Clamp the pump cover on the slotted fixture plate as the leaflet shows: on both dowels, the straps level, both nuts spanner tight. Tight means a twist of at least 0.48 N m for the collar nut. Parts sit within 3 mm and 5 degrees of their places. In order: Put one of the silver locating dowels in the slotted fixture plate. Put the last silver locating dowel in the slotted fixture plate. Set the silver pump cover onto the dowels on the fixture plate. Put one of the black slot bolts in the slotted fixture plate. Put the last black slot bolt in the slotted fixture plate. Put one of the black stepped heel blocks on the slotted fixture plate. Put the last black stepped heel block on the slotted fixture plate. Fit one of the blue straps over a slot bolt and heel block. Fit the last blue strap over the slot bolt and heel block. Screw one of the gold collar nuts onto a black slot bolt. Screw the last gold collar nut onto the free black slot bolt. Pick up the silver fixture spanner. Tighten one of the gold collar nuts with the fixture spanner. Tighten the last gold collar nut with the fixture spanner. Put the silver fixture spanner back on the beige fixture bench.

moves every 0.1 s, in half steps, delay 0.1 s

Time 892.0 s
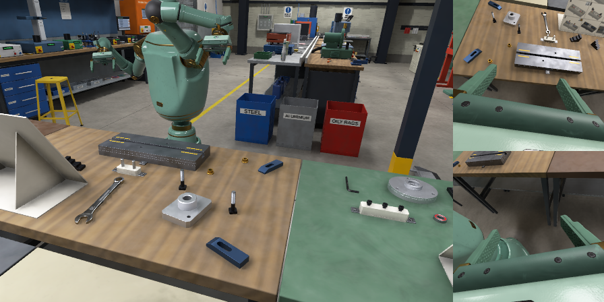C524 R320577700520559422402508480110e343593785 L484545565477566428407506535110e425498599

hold
B501503501
B504510504
B507520507
R503498494 B511529511
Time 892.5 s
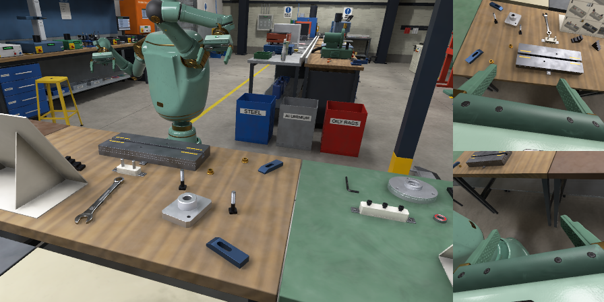C524 R321577697521558422402508480110e344593782 L486545564478566428406507535110e427498597

B514538514
B517546517
B519552519
B520557521
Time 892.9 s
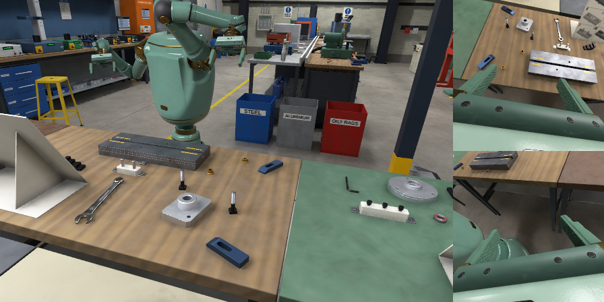C524 R330577674525559423403508475110e348593763 L501545549481566427405507530110e439498581

L503500500 B522561522
B523562522
B522562523
B522560522
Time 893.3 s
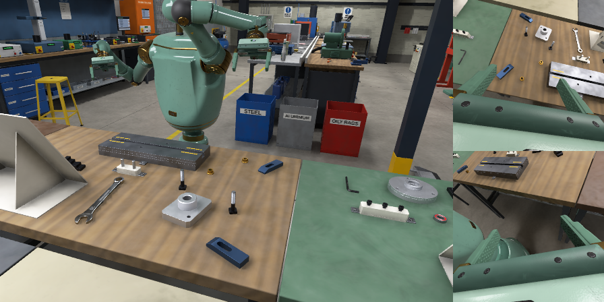C524 R345577642530559425405508469110e357593733 L525545528486566426403506524110e459498557

B521556521
B519552519
B516545516
B513537513
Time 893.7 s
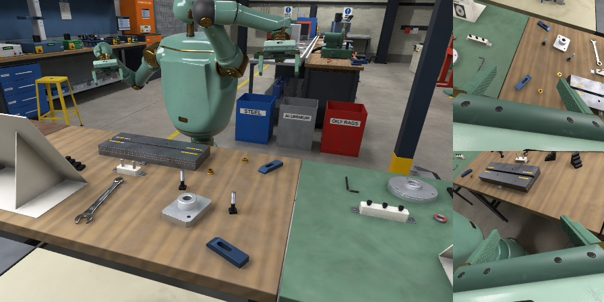C524 R361577614534559427407508463110e368593704 L547546511491566426402506518110e481498535

B510528510
B507518507
B504509504
hold
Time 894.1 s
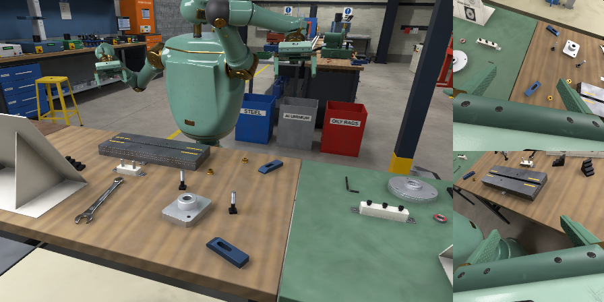C524 R369577601536559428409508460110e374593690 L558546504493566425401506515110e493498525

hold
hold
hold
hold
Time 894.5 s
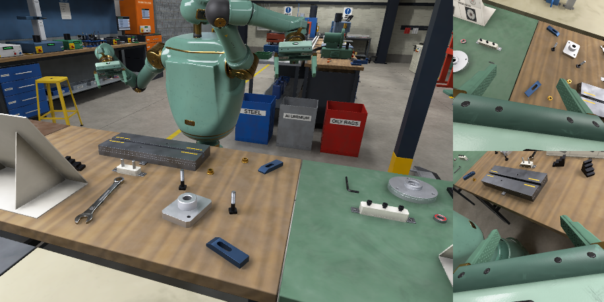C524 R369577601536559428409508460110e374593689 L558545504493566425401506515110e493498524

hold
L503496500499502493500
L507494496497504486500
L512490492496508479500
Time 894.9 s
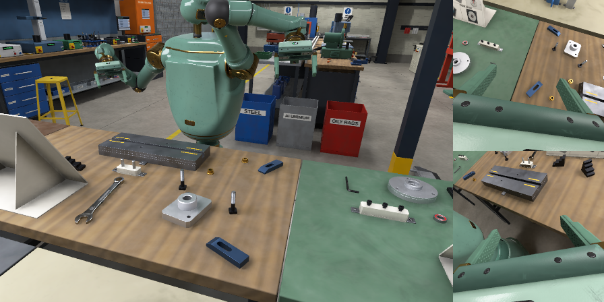C524 R369577602536559428409508460110e374593689 L558545504495566425402512516110e492499524

L516486490496510470500
L519482488497512462500
L520478483497516453500e488536479
L520474481496520446500e488542476
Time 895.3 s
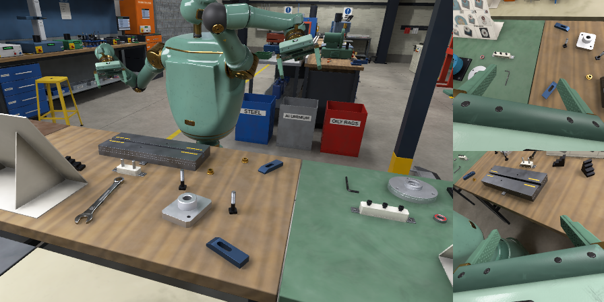C524 R369577602536559428409508460110e374593689 L562541501506564423412539525110e490505520

L520468478496524438500e486544477
L515462475499526429500e482552478
L511458471503530422500e482560476
L502454465505534415500
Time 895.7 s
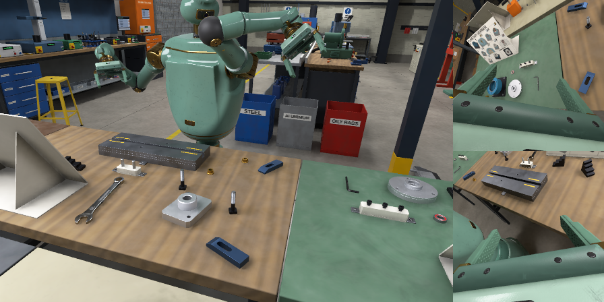C524 R369577602536559428409508460110e374593689 L565534496520557420443573538110e488513517

L494450459506536408500
L484448454509540400500
L469450450512544394500
L453454445515546389500
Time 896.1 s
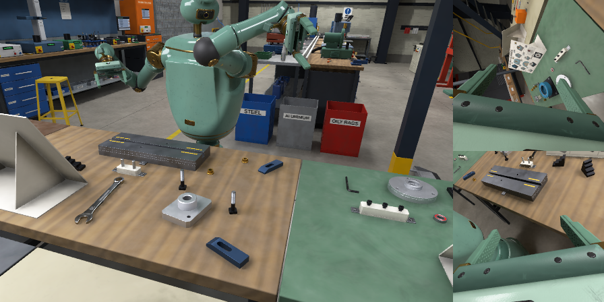C524 R369577601536559428409508460110e374593689 L563523487533543416518584551110e484528512

L436460439518550383500
L417468433520554379500
L400482433521556375500
L383502432521558372500e498602513
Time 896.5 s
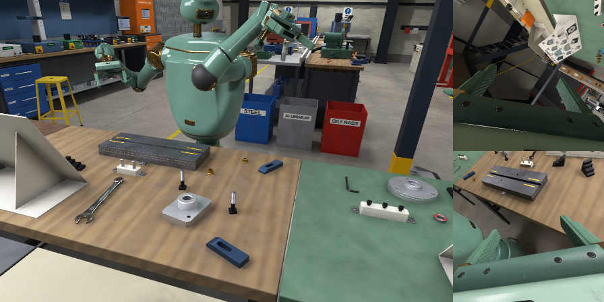C524 R369577601536559428409508460110e374593689 L547515473530528409590523537110e482549510

L366522435520562370500e501602521
L353544442519566369500e506604527
L344566453517570370500e512602533
L340584465513576374500e516596537
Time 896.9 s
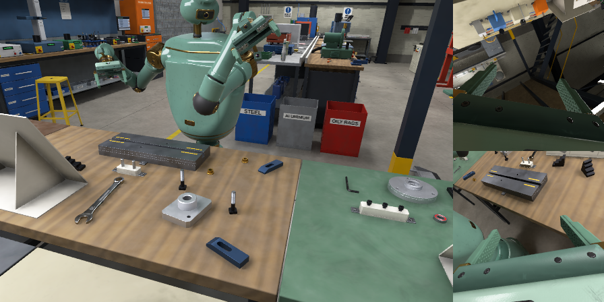C524 R369577601536559428409508460110e374593689 L517522459509523403571430489110e483572515

L332584481504580377500e522584537
L319560493490582382500e528562526
L306524506473582390500e532532505
L302502518461578399500e534508487
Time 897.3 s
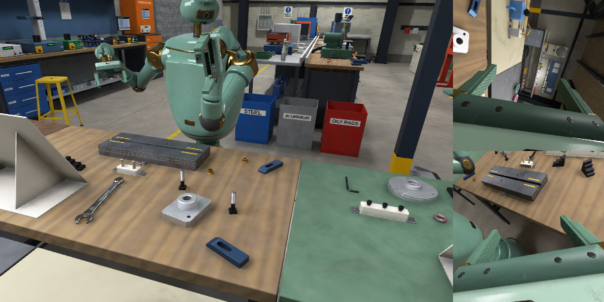C524 R369577601536559428409508460110e374593689 L478537455476530408474406476110e488590522

L313506530458572410500e534494478
L326524541459570420500e539486474
L345540552463568430500e543480470
L369552556472564441500e546472467
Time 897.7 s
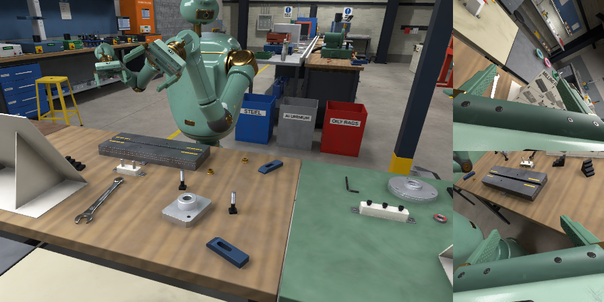C524 R369577601536559428409508460110e374593689 L438541462449530420421446530110e495589518

L391564557480560450500e547466466
L417576552487554454500e549462467
L444586543492546460500e547464471
L468594533498540463500e546466476
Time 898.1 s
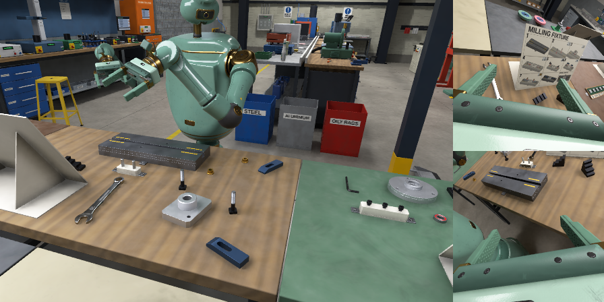C524 R369577601536559428409508460110e374593689 L416557473433544440428483568110e504583511

L487596524504534466500e543468478
L501590516505526470500e540468481
L513584507506522475500e539470485
L521576502509516478500e534474489
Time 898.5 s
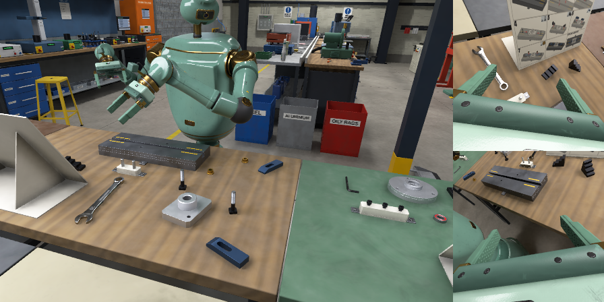C524 R369577601536559428409508460110e374593689 L414579478434562457444498583110e513576506

L525566501509512480500e530476491
L526556498507510485500e526480492
L524546496507508487500e520484495
L521536496506504489500e516488496
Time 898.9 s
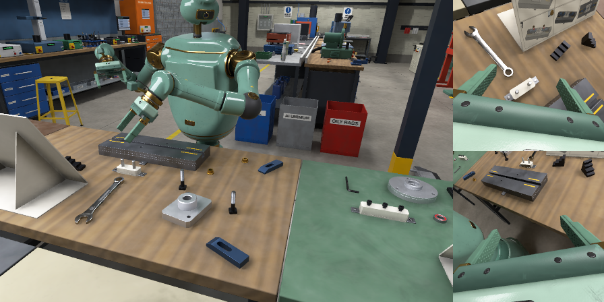C524 R369577601536559428409508460110e374593689 L419594478441574468452500588110e521571504

L517526498504502493500e511492497
L510516499503502497500e507494499
hold
hold
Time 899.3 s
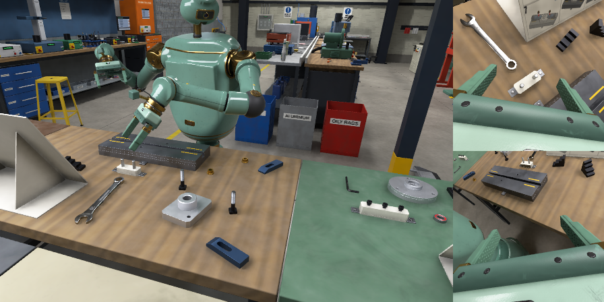C524 R369577601536559428409508460110e374593689 L422598477443576470453500588110e523569504

hold
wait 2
L501496501
hold
hold
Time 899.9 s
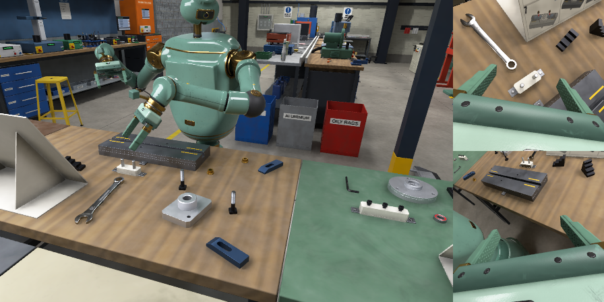C524 R369577601536559428409508460110e374593689 L422598477443576470453500588110e523569504

L501504499500500500460
L504524499500500500460
L506544500500500497460
L507550499501500499462
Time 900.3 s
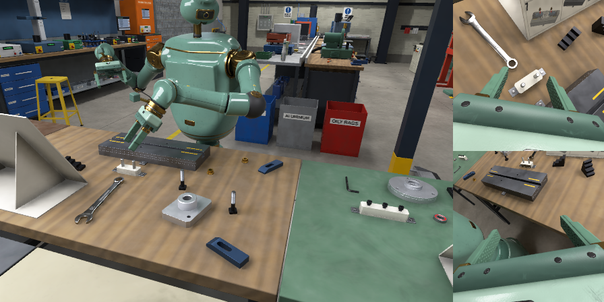C524 R369577601536559428409508460110e374593689 L422601477443576470453500588070e524570504

L506544497500500500500
L504526499
hold
hold
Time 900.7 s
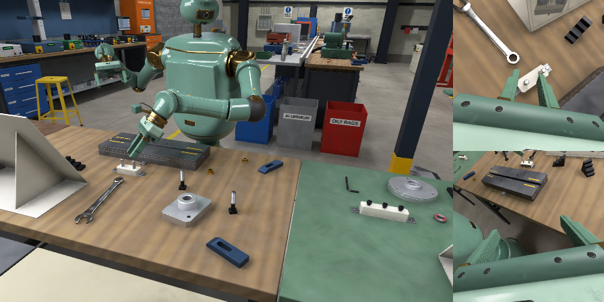C524 R369577601536559428409508460110e374593689 L423609477443577470453500589032e525574506

hold
L501500501
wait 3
L500520500
L499538499500498500500
L499538501
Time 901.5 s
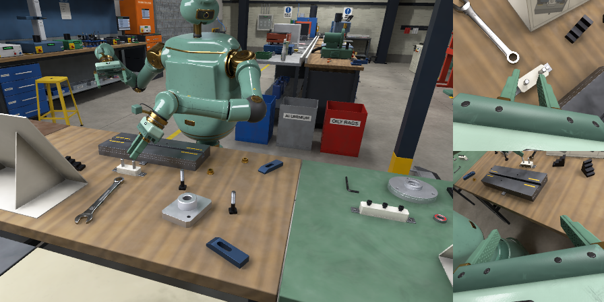C524 R369577602536559428409508460110e374593689 L423611477444577470453500588032e525575506

L500528500
L500514500
L501502501500500500468
L501500501
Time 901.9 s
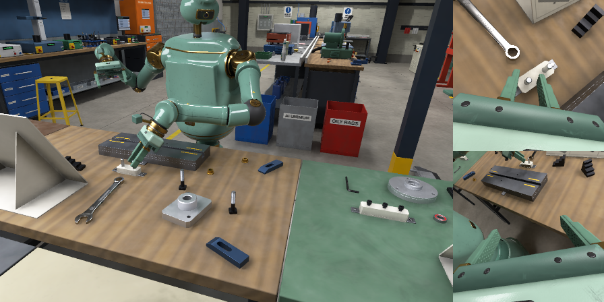C524 R369577601536559428409508460110e374593689 L423617477444577470453500588032e524578507

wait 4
L500502500
hold
hold
L501480501
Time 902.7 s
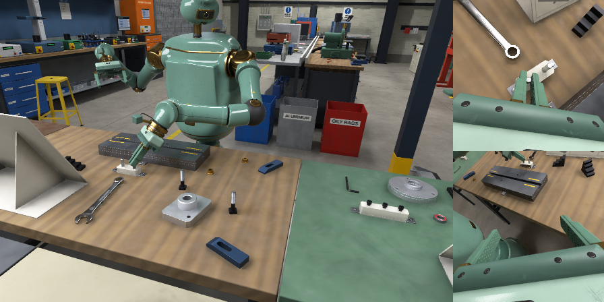C524 R369577602536559428409508460110e374593689 L423617477444577470453500588008e525578507

L501454501
L501438499
L500432500
L501418501
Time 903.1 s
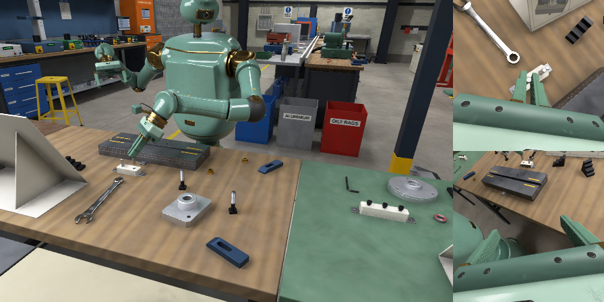C524 R369577602536559428409508460110e374593689 L423608477444577470453500588008e525574506

L501410507
L496432540499502501500
L491468578
L489498596
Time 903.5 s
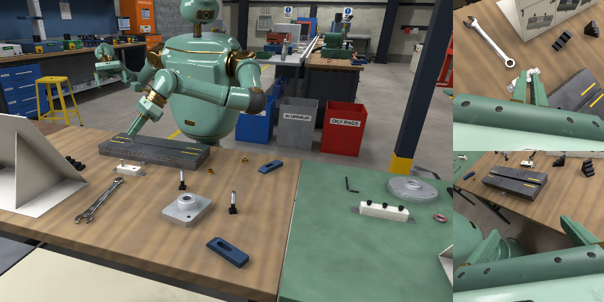C524 R369577601536559428409508460110e374593689 L423592483443576469453500588008e524566503

L489516604
L492530604
L498538596
L500546561
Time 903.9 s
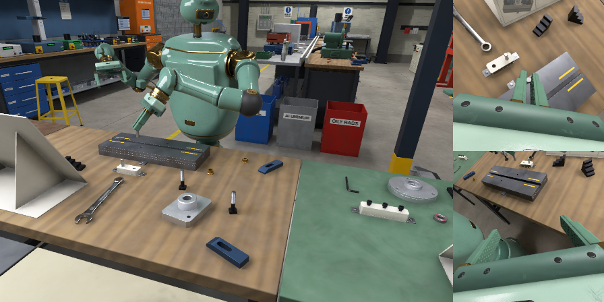C524 R369577601536559428409508460110e374593689 L421596505443576469453500588008e521568504

L501550527
L501532507
L501510501
hold
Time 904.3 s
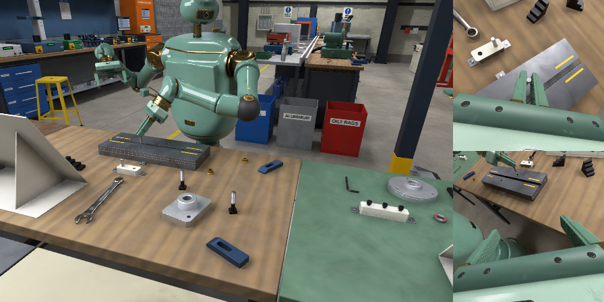C524 R369577601536559428409508460110e374593689 L421604511443576470453500588008e519574505

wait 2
L500504500
L500508503501500501500
L500510503
L499510501
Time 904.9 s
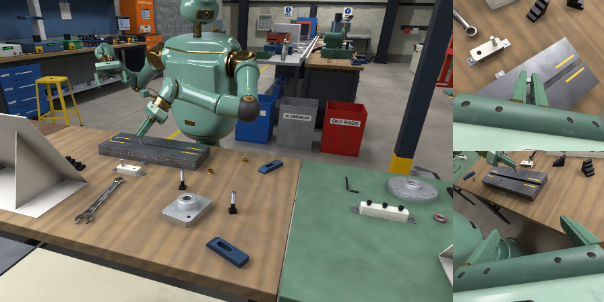C524 R369577601536559428409508460110e374593689 L421605511443576470453500588008e520575506

L500510500501500499500
L500510500
L500510500
L501510501
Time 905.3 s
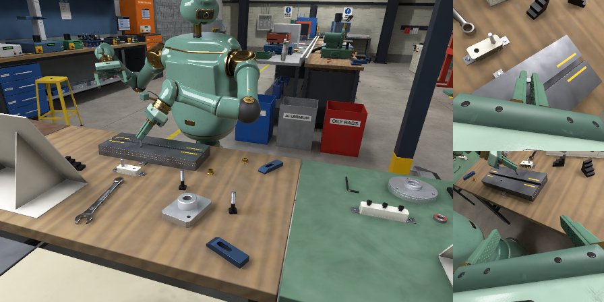C524 R369577601536559428409508460110e374593689 L420608511443577471453499588008e520576506

L501510501
L501510501
L501510501
L501510501
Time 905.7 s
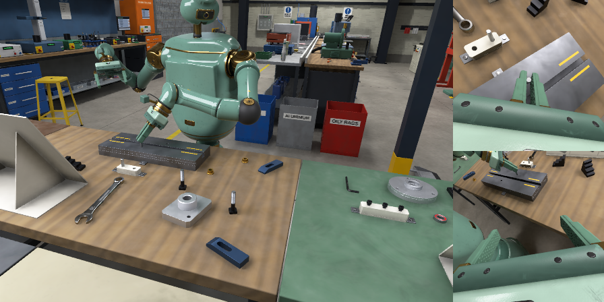C524 R369577601536559428409508460110e374593689 L420610511443577471453499588008e520577507

L501510501
L501508501
L501504501
L501502501
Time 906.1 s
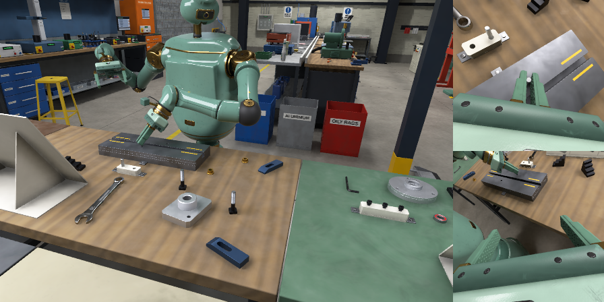C524 R369577601536559428409508460110e374593689 L420612511443577470453499588008e520578507

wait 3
L501500501
L501502501
L501506501
hold
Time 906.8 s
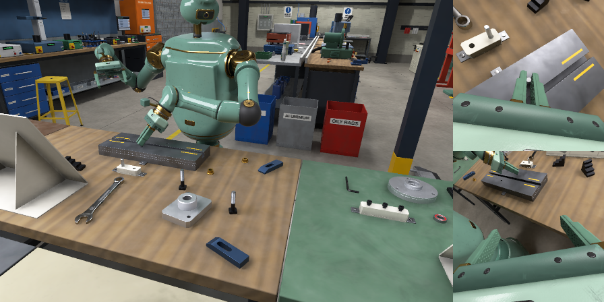C524 R369577601536559428409508460110e374593689 L420613511443577470453499588008e521579507

L500500500
hold
hold
hold
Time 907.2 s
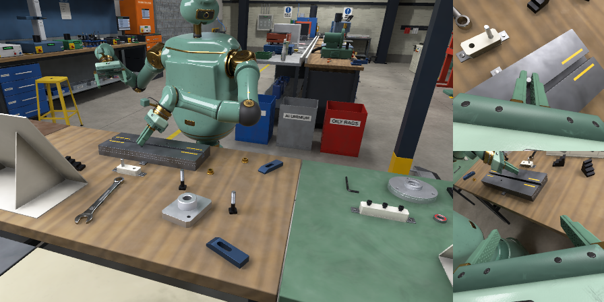C524 R369577602536559428409508460110e374593689 L420613511443577471453499588008e520579507

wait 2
L501500501500500500517
hold
L501498499
hold
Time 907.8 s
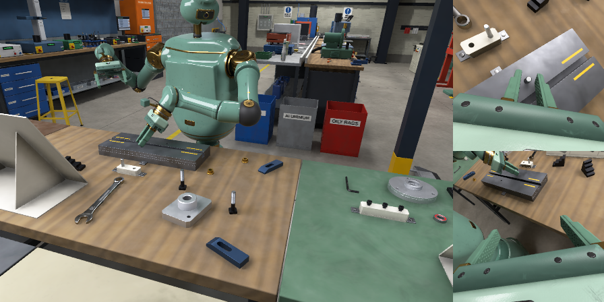C524 R369577601536559428409508460110e374593689 L420613511443577471453499588025e520579507

L500494500
L500476500
L499456496
L495444472
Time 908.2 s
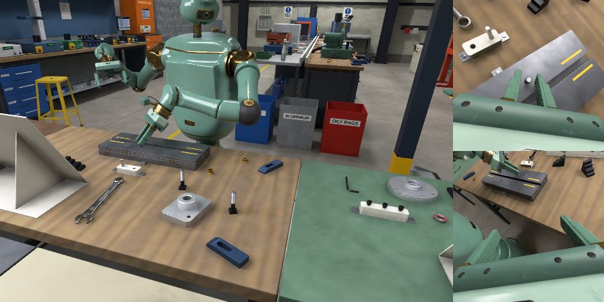C524 R369577601536559428409508460110e374593689 L420611511443577471453499588025e520577507

L487444446
L482458429
L478474416499500501506
L477488412
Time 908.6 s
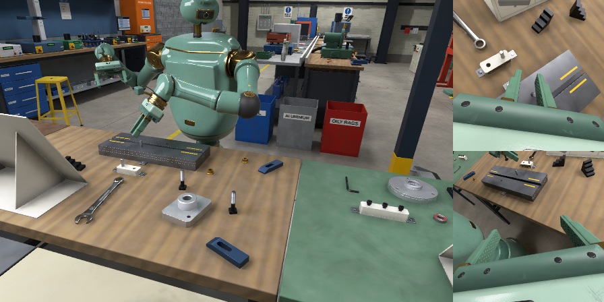C524 R369577601536559428409508460110e374593689 L418600501443577471453499588025e519570504

L479500417
L485524432499498501500
L491546453
L496548479
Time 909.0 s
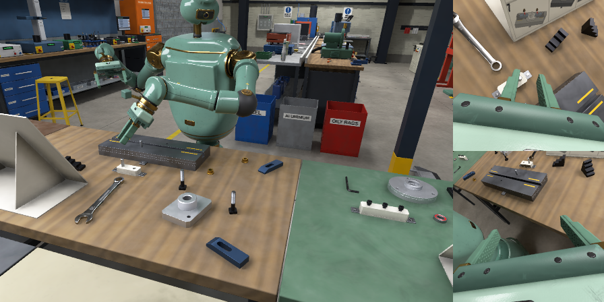C524 R369577601536559428409508460110e374593689 L413601483443576470453499588031e516569504

L499540496
L501522501
hold
hold
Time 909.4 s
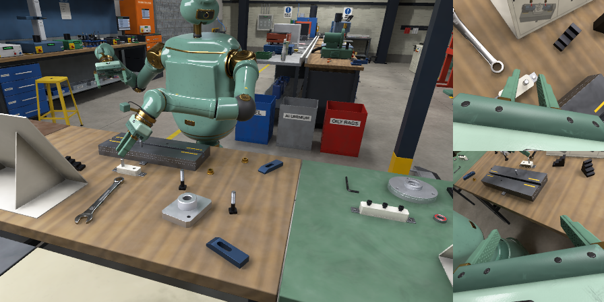C524 R369577601536559428409508460110e374593689 L413609480443576470453499588031e515574505

L500504500
L499522501
L499538501500502500500
L500540500
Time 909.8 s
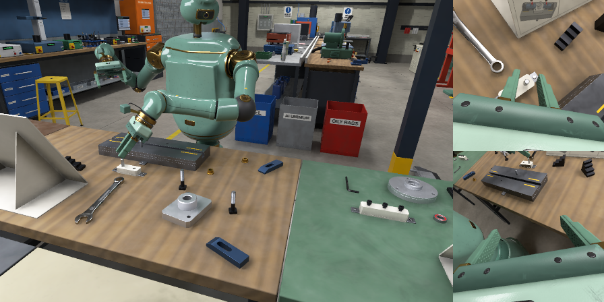C524 R369577601536559428409508460110e374593689 L413611480443576470453499588031e515575506

L501530501
L501514501
L500504500500500500468
hold
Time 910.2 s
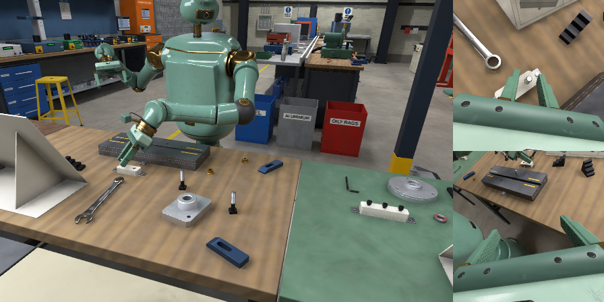C524 R369577601536559428409508460110e374593689 L413618480442576470453499588031e516578507

hold
hold
L501478501
L503456503
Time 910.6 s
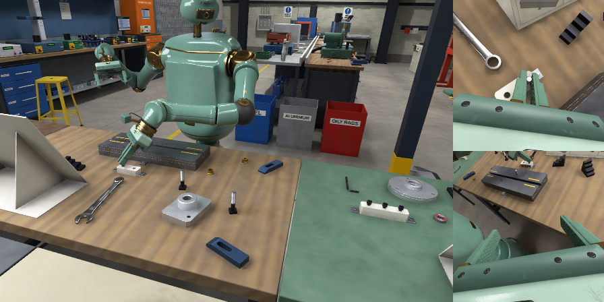C524 R369577601536559428409508460110e374593689 L413618480443576470453499589008e516577507

L507442510500504500500
L515442522500512500500
L534456547500520500500
L552470572500526500500
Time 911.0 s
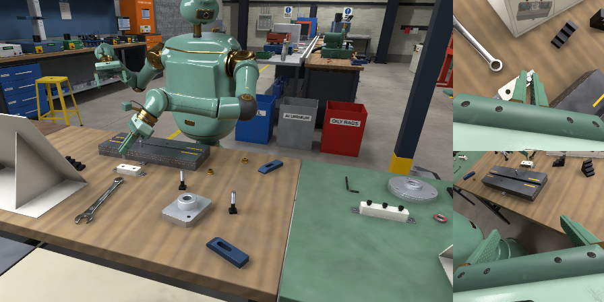C524 R369577601536559428409508460110e374593689 L414607482441576472457500590008e518573505

L563482583501528499500
L565486588501528499500
L563486586501528499500
L563488586501528499500
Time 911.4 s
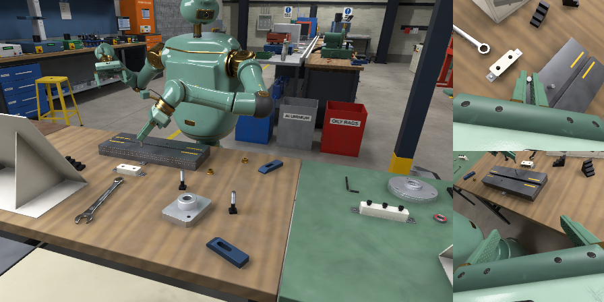C524 R369577601536559428409508460110e374593689 L427602500437576484475500597008e533570505

L563490586501530499500
L562496582503530500500
L543516559503522500500
L522532532501514499500
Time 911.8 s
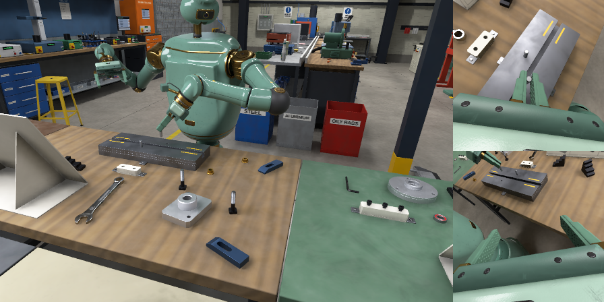C524 R369577602536559428409508460110e374593689 L440600518435576498496500600008e547567508

L508524512500508500500
hold
L501500501
hold
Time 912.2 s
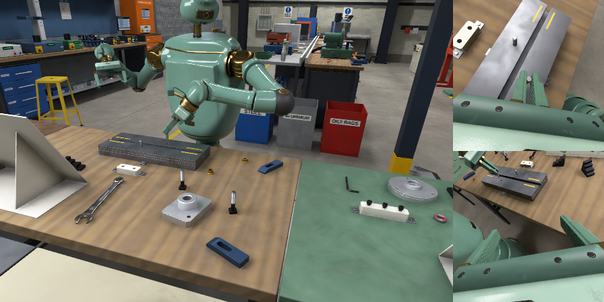C524 R369577601536559428409508460110e374593689 L443604522435576502503500600008e550569510

hold
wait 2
L499498501
hold
L500500500
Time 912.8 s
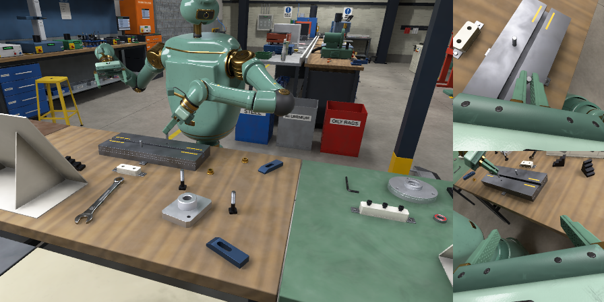C524 R369577601536559428409508460110e374593689 L443604522435576502503500600008e550569510

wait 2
L500502500
L500506500
L500508500
L503510500
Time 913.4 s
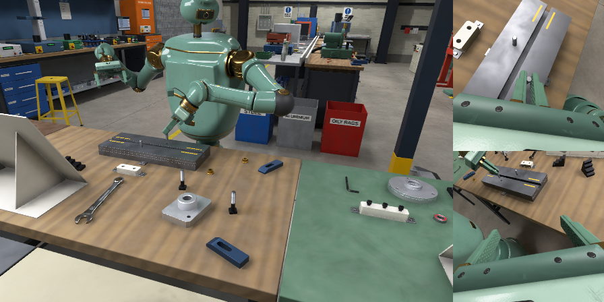C524 R369577601536559428409508460110e374593689 L443605522435576502503500600008e550569510

L503510500
L501510499
L500510500
L501510501
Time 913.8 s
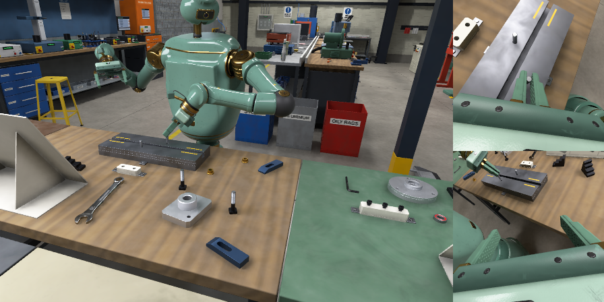C524 R369577601536559428409508460110e374593689 L443607522435576502503500600008e550571511

L501510501
L500512500
L500510500
L500510500
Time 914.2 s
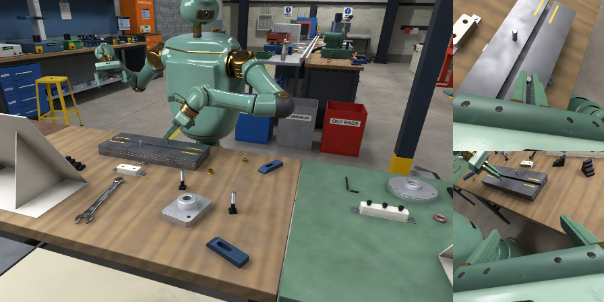C524 R369577602536559428409508460110e374593689 L443610522435576502503500600008e550572511

L501510501
L501510501
L501510499
L500510500501500499500
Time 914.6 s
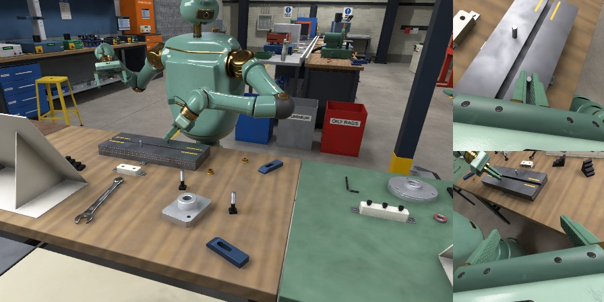C524 R369577601536559428409508460110e374593689 L443612522435576502503500600008e551573512

L500508500
hold
hold
L500500500500500500500
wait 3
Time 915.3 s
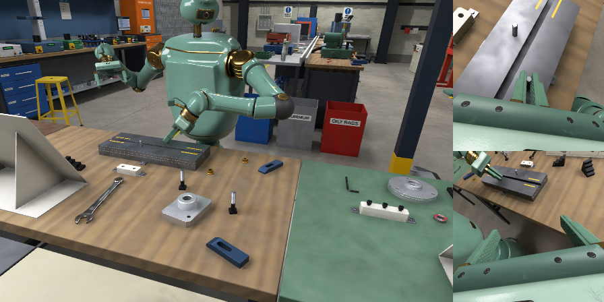C524 R369577602536559428409508460110e374593689 L443613522435576503503499600008e550573512

L500500500500500500517
hold
hold
hold
L501490501
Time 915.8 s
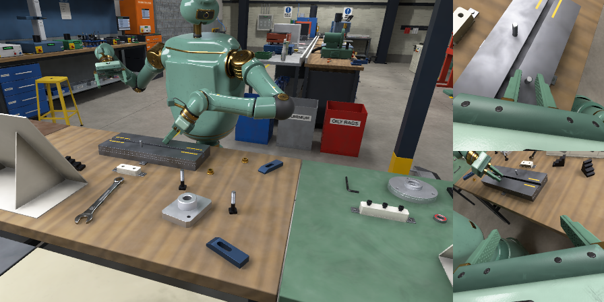C524 R369577601536559428409508460110e374593689 L443614522435576503503499600025e550573512

L501468501
L503444489499492499500
L509430466499472499500
L517436440500456500540
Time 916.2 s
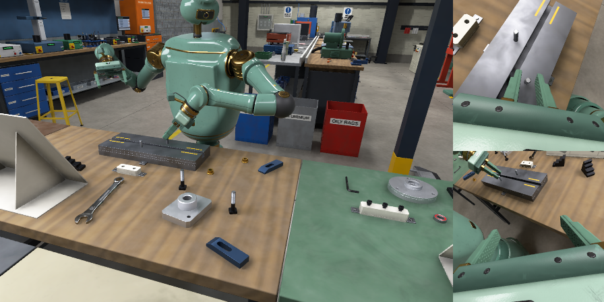C524 R369577601536559428409508460110e374593689 L443607521435576501501500600025e550570511

L523458417500448500540
L529480400499446501532
L532494395499450501500
L534502393500454500500
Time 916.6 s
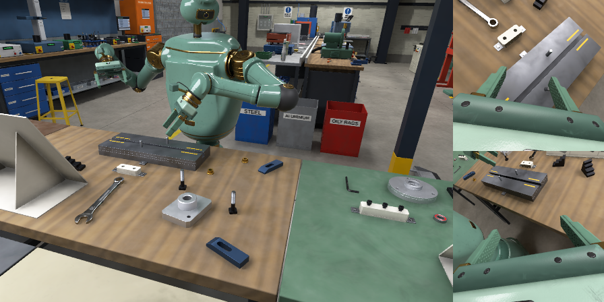C524 R369577601536559428409508460110e374593689 L448597504439576477465500593078e553564510

L532506395500458500500
L533508396497458500500
L535506395497456500500
L535506395497456500500
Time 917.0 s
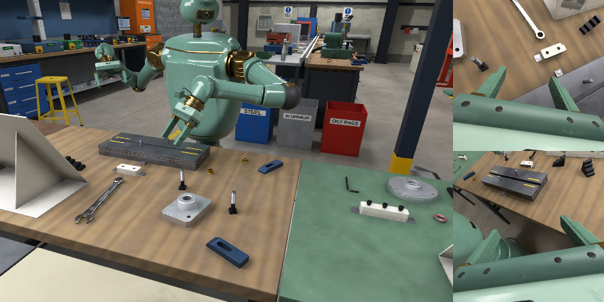C524 R369577601536559428409508460110e374593689 L456598480450576458436499576078e555564511

L535506395497458500500
L536506396500458500500
L536506399500456500500
L536506399497458500500
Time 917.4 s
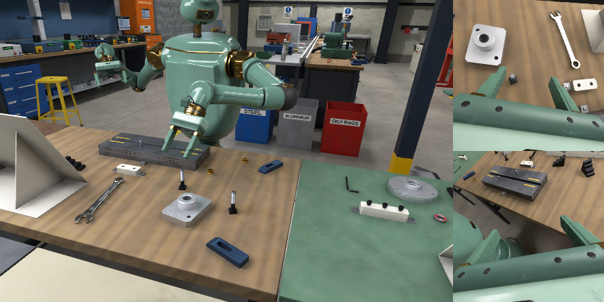C524 R369577601536559428409508460110e374593689 L464600457466576444414499552078e551564509

L536506399497458500500
L536508399499456499500
L535512403499454499500
L530522419497458500500
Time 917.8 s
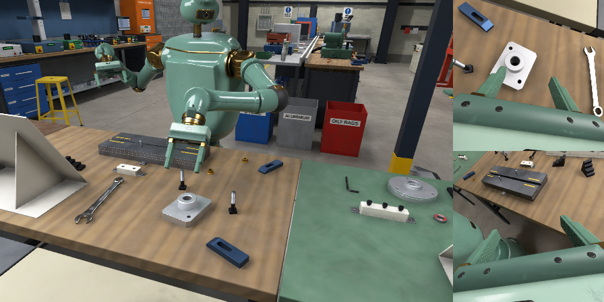C524 R369577601536559428409508460110e374593689 L472601434486576436402499521078e541565506

L518534452496472498500
L509536480497486497500
L503522497499494499500
hold
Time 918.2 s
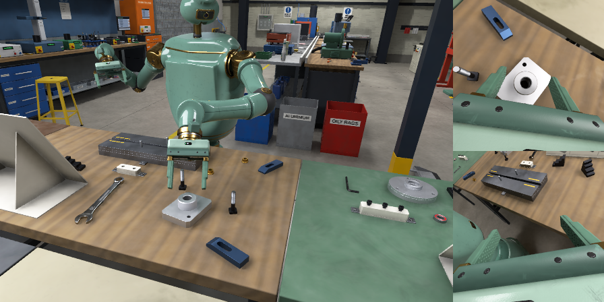C524 R369577601536559428409508460110e374593689 L476608422501575434400500498078e532567504

L499500501
hold
L500506500
L500520500
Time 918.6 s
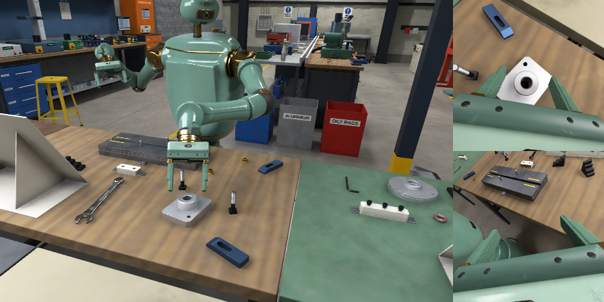C524 R369577601536559428409508460110e374593689 L476609423502575434400500497078e531568504

L499532501
L499536501501502501500
L499532501
L501526501
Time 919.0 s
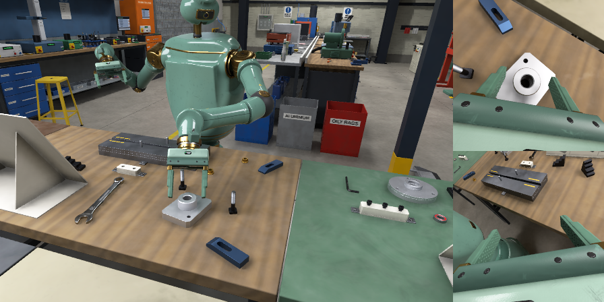C524 R369577601536559428409508460110e374593689 L476615422501575434400500498078e531570505

L501516501
L500506500
L500500500500500500460
L501500501500500500460
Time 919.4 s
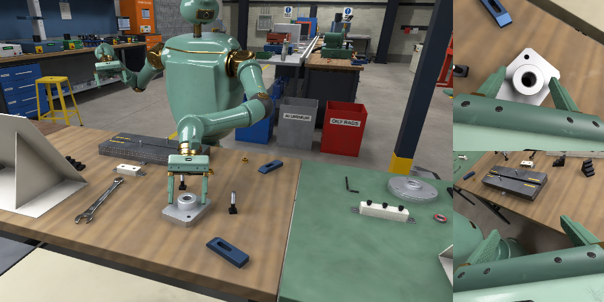C524 R369577601536559428409508460110e374593689 L476619423501575434400500498078e530572505

L501500501500500500460
L500500500500500500490
L500500500500500500490
L500500500500500500490
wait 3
L500472500
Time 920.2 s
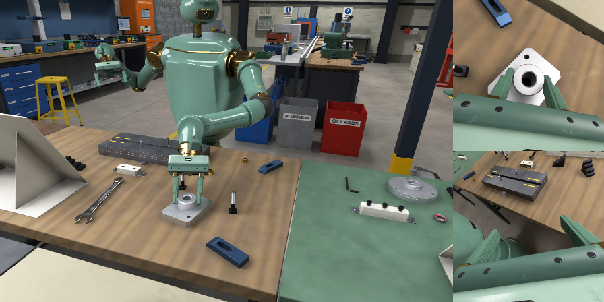C524 R369577602536559428409508460110e374593689 L476619423501575434400500498051e530572505

L499442501500502500500
L494408508497512500500
L488394525497524500500
L473404550499536501500
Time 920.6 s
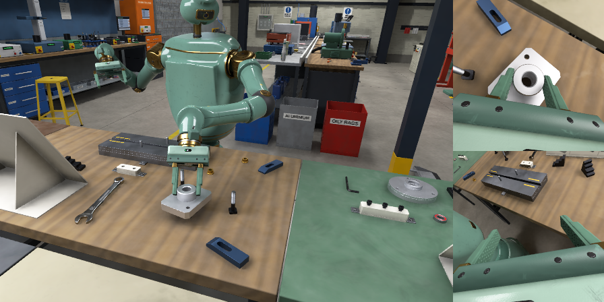C524 R369577601536559428409508460110e374593689 L475609423499576434400500502051e533568505

L460430574499544501500e549472505
L454456591499546501500
L451472599500544500500
L450484604500540500500
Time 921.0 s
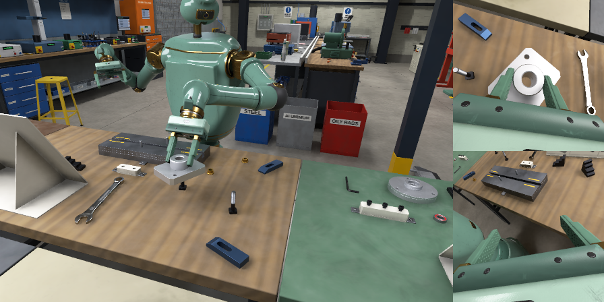C524 R369577601536559428409508460110e374593689 L468595438479575438405500532051e543563506

L450488604499538501500
L451492605499538501500
L451492605500536500500
L451492605500536500500
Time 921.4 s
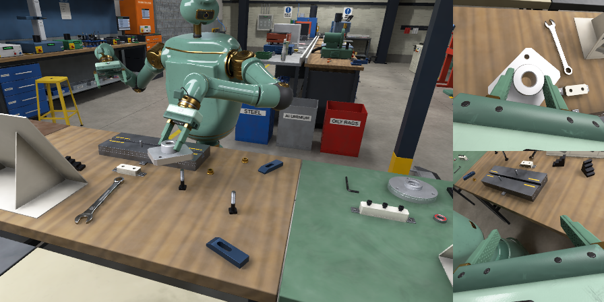C524 R369577601536559428409508460110e374593689 L457593460462575446419500558051e547563507

L451492605499538501500
L452492606499538501500
L452492606500536503500
L451492608501536501500
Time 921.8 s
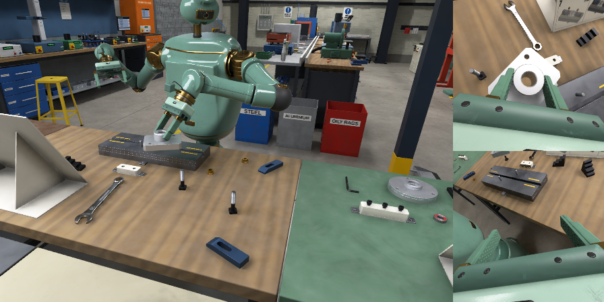C524 R369577601536559428409508460110e374593689 L446593483449575459438500578051e546564507

L452494609500538500500
L454496608499540501500
L458500601500538503500
L472516572501528501500
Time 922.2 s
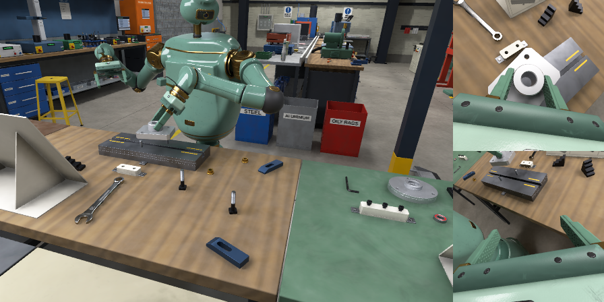C524 R369577601536559428409508460110e374593689 L436593506439575475462500593051e538566505

L486530538500518500500
L497522514499510501500
hold
L501494501
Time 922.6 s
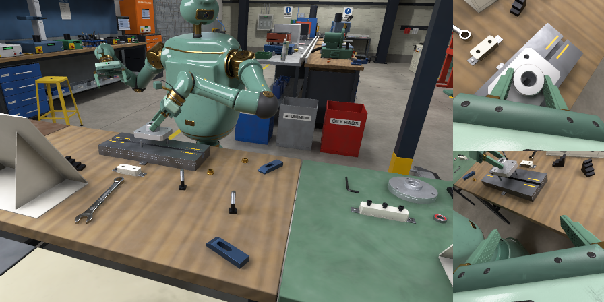C524 R369577601536559428409508460110e374593689 L432598516436575485477500597051e535571506

hold
hold
hold
L501498501
L501502501
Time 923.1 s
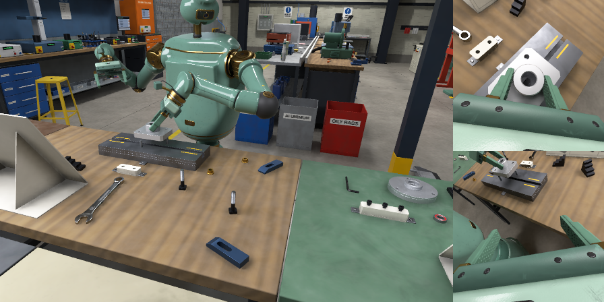C524 R369577601536559428409508460110e374593689 L431598516436575485477500597051e535571506

L501506501501502501500
L503506503
L503506503
L503506503
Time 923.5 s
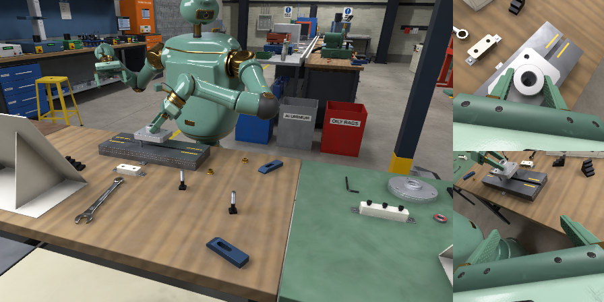C524 R369577601536559428409508460110e374593689 L431600516435575486478499598051e536572506

L501506501
L503506500
L501506501
L501508501
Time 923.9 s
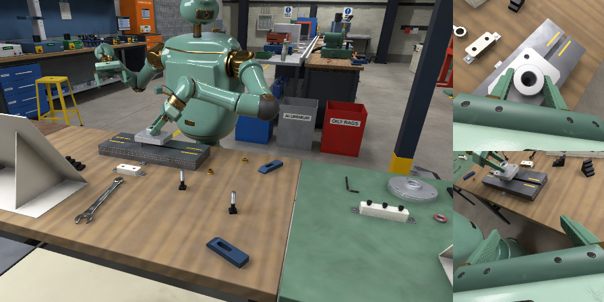C524 R369577601536559428409508460110e374593689 L432602516435575486478499598051e536573507

L501506501
L501506501
L501506501
L501506501
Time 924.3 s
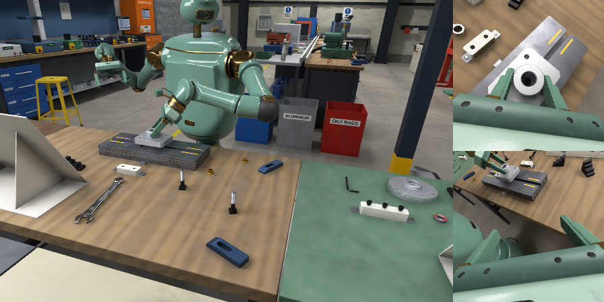C524 R369577601536559428409508460110e374593689 L432605516435575486478499598051e537574507

L501506501
L501506501
L501506501
L501506501
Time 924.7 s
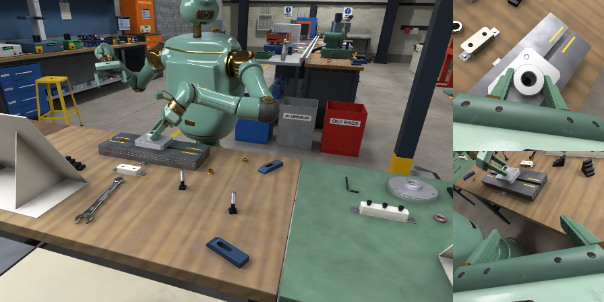C524 R369577601536559428409508460110e374593689 L432607516435575486478499598051e537576508

L501504501
hold
hold
L501496501
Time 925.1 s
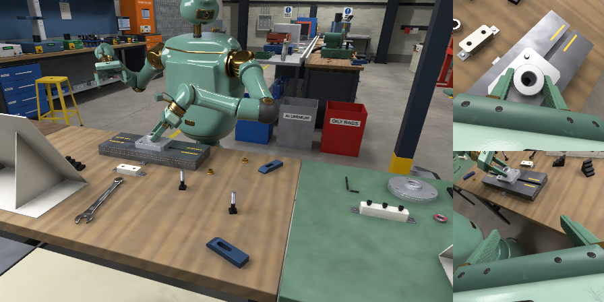C524 R369577601536559428409508460110e374593689 L431608516435575486478499598051e537576508

hold
hold
hold
L500498500500500500514
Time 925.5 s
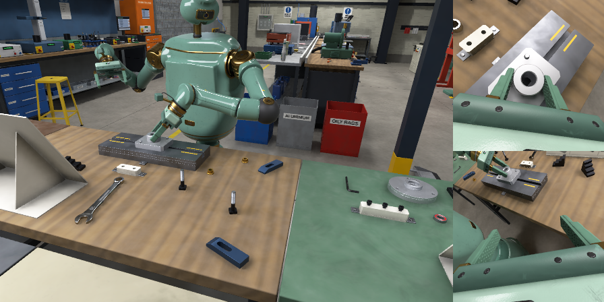C524 R369577601536559428409508460110e374593689 L432608516435575486478499598051e537576508

hold
L501500501
hold
L501490501
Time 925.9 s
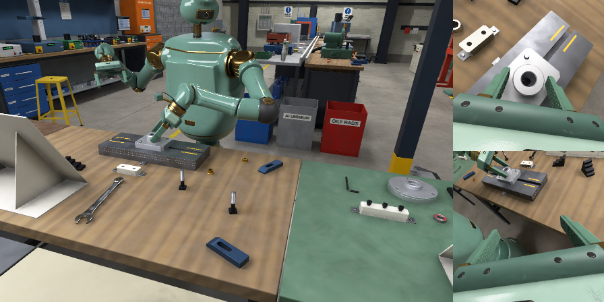C524 R369577601536559428409508460110e374593689 L431608517435575486478500598065e537576508

L501466501
L504442496500494500500
L509422483501478499500
L518418466501460499470
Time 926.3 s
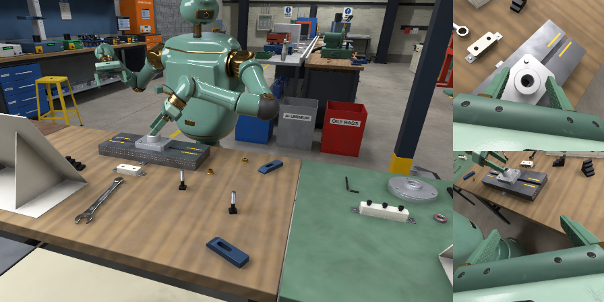C524 R369577601536559428409508460110e374593689 L432599516436575483474499597065e536573507

L530440444501448499500
L540466423500442497500
L549490412500440497500
L552504406500440500500
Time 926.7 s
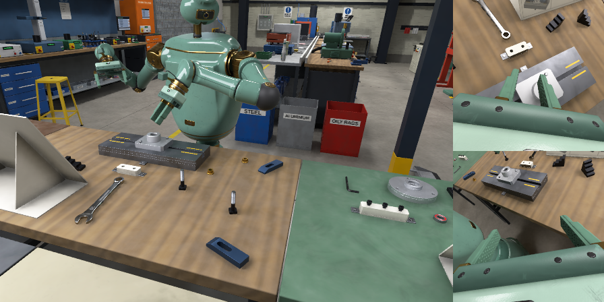C524 R369577601536559428409508460110e374593689 L439588502448576461439499579035e535563504

L555514404499442499500
L556518405500446497500
L557520404501448499500
L557522404501448499500
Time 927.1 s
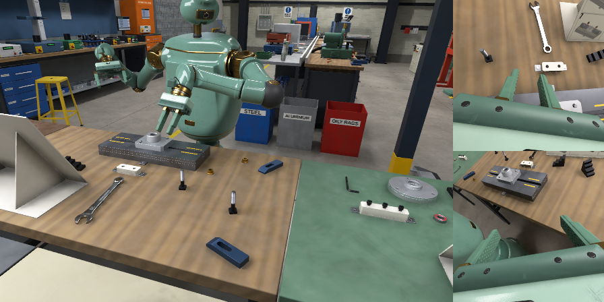C524 R369577602536559428409508460110e374593689 L451591481469577444412499547035e538561504

L557522407499448499500
L559524408499448499500
L557528412501446499500
L547532430501452499500
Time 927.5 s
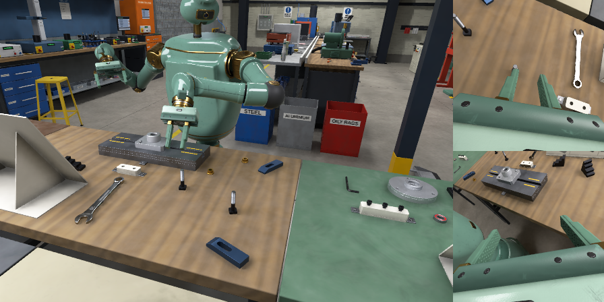C524 R369577601536559428409508460110e374593689 L464597461493577437400499510035e539561504

L528540460499468499500
L513540485499482499500
L506524494
hold
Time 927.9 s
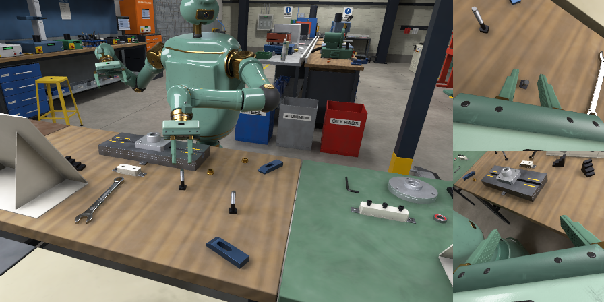C524 R369577601536559428409508460110e374593689 L469605453508577437401500488035e535564504

hold
hold
L500520503500492500500
L498540504499488501500
L497540503499492501500
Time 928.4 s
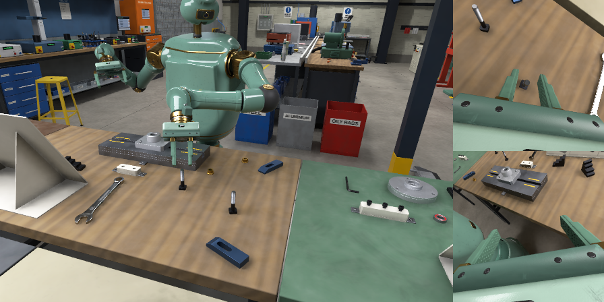C524 R369577602536559428409508460110e374593689 L469607453509577437401500486035e534565504

L500530503500496500500
L501514501
L501504501500500500464
L500502500
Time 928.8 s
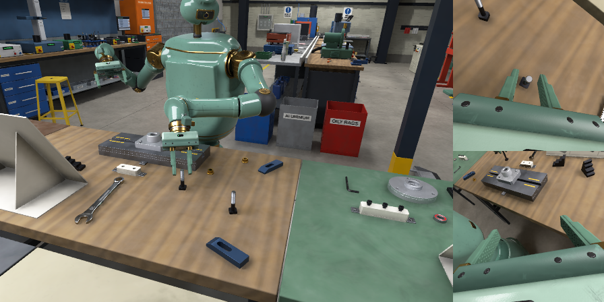C524 R369577601536559428409508460110e374593689 L469613453512577437402500482035e533568505

hold
hold
hold
hold
L499474501500502500500
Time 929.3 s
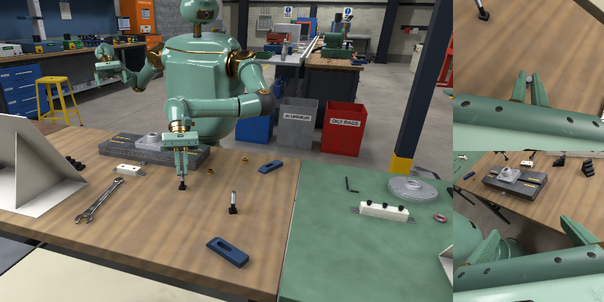C524 R369577601536559428409508460110e374593689 L469613453512577437402500482010e533568505

L494448506500510500500
L471438522500526500500
L445444544500542500500
L428460558500548500500
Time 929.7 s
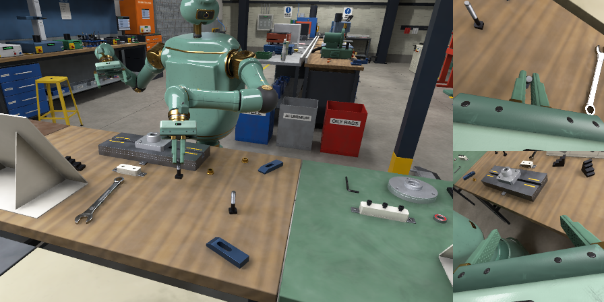C524 R369577601536559428409508460110e374593689 L464603457503577436400500496010e534565504

L419478566500546500500
L416488569500542500500
L416490572500542500500
L416492572500542500500
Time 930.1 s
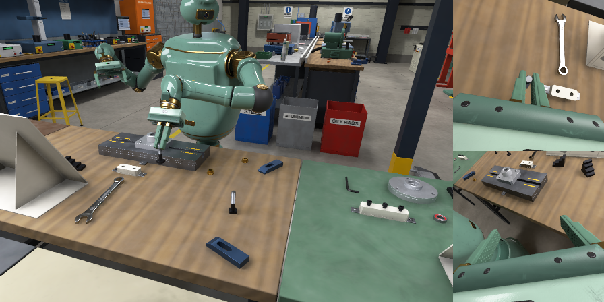C524 R369577601536559428409508460110e374593689 L446598471481577439405500530010e529564503

L418492573499542501500
L418490573500542503500
L418490573501542501500
L418490573500542500500
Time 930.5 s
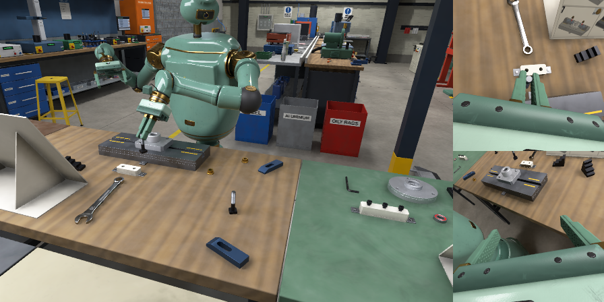C524 R369577601536559428409508460110e374593689 L428597487463577448419500558010e520566503

L419490575500542500500
L419490575501542501500
L421490573501540501500
L419490575500540500500
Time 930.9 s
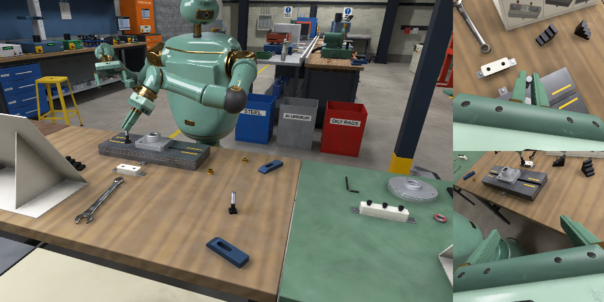C524 R369577601536559428409508460110e374593689 L409595504448577463441500581010e507566504

L422490575500542500500
L422490575500542503500
L422492575500542503500
L426504573500546500500
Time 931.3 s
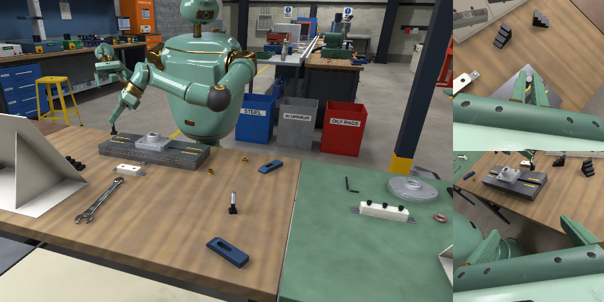C524 R369577601536559428409508460110e374593689 L392593520439577481470500595010e494566508

L432520568500548500500
L455542546501538501500
L481558521501524501500
L497558506
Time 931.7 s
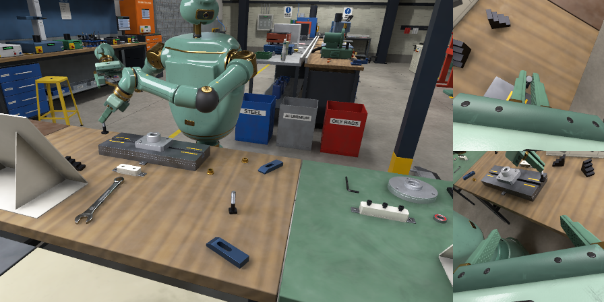C524 R368577602536559428409508460110e374593689 L379600532436577500500500600010e483569513

L503548500
L503528500500500500500
hold
L501500499
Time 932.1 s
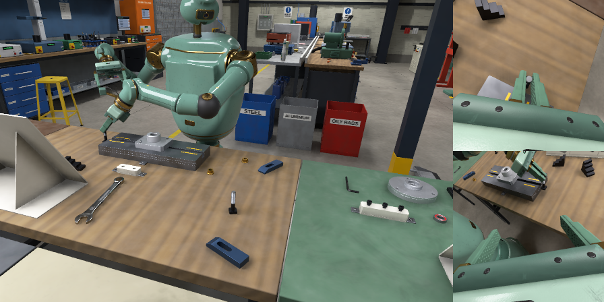C524 R369577601536559428409508460110e374593689 L379608533436577502503499600010e484575515

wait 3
L503498500
L507496502
L510496502
L510498499501502501500
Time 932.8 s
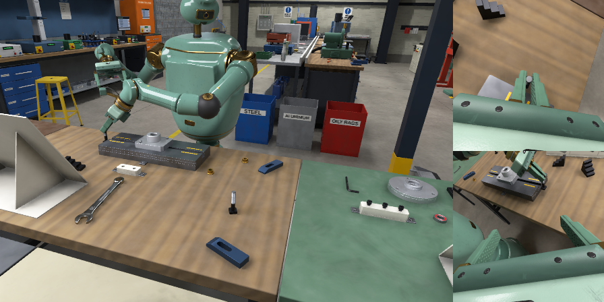C524 R369577601536559428409508460110e374593689 L380608533436577502503499600010e485575515

L510498499
L510498499500500500500
L510498499
L511500497
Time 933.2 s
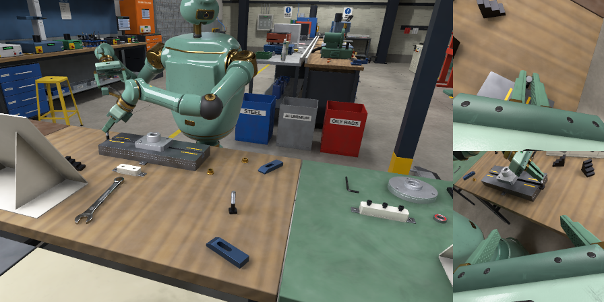C524 R369577601536559428409508460110e374593689 L382608532435576503503499600010e486576514

L510500496
L510500496
L507500499
hold
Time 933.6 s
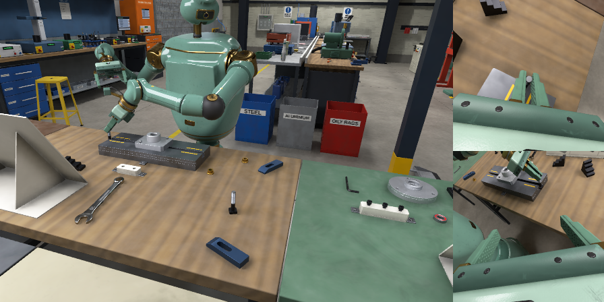C524 R369577601536559428409508460110e374593689 L384608532436576503503499600010e488576513

L501500501
hold
hold
L523500495
L544500488
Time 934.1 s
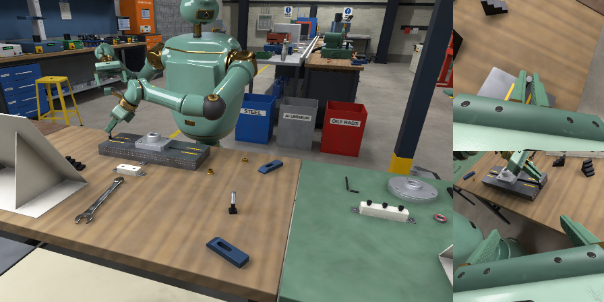C524 R368577602536559428409508460110e374593689 L385608532436577503503499600010e489576513

L556500483
L557500481e555508486
L560500482
L560500482
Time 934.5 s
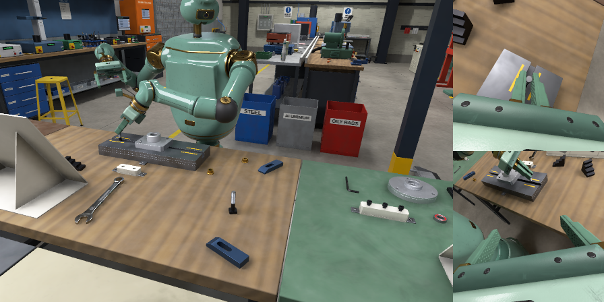C524 R369577601536559428409508460110e374593689 L397608528435576503503499600010e500577509

L556500483
L550500486
L540502487
L527502491
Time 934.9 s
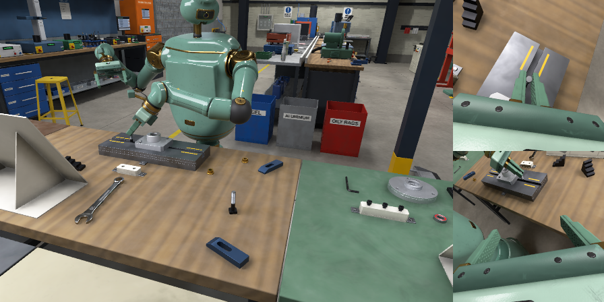C524 R369577601536559428409508460110e374593689 L409608524435576502503499600010e512577507

L514502495
L504502499500500500518
hold
hold
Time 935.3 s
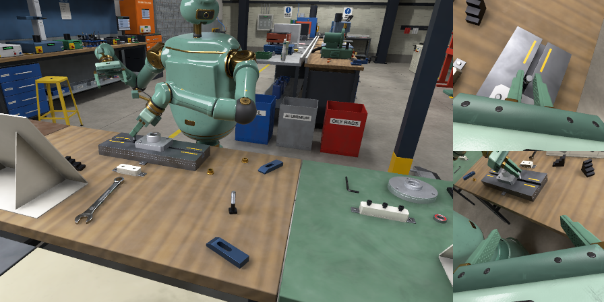C524 R369577602536559428409508460110e374593689 L411608523435576503503499600028e516577506

hold
L500494500
L500472500
L500450500
L500442500
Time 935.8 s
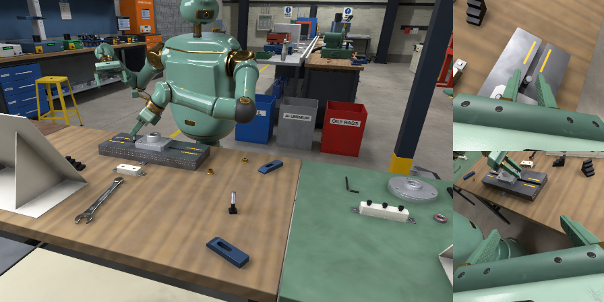C524 R369577601536559428409508460110e374593689 L411606523435576503503499600028e516575506

L501448501
L501468501
L500488500
hold
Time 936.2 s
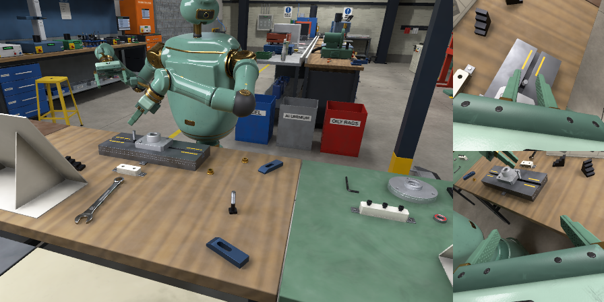C524 R369577601536559428409508460110e374593689 L411596523435576503503499600028e515569504

hold
B500501501
B500506510
B499514527
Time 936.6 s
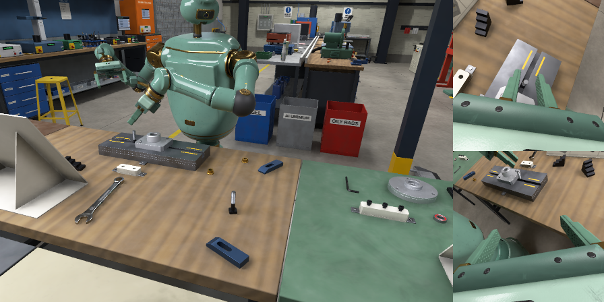C524 R369577601537559428409508460110e374593689 L412595523435576502503499600028e515569504

L506500497500500500500 B497523544
B497529554
B497530557
B497528553
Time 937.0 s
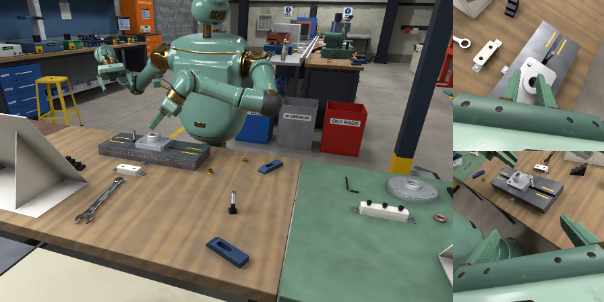C524 R384577581546559434415508448110e376593672 L437595510436576493489499599028e538569505

B498523543
B499514526
hold
hold
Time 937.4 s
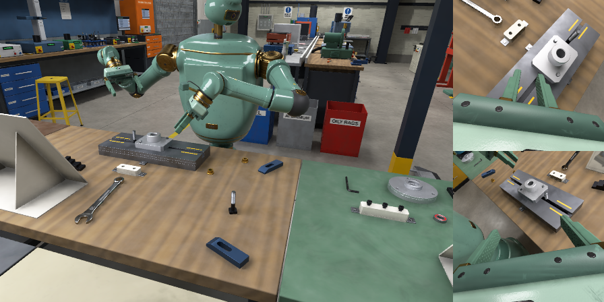C524 R397577568553559439421508439110e379593655 L458595503437576487478499598028e562569510

hold
hold
hold
hold
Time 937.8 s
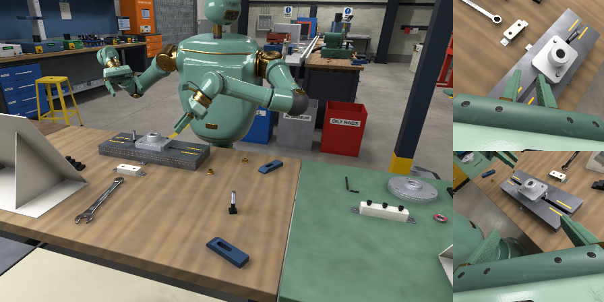C524 R396577568553559439421508439110e380593654 L457595503437576487478499598028e562569510

hold
hold
hold
L515500478500492500508
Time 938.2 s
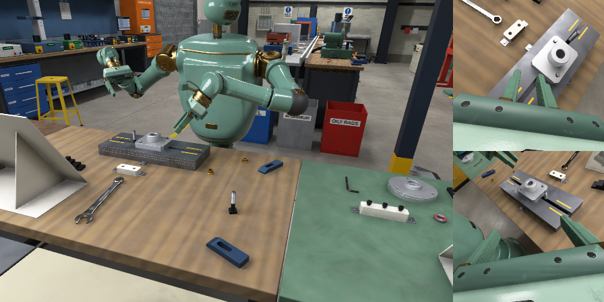C524 R396577568553559439421508439110e380593654 L457595503437576487479499598028e562569510

L529500450499484501500
L544500427500476503500
L554502412500470503500
L557502409499470501500
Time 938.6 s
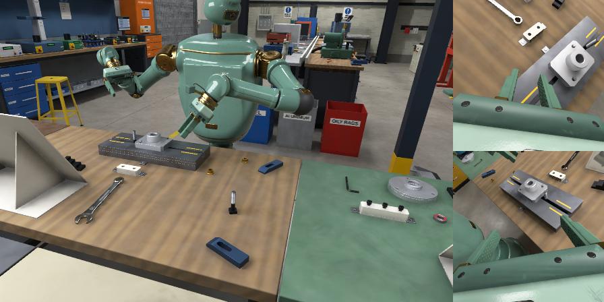C524 R396577568553559439421508439110e380593654 L464596491439576478465499594036e567568511

L556500408499470501500
L557500407499468501500
L559502408499468501500
L559502408499468501500
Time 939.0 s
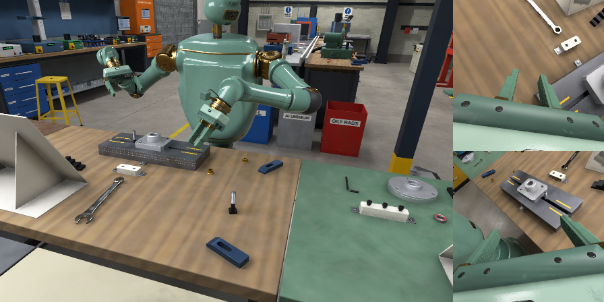C524 R396577568553559439421508439110e380593654 L477596470445575464444499583036e574567513

L559502408499468501500
L559502408496468501500
L559500408496468501500
L559500408499468501500
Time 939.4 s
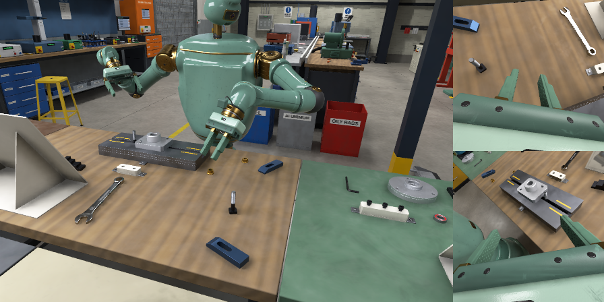C524 R396577568553559439421508439110e380593654 L490597449454574450426499567036e576567513

L557502409499468501500
L559504411497466500500
L554510418496466501500
L538526444496474501500
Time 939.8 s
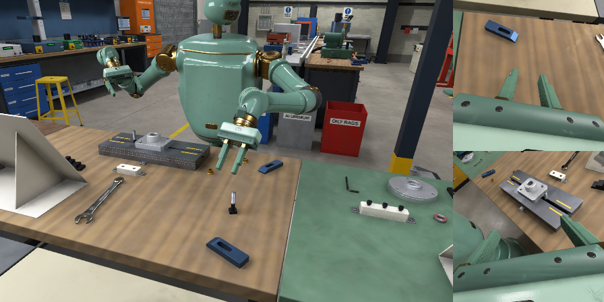C524 R396577568553559439421508439110e380593654 L503598429468573440412499547036e573566512

L516538476497486500500
L504526493499494499500
hold
hold
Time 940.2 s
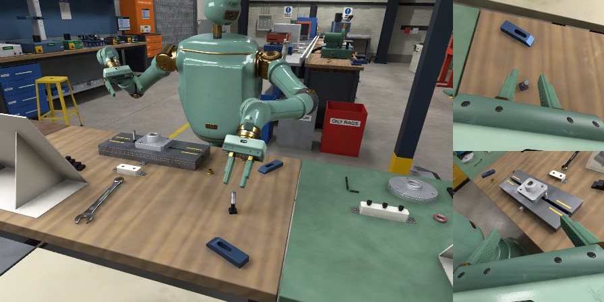C524 R396577568553559439421508439110e380593654 L507604424474573436407499538036e570568512

hold
L499522501
L499542501
L500542500
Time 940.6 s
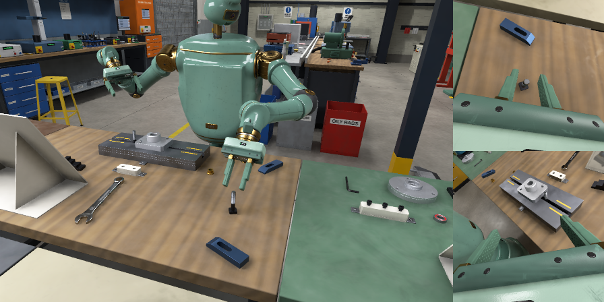C524 R396577568553559439421508439110e380593654 L507609424474573436407500538036e570570512

L500530500
L500516503
L501504501497500500464
hold
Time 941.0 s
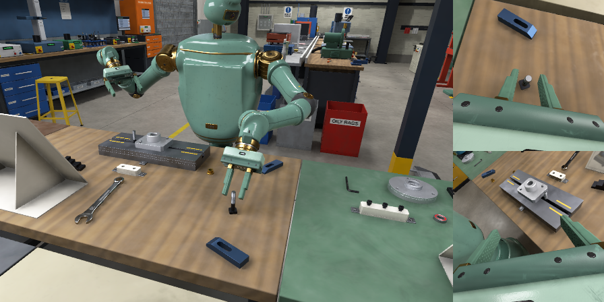C524 R396577568553559439421508439110e380593654 L507613424474572436407500538025e570572513

L500502500500500500500
hold
hold
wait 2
L498478510500504500500
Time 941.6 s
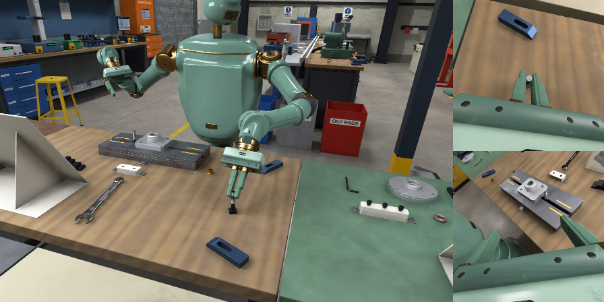C524 R396577568553559439421508439110e380593654 L507613424474572436407500538010e569572513

L492458524500506500500
L483458555500510500500
L474470586501516501500
L472480598501516501500
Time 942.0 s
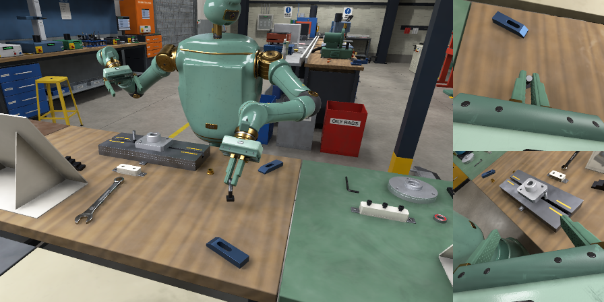C524 R396577568553559439421508439110e380593654 L504606433470572437410500544010e574571514

L472484601501516499500
L471486603501516499500
L469488601501516501500
L469488601501516501500
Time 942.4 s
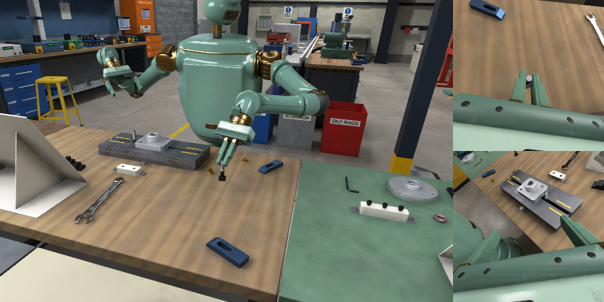C524 R396577568553559439421508439110e380593654 L498603455463572441416500554010e582570517

L471488603501516499500
L471488603501516499500
L469486604500516500500
L469486604501514501500
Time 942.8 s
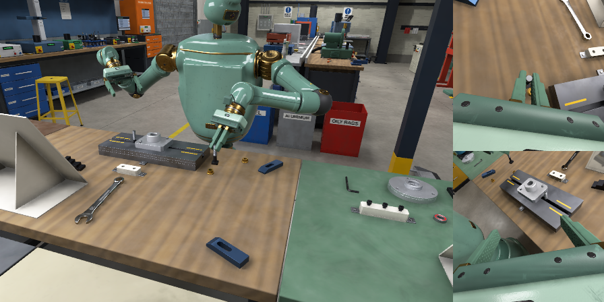C524 R396577568553559439421508439110e380593654 L491600477456572446423500563010e586570519

L472490601503514500500
L475508584501516499500
L480530563500514500500
L489542538500508500500
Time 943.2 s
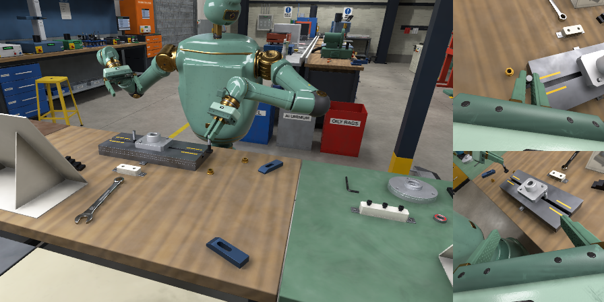C524 R396577568553559439421508439110e380593654 L485601497450572452430500572010e584572519

L497542514
L500528503
hold
hold
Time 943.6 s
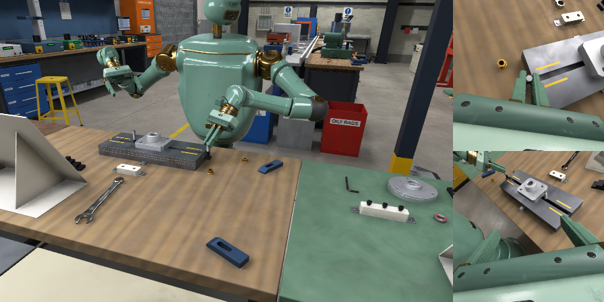C524 R396577568553559439421508439110e380593654 L484608500449572453432500573010e584577521

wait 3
L496498501
L491498503501502501500
L490498504
L490498504
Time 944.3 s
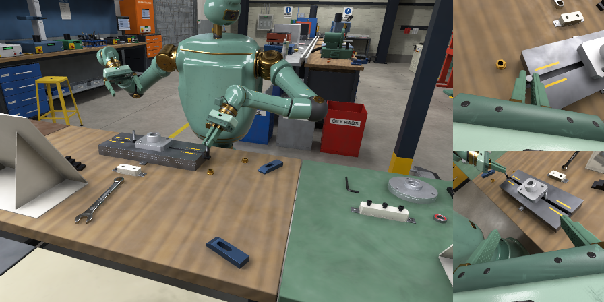C524 R396577568553559439421508439110e380593654 L483608500449572454432499573010e583577520

L489498505
L489498505
L487500504
L490500504
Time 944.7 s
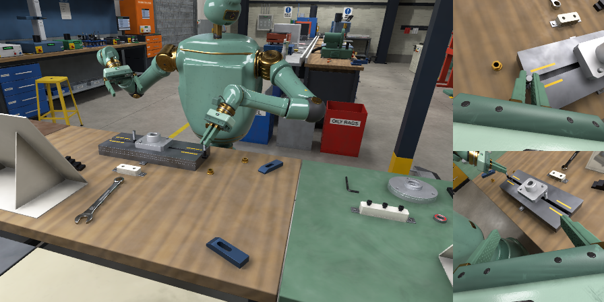C524 R396577568553559439421508439110e380593654 L481608501449572454432499573010e580578519

hold
hold
hold
hold
L480500508
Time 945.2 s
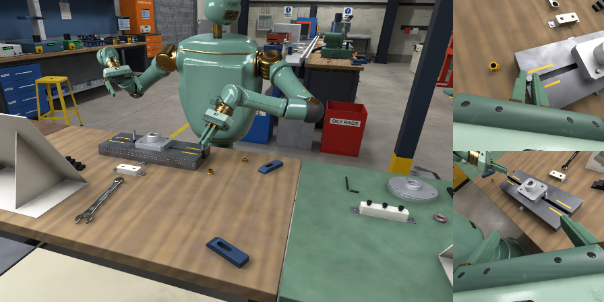C524 R396577568553559439421508439110e380593654 L480608501449572454432499574010e579578519

L457500516
L444500517499500499500
L440500518
L440502518
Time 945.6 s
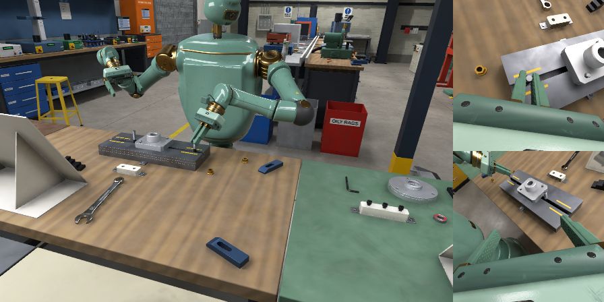C524 R396577568553559439421508439110e380593654 L470608504449572454432500574010e570580516

L442502520500498500500
L444502520
L449502519
L460502513
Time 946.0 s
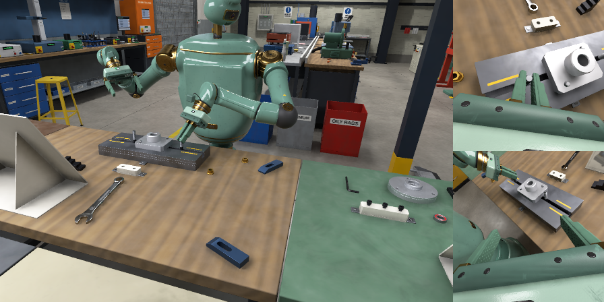C524 R396577568553559439421508439110e380593654 L458608508450572453431500573010e555582514

L473502509
L486502505
L496502501500500500518
hold
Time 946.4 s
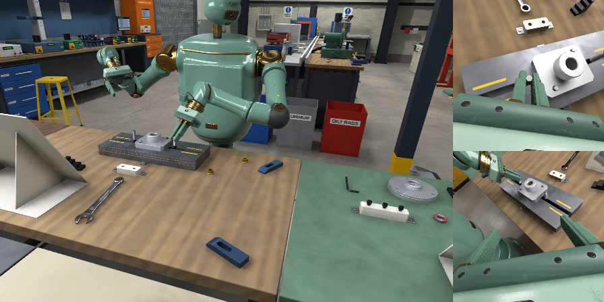C524 R396577568553559439421508439110e380593654 L453608510450572453431500573011e548583514

hold
hold
L500494500
L500472500
L504446499500498500500
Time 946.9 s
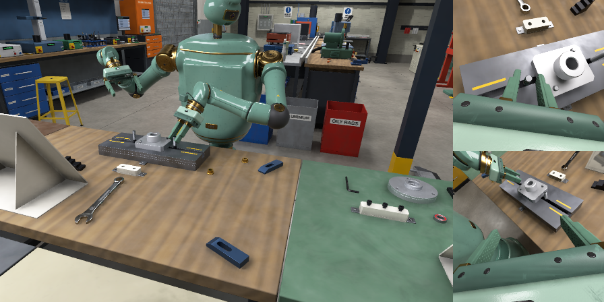C524 R396577568553559439421508439110e380593654 L453608510450572453431500573028e547583514

L524428493501486499500
L547422485503472497500
L574438476503464497500
L594458471503460497500
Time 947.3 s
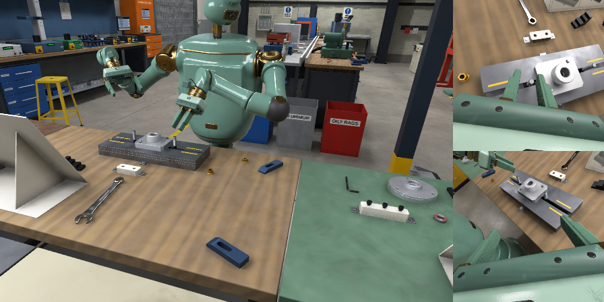C524 R396577568553559439421508439110e380593654 L460592507457573447422500563028e548571509

L605472468504460496500e560456490
L608484468504464496500e572462497
L608488468503466497500
L608488468503468497500
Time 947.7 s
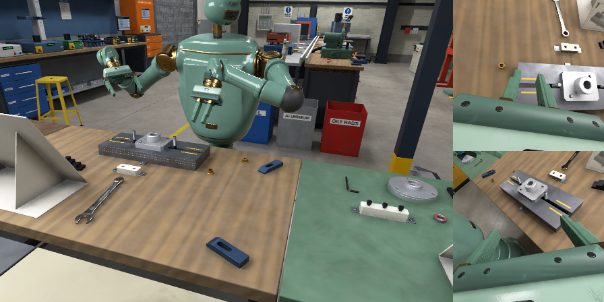C524 R396577568553559439421508439110e380593654 L479587502472575440409499542028e559564508

L607488470504468499500
L608490471504466499500
L608490471506466497500
L610488470506468497500e581482539
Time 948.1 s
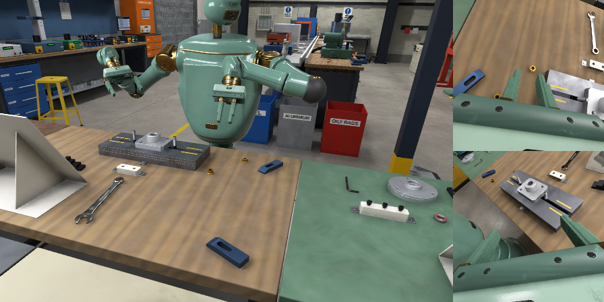C524 R396577568553559439421508439110e380593654 L506584495489577437401499516028e583555514

L610488470504468499500
L610490473503468497500
L610490473503468497500
L610488473503468500500
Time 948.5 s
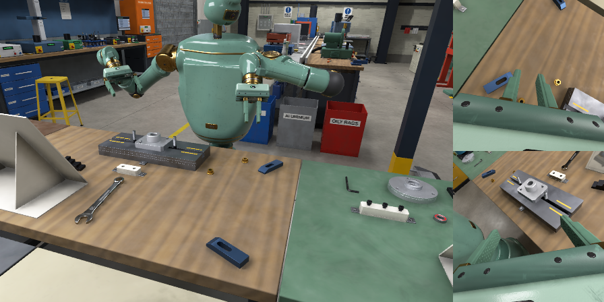C524 R396577568553559439421508439110e380593654 L526582489503579438400500495028e595553522

L607488473504468502500
L602490474503468500500
L584490481503474500500
L560492487501482499500
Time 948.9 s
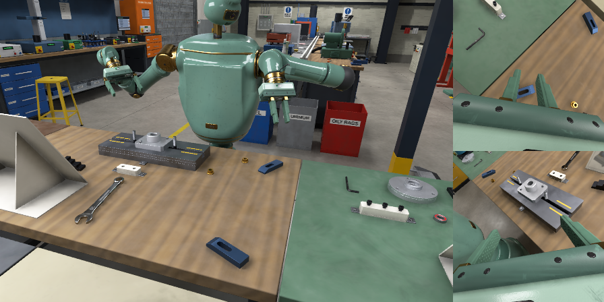C524 R396577568553559439421508439110e380593654 L549579483516580443404500472028e608550534

L531496492501490499500
hold
hold
hold
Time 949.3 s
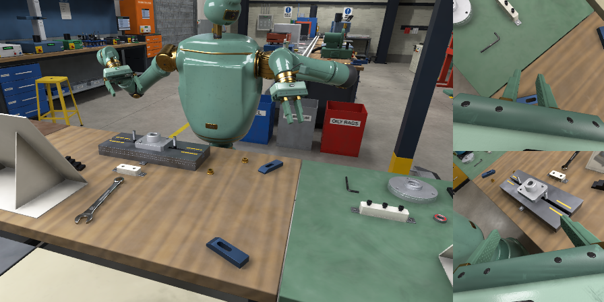C524 R396577568553559439421508439110e380593654 L558578481521581446407500464028e611549537

hold
R501498499499500499500
R503494494496498498500
R505488487490496496500e497502494
R506482480485494493500e497502494
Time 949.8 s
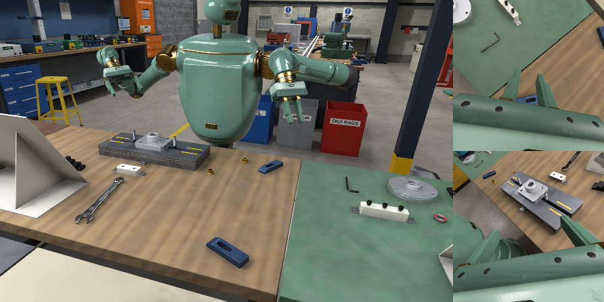C524 R396577568554557438422507438110e380594654 L557578481522581446407500464028e611549537

R506474475482494490500e497504489
R508466468476494487500e496506484
R509458463471494484500e498508483 L501500501
R508450459467496479500e498510480
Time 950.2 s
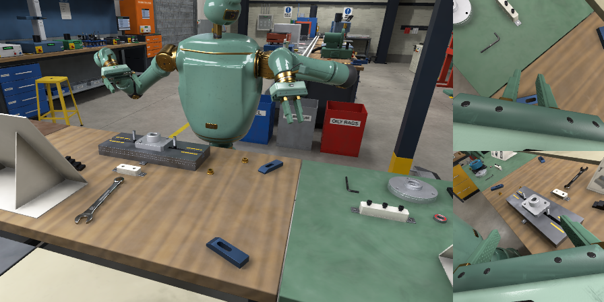C524 R398571562561544434425504434110e378594651 L557578481522581445407500464028e611549537

R502440456465498475500e496510476
R497432453461498471500e495510474
R487426452460502467500e495510472
R476422449461508460500e495512469
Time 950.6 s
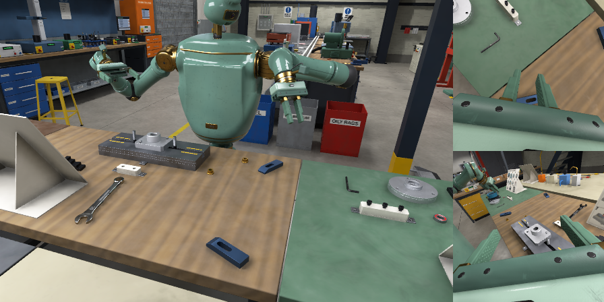C524 R399559552568514428428499431110e377595646 L558578481522581445407500464028e611549537

R462418445461512454500e495512466
R445422442464518451500e497510465
R428432439471524447500e497508462
R414446433480528444500e495508460
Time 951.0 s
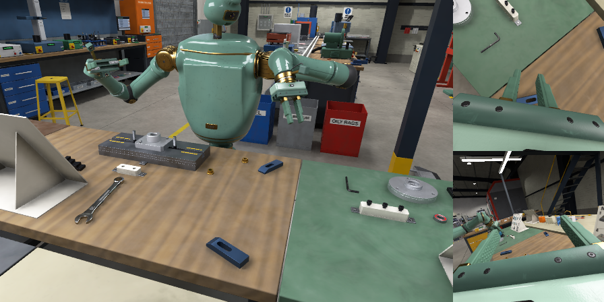C524 R391541540560472425423505437110e375597639 L557578481522581445407500464028e611549537

R403464427487532443500e492504457
R396484420494534442500e493502455
R394508413504536444500e493498452
R397532407515536447500e490494449
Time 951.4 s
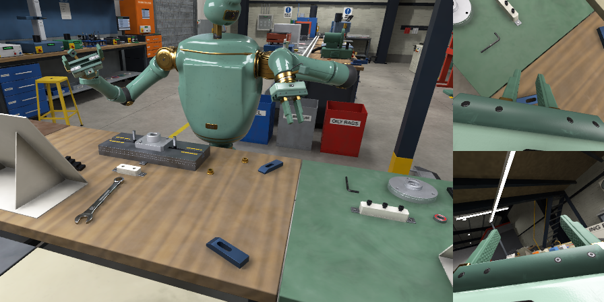C524 R370533523525446420419533452110e373597629 L557578481522581446407500464028e611549537

R409556405527536453500
R426574405536534457500e488486447
R440588411543532461500
R455602418550530469500e486474447
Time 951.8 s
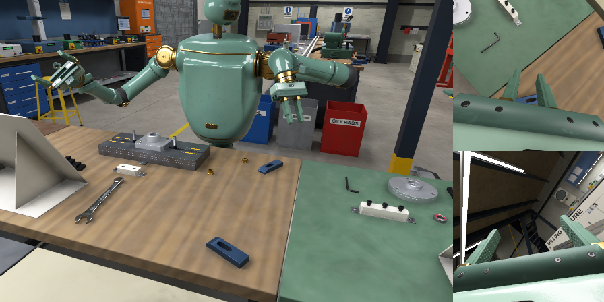C524 R350543502484459410428567482110e371595617 L557578481522581446407500464028e611549537

R466606433554528476500e486472447
R477608447560524482500e487468452
R484606466564520486500
R488600484564518492500
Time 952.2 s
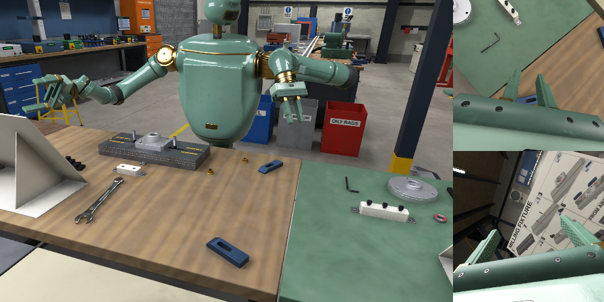C524 R342566487460501408443578525110e368589605 L557578481522581446407500464028e611549537

R492592500564514497500e490462463
R493580513561512500500e488458467
R488568525559510501500e489462471
R488556534555508503500e492466472
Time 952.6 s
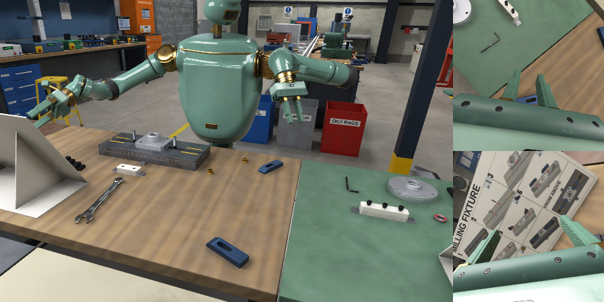C524 R339587485451542424451559565110e366581597 L557578481522581445407500464028e611549537

R488544537551508504500e493468476
R488532539547506505500e496470479
R488522539542504504500e498472483
R488514537537504504500e497476486
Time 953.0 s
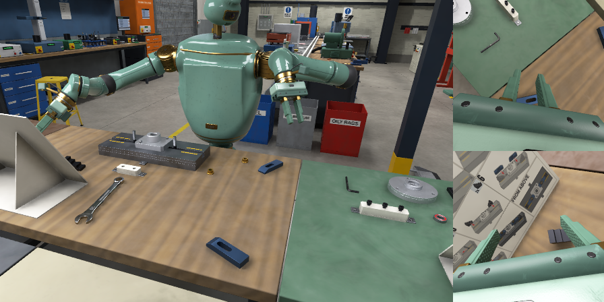C524 R337598493445566448454528584110e364575592 L557578481522581446407500464028e611549537

R489508532530504505500e497480489
R489504527524502505500e497484491
R492502521518502502500e499488493
R495502515513502502500
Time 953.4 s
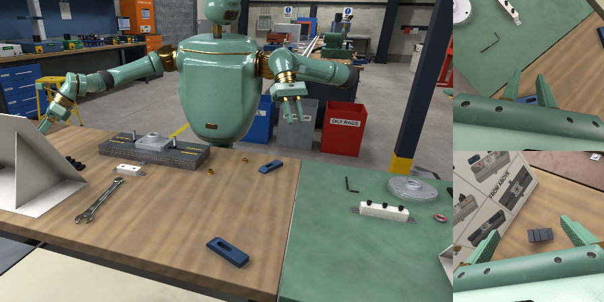C524 R334600500442574466455506589110e364570590 L557578481522581446407500464028e611549537

hold
R500498503
R499498501
hold
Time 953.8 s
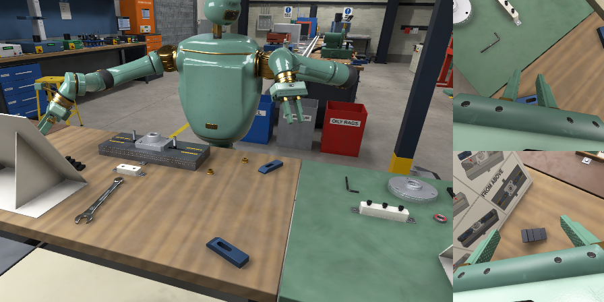C524 R333600502441575471456500590110e364569589 L557578481522581446407500464028e611549537

hold
R499522501500500500476
R497544503
R497550503
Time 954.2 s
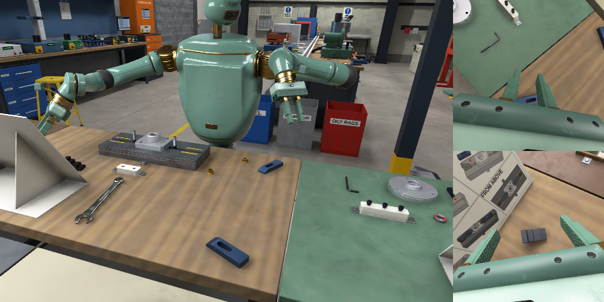C524 R333604502441575471456500590088e364571590 L558578481522581446407500464028e611549537

R497544503
R499526501
hold
hold
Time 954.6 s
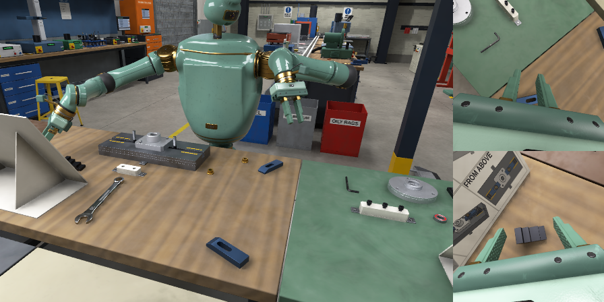C524 R332611502441575471456500590086e364573590 L557578481522581446407500464028e611549537

hold
hold
R501516501
R501534501501502501500
R500542500
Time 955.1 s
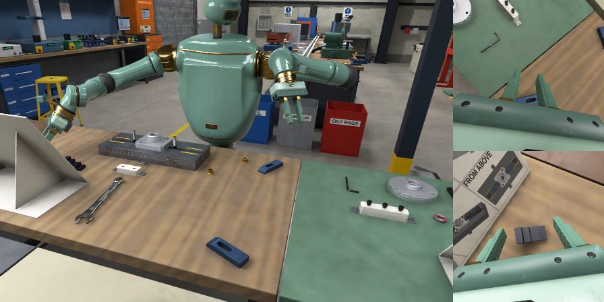C524 R332613503441575471456500590086e365573591 L558578481522581446407500464028e611549537

R500542500
R500534503
R500522503
hold
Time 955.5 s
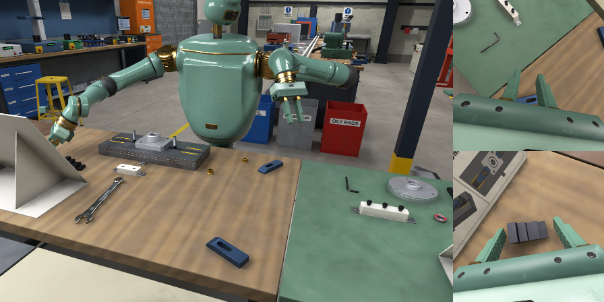C524 R332622503440575472457499590086e366577590 L557578481522581446407500464028e611549537

R501502501500500500460
R501500501500500500460
R500502500500500500460
R500502500500500500490
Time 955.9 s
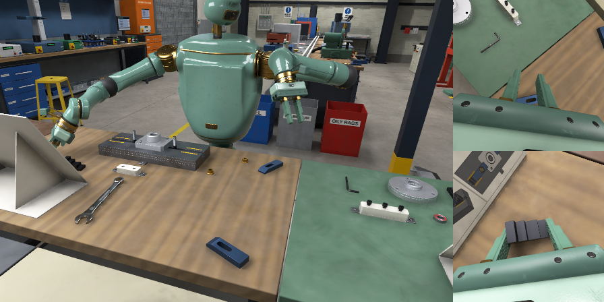C524 R332623503440575472457499590061e366577590 L558578481522581446407500464028e611549537

R500502500500500500490
R500502500500500500490
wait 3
R511478500500496500500
R525456501500492500500
R557450501500488500500
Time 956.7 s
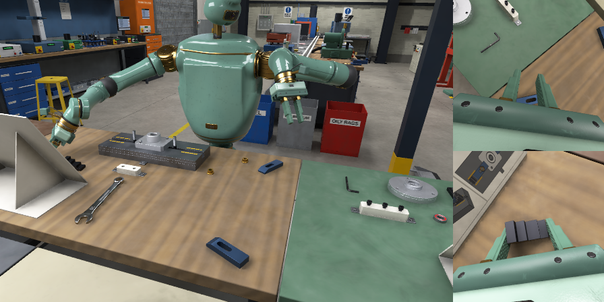C524 R334622503441575471456499590062e366577590 L557578481522581446407500464028e611549537

R590458502500484500500
R603466501499484501500
R605472500500484500500
R606474501500482500500
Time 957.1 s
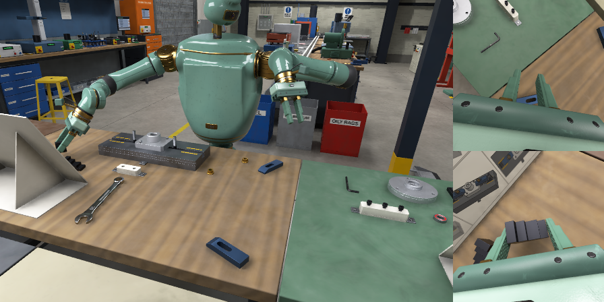C524 R351613503444575465446499584062e365576592 L558578481522581446407500464028e611549537

R608474500500482500500
R606474501500484500500e513502473
R608474500499484499500
R606474501499484499500
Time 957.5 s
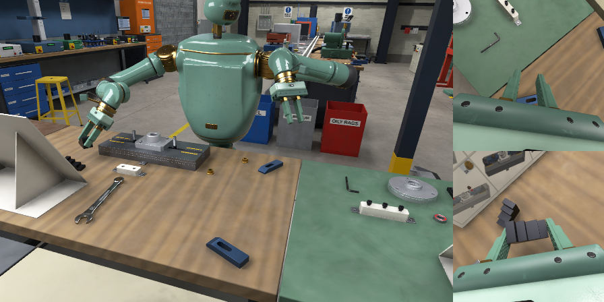C524 R377608503450575458435499576062e368578587 L557578481522581446407500464028e611549537

R609472501500484500500
R609472501499482501500
R610474500499482501500
R609474501500484500500
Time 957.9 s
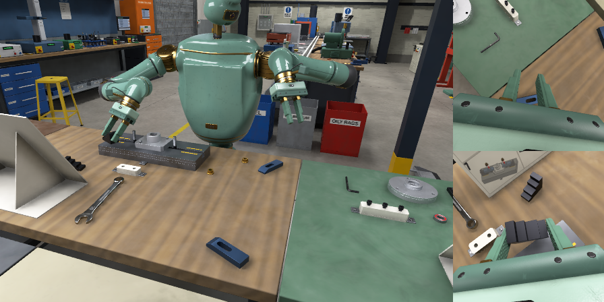C524 R397604503455575452427499568062e373579580 L557578481522581446407500464028e611549537

R609472501500484500500
R609472501497482500500
R609474501499482499500e542462440
R607474502500482500500e540430434
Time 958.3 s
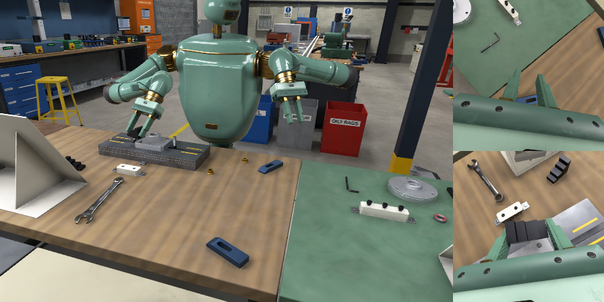C524 R421599503461575447419499558062e383578568 L557578481522581446407500464028e611549537

R607474502500484500500e542418434
R606476504500484500500e558442442
R606478504500482500500e563452451
R607490502499478499500e566464459
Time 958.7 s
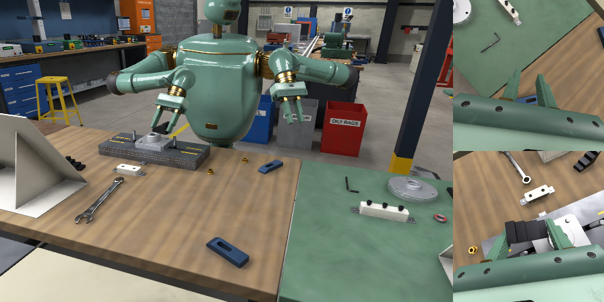C524 R448594504469575442411499546062e398562551 L558578481522581446407500464028e611549537

R602506502499478499500
R576536502500480497500
R547558502500484497500
R520560503
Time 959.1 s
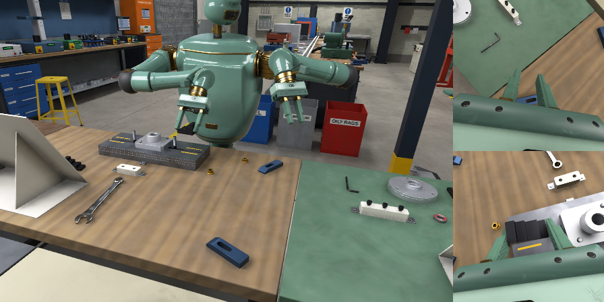C524 R466597504478576438406499533062e407563547 L558578481522581446407500464028e611549537

R506548503
R500528503
R499508501
hold
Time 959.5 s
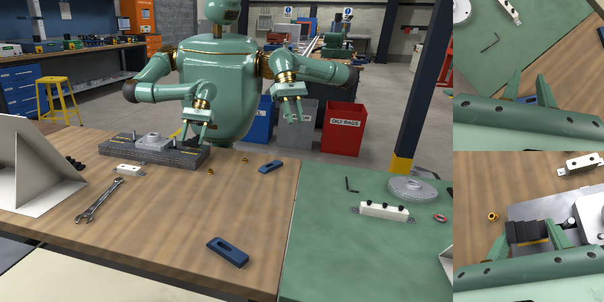C524 R469608504480576438405500530062e409572549 L558578481522581446407500464028e611549537

hold
hold
hold
R500510500
R500520500
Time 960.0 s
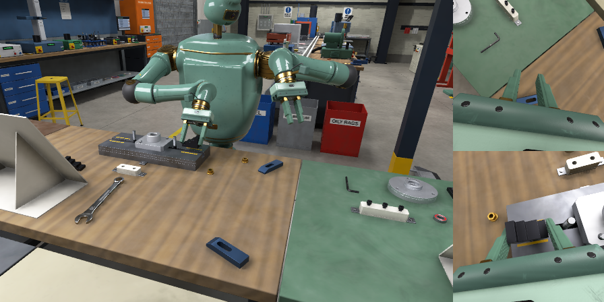C524 R469609504480576437405500530062e409572549 L558578481522581446407500464028e611549537

R500518500
R500510500499500499500
R500506500
R501504501
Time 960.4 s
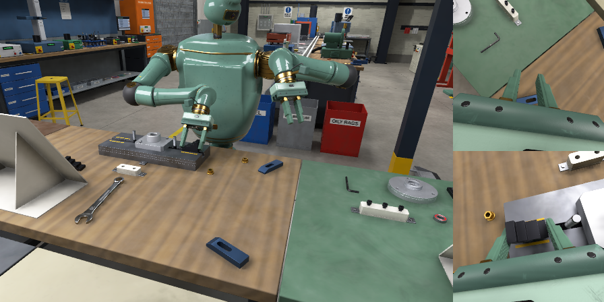C524 R469613503480575437405500530062e409574550 L558578481522581446407500464028e611549537

R501502501
R501502501500500500515
hold
hold
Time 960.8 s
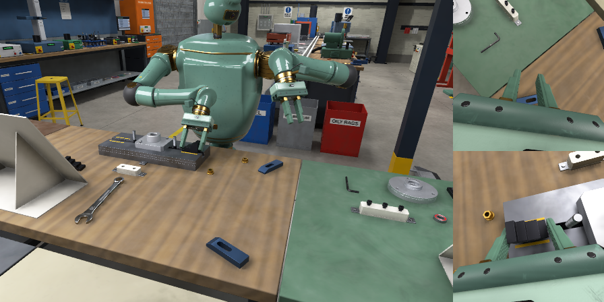C524 R469613503480575437405500530076e409575550 L558578481522581446407500464028e611549537

hold
R499494501
R499472501
R499448501
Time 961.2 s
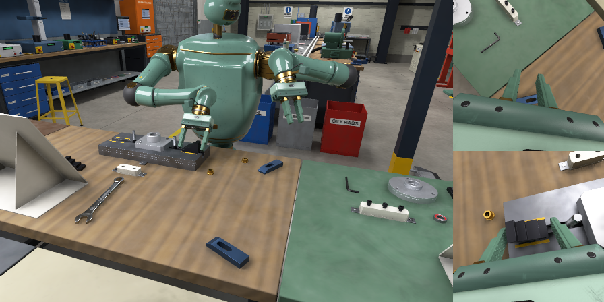C524 R469612503480575437405500530077e409575550 L558578481522581446407500464028e611549537

R492426500500498500500
R479414495500496500509e478452494
R451428489500494500500e453468509
R423452483500494500500e430488528
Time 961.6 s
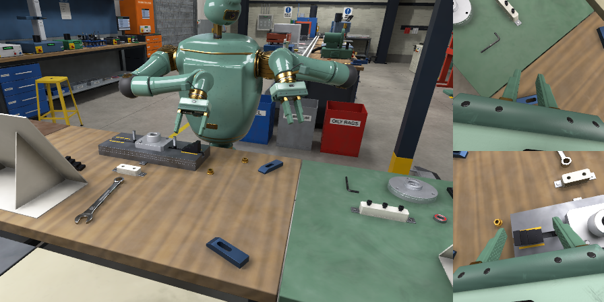C524 R465596502482575437404501528086e406566548 L558578481521581446407500464028e611549537

R407478481500494500500e420506543
R401496481501492501500e421520553
R401508481501494501500
R403514479500496500500
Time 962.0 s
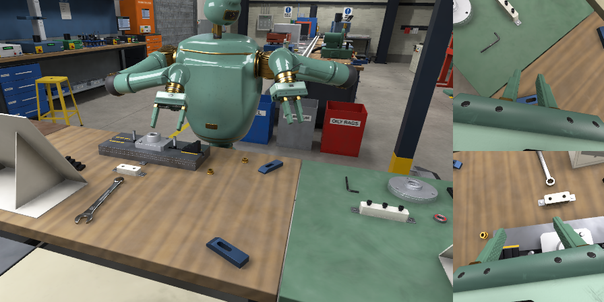C524 R445592498485576436403500522086e389567557 L558578481521581446407500464028e611549537

R403514479500494500500
R401514481499494501500
R401516481499496501500
R403516479500496500500
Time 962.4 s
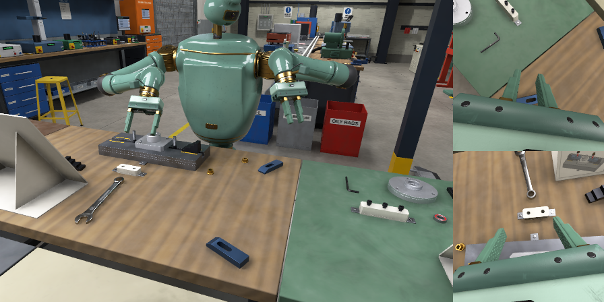C524 R423596493488575436402500518086e376570571 L557578481521581445407500464028e611549537

R404514481499494499500
R404514481499494499500
R403514479500494500500
R403516479500494500500
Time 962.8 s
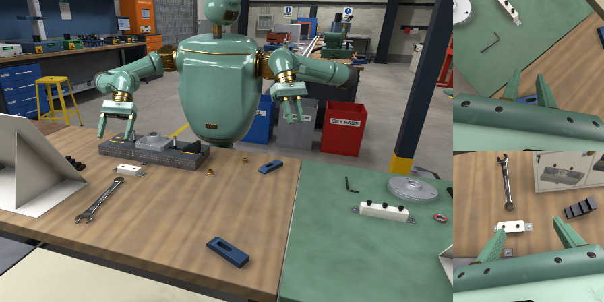C524 R401599489491575435401500514086e367570582 L557578481521581445407500464028e611549537

R403514479499494501500
R404516481499494501500
R406520482500494500500
R413524481500496500500
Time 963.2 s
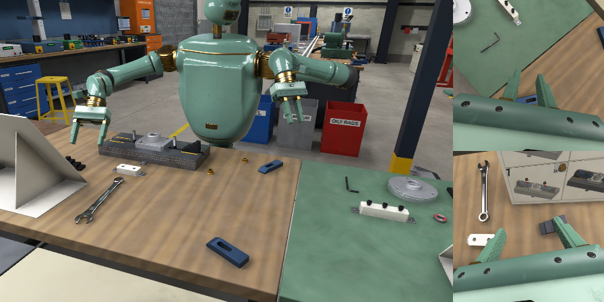C524 R380603484493575435400500509086e364569589 L557578481521581445407500464028e611549537

R444534487500496500500
R476540495
R494526500
R501508501
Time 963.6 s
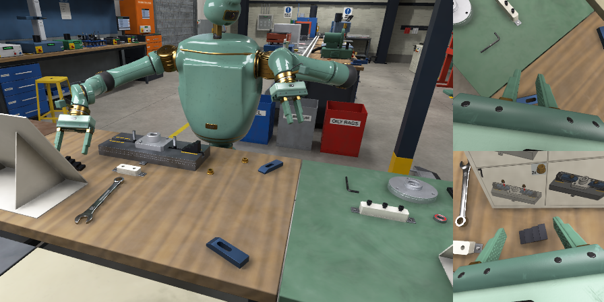C524 R369611482495576435400500507086e364571589 L557578481522581446407500464028e611549537

hold
R501500501
R501502501
R501518501
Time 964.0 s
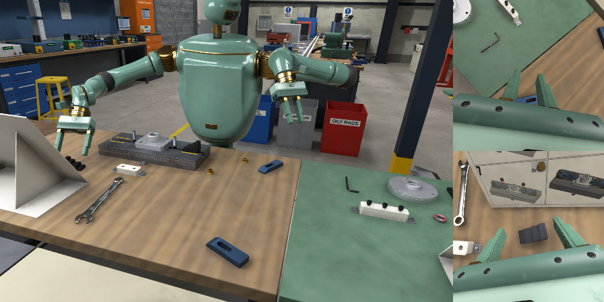C524 R369611482495575435400500507086e364571590 L558578481522581446407500464028e611549537

R501534501
R501542501
R501542501
R500536503
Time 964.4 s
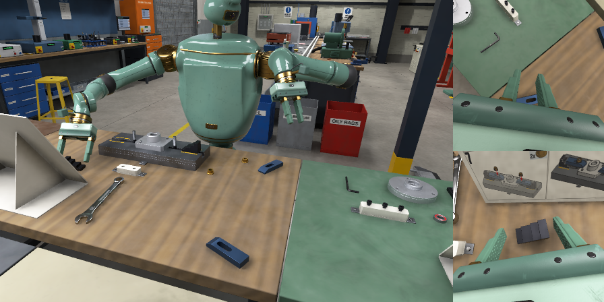C524 R369619482495576435400500507086e365574590 L557578481522581446407500464028e611549537

R500524503
hold
R500502500500502500460
R500500500500502500460
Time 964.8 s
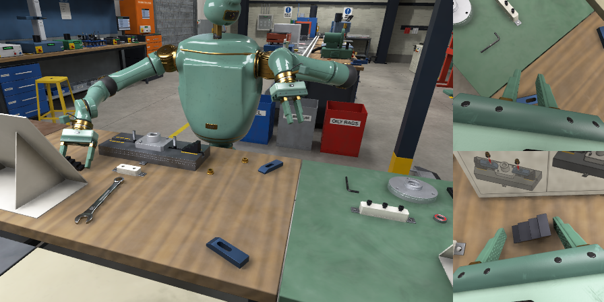C524 R369623482495575435400500507086e366576590 L557578481522581446407500464028e611549537

R500502500500500500460
R500502500500500500490
R500502500500500500490
R500502500500500500490
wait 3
R500486500
R501470501
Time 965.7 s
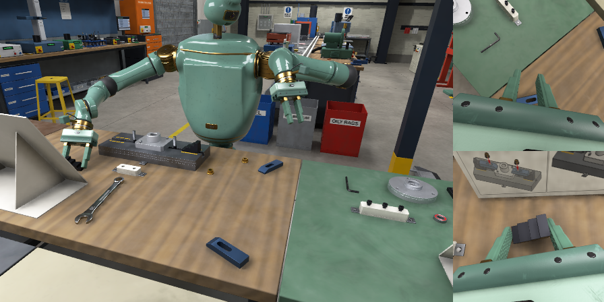C524 R369623482495575435400500508062e366576590 L558578481522581446407500464028e611549537

R500458500
R500462503
R501476501
hold
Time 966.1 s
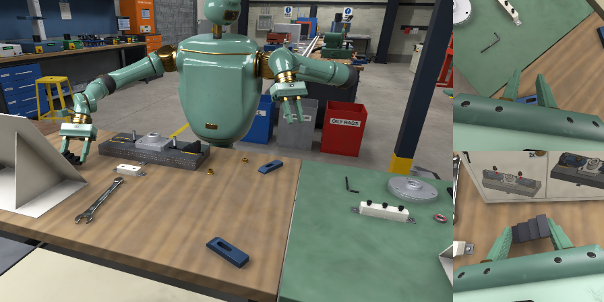C524 R369617482495576435400500508062e365574590 L558578481522581446407500464028e611549537

hold
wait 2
R501494501
hold
hold
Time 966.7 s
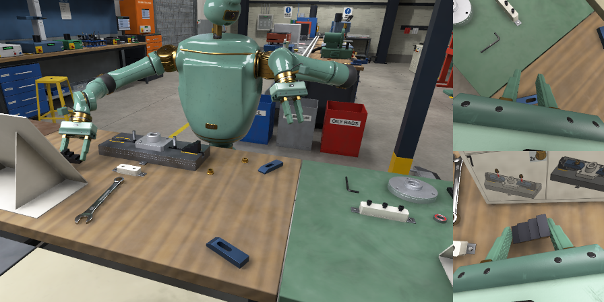C524 R369616482495576435400500508062e365573590 L557578481522581446407500464028e611549537

R500496503
hold
B500500499
B502503493
B507508480
B512513465
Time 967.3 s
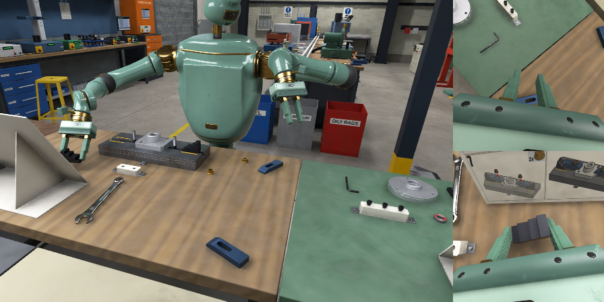C524 R368616483494575435400500509062e365573591 L556578480521581445407500464028e611549536

B516517453
B520520443
B523522435
B524524430
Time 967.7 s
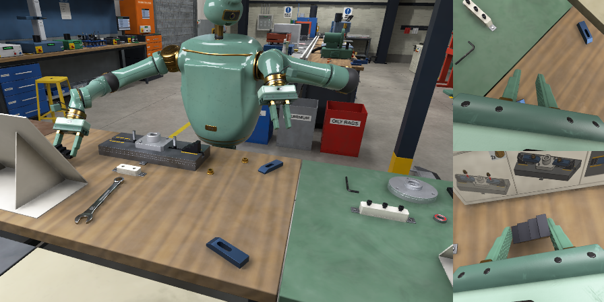C524 R355616493485576436403500522062e367573600 L542578465513581443403500478028e603549512

B525525428
B525525430
B522523435
B520520442
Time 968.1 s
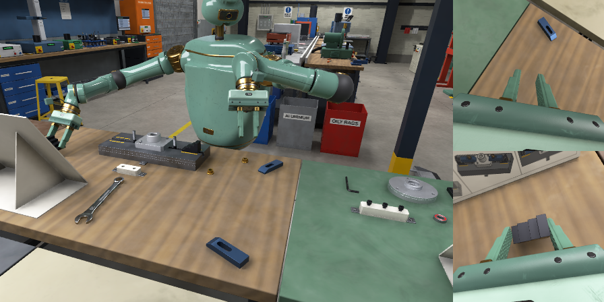C524 R338616512472576441410500543062e372573615 L513578444501581441400500499028e583549478

B517517452
B512513465
B507508479
hold
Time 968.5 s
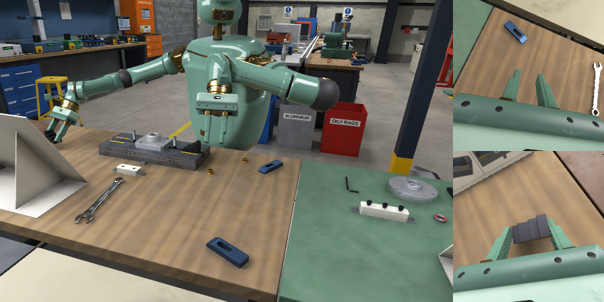C524 R328616527463576446417500556062e377573624 L492579434492581442401501514028e566549457

hold
hold
hold
R528492501500496500500
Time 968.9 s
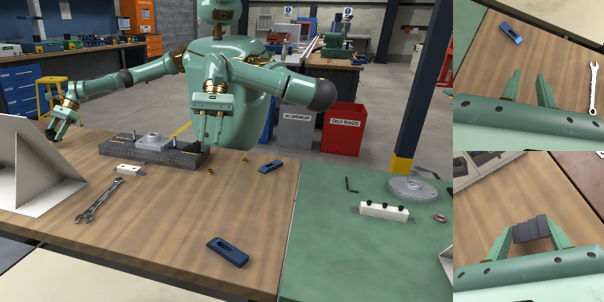C524 R328616529463576446418500557062e378573624 L490578434491581442401500515028e564549455

R558484500500494500500
R583480500500490500500
R600478498500488500500
R606476498500488500500
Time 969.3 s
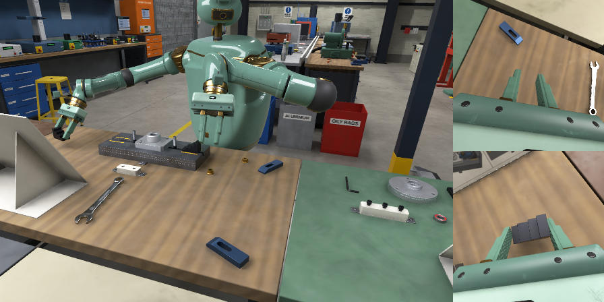C524 R339613529465575444415500553062e378573628 L490578434491581442401500515028e565549455

R608476497500486500500
R608476497500486500500
R608476497500488500500
R608476497500486500500
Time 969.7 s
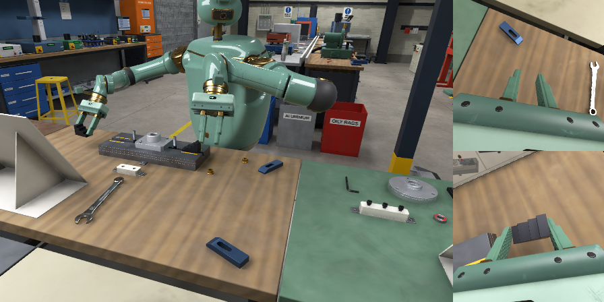C524 R362609528470575441411500545062e379572632 L490578434491581442401500515028e565549455

R606476495500486500500
R605478497500486500500
R600484498500486500500
R572508497500488500500
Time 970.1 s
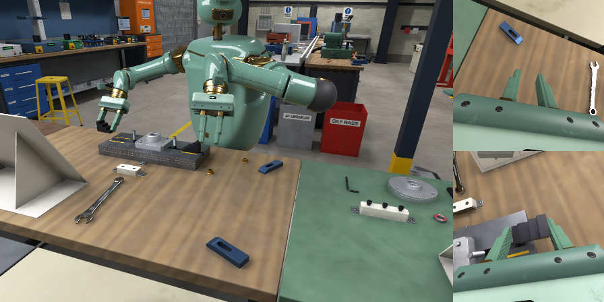C524 R385604527476575438407500536062e378573629 L490578434491581442401500515028e564549455

R538528499
R517522500500496500500
hold
hold
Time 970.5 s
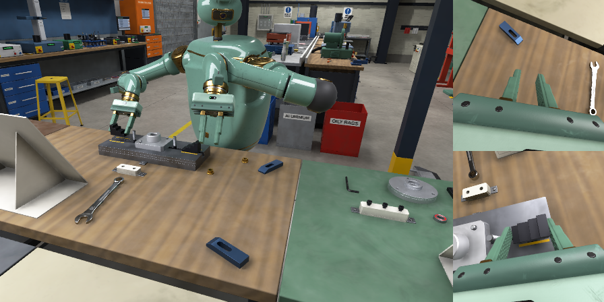C524 R395608526480575437405500530062e379576627 L490578434491581442401500515028e564549455

hold
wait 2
R499498501
hold
hold
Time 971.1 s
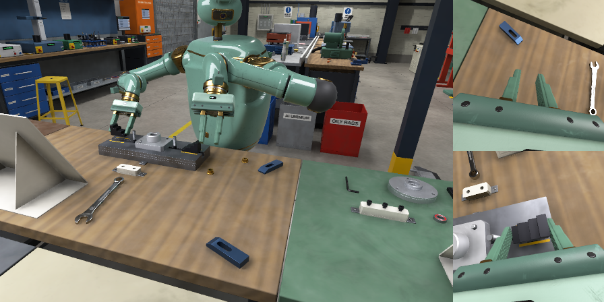C524 R395608526480575437405500530062e379576627 L490578434491581442401500515028e565549455

R500496503
hold
hold
R500510500
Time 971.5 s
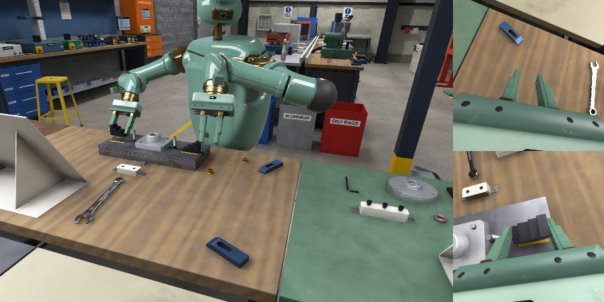C524 R395608527480575437405500530062e379576627 L490578434491581442401500515028e565549455

R500522500
R500520500
R500512500
R500508503
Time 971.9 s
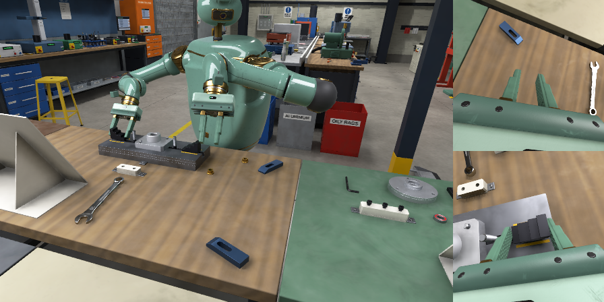C524 R395612526480575437405500530062e380578628 L490578434491581442401500515028e565549455

R501504501
R501500501
R501500501500500500515
hold
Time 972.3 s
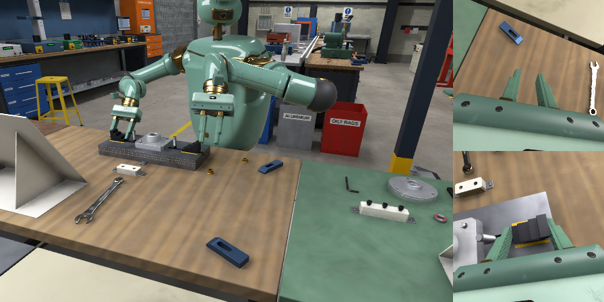C524 R395613526480575437405500530062e380579628 L490578434491581442401500515028e565549455

hold
hold
R500496500500502500500 L501500499500498500528
R499476501500504500500 L508510479500490500500
R497452506500510500500 L514524456497478500500
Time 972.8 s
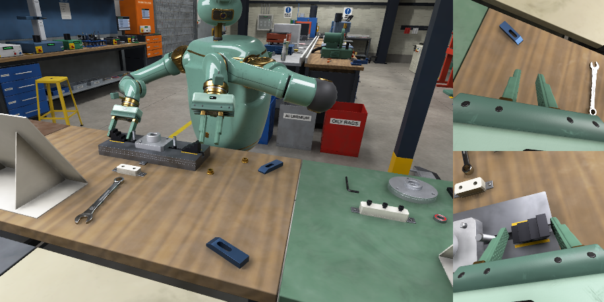C524 R395613526480575438405500531077e380579628 L490578434492581442401500515033e564549455

R481438524503526500500 L520538437497466500500
R464436543503542500500 L523544423497460500500
R449444560504548499500 L526546417494456500500
R440454571503550497500 L526546417494456500500
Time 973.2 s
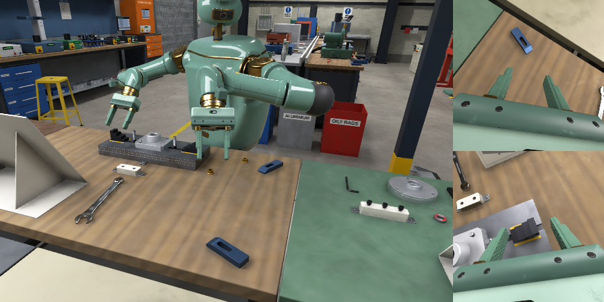C524 R391601532469576443412500548077e378572627 L494586420506580441400501492056e562552454

R437460576503550497500 L524546419494456500500
R437464579504548499500 L524548419496456498500
R439466578504546499500 L526546420496456498500
R439466578503546497500 L526546420494456500500
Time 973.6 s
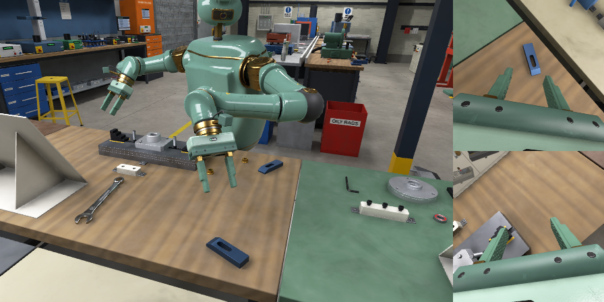C524 R378592548452578459435500576077e377563636 L500597402526579444409501459056e554557452

R437464579503546497500 L524550424494454500500
R439464581503548497500 L521554433496456498500
R440466579502546496500 L514550459496468498500
R443468577502544496500 L506542486496484498500
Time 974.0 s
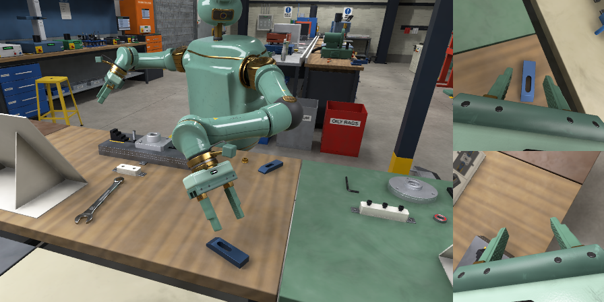C524 R364584565443579478465500594077e379555645 L505609385545577455428501430056e540562450

R456472564503536497500 L503524497497494500500
R468480545501526499500
R483490522500514500500
R494496508 L500500500
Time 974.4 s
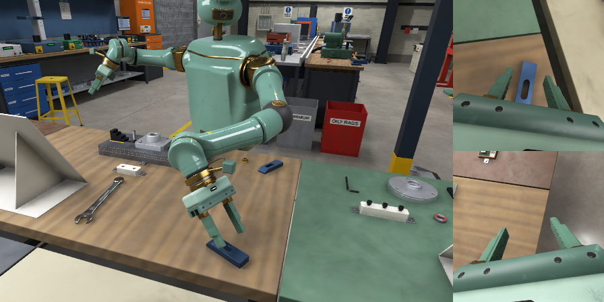C524 R355578578442581494491501600077e382550651 L506615383549576458434500425056e535564451

hold
hold
hold
hold
L500520500
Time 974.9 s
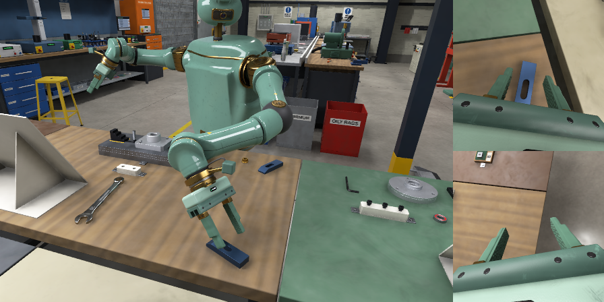C524 R354578579441581495493500600077e382550652 L506615383549576457434500425056e535564451

L500542500
L499542501
L500528500
L500514500
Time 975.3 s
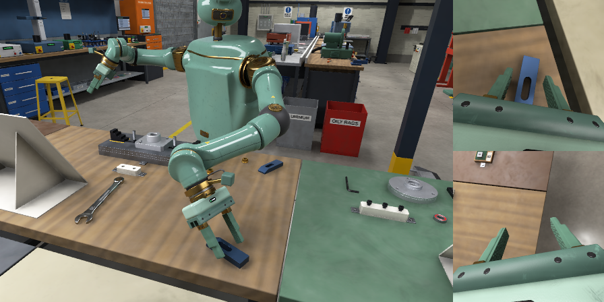C524 R354578579441581495493500600077e382550652 L506622383549576458434500425056e534567451

L499504501500500500460
L499500501500500500460
L500500500500500500461
hold
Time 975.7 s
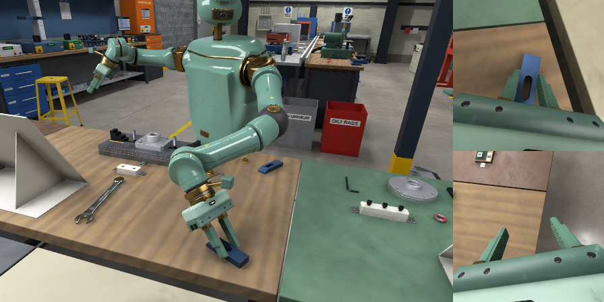C524 R354578579441581495493501600077e382550652 L505624383549576458434500425031e533568452

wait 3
L496478507500510500500
L485456517500520500500
L468454542500534500500e547476497
L449464568500546500500
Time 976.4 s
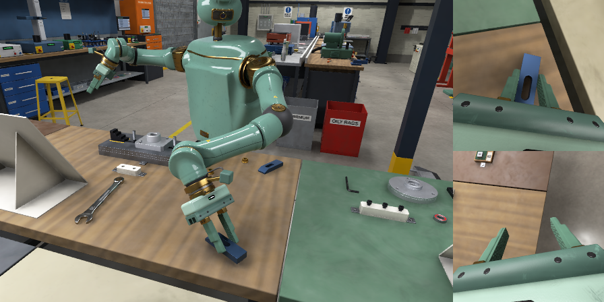C524 R354578579441581495493500600077e382550652 L504620385546576454429500430032e537566451

L442474581500548500500
L439480583500548500500
L437482585500548500500
L436482586500548500500
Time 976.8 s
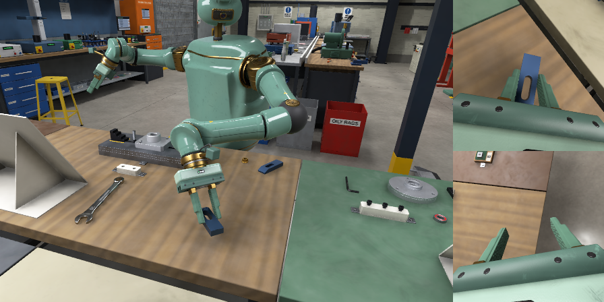C524 R354578579441581495493500600077e382550652 L491614401526576441409500459032e546564452

L436482586500546500500
L434482588500546500500
L436482589500548500500
L436480589500548500500
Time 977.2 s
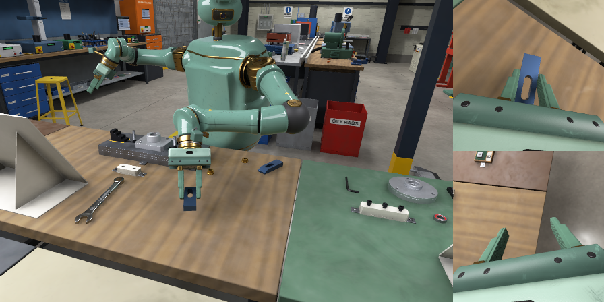C524 R354578579441581495493500600077e382550652 L477610420504576435400500494032e547564452

L436480589500548500500e475500497
L434482590500548500500e469500496
L436482592500548500500
L436480592500548500500
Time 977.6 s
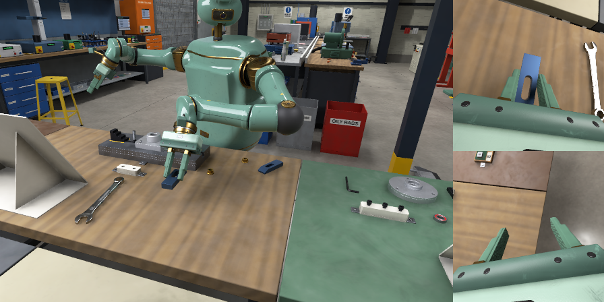C524 R354578579441581495493500600077e382550652 L463607439481576438405500530032e542565451

L436480592499546501500
L436480595499548501500
L438482595500548500500
L440482593500548500500
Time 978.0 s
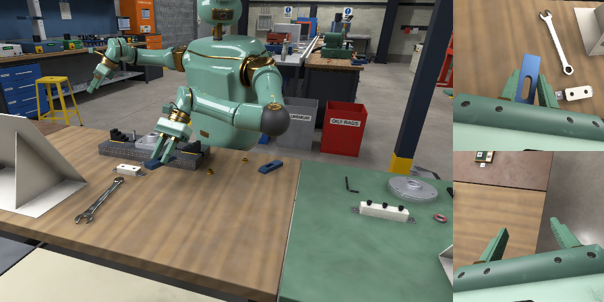C524 R354578579441581495493500600077e382550652 L448603459460576449421500562032e533567451

L438480595501548501500
L438480595501548501500
L438480598500548500500
L440480596499548501500
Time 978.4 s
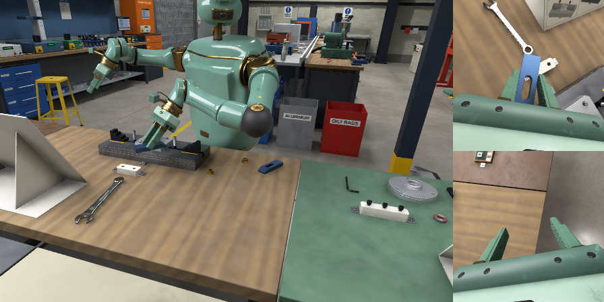C524 R354578579441581495493500600077e382550652 L435600480445576467448500586032e520568453

L441482598500548503500
L443482596501548501500
L443480596501548501500
L444480598501548501500
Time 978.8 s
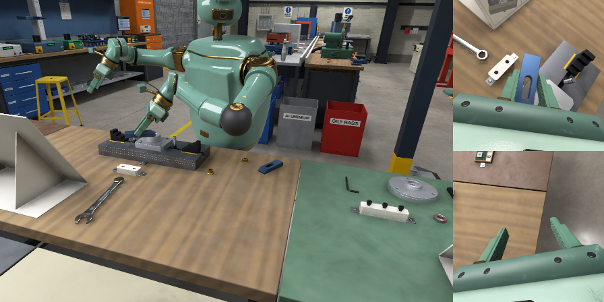C524 R354578579441581495493500600077e382550652 L422597501437576488482500598032e506569457

L447482595501548501500
L451490588501548501500
L466510563501538501500
L484526532501524501500
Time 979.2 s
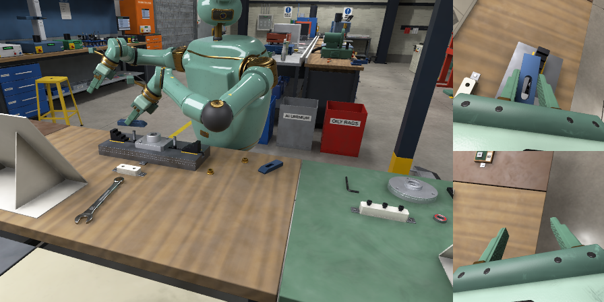C524 R354578579441581495493500600077e382550652 L409594521437576513519499598032e493568464

L494520511500512503500
L500506503
L503500500500500500500
hold
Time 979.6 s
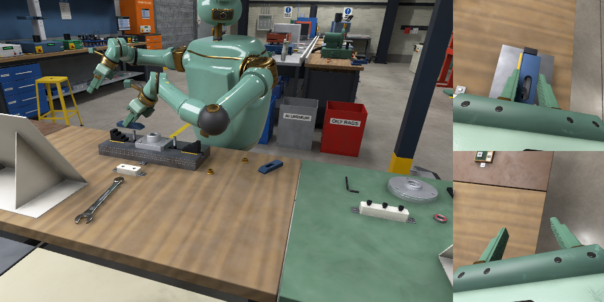C524 R354578579441581495493500600077e382550652 L407598525438576520530499596032e492572466

hold
L500500500
L499504499
L500508497500498500500
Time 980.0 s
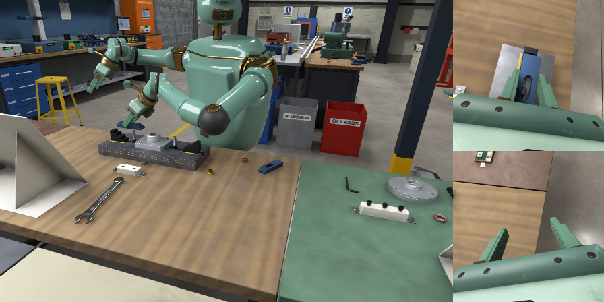C524 R354578579441581495493500600077e382550652 L407599525438576520530499596032e492572466

L501508499
L503508500
L501508501
L500508500
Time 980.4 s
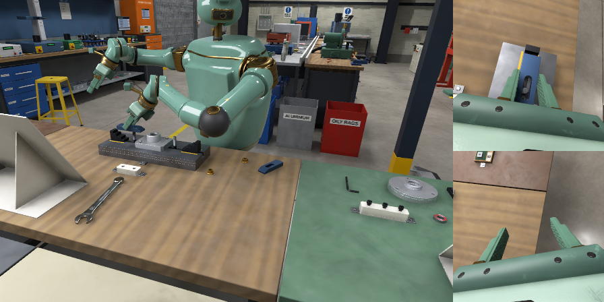C524 R354578579441581495493500600077e382550652 L407601525438576519529499596032e492574466

L500506500
L503502500
L503500500e503508503
hold
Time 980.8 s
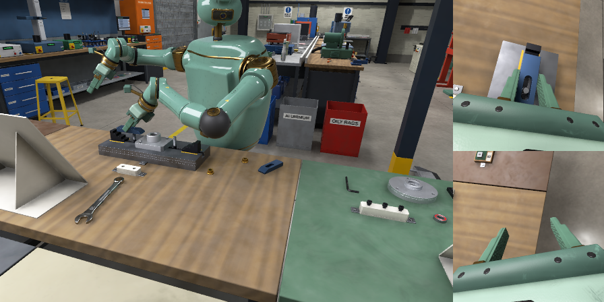C524 R354578579441581495493500600077e382550652 L407603525438576519529499596032e493575466

hold
L501508501
L501518501
L501518501
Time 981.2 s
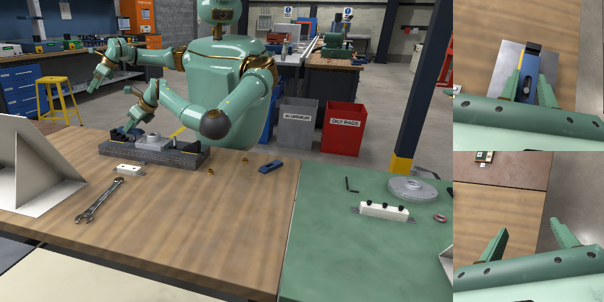C524 R354578579441581495493500600077e382550652 L407605525438576519529499596032e493577467

L501514501
L503512500
L503508500
hold
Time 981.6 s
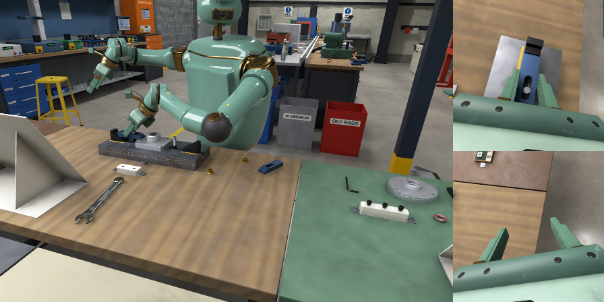C524 R354578579441581495493500600077e382550652 L407608525438576519529499596032e494579467

L501500501500500500516
hold
hold
L500500500
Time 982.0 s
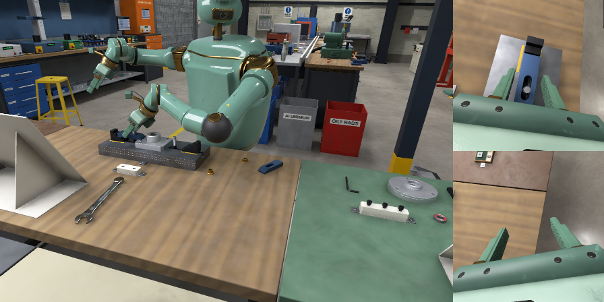C524 R354578579441581495493500600077e382550652 L407608525438576519529499596048e494579467

L500496500
L501472501
L503446497499496501500
L516428479500480500500
L531422460500464497500
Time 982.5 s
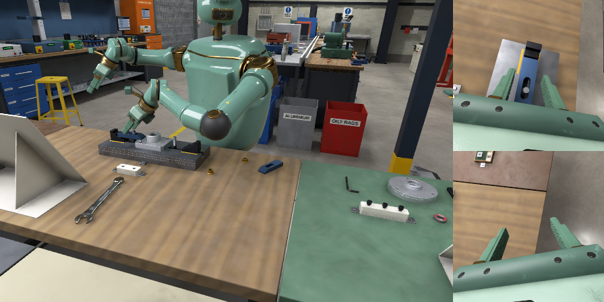C524 R354578579441581495493500600077e382550652 L407603525437576518527500596048e493575466

L549438439500454497500
L561458422499448499500
L570474414499450499500e549462464
L573484414500456497500e559470466
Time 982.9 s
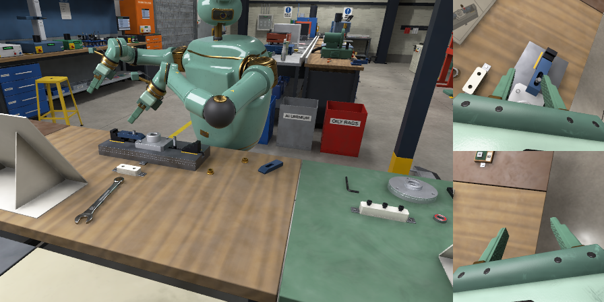C524 R354578579441581495493501600077e382550652 L417589512435576497495499600048e497563460

L574488413502458496500e567468469
L574488413499458496500e570466472
L575490414499458496500
L574490415502458496500
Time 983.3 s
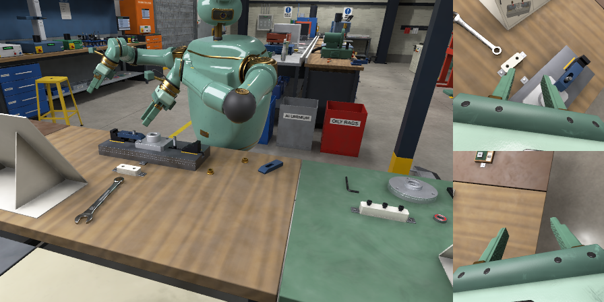C524 R354578579441581495493501600077e382550652 L433586494441577477464499593048e512557452

L575490414502458496500
L575490414500458497500
L577490415500458497500
L577490415502458496500
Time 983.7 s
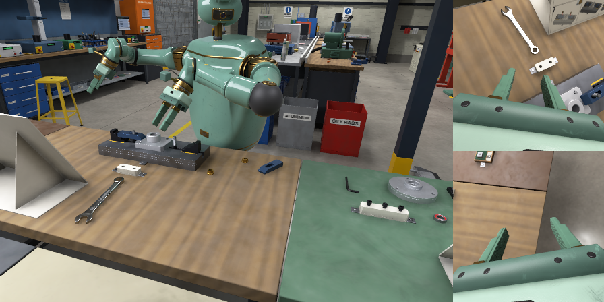C524 R354578579441581495492501600077e382550652 L449584475452578461437499578048e529551449

L578488414503458497500
L578488417501458499500
L578488417500458497500
L578490417500460497500
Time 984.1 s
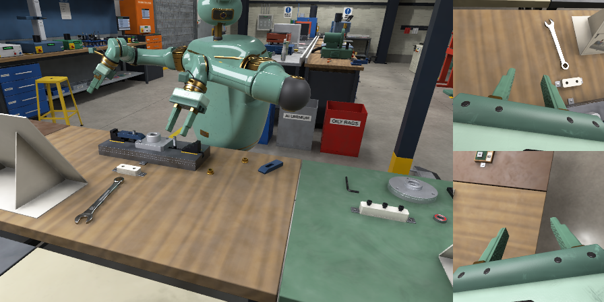C524 R354578579441581495492501600077e382550652 L466581457466580450416499555048e547547450

L578490417501458499500
L575490422501460499500
L561490436501468499500
L546492453501476499500
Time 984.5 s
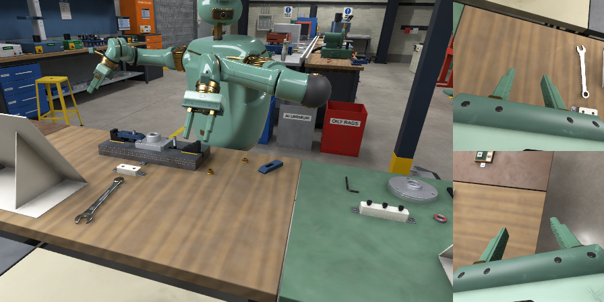C524 R354578579441581495492501600077e382550652 L482579439483581443404500527048e561546454

L525496477501486499500
hold
L501500499
hold
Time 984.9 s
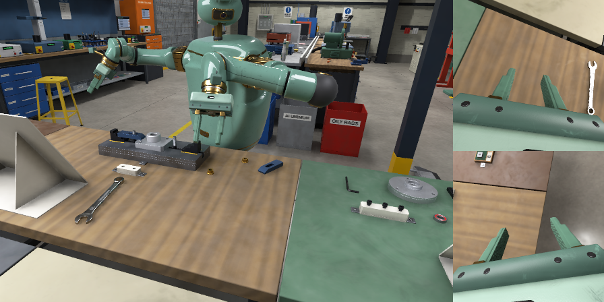C524 R354578579441581495493500600077e382550652 L488578433491581443401500516048e564545455

hold
hold
B495502508
B487505524
L507498502499500501500 B479507540
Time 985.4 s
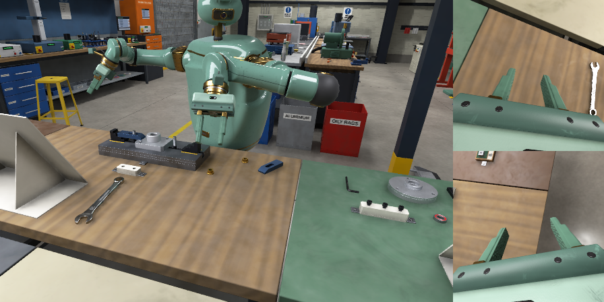C524 R355578577442581494491500600077e382550651 L492578433492581442401501514048e566546456

B472508552
B467510561
B465511566
B465510567
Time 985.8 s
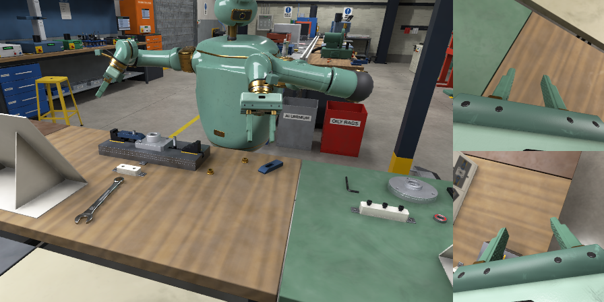C524 R373578555444581483472500596077e386550632 L536578441503581441400500495048e606546479

B467510561
B472509553
B479507539
B487504523
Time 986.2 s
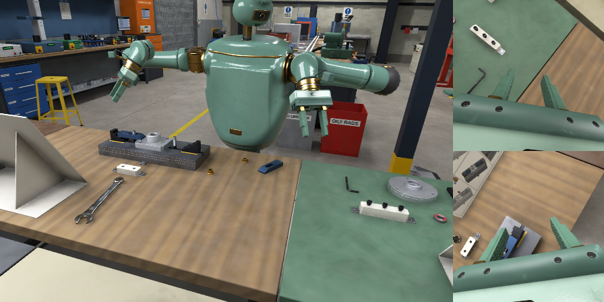C524 R390577541447581475458500591077e390550620 L568578452511581442402500480048e628546498

B494502511
B494505514
B489510527
B482515542
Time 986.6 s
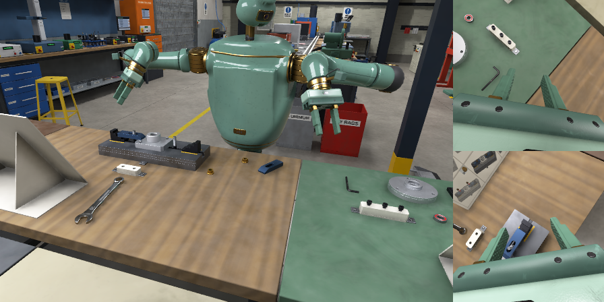C524 R396579536449581472453501588077e392550615 L578578457515581443403500475048e638546506

B477519555
B474522563
B471523566
B471522566
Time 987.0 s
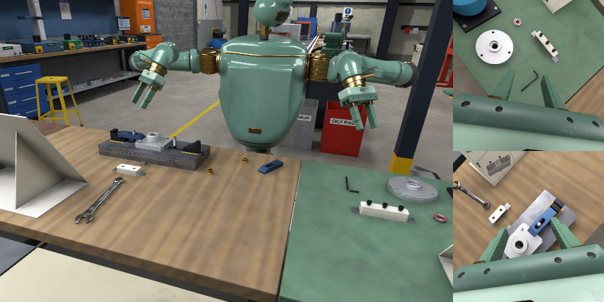C524 R422578519454581463438500579077e403550598 L616578473524581447409500458048e663546530

B474521561
B478518552
B483514539
B490509523
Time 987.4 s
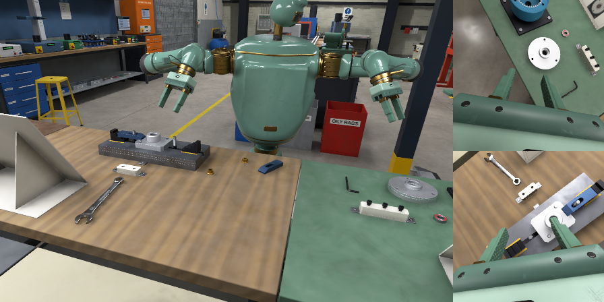C524 R451578509461581456426500567077e419550582 L649578497533581451418500443048e686546562

hold
hold
hold
hold
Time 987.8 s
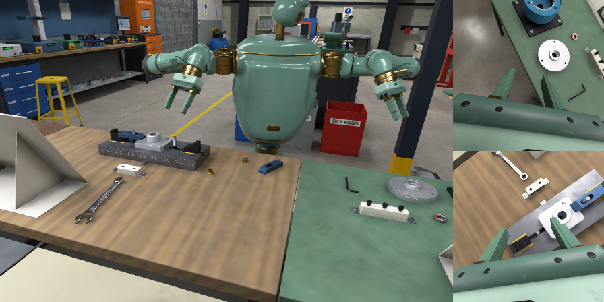C524 R455578507462581455424500565077e423550578 L653578500534581452419500441048e691546570

hold
hold
hold
R527508496500500500479
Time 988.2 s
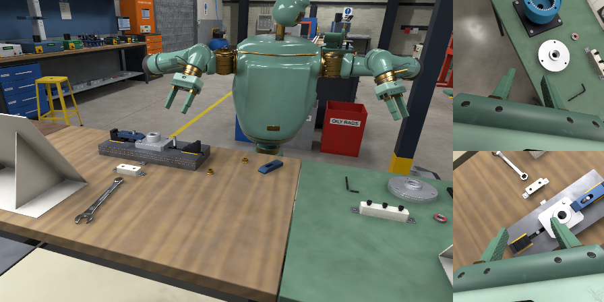C524 R455578507462581455424500565077e423550578 L653578500534581452419500441048e691546570

R557518493499502501500
R580526485499504501500
R594532482499504501500
R599534482499504501500
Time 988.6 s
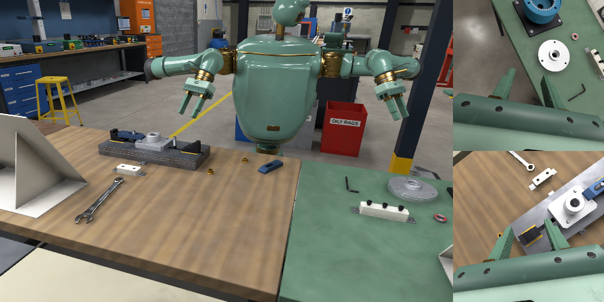C524 R468583505461580455425501567056e427552568 L653578500534581452419500441048e691546570

R602532482499504501500
R604532484e576478411
R601534484499504501500e582476418
R601534484e591478424
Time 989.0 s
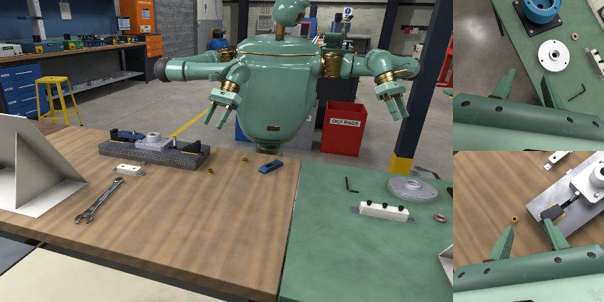C524 R491590501458579456427500569056e442549547 L653578500535581452419500441048e691546570

R601534484499504499500e595480434
R602534482499504499500e600492443
R604532484499502499500e603508451
R602534485499502499500e601520461
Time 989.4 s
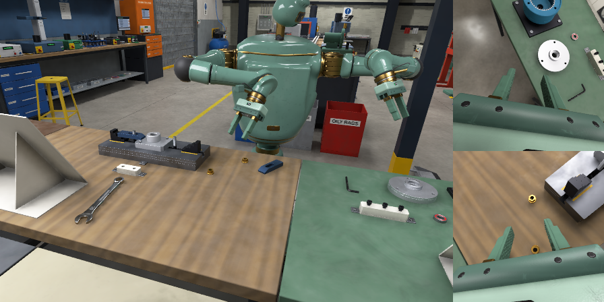C524 R513598497456579457430500571056e464545532 L653578500535581452419500441048e691545570

R602536482499504499500e604524470
R601538484499504499500e605530480
R592542487499502499500e595540489
R562548490e562546499
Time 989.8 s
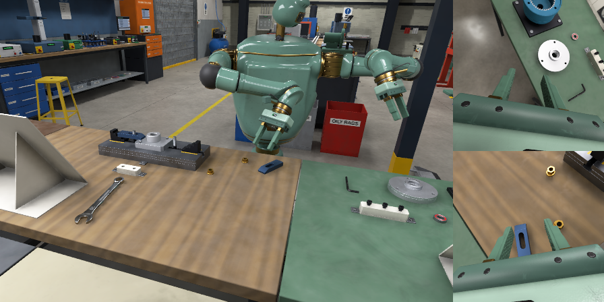C524 R535607493454578458432500574056e487550525 L653578500534581452419500441048e691546570

R528548495499500499500e528546503
R508530500
R501510501
hold
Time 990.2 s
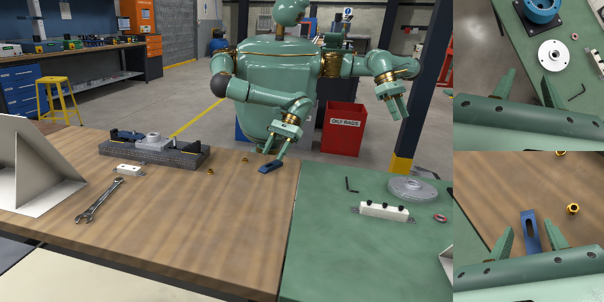C524 R542614492454578457433500574056e497558525 L653578500534581452419500441048e691546570

R499500501
R499504501
R500522500
R501538501501498499500
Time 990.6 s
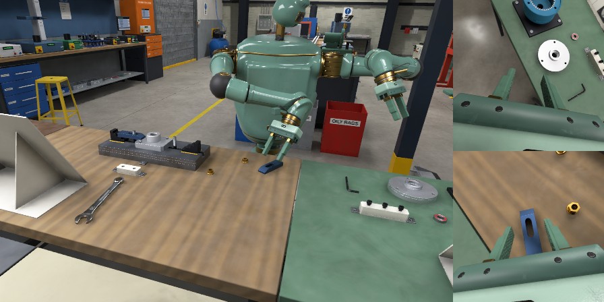C524 R542616492454578457433501574056e497558525 L653578500534581452419500441048e691546570

R501538501
R500528500
R501514501
R501504501500500500460
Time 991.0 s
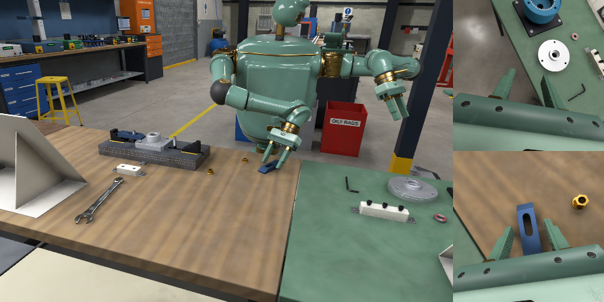C524 R542623492455578457432500573056e497565526 L653578500534581452419500441048e691546570

R499502501500500500460
R499502501500500500460
R499500501500500500490
R499500501500500500490
R499500501500500500490
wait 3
R491478503500506500500
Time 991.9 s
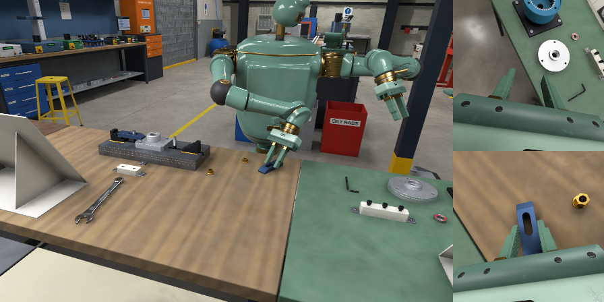C524 R542623492455578457432500573032e497565527 L653578500534581452419500441048e691546570

R477454505500512500500
R446444510500522500500
R418448518499530501500
R405454519499532501500e436442503
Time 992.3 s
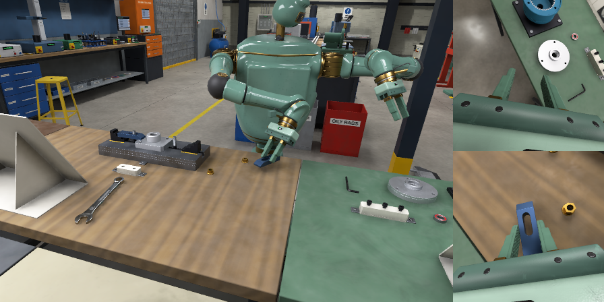C524 R536616494451579462439500579032e493557525 L653578500534581452419500441048e691546570

R401458518501532501500
R399460519501532501500
R399460522499534501500
R401460520499532501500
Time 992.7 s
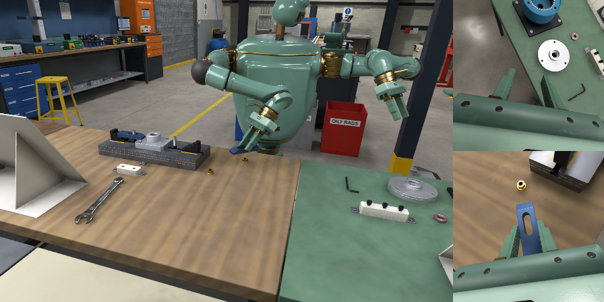C524 R515608498444579475459500591032e478545527 L653578500534581452419500441048e691546570

R401460520501532501500e430462531
R403460520501532501500
R402458519499532501500
R401458520499532501500
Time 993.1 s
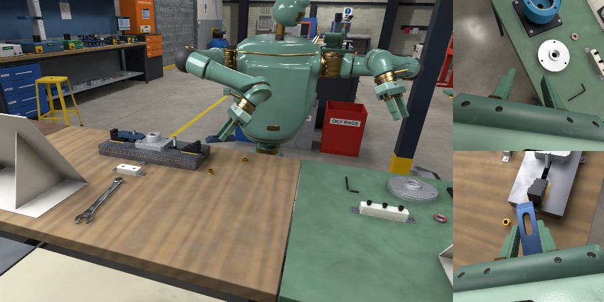C524 R493600502439579489482500598032e462536534 L653578500534581452419500441048e691545570

R402460522501530501500
R403462520501532501500e444476548
R406466521500534503500e448486547
R412490521500536503500e457496539
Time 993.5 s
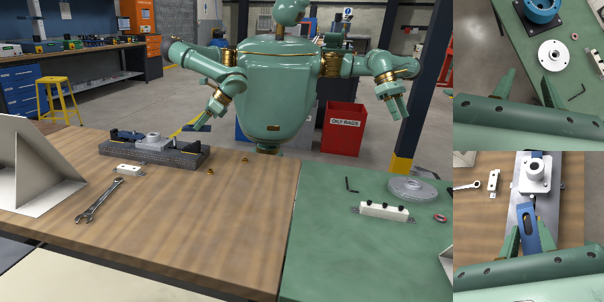C524 R472592506438579503506500600032e448530544 L653578500534581452419500441048e691546570

R426516518499536501500
R456532509499524501500
R484536504500510500500
R499524501
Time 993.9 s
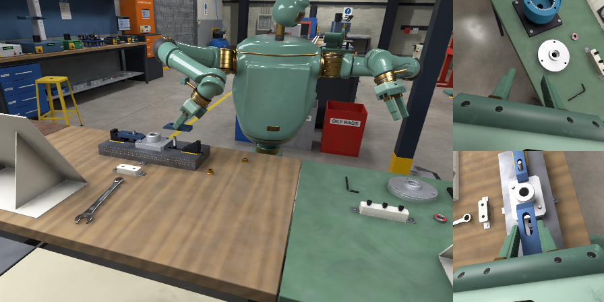C524 R456595510440578518529500596032e441532550 L653578500534581452419500441048e691546570

hold
hold
R501496501
hold
hold
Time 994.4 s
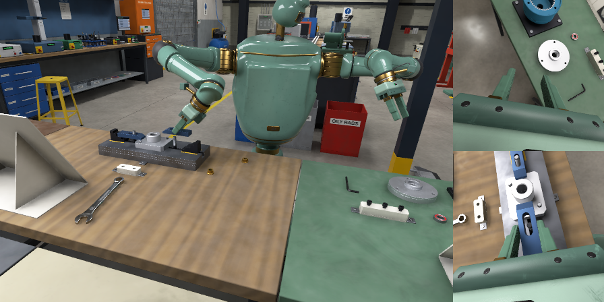C524 R456598510441578519530500595032e441534550 L653578500534581452419500441048e691546570

hold
R504498502
hold
R501496501
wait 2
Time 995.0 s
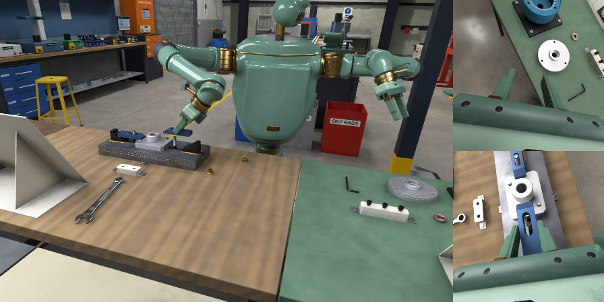C524 R456598510441578519530500595032e441534550 L653578500534581452419500441048e691546570

R500500500
R500504500
R500508500
R499508501
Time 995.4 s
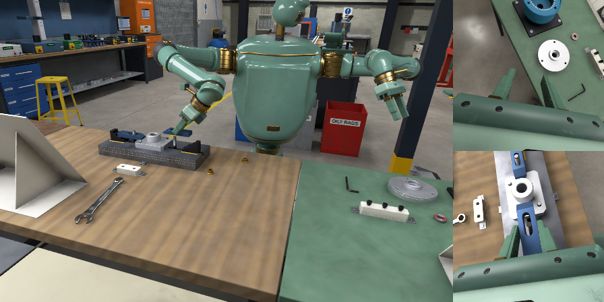C524 R456599510441578519530500595032e441534550 L653578500534581452419500441048e691546570

R499508501
R500508500
R500508500
R501508501
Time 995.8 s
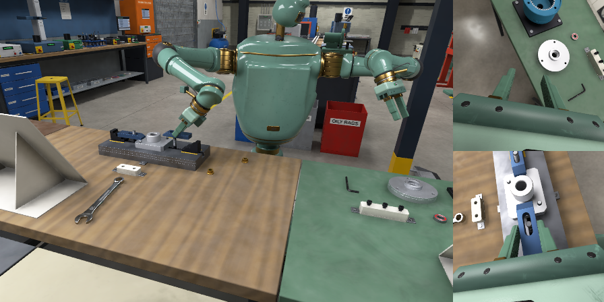C524 R456601510440578519530500595032e441536549 L653578500534581452419500441048e691546570

R501506501
hold
hold
hold
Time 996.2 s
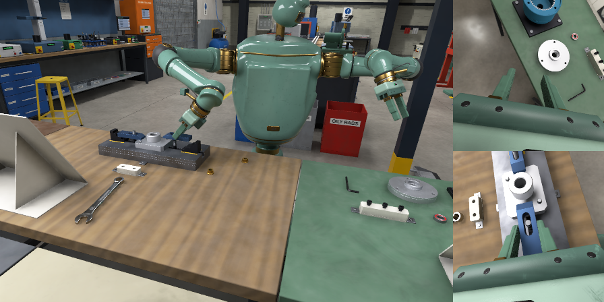C524 R456603510441578519530500595032e441537549 L653578500534581452419500441048e691546570

R501508501500498503500
R501518501
R501520501
R500516500
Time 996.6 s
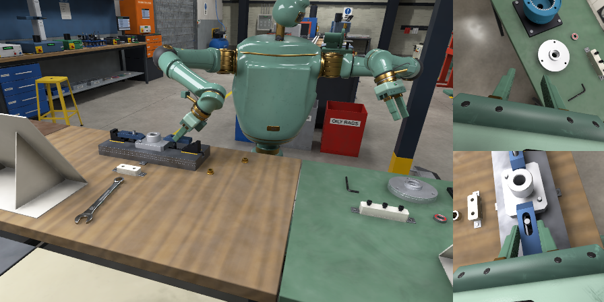C524 R456606510439577518529501596032e442538548 L653578500534581452419500441048e691546570

R500510500
R501506501
hold
R500502503500500500516
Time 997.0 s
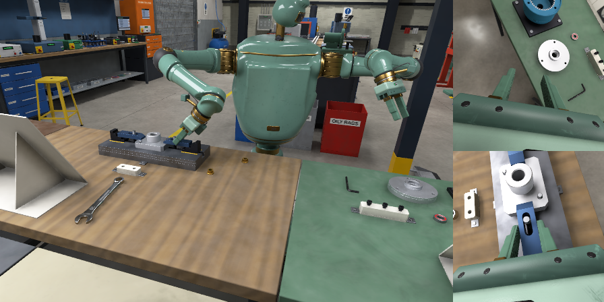C524 R456608509440578518529501596032e442540548 L653578500534581452419500441048e691546570

hold
hold
hold
R500494500
R501474499499494496500
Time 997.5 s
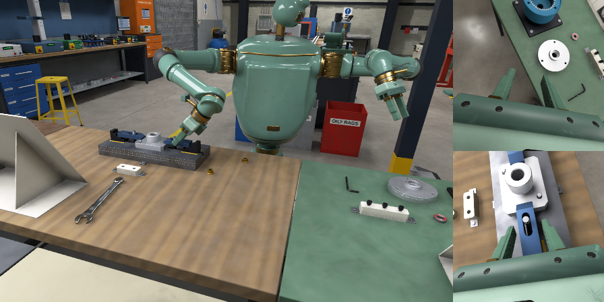C524 R456609510440578518529501596048e442541548 L653578500534581452419500441048e691546570

R506452494497488491500
R525448477496474482500
R546458453496458470500
R562476438498452463500
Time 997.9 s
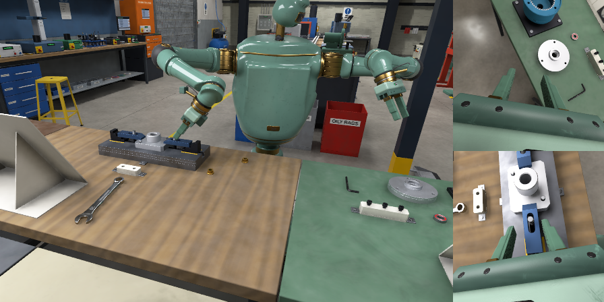C524 R459600507444582510519500598048e439537551 L653578500534581452419500441048e691546570

R574494432501452463494
R579504430504450463500
R579512432506450463500
R572524442509452463500
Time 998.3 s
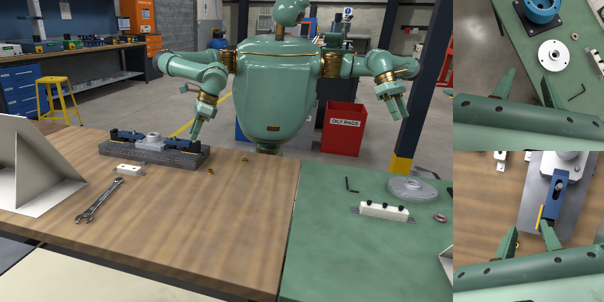C524 R474597492468595495481499598042e442543548 L653578500534581452419500441048e691546570

R560538453512452466500
R543556470512458472500
R524568485510470479500
R511564495506484486500
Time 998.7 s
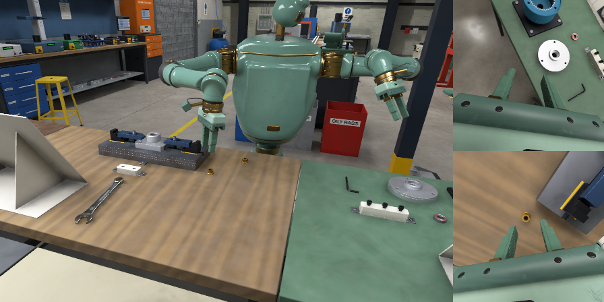C524 R487605482494600497449499586042e448553542 L653578500534581452419500441048e691546570

R503552500
R500530503
R501510501
hold
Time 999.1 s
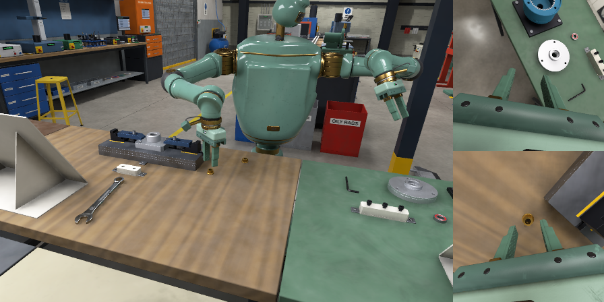C524 R488616481500600500443500582042e449560542 L653578500534581452419500441048e691546570

hold
R499518501
R497536500
R499536499
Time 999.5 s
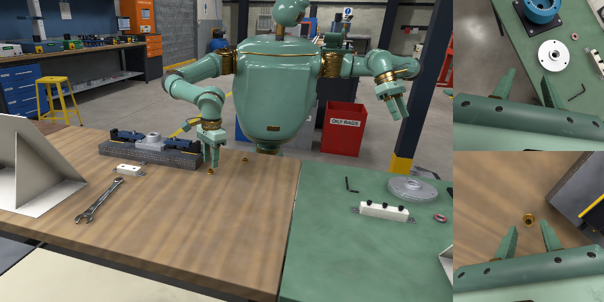C524 R488618481500600499443500582042e449561542 L653578500534581452419500441048e691546570

R500524500
R500512503
R500504503500500500460
R499500501500500500460
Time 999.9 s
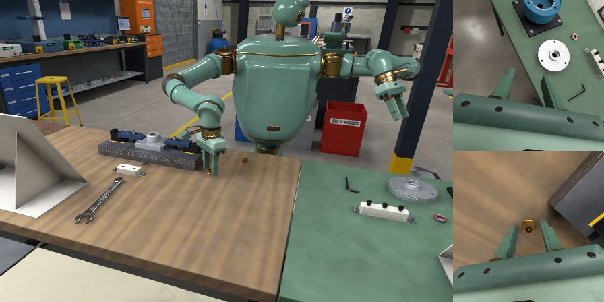C524 R488624481500600500443500582042e450564543 L653578500534581452419500441048e691546570

R500500500500500500466
hold
hold
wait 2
R500472500
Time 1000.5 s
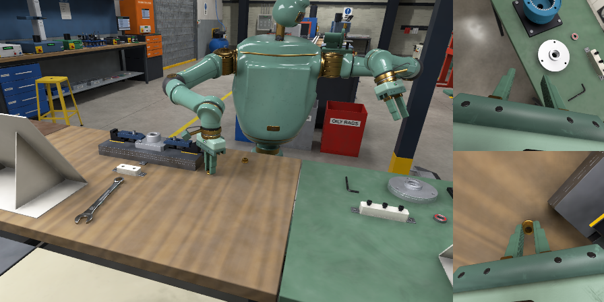C524 R488624481500600500443500582018e450564542 L653578500534581452419500441048e691546570

R499442501500498500500
R490416507500490500500
R477406514500478500500
R454418527501468499500
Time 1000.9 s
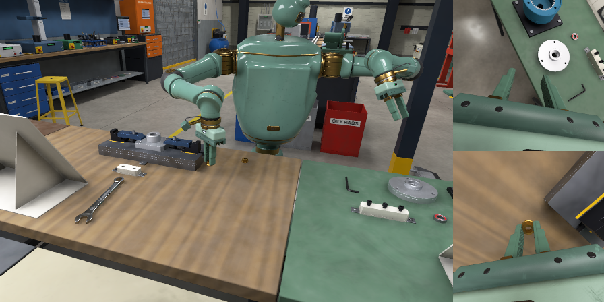C524 R487613482500600499440501580018e448559543 L653578500534581452419500441048e691546570

R430438539503464500500
R415460548503462500500
R408474552501462499500
R404486553501464499500
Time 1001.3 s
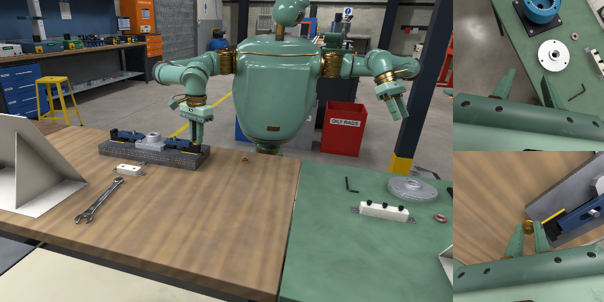C524 R473599489500600499421501562018e438553552 L653578500534581452419500441048e691546570

R403492554501468501500
R403496554501468501500
R404494553500468500500
R404494553500470500500
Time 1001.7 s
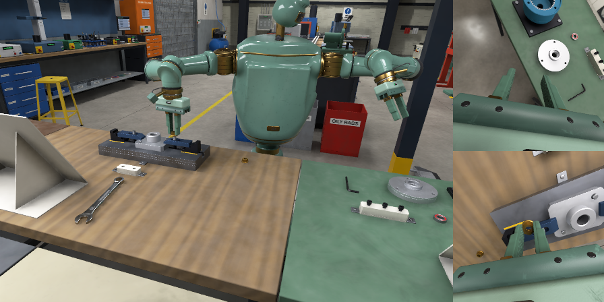C524 R452597501500600499408500540018e427552568 L653578500534581452419500441048e691546570

R407494553501470501500
R407494553501470501500
R405494552500470500500
R407496553500468500500
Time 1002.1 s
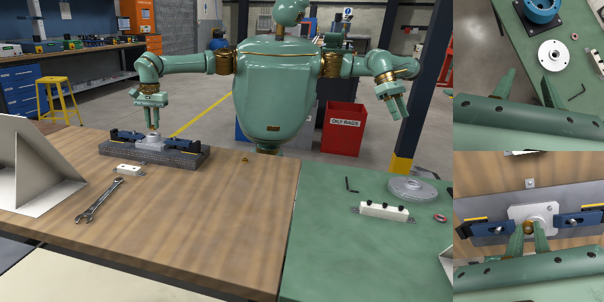C524 R431596512500600499401500517018e421551584 L653578500534581452419500441048e691546570

R414502549500468500500
R440520533500476500500
R469534516500484500500
R487524507
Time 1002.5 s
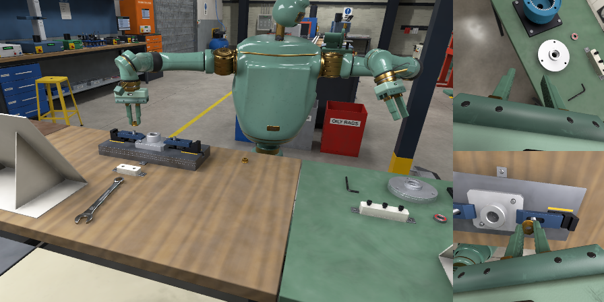C524 R413597522501600499400500495018e419548594 L653578500534581452419500441048e691546570

R497508503
hold
hold
hold
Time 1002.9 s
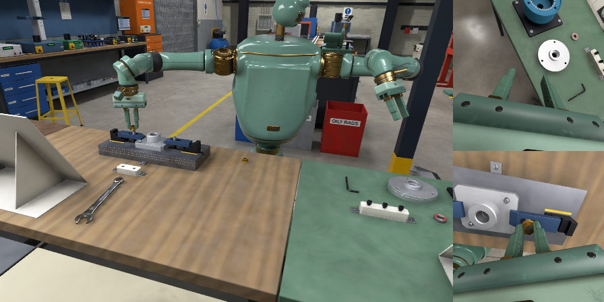C524 R412600523500600499400500491018e419549595 L653578500534581452419500441048e691546570

R501502501
R503506503
R503508503
R501510501
R500510500
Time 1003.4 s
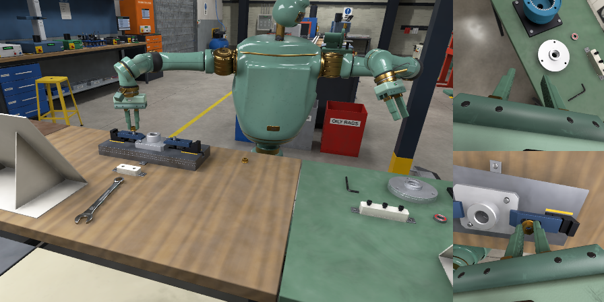C524 R412602523500600499400500492018e419549596 L653578500534581452419500441048e691546570

R500508500
hold
hold
hold
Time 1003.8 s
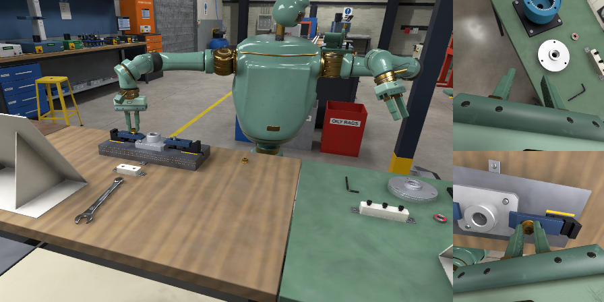C524 R412603523500600499400500492018e419549595 L653578500534581452419500441048e691546570

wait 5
R501498501501544501500
R501500501501590501500
R501500501500606500500
R501500501500606500500
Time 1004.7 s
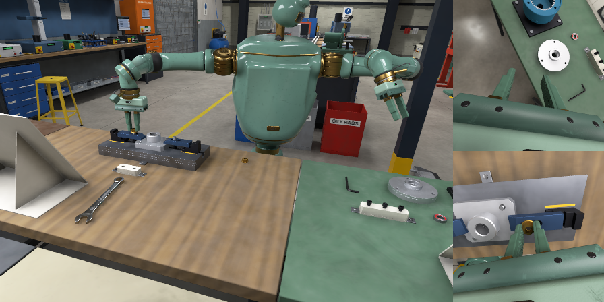C524 R412603523499600499403499525018e419549595 L653578500534581452419500441048e691546570

R500500500500606500500
R500500500500606500500
R501500501500608500500
R501498501500608500500
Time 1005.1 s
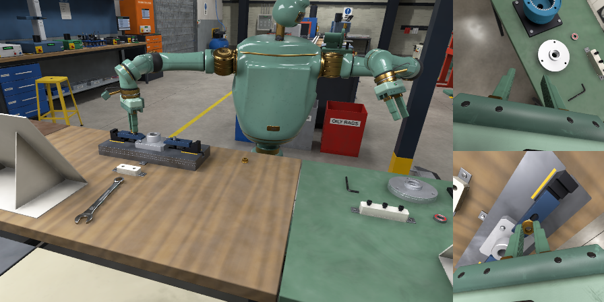C524 R412604523499600499452500587018e419549595 L653578500534581452419500441048e691546570

R500500500499606499500
R500500500500606500500
R500498500500608500500
R500498500500606500500
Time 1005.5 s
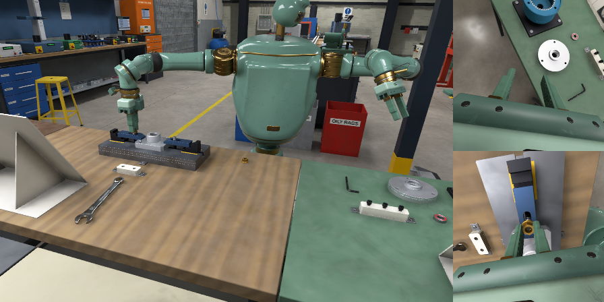C524 R412604523499600499531501595018e419549595 L653578500534581452419500441048e691546570

R501498501500606500500
R501500501500608500500
R500500500500606500500
R499498501500608500500
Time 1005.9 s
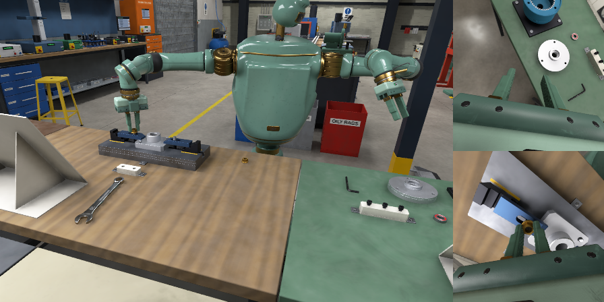C524 R412604523499600500590501543018e419549595 L653578500534581452419500441048e691546570

R499498501500606500500
R501498501500606500500
R501498501499606501500
R501500501500606500500
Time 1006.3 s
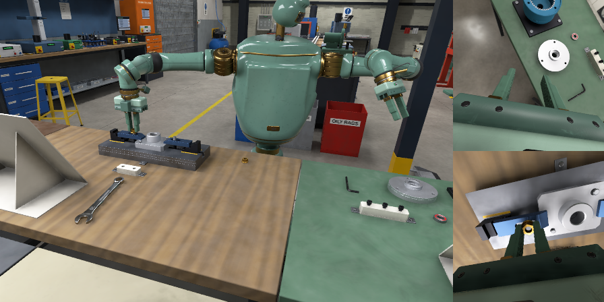C524 R412604523500600500593500463018e419549595 L653578500534581452419500441048e691546570

R500500500500608500500
R500500500500608500500
R500498503500608500500
R500498503499606501500
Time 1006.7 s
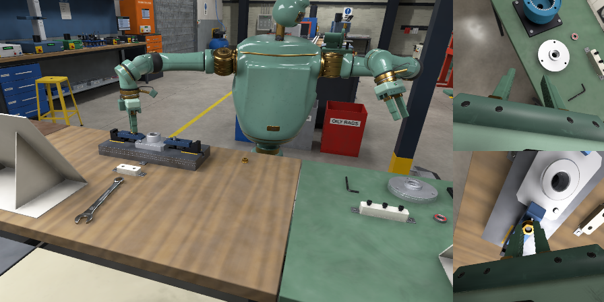C524 R412604523500600500536500407018e419549595 L653578500534581452419500441048e691546570

R501498501500606500500
R500498500500600500500
R500500500500562500500
hold
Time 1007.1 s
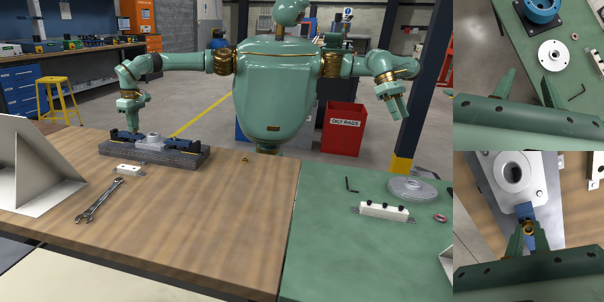C524 R412604523500600500454499411018e419549595 L653578500534581452419500441048e691546570

hold
R500498503500500500500
hold
R500498500500502500515
R500498500500502500513
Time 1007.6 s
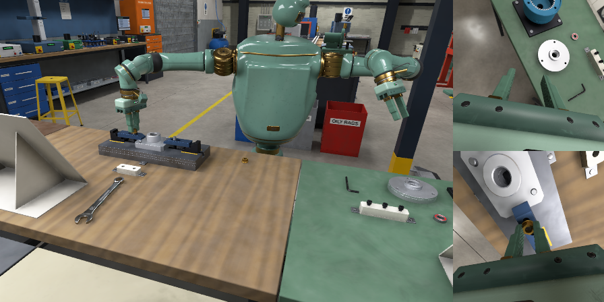C524 R412604523500600499451499413018e419549595 L653578500534581452419500441048e691546570

R501498501500500500500
hold
R500500500500492500500
R500500500500458500500
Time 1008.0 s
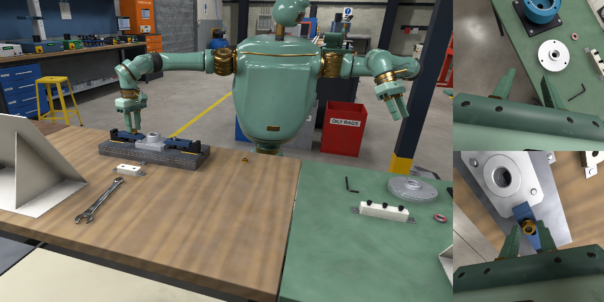C524 R412604523500600499450499413031e419549595 L653578500534581452419500441048e691546570

R500500500500420500500
R500498503500404500500
R500498503500402500500
R500500500500400500500
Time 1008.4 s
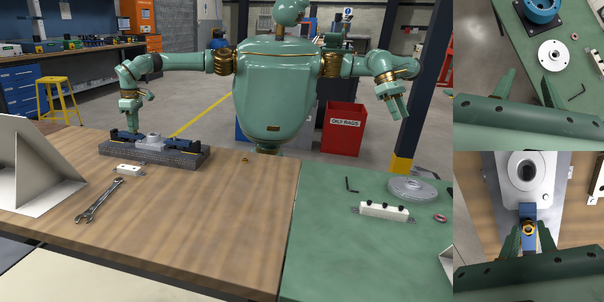C524 R412604523500600499498499400031e419549595 L653578500534581452419500441048e691546570

R500500500500400500500
R500500500500400500500
R501500501500400500500
R501500501501402501500
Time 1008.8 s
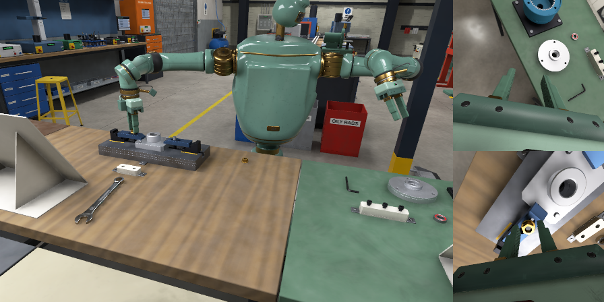C524 R412604523500600499568499427031e419549596 L653578500534581452419500441048e691546570

R499498501501402501500
R499498501500400500500
R500500500500402500500
R500500500500402500500
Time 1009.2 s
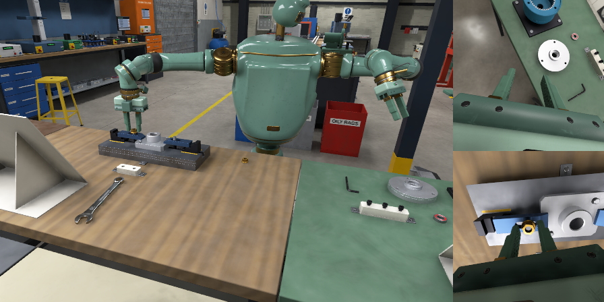C524 R412604523499600499600501494031e419549595 L653578500534581452419500441048e691546570

R500498500500400500500
R501498501500400500500
R501500501500402500500
R499500501500402500500
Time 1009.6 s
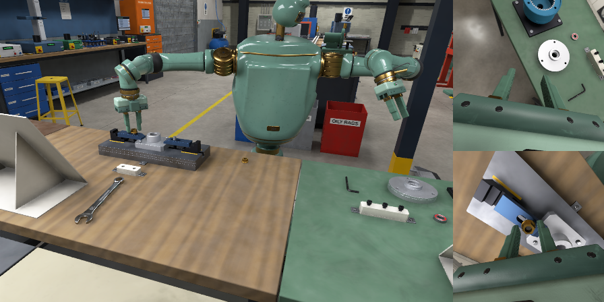C524 R412604523500600499576501565031e419550595 L653578500534581452419500441048e691546570

R499500501500400500500
R500498500500400500500
R500498500500400500500
R501500501500402500500
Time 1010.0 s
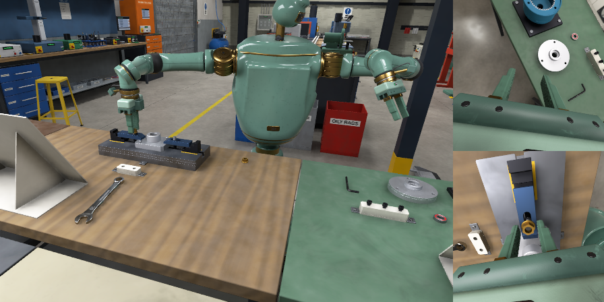C524 R412604523500600499511501599031e419550595 L653578500534581452419500441048e691546570

R501500501500408500500
R500498500500444500500
R500498500500482500500
hold
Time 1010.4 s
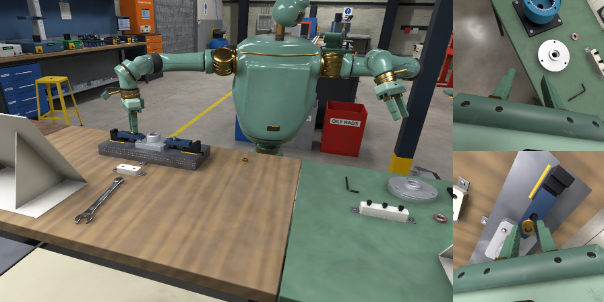C524 R412604523500600500451500587031e419550595 L653578500534581452419500441048e691546570

R501500501499500501482
hold
hold
hold
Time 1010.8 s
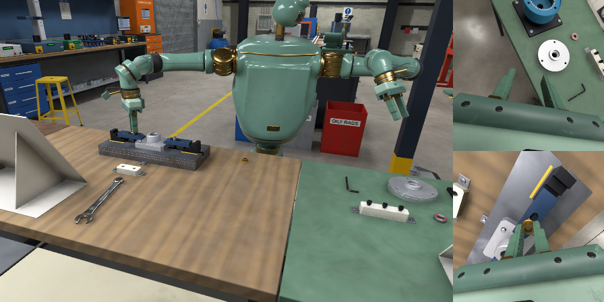C524 R412604523499600499450500586018e419550596 L653578500534581452419500441048e691546570

R499498501500508500500
R499498501500542500493
R499500501500580500500
R499500501500596500504
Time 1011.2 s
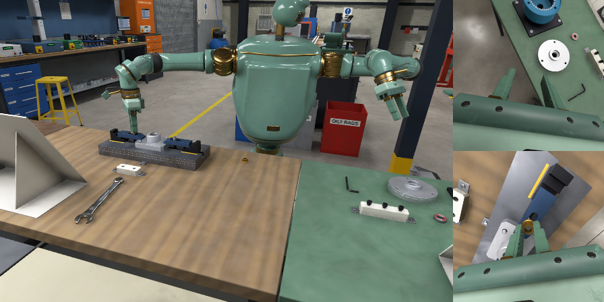C524 R412604523499600499462501593018e419550596 L653578500534581452419500441048e691546570

R499500501500600500500
R499498501500598500500
R500498500500600500500
R501500501500600500500
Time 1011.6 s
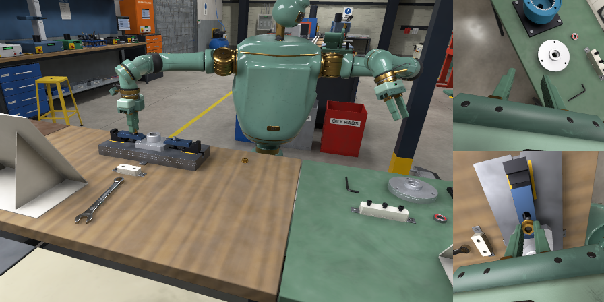C524 R412604523499600499535501594018e419550596 L653578500534581452419500441048e691546570

R501500501500600500500
R500498503501598499500
R500498503501598499500
R500500500500598500500
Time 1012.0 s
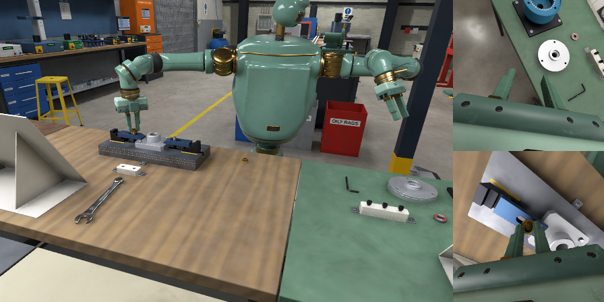C524 R412604523499600499590501543018e419550596 L653578500534581452419500441048e691546570

R501500501500598500500
R501500501500600500500
R500500500500600500500
R500500500500600500500
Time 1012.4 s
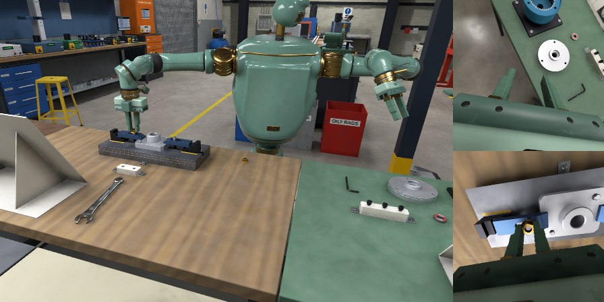C524 R412604523499600499595501469018e419550595 L653578500534581452419500441048e691546570

R501500501500600500500
R500500503500598500500
R500500503499598499500
R499500501500600500500
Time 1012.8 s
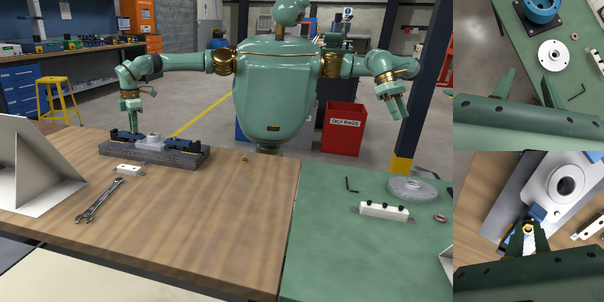C524 R412604523499600500548500412018e419550595 L653578500534581452419500441048e691546570

R500500500500600500500
R501498501500598500500
R501498501500592500500
R501498501500558500500
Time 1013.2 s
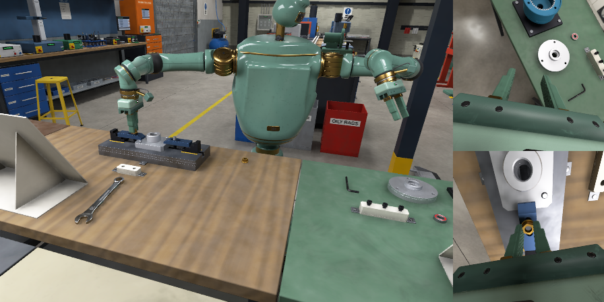C524 R412604523500600499474499403018e419550595 L653578500534581452419500441048e691546570

hold
hold
R500498500500500500500
R499498501500500500514
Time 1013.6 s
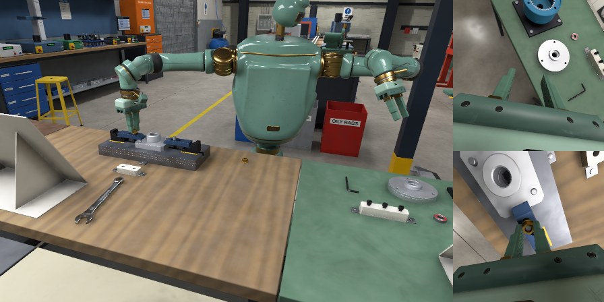C524 R412604523499600499450499413018e419550595 L653578500534581452419500441048e691546570

R499498501500500500513
hold
R501500501
R501500501500492500500
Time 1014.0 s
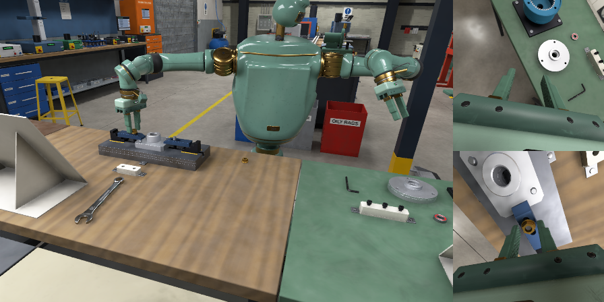C524 R412604523499600499450499413031e419550595 L653578500534581452419500441048e691546570

R500500500500456500500
R500498500500416500500
R500500500500398500500
R501500501500396500500
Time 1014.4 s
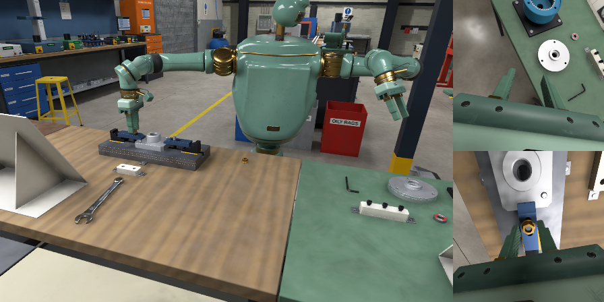C524 R412604523499600499491499400031e419550595 L653578500534581452419500441048e691546570

R501500501500396500500
R500498500500394500500
R499498501500396500500
R499500501500396500500
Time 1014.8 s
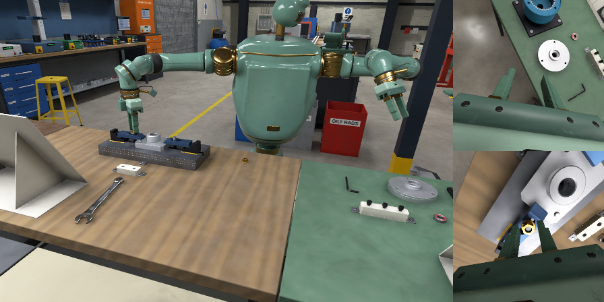C524 R412604523499600499566500425031e419550596 L653578500534581452419500441048e691546570

R500500500500394500500
R500500500501394501500
R501498501501396501500
R501498501500396500500
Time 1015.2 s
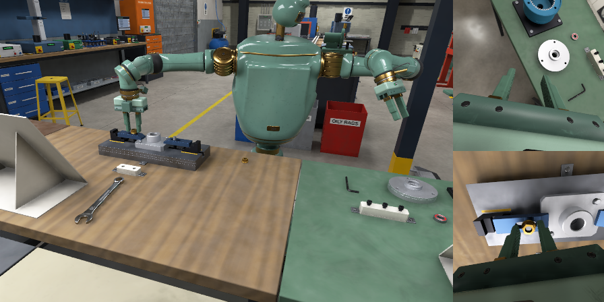C524 R412604523499600499600501496031e419550595 L653578500534581452419500441048e691546570

R500500500500394500500
R500500500500394500500
R500500500500396500500
R500498503500394500500
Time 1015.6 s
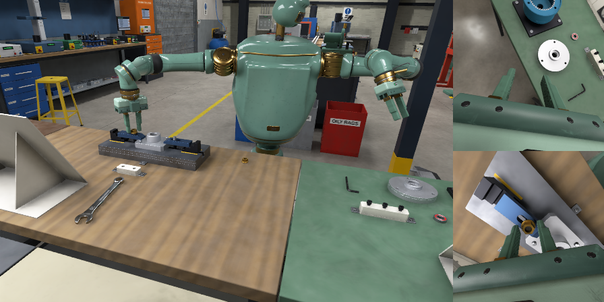C524 R412604523500600499572501569031e419550595 L653578500534581452419500441048e691546570

R500498503500396500500
R500500500500396500500
R500500500500394500500
R500500500500396500500
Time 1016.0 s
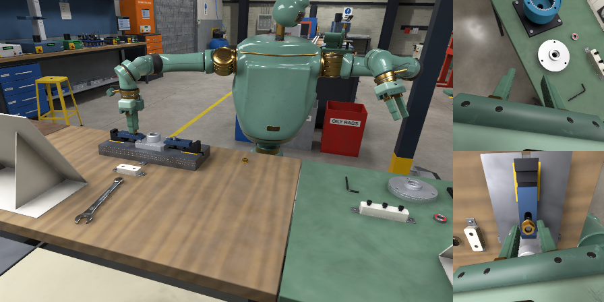C524 R412604523500600499501501600031e419551595 L653578500534581452419500441048e691546570

R500498500500394500500
R500498500500396500500
R501500501500396500500
R501500501500394500500
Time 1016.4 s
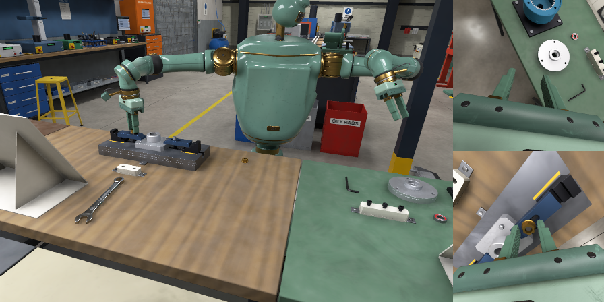C524 R412604523500600500429500570031e419551595 L653578500534581452419500441048e691546570

R500498500500394500500
R500498500500402500500
R499500501500440500500
R499500501499480499500
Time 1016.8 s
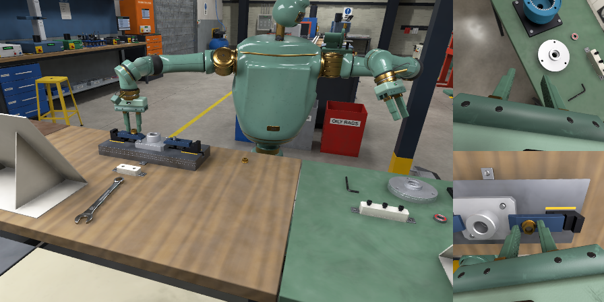C524 R412604523499600500400499503031e419552595 L653578500534581452419500441048e691546570

hold
R501498501500500500481
hold
hold
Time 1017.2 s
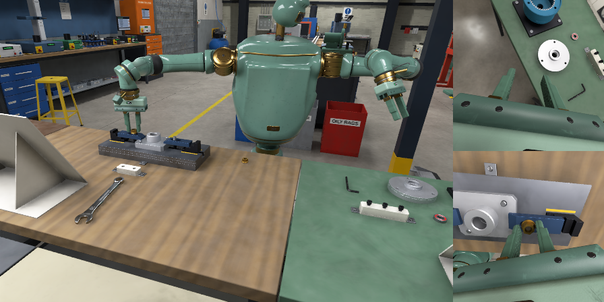C524 R412604523500600500400500499018e419551595 L653578500534581452419500441048e691546570

hold
R500500500500508500500
R500500500499546501493
R500500500499586501504
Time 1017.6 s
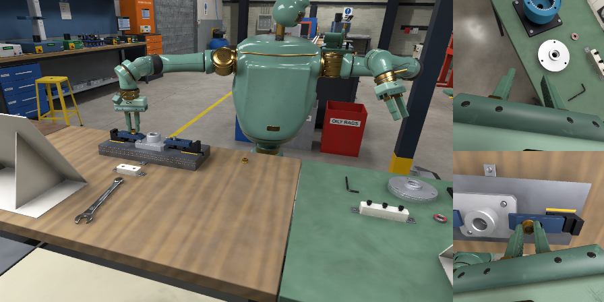C524 R412604523500600500400500506018e419551595 L653578500534581452419500441048e691546570

R500500500500602500500
R499500501500604500500
R499500501500604500500
R499500501500604500500
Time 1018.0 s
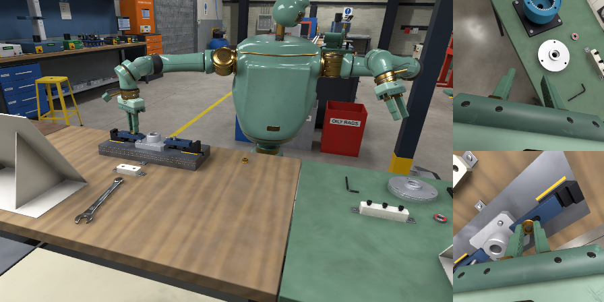C524 R412604523500600499433500574018e419551595 L653578500534581452419500441048e691546570

R500500500500606500500
R500500500501606501500
R500500500501604501500
R499500501500604500500
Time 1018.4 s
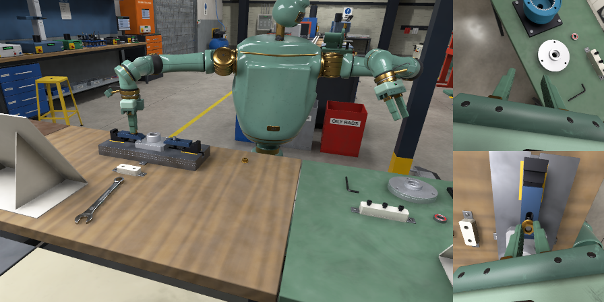C524 R412604523500600500507501600018e419551595 L653578500534581452419500441048e691546570

R499500501500606500500
R499500501500604500500
R501500501500604500500
R501500501500604500500
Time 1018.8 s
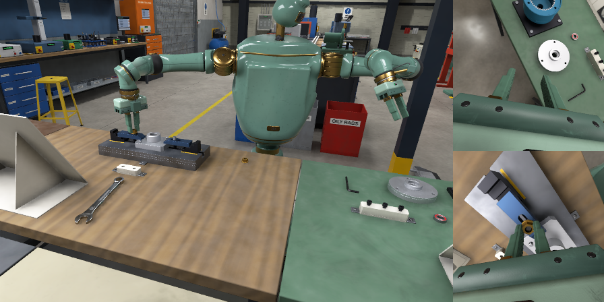C524 R412604523500600499577501564018e419551595 L653578500534581452419500441048e691546570

R500500500500604500500
R499500501500606500500
R500500503500606500500
R500500503500604500500
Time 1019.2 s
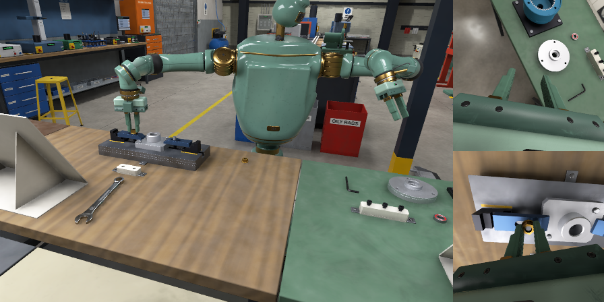C524 R412604523499600499599501489018e419551595 L653578500534581452419500441048e691546570

R500500500500604500500
R500500500500604500500
R500500500500606500500
R500500503500606500500
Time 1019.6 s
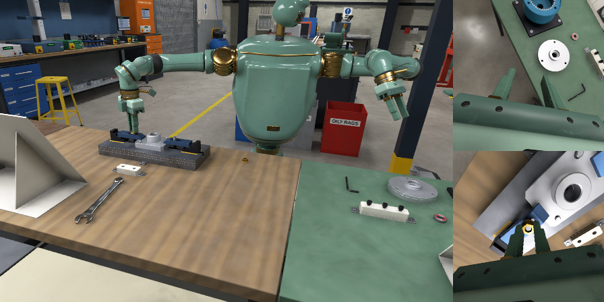C524 R412604523499600499561500421018e419551595 L653578500534581452419500441048e691546570

R500500503500604500500
R500500500500606500500
R500500500500606500500
R500498500500598500500
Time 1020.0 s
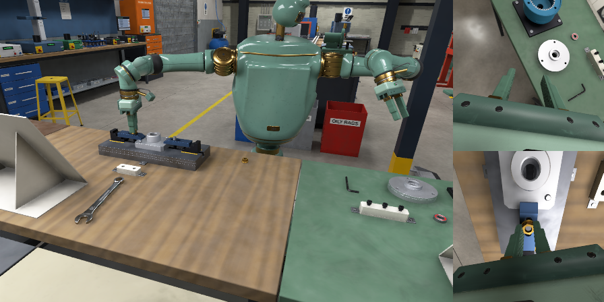C524 R412604523499600500485500401018e419551595 L653578500534581452419500441048e691546570

R500498500499560501500
R501498501499522501500
hold
hold
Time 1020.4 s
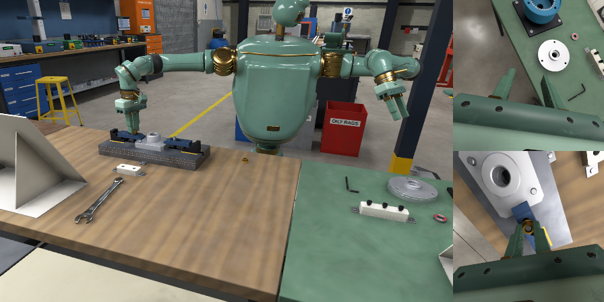C524 R412604523499600499450499414018e419551595 L653578500534581452419500441048e691546570

hold
hold
R499498501
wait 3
R499498501500500500515
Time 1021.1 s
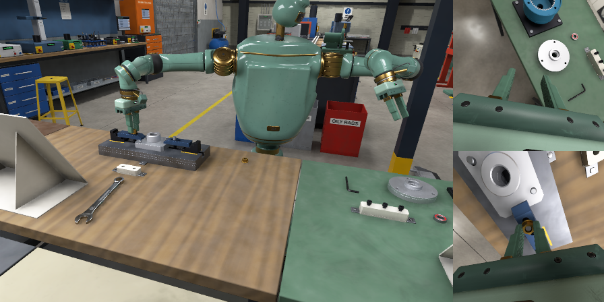C524 R412604523499600499450499413018e419550595 L653578500534581452419500441048e691546570

R499498501500500500513
R500500500
hold
R500500500500476500500
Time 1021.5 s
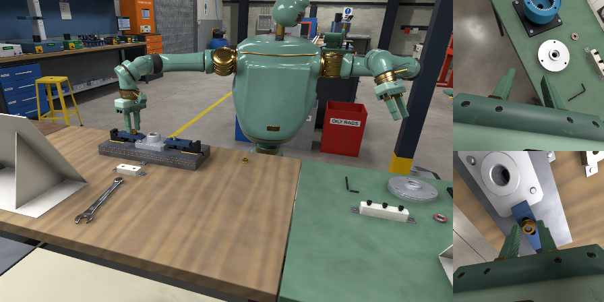C524 R411604523499600499450499413031e419550595 L653578500534581452419500441048e691546570

R500498500500432500500
R501498501500404500500
R501500501500396500500
R500500500500396500500
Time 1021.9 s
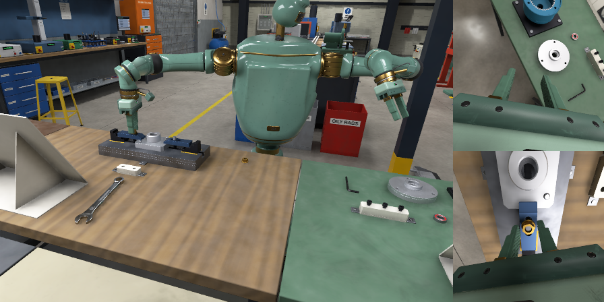C524 R412604523499600499501499400031e419551595 L653578500534581452419500441048e691546570

R499500501501394499500
R499500501501394499500
R500498500500394500500
R501498501500396500500
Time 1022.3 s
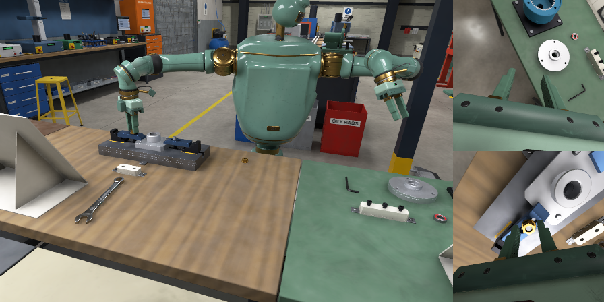C524 R411604523500600499573500432031e419551595 L653578500534581452419500441048e691546570

R501500501500396500500
R500500500500396500500
R500498500500396500500
R500500500500396500500
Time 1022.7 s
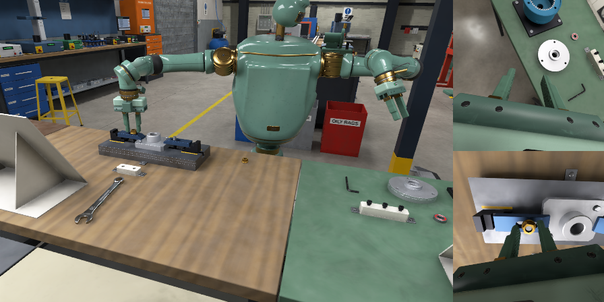C524 R411604523500600499600500506031e419551595 L653578500534581452419500441048e691546570

R501500501500396500500
R501498501500396500500
R499498501500394500500
R499500501500394500500
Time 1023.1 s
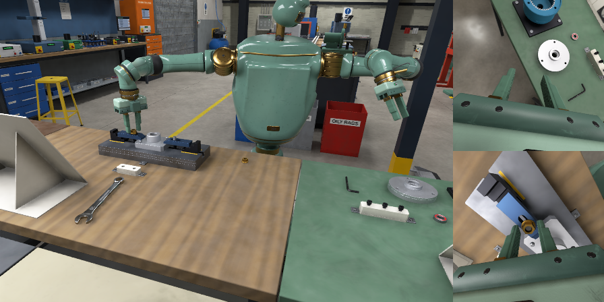C524 R412604523500600500565501576031e419552595 L653578500534581452419500441048e691546570

R500500500500396500500
R500498500500396500500
R500500500500394500500
R501500501500394500500
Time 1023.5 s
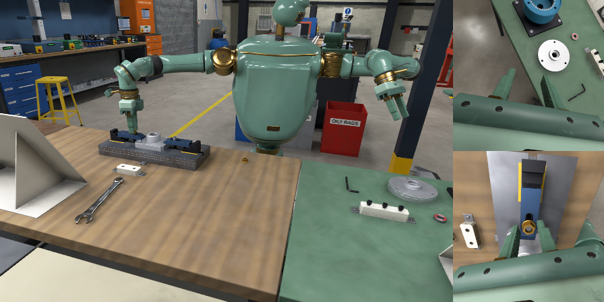C524 R411604523500600500491500600031e419552595 L653578500534581452419500441048e691546570

R501498501500394500500
R499498501499396499500
R500500500499396499500
R500500500499396501500
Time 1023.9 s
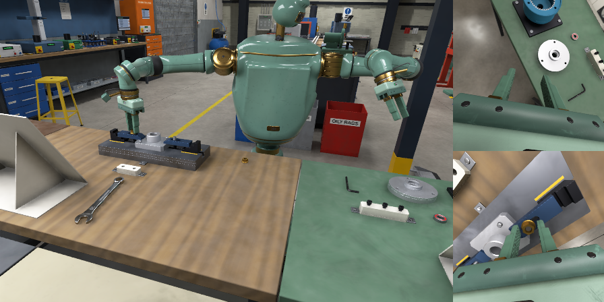C524 R411604523500600500422500562031e419553595 L653578500534581452419500441048e691546570

R500498500499394501500
R499498501500418500500
R500500503500462500500
R501500501
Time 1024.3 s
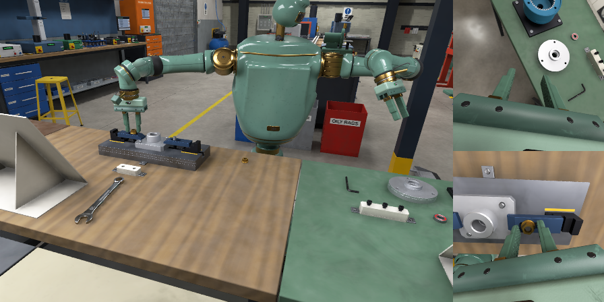C524 R411604523499600499400499500031e419552595 L653578500534581452419500441048e691546570

hold
R500498500500502500481
hold
hold
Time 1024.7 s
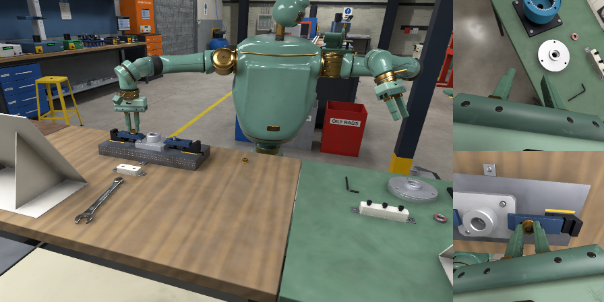C524 R412604523499600499400499500018e419553595 L653578500534581452419500441048e691546570

hold
R500500500500524500493
R500500500500566500504
R500500500500594500500
R500500500500604500500
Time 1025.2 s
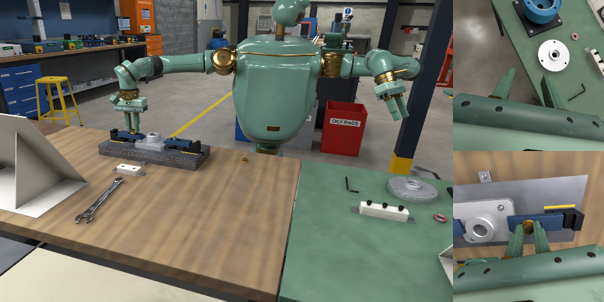C524 R412604523499600499403499523018e419553595 L653578500534581452419500441048e691546570

R500500500500606500500
R500500500500604500500
R500500500499604501500
R500500500499606501500
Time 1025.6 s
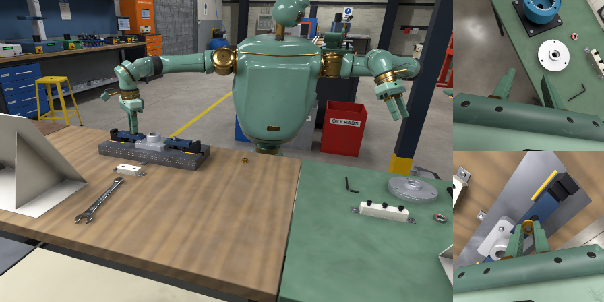C524 R412604523500600500449500586018e419553595 L653578500534581452419500441048e691546570

R500500500500606500500
R500500500500604500500
R500500500500604500500
R500500500499604501500
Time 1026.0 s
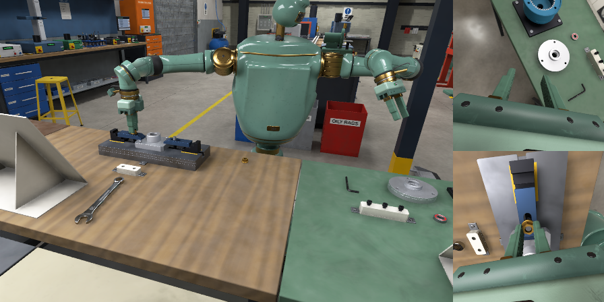C524 R412604523499600500527500596018e419552595 L653578500534581452419500441048e691546570

R500500500499606501500
R500500500499606499500
R500500500499604499500
R500500500500604500500
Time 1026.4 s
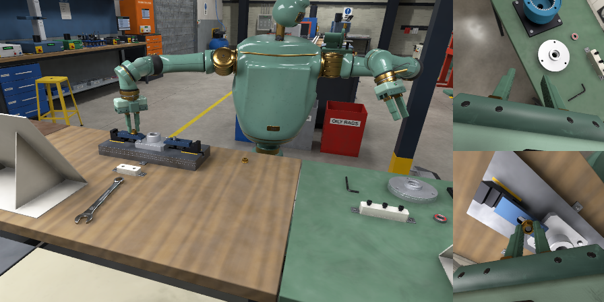C524 R412604523500600500588501547018e419552595 L653578500534581452419500441048e691546570

R500500500500606500500
R500500500499606501500
R500500500499604501500
R500500500500604500500
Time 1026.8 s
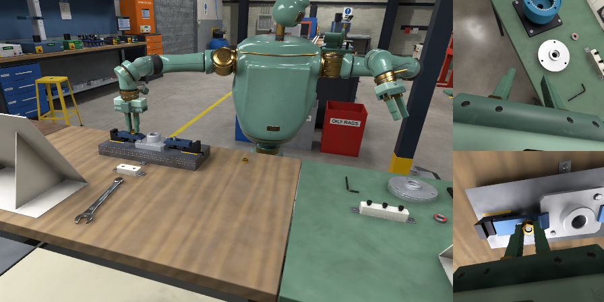C524 R412604523499600499595500469018e419551595 L653578500534581452419500441048e691546570

R500500500500606500500
R500500500500606500500
R500500500499604501500
R500500500499604501500
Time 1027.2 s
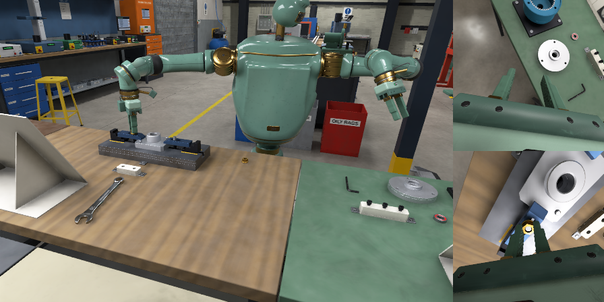C524 R412604523500600500544500410018e419551595 L653578500534581452419500441048e691546570

R500500500500606500500
R500500500500606500500
R501500501499580501500
R501498501499538501500
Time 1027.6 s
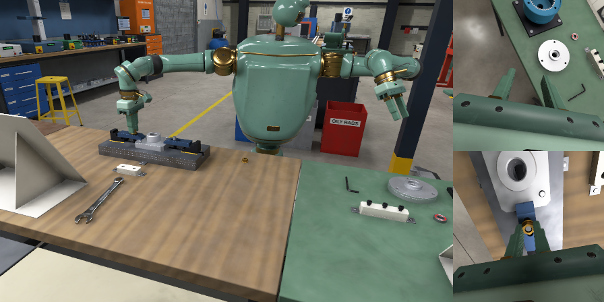C524 R412605523499600500465500406018e419551595 L653578500534581452419500441048e691546570

hold
hold
R500498500499500499514
R500498500499500499513
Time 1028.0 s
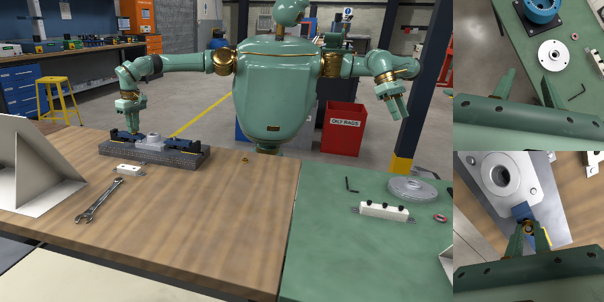C524 R412605523499600499450499413021e419551595 L653578500534581452419500441048e691546570

hold
hold
R500500500500492500500
R500500503500456500500
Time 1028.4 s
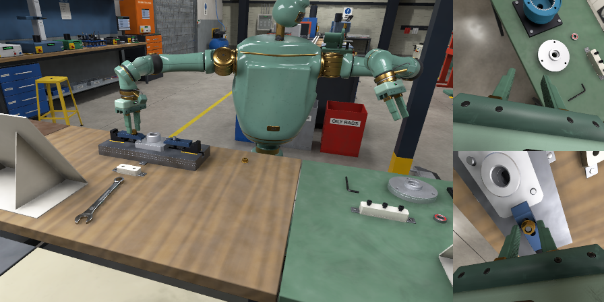C524 R412604523500600499450499413031e419551595 L653578500534581452419500441048e691546570

R500500503500416500500
R500500500500398500500
R500498500500394500500
R500498500501394501500
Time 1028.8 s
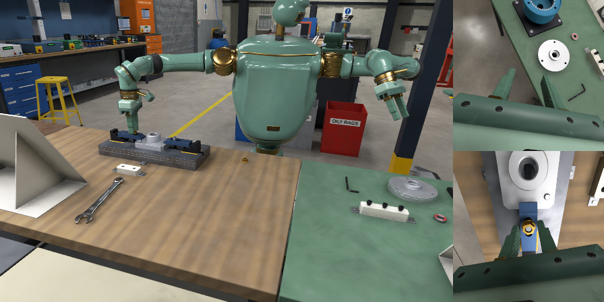C524 R412605523500600499501499400031e419551595 L653578500534581452419500441048e691546570

R500500500501396501500
R501500501500396500500
R501498501500394500500
R500498500500396500500
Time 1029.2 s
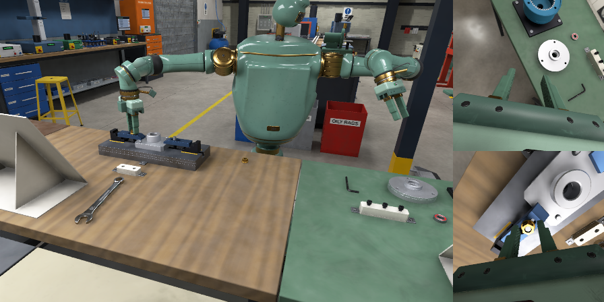C524 R412605523499600499573500432031e419551595 L653578500534581452419500441048e691546570

R500500500501394499500
R499500501500394500500
R499500501500396500500
R501498501500396500500
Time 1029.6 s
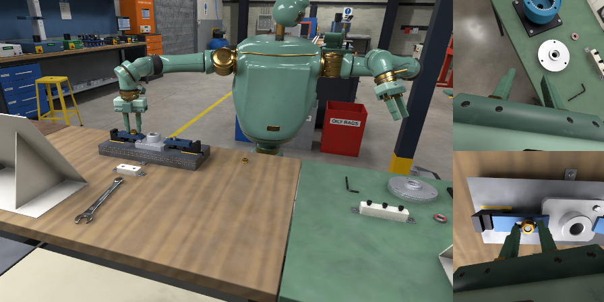C524 R412605523500600499600500506031e419552595 L653578500534581452419500441048e691546570

R501500501500394500500
R499500501500394500500
R500500500500396500500
R500498500500396500500e499492499
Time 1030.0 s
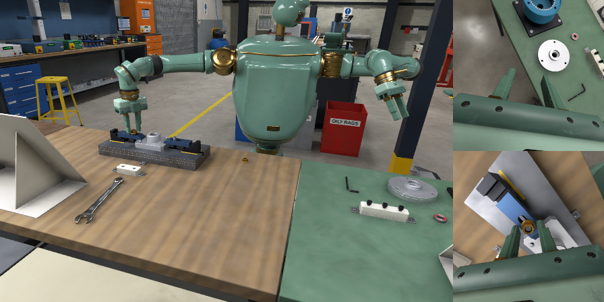C524 R412605523500600499565501576031e419552595 L653578500534581452419500441048e691546570

R500498500499396501500
R499498501499396501500
R501500501500394500500
R500498500500394500500
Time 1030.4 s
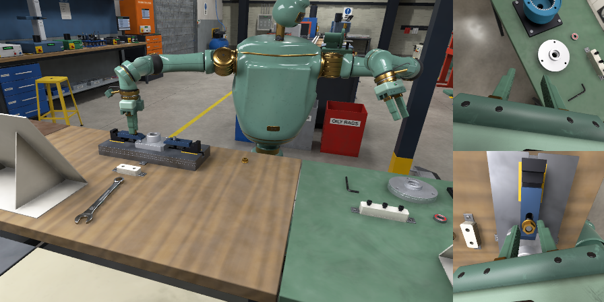C524 R412605523499600499491501600031e419551595 L653578500534581452419500441048e691546570

R500500500500394500500
R500500500500396500500
R501500501500394500500
R501500501500394500500
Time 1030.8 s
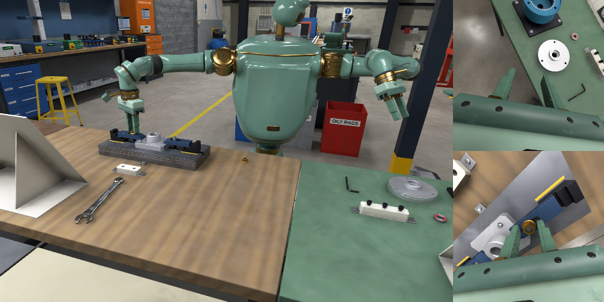C524 R412605523499600499422500562031e419552595 L653578500534581452419500441048e691546570

R500498500500402500500
R499498501500440500500
R499500501500480500500
hold
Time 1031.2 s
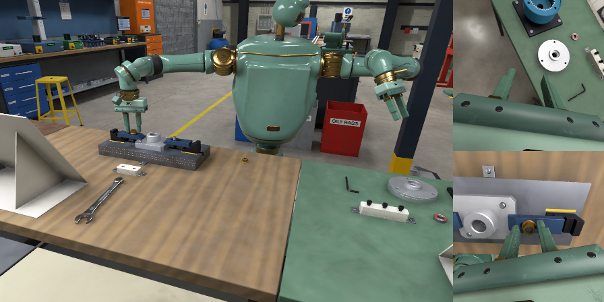C524 R412605523499600499400499501031e419552595 L653578500534581452419500441048e691546570

R501498501500500500481
hold
hold
R500500500
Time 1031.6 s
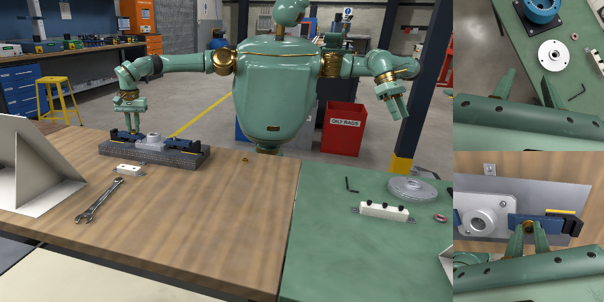C524 R412605523499600499400499499018e419552595 L653578500534581452419500441048e691546570

R500500500500508500500
R500500500500546500493
R500500500500584500504
R500500500500602500500
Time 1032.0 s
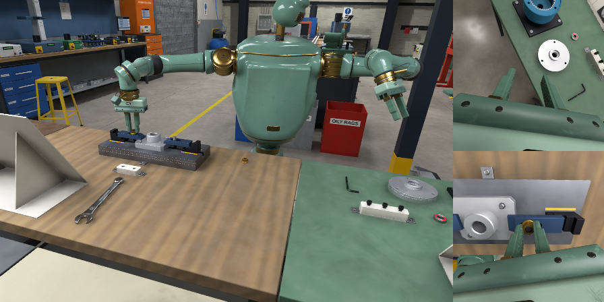C524 R412605523499600500401500514018e419552595 L653578500534581452419500441048e691546570

R500500500499604501500
R500500500499606501500
R500500500500604500500
R500500500500606500500
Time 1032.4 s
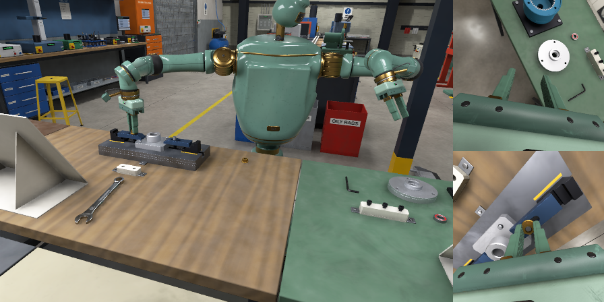C524 R412605523499600499441500580018e419551595 L653578500534581452419500441048e691546570

R500500500500606500500
R500500500500604500500
R500500500500604500500
R500500500499606501500
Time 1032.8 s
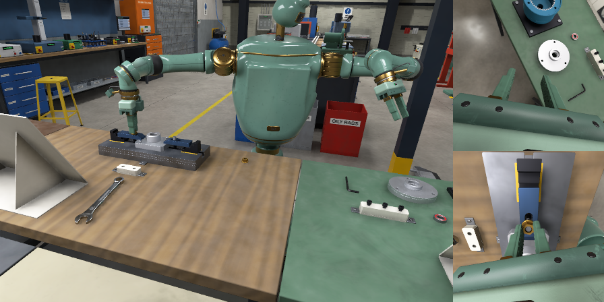C524 R412605523500600500517500599018e419552595 L653578500534581452419500441048e691546570

R500500500499604501500
R500500500500604500500
R500500500500606500500
R500500500500604500500
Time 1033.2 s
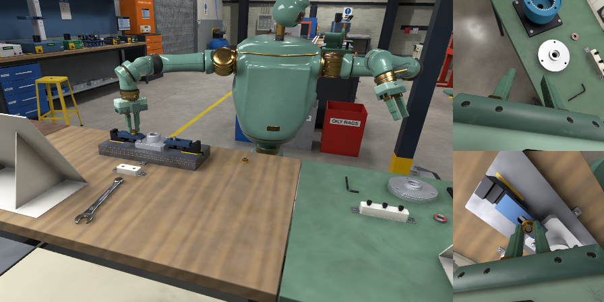C524 R412605523499600500583501556018e419551595 L653578500534581452419500441048e691546570

R500500500499604499500
R500500500497606500500
R500500500499604501500
R500500500500604500500
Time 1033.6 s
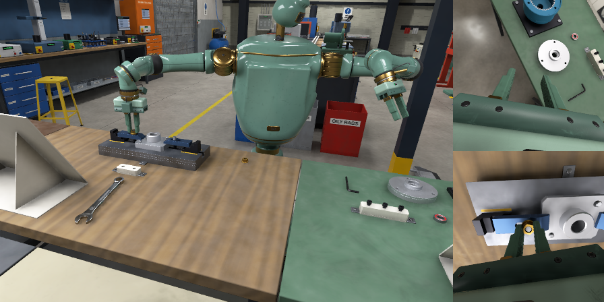C524 R412605523499600499595501469018e419551595 L653578500534581452419500441048e691546570

R500500500500606500500
R500500500500604500500
R500500500499604499500
R500500500500606500500
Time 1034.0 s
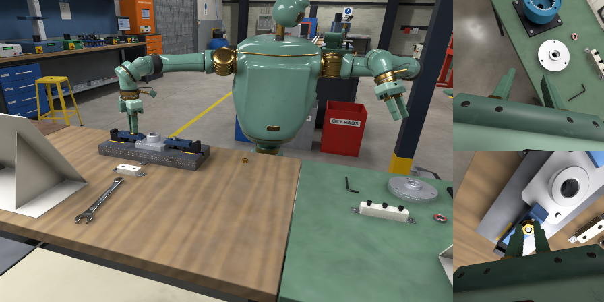C524 R412605523499600500553500415018e419551595 L653578500534581452419500441048e691546570

R500500500500606500500
R500500500499604501500
R500500500499598501500
R500500500500560500500
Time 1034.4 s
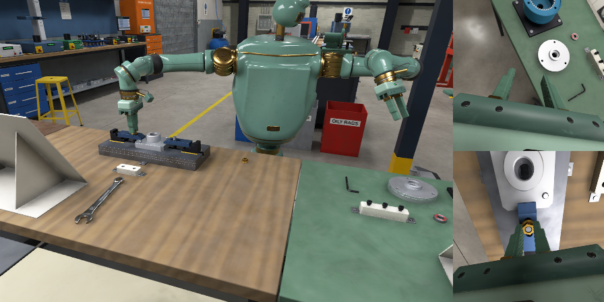C524 R412605523499600500475499403018e419551595 L653578500534581452419500441048e691546570

R500500500500522500500
hold
hold
hold
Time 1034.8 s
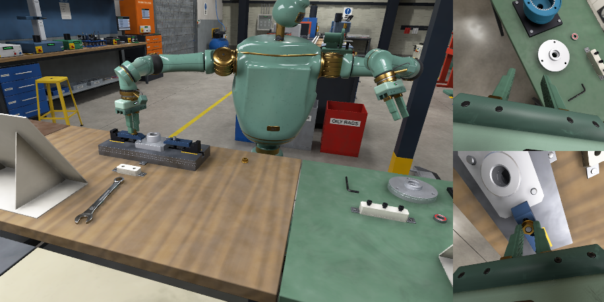C524 R412605523499600500451499413019e419551595 L653578500534581452419500441048e691546570

hold
hold
R500502500
hold
hold
R500502500500502500514
R500502500500502500512
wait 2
R500498500500478500500
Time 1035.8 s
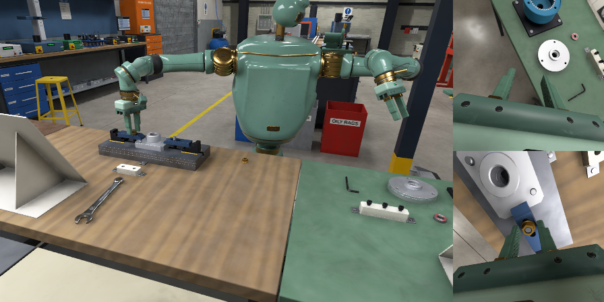C524 R412605523499600500450499413031e419551595 L653578500534581452419500441048e691546570

R500498500500442500500
R500500500500418500500
R499500501500410500500
R500500503500410500500
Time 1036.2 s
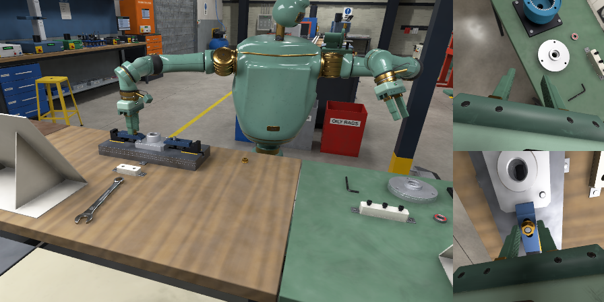C524 R412605523499600500486499401031e419551595 L653578500534581452419500441048e691546570

R500498500500408500500
R500498500500430500500
R501500501500468500500
R501500501500492500500
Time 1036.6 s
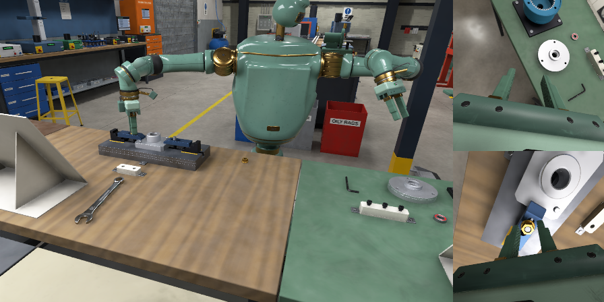C524 R412605523499600499547500412031e419551595 L653578500534581452419500441048e691546570

hold
R500498500500500500482
hold
hold
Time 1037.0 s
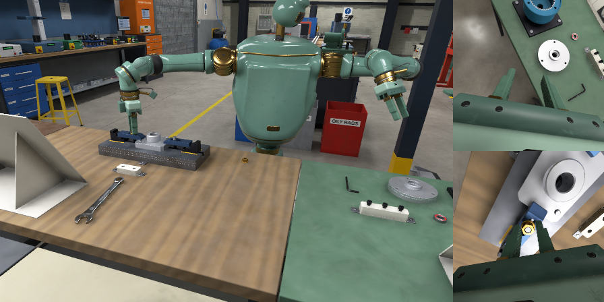C524 R412605523499600499550500414019e419551595 L653578500534581452419500441048e691546570

hold
R500498500500514500492
R500498500500538500500
R500500500499554499500
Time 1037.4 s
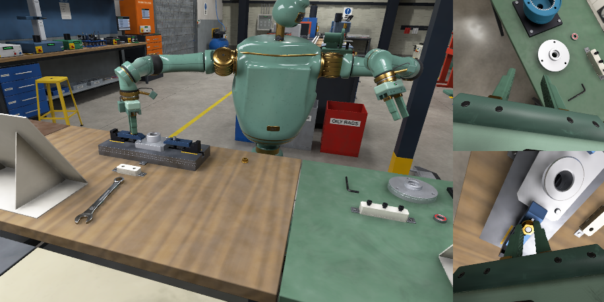C524 R411605523499600500539500408020e419551595 L653578500534581452419500441048e691546570

R500500500499558499500
R500500500500546500500
hold
R501498499500506500500
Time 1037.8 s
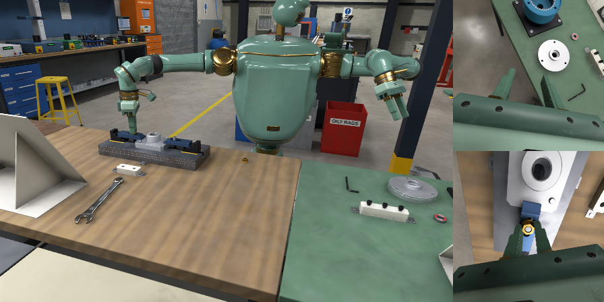C524 R411605523499600500510500400021e419551595 L653578500534581452419500441048e691546570

hold
hold
hold
R501498499500500500515
R501498499500500500513
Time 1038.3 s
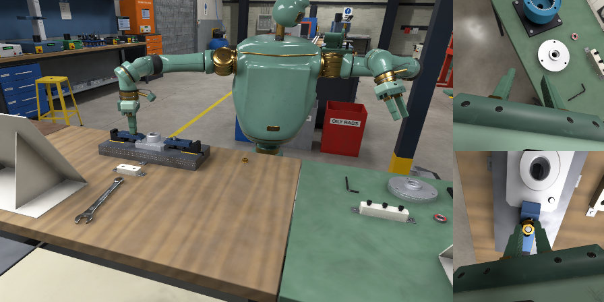C524 R411605523499600500508500400021e419551595 L653578500534581452419500441048e691546570

hold
R500500503
R500488503500496500500
R500466500500488500500
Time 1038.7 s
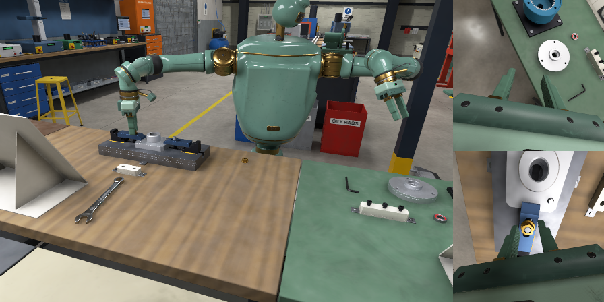C524 R412605523499600500509500400034e419551595 L653578500534581452419500441048e691546570

R511452497499474499500
R527454494500454500500
R540466492500440500500
R544482491500438500500
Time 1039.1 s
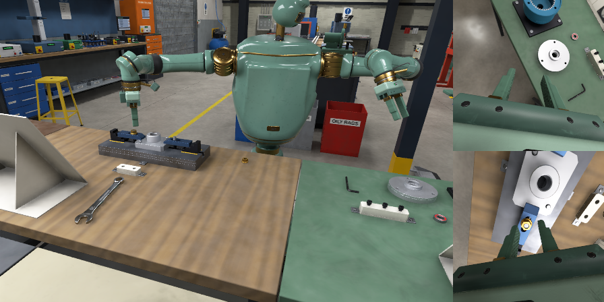C524 R416596522500600499535499406034e419551594 L653578500534581452419500441048e691546570

R550494491500438500500
R558498491500438500500
R564502492500438500508
R568504490501436499500
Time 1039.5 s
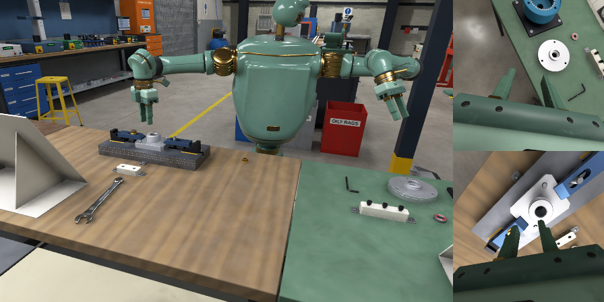C524 R428594520499600499574500433035e420553591 L653578500534581452419500441048e691546570

R568506490501438499500
R570506489500438500500
R571506490500438500500
R568506490501438499500
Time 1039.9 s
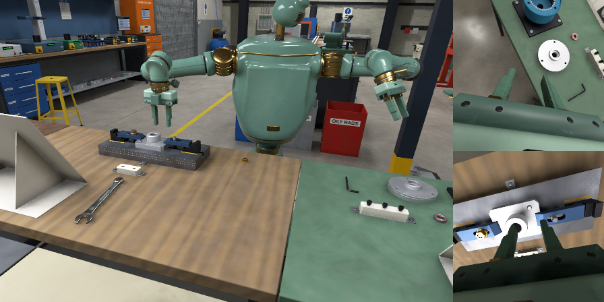C524 R443596517499600499597500476042e422558585 L653578500534581452419500441048e691546570

R568506490501438499500
R568506490500438500500
R568506490500438500500
R571506490500438500500
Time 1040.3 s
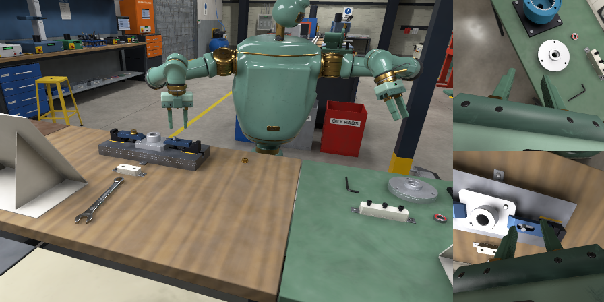C524 R458597515500600500597501524042e425563577 L653578500534581452419500441048e691546570

R570504489500438500500e522512457
R568506490500438500500e521502458
R568506490500438500500e524502458
R568506490500438500500e525502457
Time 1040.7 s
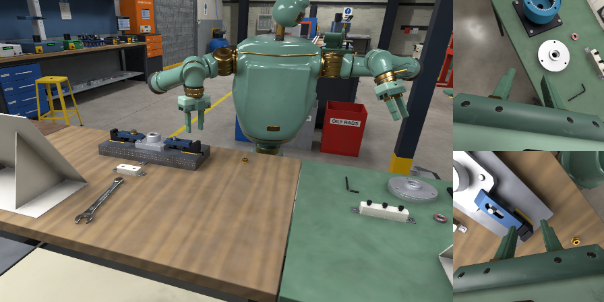C524 R474599513499600500575501566042e430566567 L653578500534581452419500441048e691546570

R568504490500438500500e528500457
R570506492500438500500e532506455
R570506492500438500500e535506456
R568506490501438499500e538508456
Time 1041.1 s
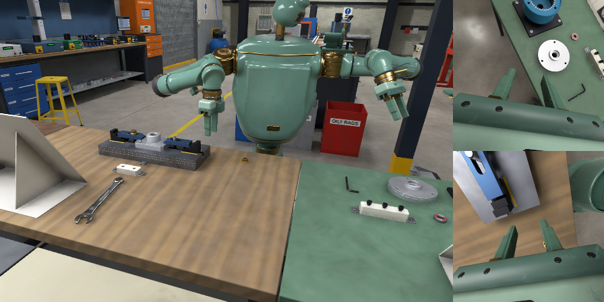C524 R489600511499600500535501594042e437567557 L653578500534581452419500441048e691546570

R567504489499438499500e541504458
R570506492499438499500
R568506490500438500500e548508460
R565508490500438500500e548508463
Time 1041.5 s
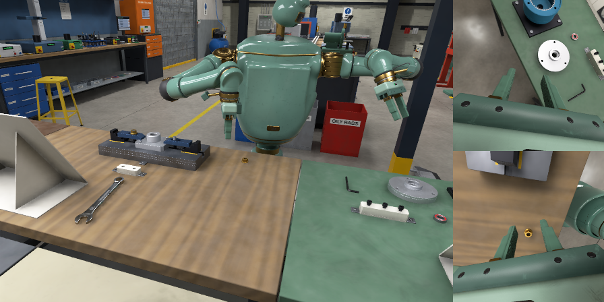C524 R504602508499600499488500599042e446568547 L653578500534581452419500441048e691546570

R558510491499438499500e544514471
R550514494499438499500e539516477
R541524494500438500500e536526485
R534538495500440500500e531536495
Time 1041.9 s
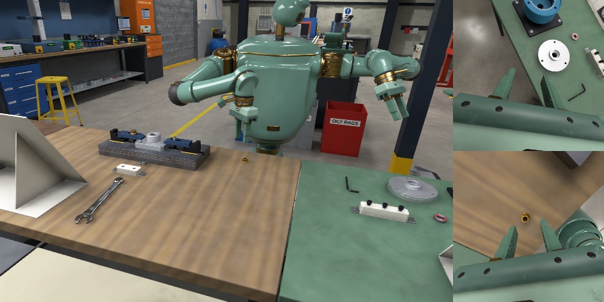C524 R517605506500600499443500582042e456571540 L653578500534581452419500441048e691546570

R526546498499456499500e521538505
R511548500499478499500
R501536501
R499516501
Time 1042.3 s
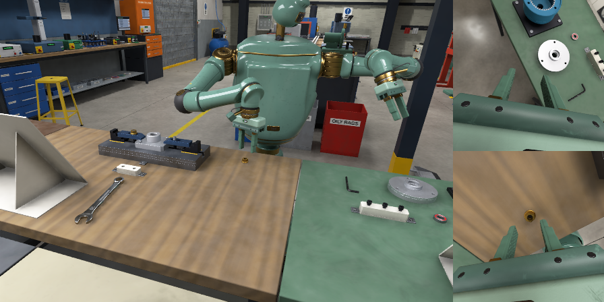C524 R521615505500600499423500564042e461579541 L653578500534581452419500441048e691546570

hold
hold
hold
R494520500
R492540500501502501500
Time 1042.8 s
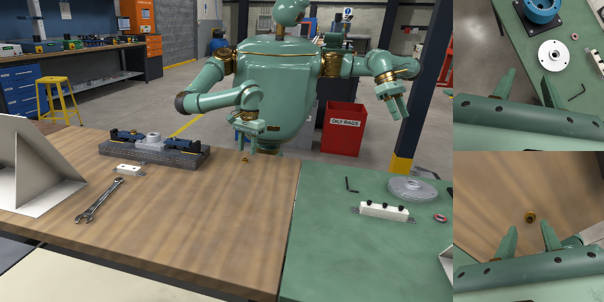C524 R521616505500600499423501564042e461580542 L653578500534581452419500441048e691546570

R494538500
R497526500
R499514501
R500504500500500500460
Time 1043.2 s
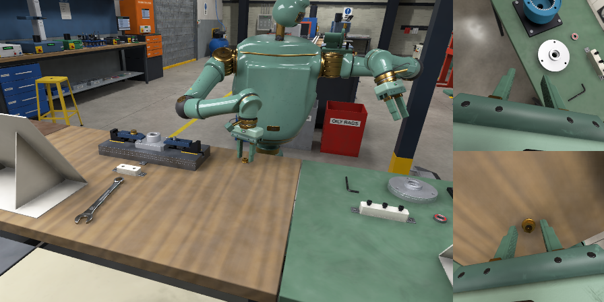C524 R519624505499600500424500564042e462586544 L653578500534581452419500441048e691546570

R500500500500500500460
R500500500500500500475
hold
hold
R499472501
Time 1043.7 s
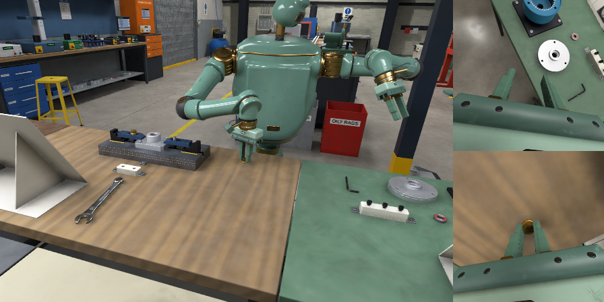C524 R519624505500600500424500564018e462586545 L653578500534581452419500441048e691546570

R496442501500498500500e489462483
R477422502500482500500
R455418505500466500500
R428432508501456499500e439444517
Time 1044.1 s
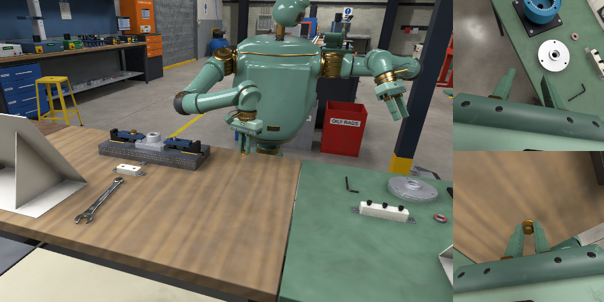C524 R517614505500600499420500560018e459579542 L653578500534581452419500441048e691546570

R408450511503450500500e430458537
R397466510501452501500e428466549
R392476509500456500500e434476558
R394482510501460499500e441484562
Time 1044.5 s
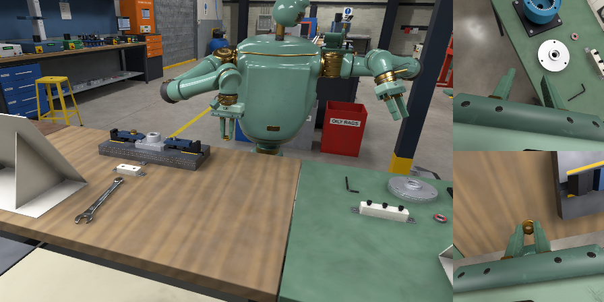C524 R499602507500600499404500529018e444569549 L653578500534581452419500441048e691546570

R394482510501462501500e446482562
R392482509501460501500e452482560
R394484510501460501500
R395486509500460500500
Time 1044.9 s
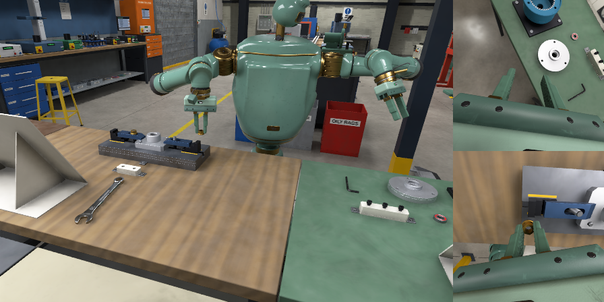C524 R475598509501600500400501498018e432566563 L653578500534581452419500441048e691546570

R401490509500460500500
R430512508499468501500e484498538
R463530505499472501500e492508524
R487524501500454500500
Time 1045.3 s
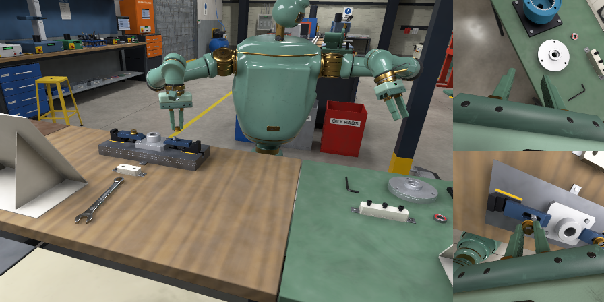C524 R455597511501600499404501470018e426565574 L653578500534581452419500441048e691546570

R497508500500438500500
R500500500499456501500
hold
R501500501500498500500
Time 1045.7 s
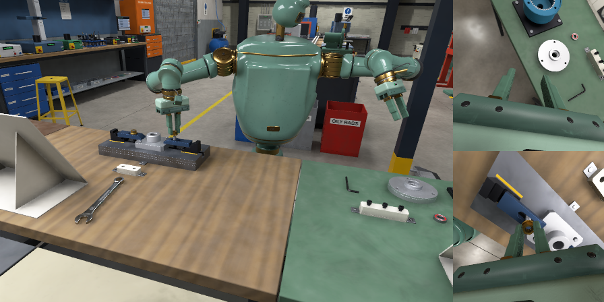C524 R453601511501600499420500439018e427568575 L653578500534581452419500441048e691546570

hold
hold
R501502499501500501500
R503506497
R501508499
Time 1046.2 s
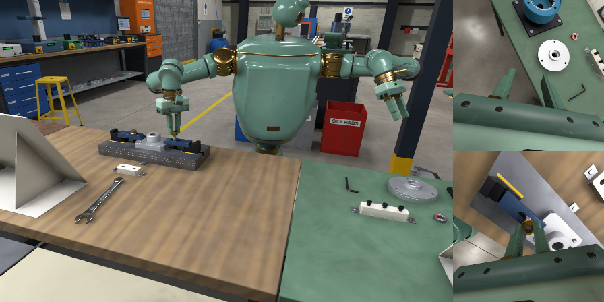C524 R453601511500600500421500439018e427568575 L653578500534581452419500441048e691546570

R501508501
R501510501
R500510500
hold
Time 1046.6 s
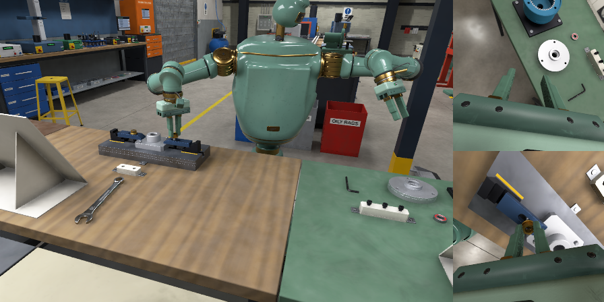C524 R453603511500600500421500439018e427569575 L653578500534581452419500441048e691546570

R500498500
hold
hold
hold
R500500503
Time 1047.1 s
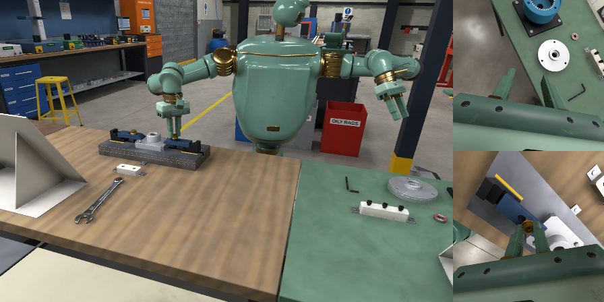C524 R453604510500600500421500439018e427569574 L653578500534581452419500441048e691546570

hold
R501500501500502500500
R501500501500536500500
R500500500501580499500
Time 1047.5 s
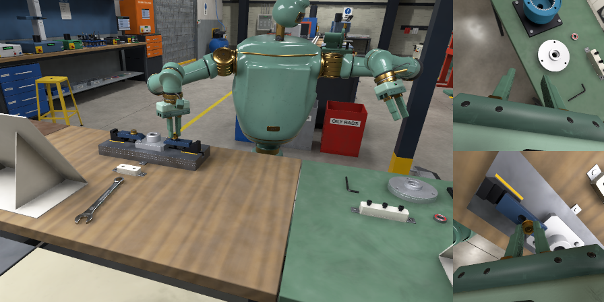C524 R453604510500600500421500439018e427569575 L653578500534581452419500441048e691546570

R499500501501602499500
R500500503500608500500
R500500503501606501500
R500500503503606500500
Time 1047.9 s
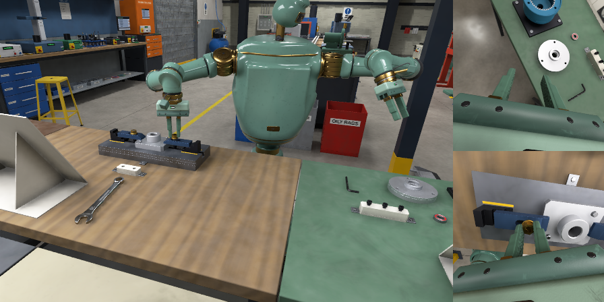C524 R453604510500600499400500505018e426565575 L653578500534581452419500441048e691546570

R500500503500608500500
R500500503500608500500
R500500503501606501500
R500500503503606500500
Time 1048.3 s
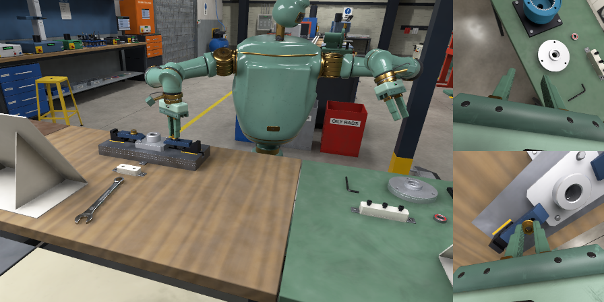C524 R453604510500600499435501576018e425561576 L653578500534581452419500441048e691546570

R500500503501608499500
R500500503501606501500
R500500503501606501500
R500500503503608500500
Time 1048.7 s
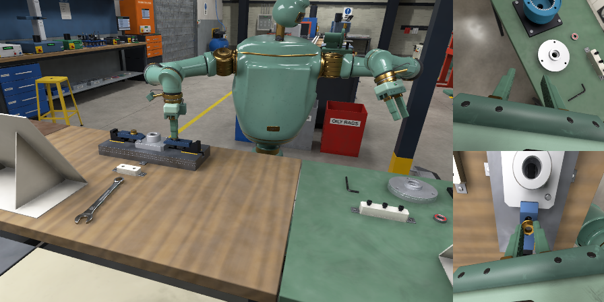C524 R453604510500600499511501599018e424558576 L653578500534581452419500441048e691546570

R499500501503606500500
R500500503501606501500
R500500503500606500500
R500500503500608500500
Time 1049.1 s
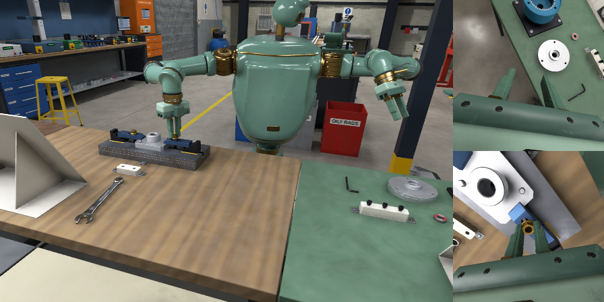C524 R453604510500600499586500551018e424556576 L653578500534581452419500441048e691546570

R500500503501606501500
R499500501501606501500
R499500501500606500500
R499500501500608500500
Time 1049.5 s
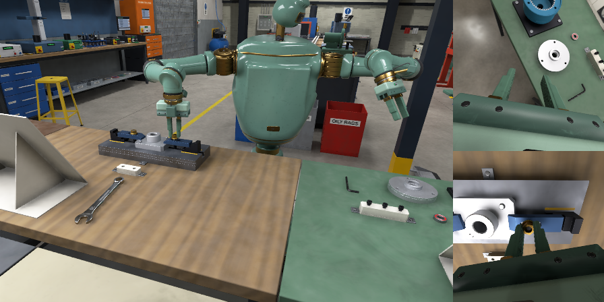C524 R453604510500600500598500482018e424555576 L653578500534581452419500441048e691546570

R499500501500608500500
R499500501501608501500
R499500501501606501500
R500500503501604501500
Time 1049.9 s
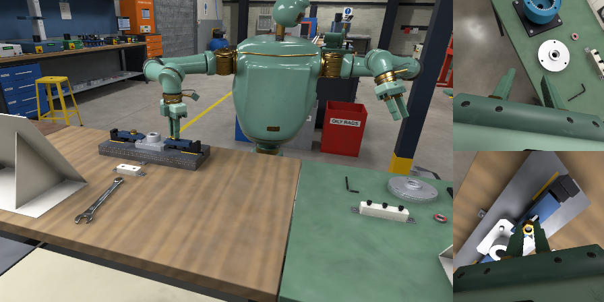C524 R453604510501600500554499416018e424553576 L653578500534581452419500441048e691546570

R500498503501570501500
R500498503500526500500
hold
hold
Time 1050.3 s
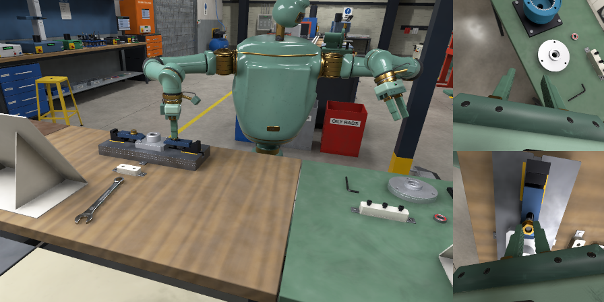C524 R453604510500600500505500400018e424552576 L653578500534581452419500441048e691546570

R500500503501500501515
R500500503501500501513
hold
R500498500
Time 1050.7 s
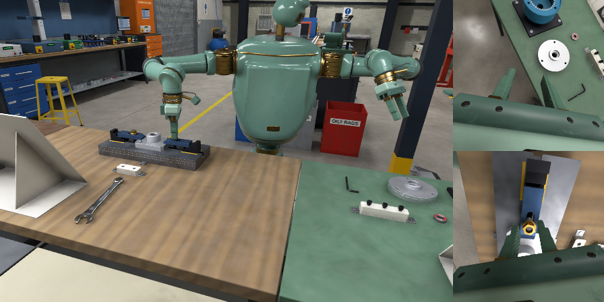C524 R453604511500600500505500400032e424552576 L653578500534581452419500441048e691546570

R500498500500498500500
R500498500500466500500
R500498500500426500500
R500500500500406500500
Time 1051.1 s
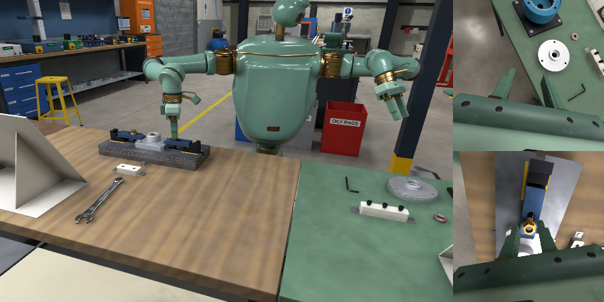C524 R453604510500600500516500401031e424552576 L653578500534581452419500441048e691546570

R499500501500400500500
R500500503501400499500
R501500501501400499500
R500500500500400500500
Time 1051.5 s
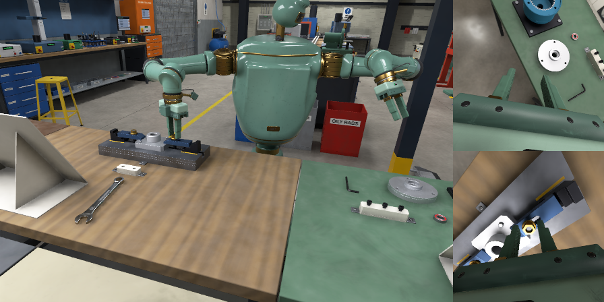C524 R453604511500600500578500438031e424554576 L653578500534581452419500441048e691546570

R500498500500400500500
R500498500500402500500
R500500500499402499500
R500500503500400500500
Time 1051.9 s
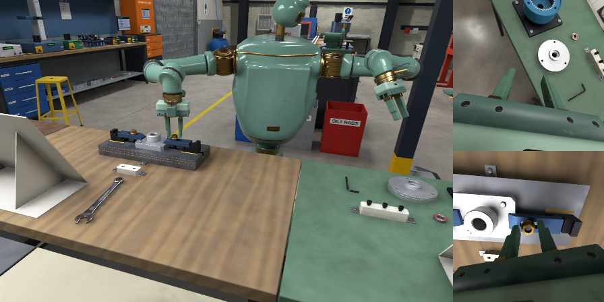C524 R453604510500600500600500509031e424555576 L653578500534581452419500441048e691546570

R500500503500400500500
R500498500500402500500
R500500500500402500500
R500500500500400500500
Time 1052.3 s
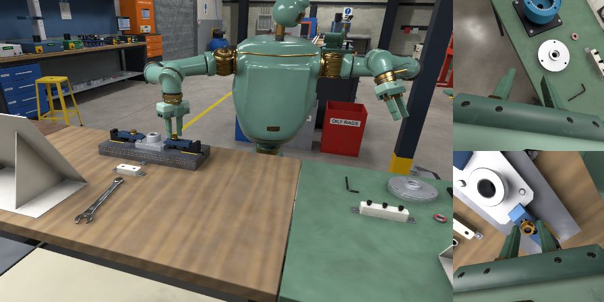C524 R453604511500600500566500575031e424557576 L653578500534581452419500441048e691546570

R500500500500400500500
R500498500500402500500
R501498501500400500500
R501500501500400500500
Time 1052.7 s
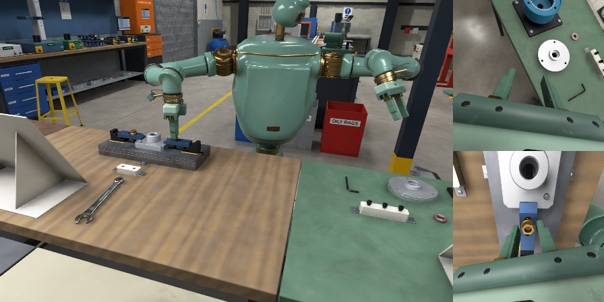C524 R453604510500600500486500599031e425560576 L653578500534581452419500441048e691546570

R500500500500402500500
R500500500500402500500
R499500501500404500500
R500498503500436500500
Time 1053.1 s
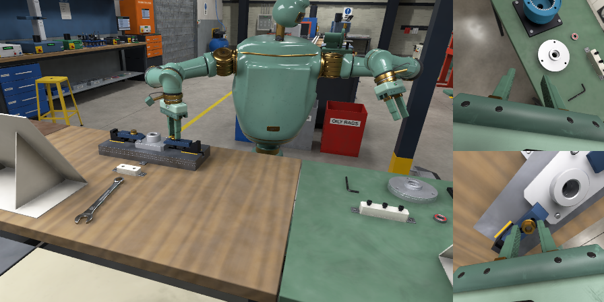C524 R453604510500600500428500569031e425562575 L653578500534581452419500441048e691546570

R500498503500474500500
R500498500
R500500500500502500482
hold
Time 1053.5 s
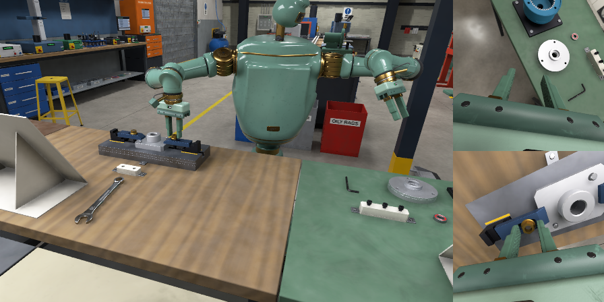C524 R453604511500600500411500545031e425563576 L653578500534581452419500441048e691546570

hold
hold
R500500500500502500500
R500500500500534500493
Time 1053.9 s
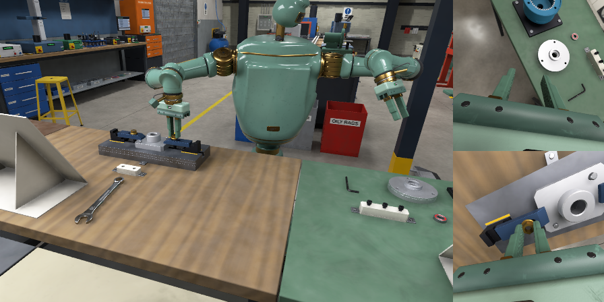C524 R453604510500600500411500546018e425563576 L653578500534581452419500441048e691546570

R500500500500574500500
R500500500500594500504
R499500501500598500500
R499500501500600500500
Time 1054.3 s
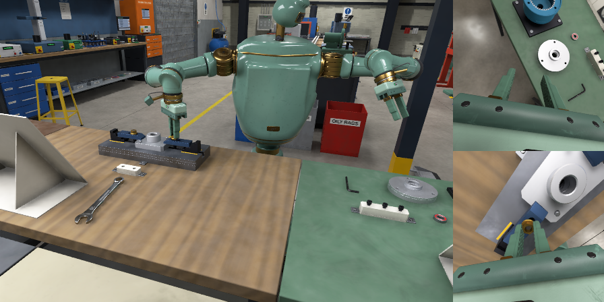C524 R453604510500600500449500586018e425561576 L653578500534581452419500441048e691546570

R499500501500600500500
R499500501501600501500
R499500501501600501500
R499500501501598501500
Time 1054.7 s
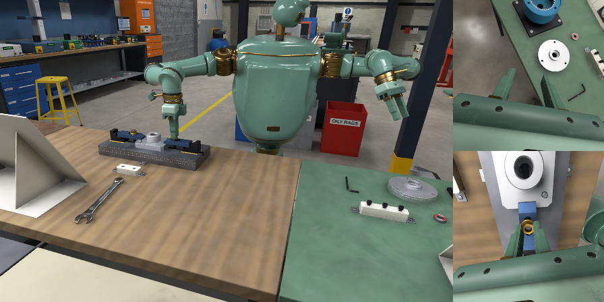C524 R453604510501600500523500597018e424558576 L653578500534581452419500441048e691546570

R499500501501598501500
R499500501501600501500
R500500503500600500500
R500500503499598501500
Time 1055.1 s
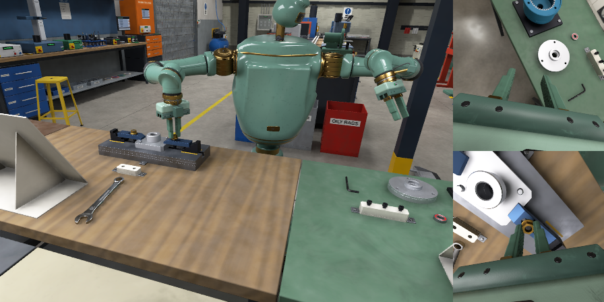C524 R453604510500600500584500555018e424556576 L653578500534581452419500441048e691546570

R500500503501598501500
R499500501501600501500
R499500501500600500500
R499500501500598500500
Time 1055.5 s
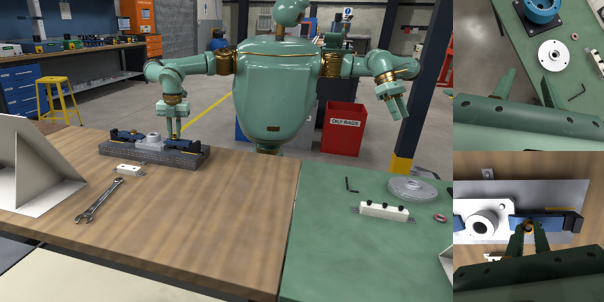C524 R453604510500600500598500482018e424555576 L653578500534581452419500441048e691546570

R499500501500600500500
R499500501501600501500
R499500501501600501500
R499500501500598503500
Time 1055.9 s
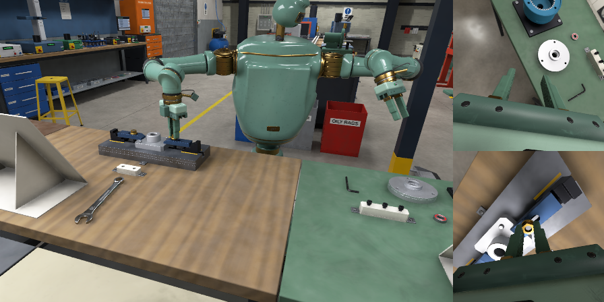C524 R453604510500600500559500419018e424553576 L653578500534581452419500441048e691546570

R499500501499596501500
R499500501500566500500
R500498500500524500500
R501498501
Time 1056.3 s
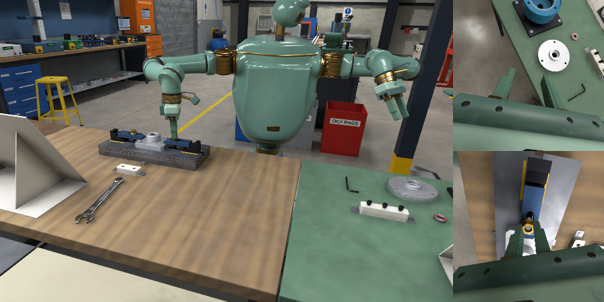C524 R453604510501600500505500400018e424552576 L653578500534581452419500441048e691546570

hold
R500498500500500500515
R500498500500500500513
hold
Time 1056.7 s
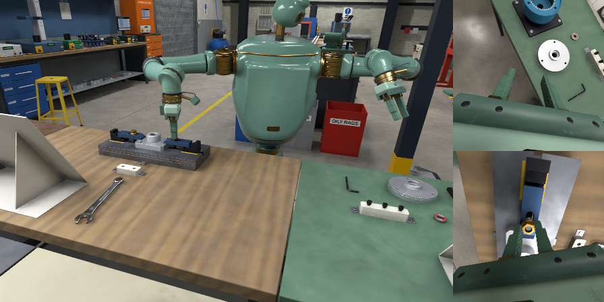C524 R453604510500600500505500400033e424552576 L653578500534581452419500441048e691546570

hold
R500500503500498500500
R500500503500464500500
R500500500500422500500
R500500500501400499500
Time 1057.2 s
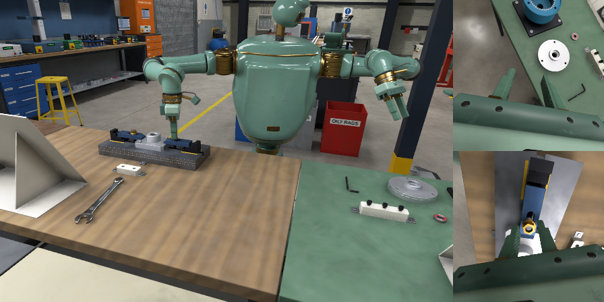C524 R453604510500600500517500401031e424552576 L653578500534581452419500441048e691546570

R500498500501396499500
R500500500500396500500
R500500500500394500500
R501500501500394500500
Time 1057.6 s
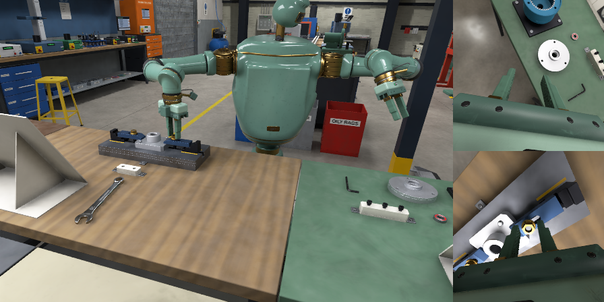C524 R453604510500600500581500442031e424554576 L653578500534581452419500441048e691546570

R501500501500394500500
R500498500499394499500
R500498500500396500500
R499500501500396500500
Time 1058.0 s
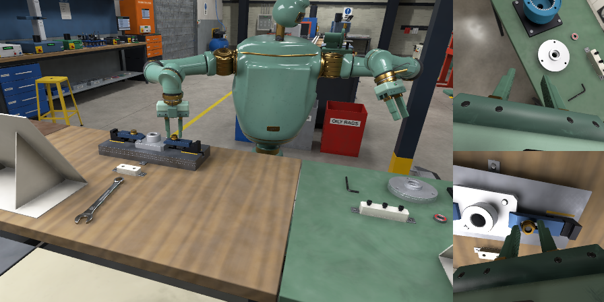C524 R453604510500600500598500519031e424556576 L653578500534581452419500441048e691546570

R500500500500396500500
R501500501500394500500
R501498501500394500500
R500498500500396500500
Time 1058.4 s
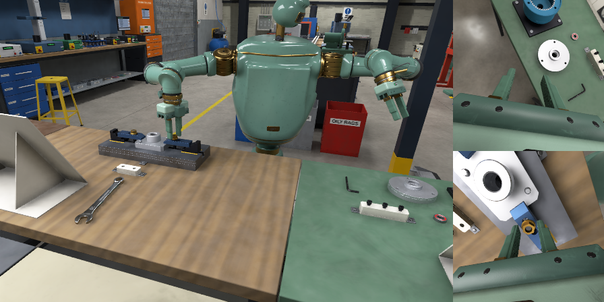C524 R453604510500600500555500584031e424558576 L653578500534581452419500441048e691546570

R500500500500396500500
R500500500500396500500
R500500500500396500500
R500498500500394500500
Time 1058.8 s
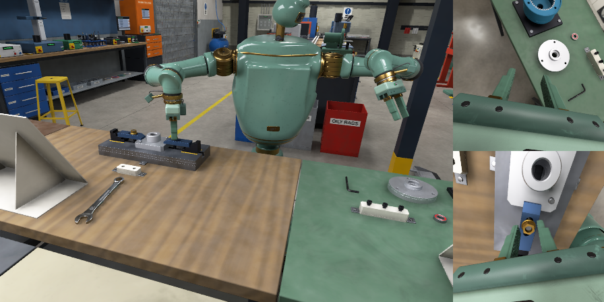C524 R453604510500600500478500598031e425560576 L653578500534581452419500441048e691546570

R501498501500394500500
R500500503500394500500
R500500500499394499500
R500500500500396500500
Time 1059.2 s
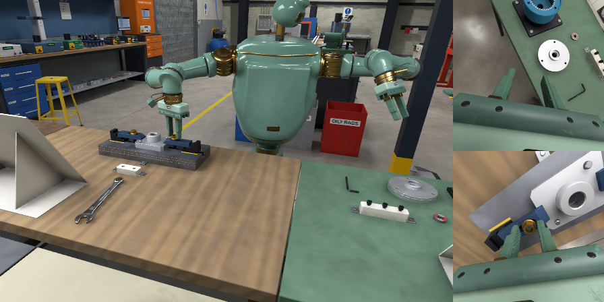C524 R453604510500600500414500551031e425563575 L653578500534581452419500441048e691546570

R500500500500396500500
R500498500500396500500
R500498500500398500500e507524496
R501500501500432500500
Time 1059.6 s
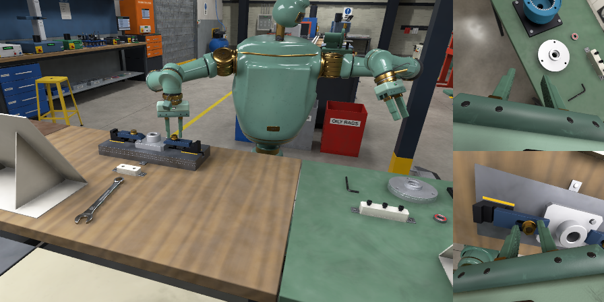C524 R453604510500600500404500473031e426566575 L653578500534581452419500441048e691546570

R501500501500474500500
hold
R499500501500500500481
hold
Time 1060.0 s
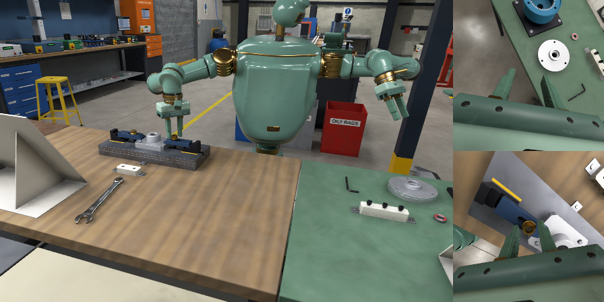C524 R453604510500600500416500445031e427568575 L653578500534581452419500441048e691546569

hold
hold
R500500500500504500493
R500500500500536500504
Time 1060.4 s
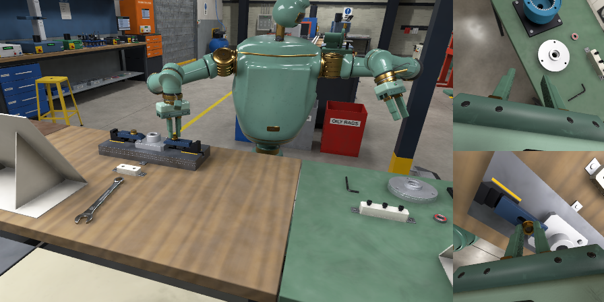C524 R453604510500600500416500446018e427568575 L653578500534581452419500441048e691546569

R500500500500578500500
R501500501500600500500
R501500501500604500500
R500500503500606500500
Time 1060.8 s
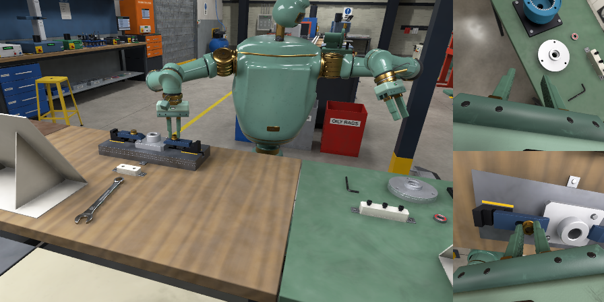C524 R453604510500600500400500502018e426565575 L653578500534581452419500441048e691546569

R500500503500604500500
R501500501501606499500
R501500501501606499500
R501500501500606500500
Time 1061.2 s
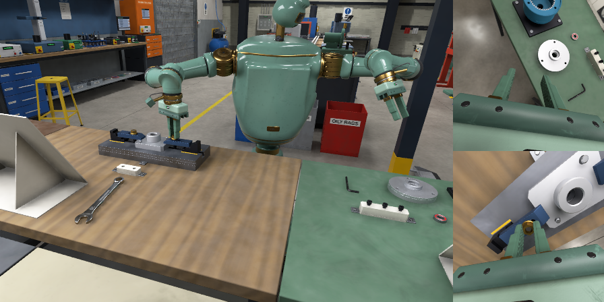C524 R453604510500600500432500574018e425562576 L653578500534581452419500441048e691546569

R501500501500604500500
R501500501500604500500
R500500500501606499500
R500500500501606499500
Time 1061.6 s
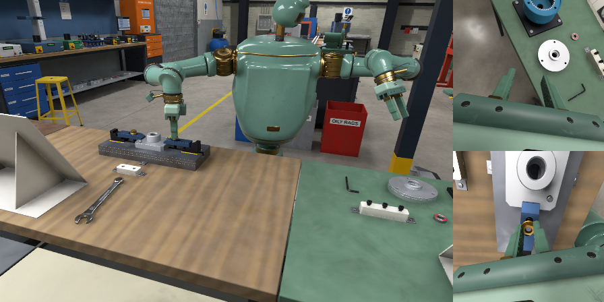C524 R453604510500600499506501600018e424559576 L653578500534581452419500441048e691546569

R500500500500604500500
R501500501500604500500
R500500500500606500500
R500500500500604500500
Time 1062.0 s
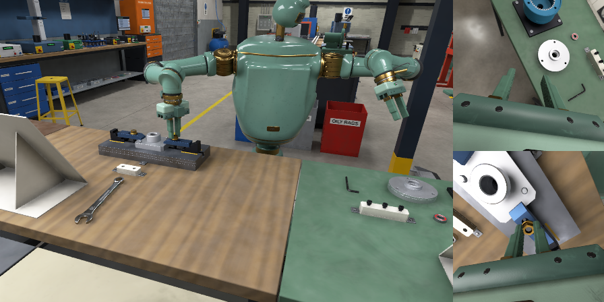C524 R453604510500600500582500557018e424556576 L653578500534581452419500441048e691546569

R500500500500606500500
R500500500500606500500
R500500500500604500500
R500500500500604500500
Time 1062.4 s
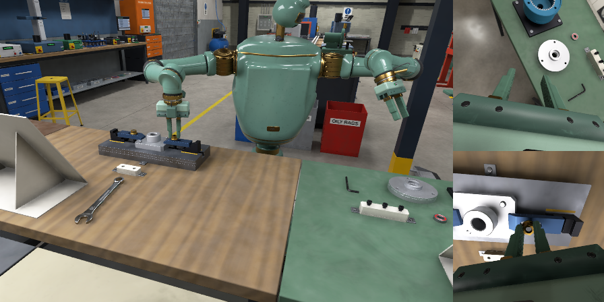C524 R453604510500600500600500490018e424555576 L653578500534581452419500441048e691546569

R500500500500606500500
R500500500500606500500
R499500501499604501500
R499500501499606501500
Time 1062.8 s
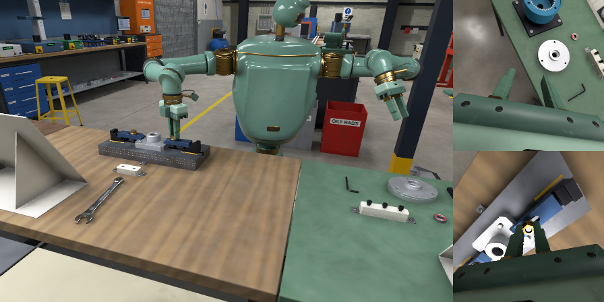C524 R453604510500600500562500421018e424554576 L653578500534581452419500441048e691546569

R499500501500602500500
R500500500500568500500
R500500500499528501500
hold
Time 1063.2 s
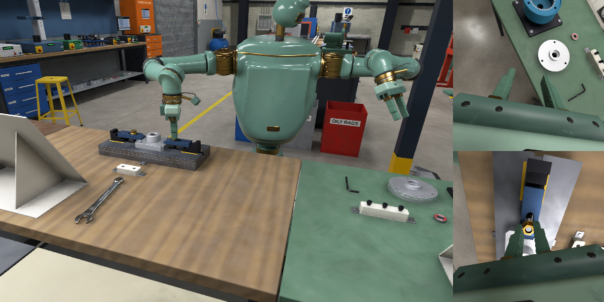C524 R453604510500600500506500400018e424552576 L653578500534581452419500441048e691546569

hold
R499500501500498500514
R499500501500498500513
hold
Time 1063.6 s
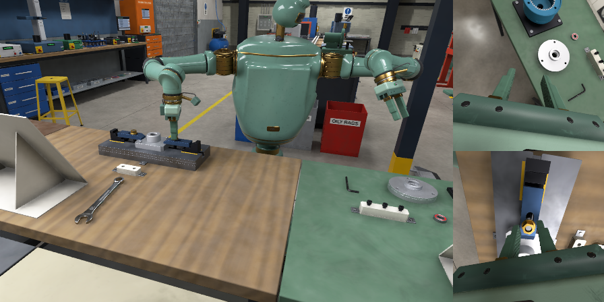C524 R453605510500600500505500400032e424552576 L653578500534581452419500441048e691546569

hold
R500498500500498500500
R500498500500464500500
R500498500500422500500
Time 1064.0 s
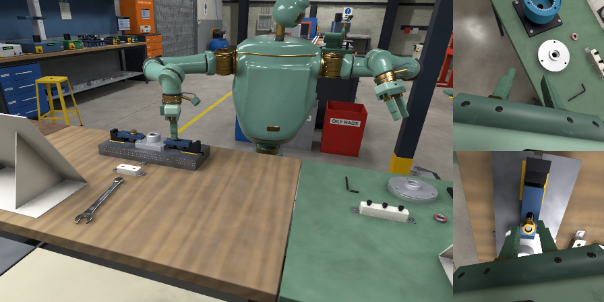C524 R453604510500600500510500400031e424552576 L653578500534581452419500441048e691546569

R501500501500400500500
R501500501501394499500
R501500501501394499500
R500500500499396499500
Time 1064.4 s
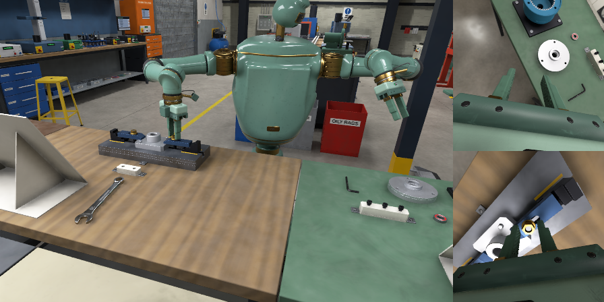C524 R453604510500600500575500434031e424554576 L653578500534581452419500441048e691546569

R499500501499396499500
R499498501500396500500
R500498500500396500500
R501500501500394500500
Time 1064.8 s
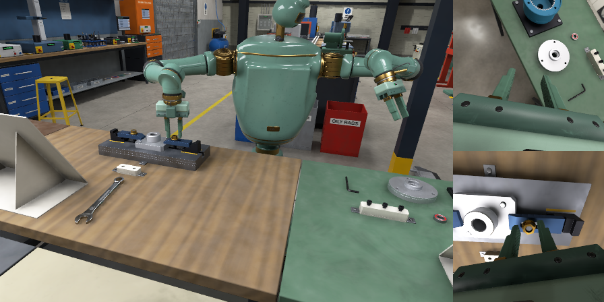C524 R453604510500600500598500518031e424556576 L653578500534581452419500441048e691546569

R500500500500394500500
R500500500500394500500
R501500501500396500500
R499498501500396500500
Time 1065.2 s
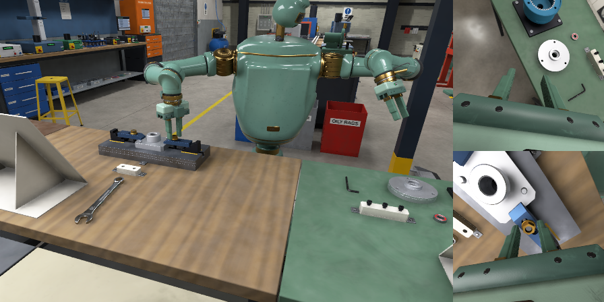C524 R453605510500600500563500578031e424557576 L653578500534581452419500441048e691546569

R499498501500396500500
R500500500500396500500
R501500501500394500500
R501500501499394499500
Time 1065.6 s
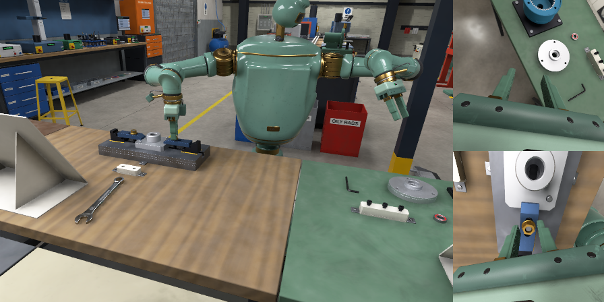C524 R453604510500600500488500599031e425560576 L653578500534581452419500441048e691546569

R499500501499396499500
R499500501500396500500
R500498500500396500500
R500498500500396500500
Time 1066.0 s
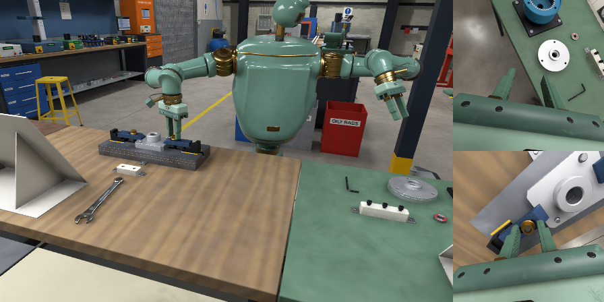C524 R453605510500600500420500560031e425562576 L653578500534581452419500441048e691546569

R501500501500394500500
R501500501500396500500
R500500500500394500500
R499500501499398499500
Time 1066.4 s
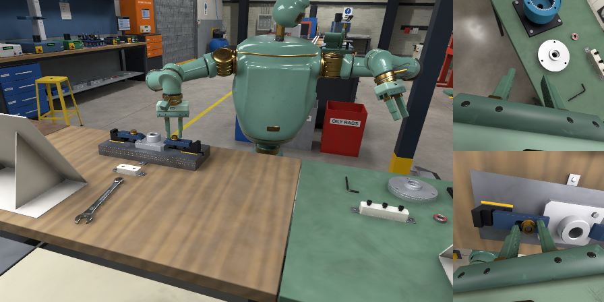C524 R453605510500600500401500484031e426565575 L653578500534581452419500441048e691546569

R499498501499432499500
R500498500500474500500
hold
R501500501500500500481
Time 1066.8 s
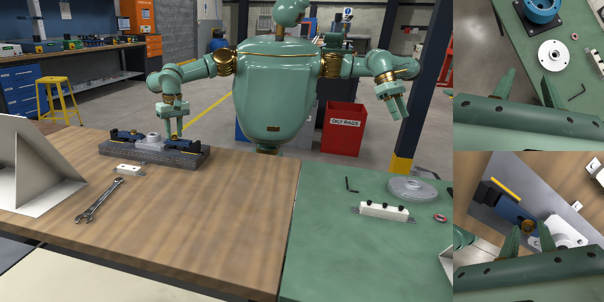C524 R453604510500600500416500445031e426567575 L653578500534581452419500441048e691546569

hold
hold
hold
R500500500500504500493
R500500500500538500504
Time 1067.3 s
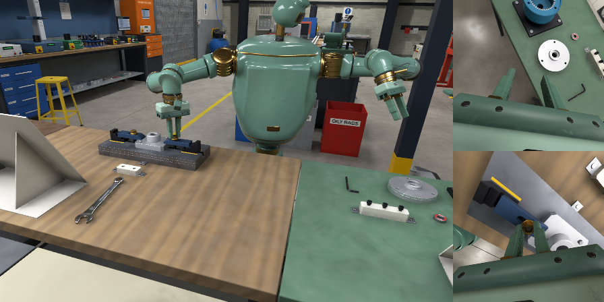C524 R453605510500600500416500445018e426567575 L653578500534581452419500441048e691546569

R499500501500578500500
R499500501500598500500
R499500501501606501500
R499500501501606501500
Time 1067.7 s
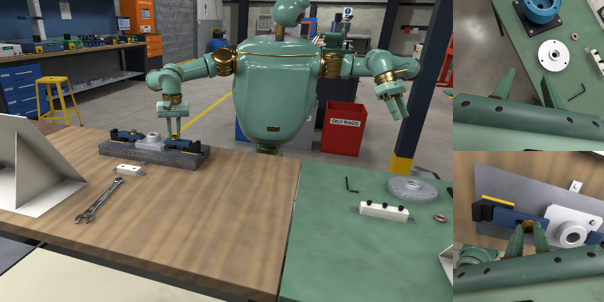C524 R453605510500600500400500502018e425564576 L653578500534581452419500441048e691546569

R500500503500604500500
R500500503500604500500
R500500500501606501500
R500500500501606501500
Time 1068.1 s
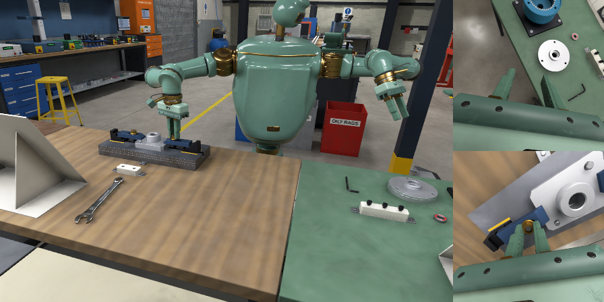C524 R453605510501600499425501566018e425561576 L653578500534581452419500441048e691546569

R499500501500604500500
R499500501500604500500
R499500501501604501500
R499500501501606501500
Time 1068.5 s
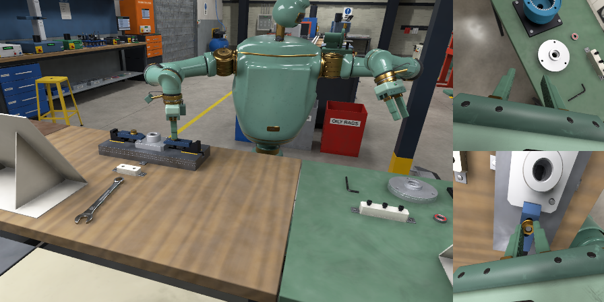C524 R453605510501600500496500600018e424559576 L653578500534581452419500441048e691546569

R499500501501604501500
R499500501500604500500
R500500503500606500500
R501500501501606501500
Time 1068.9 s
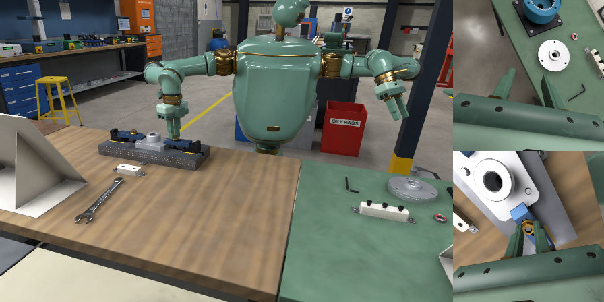C524 R453605510501600500569500572018e424557576 L653578500534581452419500441048e691546569

R500500500501604501500
R500500500500604500500
R499500501500606500500
R499500501500606500500
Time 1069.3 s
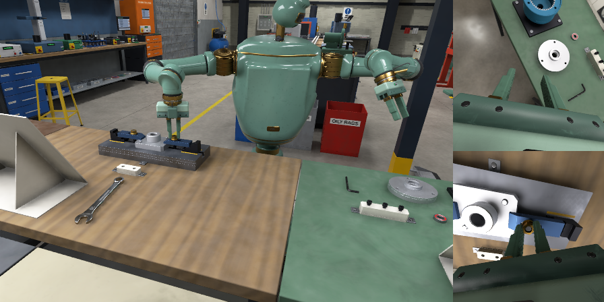C524 R453605510500600500600500500018e424555576 L653578500534581452419500441048e691546569

R499500501501604501500
R500498503500604503500
R500498503500606503500
R499500501500606500500
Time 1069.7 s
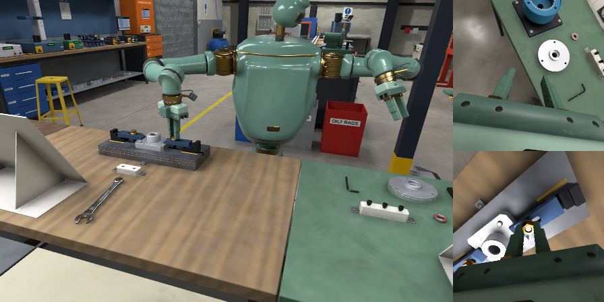C524 R453605510500600500569500428018e424554576 L653578500534581452419500441048e691546569

R500500500500602500500
R501500501500570500500
hold
R500498503500504500500
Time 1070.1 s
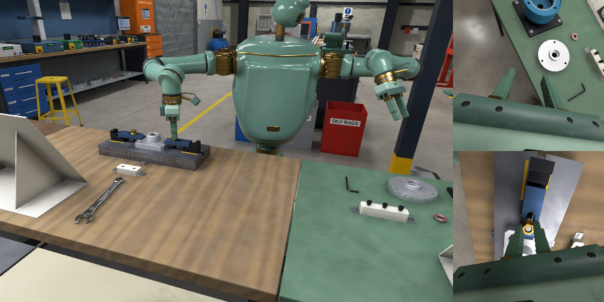C524 R453605510500600500507500400018e424552576 L653578500534581452419500441048e691546569

hold
R501498501500500500515
R501498501500500500513
hold
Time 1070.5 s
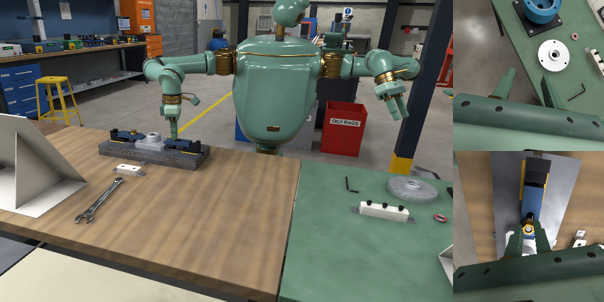C524 R453605510500600499505499400033e423552577 L653578500534581452419500441048e691546569

R500500500
R500500500500498500500
R499500501500464500500
R499498501500420500500
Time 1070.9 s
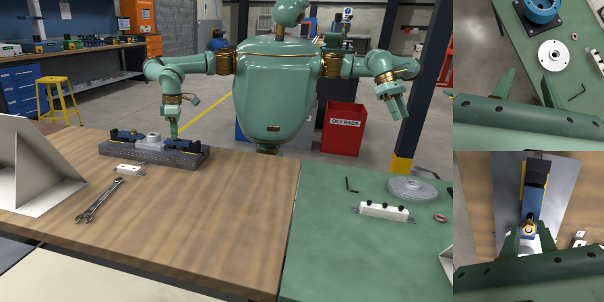C524 R453605510500600499509499400031e423552576 L653578500534581452419500441048e691546569

R500500500500400500500
R500500500500396500500
R501500501501396499500
R501498501501396499500
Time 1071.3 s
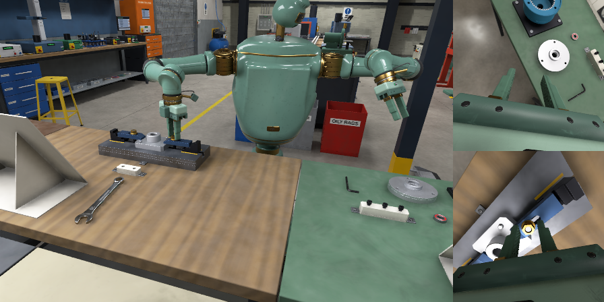C524 R453605510500600499575499434031e424554576 L653578500534581452419500441048e691546569

R500500500500394500500
R500500500500396500500
R499498501500394500500
R499498501500394500500
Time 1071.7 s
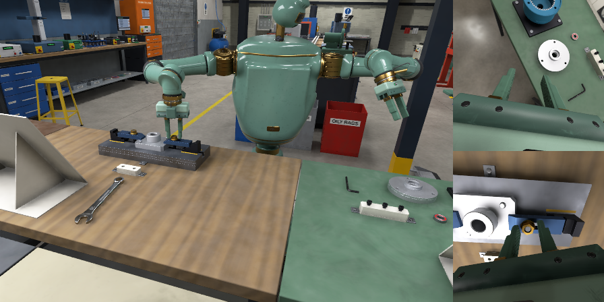C524 R453605510500600500600500508031e424555576 L653578500534581452419500441048e691546569

R500500500500394500500
R501500501500396500500
R500500500499396499500
R500500500499396499500
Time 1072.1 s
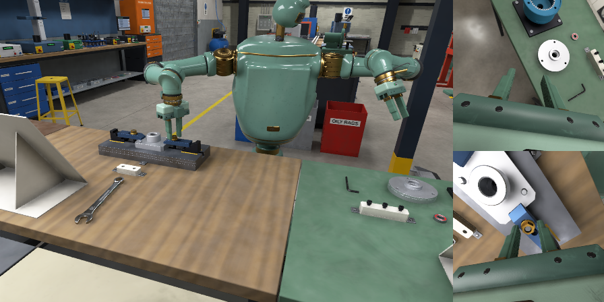C524 R453605510500600500563500578031e424557576 L653578500534581452419500441048e691546569

R500500500500394500500
R501498501500394500500
R500498503500396500500
R499500501500396500500
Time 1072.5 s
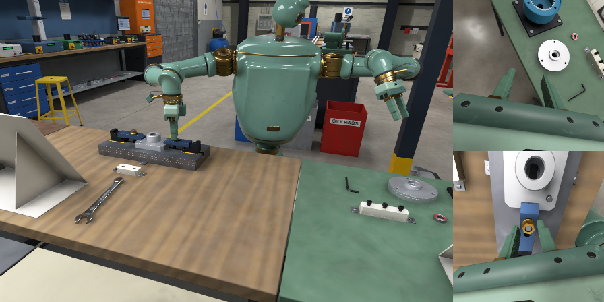C524 R453605510500600500487500599031e424559576 L653578500534581452419500441048e691546569

R500500500500396500500
R500500500500396500500
R501498501499396499500
R500498500499396499500
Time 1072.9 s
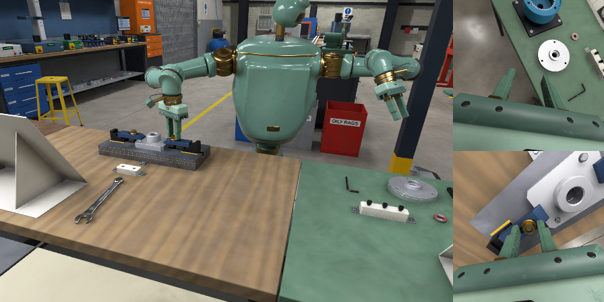C524 R453605510500600500420500560031e425562576 L653578500534581452419500441048e691546569

R500500500500394500500
R500500500500394500500
R501498501500396500500
R500500503500398500500
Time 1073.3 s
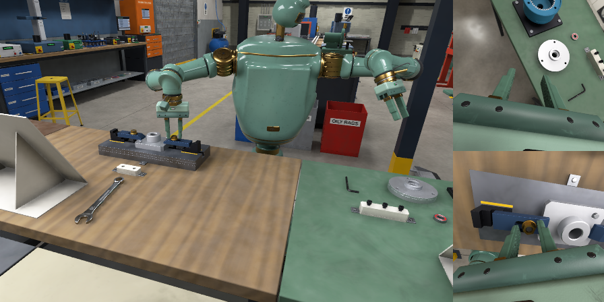C524 R453605510500600500401500484031e426565575 L653578500534581452419500441048e691546569

R499500501500430500500
R500498500500474500500
hold
R500500500500500500481
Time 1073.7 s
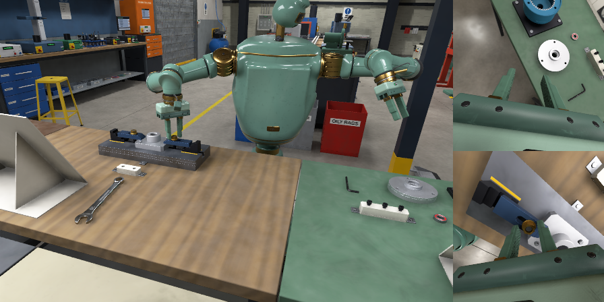C524 R453605510500600500416500445031e426567575 L653578500534581452419500441048e691546569

hold
hold
hold
R500498500500504500500
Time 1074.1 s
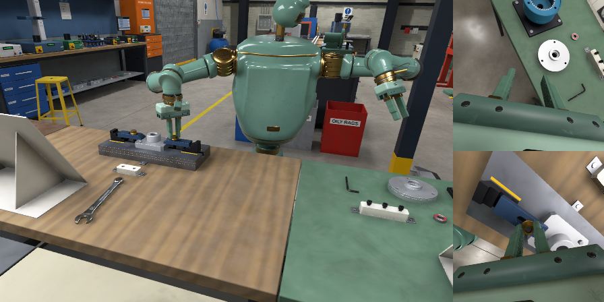C524 R453605510500600500416500445018e426567575 L653578500534581452419500441048e691546569

R500500500500536500493
R501500501500578500504
R501500501499600501500
R500500503500604500500
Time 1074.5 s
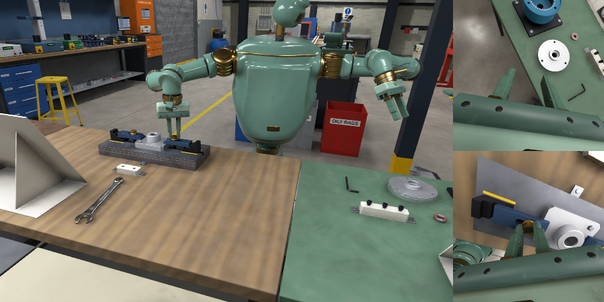C524 R453605510500600500402500482018e426565575 L653578500534581452419500441048e691546569

R499500501500606500500
R500500500500606500500
R501500501500604500500
R501500501501604501500
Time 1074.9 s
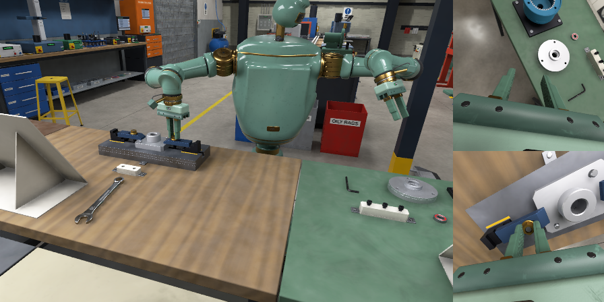C524 R453605510500600500419501559018e425562576 L653578500534581452419500441048e691546569

R501500501501604501500
R501500501500606500500
R500500503500606500500
R499500501501606499500
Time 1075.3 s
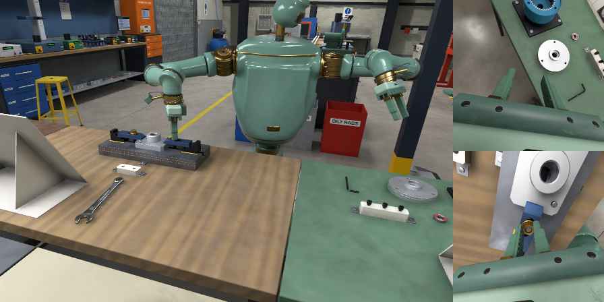C524 R453605510500600499486501599018e424559576 L653578500534581452419500441048e691546569

R500500500501604499500
R501500501500604500500
R500500503500604500500
R499500501500604500500
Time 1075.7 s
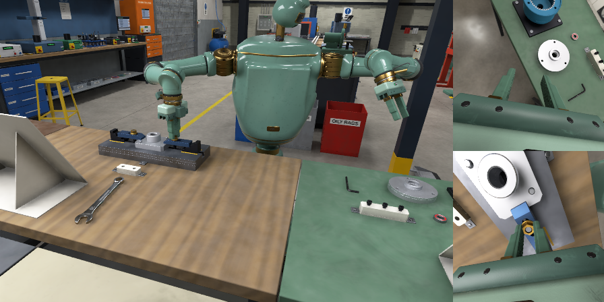C524 R453605510500600499562501579018e424557576 L653578500534581452419500441048e691546569

R500500500503606500500
R500500500501606501500
R500500500500606500500
R500500500500604500500
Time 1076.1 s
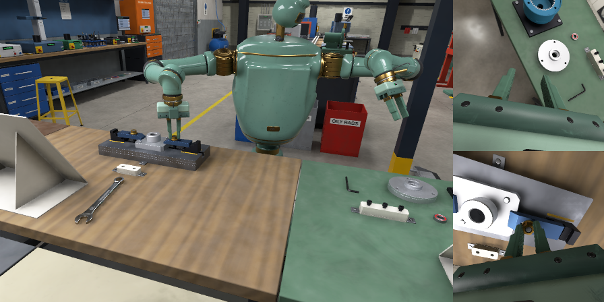C524 R453605510500600500600500510018e424555576 L653578500534581452419500441048e691546569

R500500500500604500500
R500500500500606500500
R500500500500606500500
R500500500501606501500
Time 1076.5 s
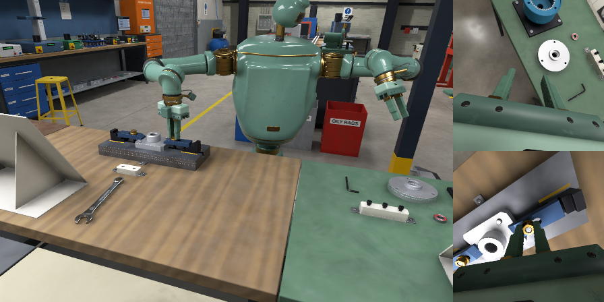C524 R453605510501600500576500435018e424554576 L653578500534581452419500441048e691546569

R500500500501606501500
R500500500499604501500
R500500500499570501500
R500500500500528500500
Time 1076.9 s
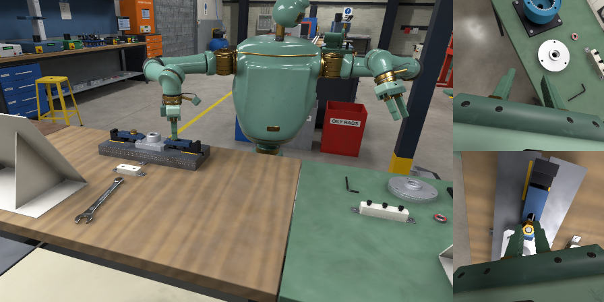C524 R453605510500600500508500400019e424552576 L653578500534581452419500441048e691546569

hold
hold
R500500500500500500515
hold
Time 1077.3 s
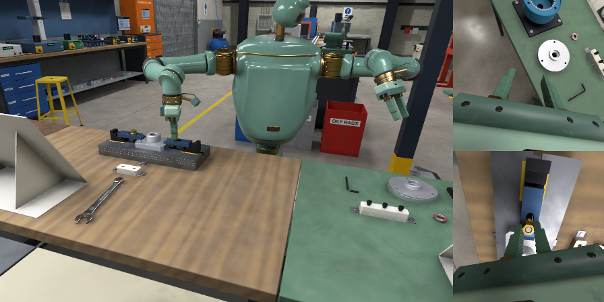C524 R453605510500600500505500400019e424552576 L653578500534581452419500441048e691546569

hold
hold
R499488501
R499464501
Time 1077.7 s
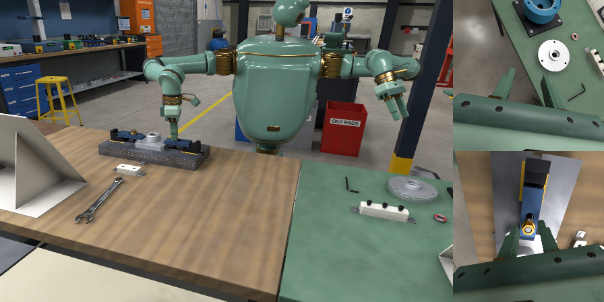C524 R453605510500600500505500400034e424552576 L653578500534581452419500441048e691546569

R500446500
R501444501
R501454501
R500476500
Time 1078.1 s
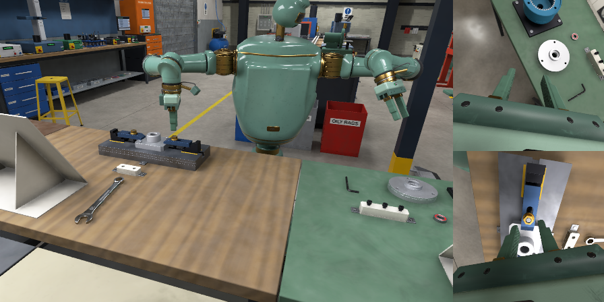C524 R453594510500600500505500400034e424550576 L653578500534581452419500441048e691546569

hold
hold
hold
B501499500
B504496500
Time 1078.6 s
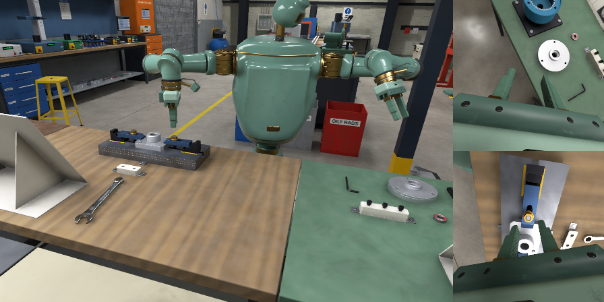C524 R453593510500600500505500400034e424549575 L653578500534581452419500441048e691546569

B508492500
R497500500 B513487500
B518482500
B521479501
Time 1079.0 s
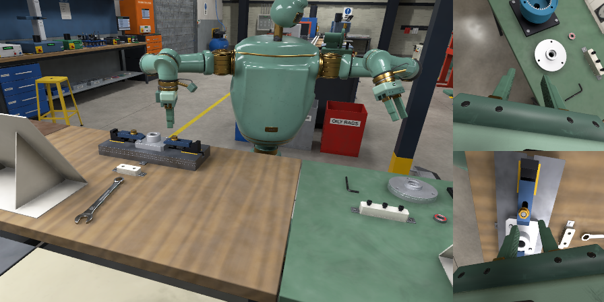C524 R449592506500600500505500400034e418549570 L649578496534581452419500441048e685546564

B523476501
R500500500 B525475500
B526474500
B525475501
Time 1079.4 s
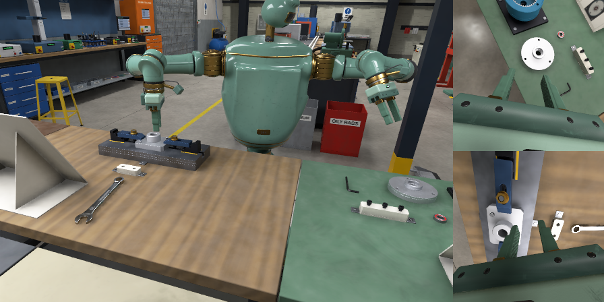C524 R439592497500600500505500400034e410549562 L639578487534581452419500441048e677546557

B523477501
B521479500
B517483500
B513487501
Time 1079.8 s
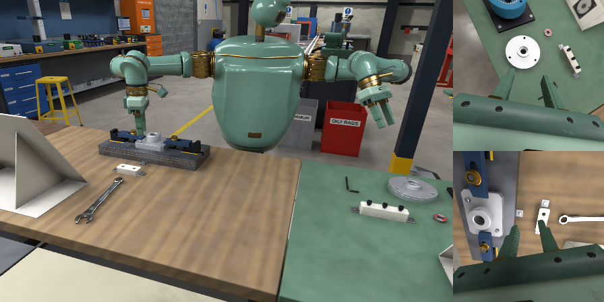C524 R429593487500600500506500400034e399549552 L629578477535581453419500441048e666546547

B508492500
hold
hold
hold
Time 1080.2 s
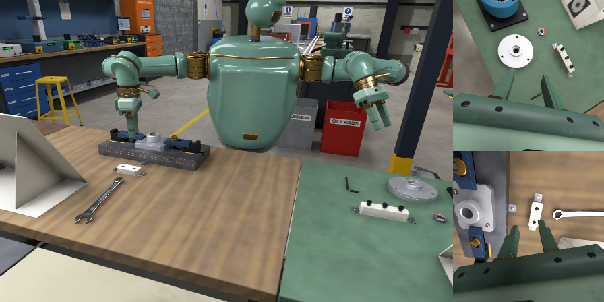C524 R425593483501600500506500400034e395549548 L625578474535581453419500441048e662546543

hold
R499500499500498500508
R500502494500484497500
R499502487500468494500
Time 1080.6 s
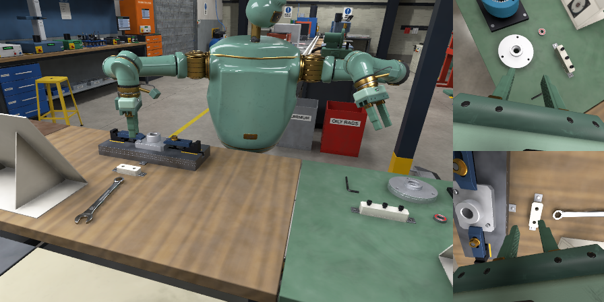C524 R425593483500600500506500400039e395549548 L625578474535581453419500441048e662546543

R496506482502454493500
R495508480503442492500
R495506477504438490500
R495508477506438492500
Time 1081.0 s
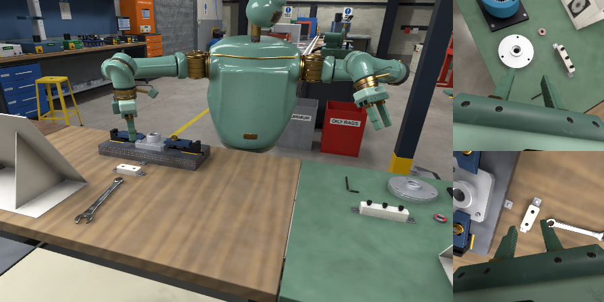C524 R424594479505600502539500408042e397550545 L625578474535581453419500441048e662546543

R495508477504438493500
R493508479504438493500
R493506479507440493500
R493506479509438495500
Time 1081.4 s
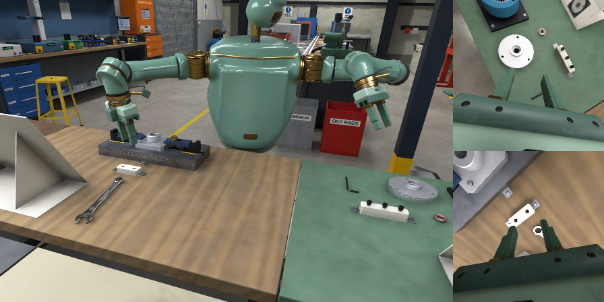C524 R423596474508599510577500436042e400553538 L625578474535581453419500441048e662546543

R492506477509438497500
R489506477509438497500
R491506479507438499500
R491506479508438500500e528490465
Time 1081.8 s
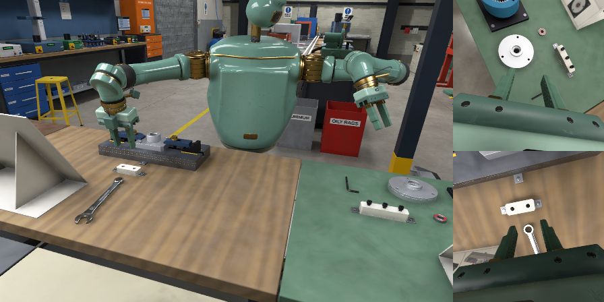C524 R421597469505598521598499479042e407554528 L625578474535581453419500441048e662546543

R489506477510440502500e531482462
R488504476508438503500e529484467
R486506477507438504500e526492472
R486506477507438504500e525500477
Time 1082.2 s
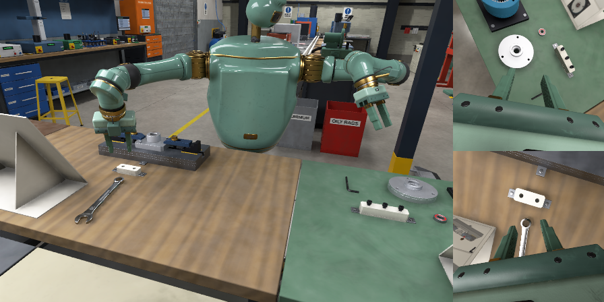C524 R418599463491596527595499532042e415551519 L625578474535581453419500441048e662546543

R488506476508438506500e525504479
R488506473507438507500
R488506473507438507500
R488508473505438509500
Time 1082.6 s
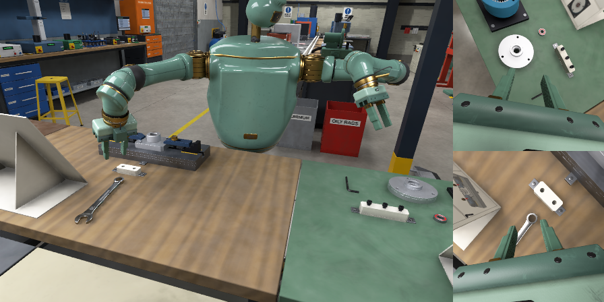C524 R416601458477594526574500567042e419553516 L625578474535581453419500441048e662546543

R488506470504438507500
R489506469503438509500
R489506469501438510500
R489508469501438510500
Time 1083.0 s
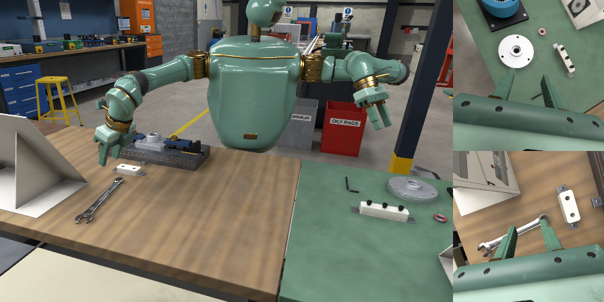C524 R413602452462591515535499594042e421558514 L625578474535581453419500441048e662546543

R488508470501438510500
R491506470498438510500
R494506467497438508500
R494506467497438508500
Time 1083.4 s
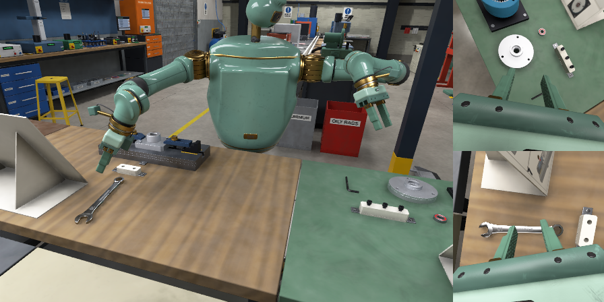C524 R411604445452588495488499599042e419563517 L625578474535581453419500441048e662546543

R494506467494438508500
R495508469493436507500
R496508470493436507500
R499508470491438505500
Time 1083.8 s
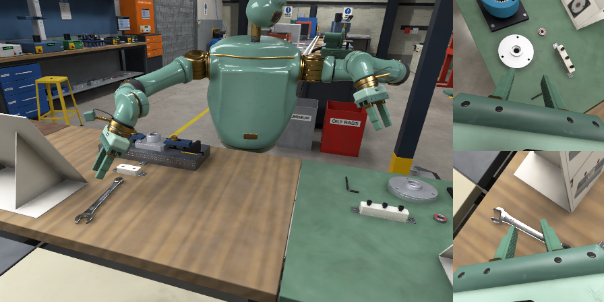C524 R409606437455584470444499583042e414566523 L625578474535581453419500441048e662546543

R502508473490438504500
R502510479490438504500
R505514482490438504500
R505518482490440501500
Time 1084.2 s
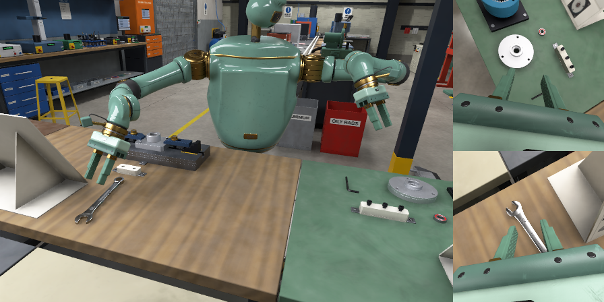C524 R410608431470580448412499548042e408568530 L625578474535581453419500441048e662546543

R504522490492456500500
R503524497494474500500
R500516500496488498500
R500506500499496499500
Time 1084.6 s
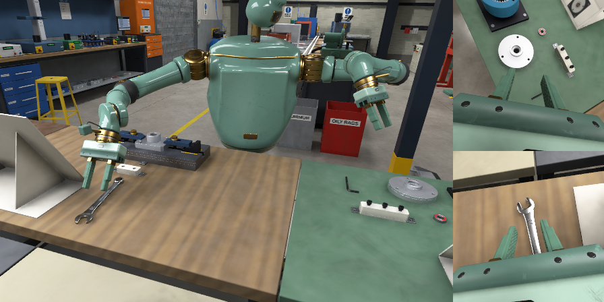C524 R410613428489576436401499516042e406569535 L625578474535581453419500441048e662546543

R501498501
hold
R499500501
R499514501
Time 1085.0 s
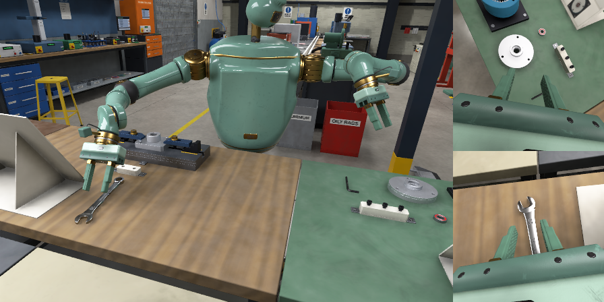C524 R410613429490576436401500515042e405570535 L625578474535581453419500441048e662546543

R500530503
R498536504500502500500
R498534504
R500526503
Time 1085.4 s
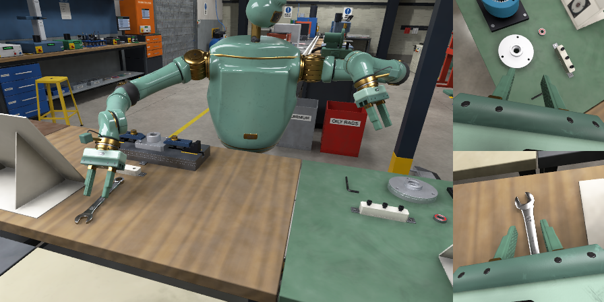C524 R410620429490576436401500515042e406572536 L625578474535581453419500441048e662546543

R501518501
R501510501
R500502500500500500460
R500500500500500500460
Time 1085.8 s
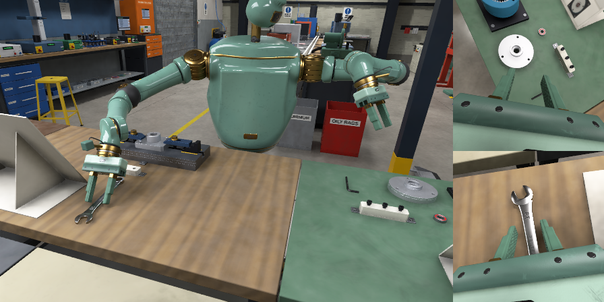C524 R410623429490576436401500516042e407573535 L625578474535581453419500441048e662546543

R500500500500500500469
hold
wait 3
R500476503
R501448507
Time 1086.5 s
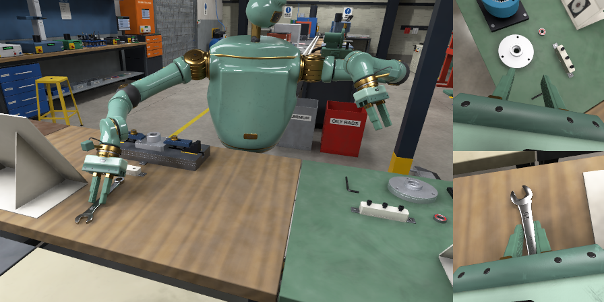C524 R410623429490576436401500516020e407573535 L625578474535581453419500441048e662546543

R505420517
R511408531
R513402537
R512404538
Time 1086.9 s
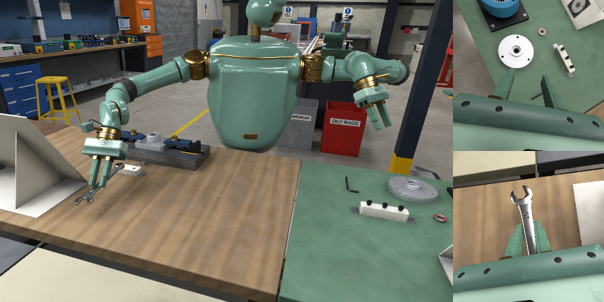C524 R411608433489576436401500516020e402568539 L625578474535581453419500441048e662546543

R512406538
R513408537
R511424531
R507444521
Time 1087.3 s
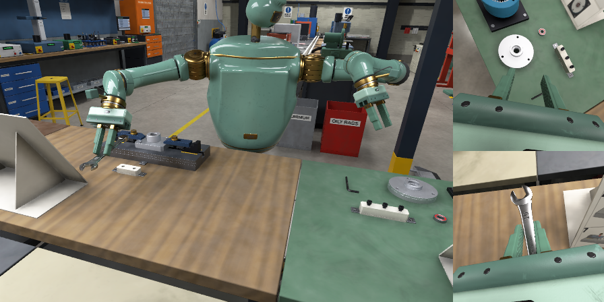C524 R414588441490576436401500516020e398560544 L625578474535581453419500441048e662546543

R503470511
hold
hold
hold
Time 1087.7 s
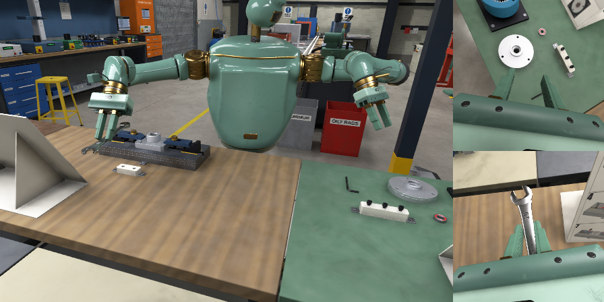C524 R415581444490576436401500516020e397557545 L625578474535581453419500441048e662546543

B498498498
B491494491
B481489481
R496494507499500499500 B472483472
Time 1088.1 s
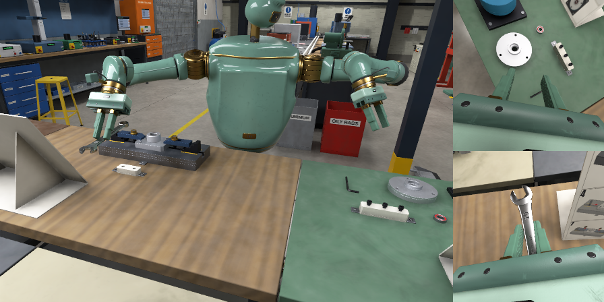C524 R411581448488576437402500518020e396557548 L621579474533581452418500443048e661546544

B464479466
R498498504 B459476461
B457475458
B457475459
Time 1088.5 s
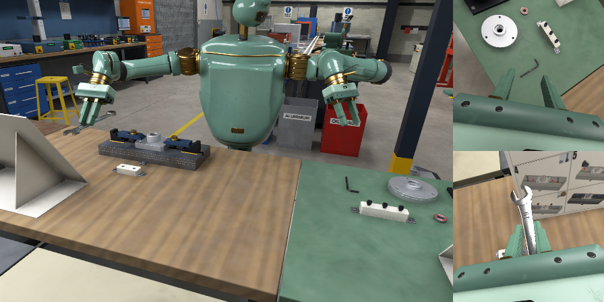C524 R387581480482576438404500528020e384557578 L599578482528581449412500452048e647546546

B460476461
B465479466
B473484474
B482489483
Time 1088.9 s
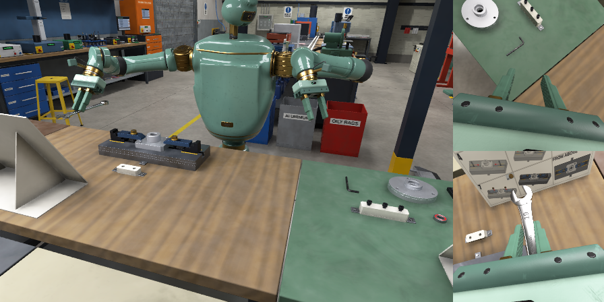C524 R366581514475576440408501539020e374557613 L577578493522581446407500462048e631546550

B492495492
hold
hold
hold
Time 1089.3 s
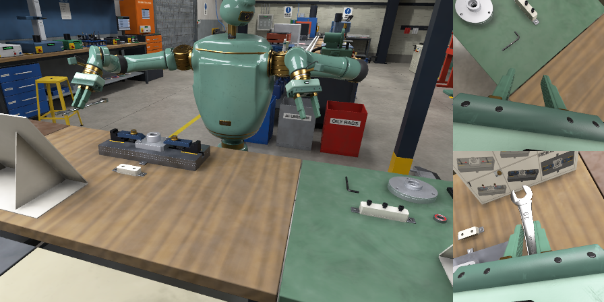C524 R363581520474576441409500541020e372557623 L573578495521581445407500464048e627546552

hold
hold
hold
R531502504500492500500
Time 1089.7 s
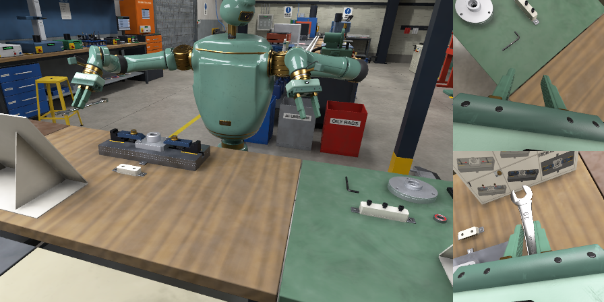C524 R363581520474576441409500541020e372557623 L573578495521581445407500464048e627546552

R562504510500482500500
R587508513500474500500
R607510514500468500500
R613512514501468499500
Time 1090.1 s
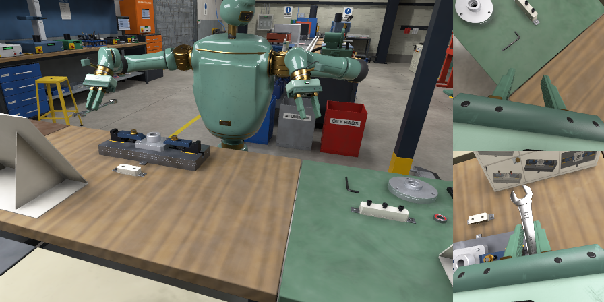C524 R378583522483576437404500527020e371558625 L573578495521581445407500464048e627546552

R614512515501466499500
R614510515500466500500
R614512515500466500500
R613512517501466499500
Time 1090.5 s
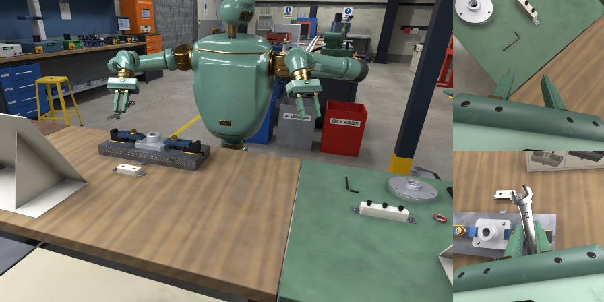C524 R403586525498576435400500502020e372559624 L573578495521581445407500464048e627546552

R614512515501466499500
R614514515500466500500
R610520517500464500500
R593538516500464500500
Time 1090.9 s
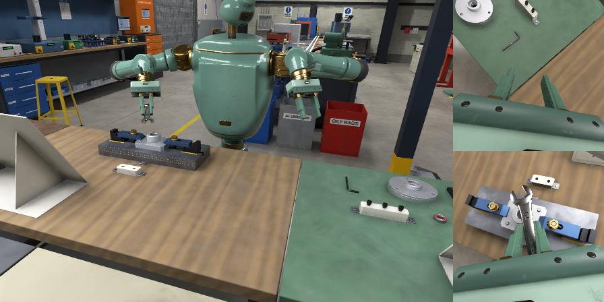C524 R428589528515576437403500476020e374563617 L573578495521581445407500464048e627546552

R572556512500466500500
R538558508500478500500
R511548503
R500528503
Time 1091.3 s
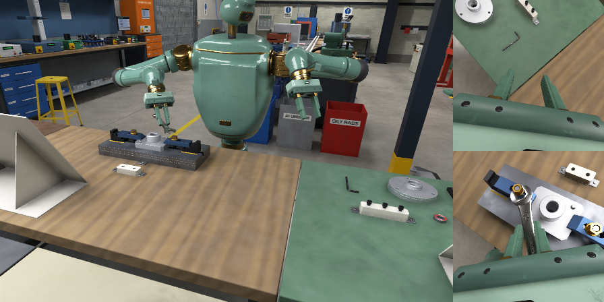C524 R440601530527576442410499457020e376570614 L573578495521581445407500464048e627546552

hold
R499500501
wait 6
R501496501
R503496497499500499500
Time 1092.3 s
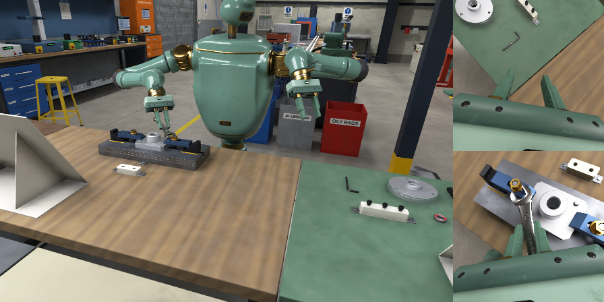C524 R440603530527576441410499457020e377572615 L573578495521581445407500464048e627546552

R506498494
R506498494
R504498496
R504498499
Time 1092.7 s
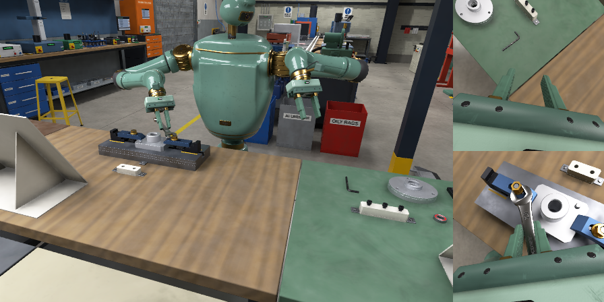C524 R441603529527576441410500457020e377573613 L573578495521581445407500464048e627546552

R504498496
R506498494
R506498494
R506498494
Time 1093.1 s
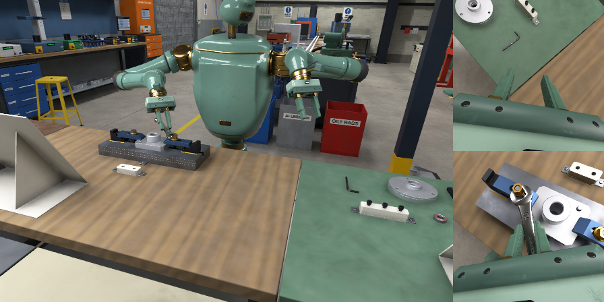C524 R442603528527576441410500457020e378573612 L573578495521581445407500464048e627546552

R507498493
R507496493
R506496494
R506498494
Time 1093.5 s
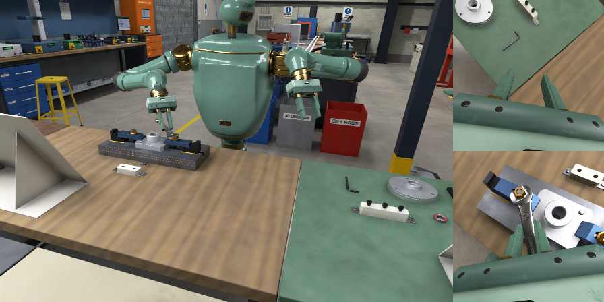C524 R444603526527576441410500457020e379574610 L573578495521581445407500464048e627546552

R506498494
hold
hold
hold
R506498503499508499500
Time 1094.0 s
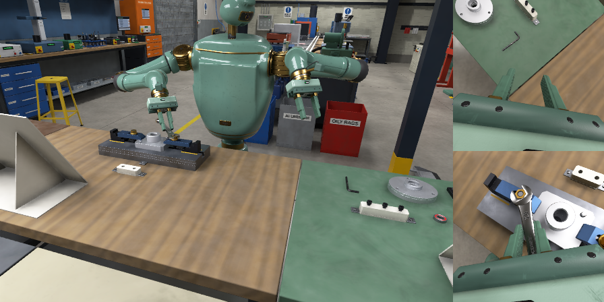C524 R444603525527576441410500457020e380574608 L573578495521581445407500464048e627546552

R511498506499518499500
R515500507501526499500
R521500508501532499500
R524498508501534499500
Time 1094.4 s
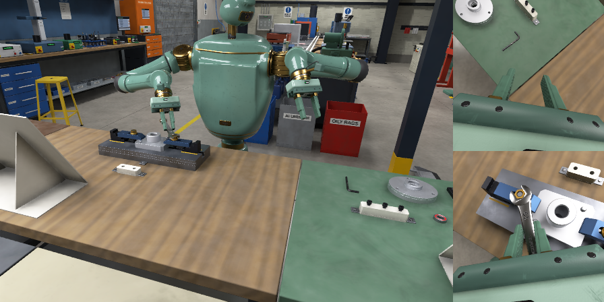C524 R446603526520576438405500469020e381575606 L573578495521581445407500464048e627546552

R525498506500534497500
R525498503499534499500
R527498502499534499500
R528498501499534499500
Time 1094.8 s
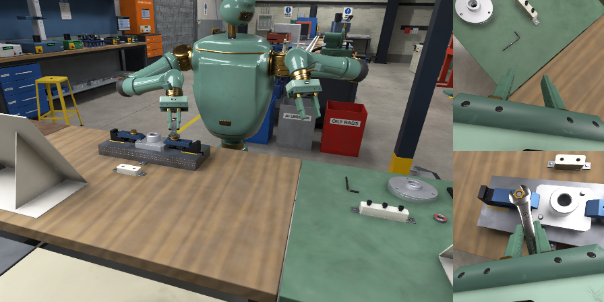C524 R450603527503577436400500495020e387578596 L573578495521581445407500464048e627546552

R527498499499534499500
R527498496499534499500
R526498495499534499500
R527498494499534499500
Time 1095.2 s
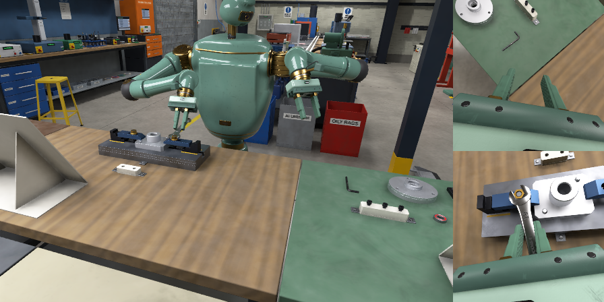C524 R455603528486577437402500522020e397578584 L573578495521581445407500464048e627546552

R527498491499534499500e548464443
R526498489499534499500e547440442
R524498488499534499500e544426444
R523498486499534499500e549422450
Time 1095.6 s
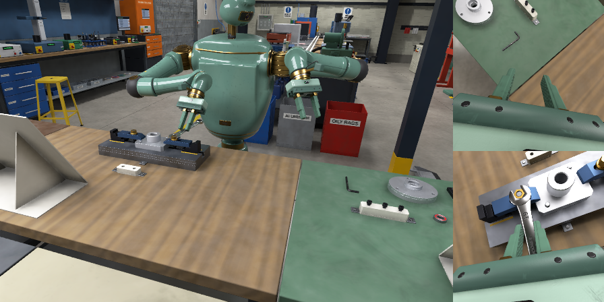C524 R460603527470577444412500547020e406570572 L573578495521581445407500464048e627546552

R521498488499534499500e549428459
R519496488499528499500e543446470
R513496490499520499500e532462481
R507496493e519478491
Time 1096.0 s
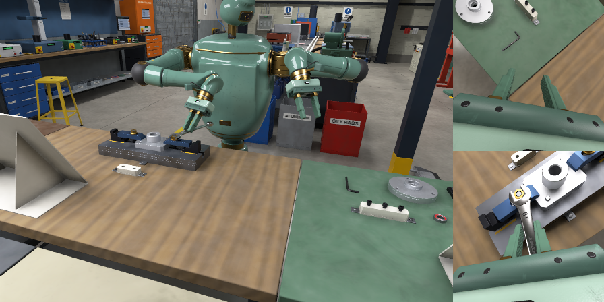C524 R464603524458577453426500567020e416555563 L573578495521581445407500464048e627546552

hold
R504496496
hold
hold
R501496499497494500500
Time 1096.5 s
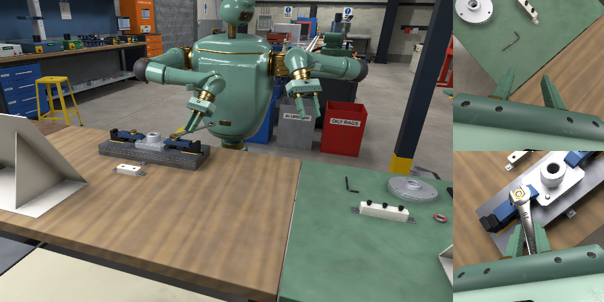C524 R464603524456577454429501570020e418552562 L573578495521581445407500464048e627546552

R497496503497488500500
R500498508500490500500
R503498511
R503498509
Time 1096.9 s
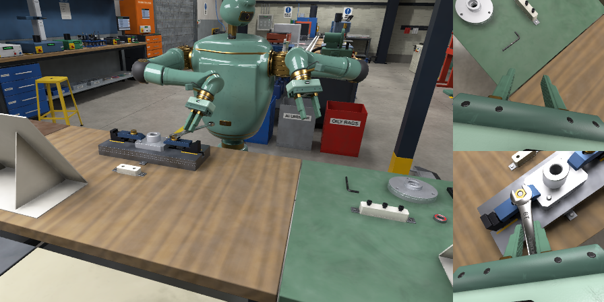C524 R464603525459577451425501566020e416554563 L573578495521581445407500464048e627546552

hold
hold
R507498513
R512494524
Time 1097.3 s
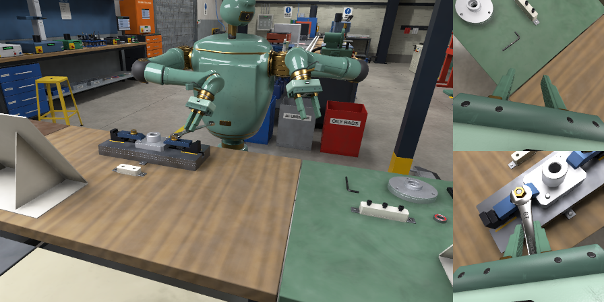C524 R465603526459577451424501565020e416553563 L573578495521581445407500464048e627546552

R509474519
R504452507
R501444501e494458503
R499450501
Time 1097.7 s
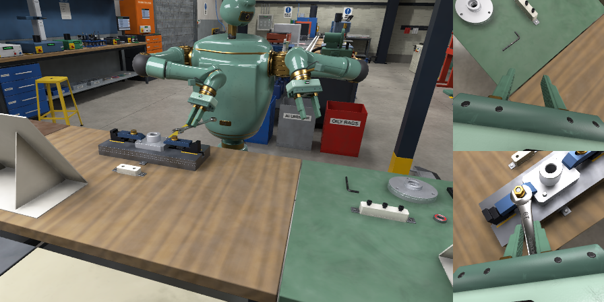C524 R466598529459577451424501565020e418546562 L573578495521581445407500464048e627546552

R499470501
hold
R500498500
hold
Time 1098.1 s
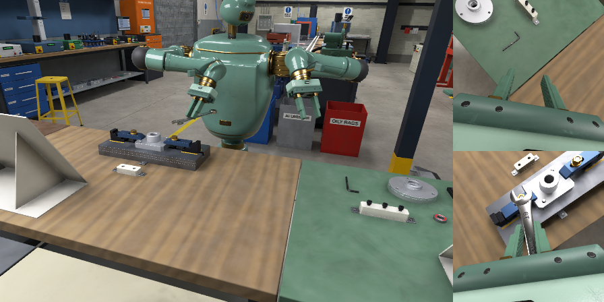C524 R466591529459577451424501565020e417541562 L573578495521581445407500464048e627546552

hold
B499495501
B498488504
B498480508
B497471512
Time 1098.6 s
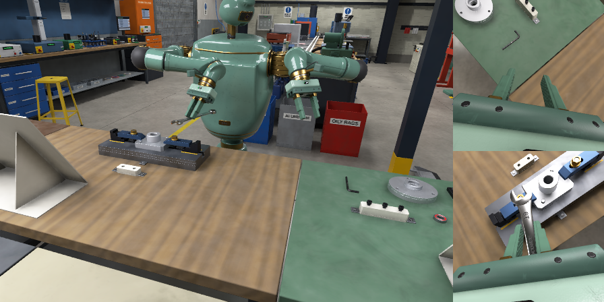C524 R465591530459577451424501565020e416541563 L572578496521581445407500464048e625546554

B496464514
B495457517
B495451519
B494446521
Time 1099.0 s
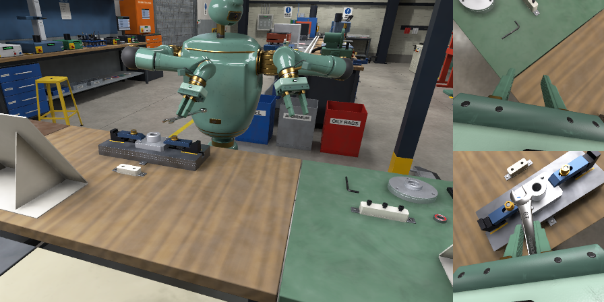C524 R455591534461577450421501562020e404541565 L564578505523581446408500460048e615546565

B494443522
B494441523
B494439524
B494440523
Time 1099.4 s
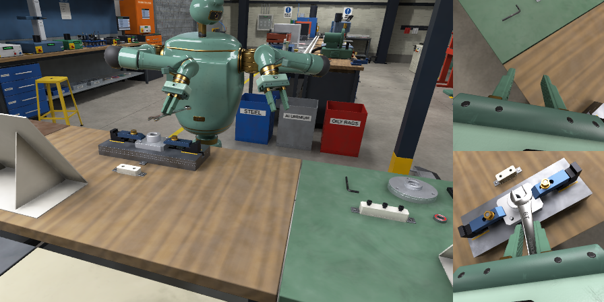C524 R439591540465577447417501556020e386541567 L549578518527581448411500454048e596546581

B494441523
B494443522
B494448520
B495453518
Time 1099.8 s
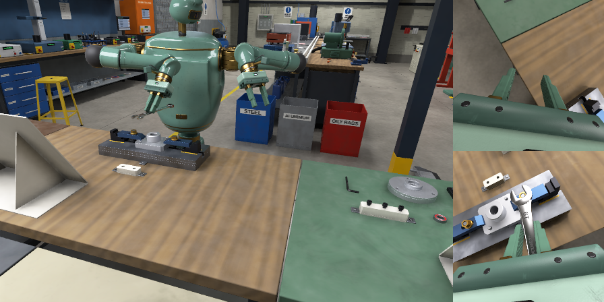C524 R421591545469577445413501550020e367541568 L532578531531581450415500447048e575546597

B496459516
B496466513
B496473510
B498481507
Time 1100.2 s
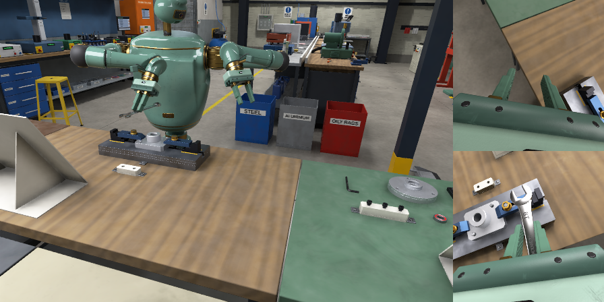C524 R408591547472577443411501546020e353541568 L520578539533581452418500443048e560546607

B499490504
hold
hold
hold
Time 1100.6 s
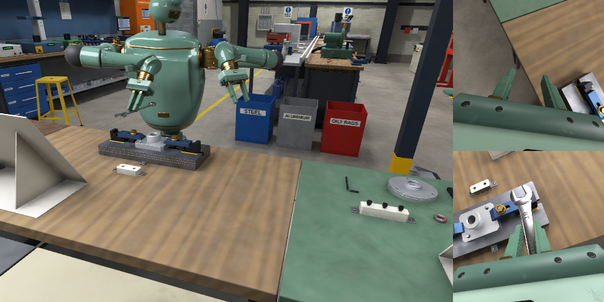C524 R405591548472577443410501545020e349541568 L517578541534581452418500442048e555546610

hold
hold
hold
hold
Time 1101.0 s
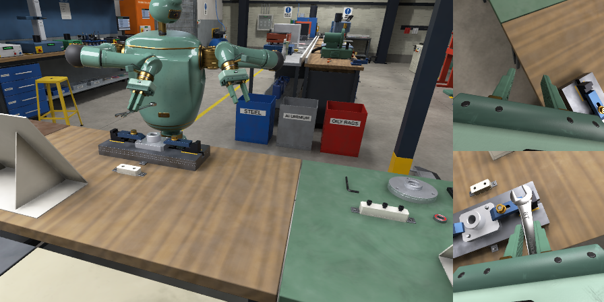C524 R405591548472577443410501545020e349541568 L517578541534581452418500442048e555546610

hold
hold
R490498493500484500500e472510505
R482498484500466500500e439538511
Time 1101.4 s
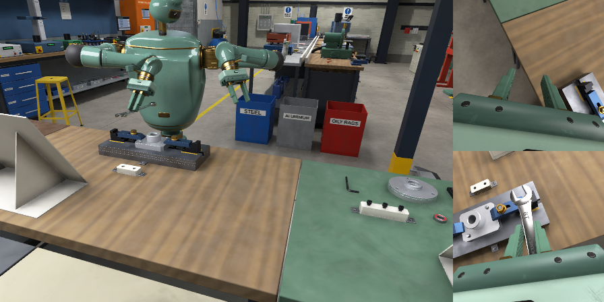C524 R405591548473577442410501543020e349541568 L517578541534581452418500442048e555546610

R476498478500452500500
R472496474500442500500
R468496472500438500500
R467498474499438499500
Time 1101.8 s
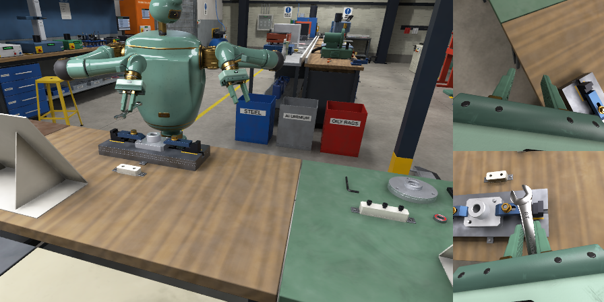C524 R399591542497578437400501505020e333556573 L517578541534581452418500442048e555546610

R472502477497438500500
R476506481497436500500
R482510484497436500500
R485516490497438497500
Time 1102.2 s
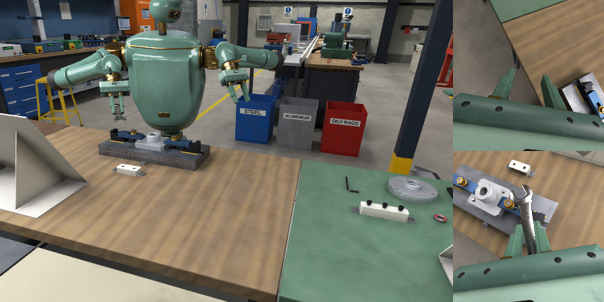C524 R393592537526577442409500459020e314570587 L517578541534581452418500442048e555546610

R489524494500440497500
R496532498499446499500
R500540500499466499500
R500542503
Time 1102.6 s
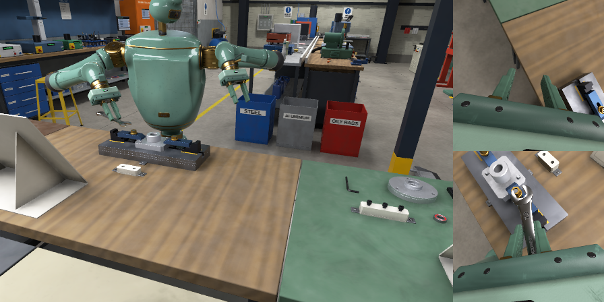C524 R391598536548576457434499425020e306574597 L517578541534581452418500442048e555546610

R500528503
hold
hold
hold
hold
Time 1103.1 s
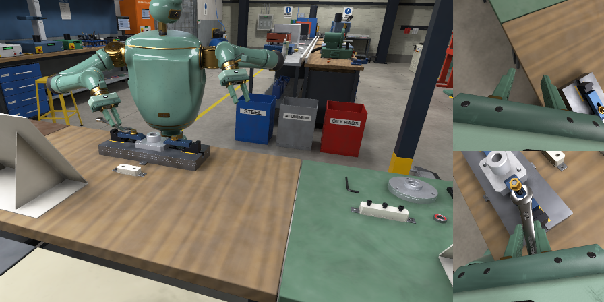C524 R391603536549576458435500424020e306577599 L517578541534581452418500442048e555546610

hold
R501498501
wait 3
R501498499
R506498497500498500500
R507496496500496500500
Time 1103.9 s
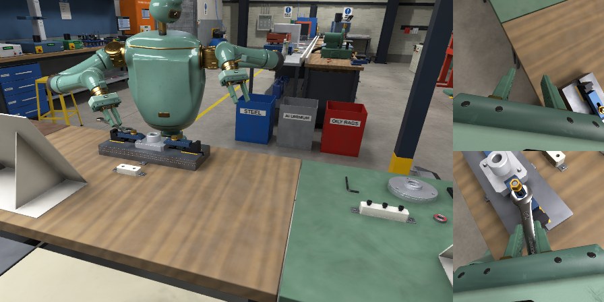C524 R392603535550576458435500424020e306577599 L517578541534581452418500442048e555546610

R506496497
R504498499
R506500500
R507498499
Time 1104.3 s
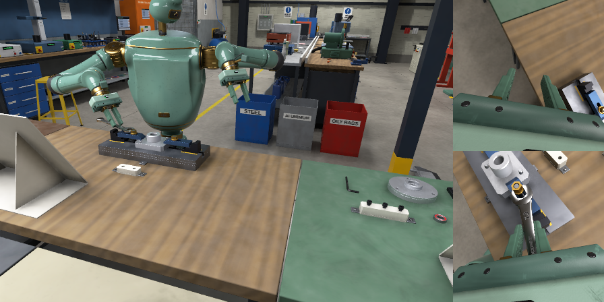C524 R393603535550576459437500423020e307577598 L517578541534581452418500442048e555546610

R509498497
R509498497
R509498497
R509498497
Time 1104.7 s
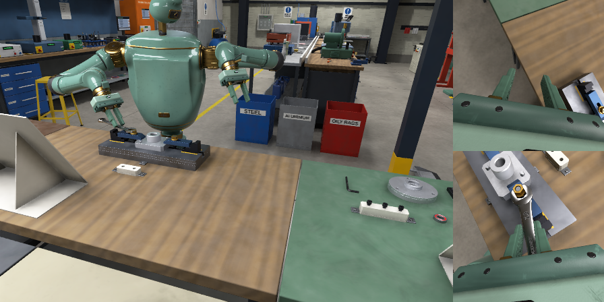C524 R395603534550576459437500423020e309578596 L517578541534581452418500442048e555546610

R509498497
R510498496
R513498493
R500498500
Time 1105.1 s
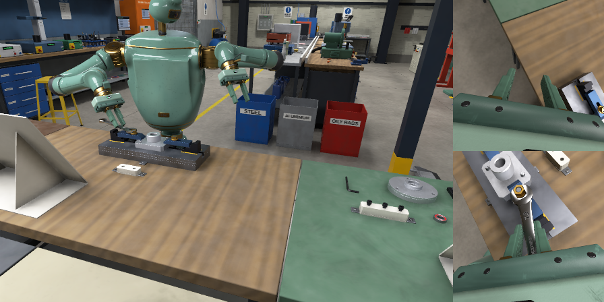C524 R396603534549577459436500423020e310578595 L517578541534581452418500442048e555546610

R494500503500500500500
hold
hold
hold
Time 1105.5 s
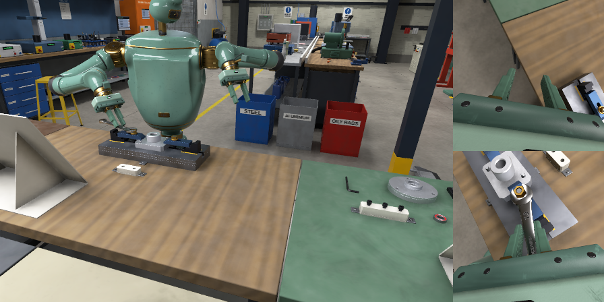C524 R396603534550576459437500423020e310578595 L517578541534581452418500442048e555546610

hold
R491498505
R486498508
R484498510
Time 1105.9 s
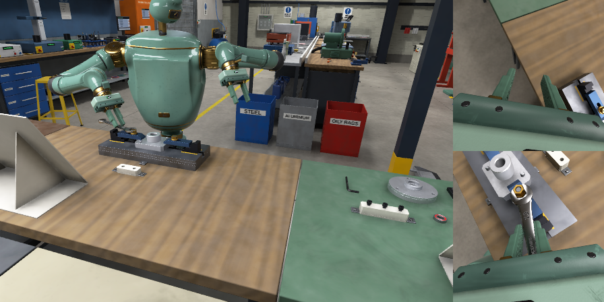C524 R395603534550576459437500423020e309578596 L517578541534581452418500442048e555546610

R486498508
hold
R497498503
hold
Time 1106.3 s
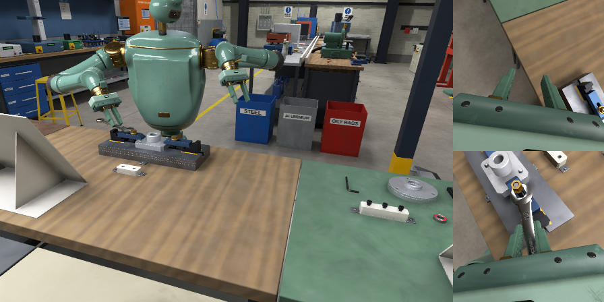C524 R392603535550576459437500423020e307577598 L517578541534581452418500442048e555546610

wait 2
R503500500500498500500
R504500499
R506500500
R506498500
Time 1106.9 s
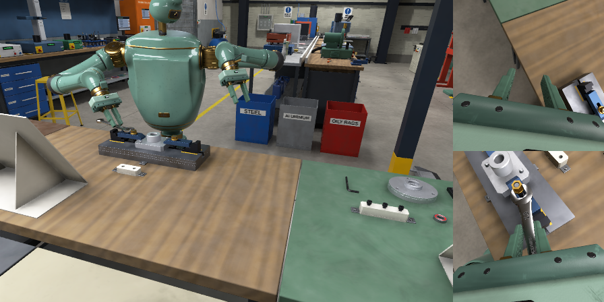C524 R393603535550576459437500422020e307577598 L517578541534581452418500442048e555546610

R507498499
R509498497
R509498497
R510498499
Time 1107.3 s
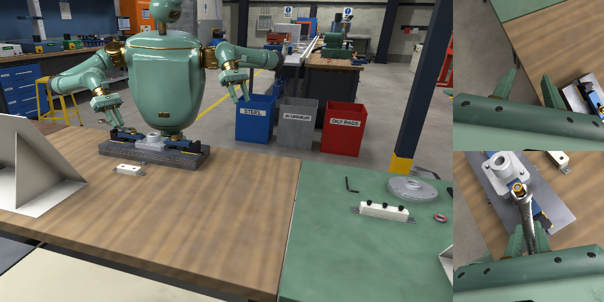C524 R394603534550576459437500422020e309577597 L517578541534581452418500442048e555546610

R510498499
R511498497
R510498496
R509496497
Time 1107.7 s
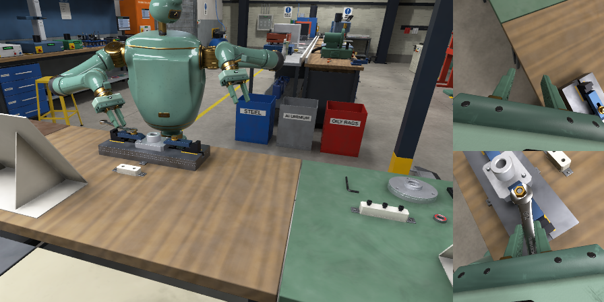C524 R397604533550576459437500422020e311578595 L517578541534581452418500442048e555546610

hold
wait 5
R500500503
hold
hold
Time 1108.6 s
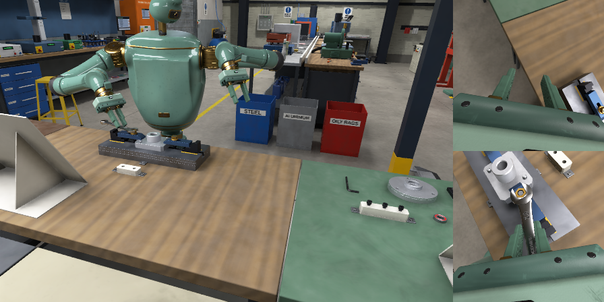C524 R397603533550576459437500422020e311578594 L517578541534581452418500442048e555546610

hold
R503496506500508500500
R507496510500518500500
R511498514500526500500
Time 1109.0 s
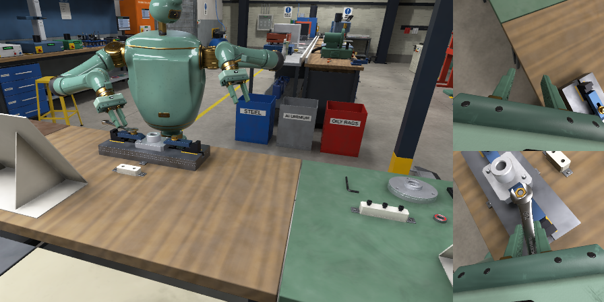C524 R398603534548576457433500425020e311578594 L517578541534581452418500442048e555546610

R515500519500530500500
R518500519500532500500
R521498519501534499500
R522498517501534499500
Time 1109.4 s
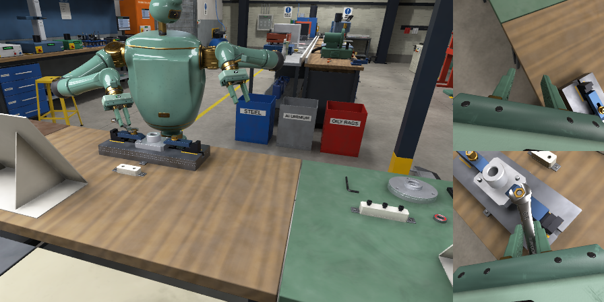C524 R401603536536576446417499444020e315579592 L517578541534581452418500442048e555546610

R524500516501534499500
R524500513500534497500e550514474
R525500512499534499500e556516474
R527500511500532500500
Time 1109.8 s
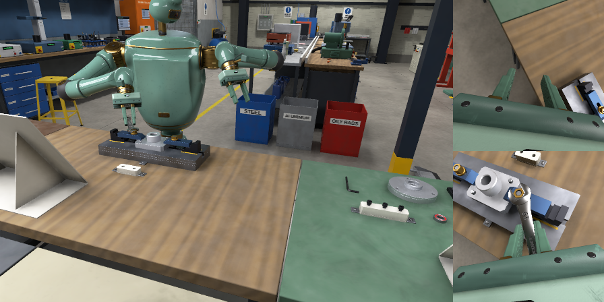C524 R405604539520576439405500468020e324581586 L517578541534581452418500442048e555546610

R527498511501532499500
R528498509500534497500
R528500506500534497500
R530500505499534499500
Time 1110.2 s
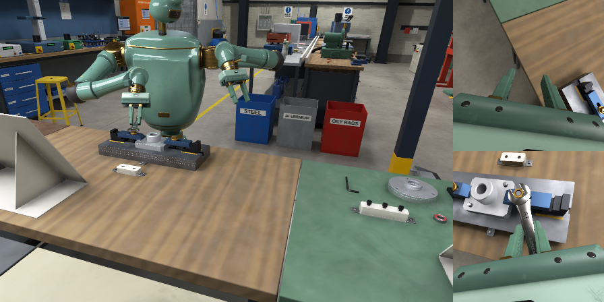C524 R409604540503577436400499495020e337582580 L517578541534581452418500442048e555546610

R530498502499532499500e561476472
R530498499500532497500e554454467
R527498499500532497500e550440469
R524498499499526499500e544446477
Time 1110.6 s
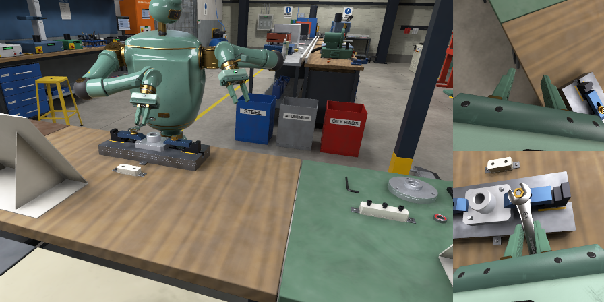C524 R414604541486577438402500521020e349576573 L517578541534581452418500442048e555546610

R520498498499518499500e533460485
R513498499499510499500
hold
hold
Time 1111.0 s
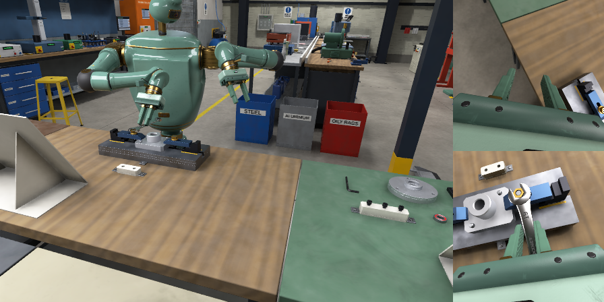C524 R416604540478576439406499533020e356566569 L517578541534581452418500442048e555546610

R501498501500490497500
R497498503500484497500e474510505
R497498508500490500500
R498498513e496482496
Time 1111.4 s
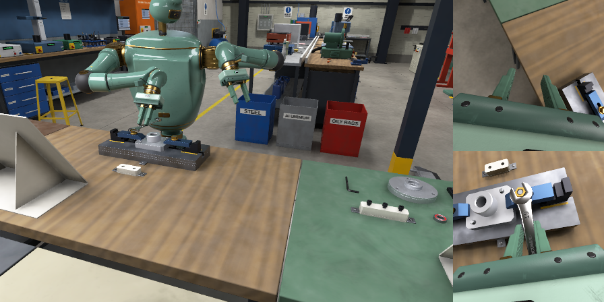C524 R416604540483577438404501526020e354568570 L517578541534581452418500442048e555546610

R501498510e500486497
Re499494499
R500498503
R499498501500498500500
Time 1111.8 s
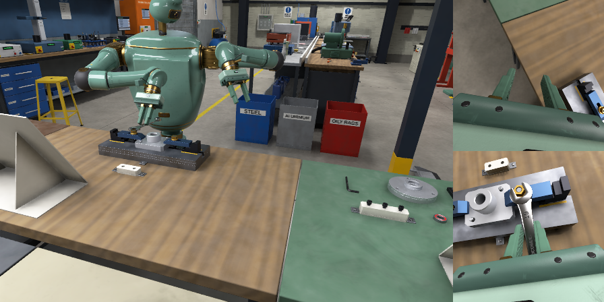C524 R416604542483577438404500526020e354565569 L517578541534581452418500442048e555546610

hold
hold
R501498516e503478494
R501494527e506456492
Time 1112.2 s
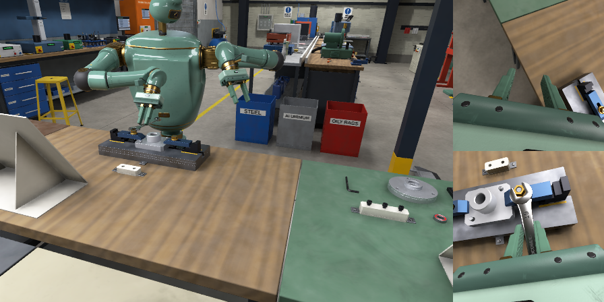C524 R416604542484577438403500526020e353565570 L517578541534581452418500442048e555546610

R500474520e506448492
R500452508e504448493
R501444501
R500450500
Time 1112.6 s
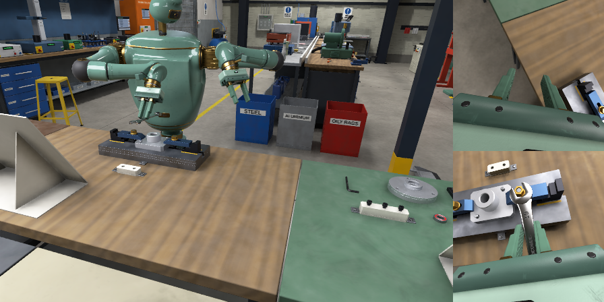C524 R416597546484577438403500525020e354555568 L517578541534581452418500442048e555546610

R499470501
R499488501
R500496500
hold
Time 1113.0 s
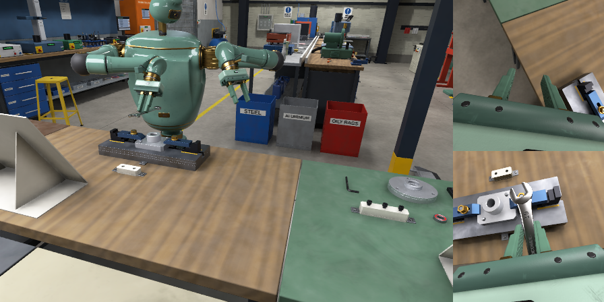C524 R416592546484577438403500525020e354549567 L517578541534581452418500442048e555546610

hold
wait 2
B503501503
B507503506
B510504509
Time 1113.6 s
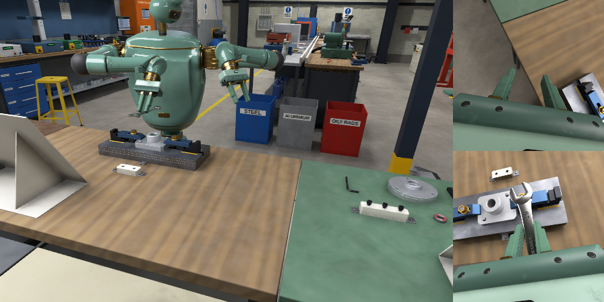C524 R416591545484577438403500525020e354549567 L518578541534581452419500442048e556546610

B513505512
B517507515
B519508518
B521509520
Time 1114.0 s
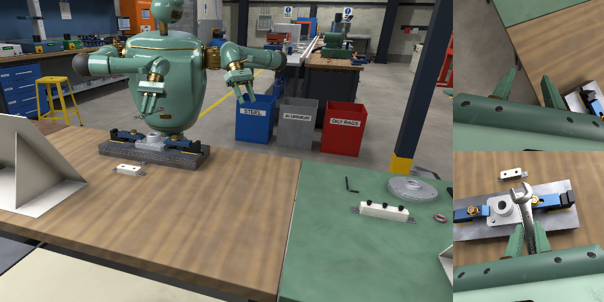C524 R423592539486577437402500522020e360549558 L524578539536581453421500439048e560546609

B523510521
B525510522
B526511524
B526511524
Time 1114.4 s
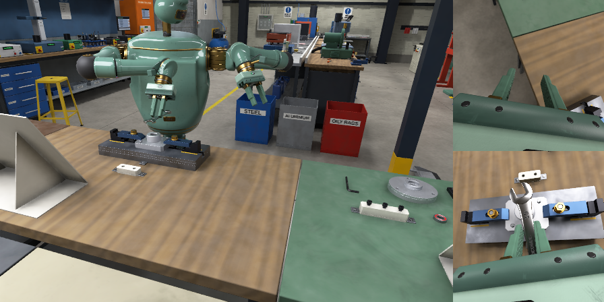C524 R435592529490577436401500515020e371549544 L536578535539581456425500434048e567546608

B526511524
B526511524
B526511524
B524510522
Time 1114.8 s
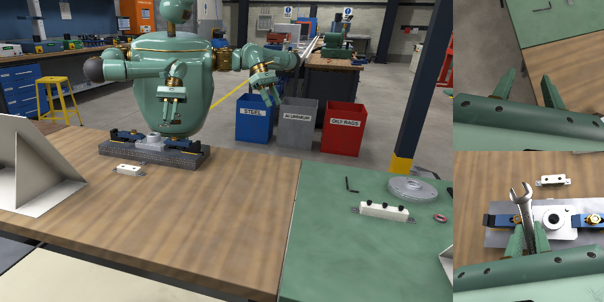C524 R449592519495577436400500508020e384549529 L549578532542581459430500429048e575546607

B522509520
B520509518
B518508516
B514506514
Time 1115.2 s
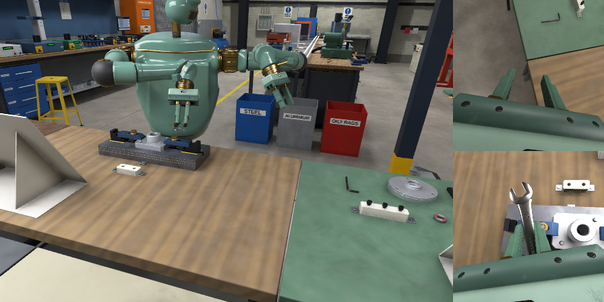C524 R462592510499577436400500502020e397549517 L561578530544581462435500424048e582546607

B511504511
B508503507
B505502504
hold
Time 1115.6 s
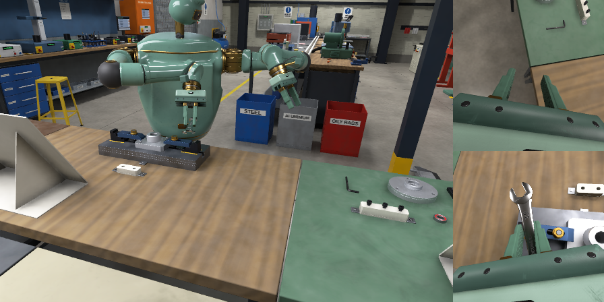C524 R469592507501577436400500498020e403549511 L567578530546581463437500422048e585546607

hold
hold
hold
hold
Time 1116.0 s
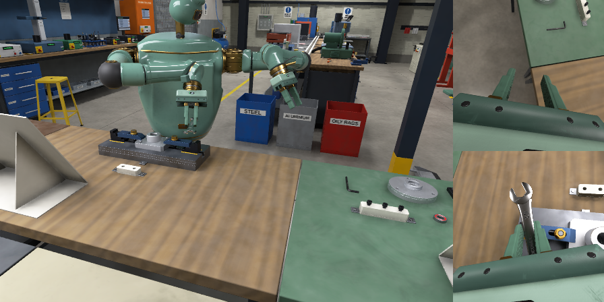C524 R469592506502577436400500498020e404549510 L568578530546581463437500422048e586546607

R497472497
R489450488501502499500
R467462462503504500500
R446486432504506502500
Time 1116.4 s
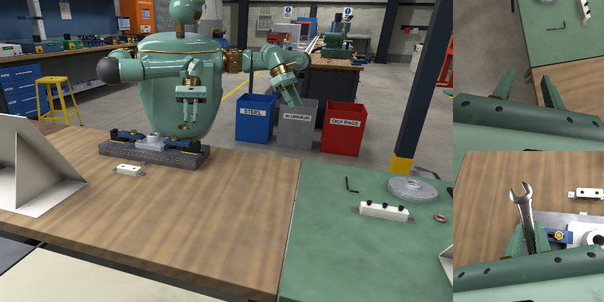C524 R469586505502577436400501498020e402545510 L568578530546581463437500422048e586546607

R437508419506506500500e425558497
R437522419504504499500e426572504
R438528421503504500500e432566510
R440526422501504501500
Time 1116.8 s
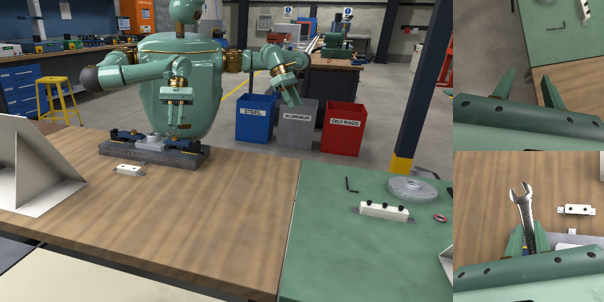C524 R456587488499580439400500502020e386555509 L568578530546581463437500422048e586546607

R440528419501506499500
R440528419501506499500
R438526421503504500500
R438526421503504500500
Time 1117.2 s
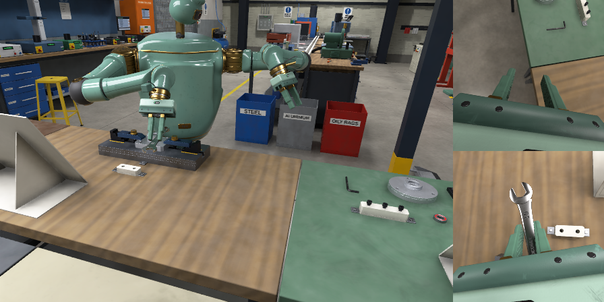C524 R442594470497581441400500506020e375565513 L568578530546581463437500422048e586546607

R438526421501504499500
R440526419501504499500
R441526421501504499500
R441526421501504499500
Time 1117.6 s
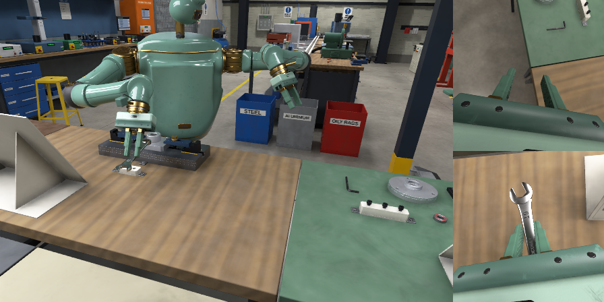C524 R428600452495582444400500509020e368569515 L568578530546581463437500422048e586546607

R441528421501504499500
R442534425501504499500
R453548437501504499500
R467560454501504499500
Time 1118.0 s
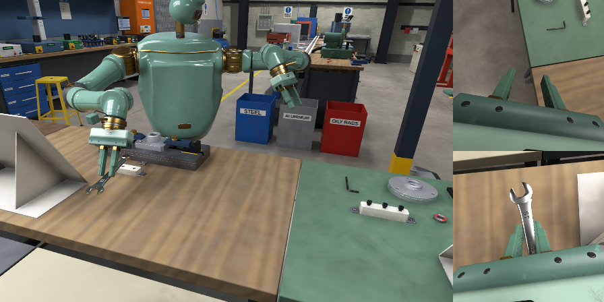C524 R415608435493584446401500512020e368570516 L568578530546581463437500422048e586546607

R484560477
R497548494500500500500
R504526502500500500500
hold
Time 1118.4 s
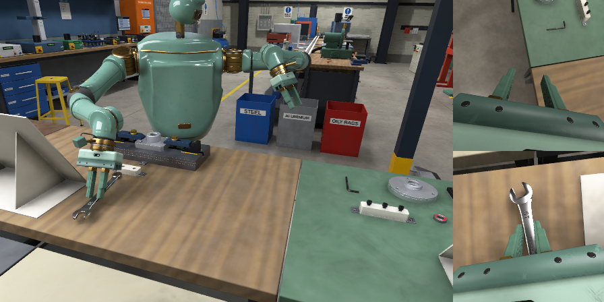C524 R410620428493585447401500514020e371573516 L568578530546581463437500422048e586546607

hold
hold
hold
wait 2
R503496500
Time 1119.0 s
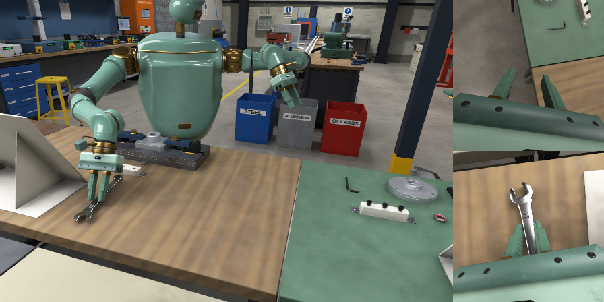C524 R410622429493585447401500514020e372574516 L568578530546581463437500422048e586546607

hold
hold
hold
R499500501
R499504501
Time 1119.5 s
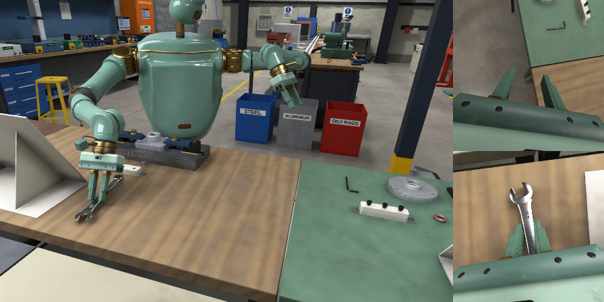C524 R410621428493585447401500514020e372574516 L568578530546581463437500422048e586546607

R499506501
R500506503
R500506503
R498506504
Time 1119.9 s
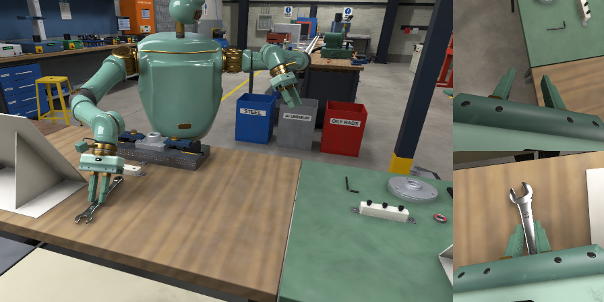C524 R410623428493585447401500514020e372574516 L568578530546581463437500422048e586546607

R497504503
R499502501
R500498500
hold
hold
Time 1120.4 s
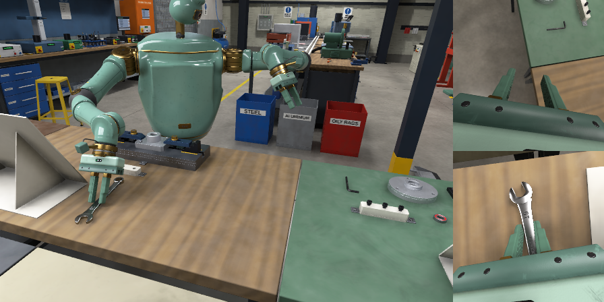C524 R410623429493585447401500514020e372575516 L568578530546581463437500422048e586546607

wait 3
R499498501500500500516
hold
hold
R500500500
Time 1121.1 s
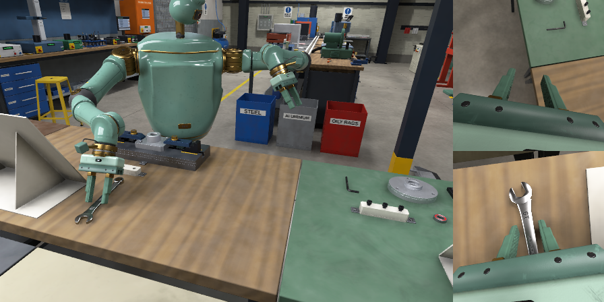C524 R410623429493585447401500514036e372575516 L568578530546581463437500422048e586546607

R500494500
R500468503
R498440510
R497418528
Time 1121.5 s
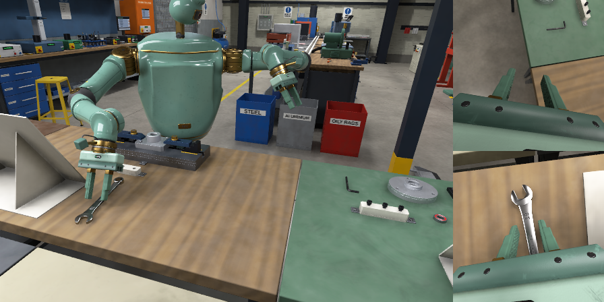C524 R410619429493585447401500514036e371574516 L568578530546581463437500422048e586546607

R492410546
R490408559
R492416561
R492432552
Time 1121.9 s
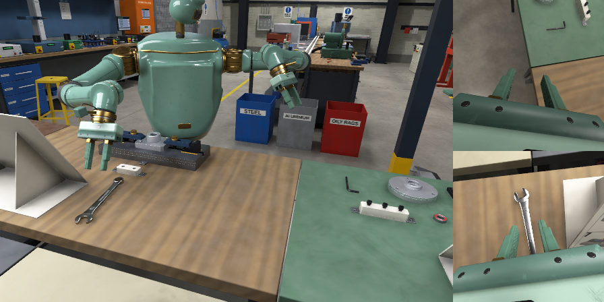C524 R409598441493584447401501514036e360566517 L568578530546581463437500422048e586546607

R494450537
R497474520
hold
hold
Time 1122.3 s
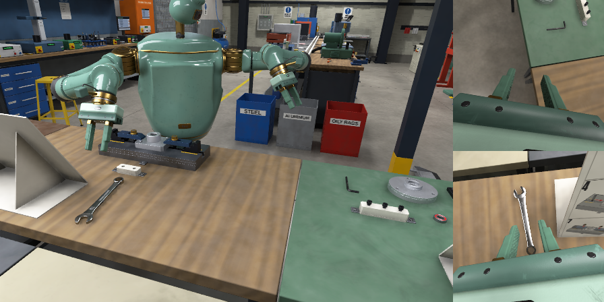C524 R408591446493584447401501514036e357564518 L568578530546581463437500422048e586546607

hold
hold
hold
R499500501
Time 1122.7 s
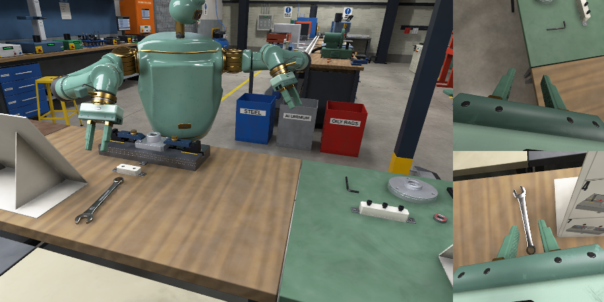C524 R408591446493585447401500514036e357564518 L568578530546581463437500422048e586546607

hold
hold
R499498501
hold
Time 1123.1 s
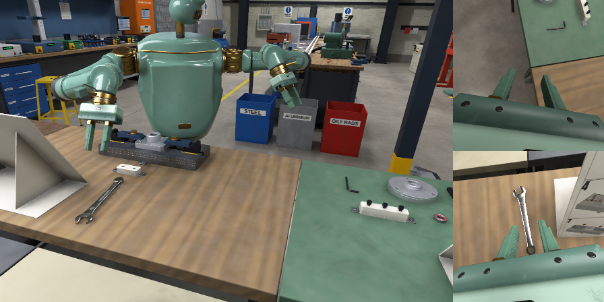C524 R408591446493585447401500514036e357564518 L568578530546581463437500422048e586546607

done
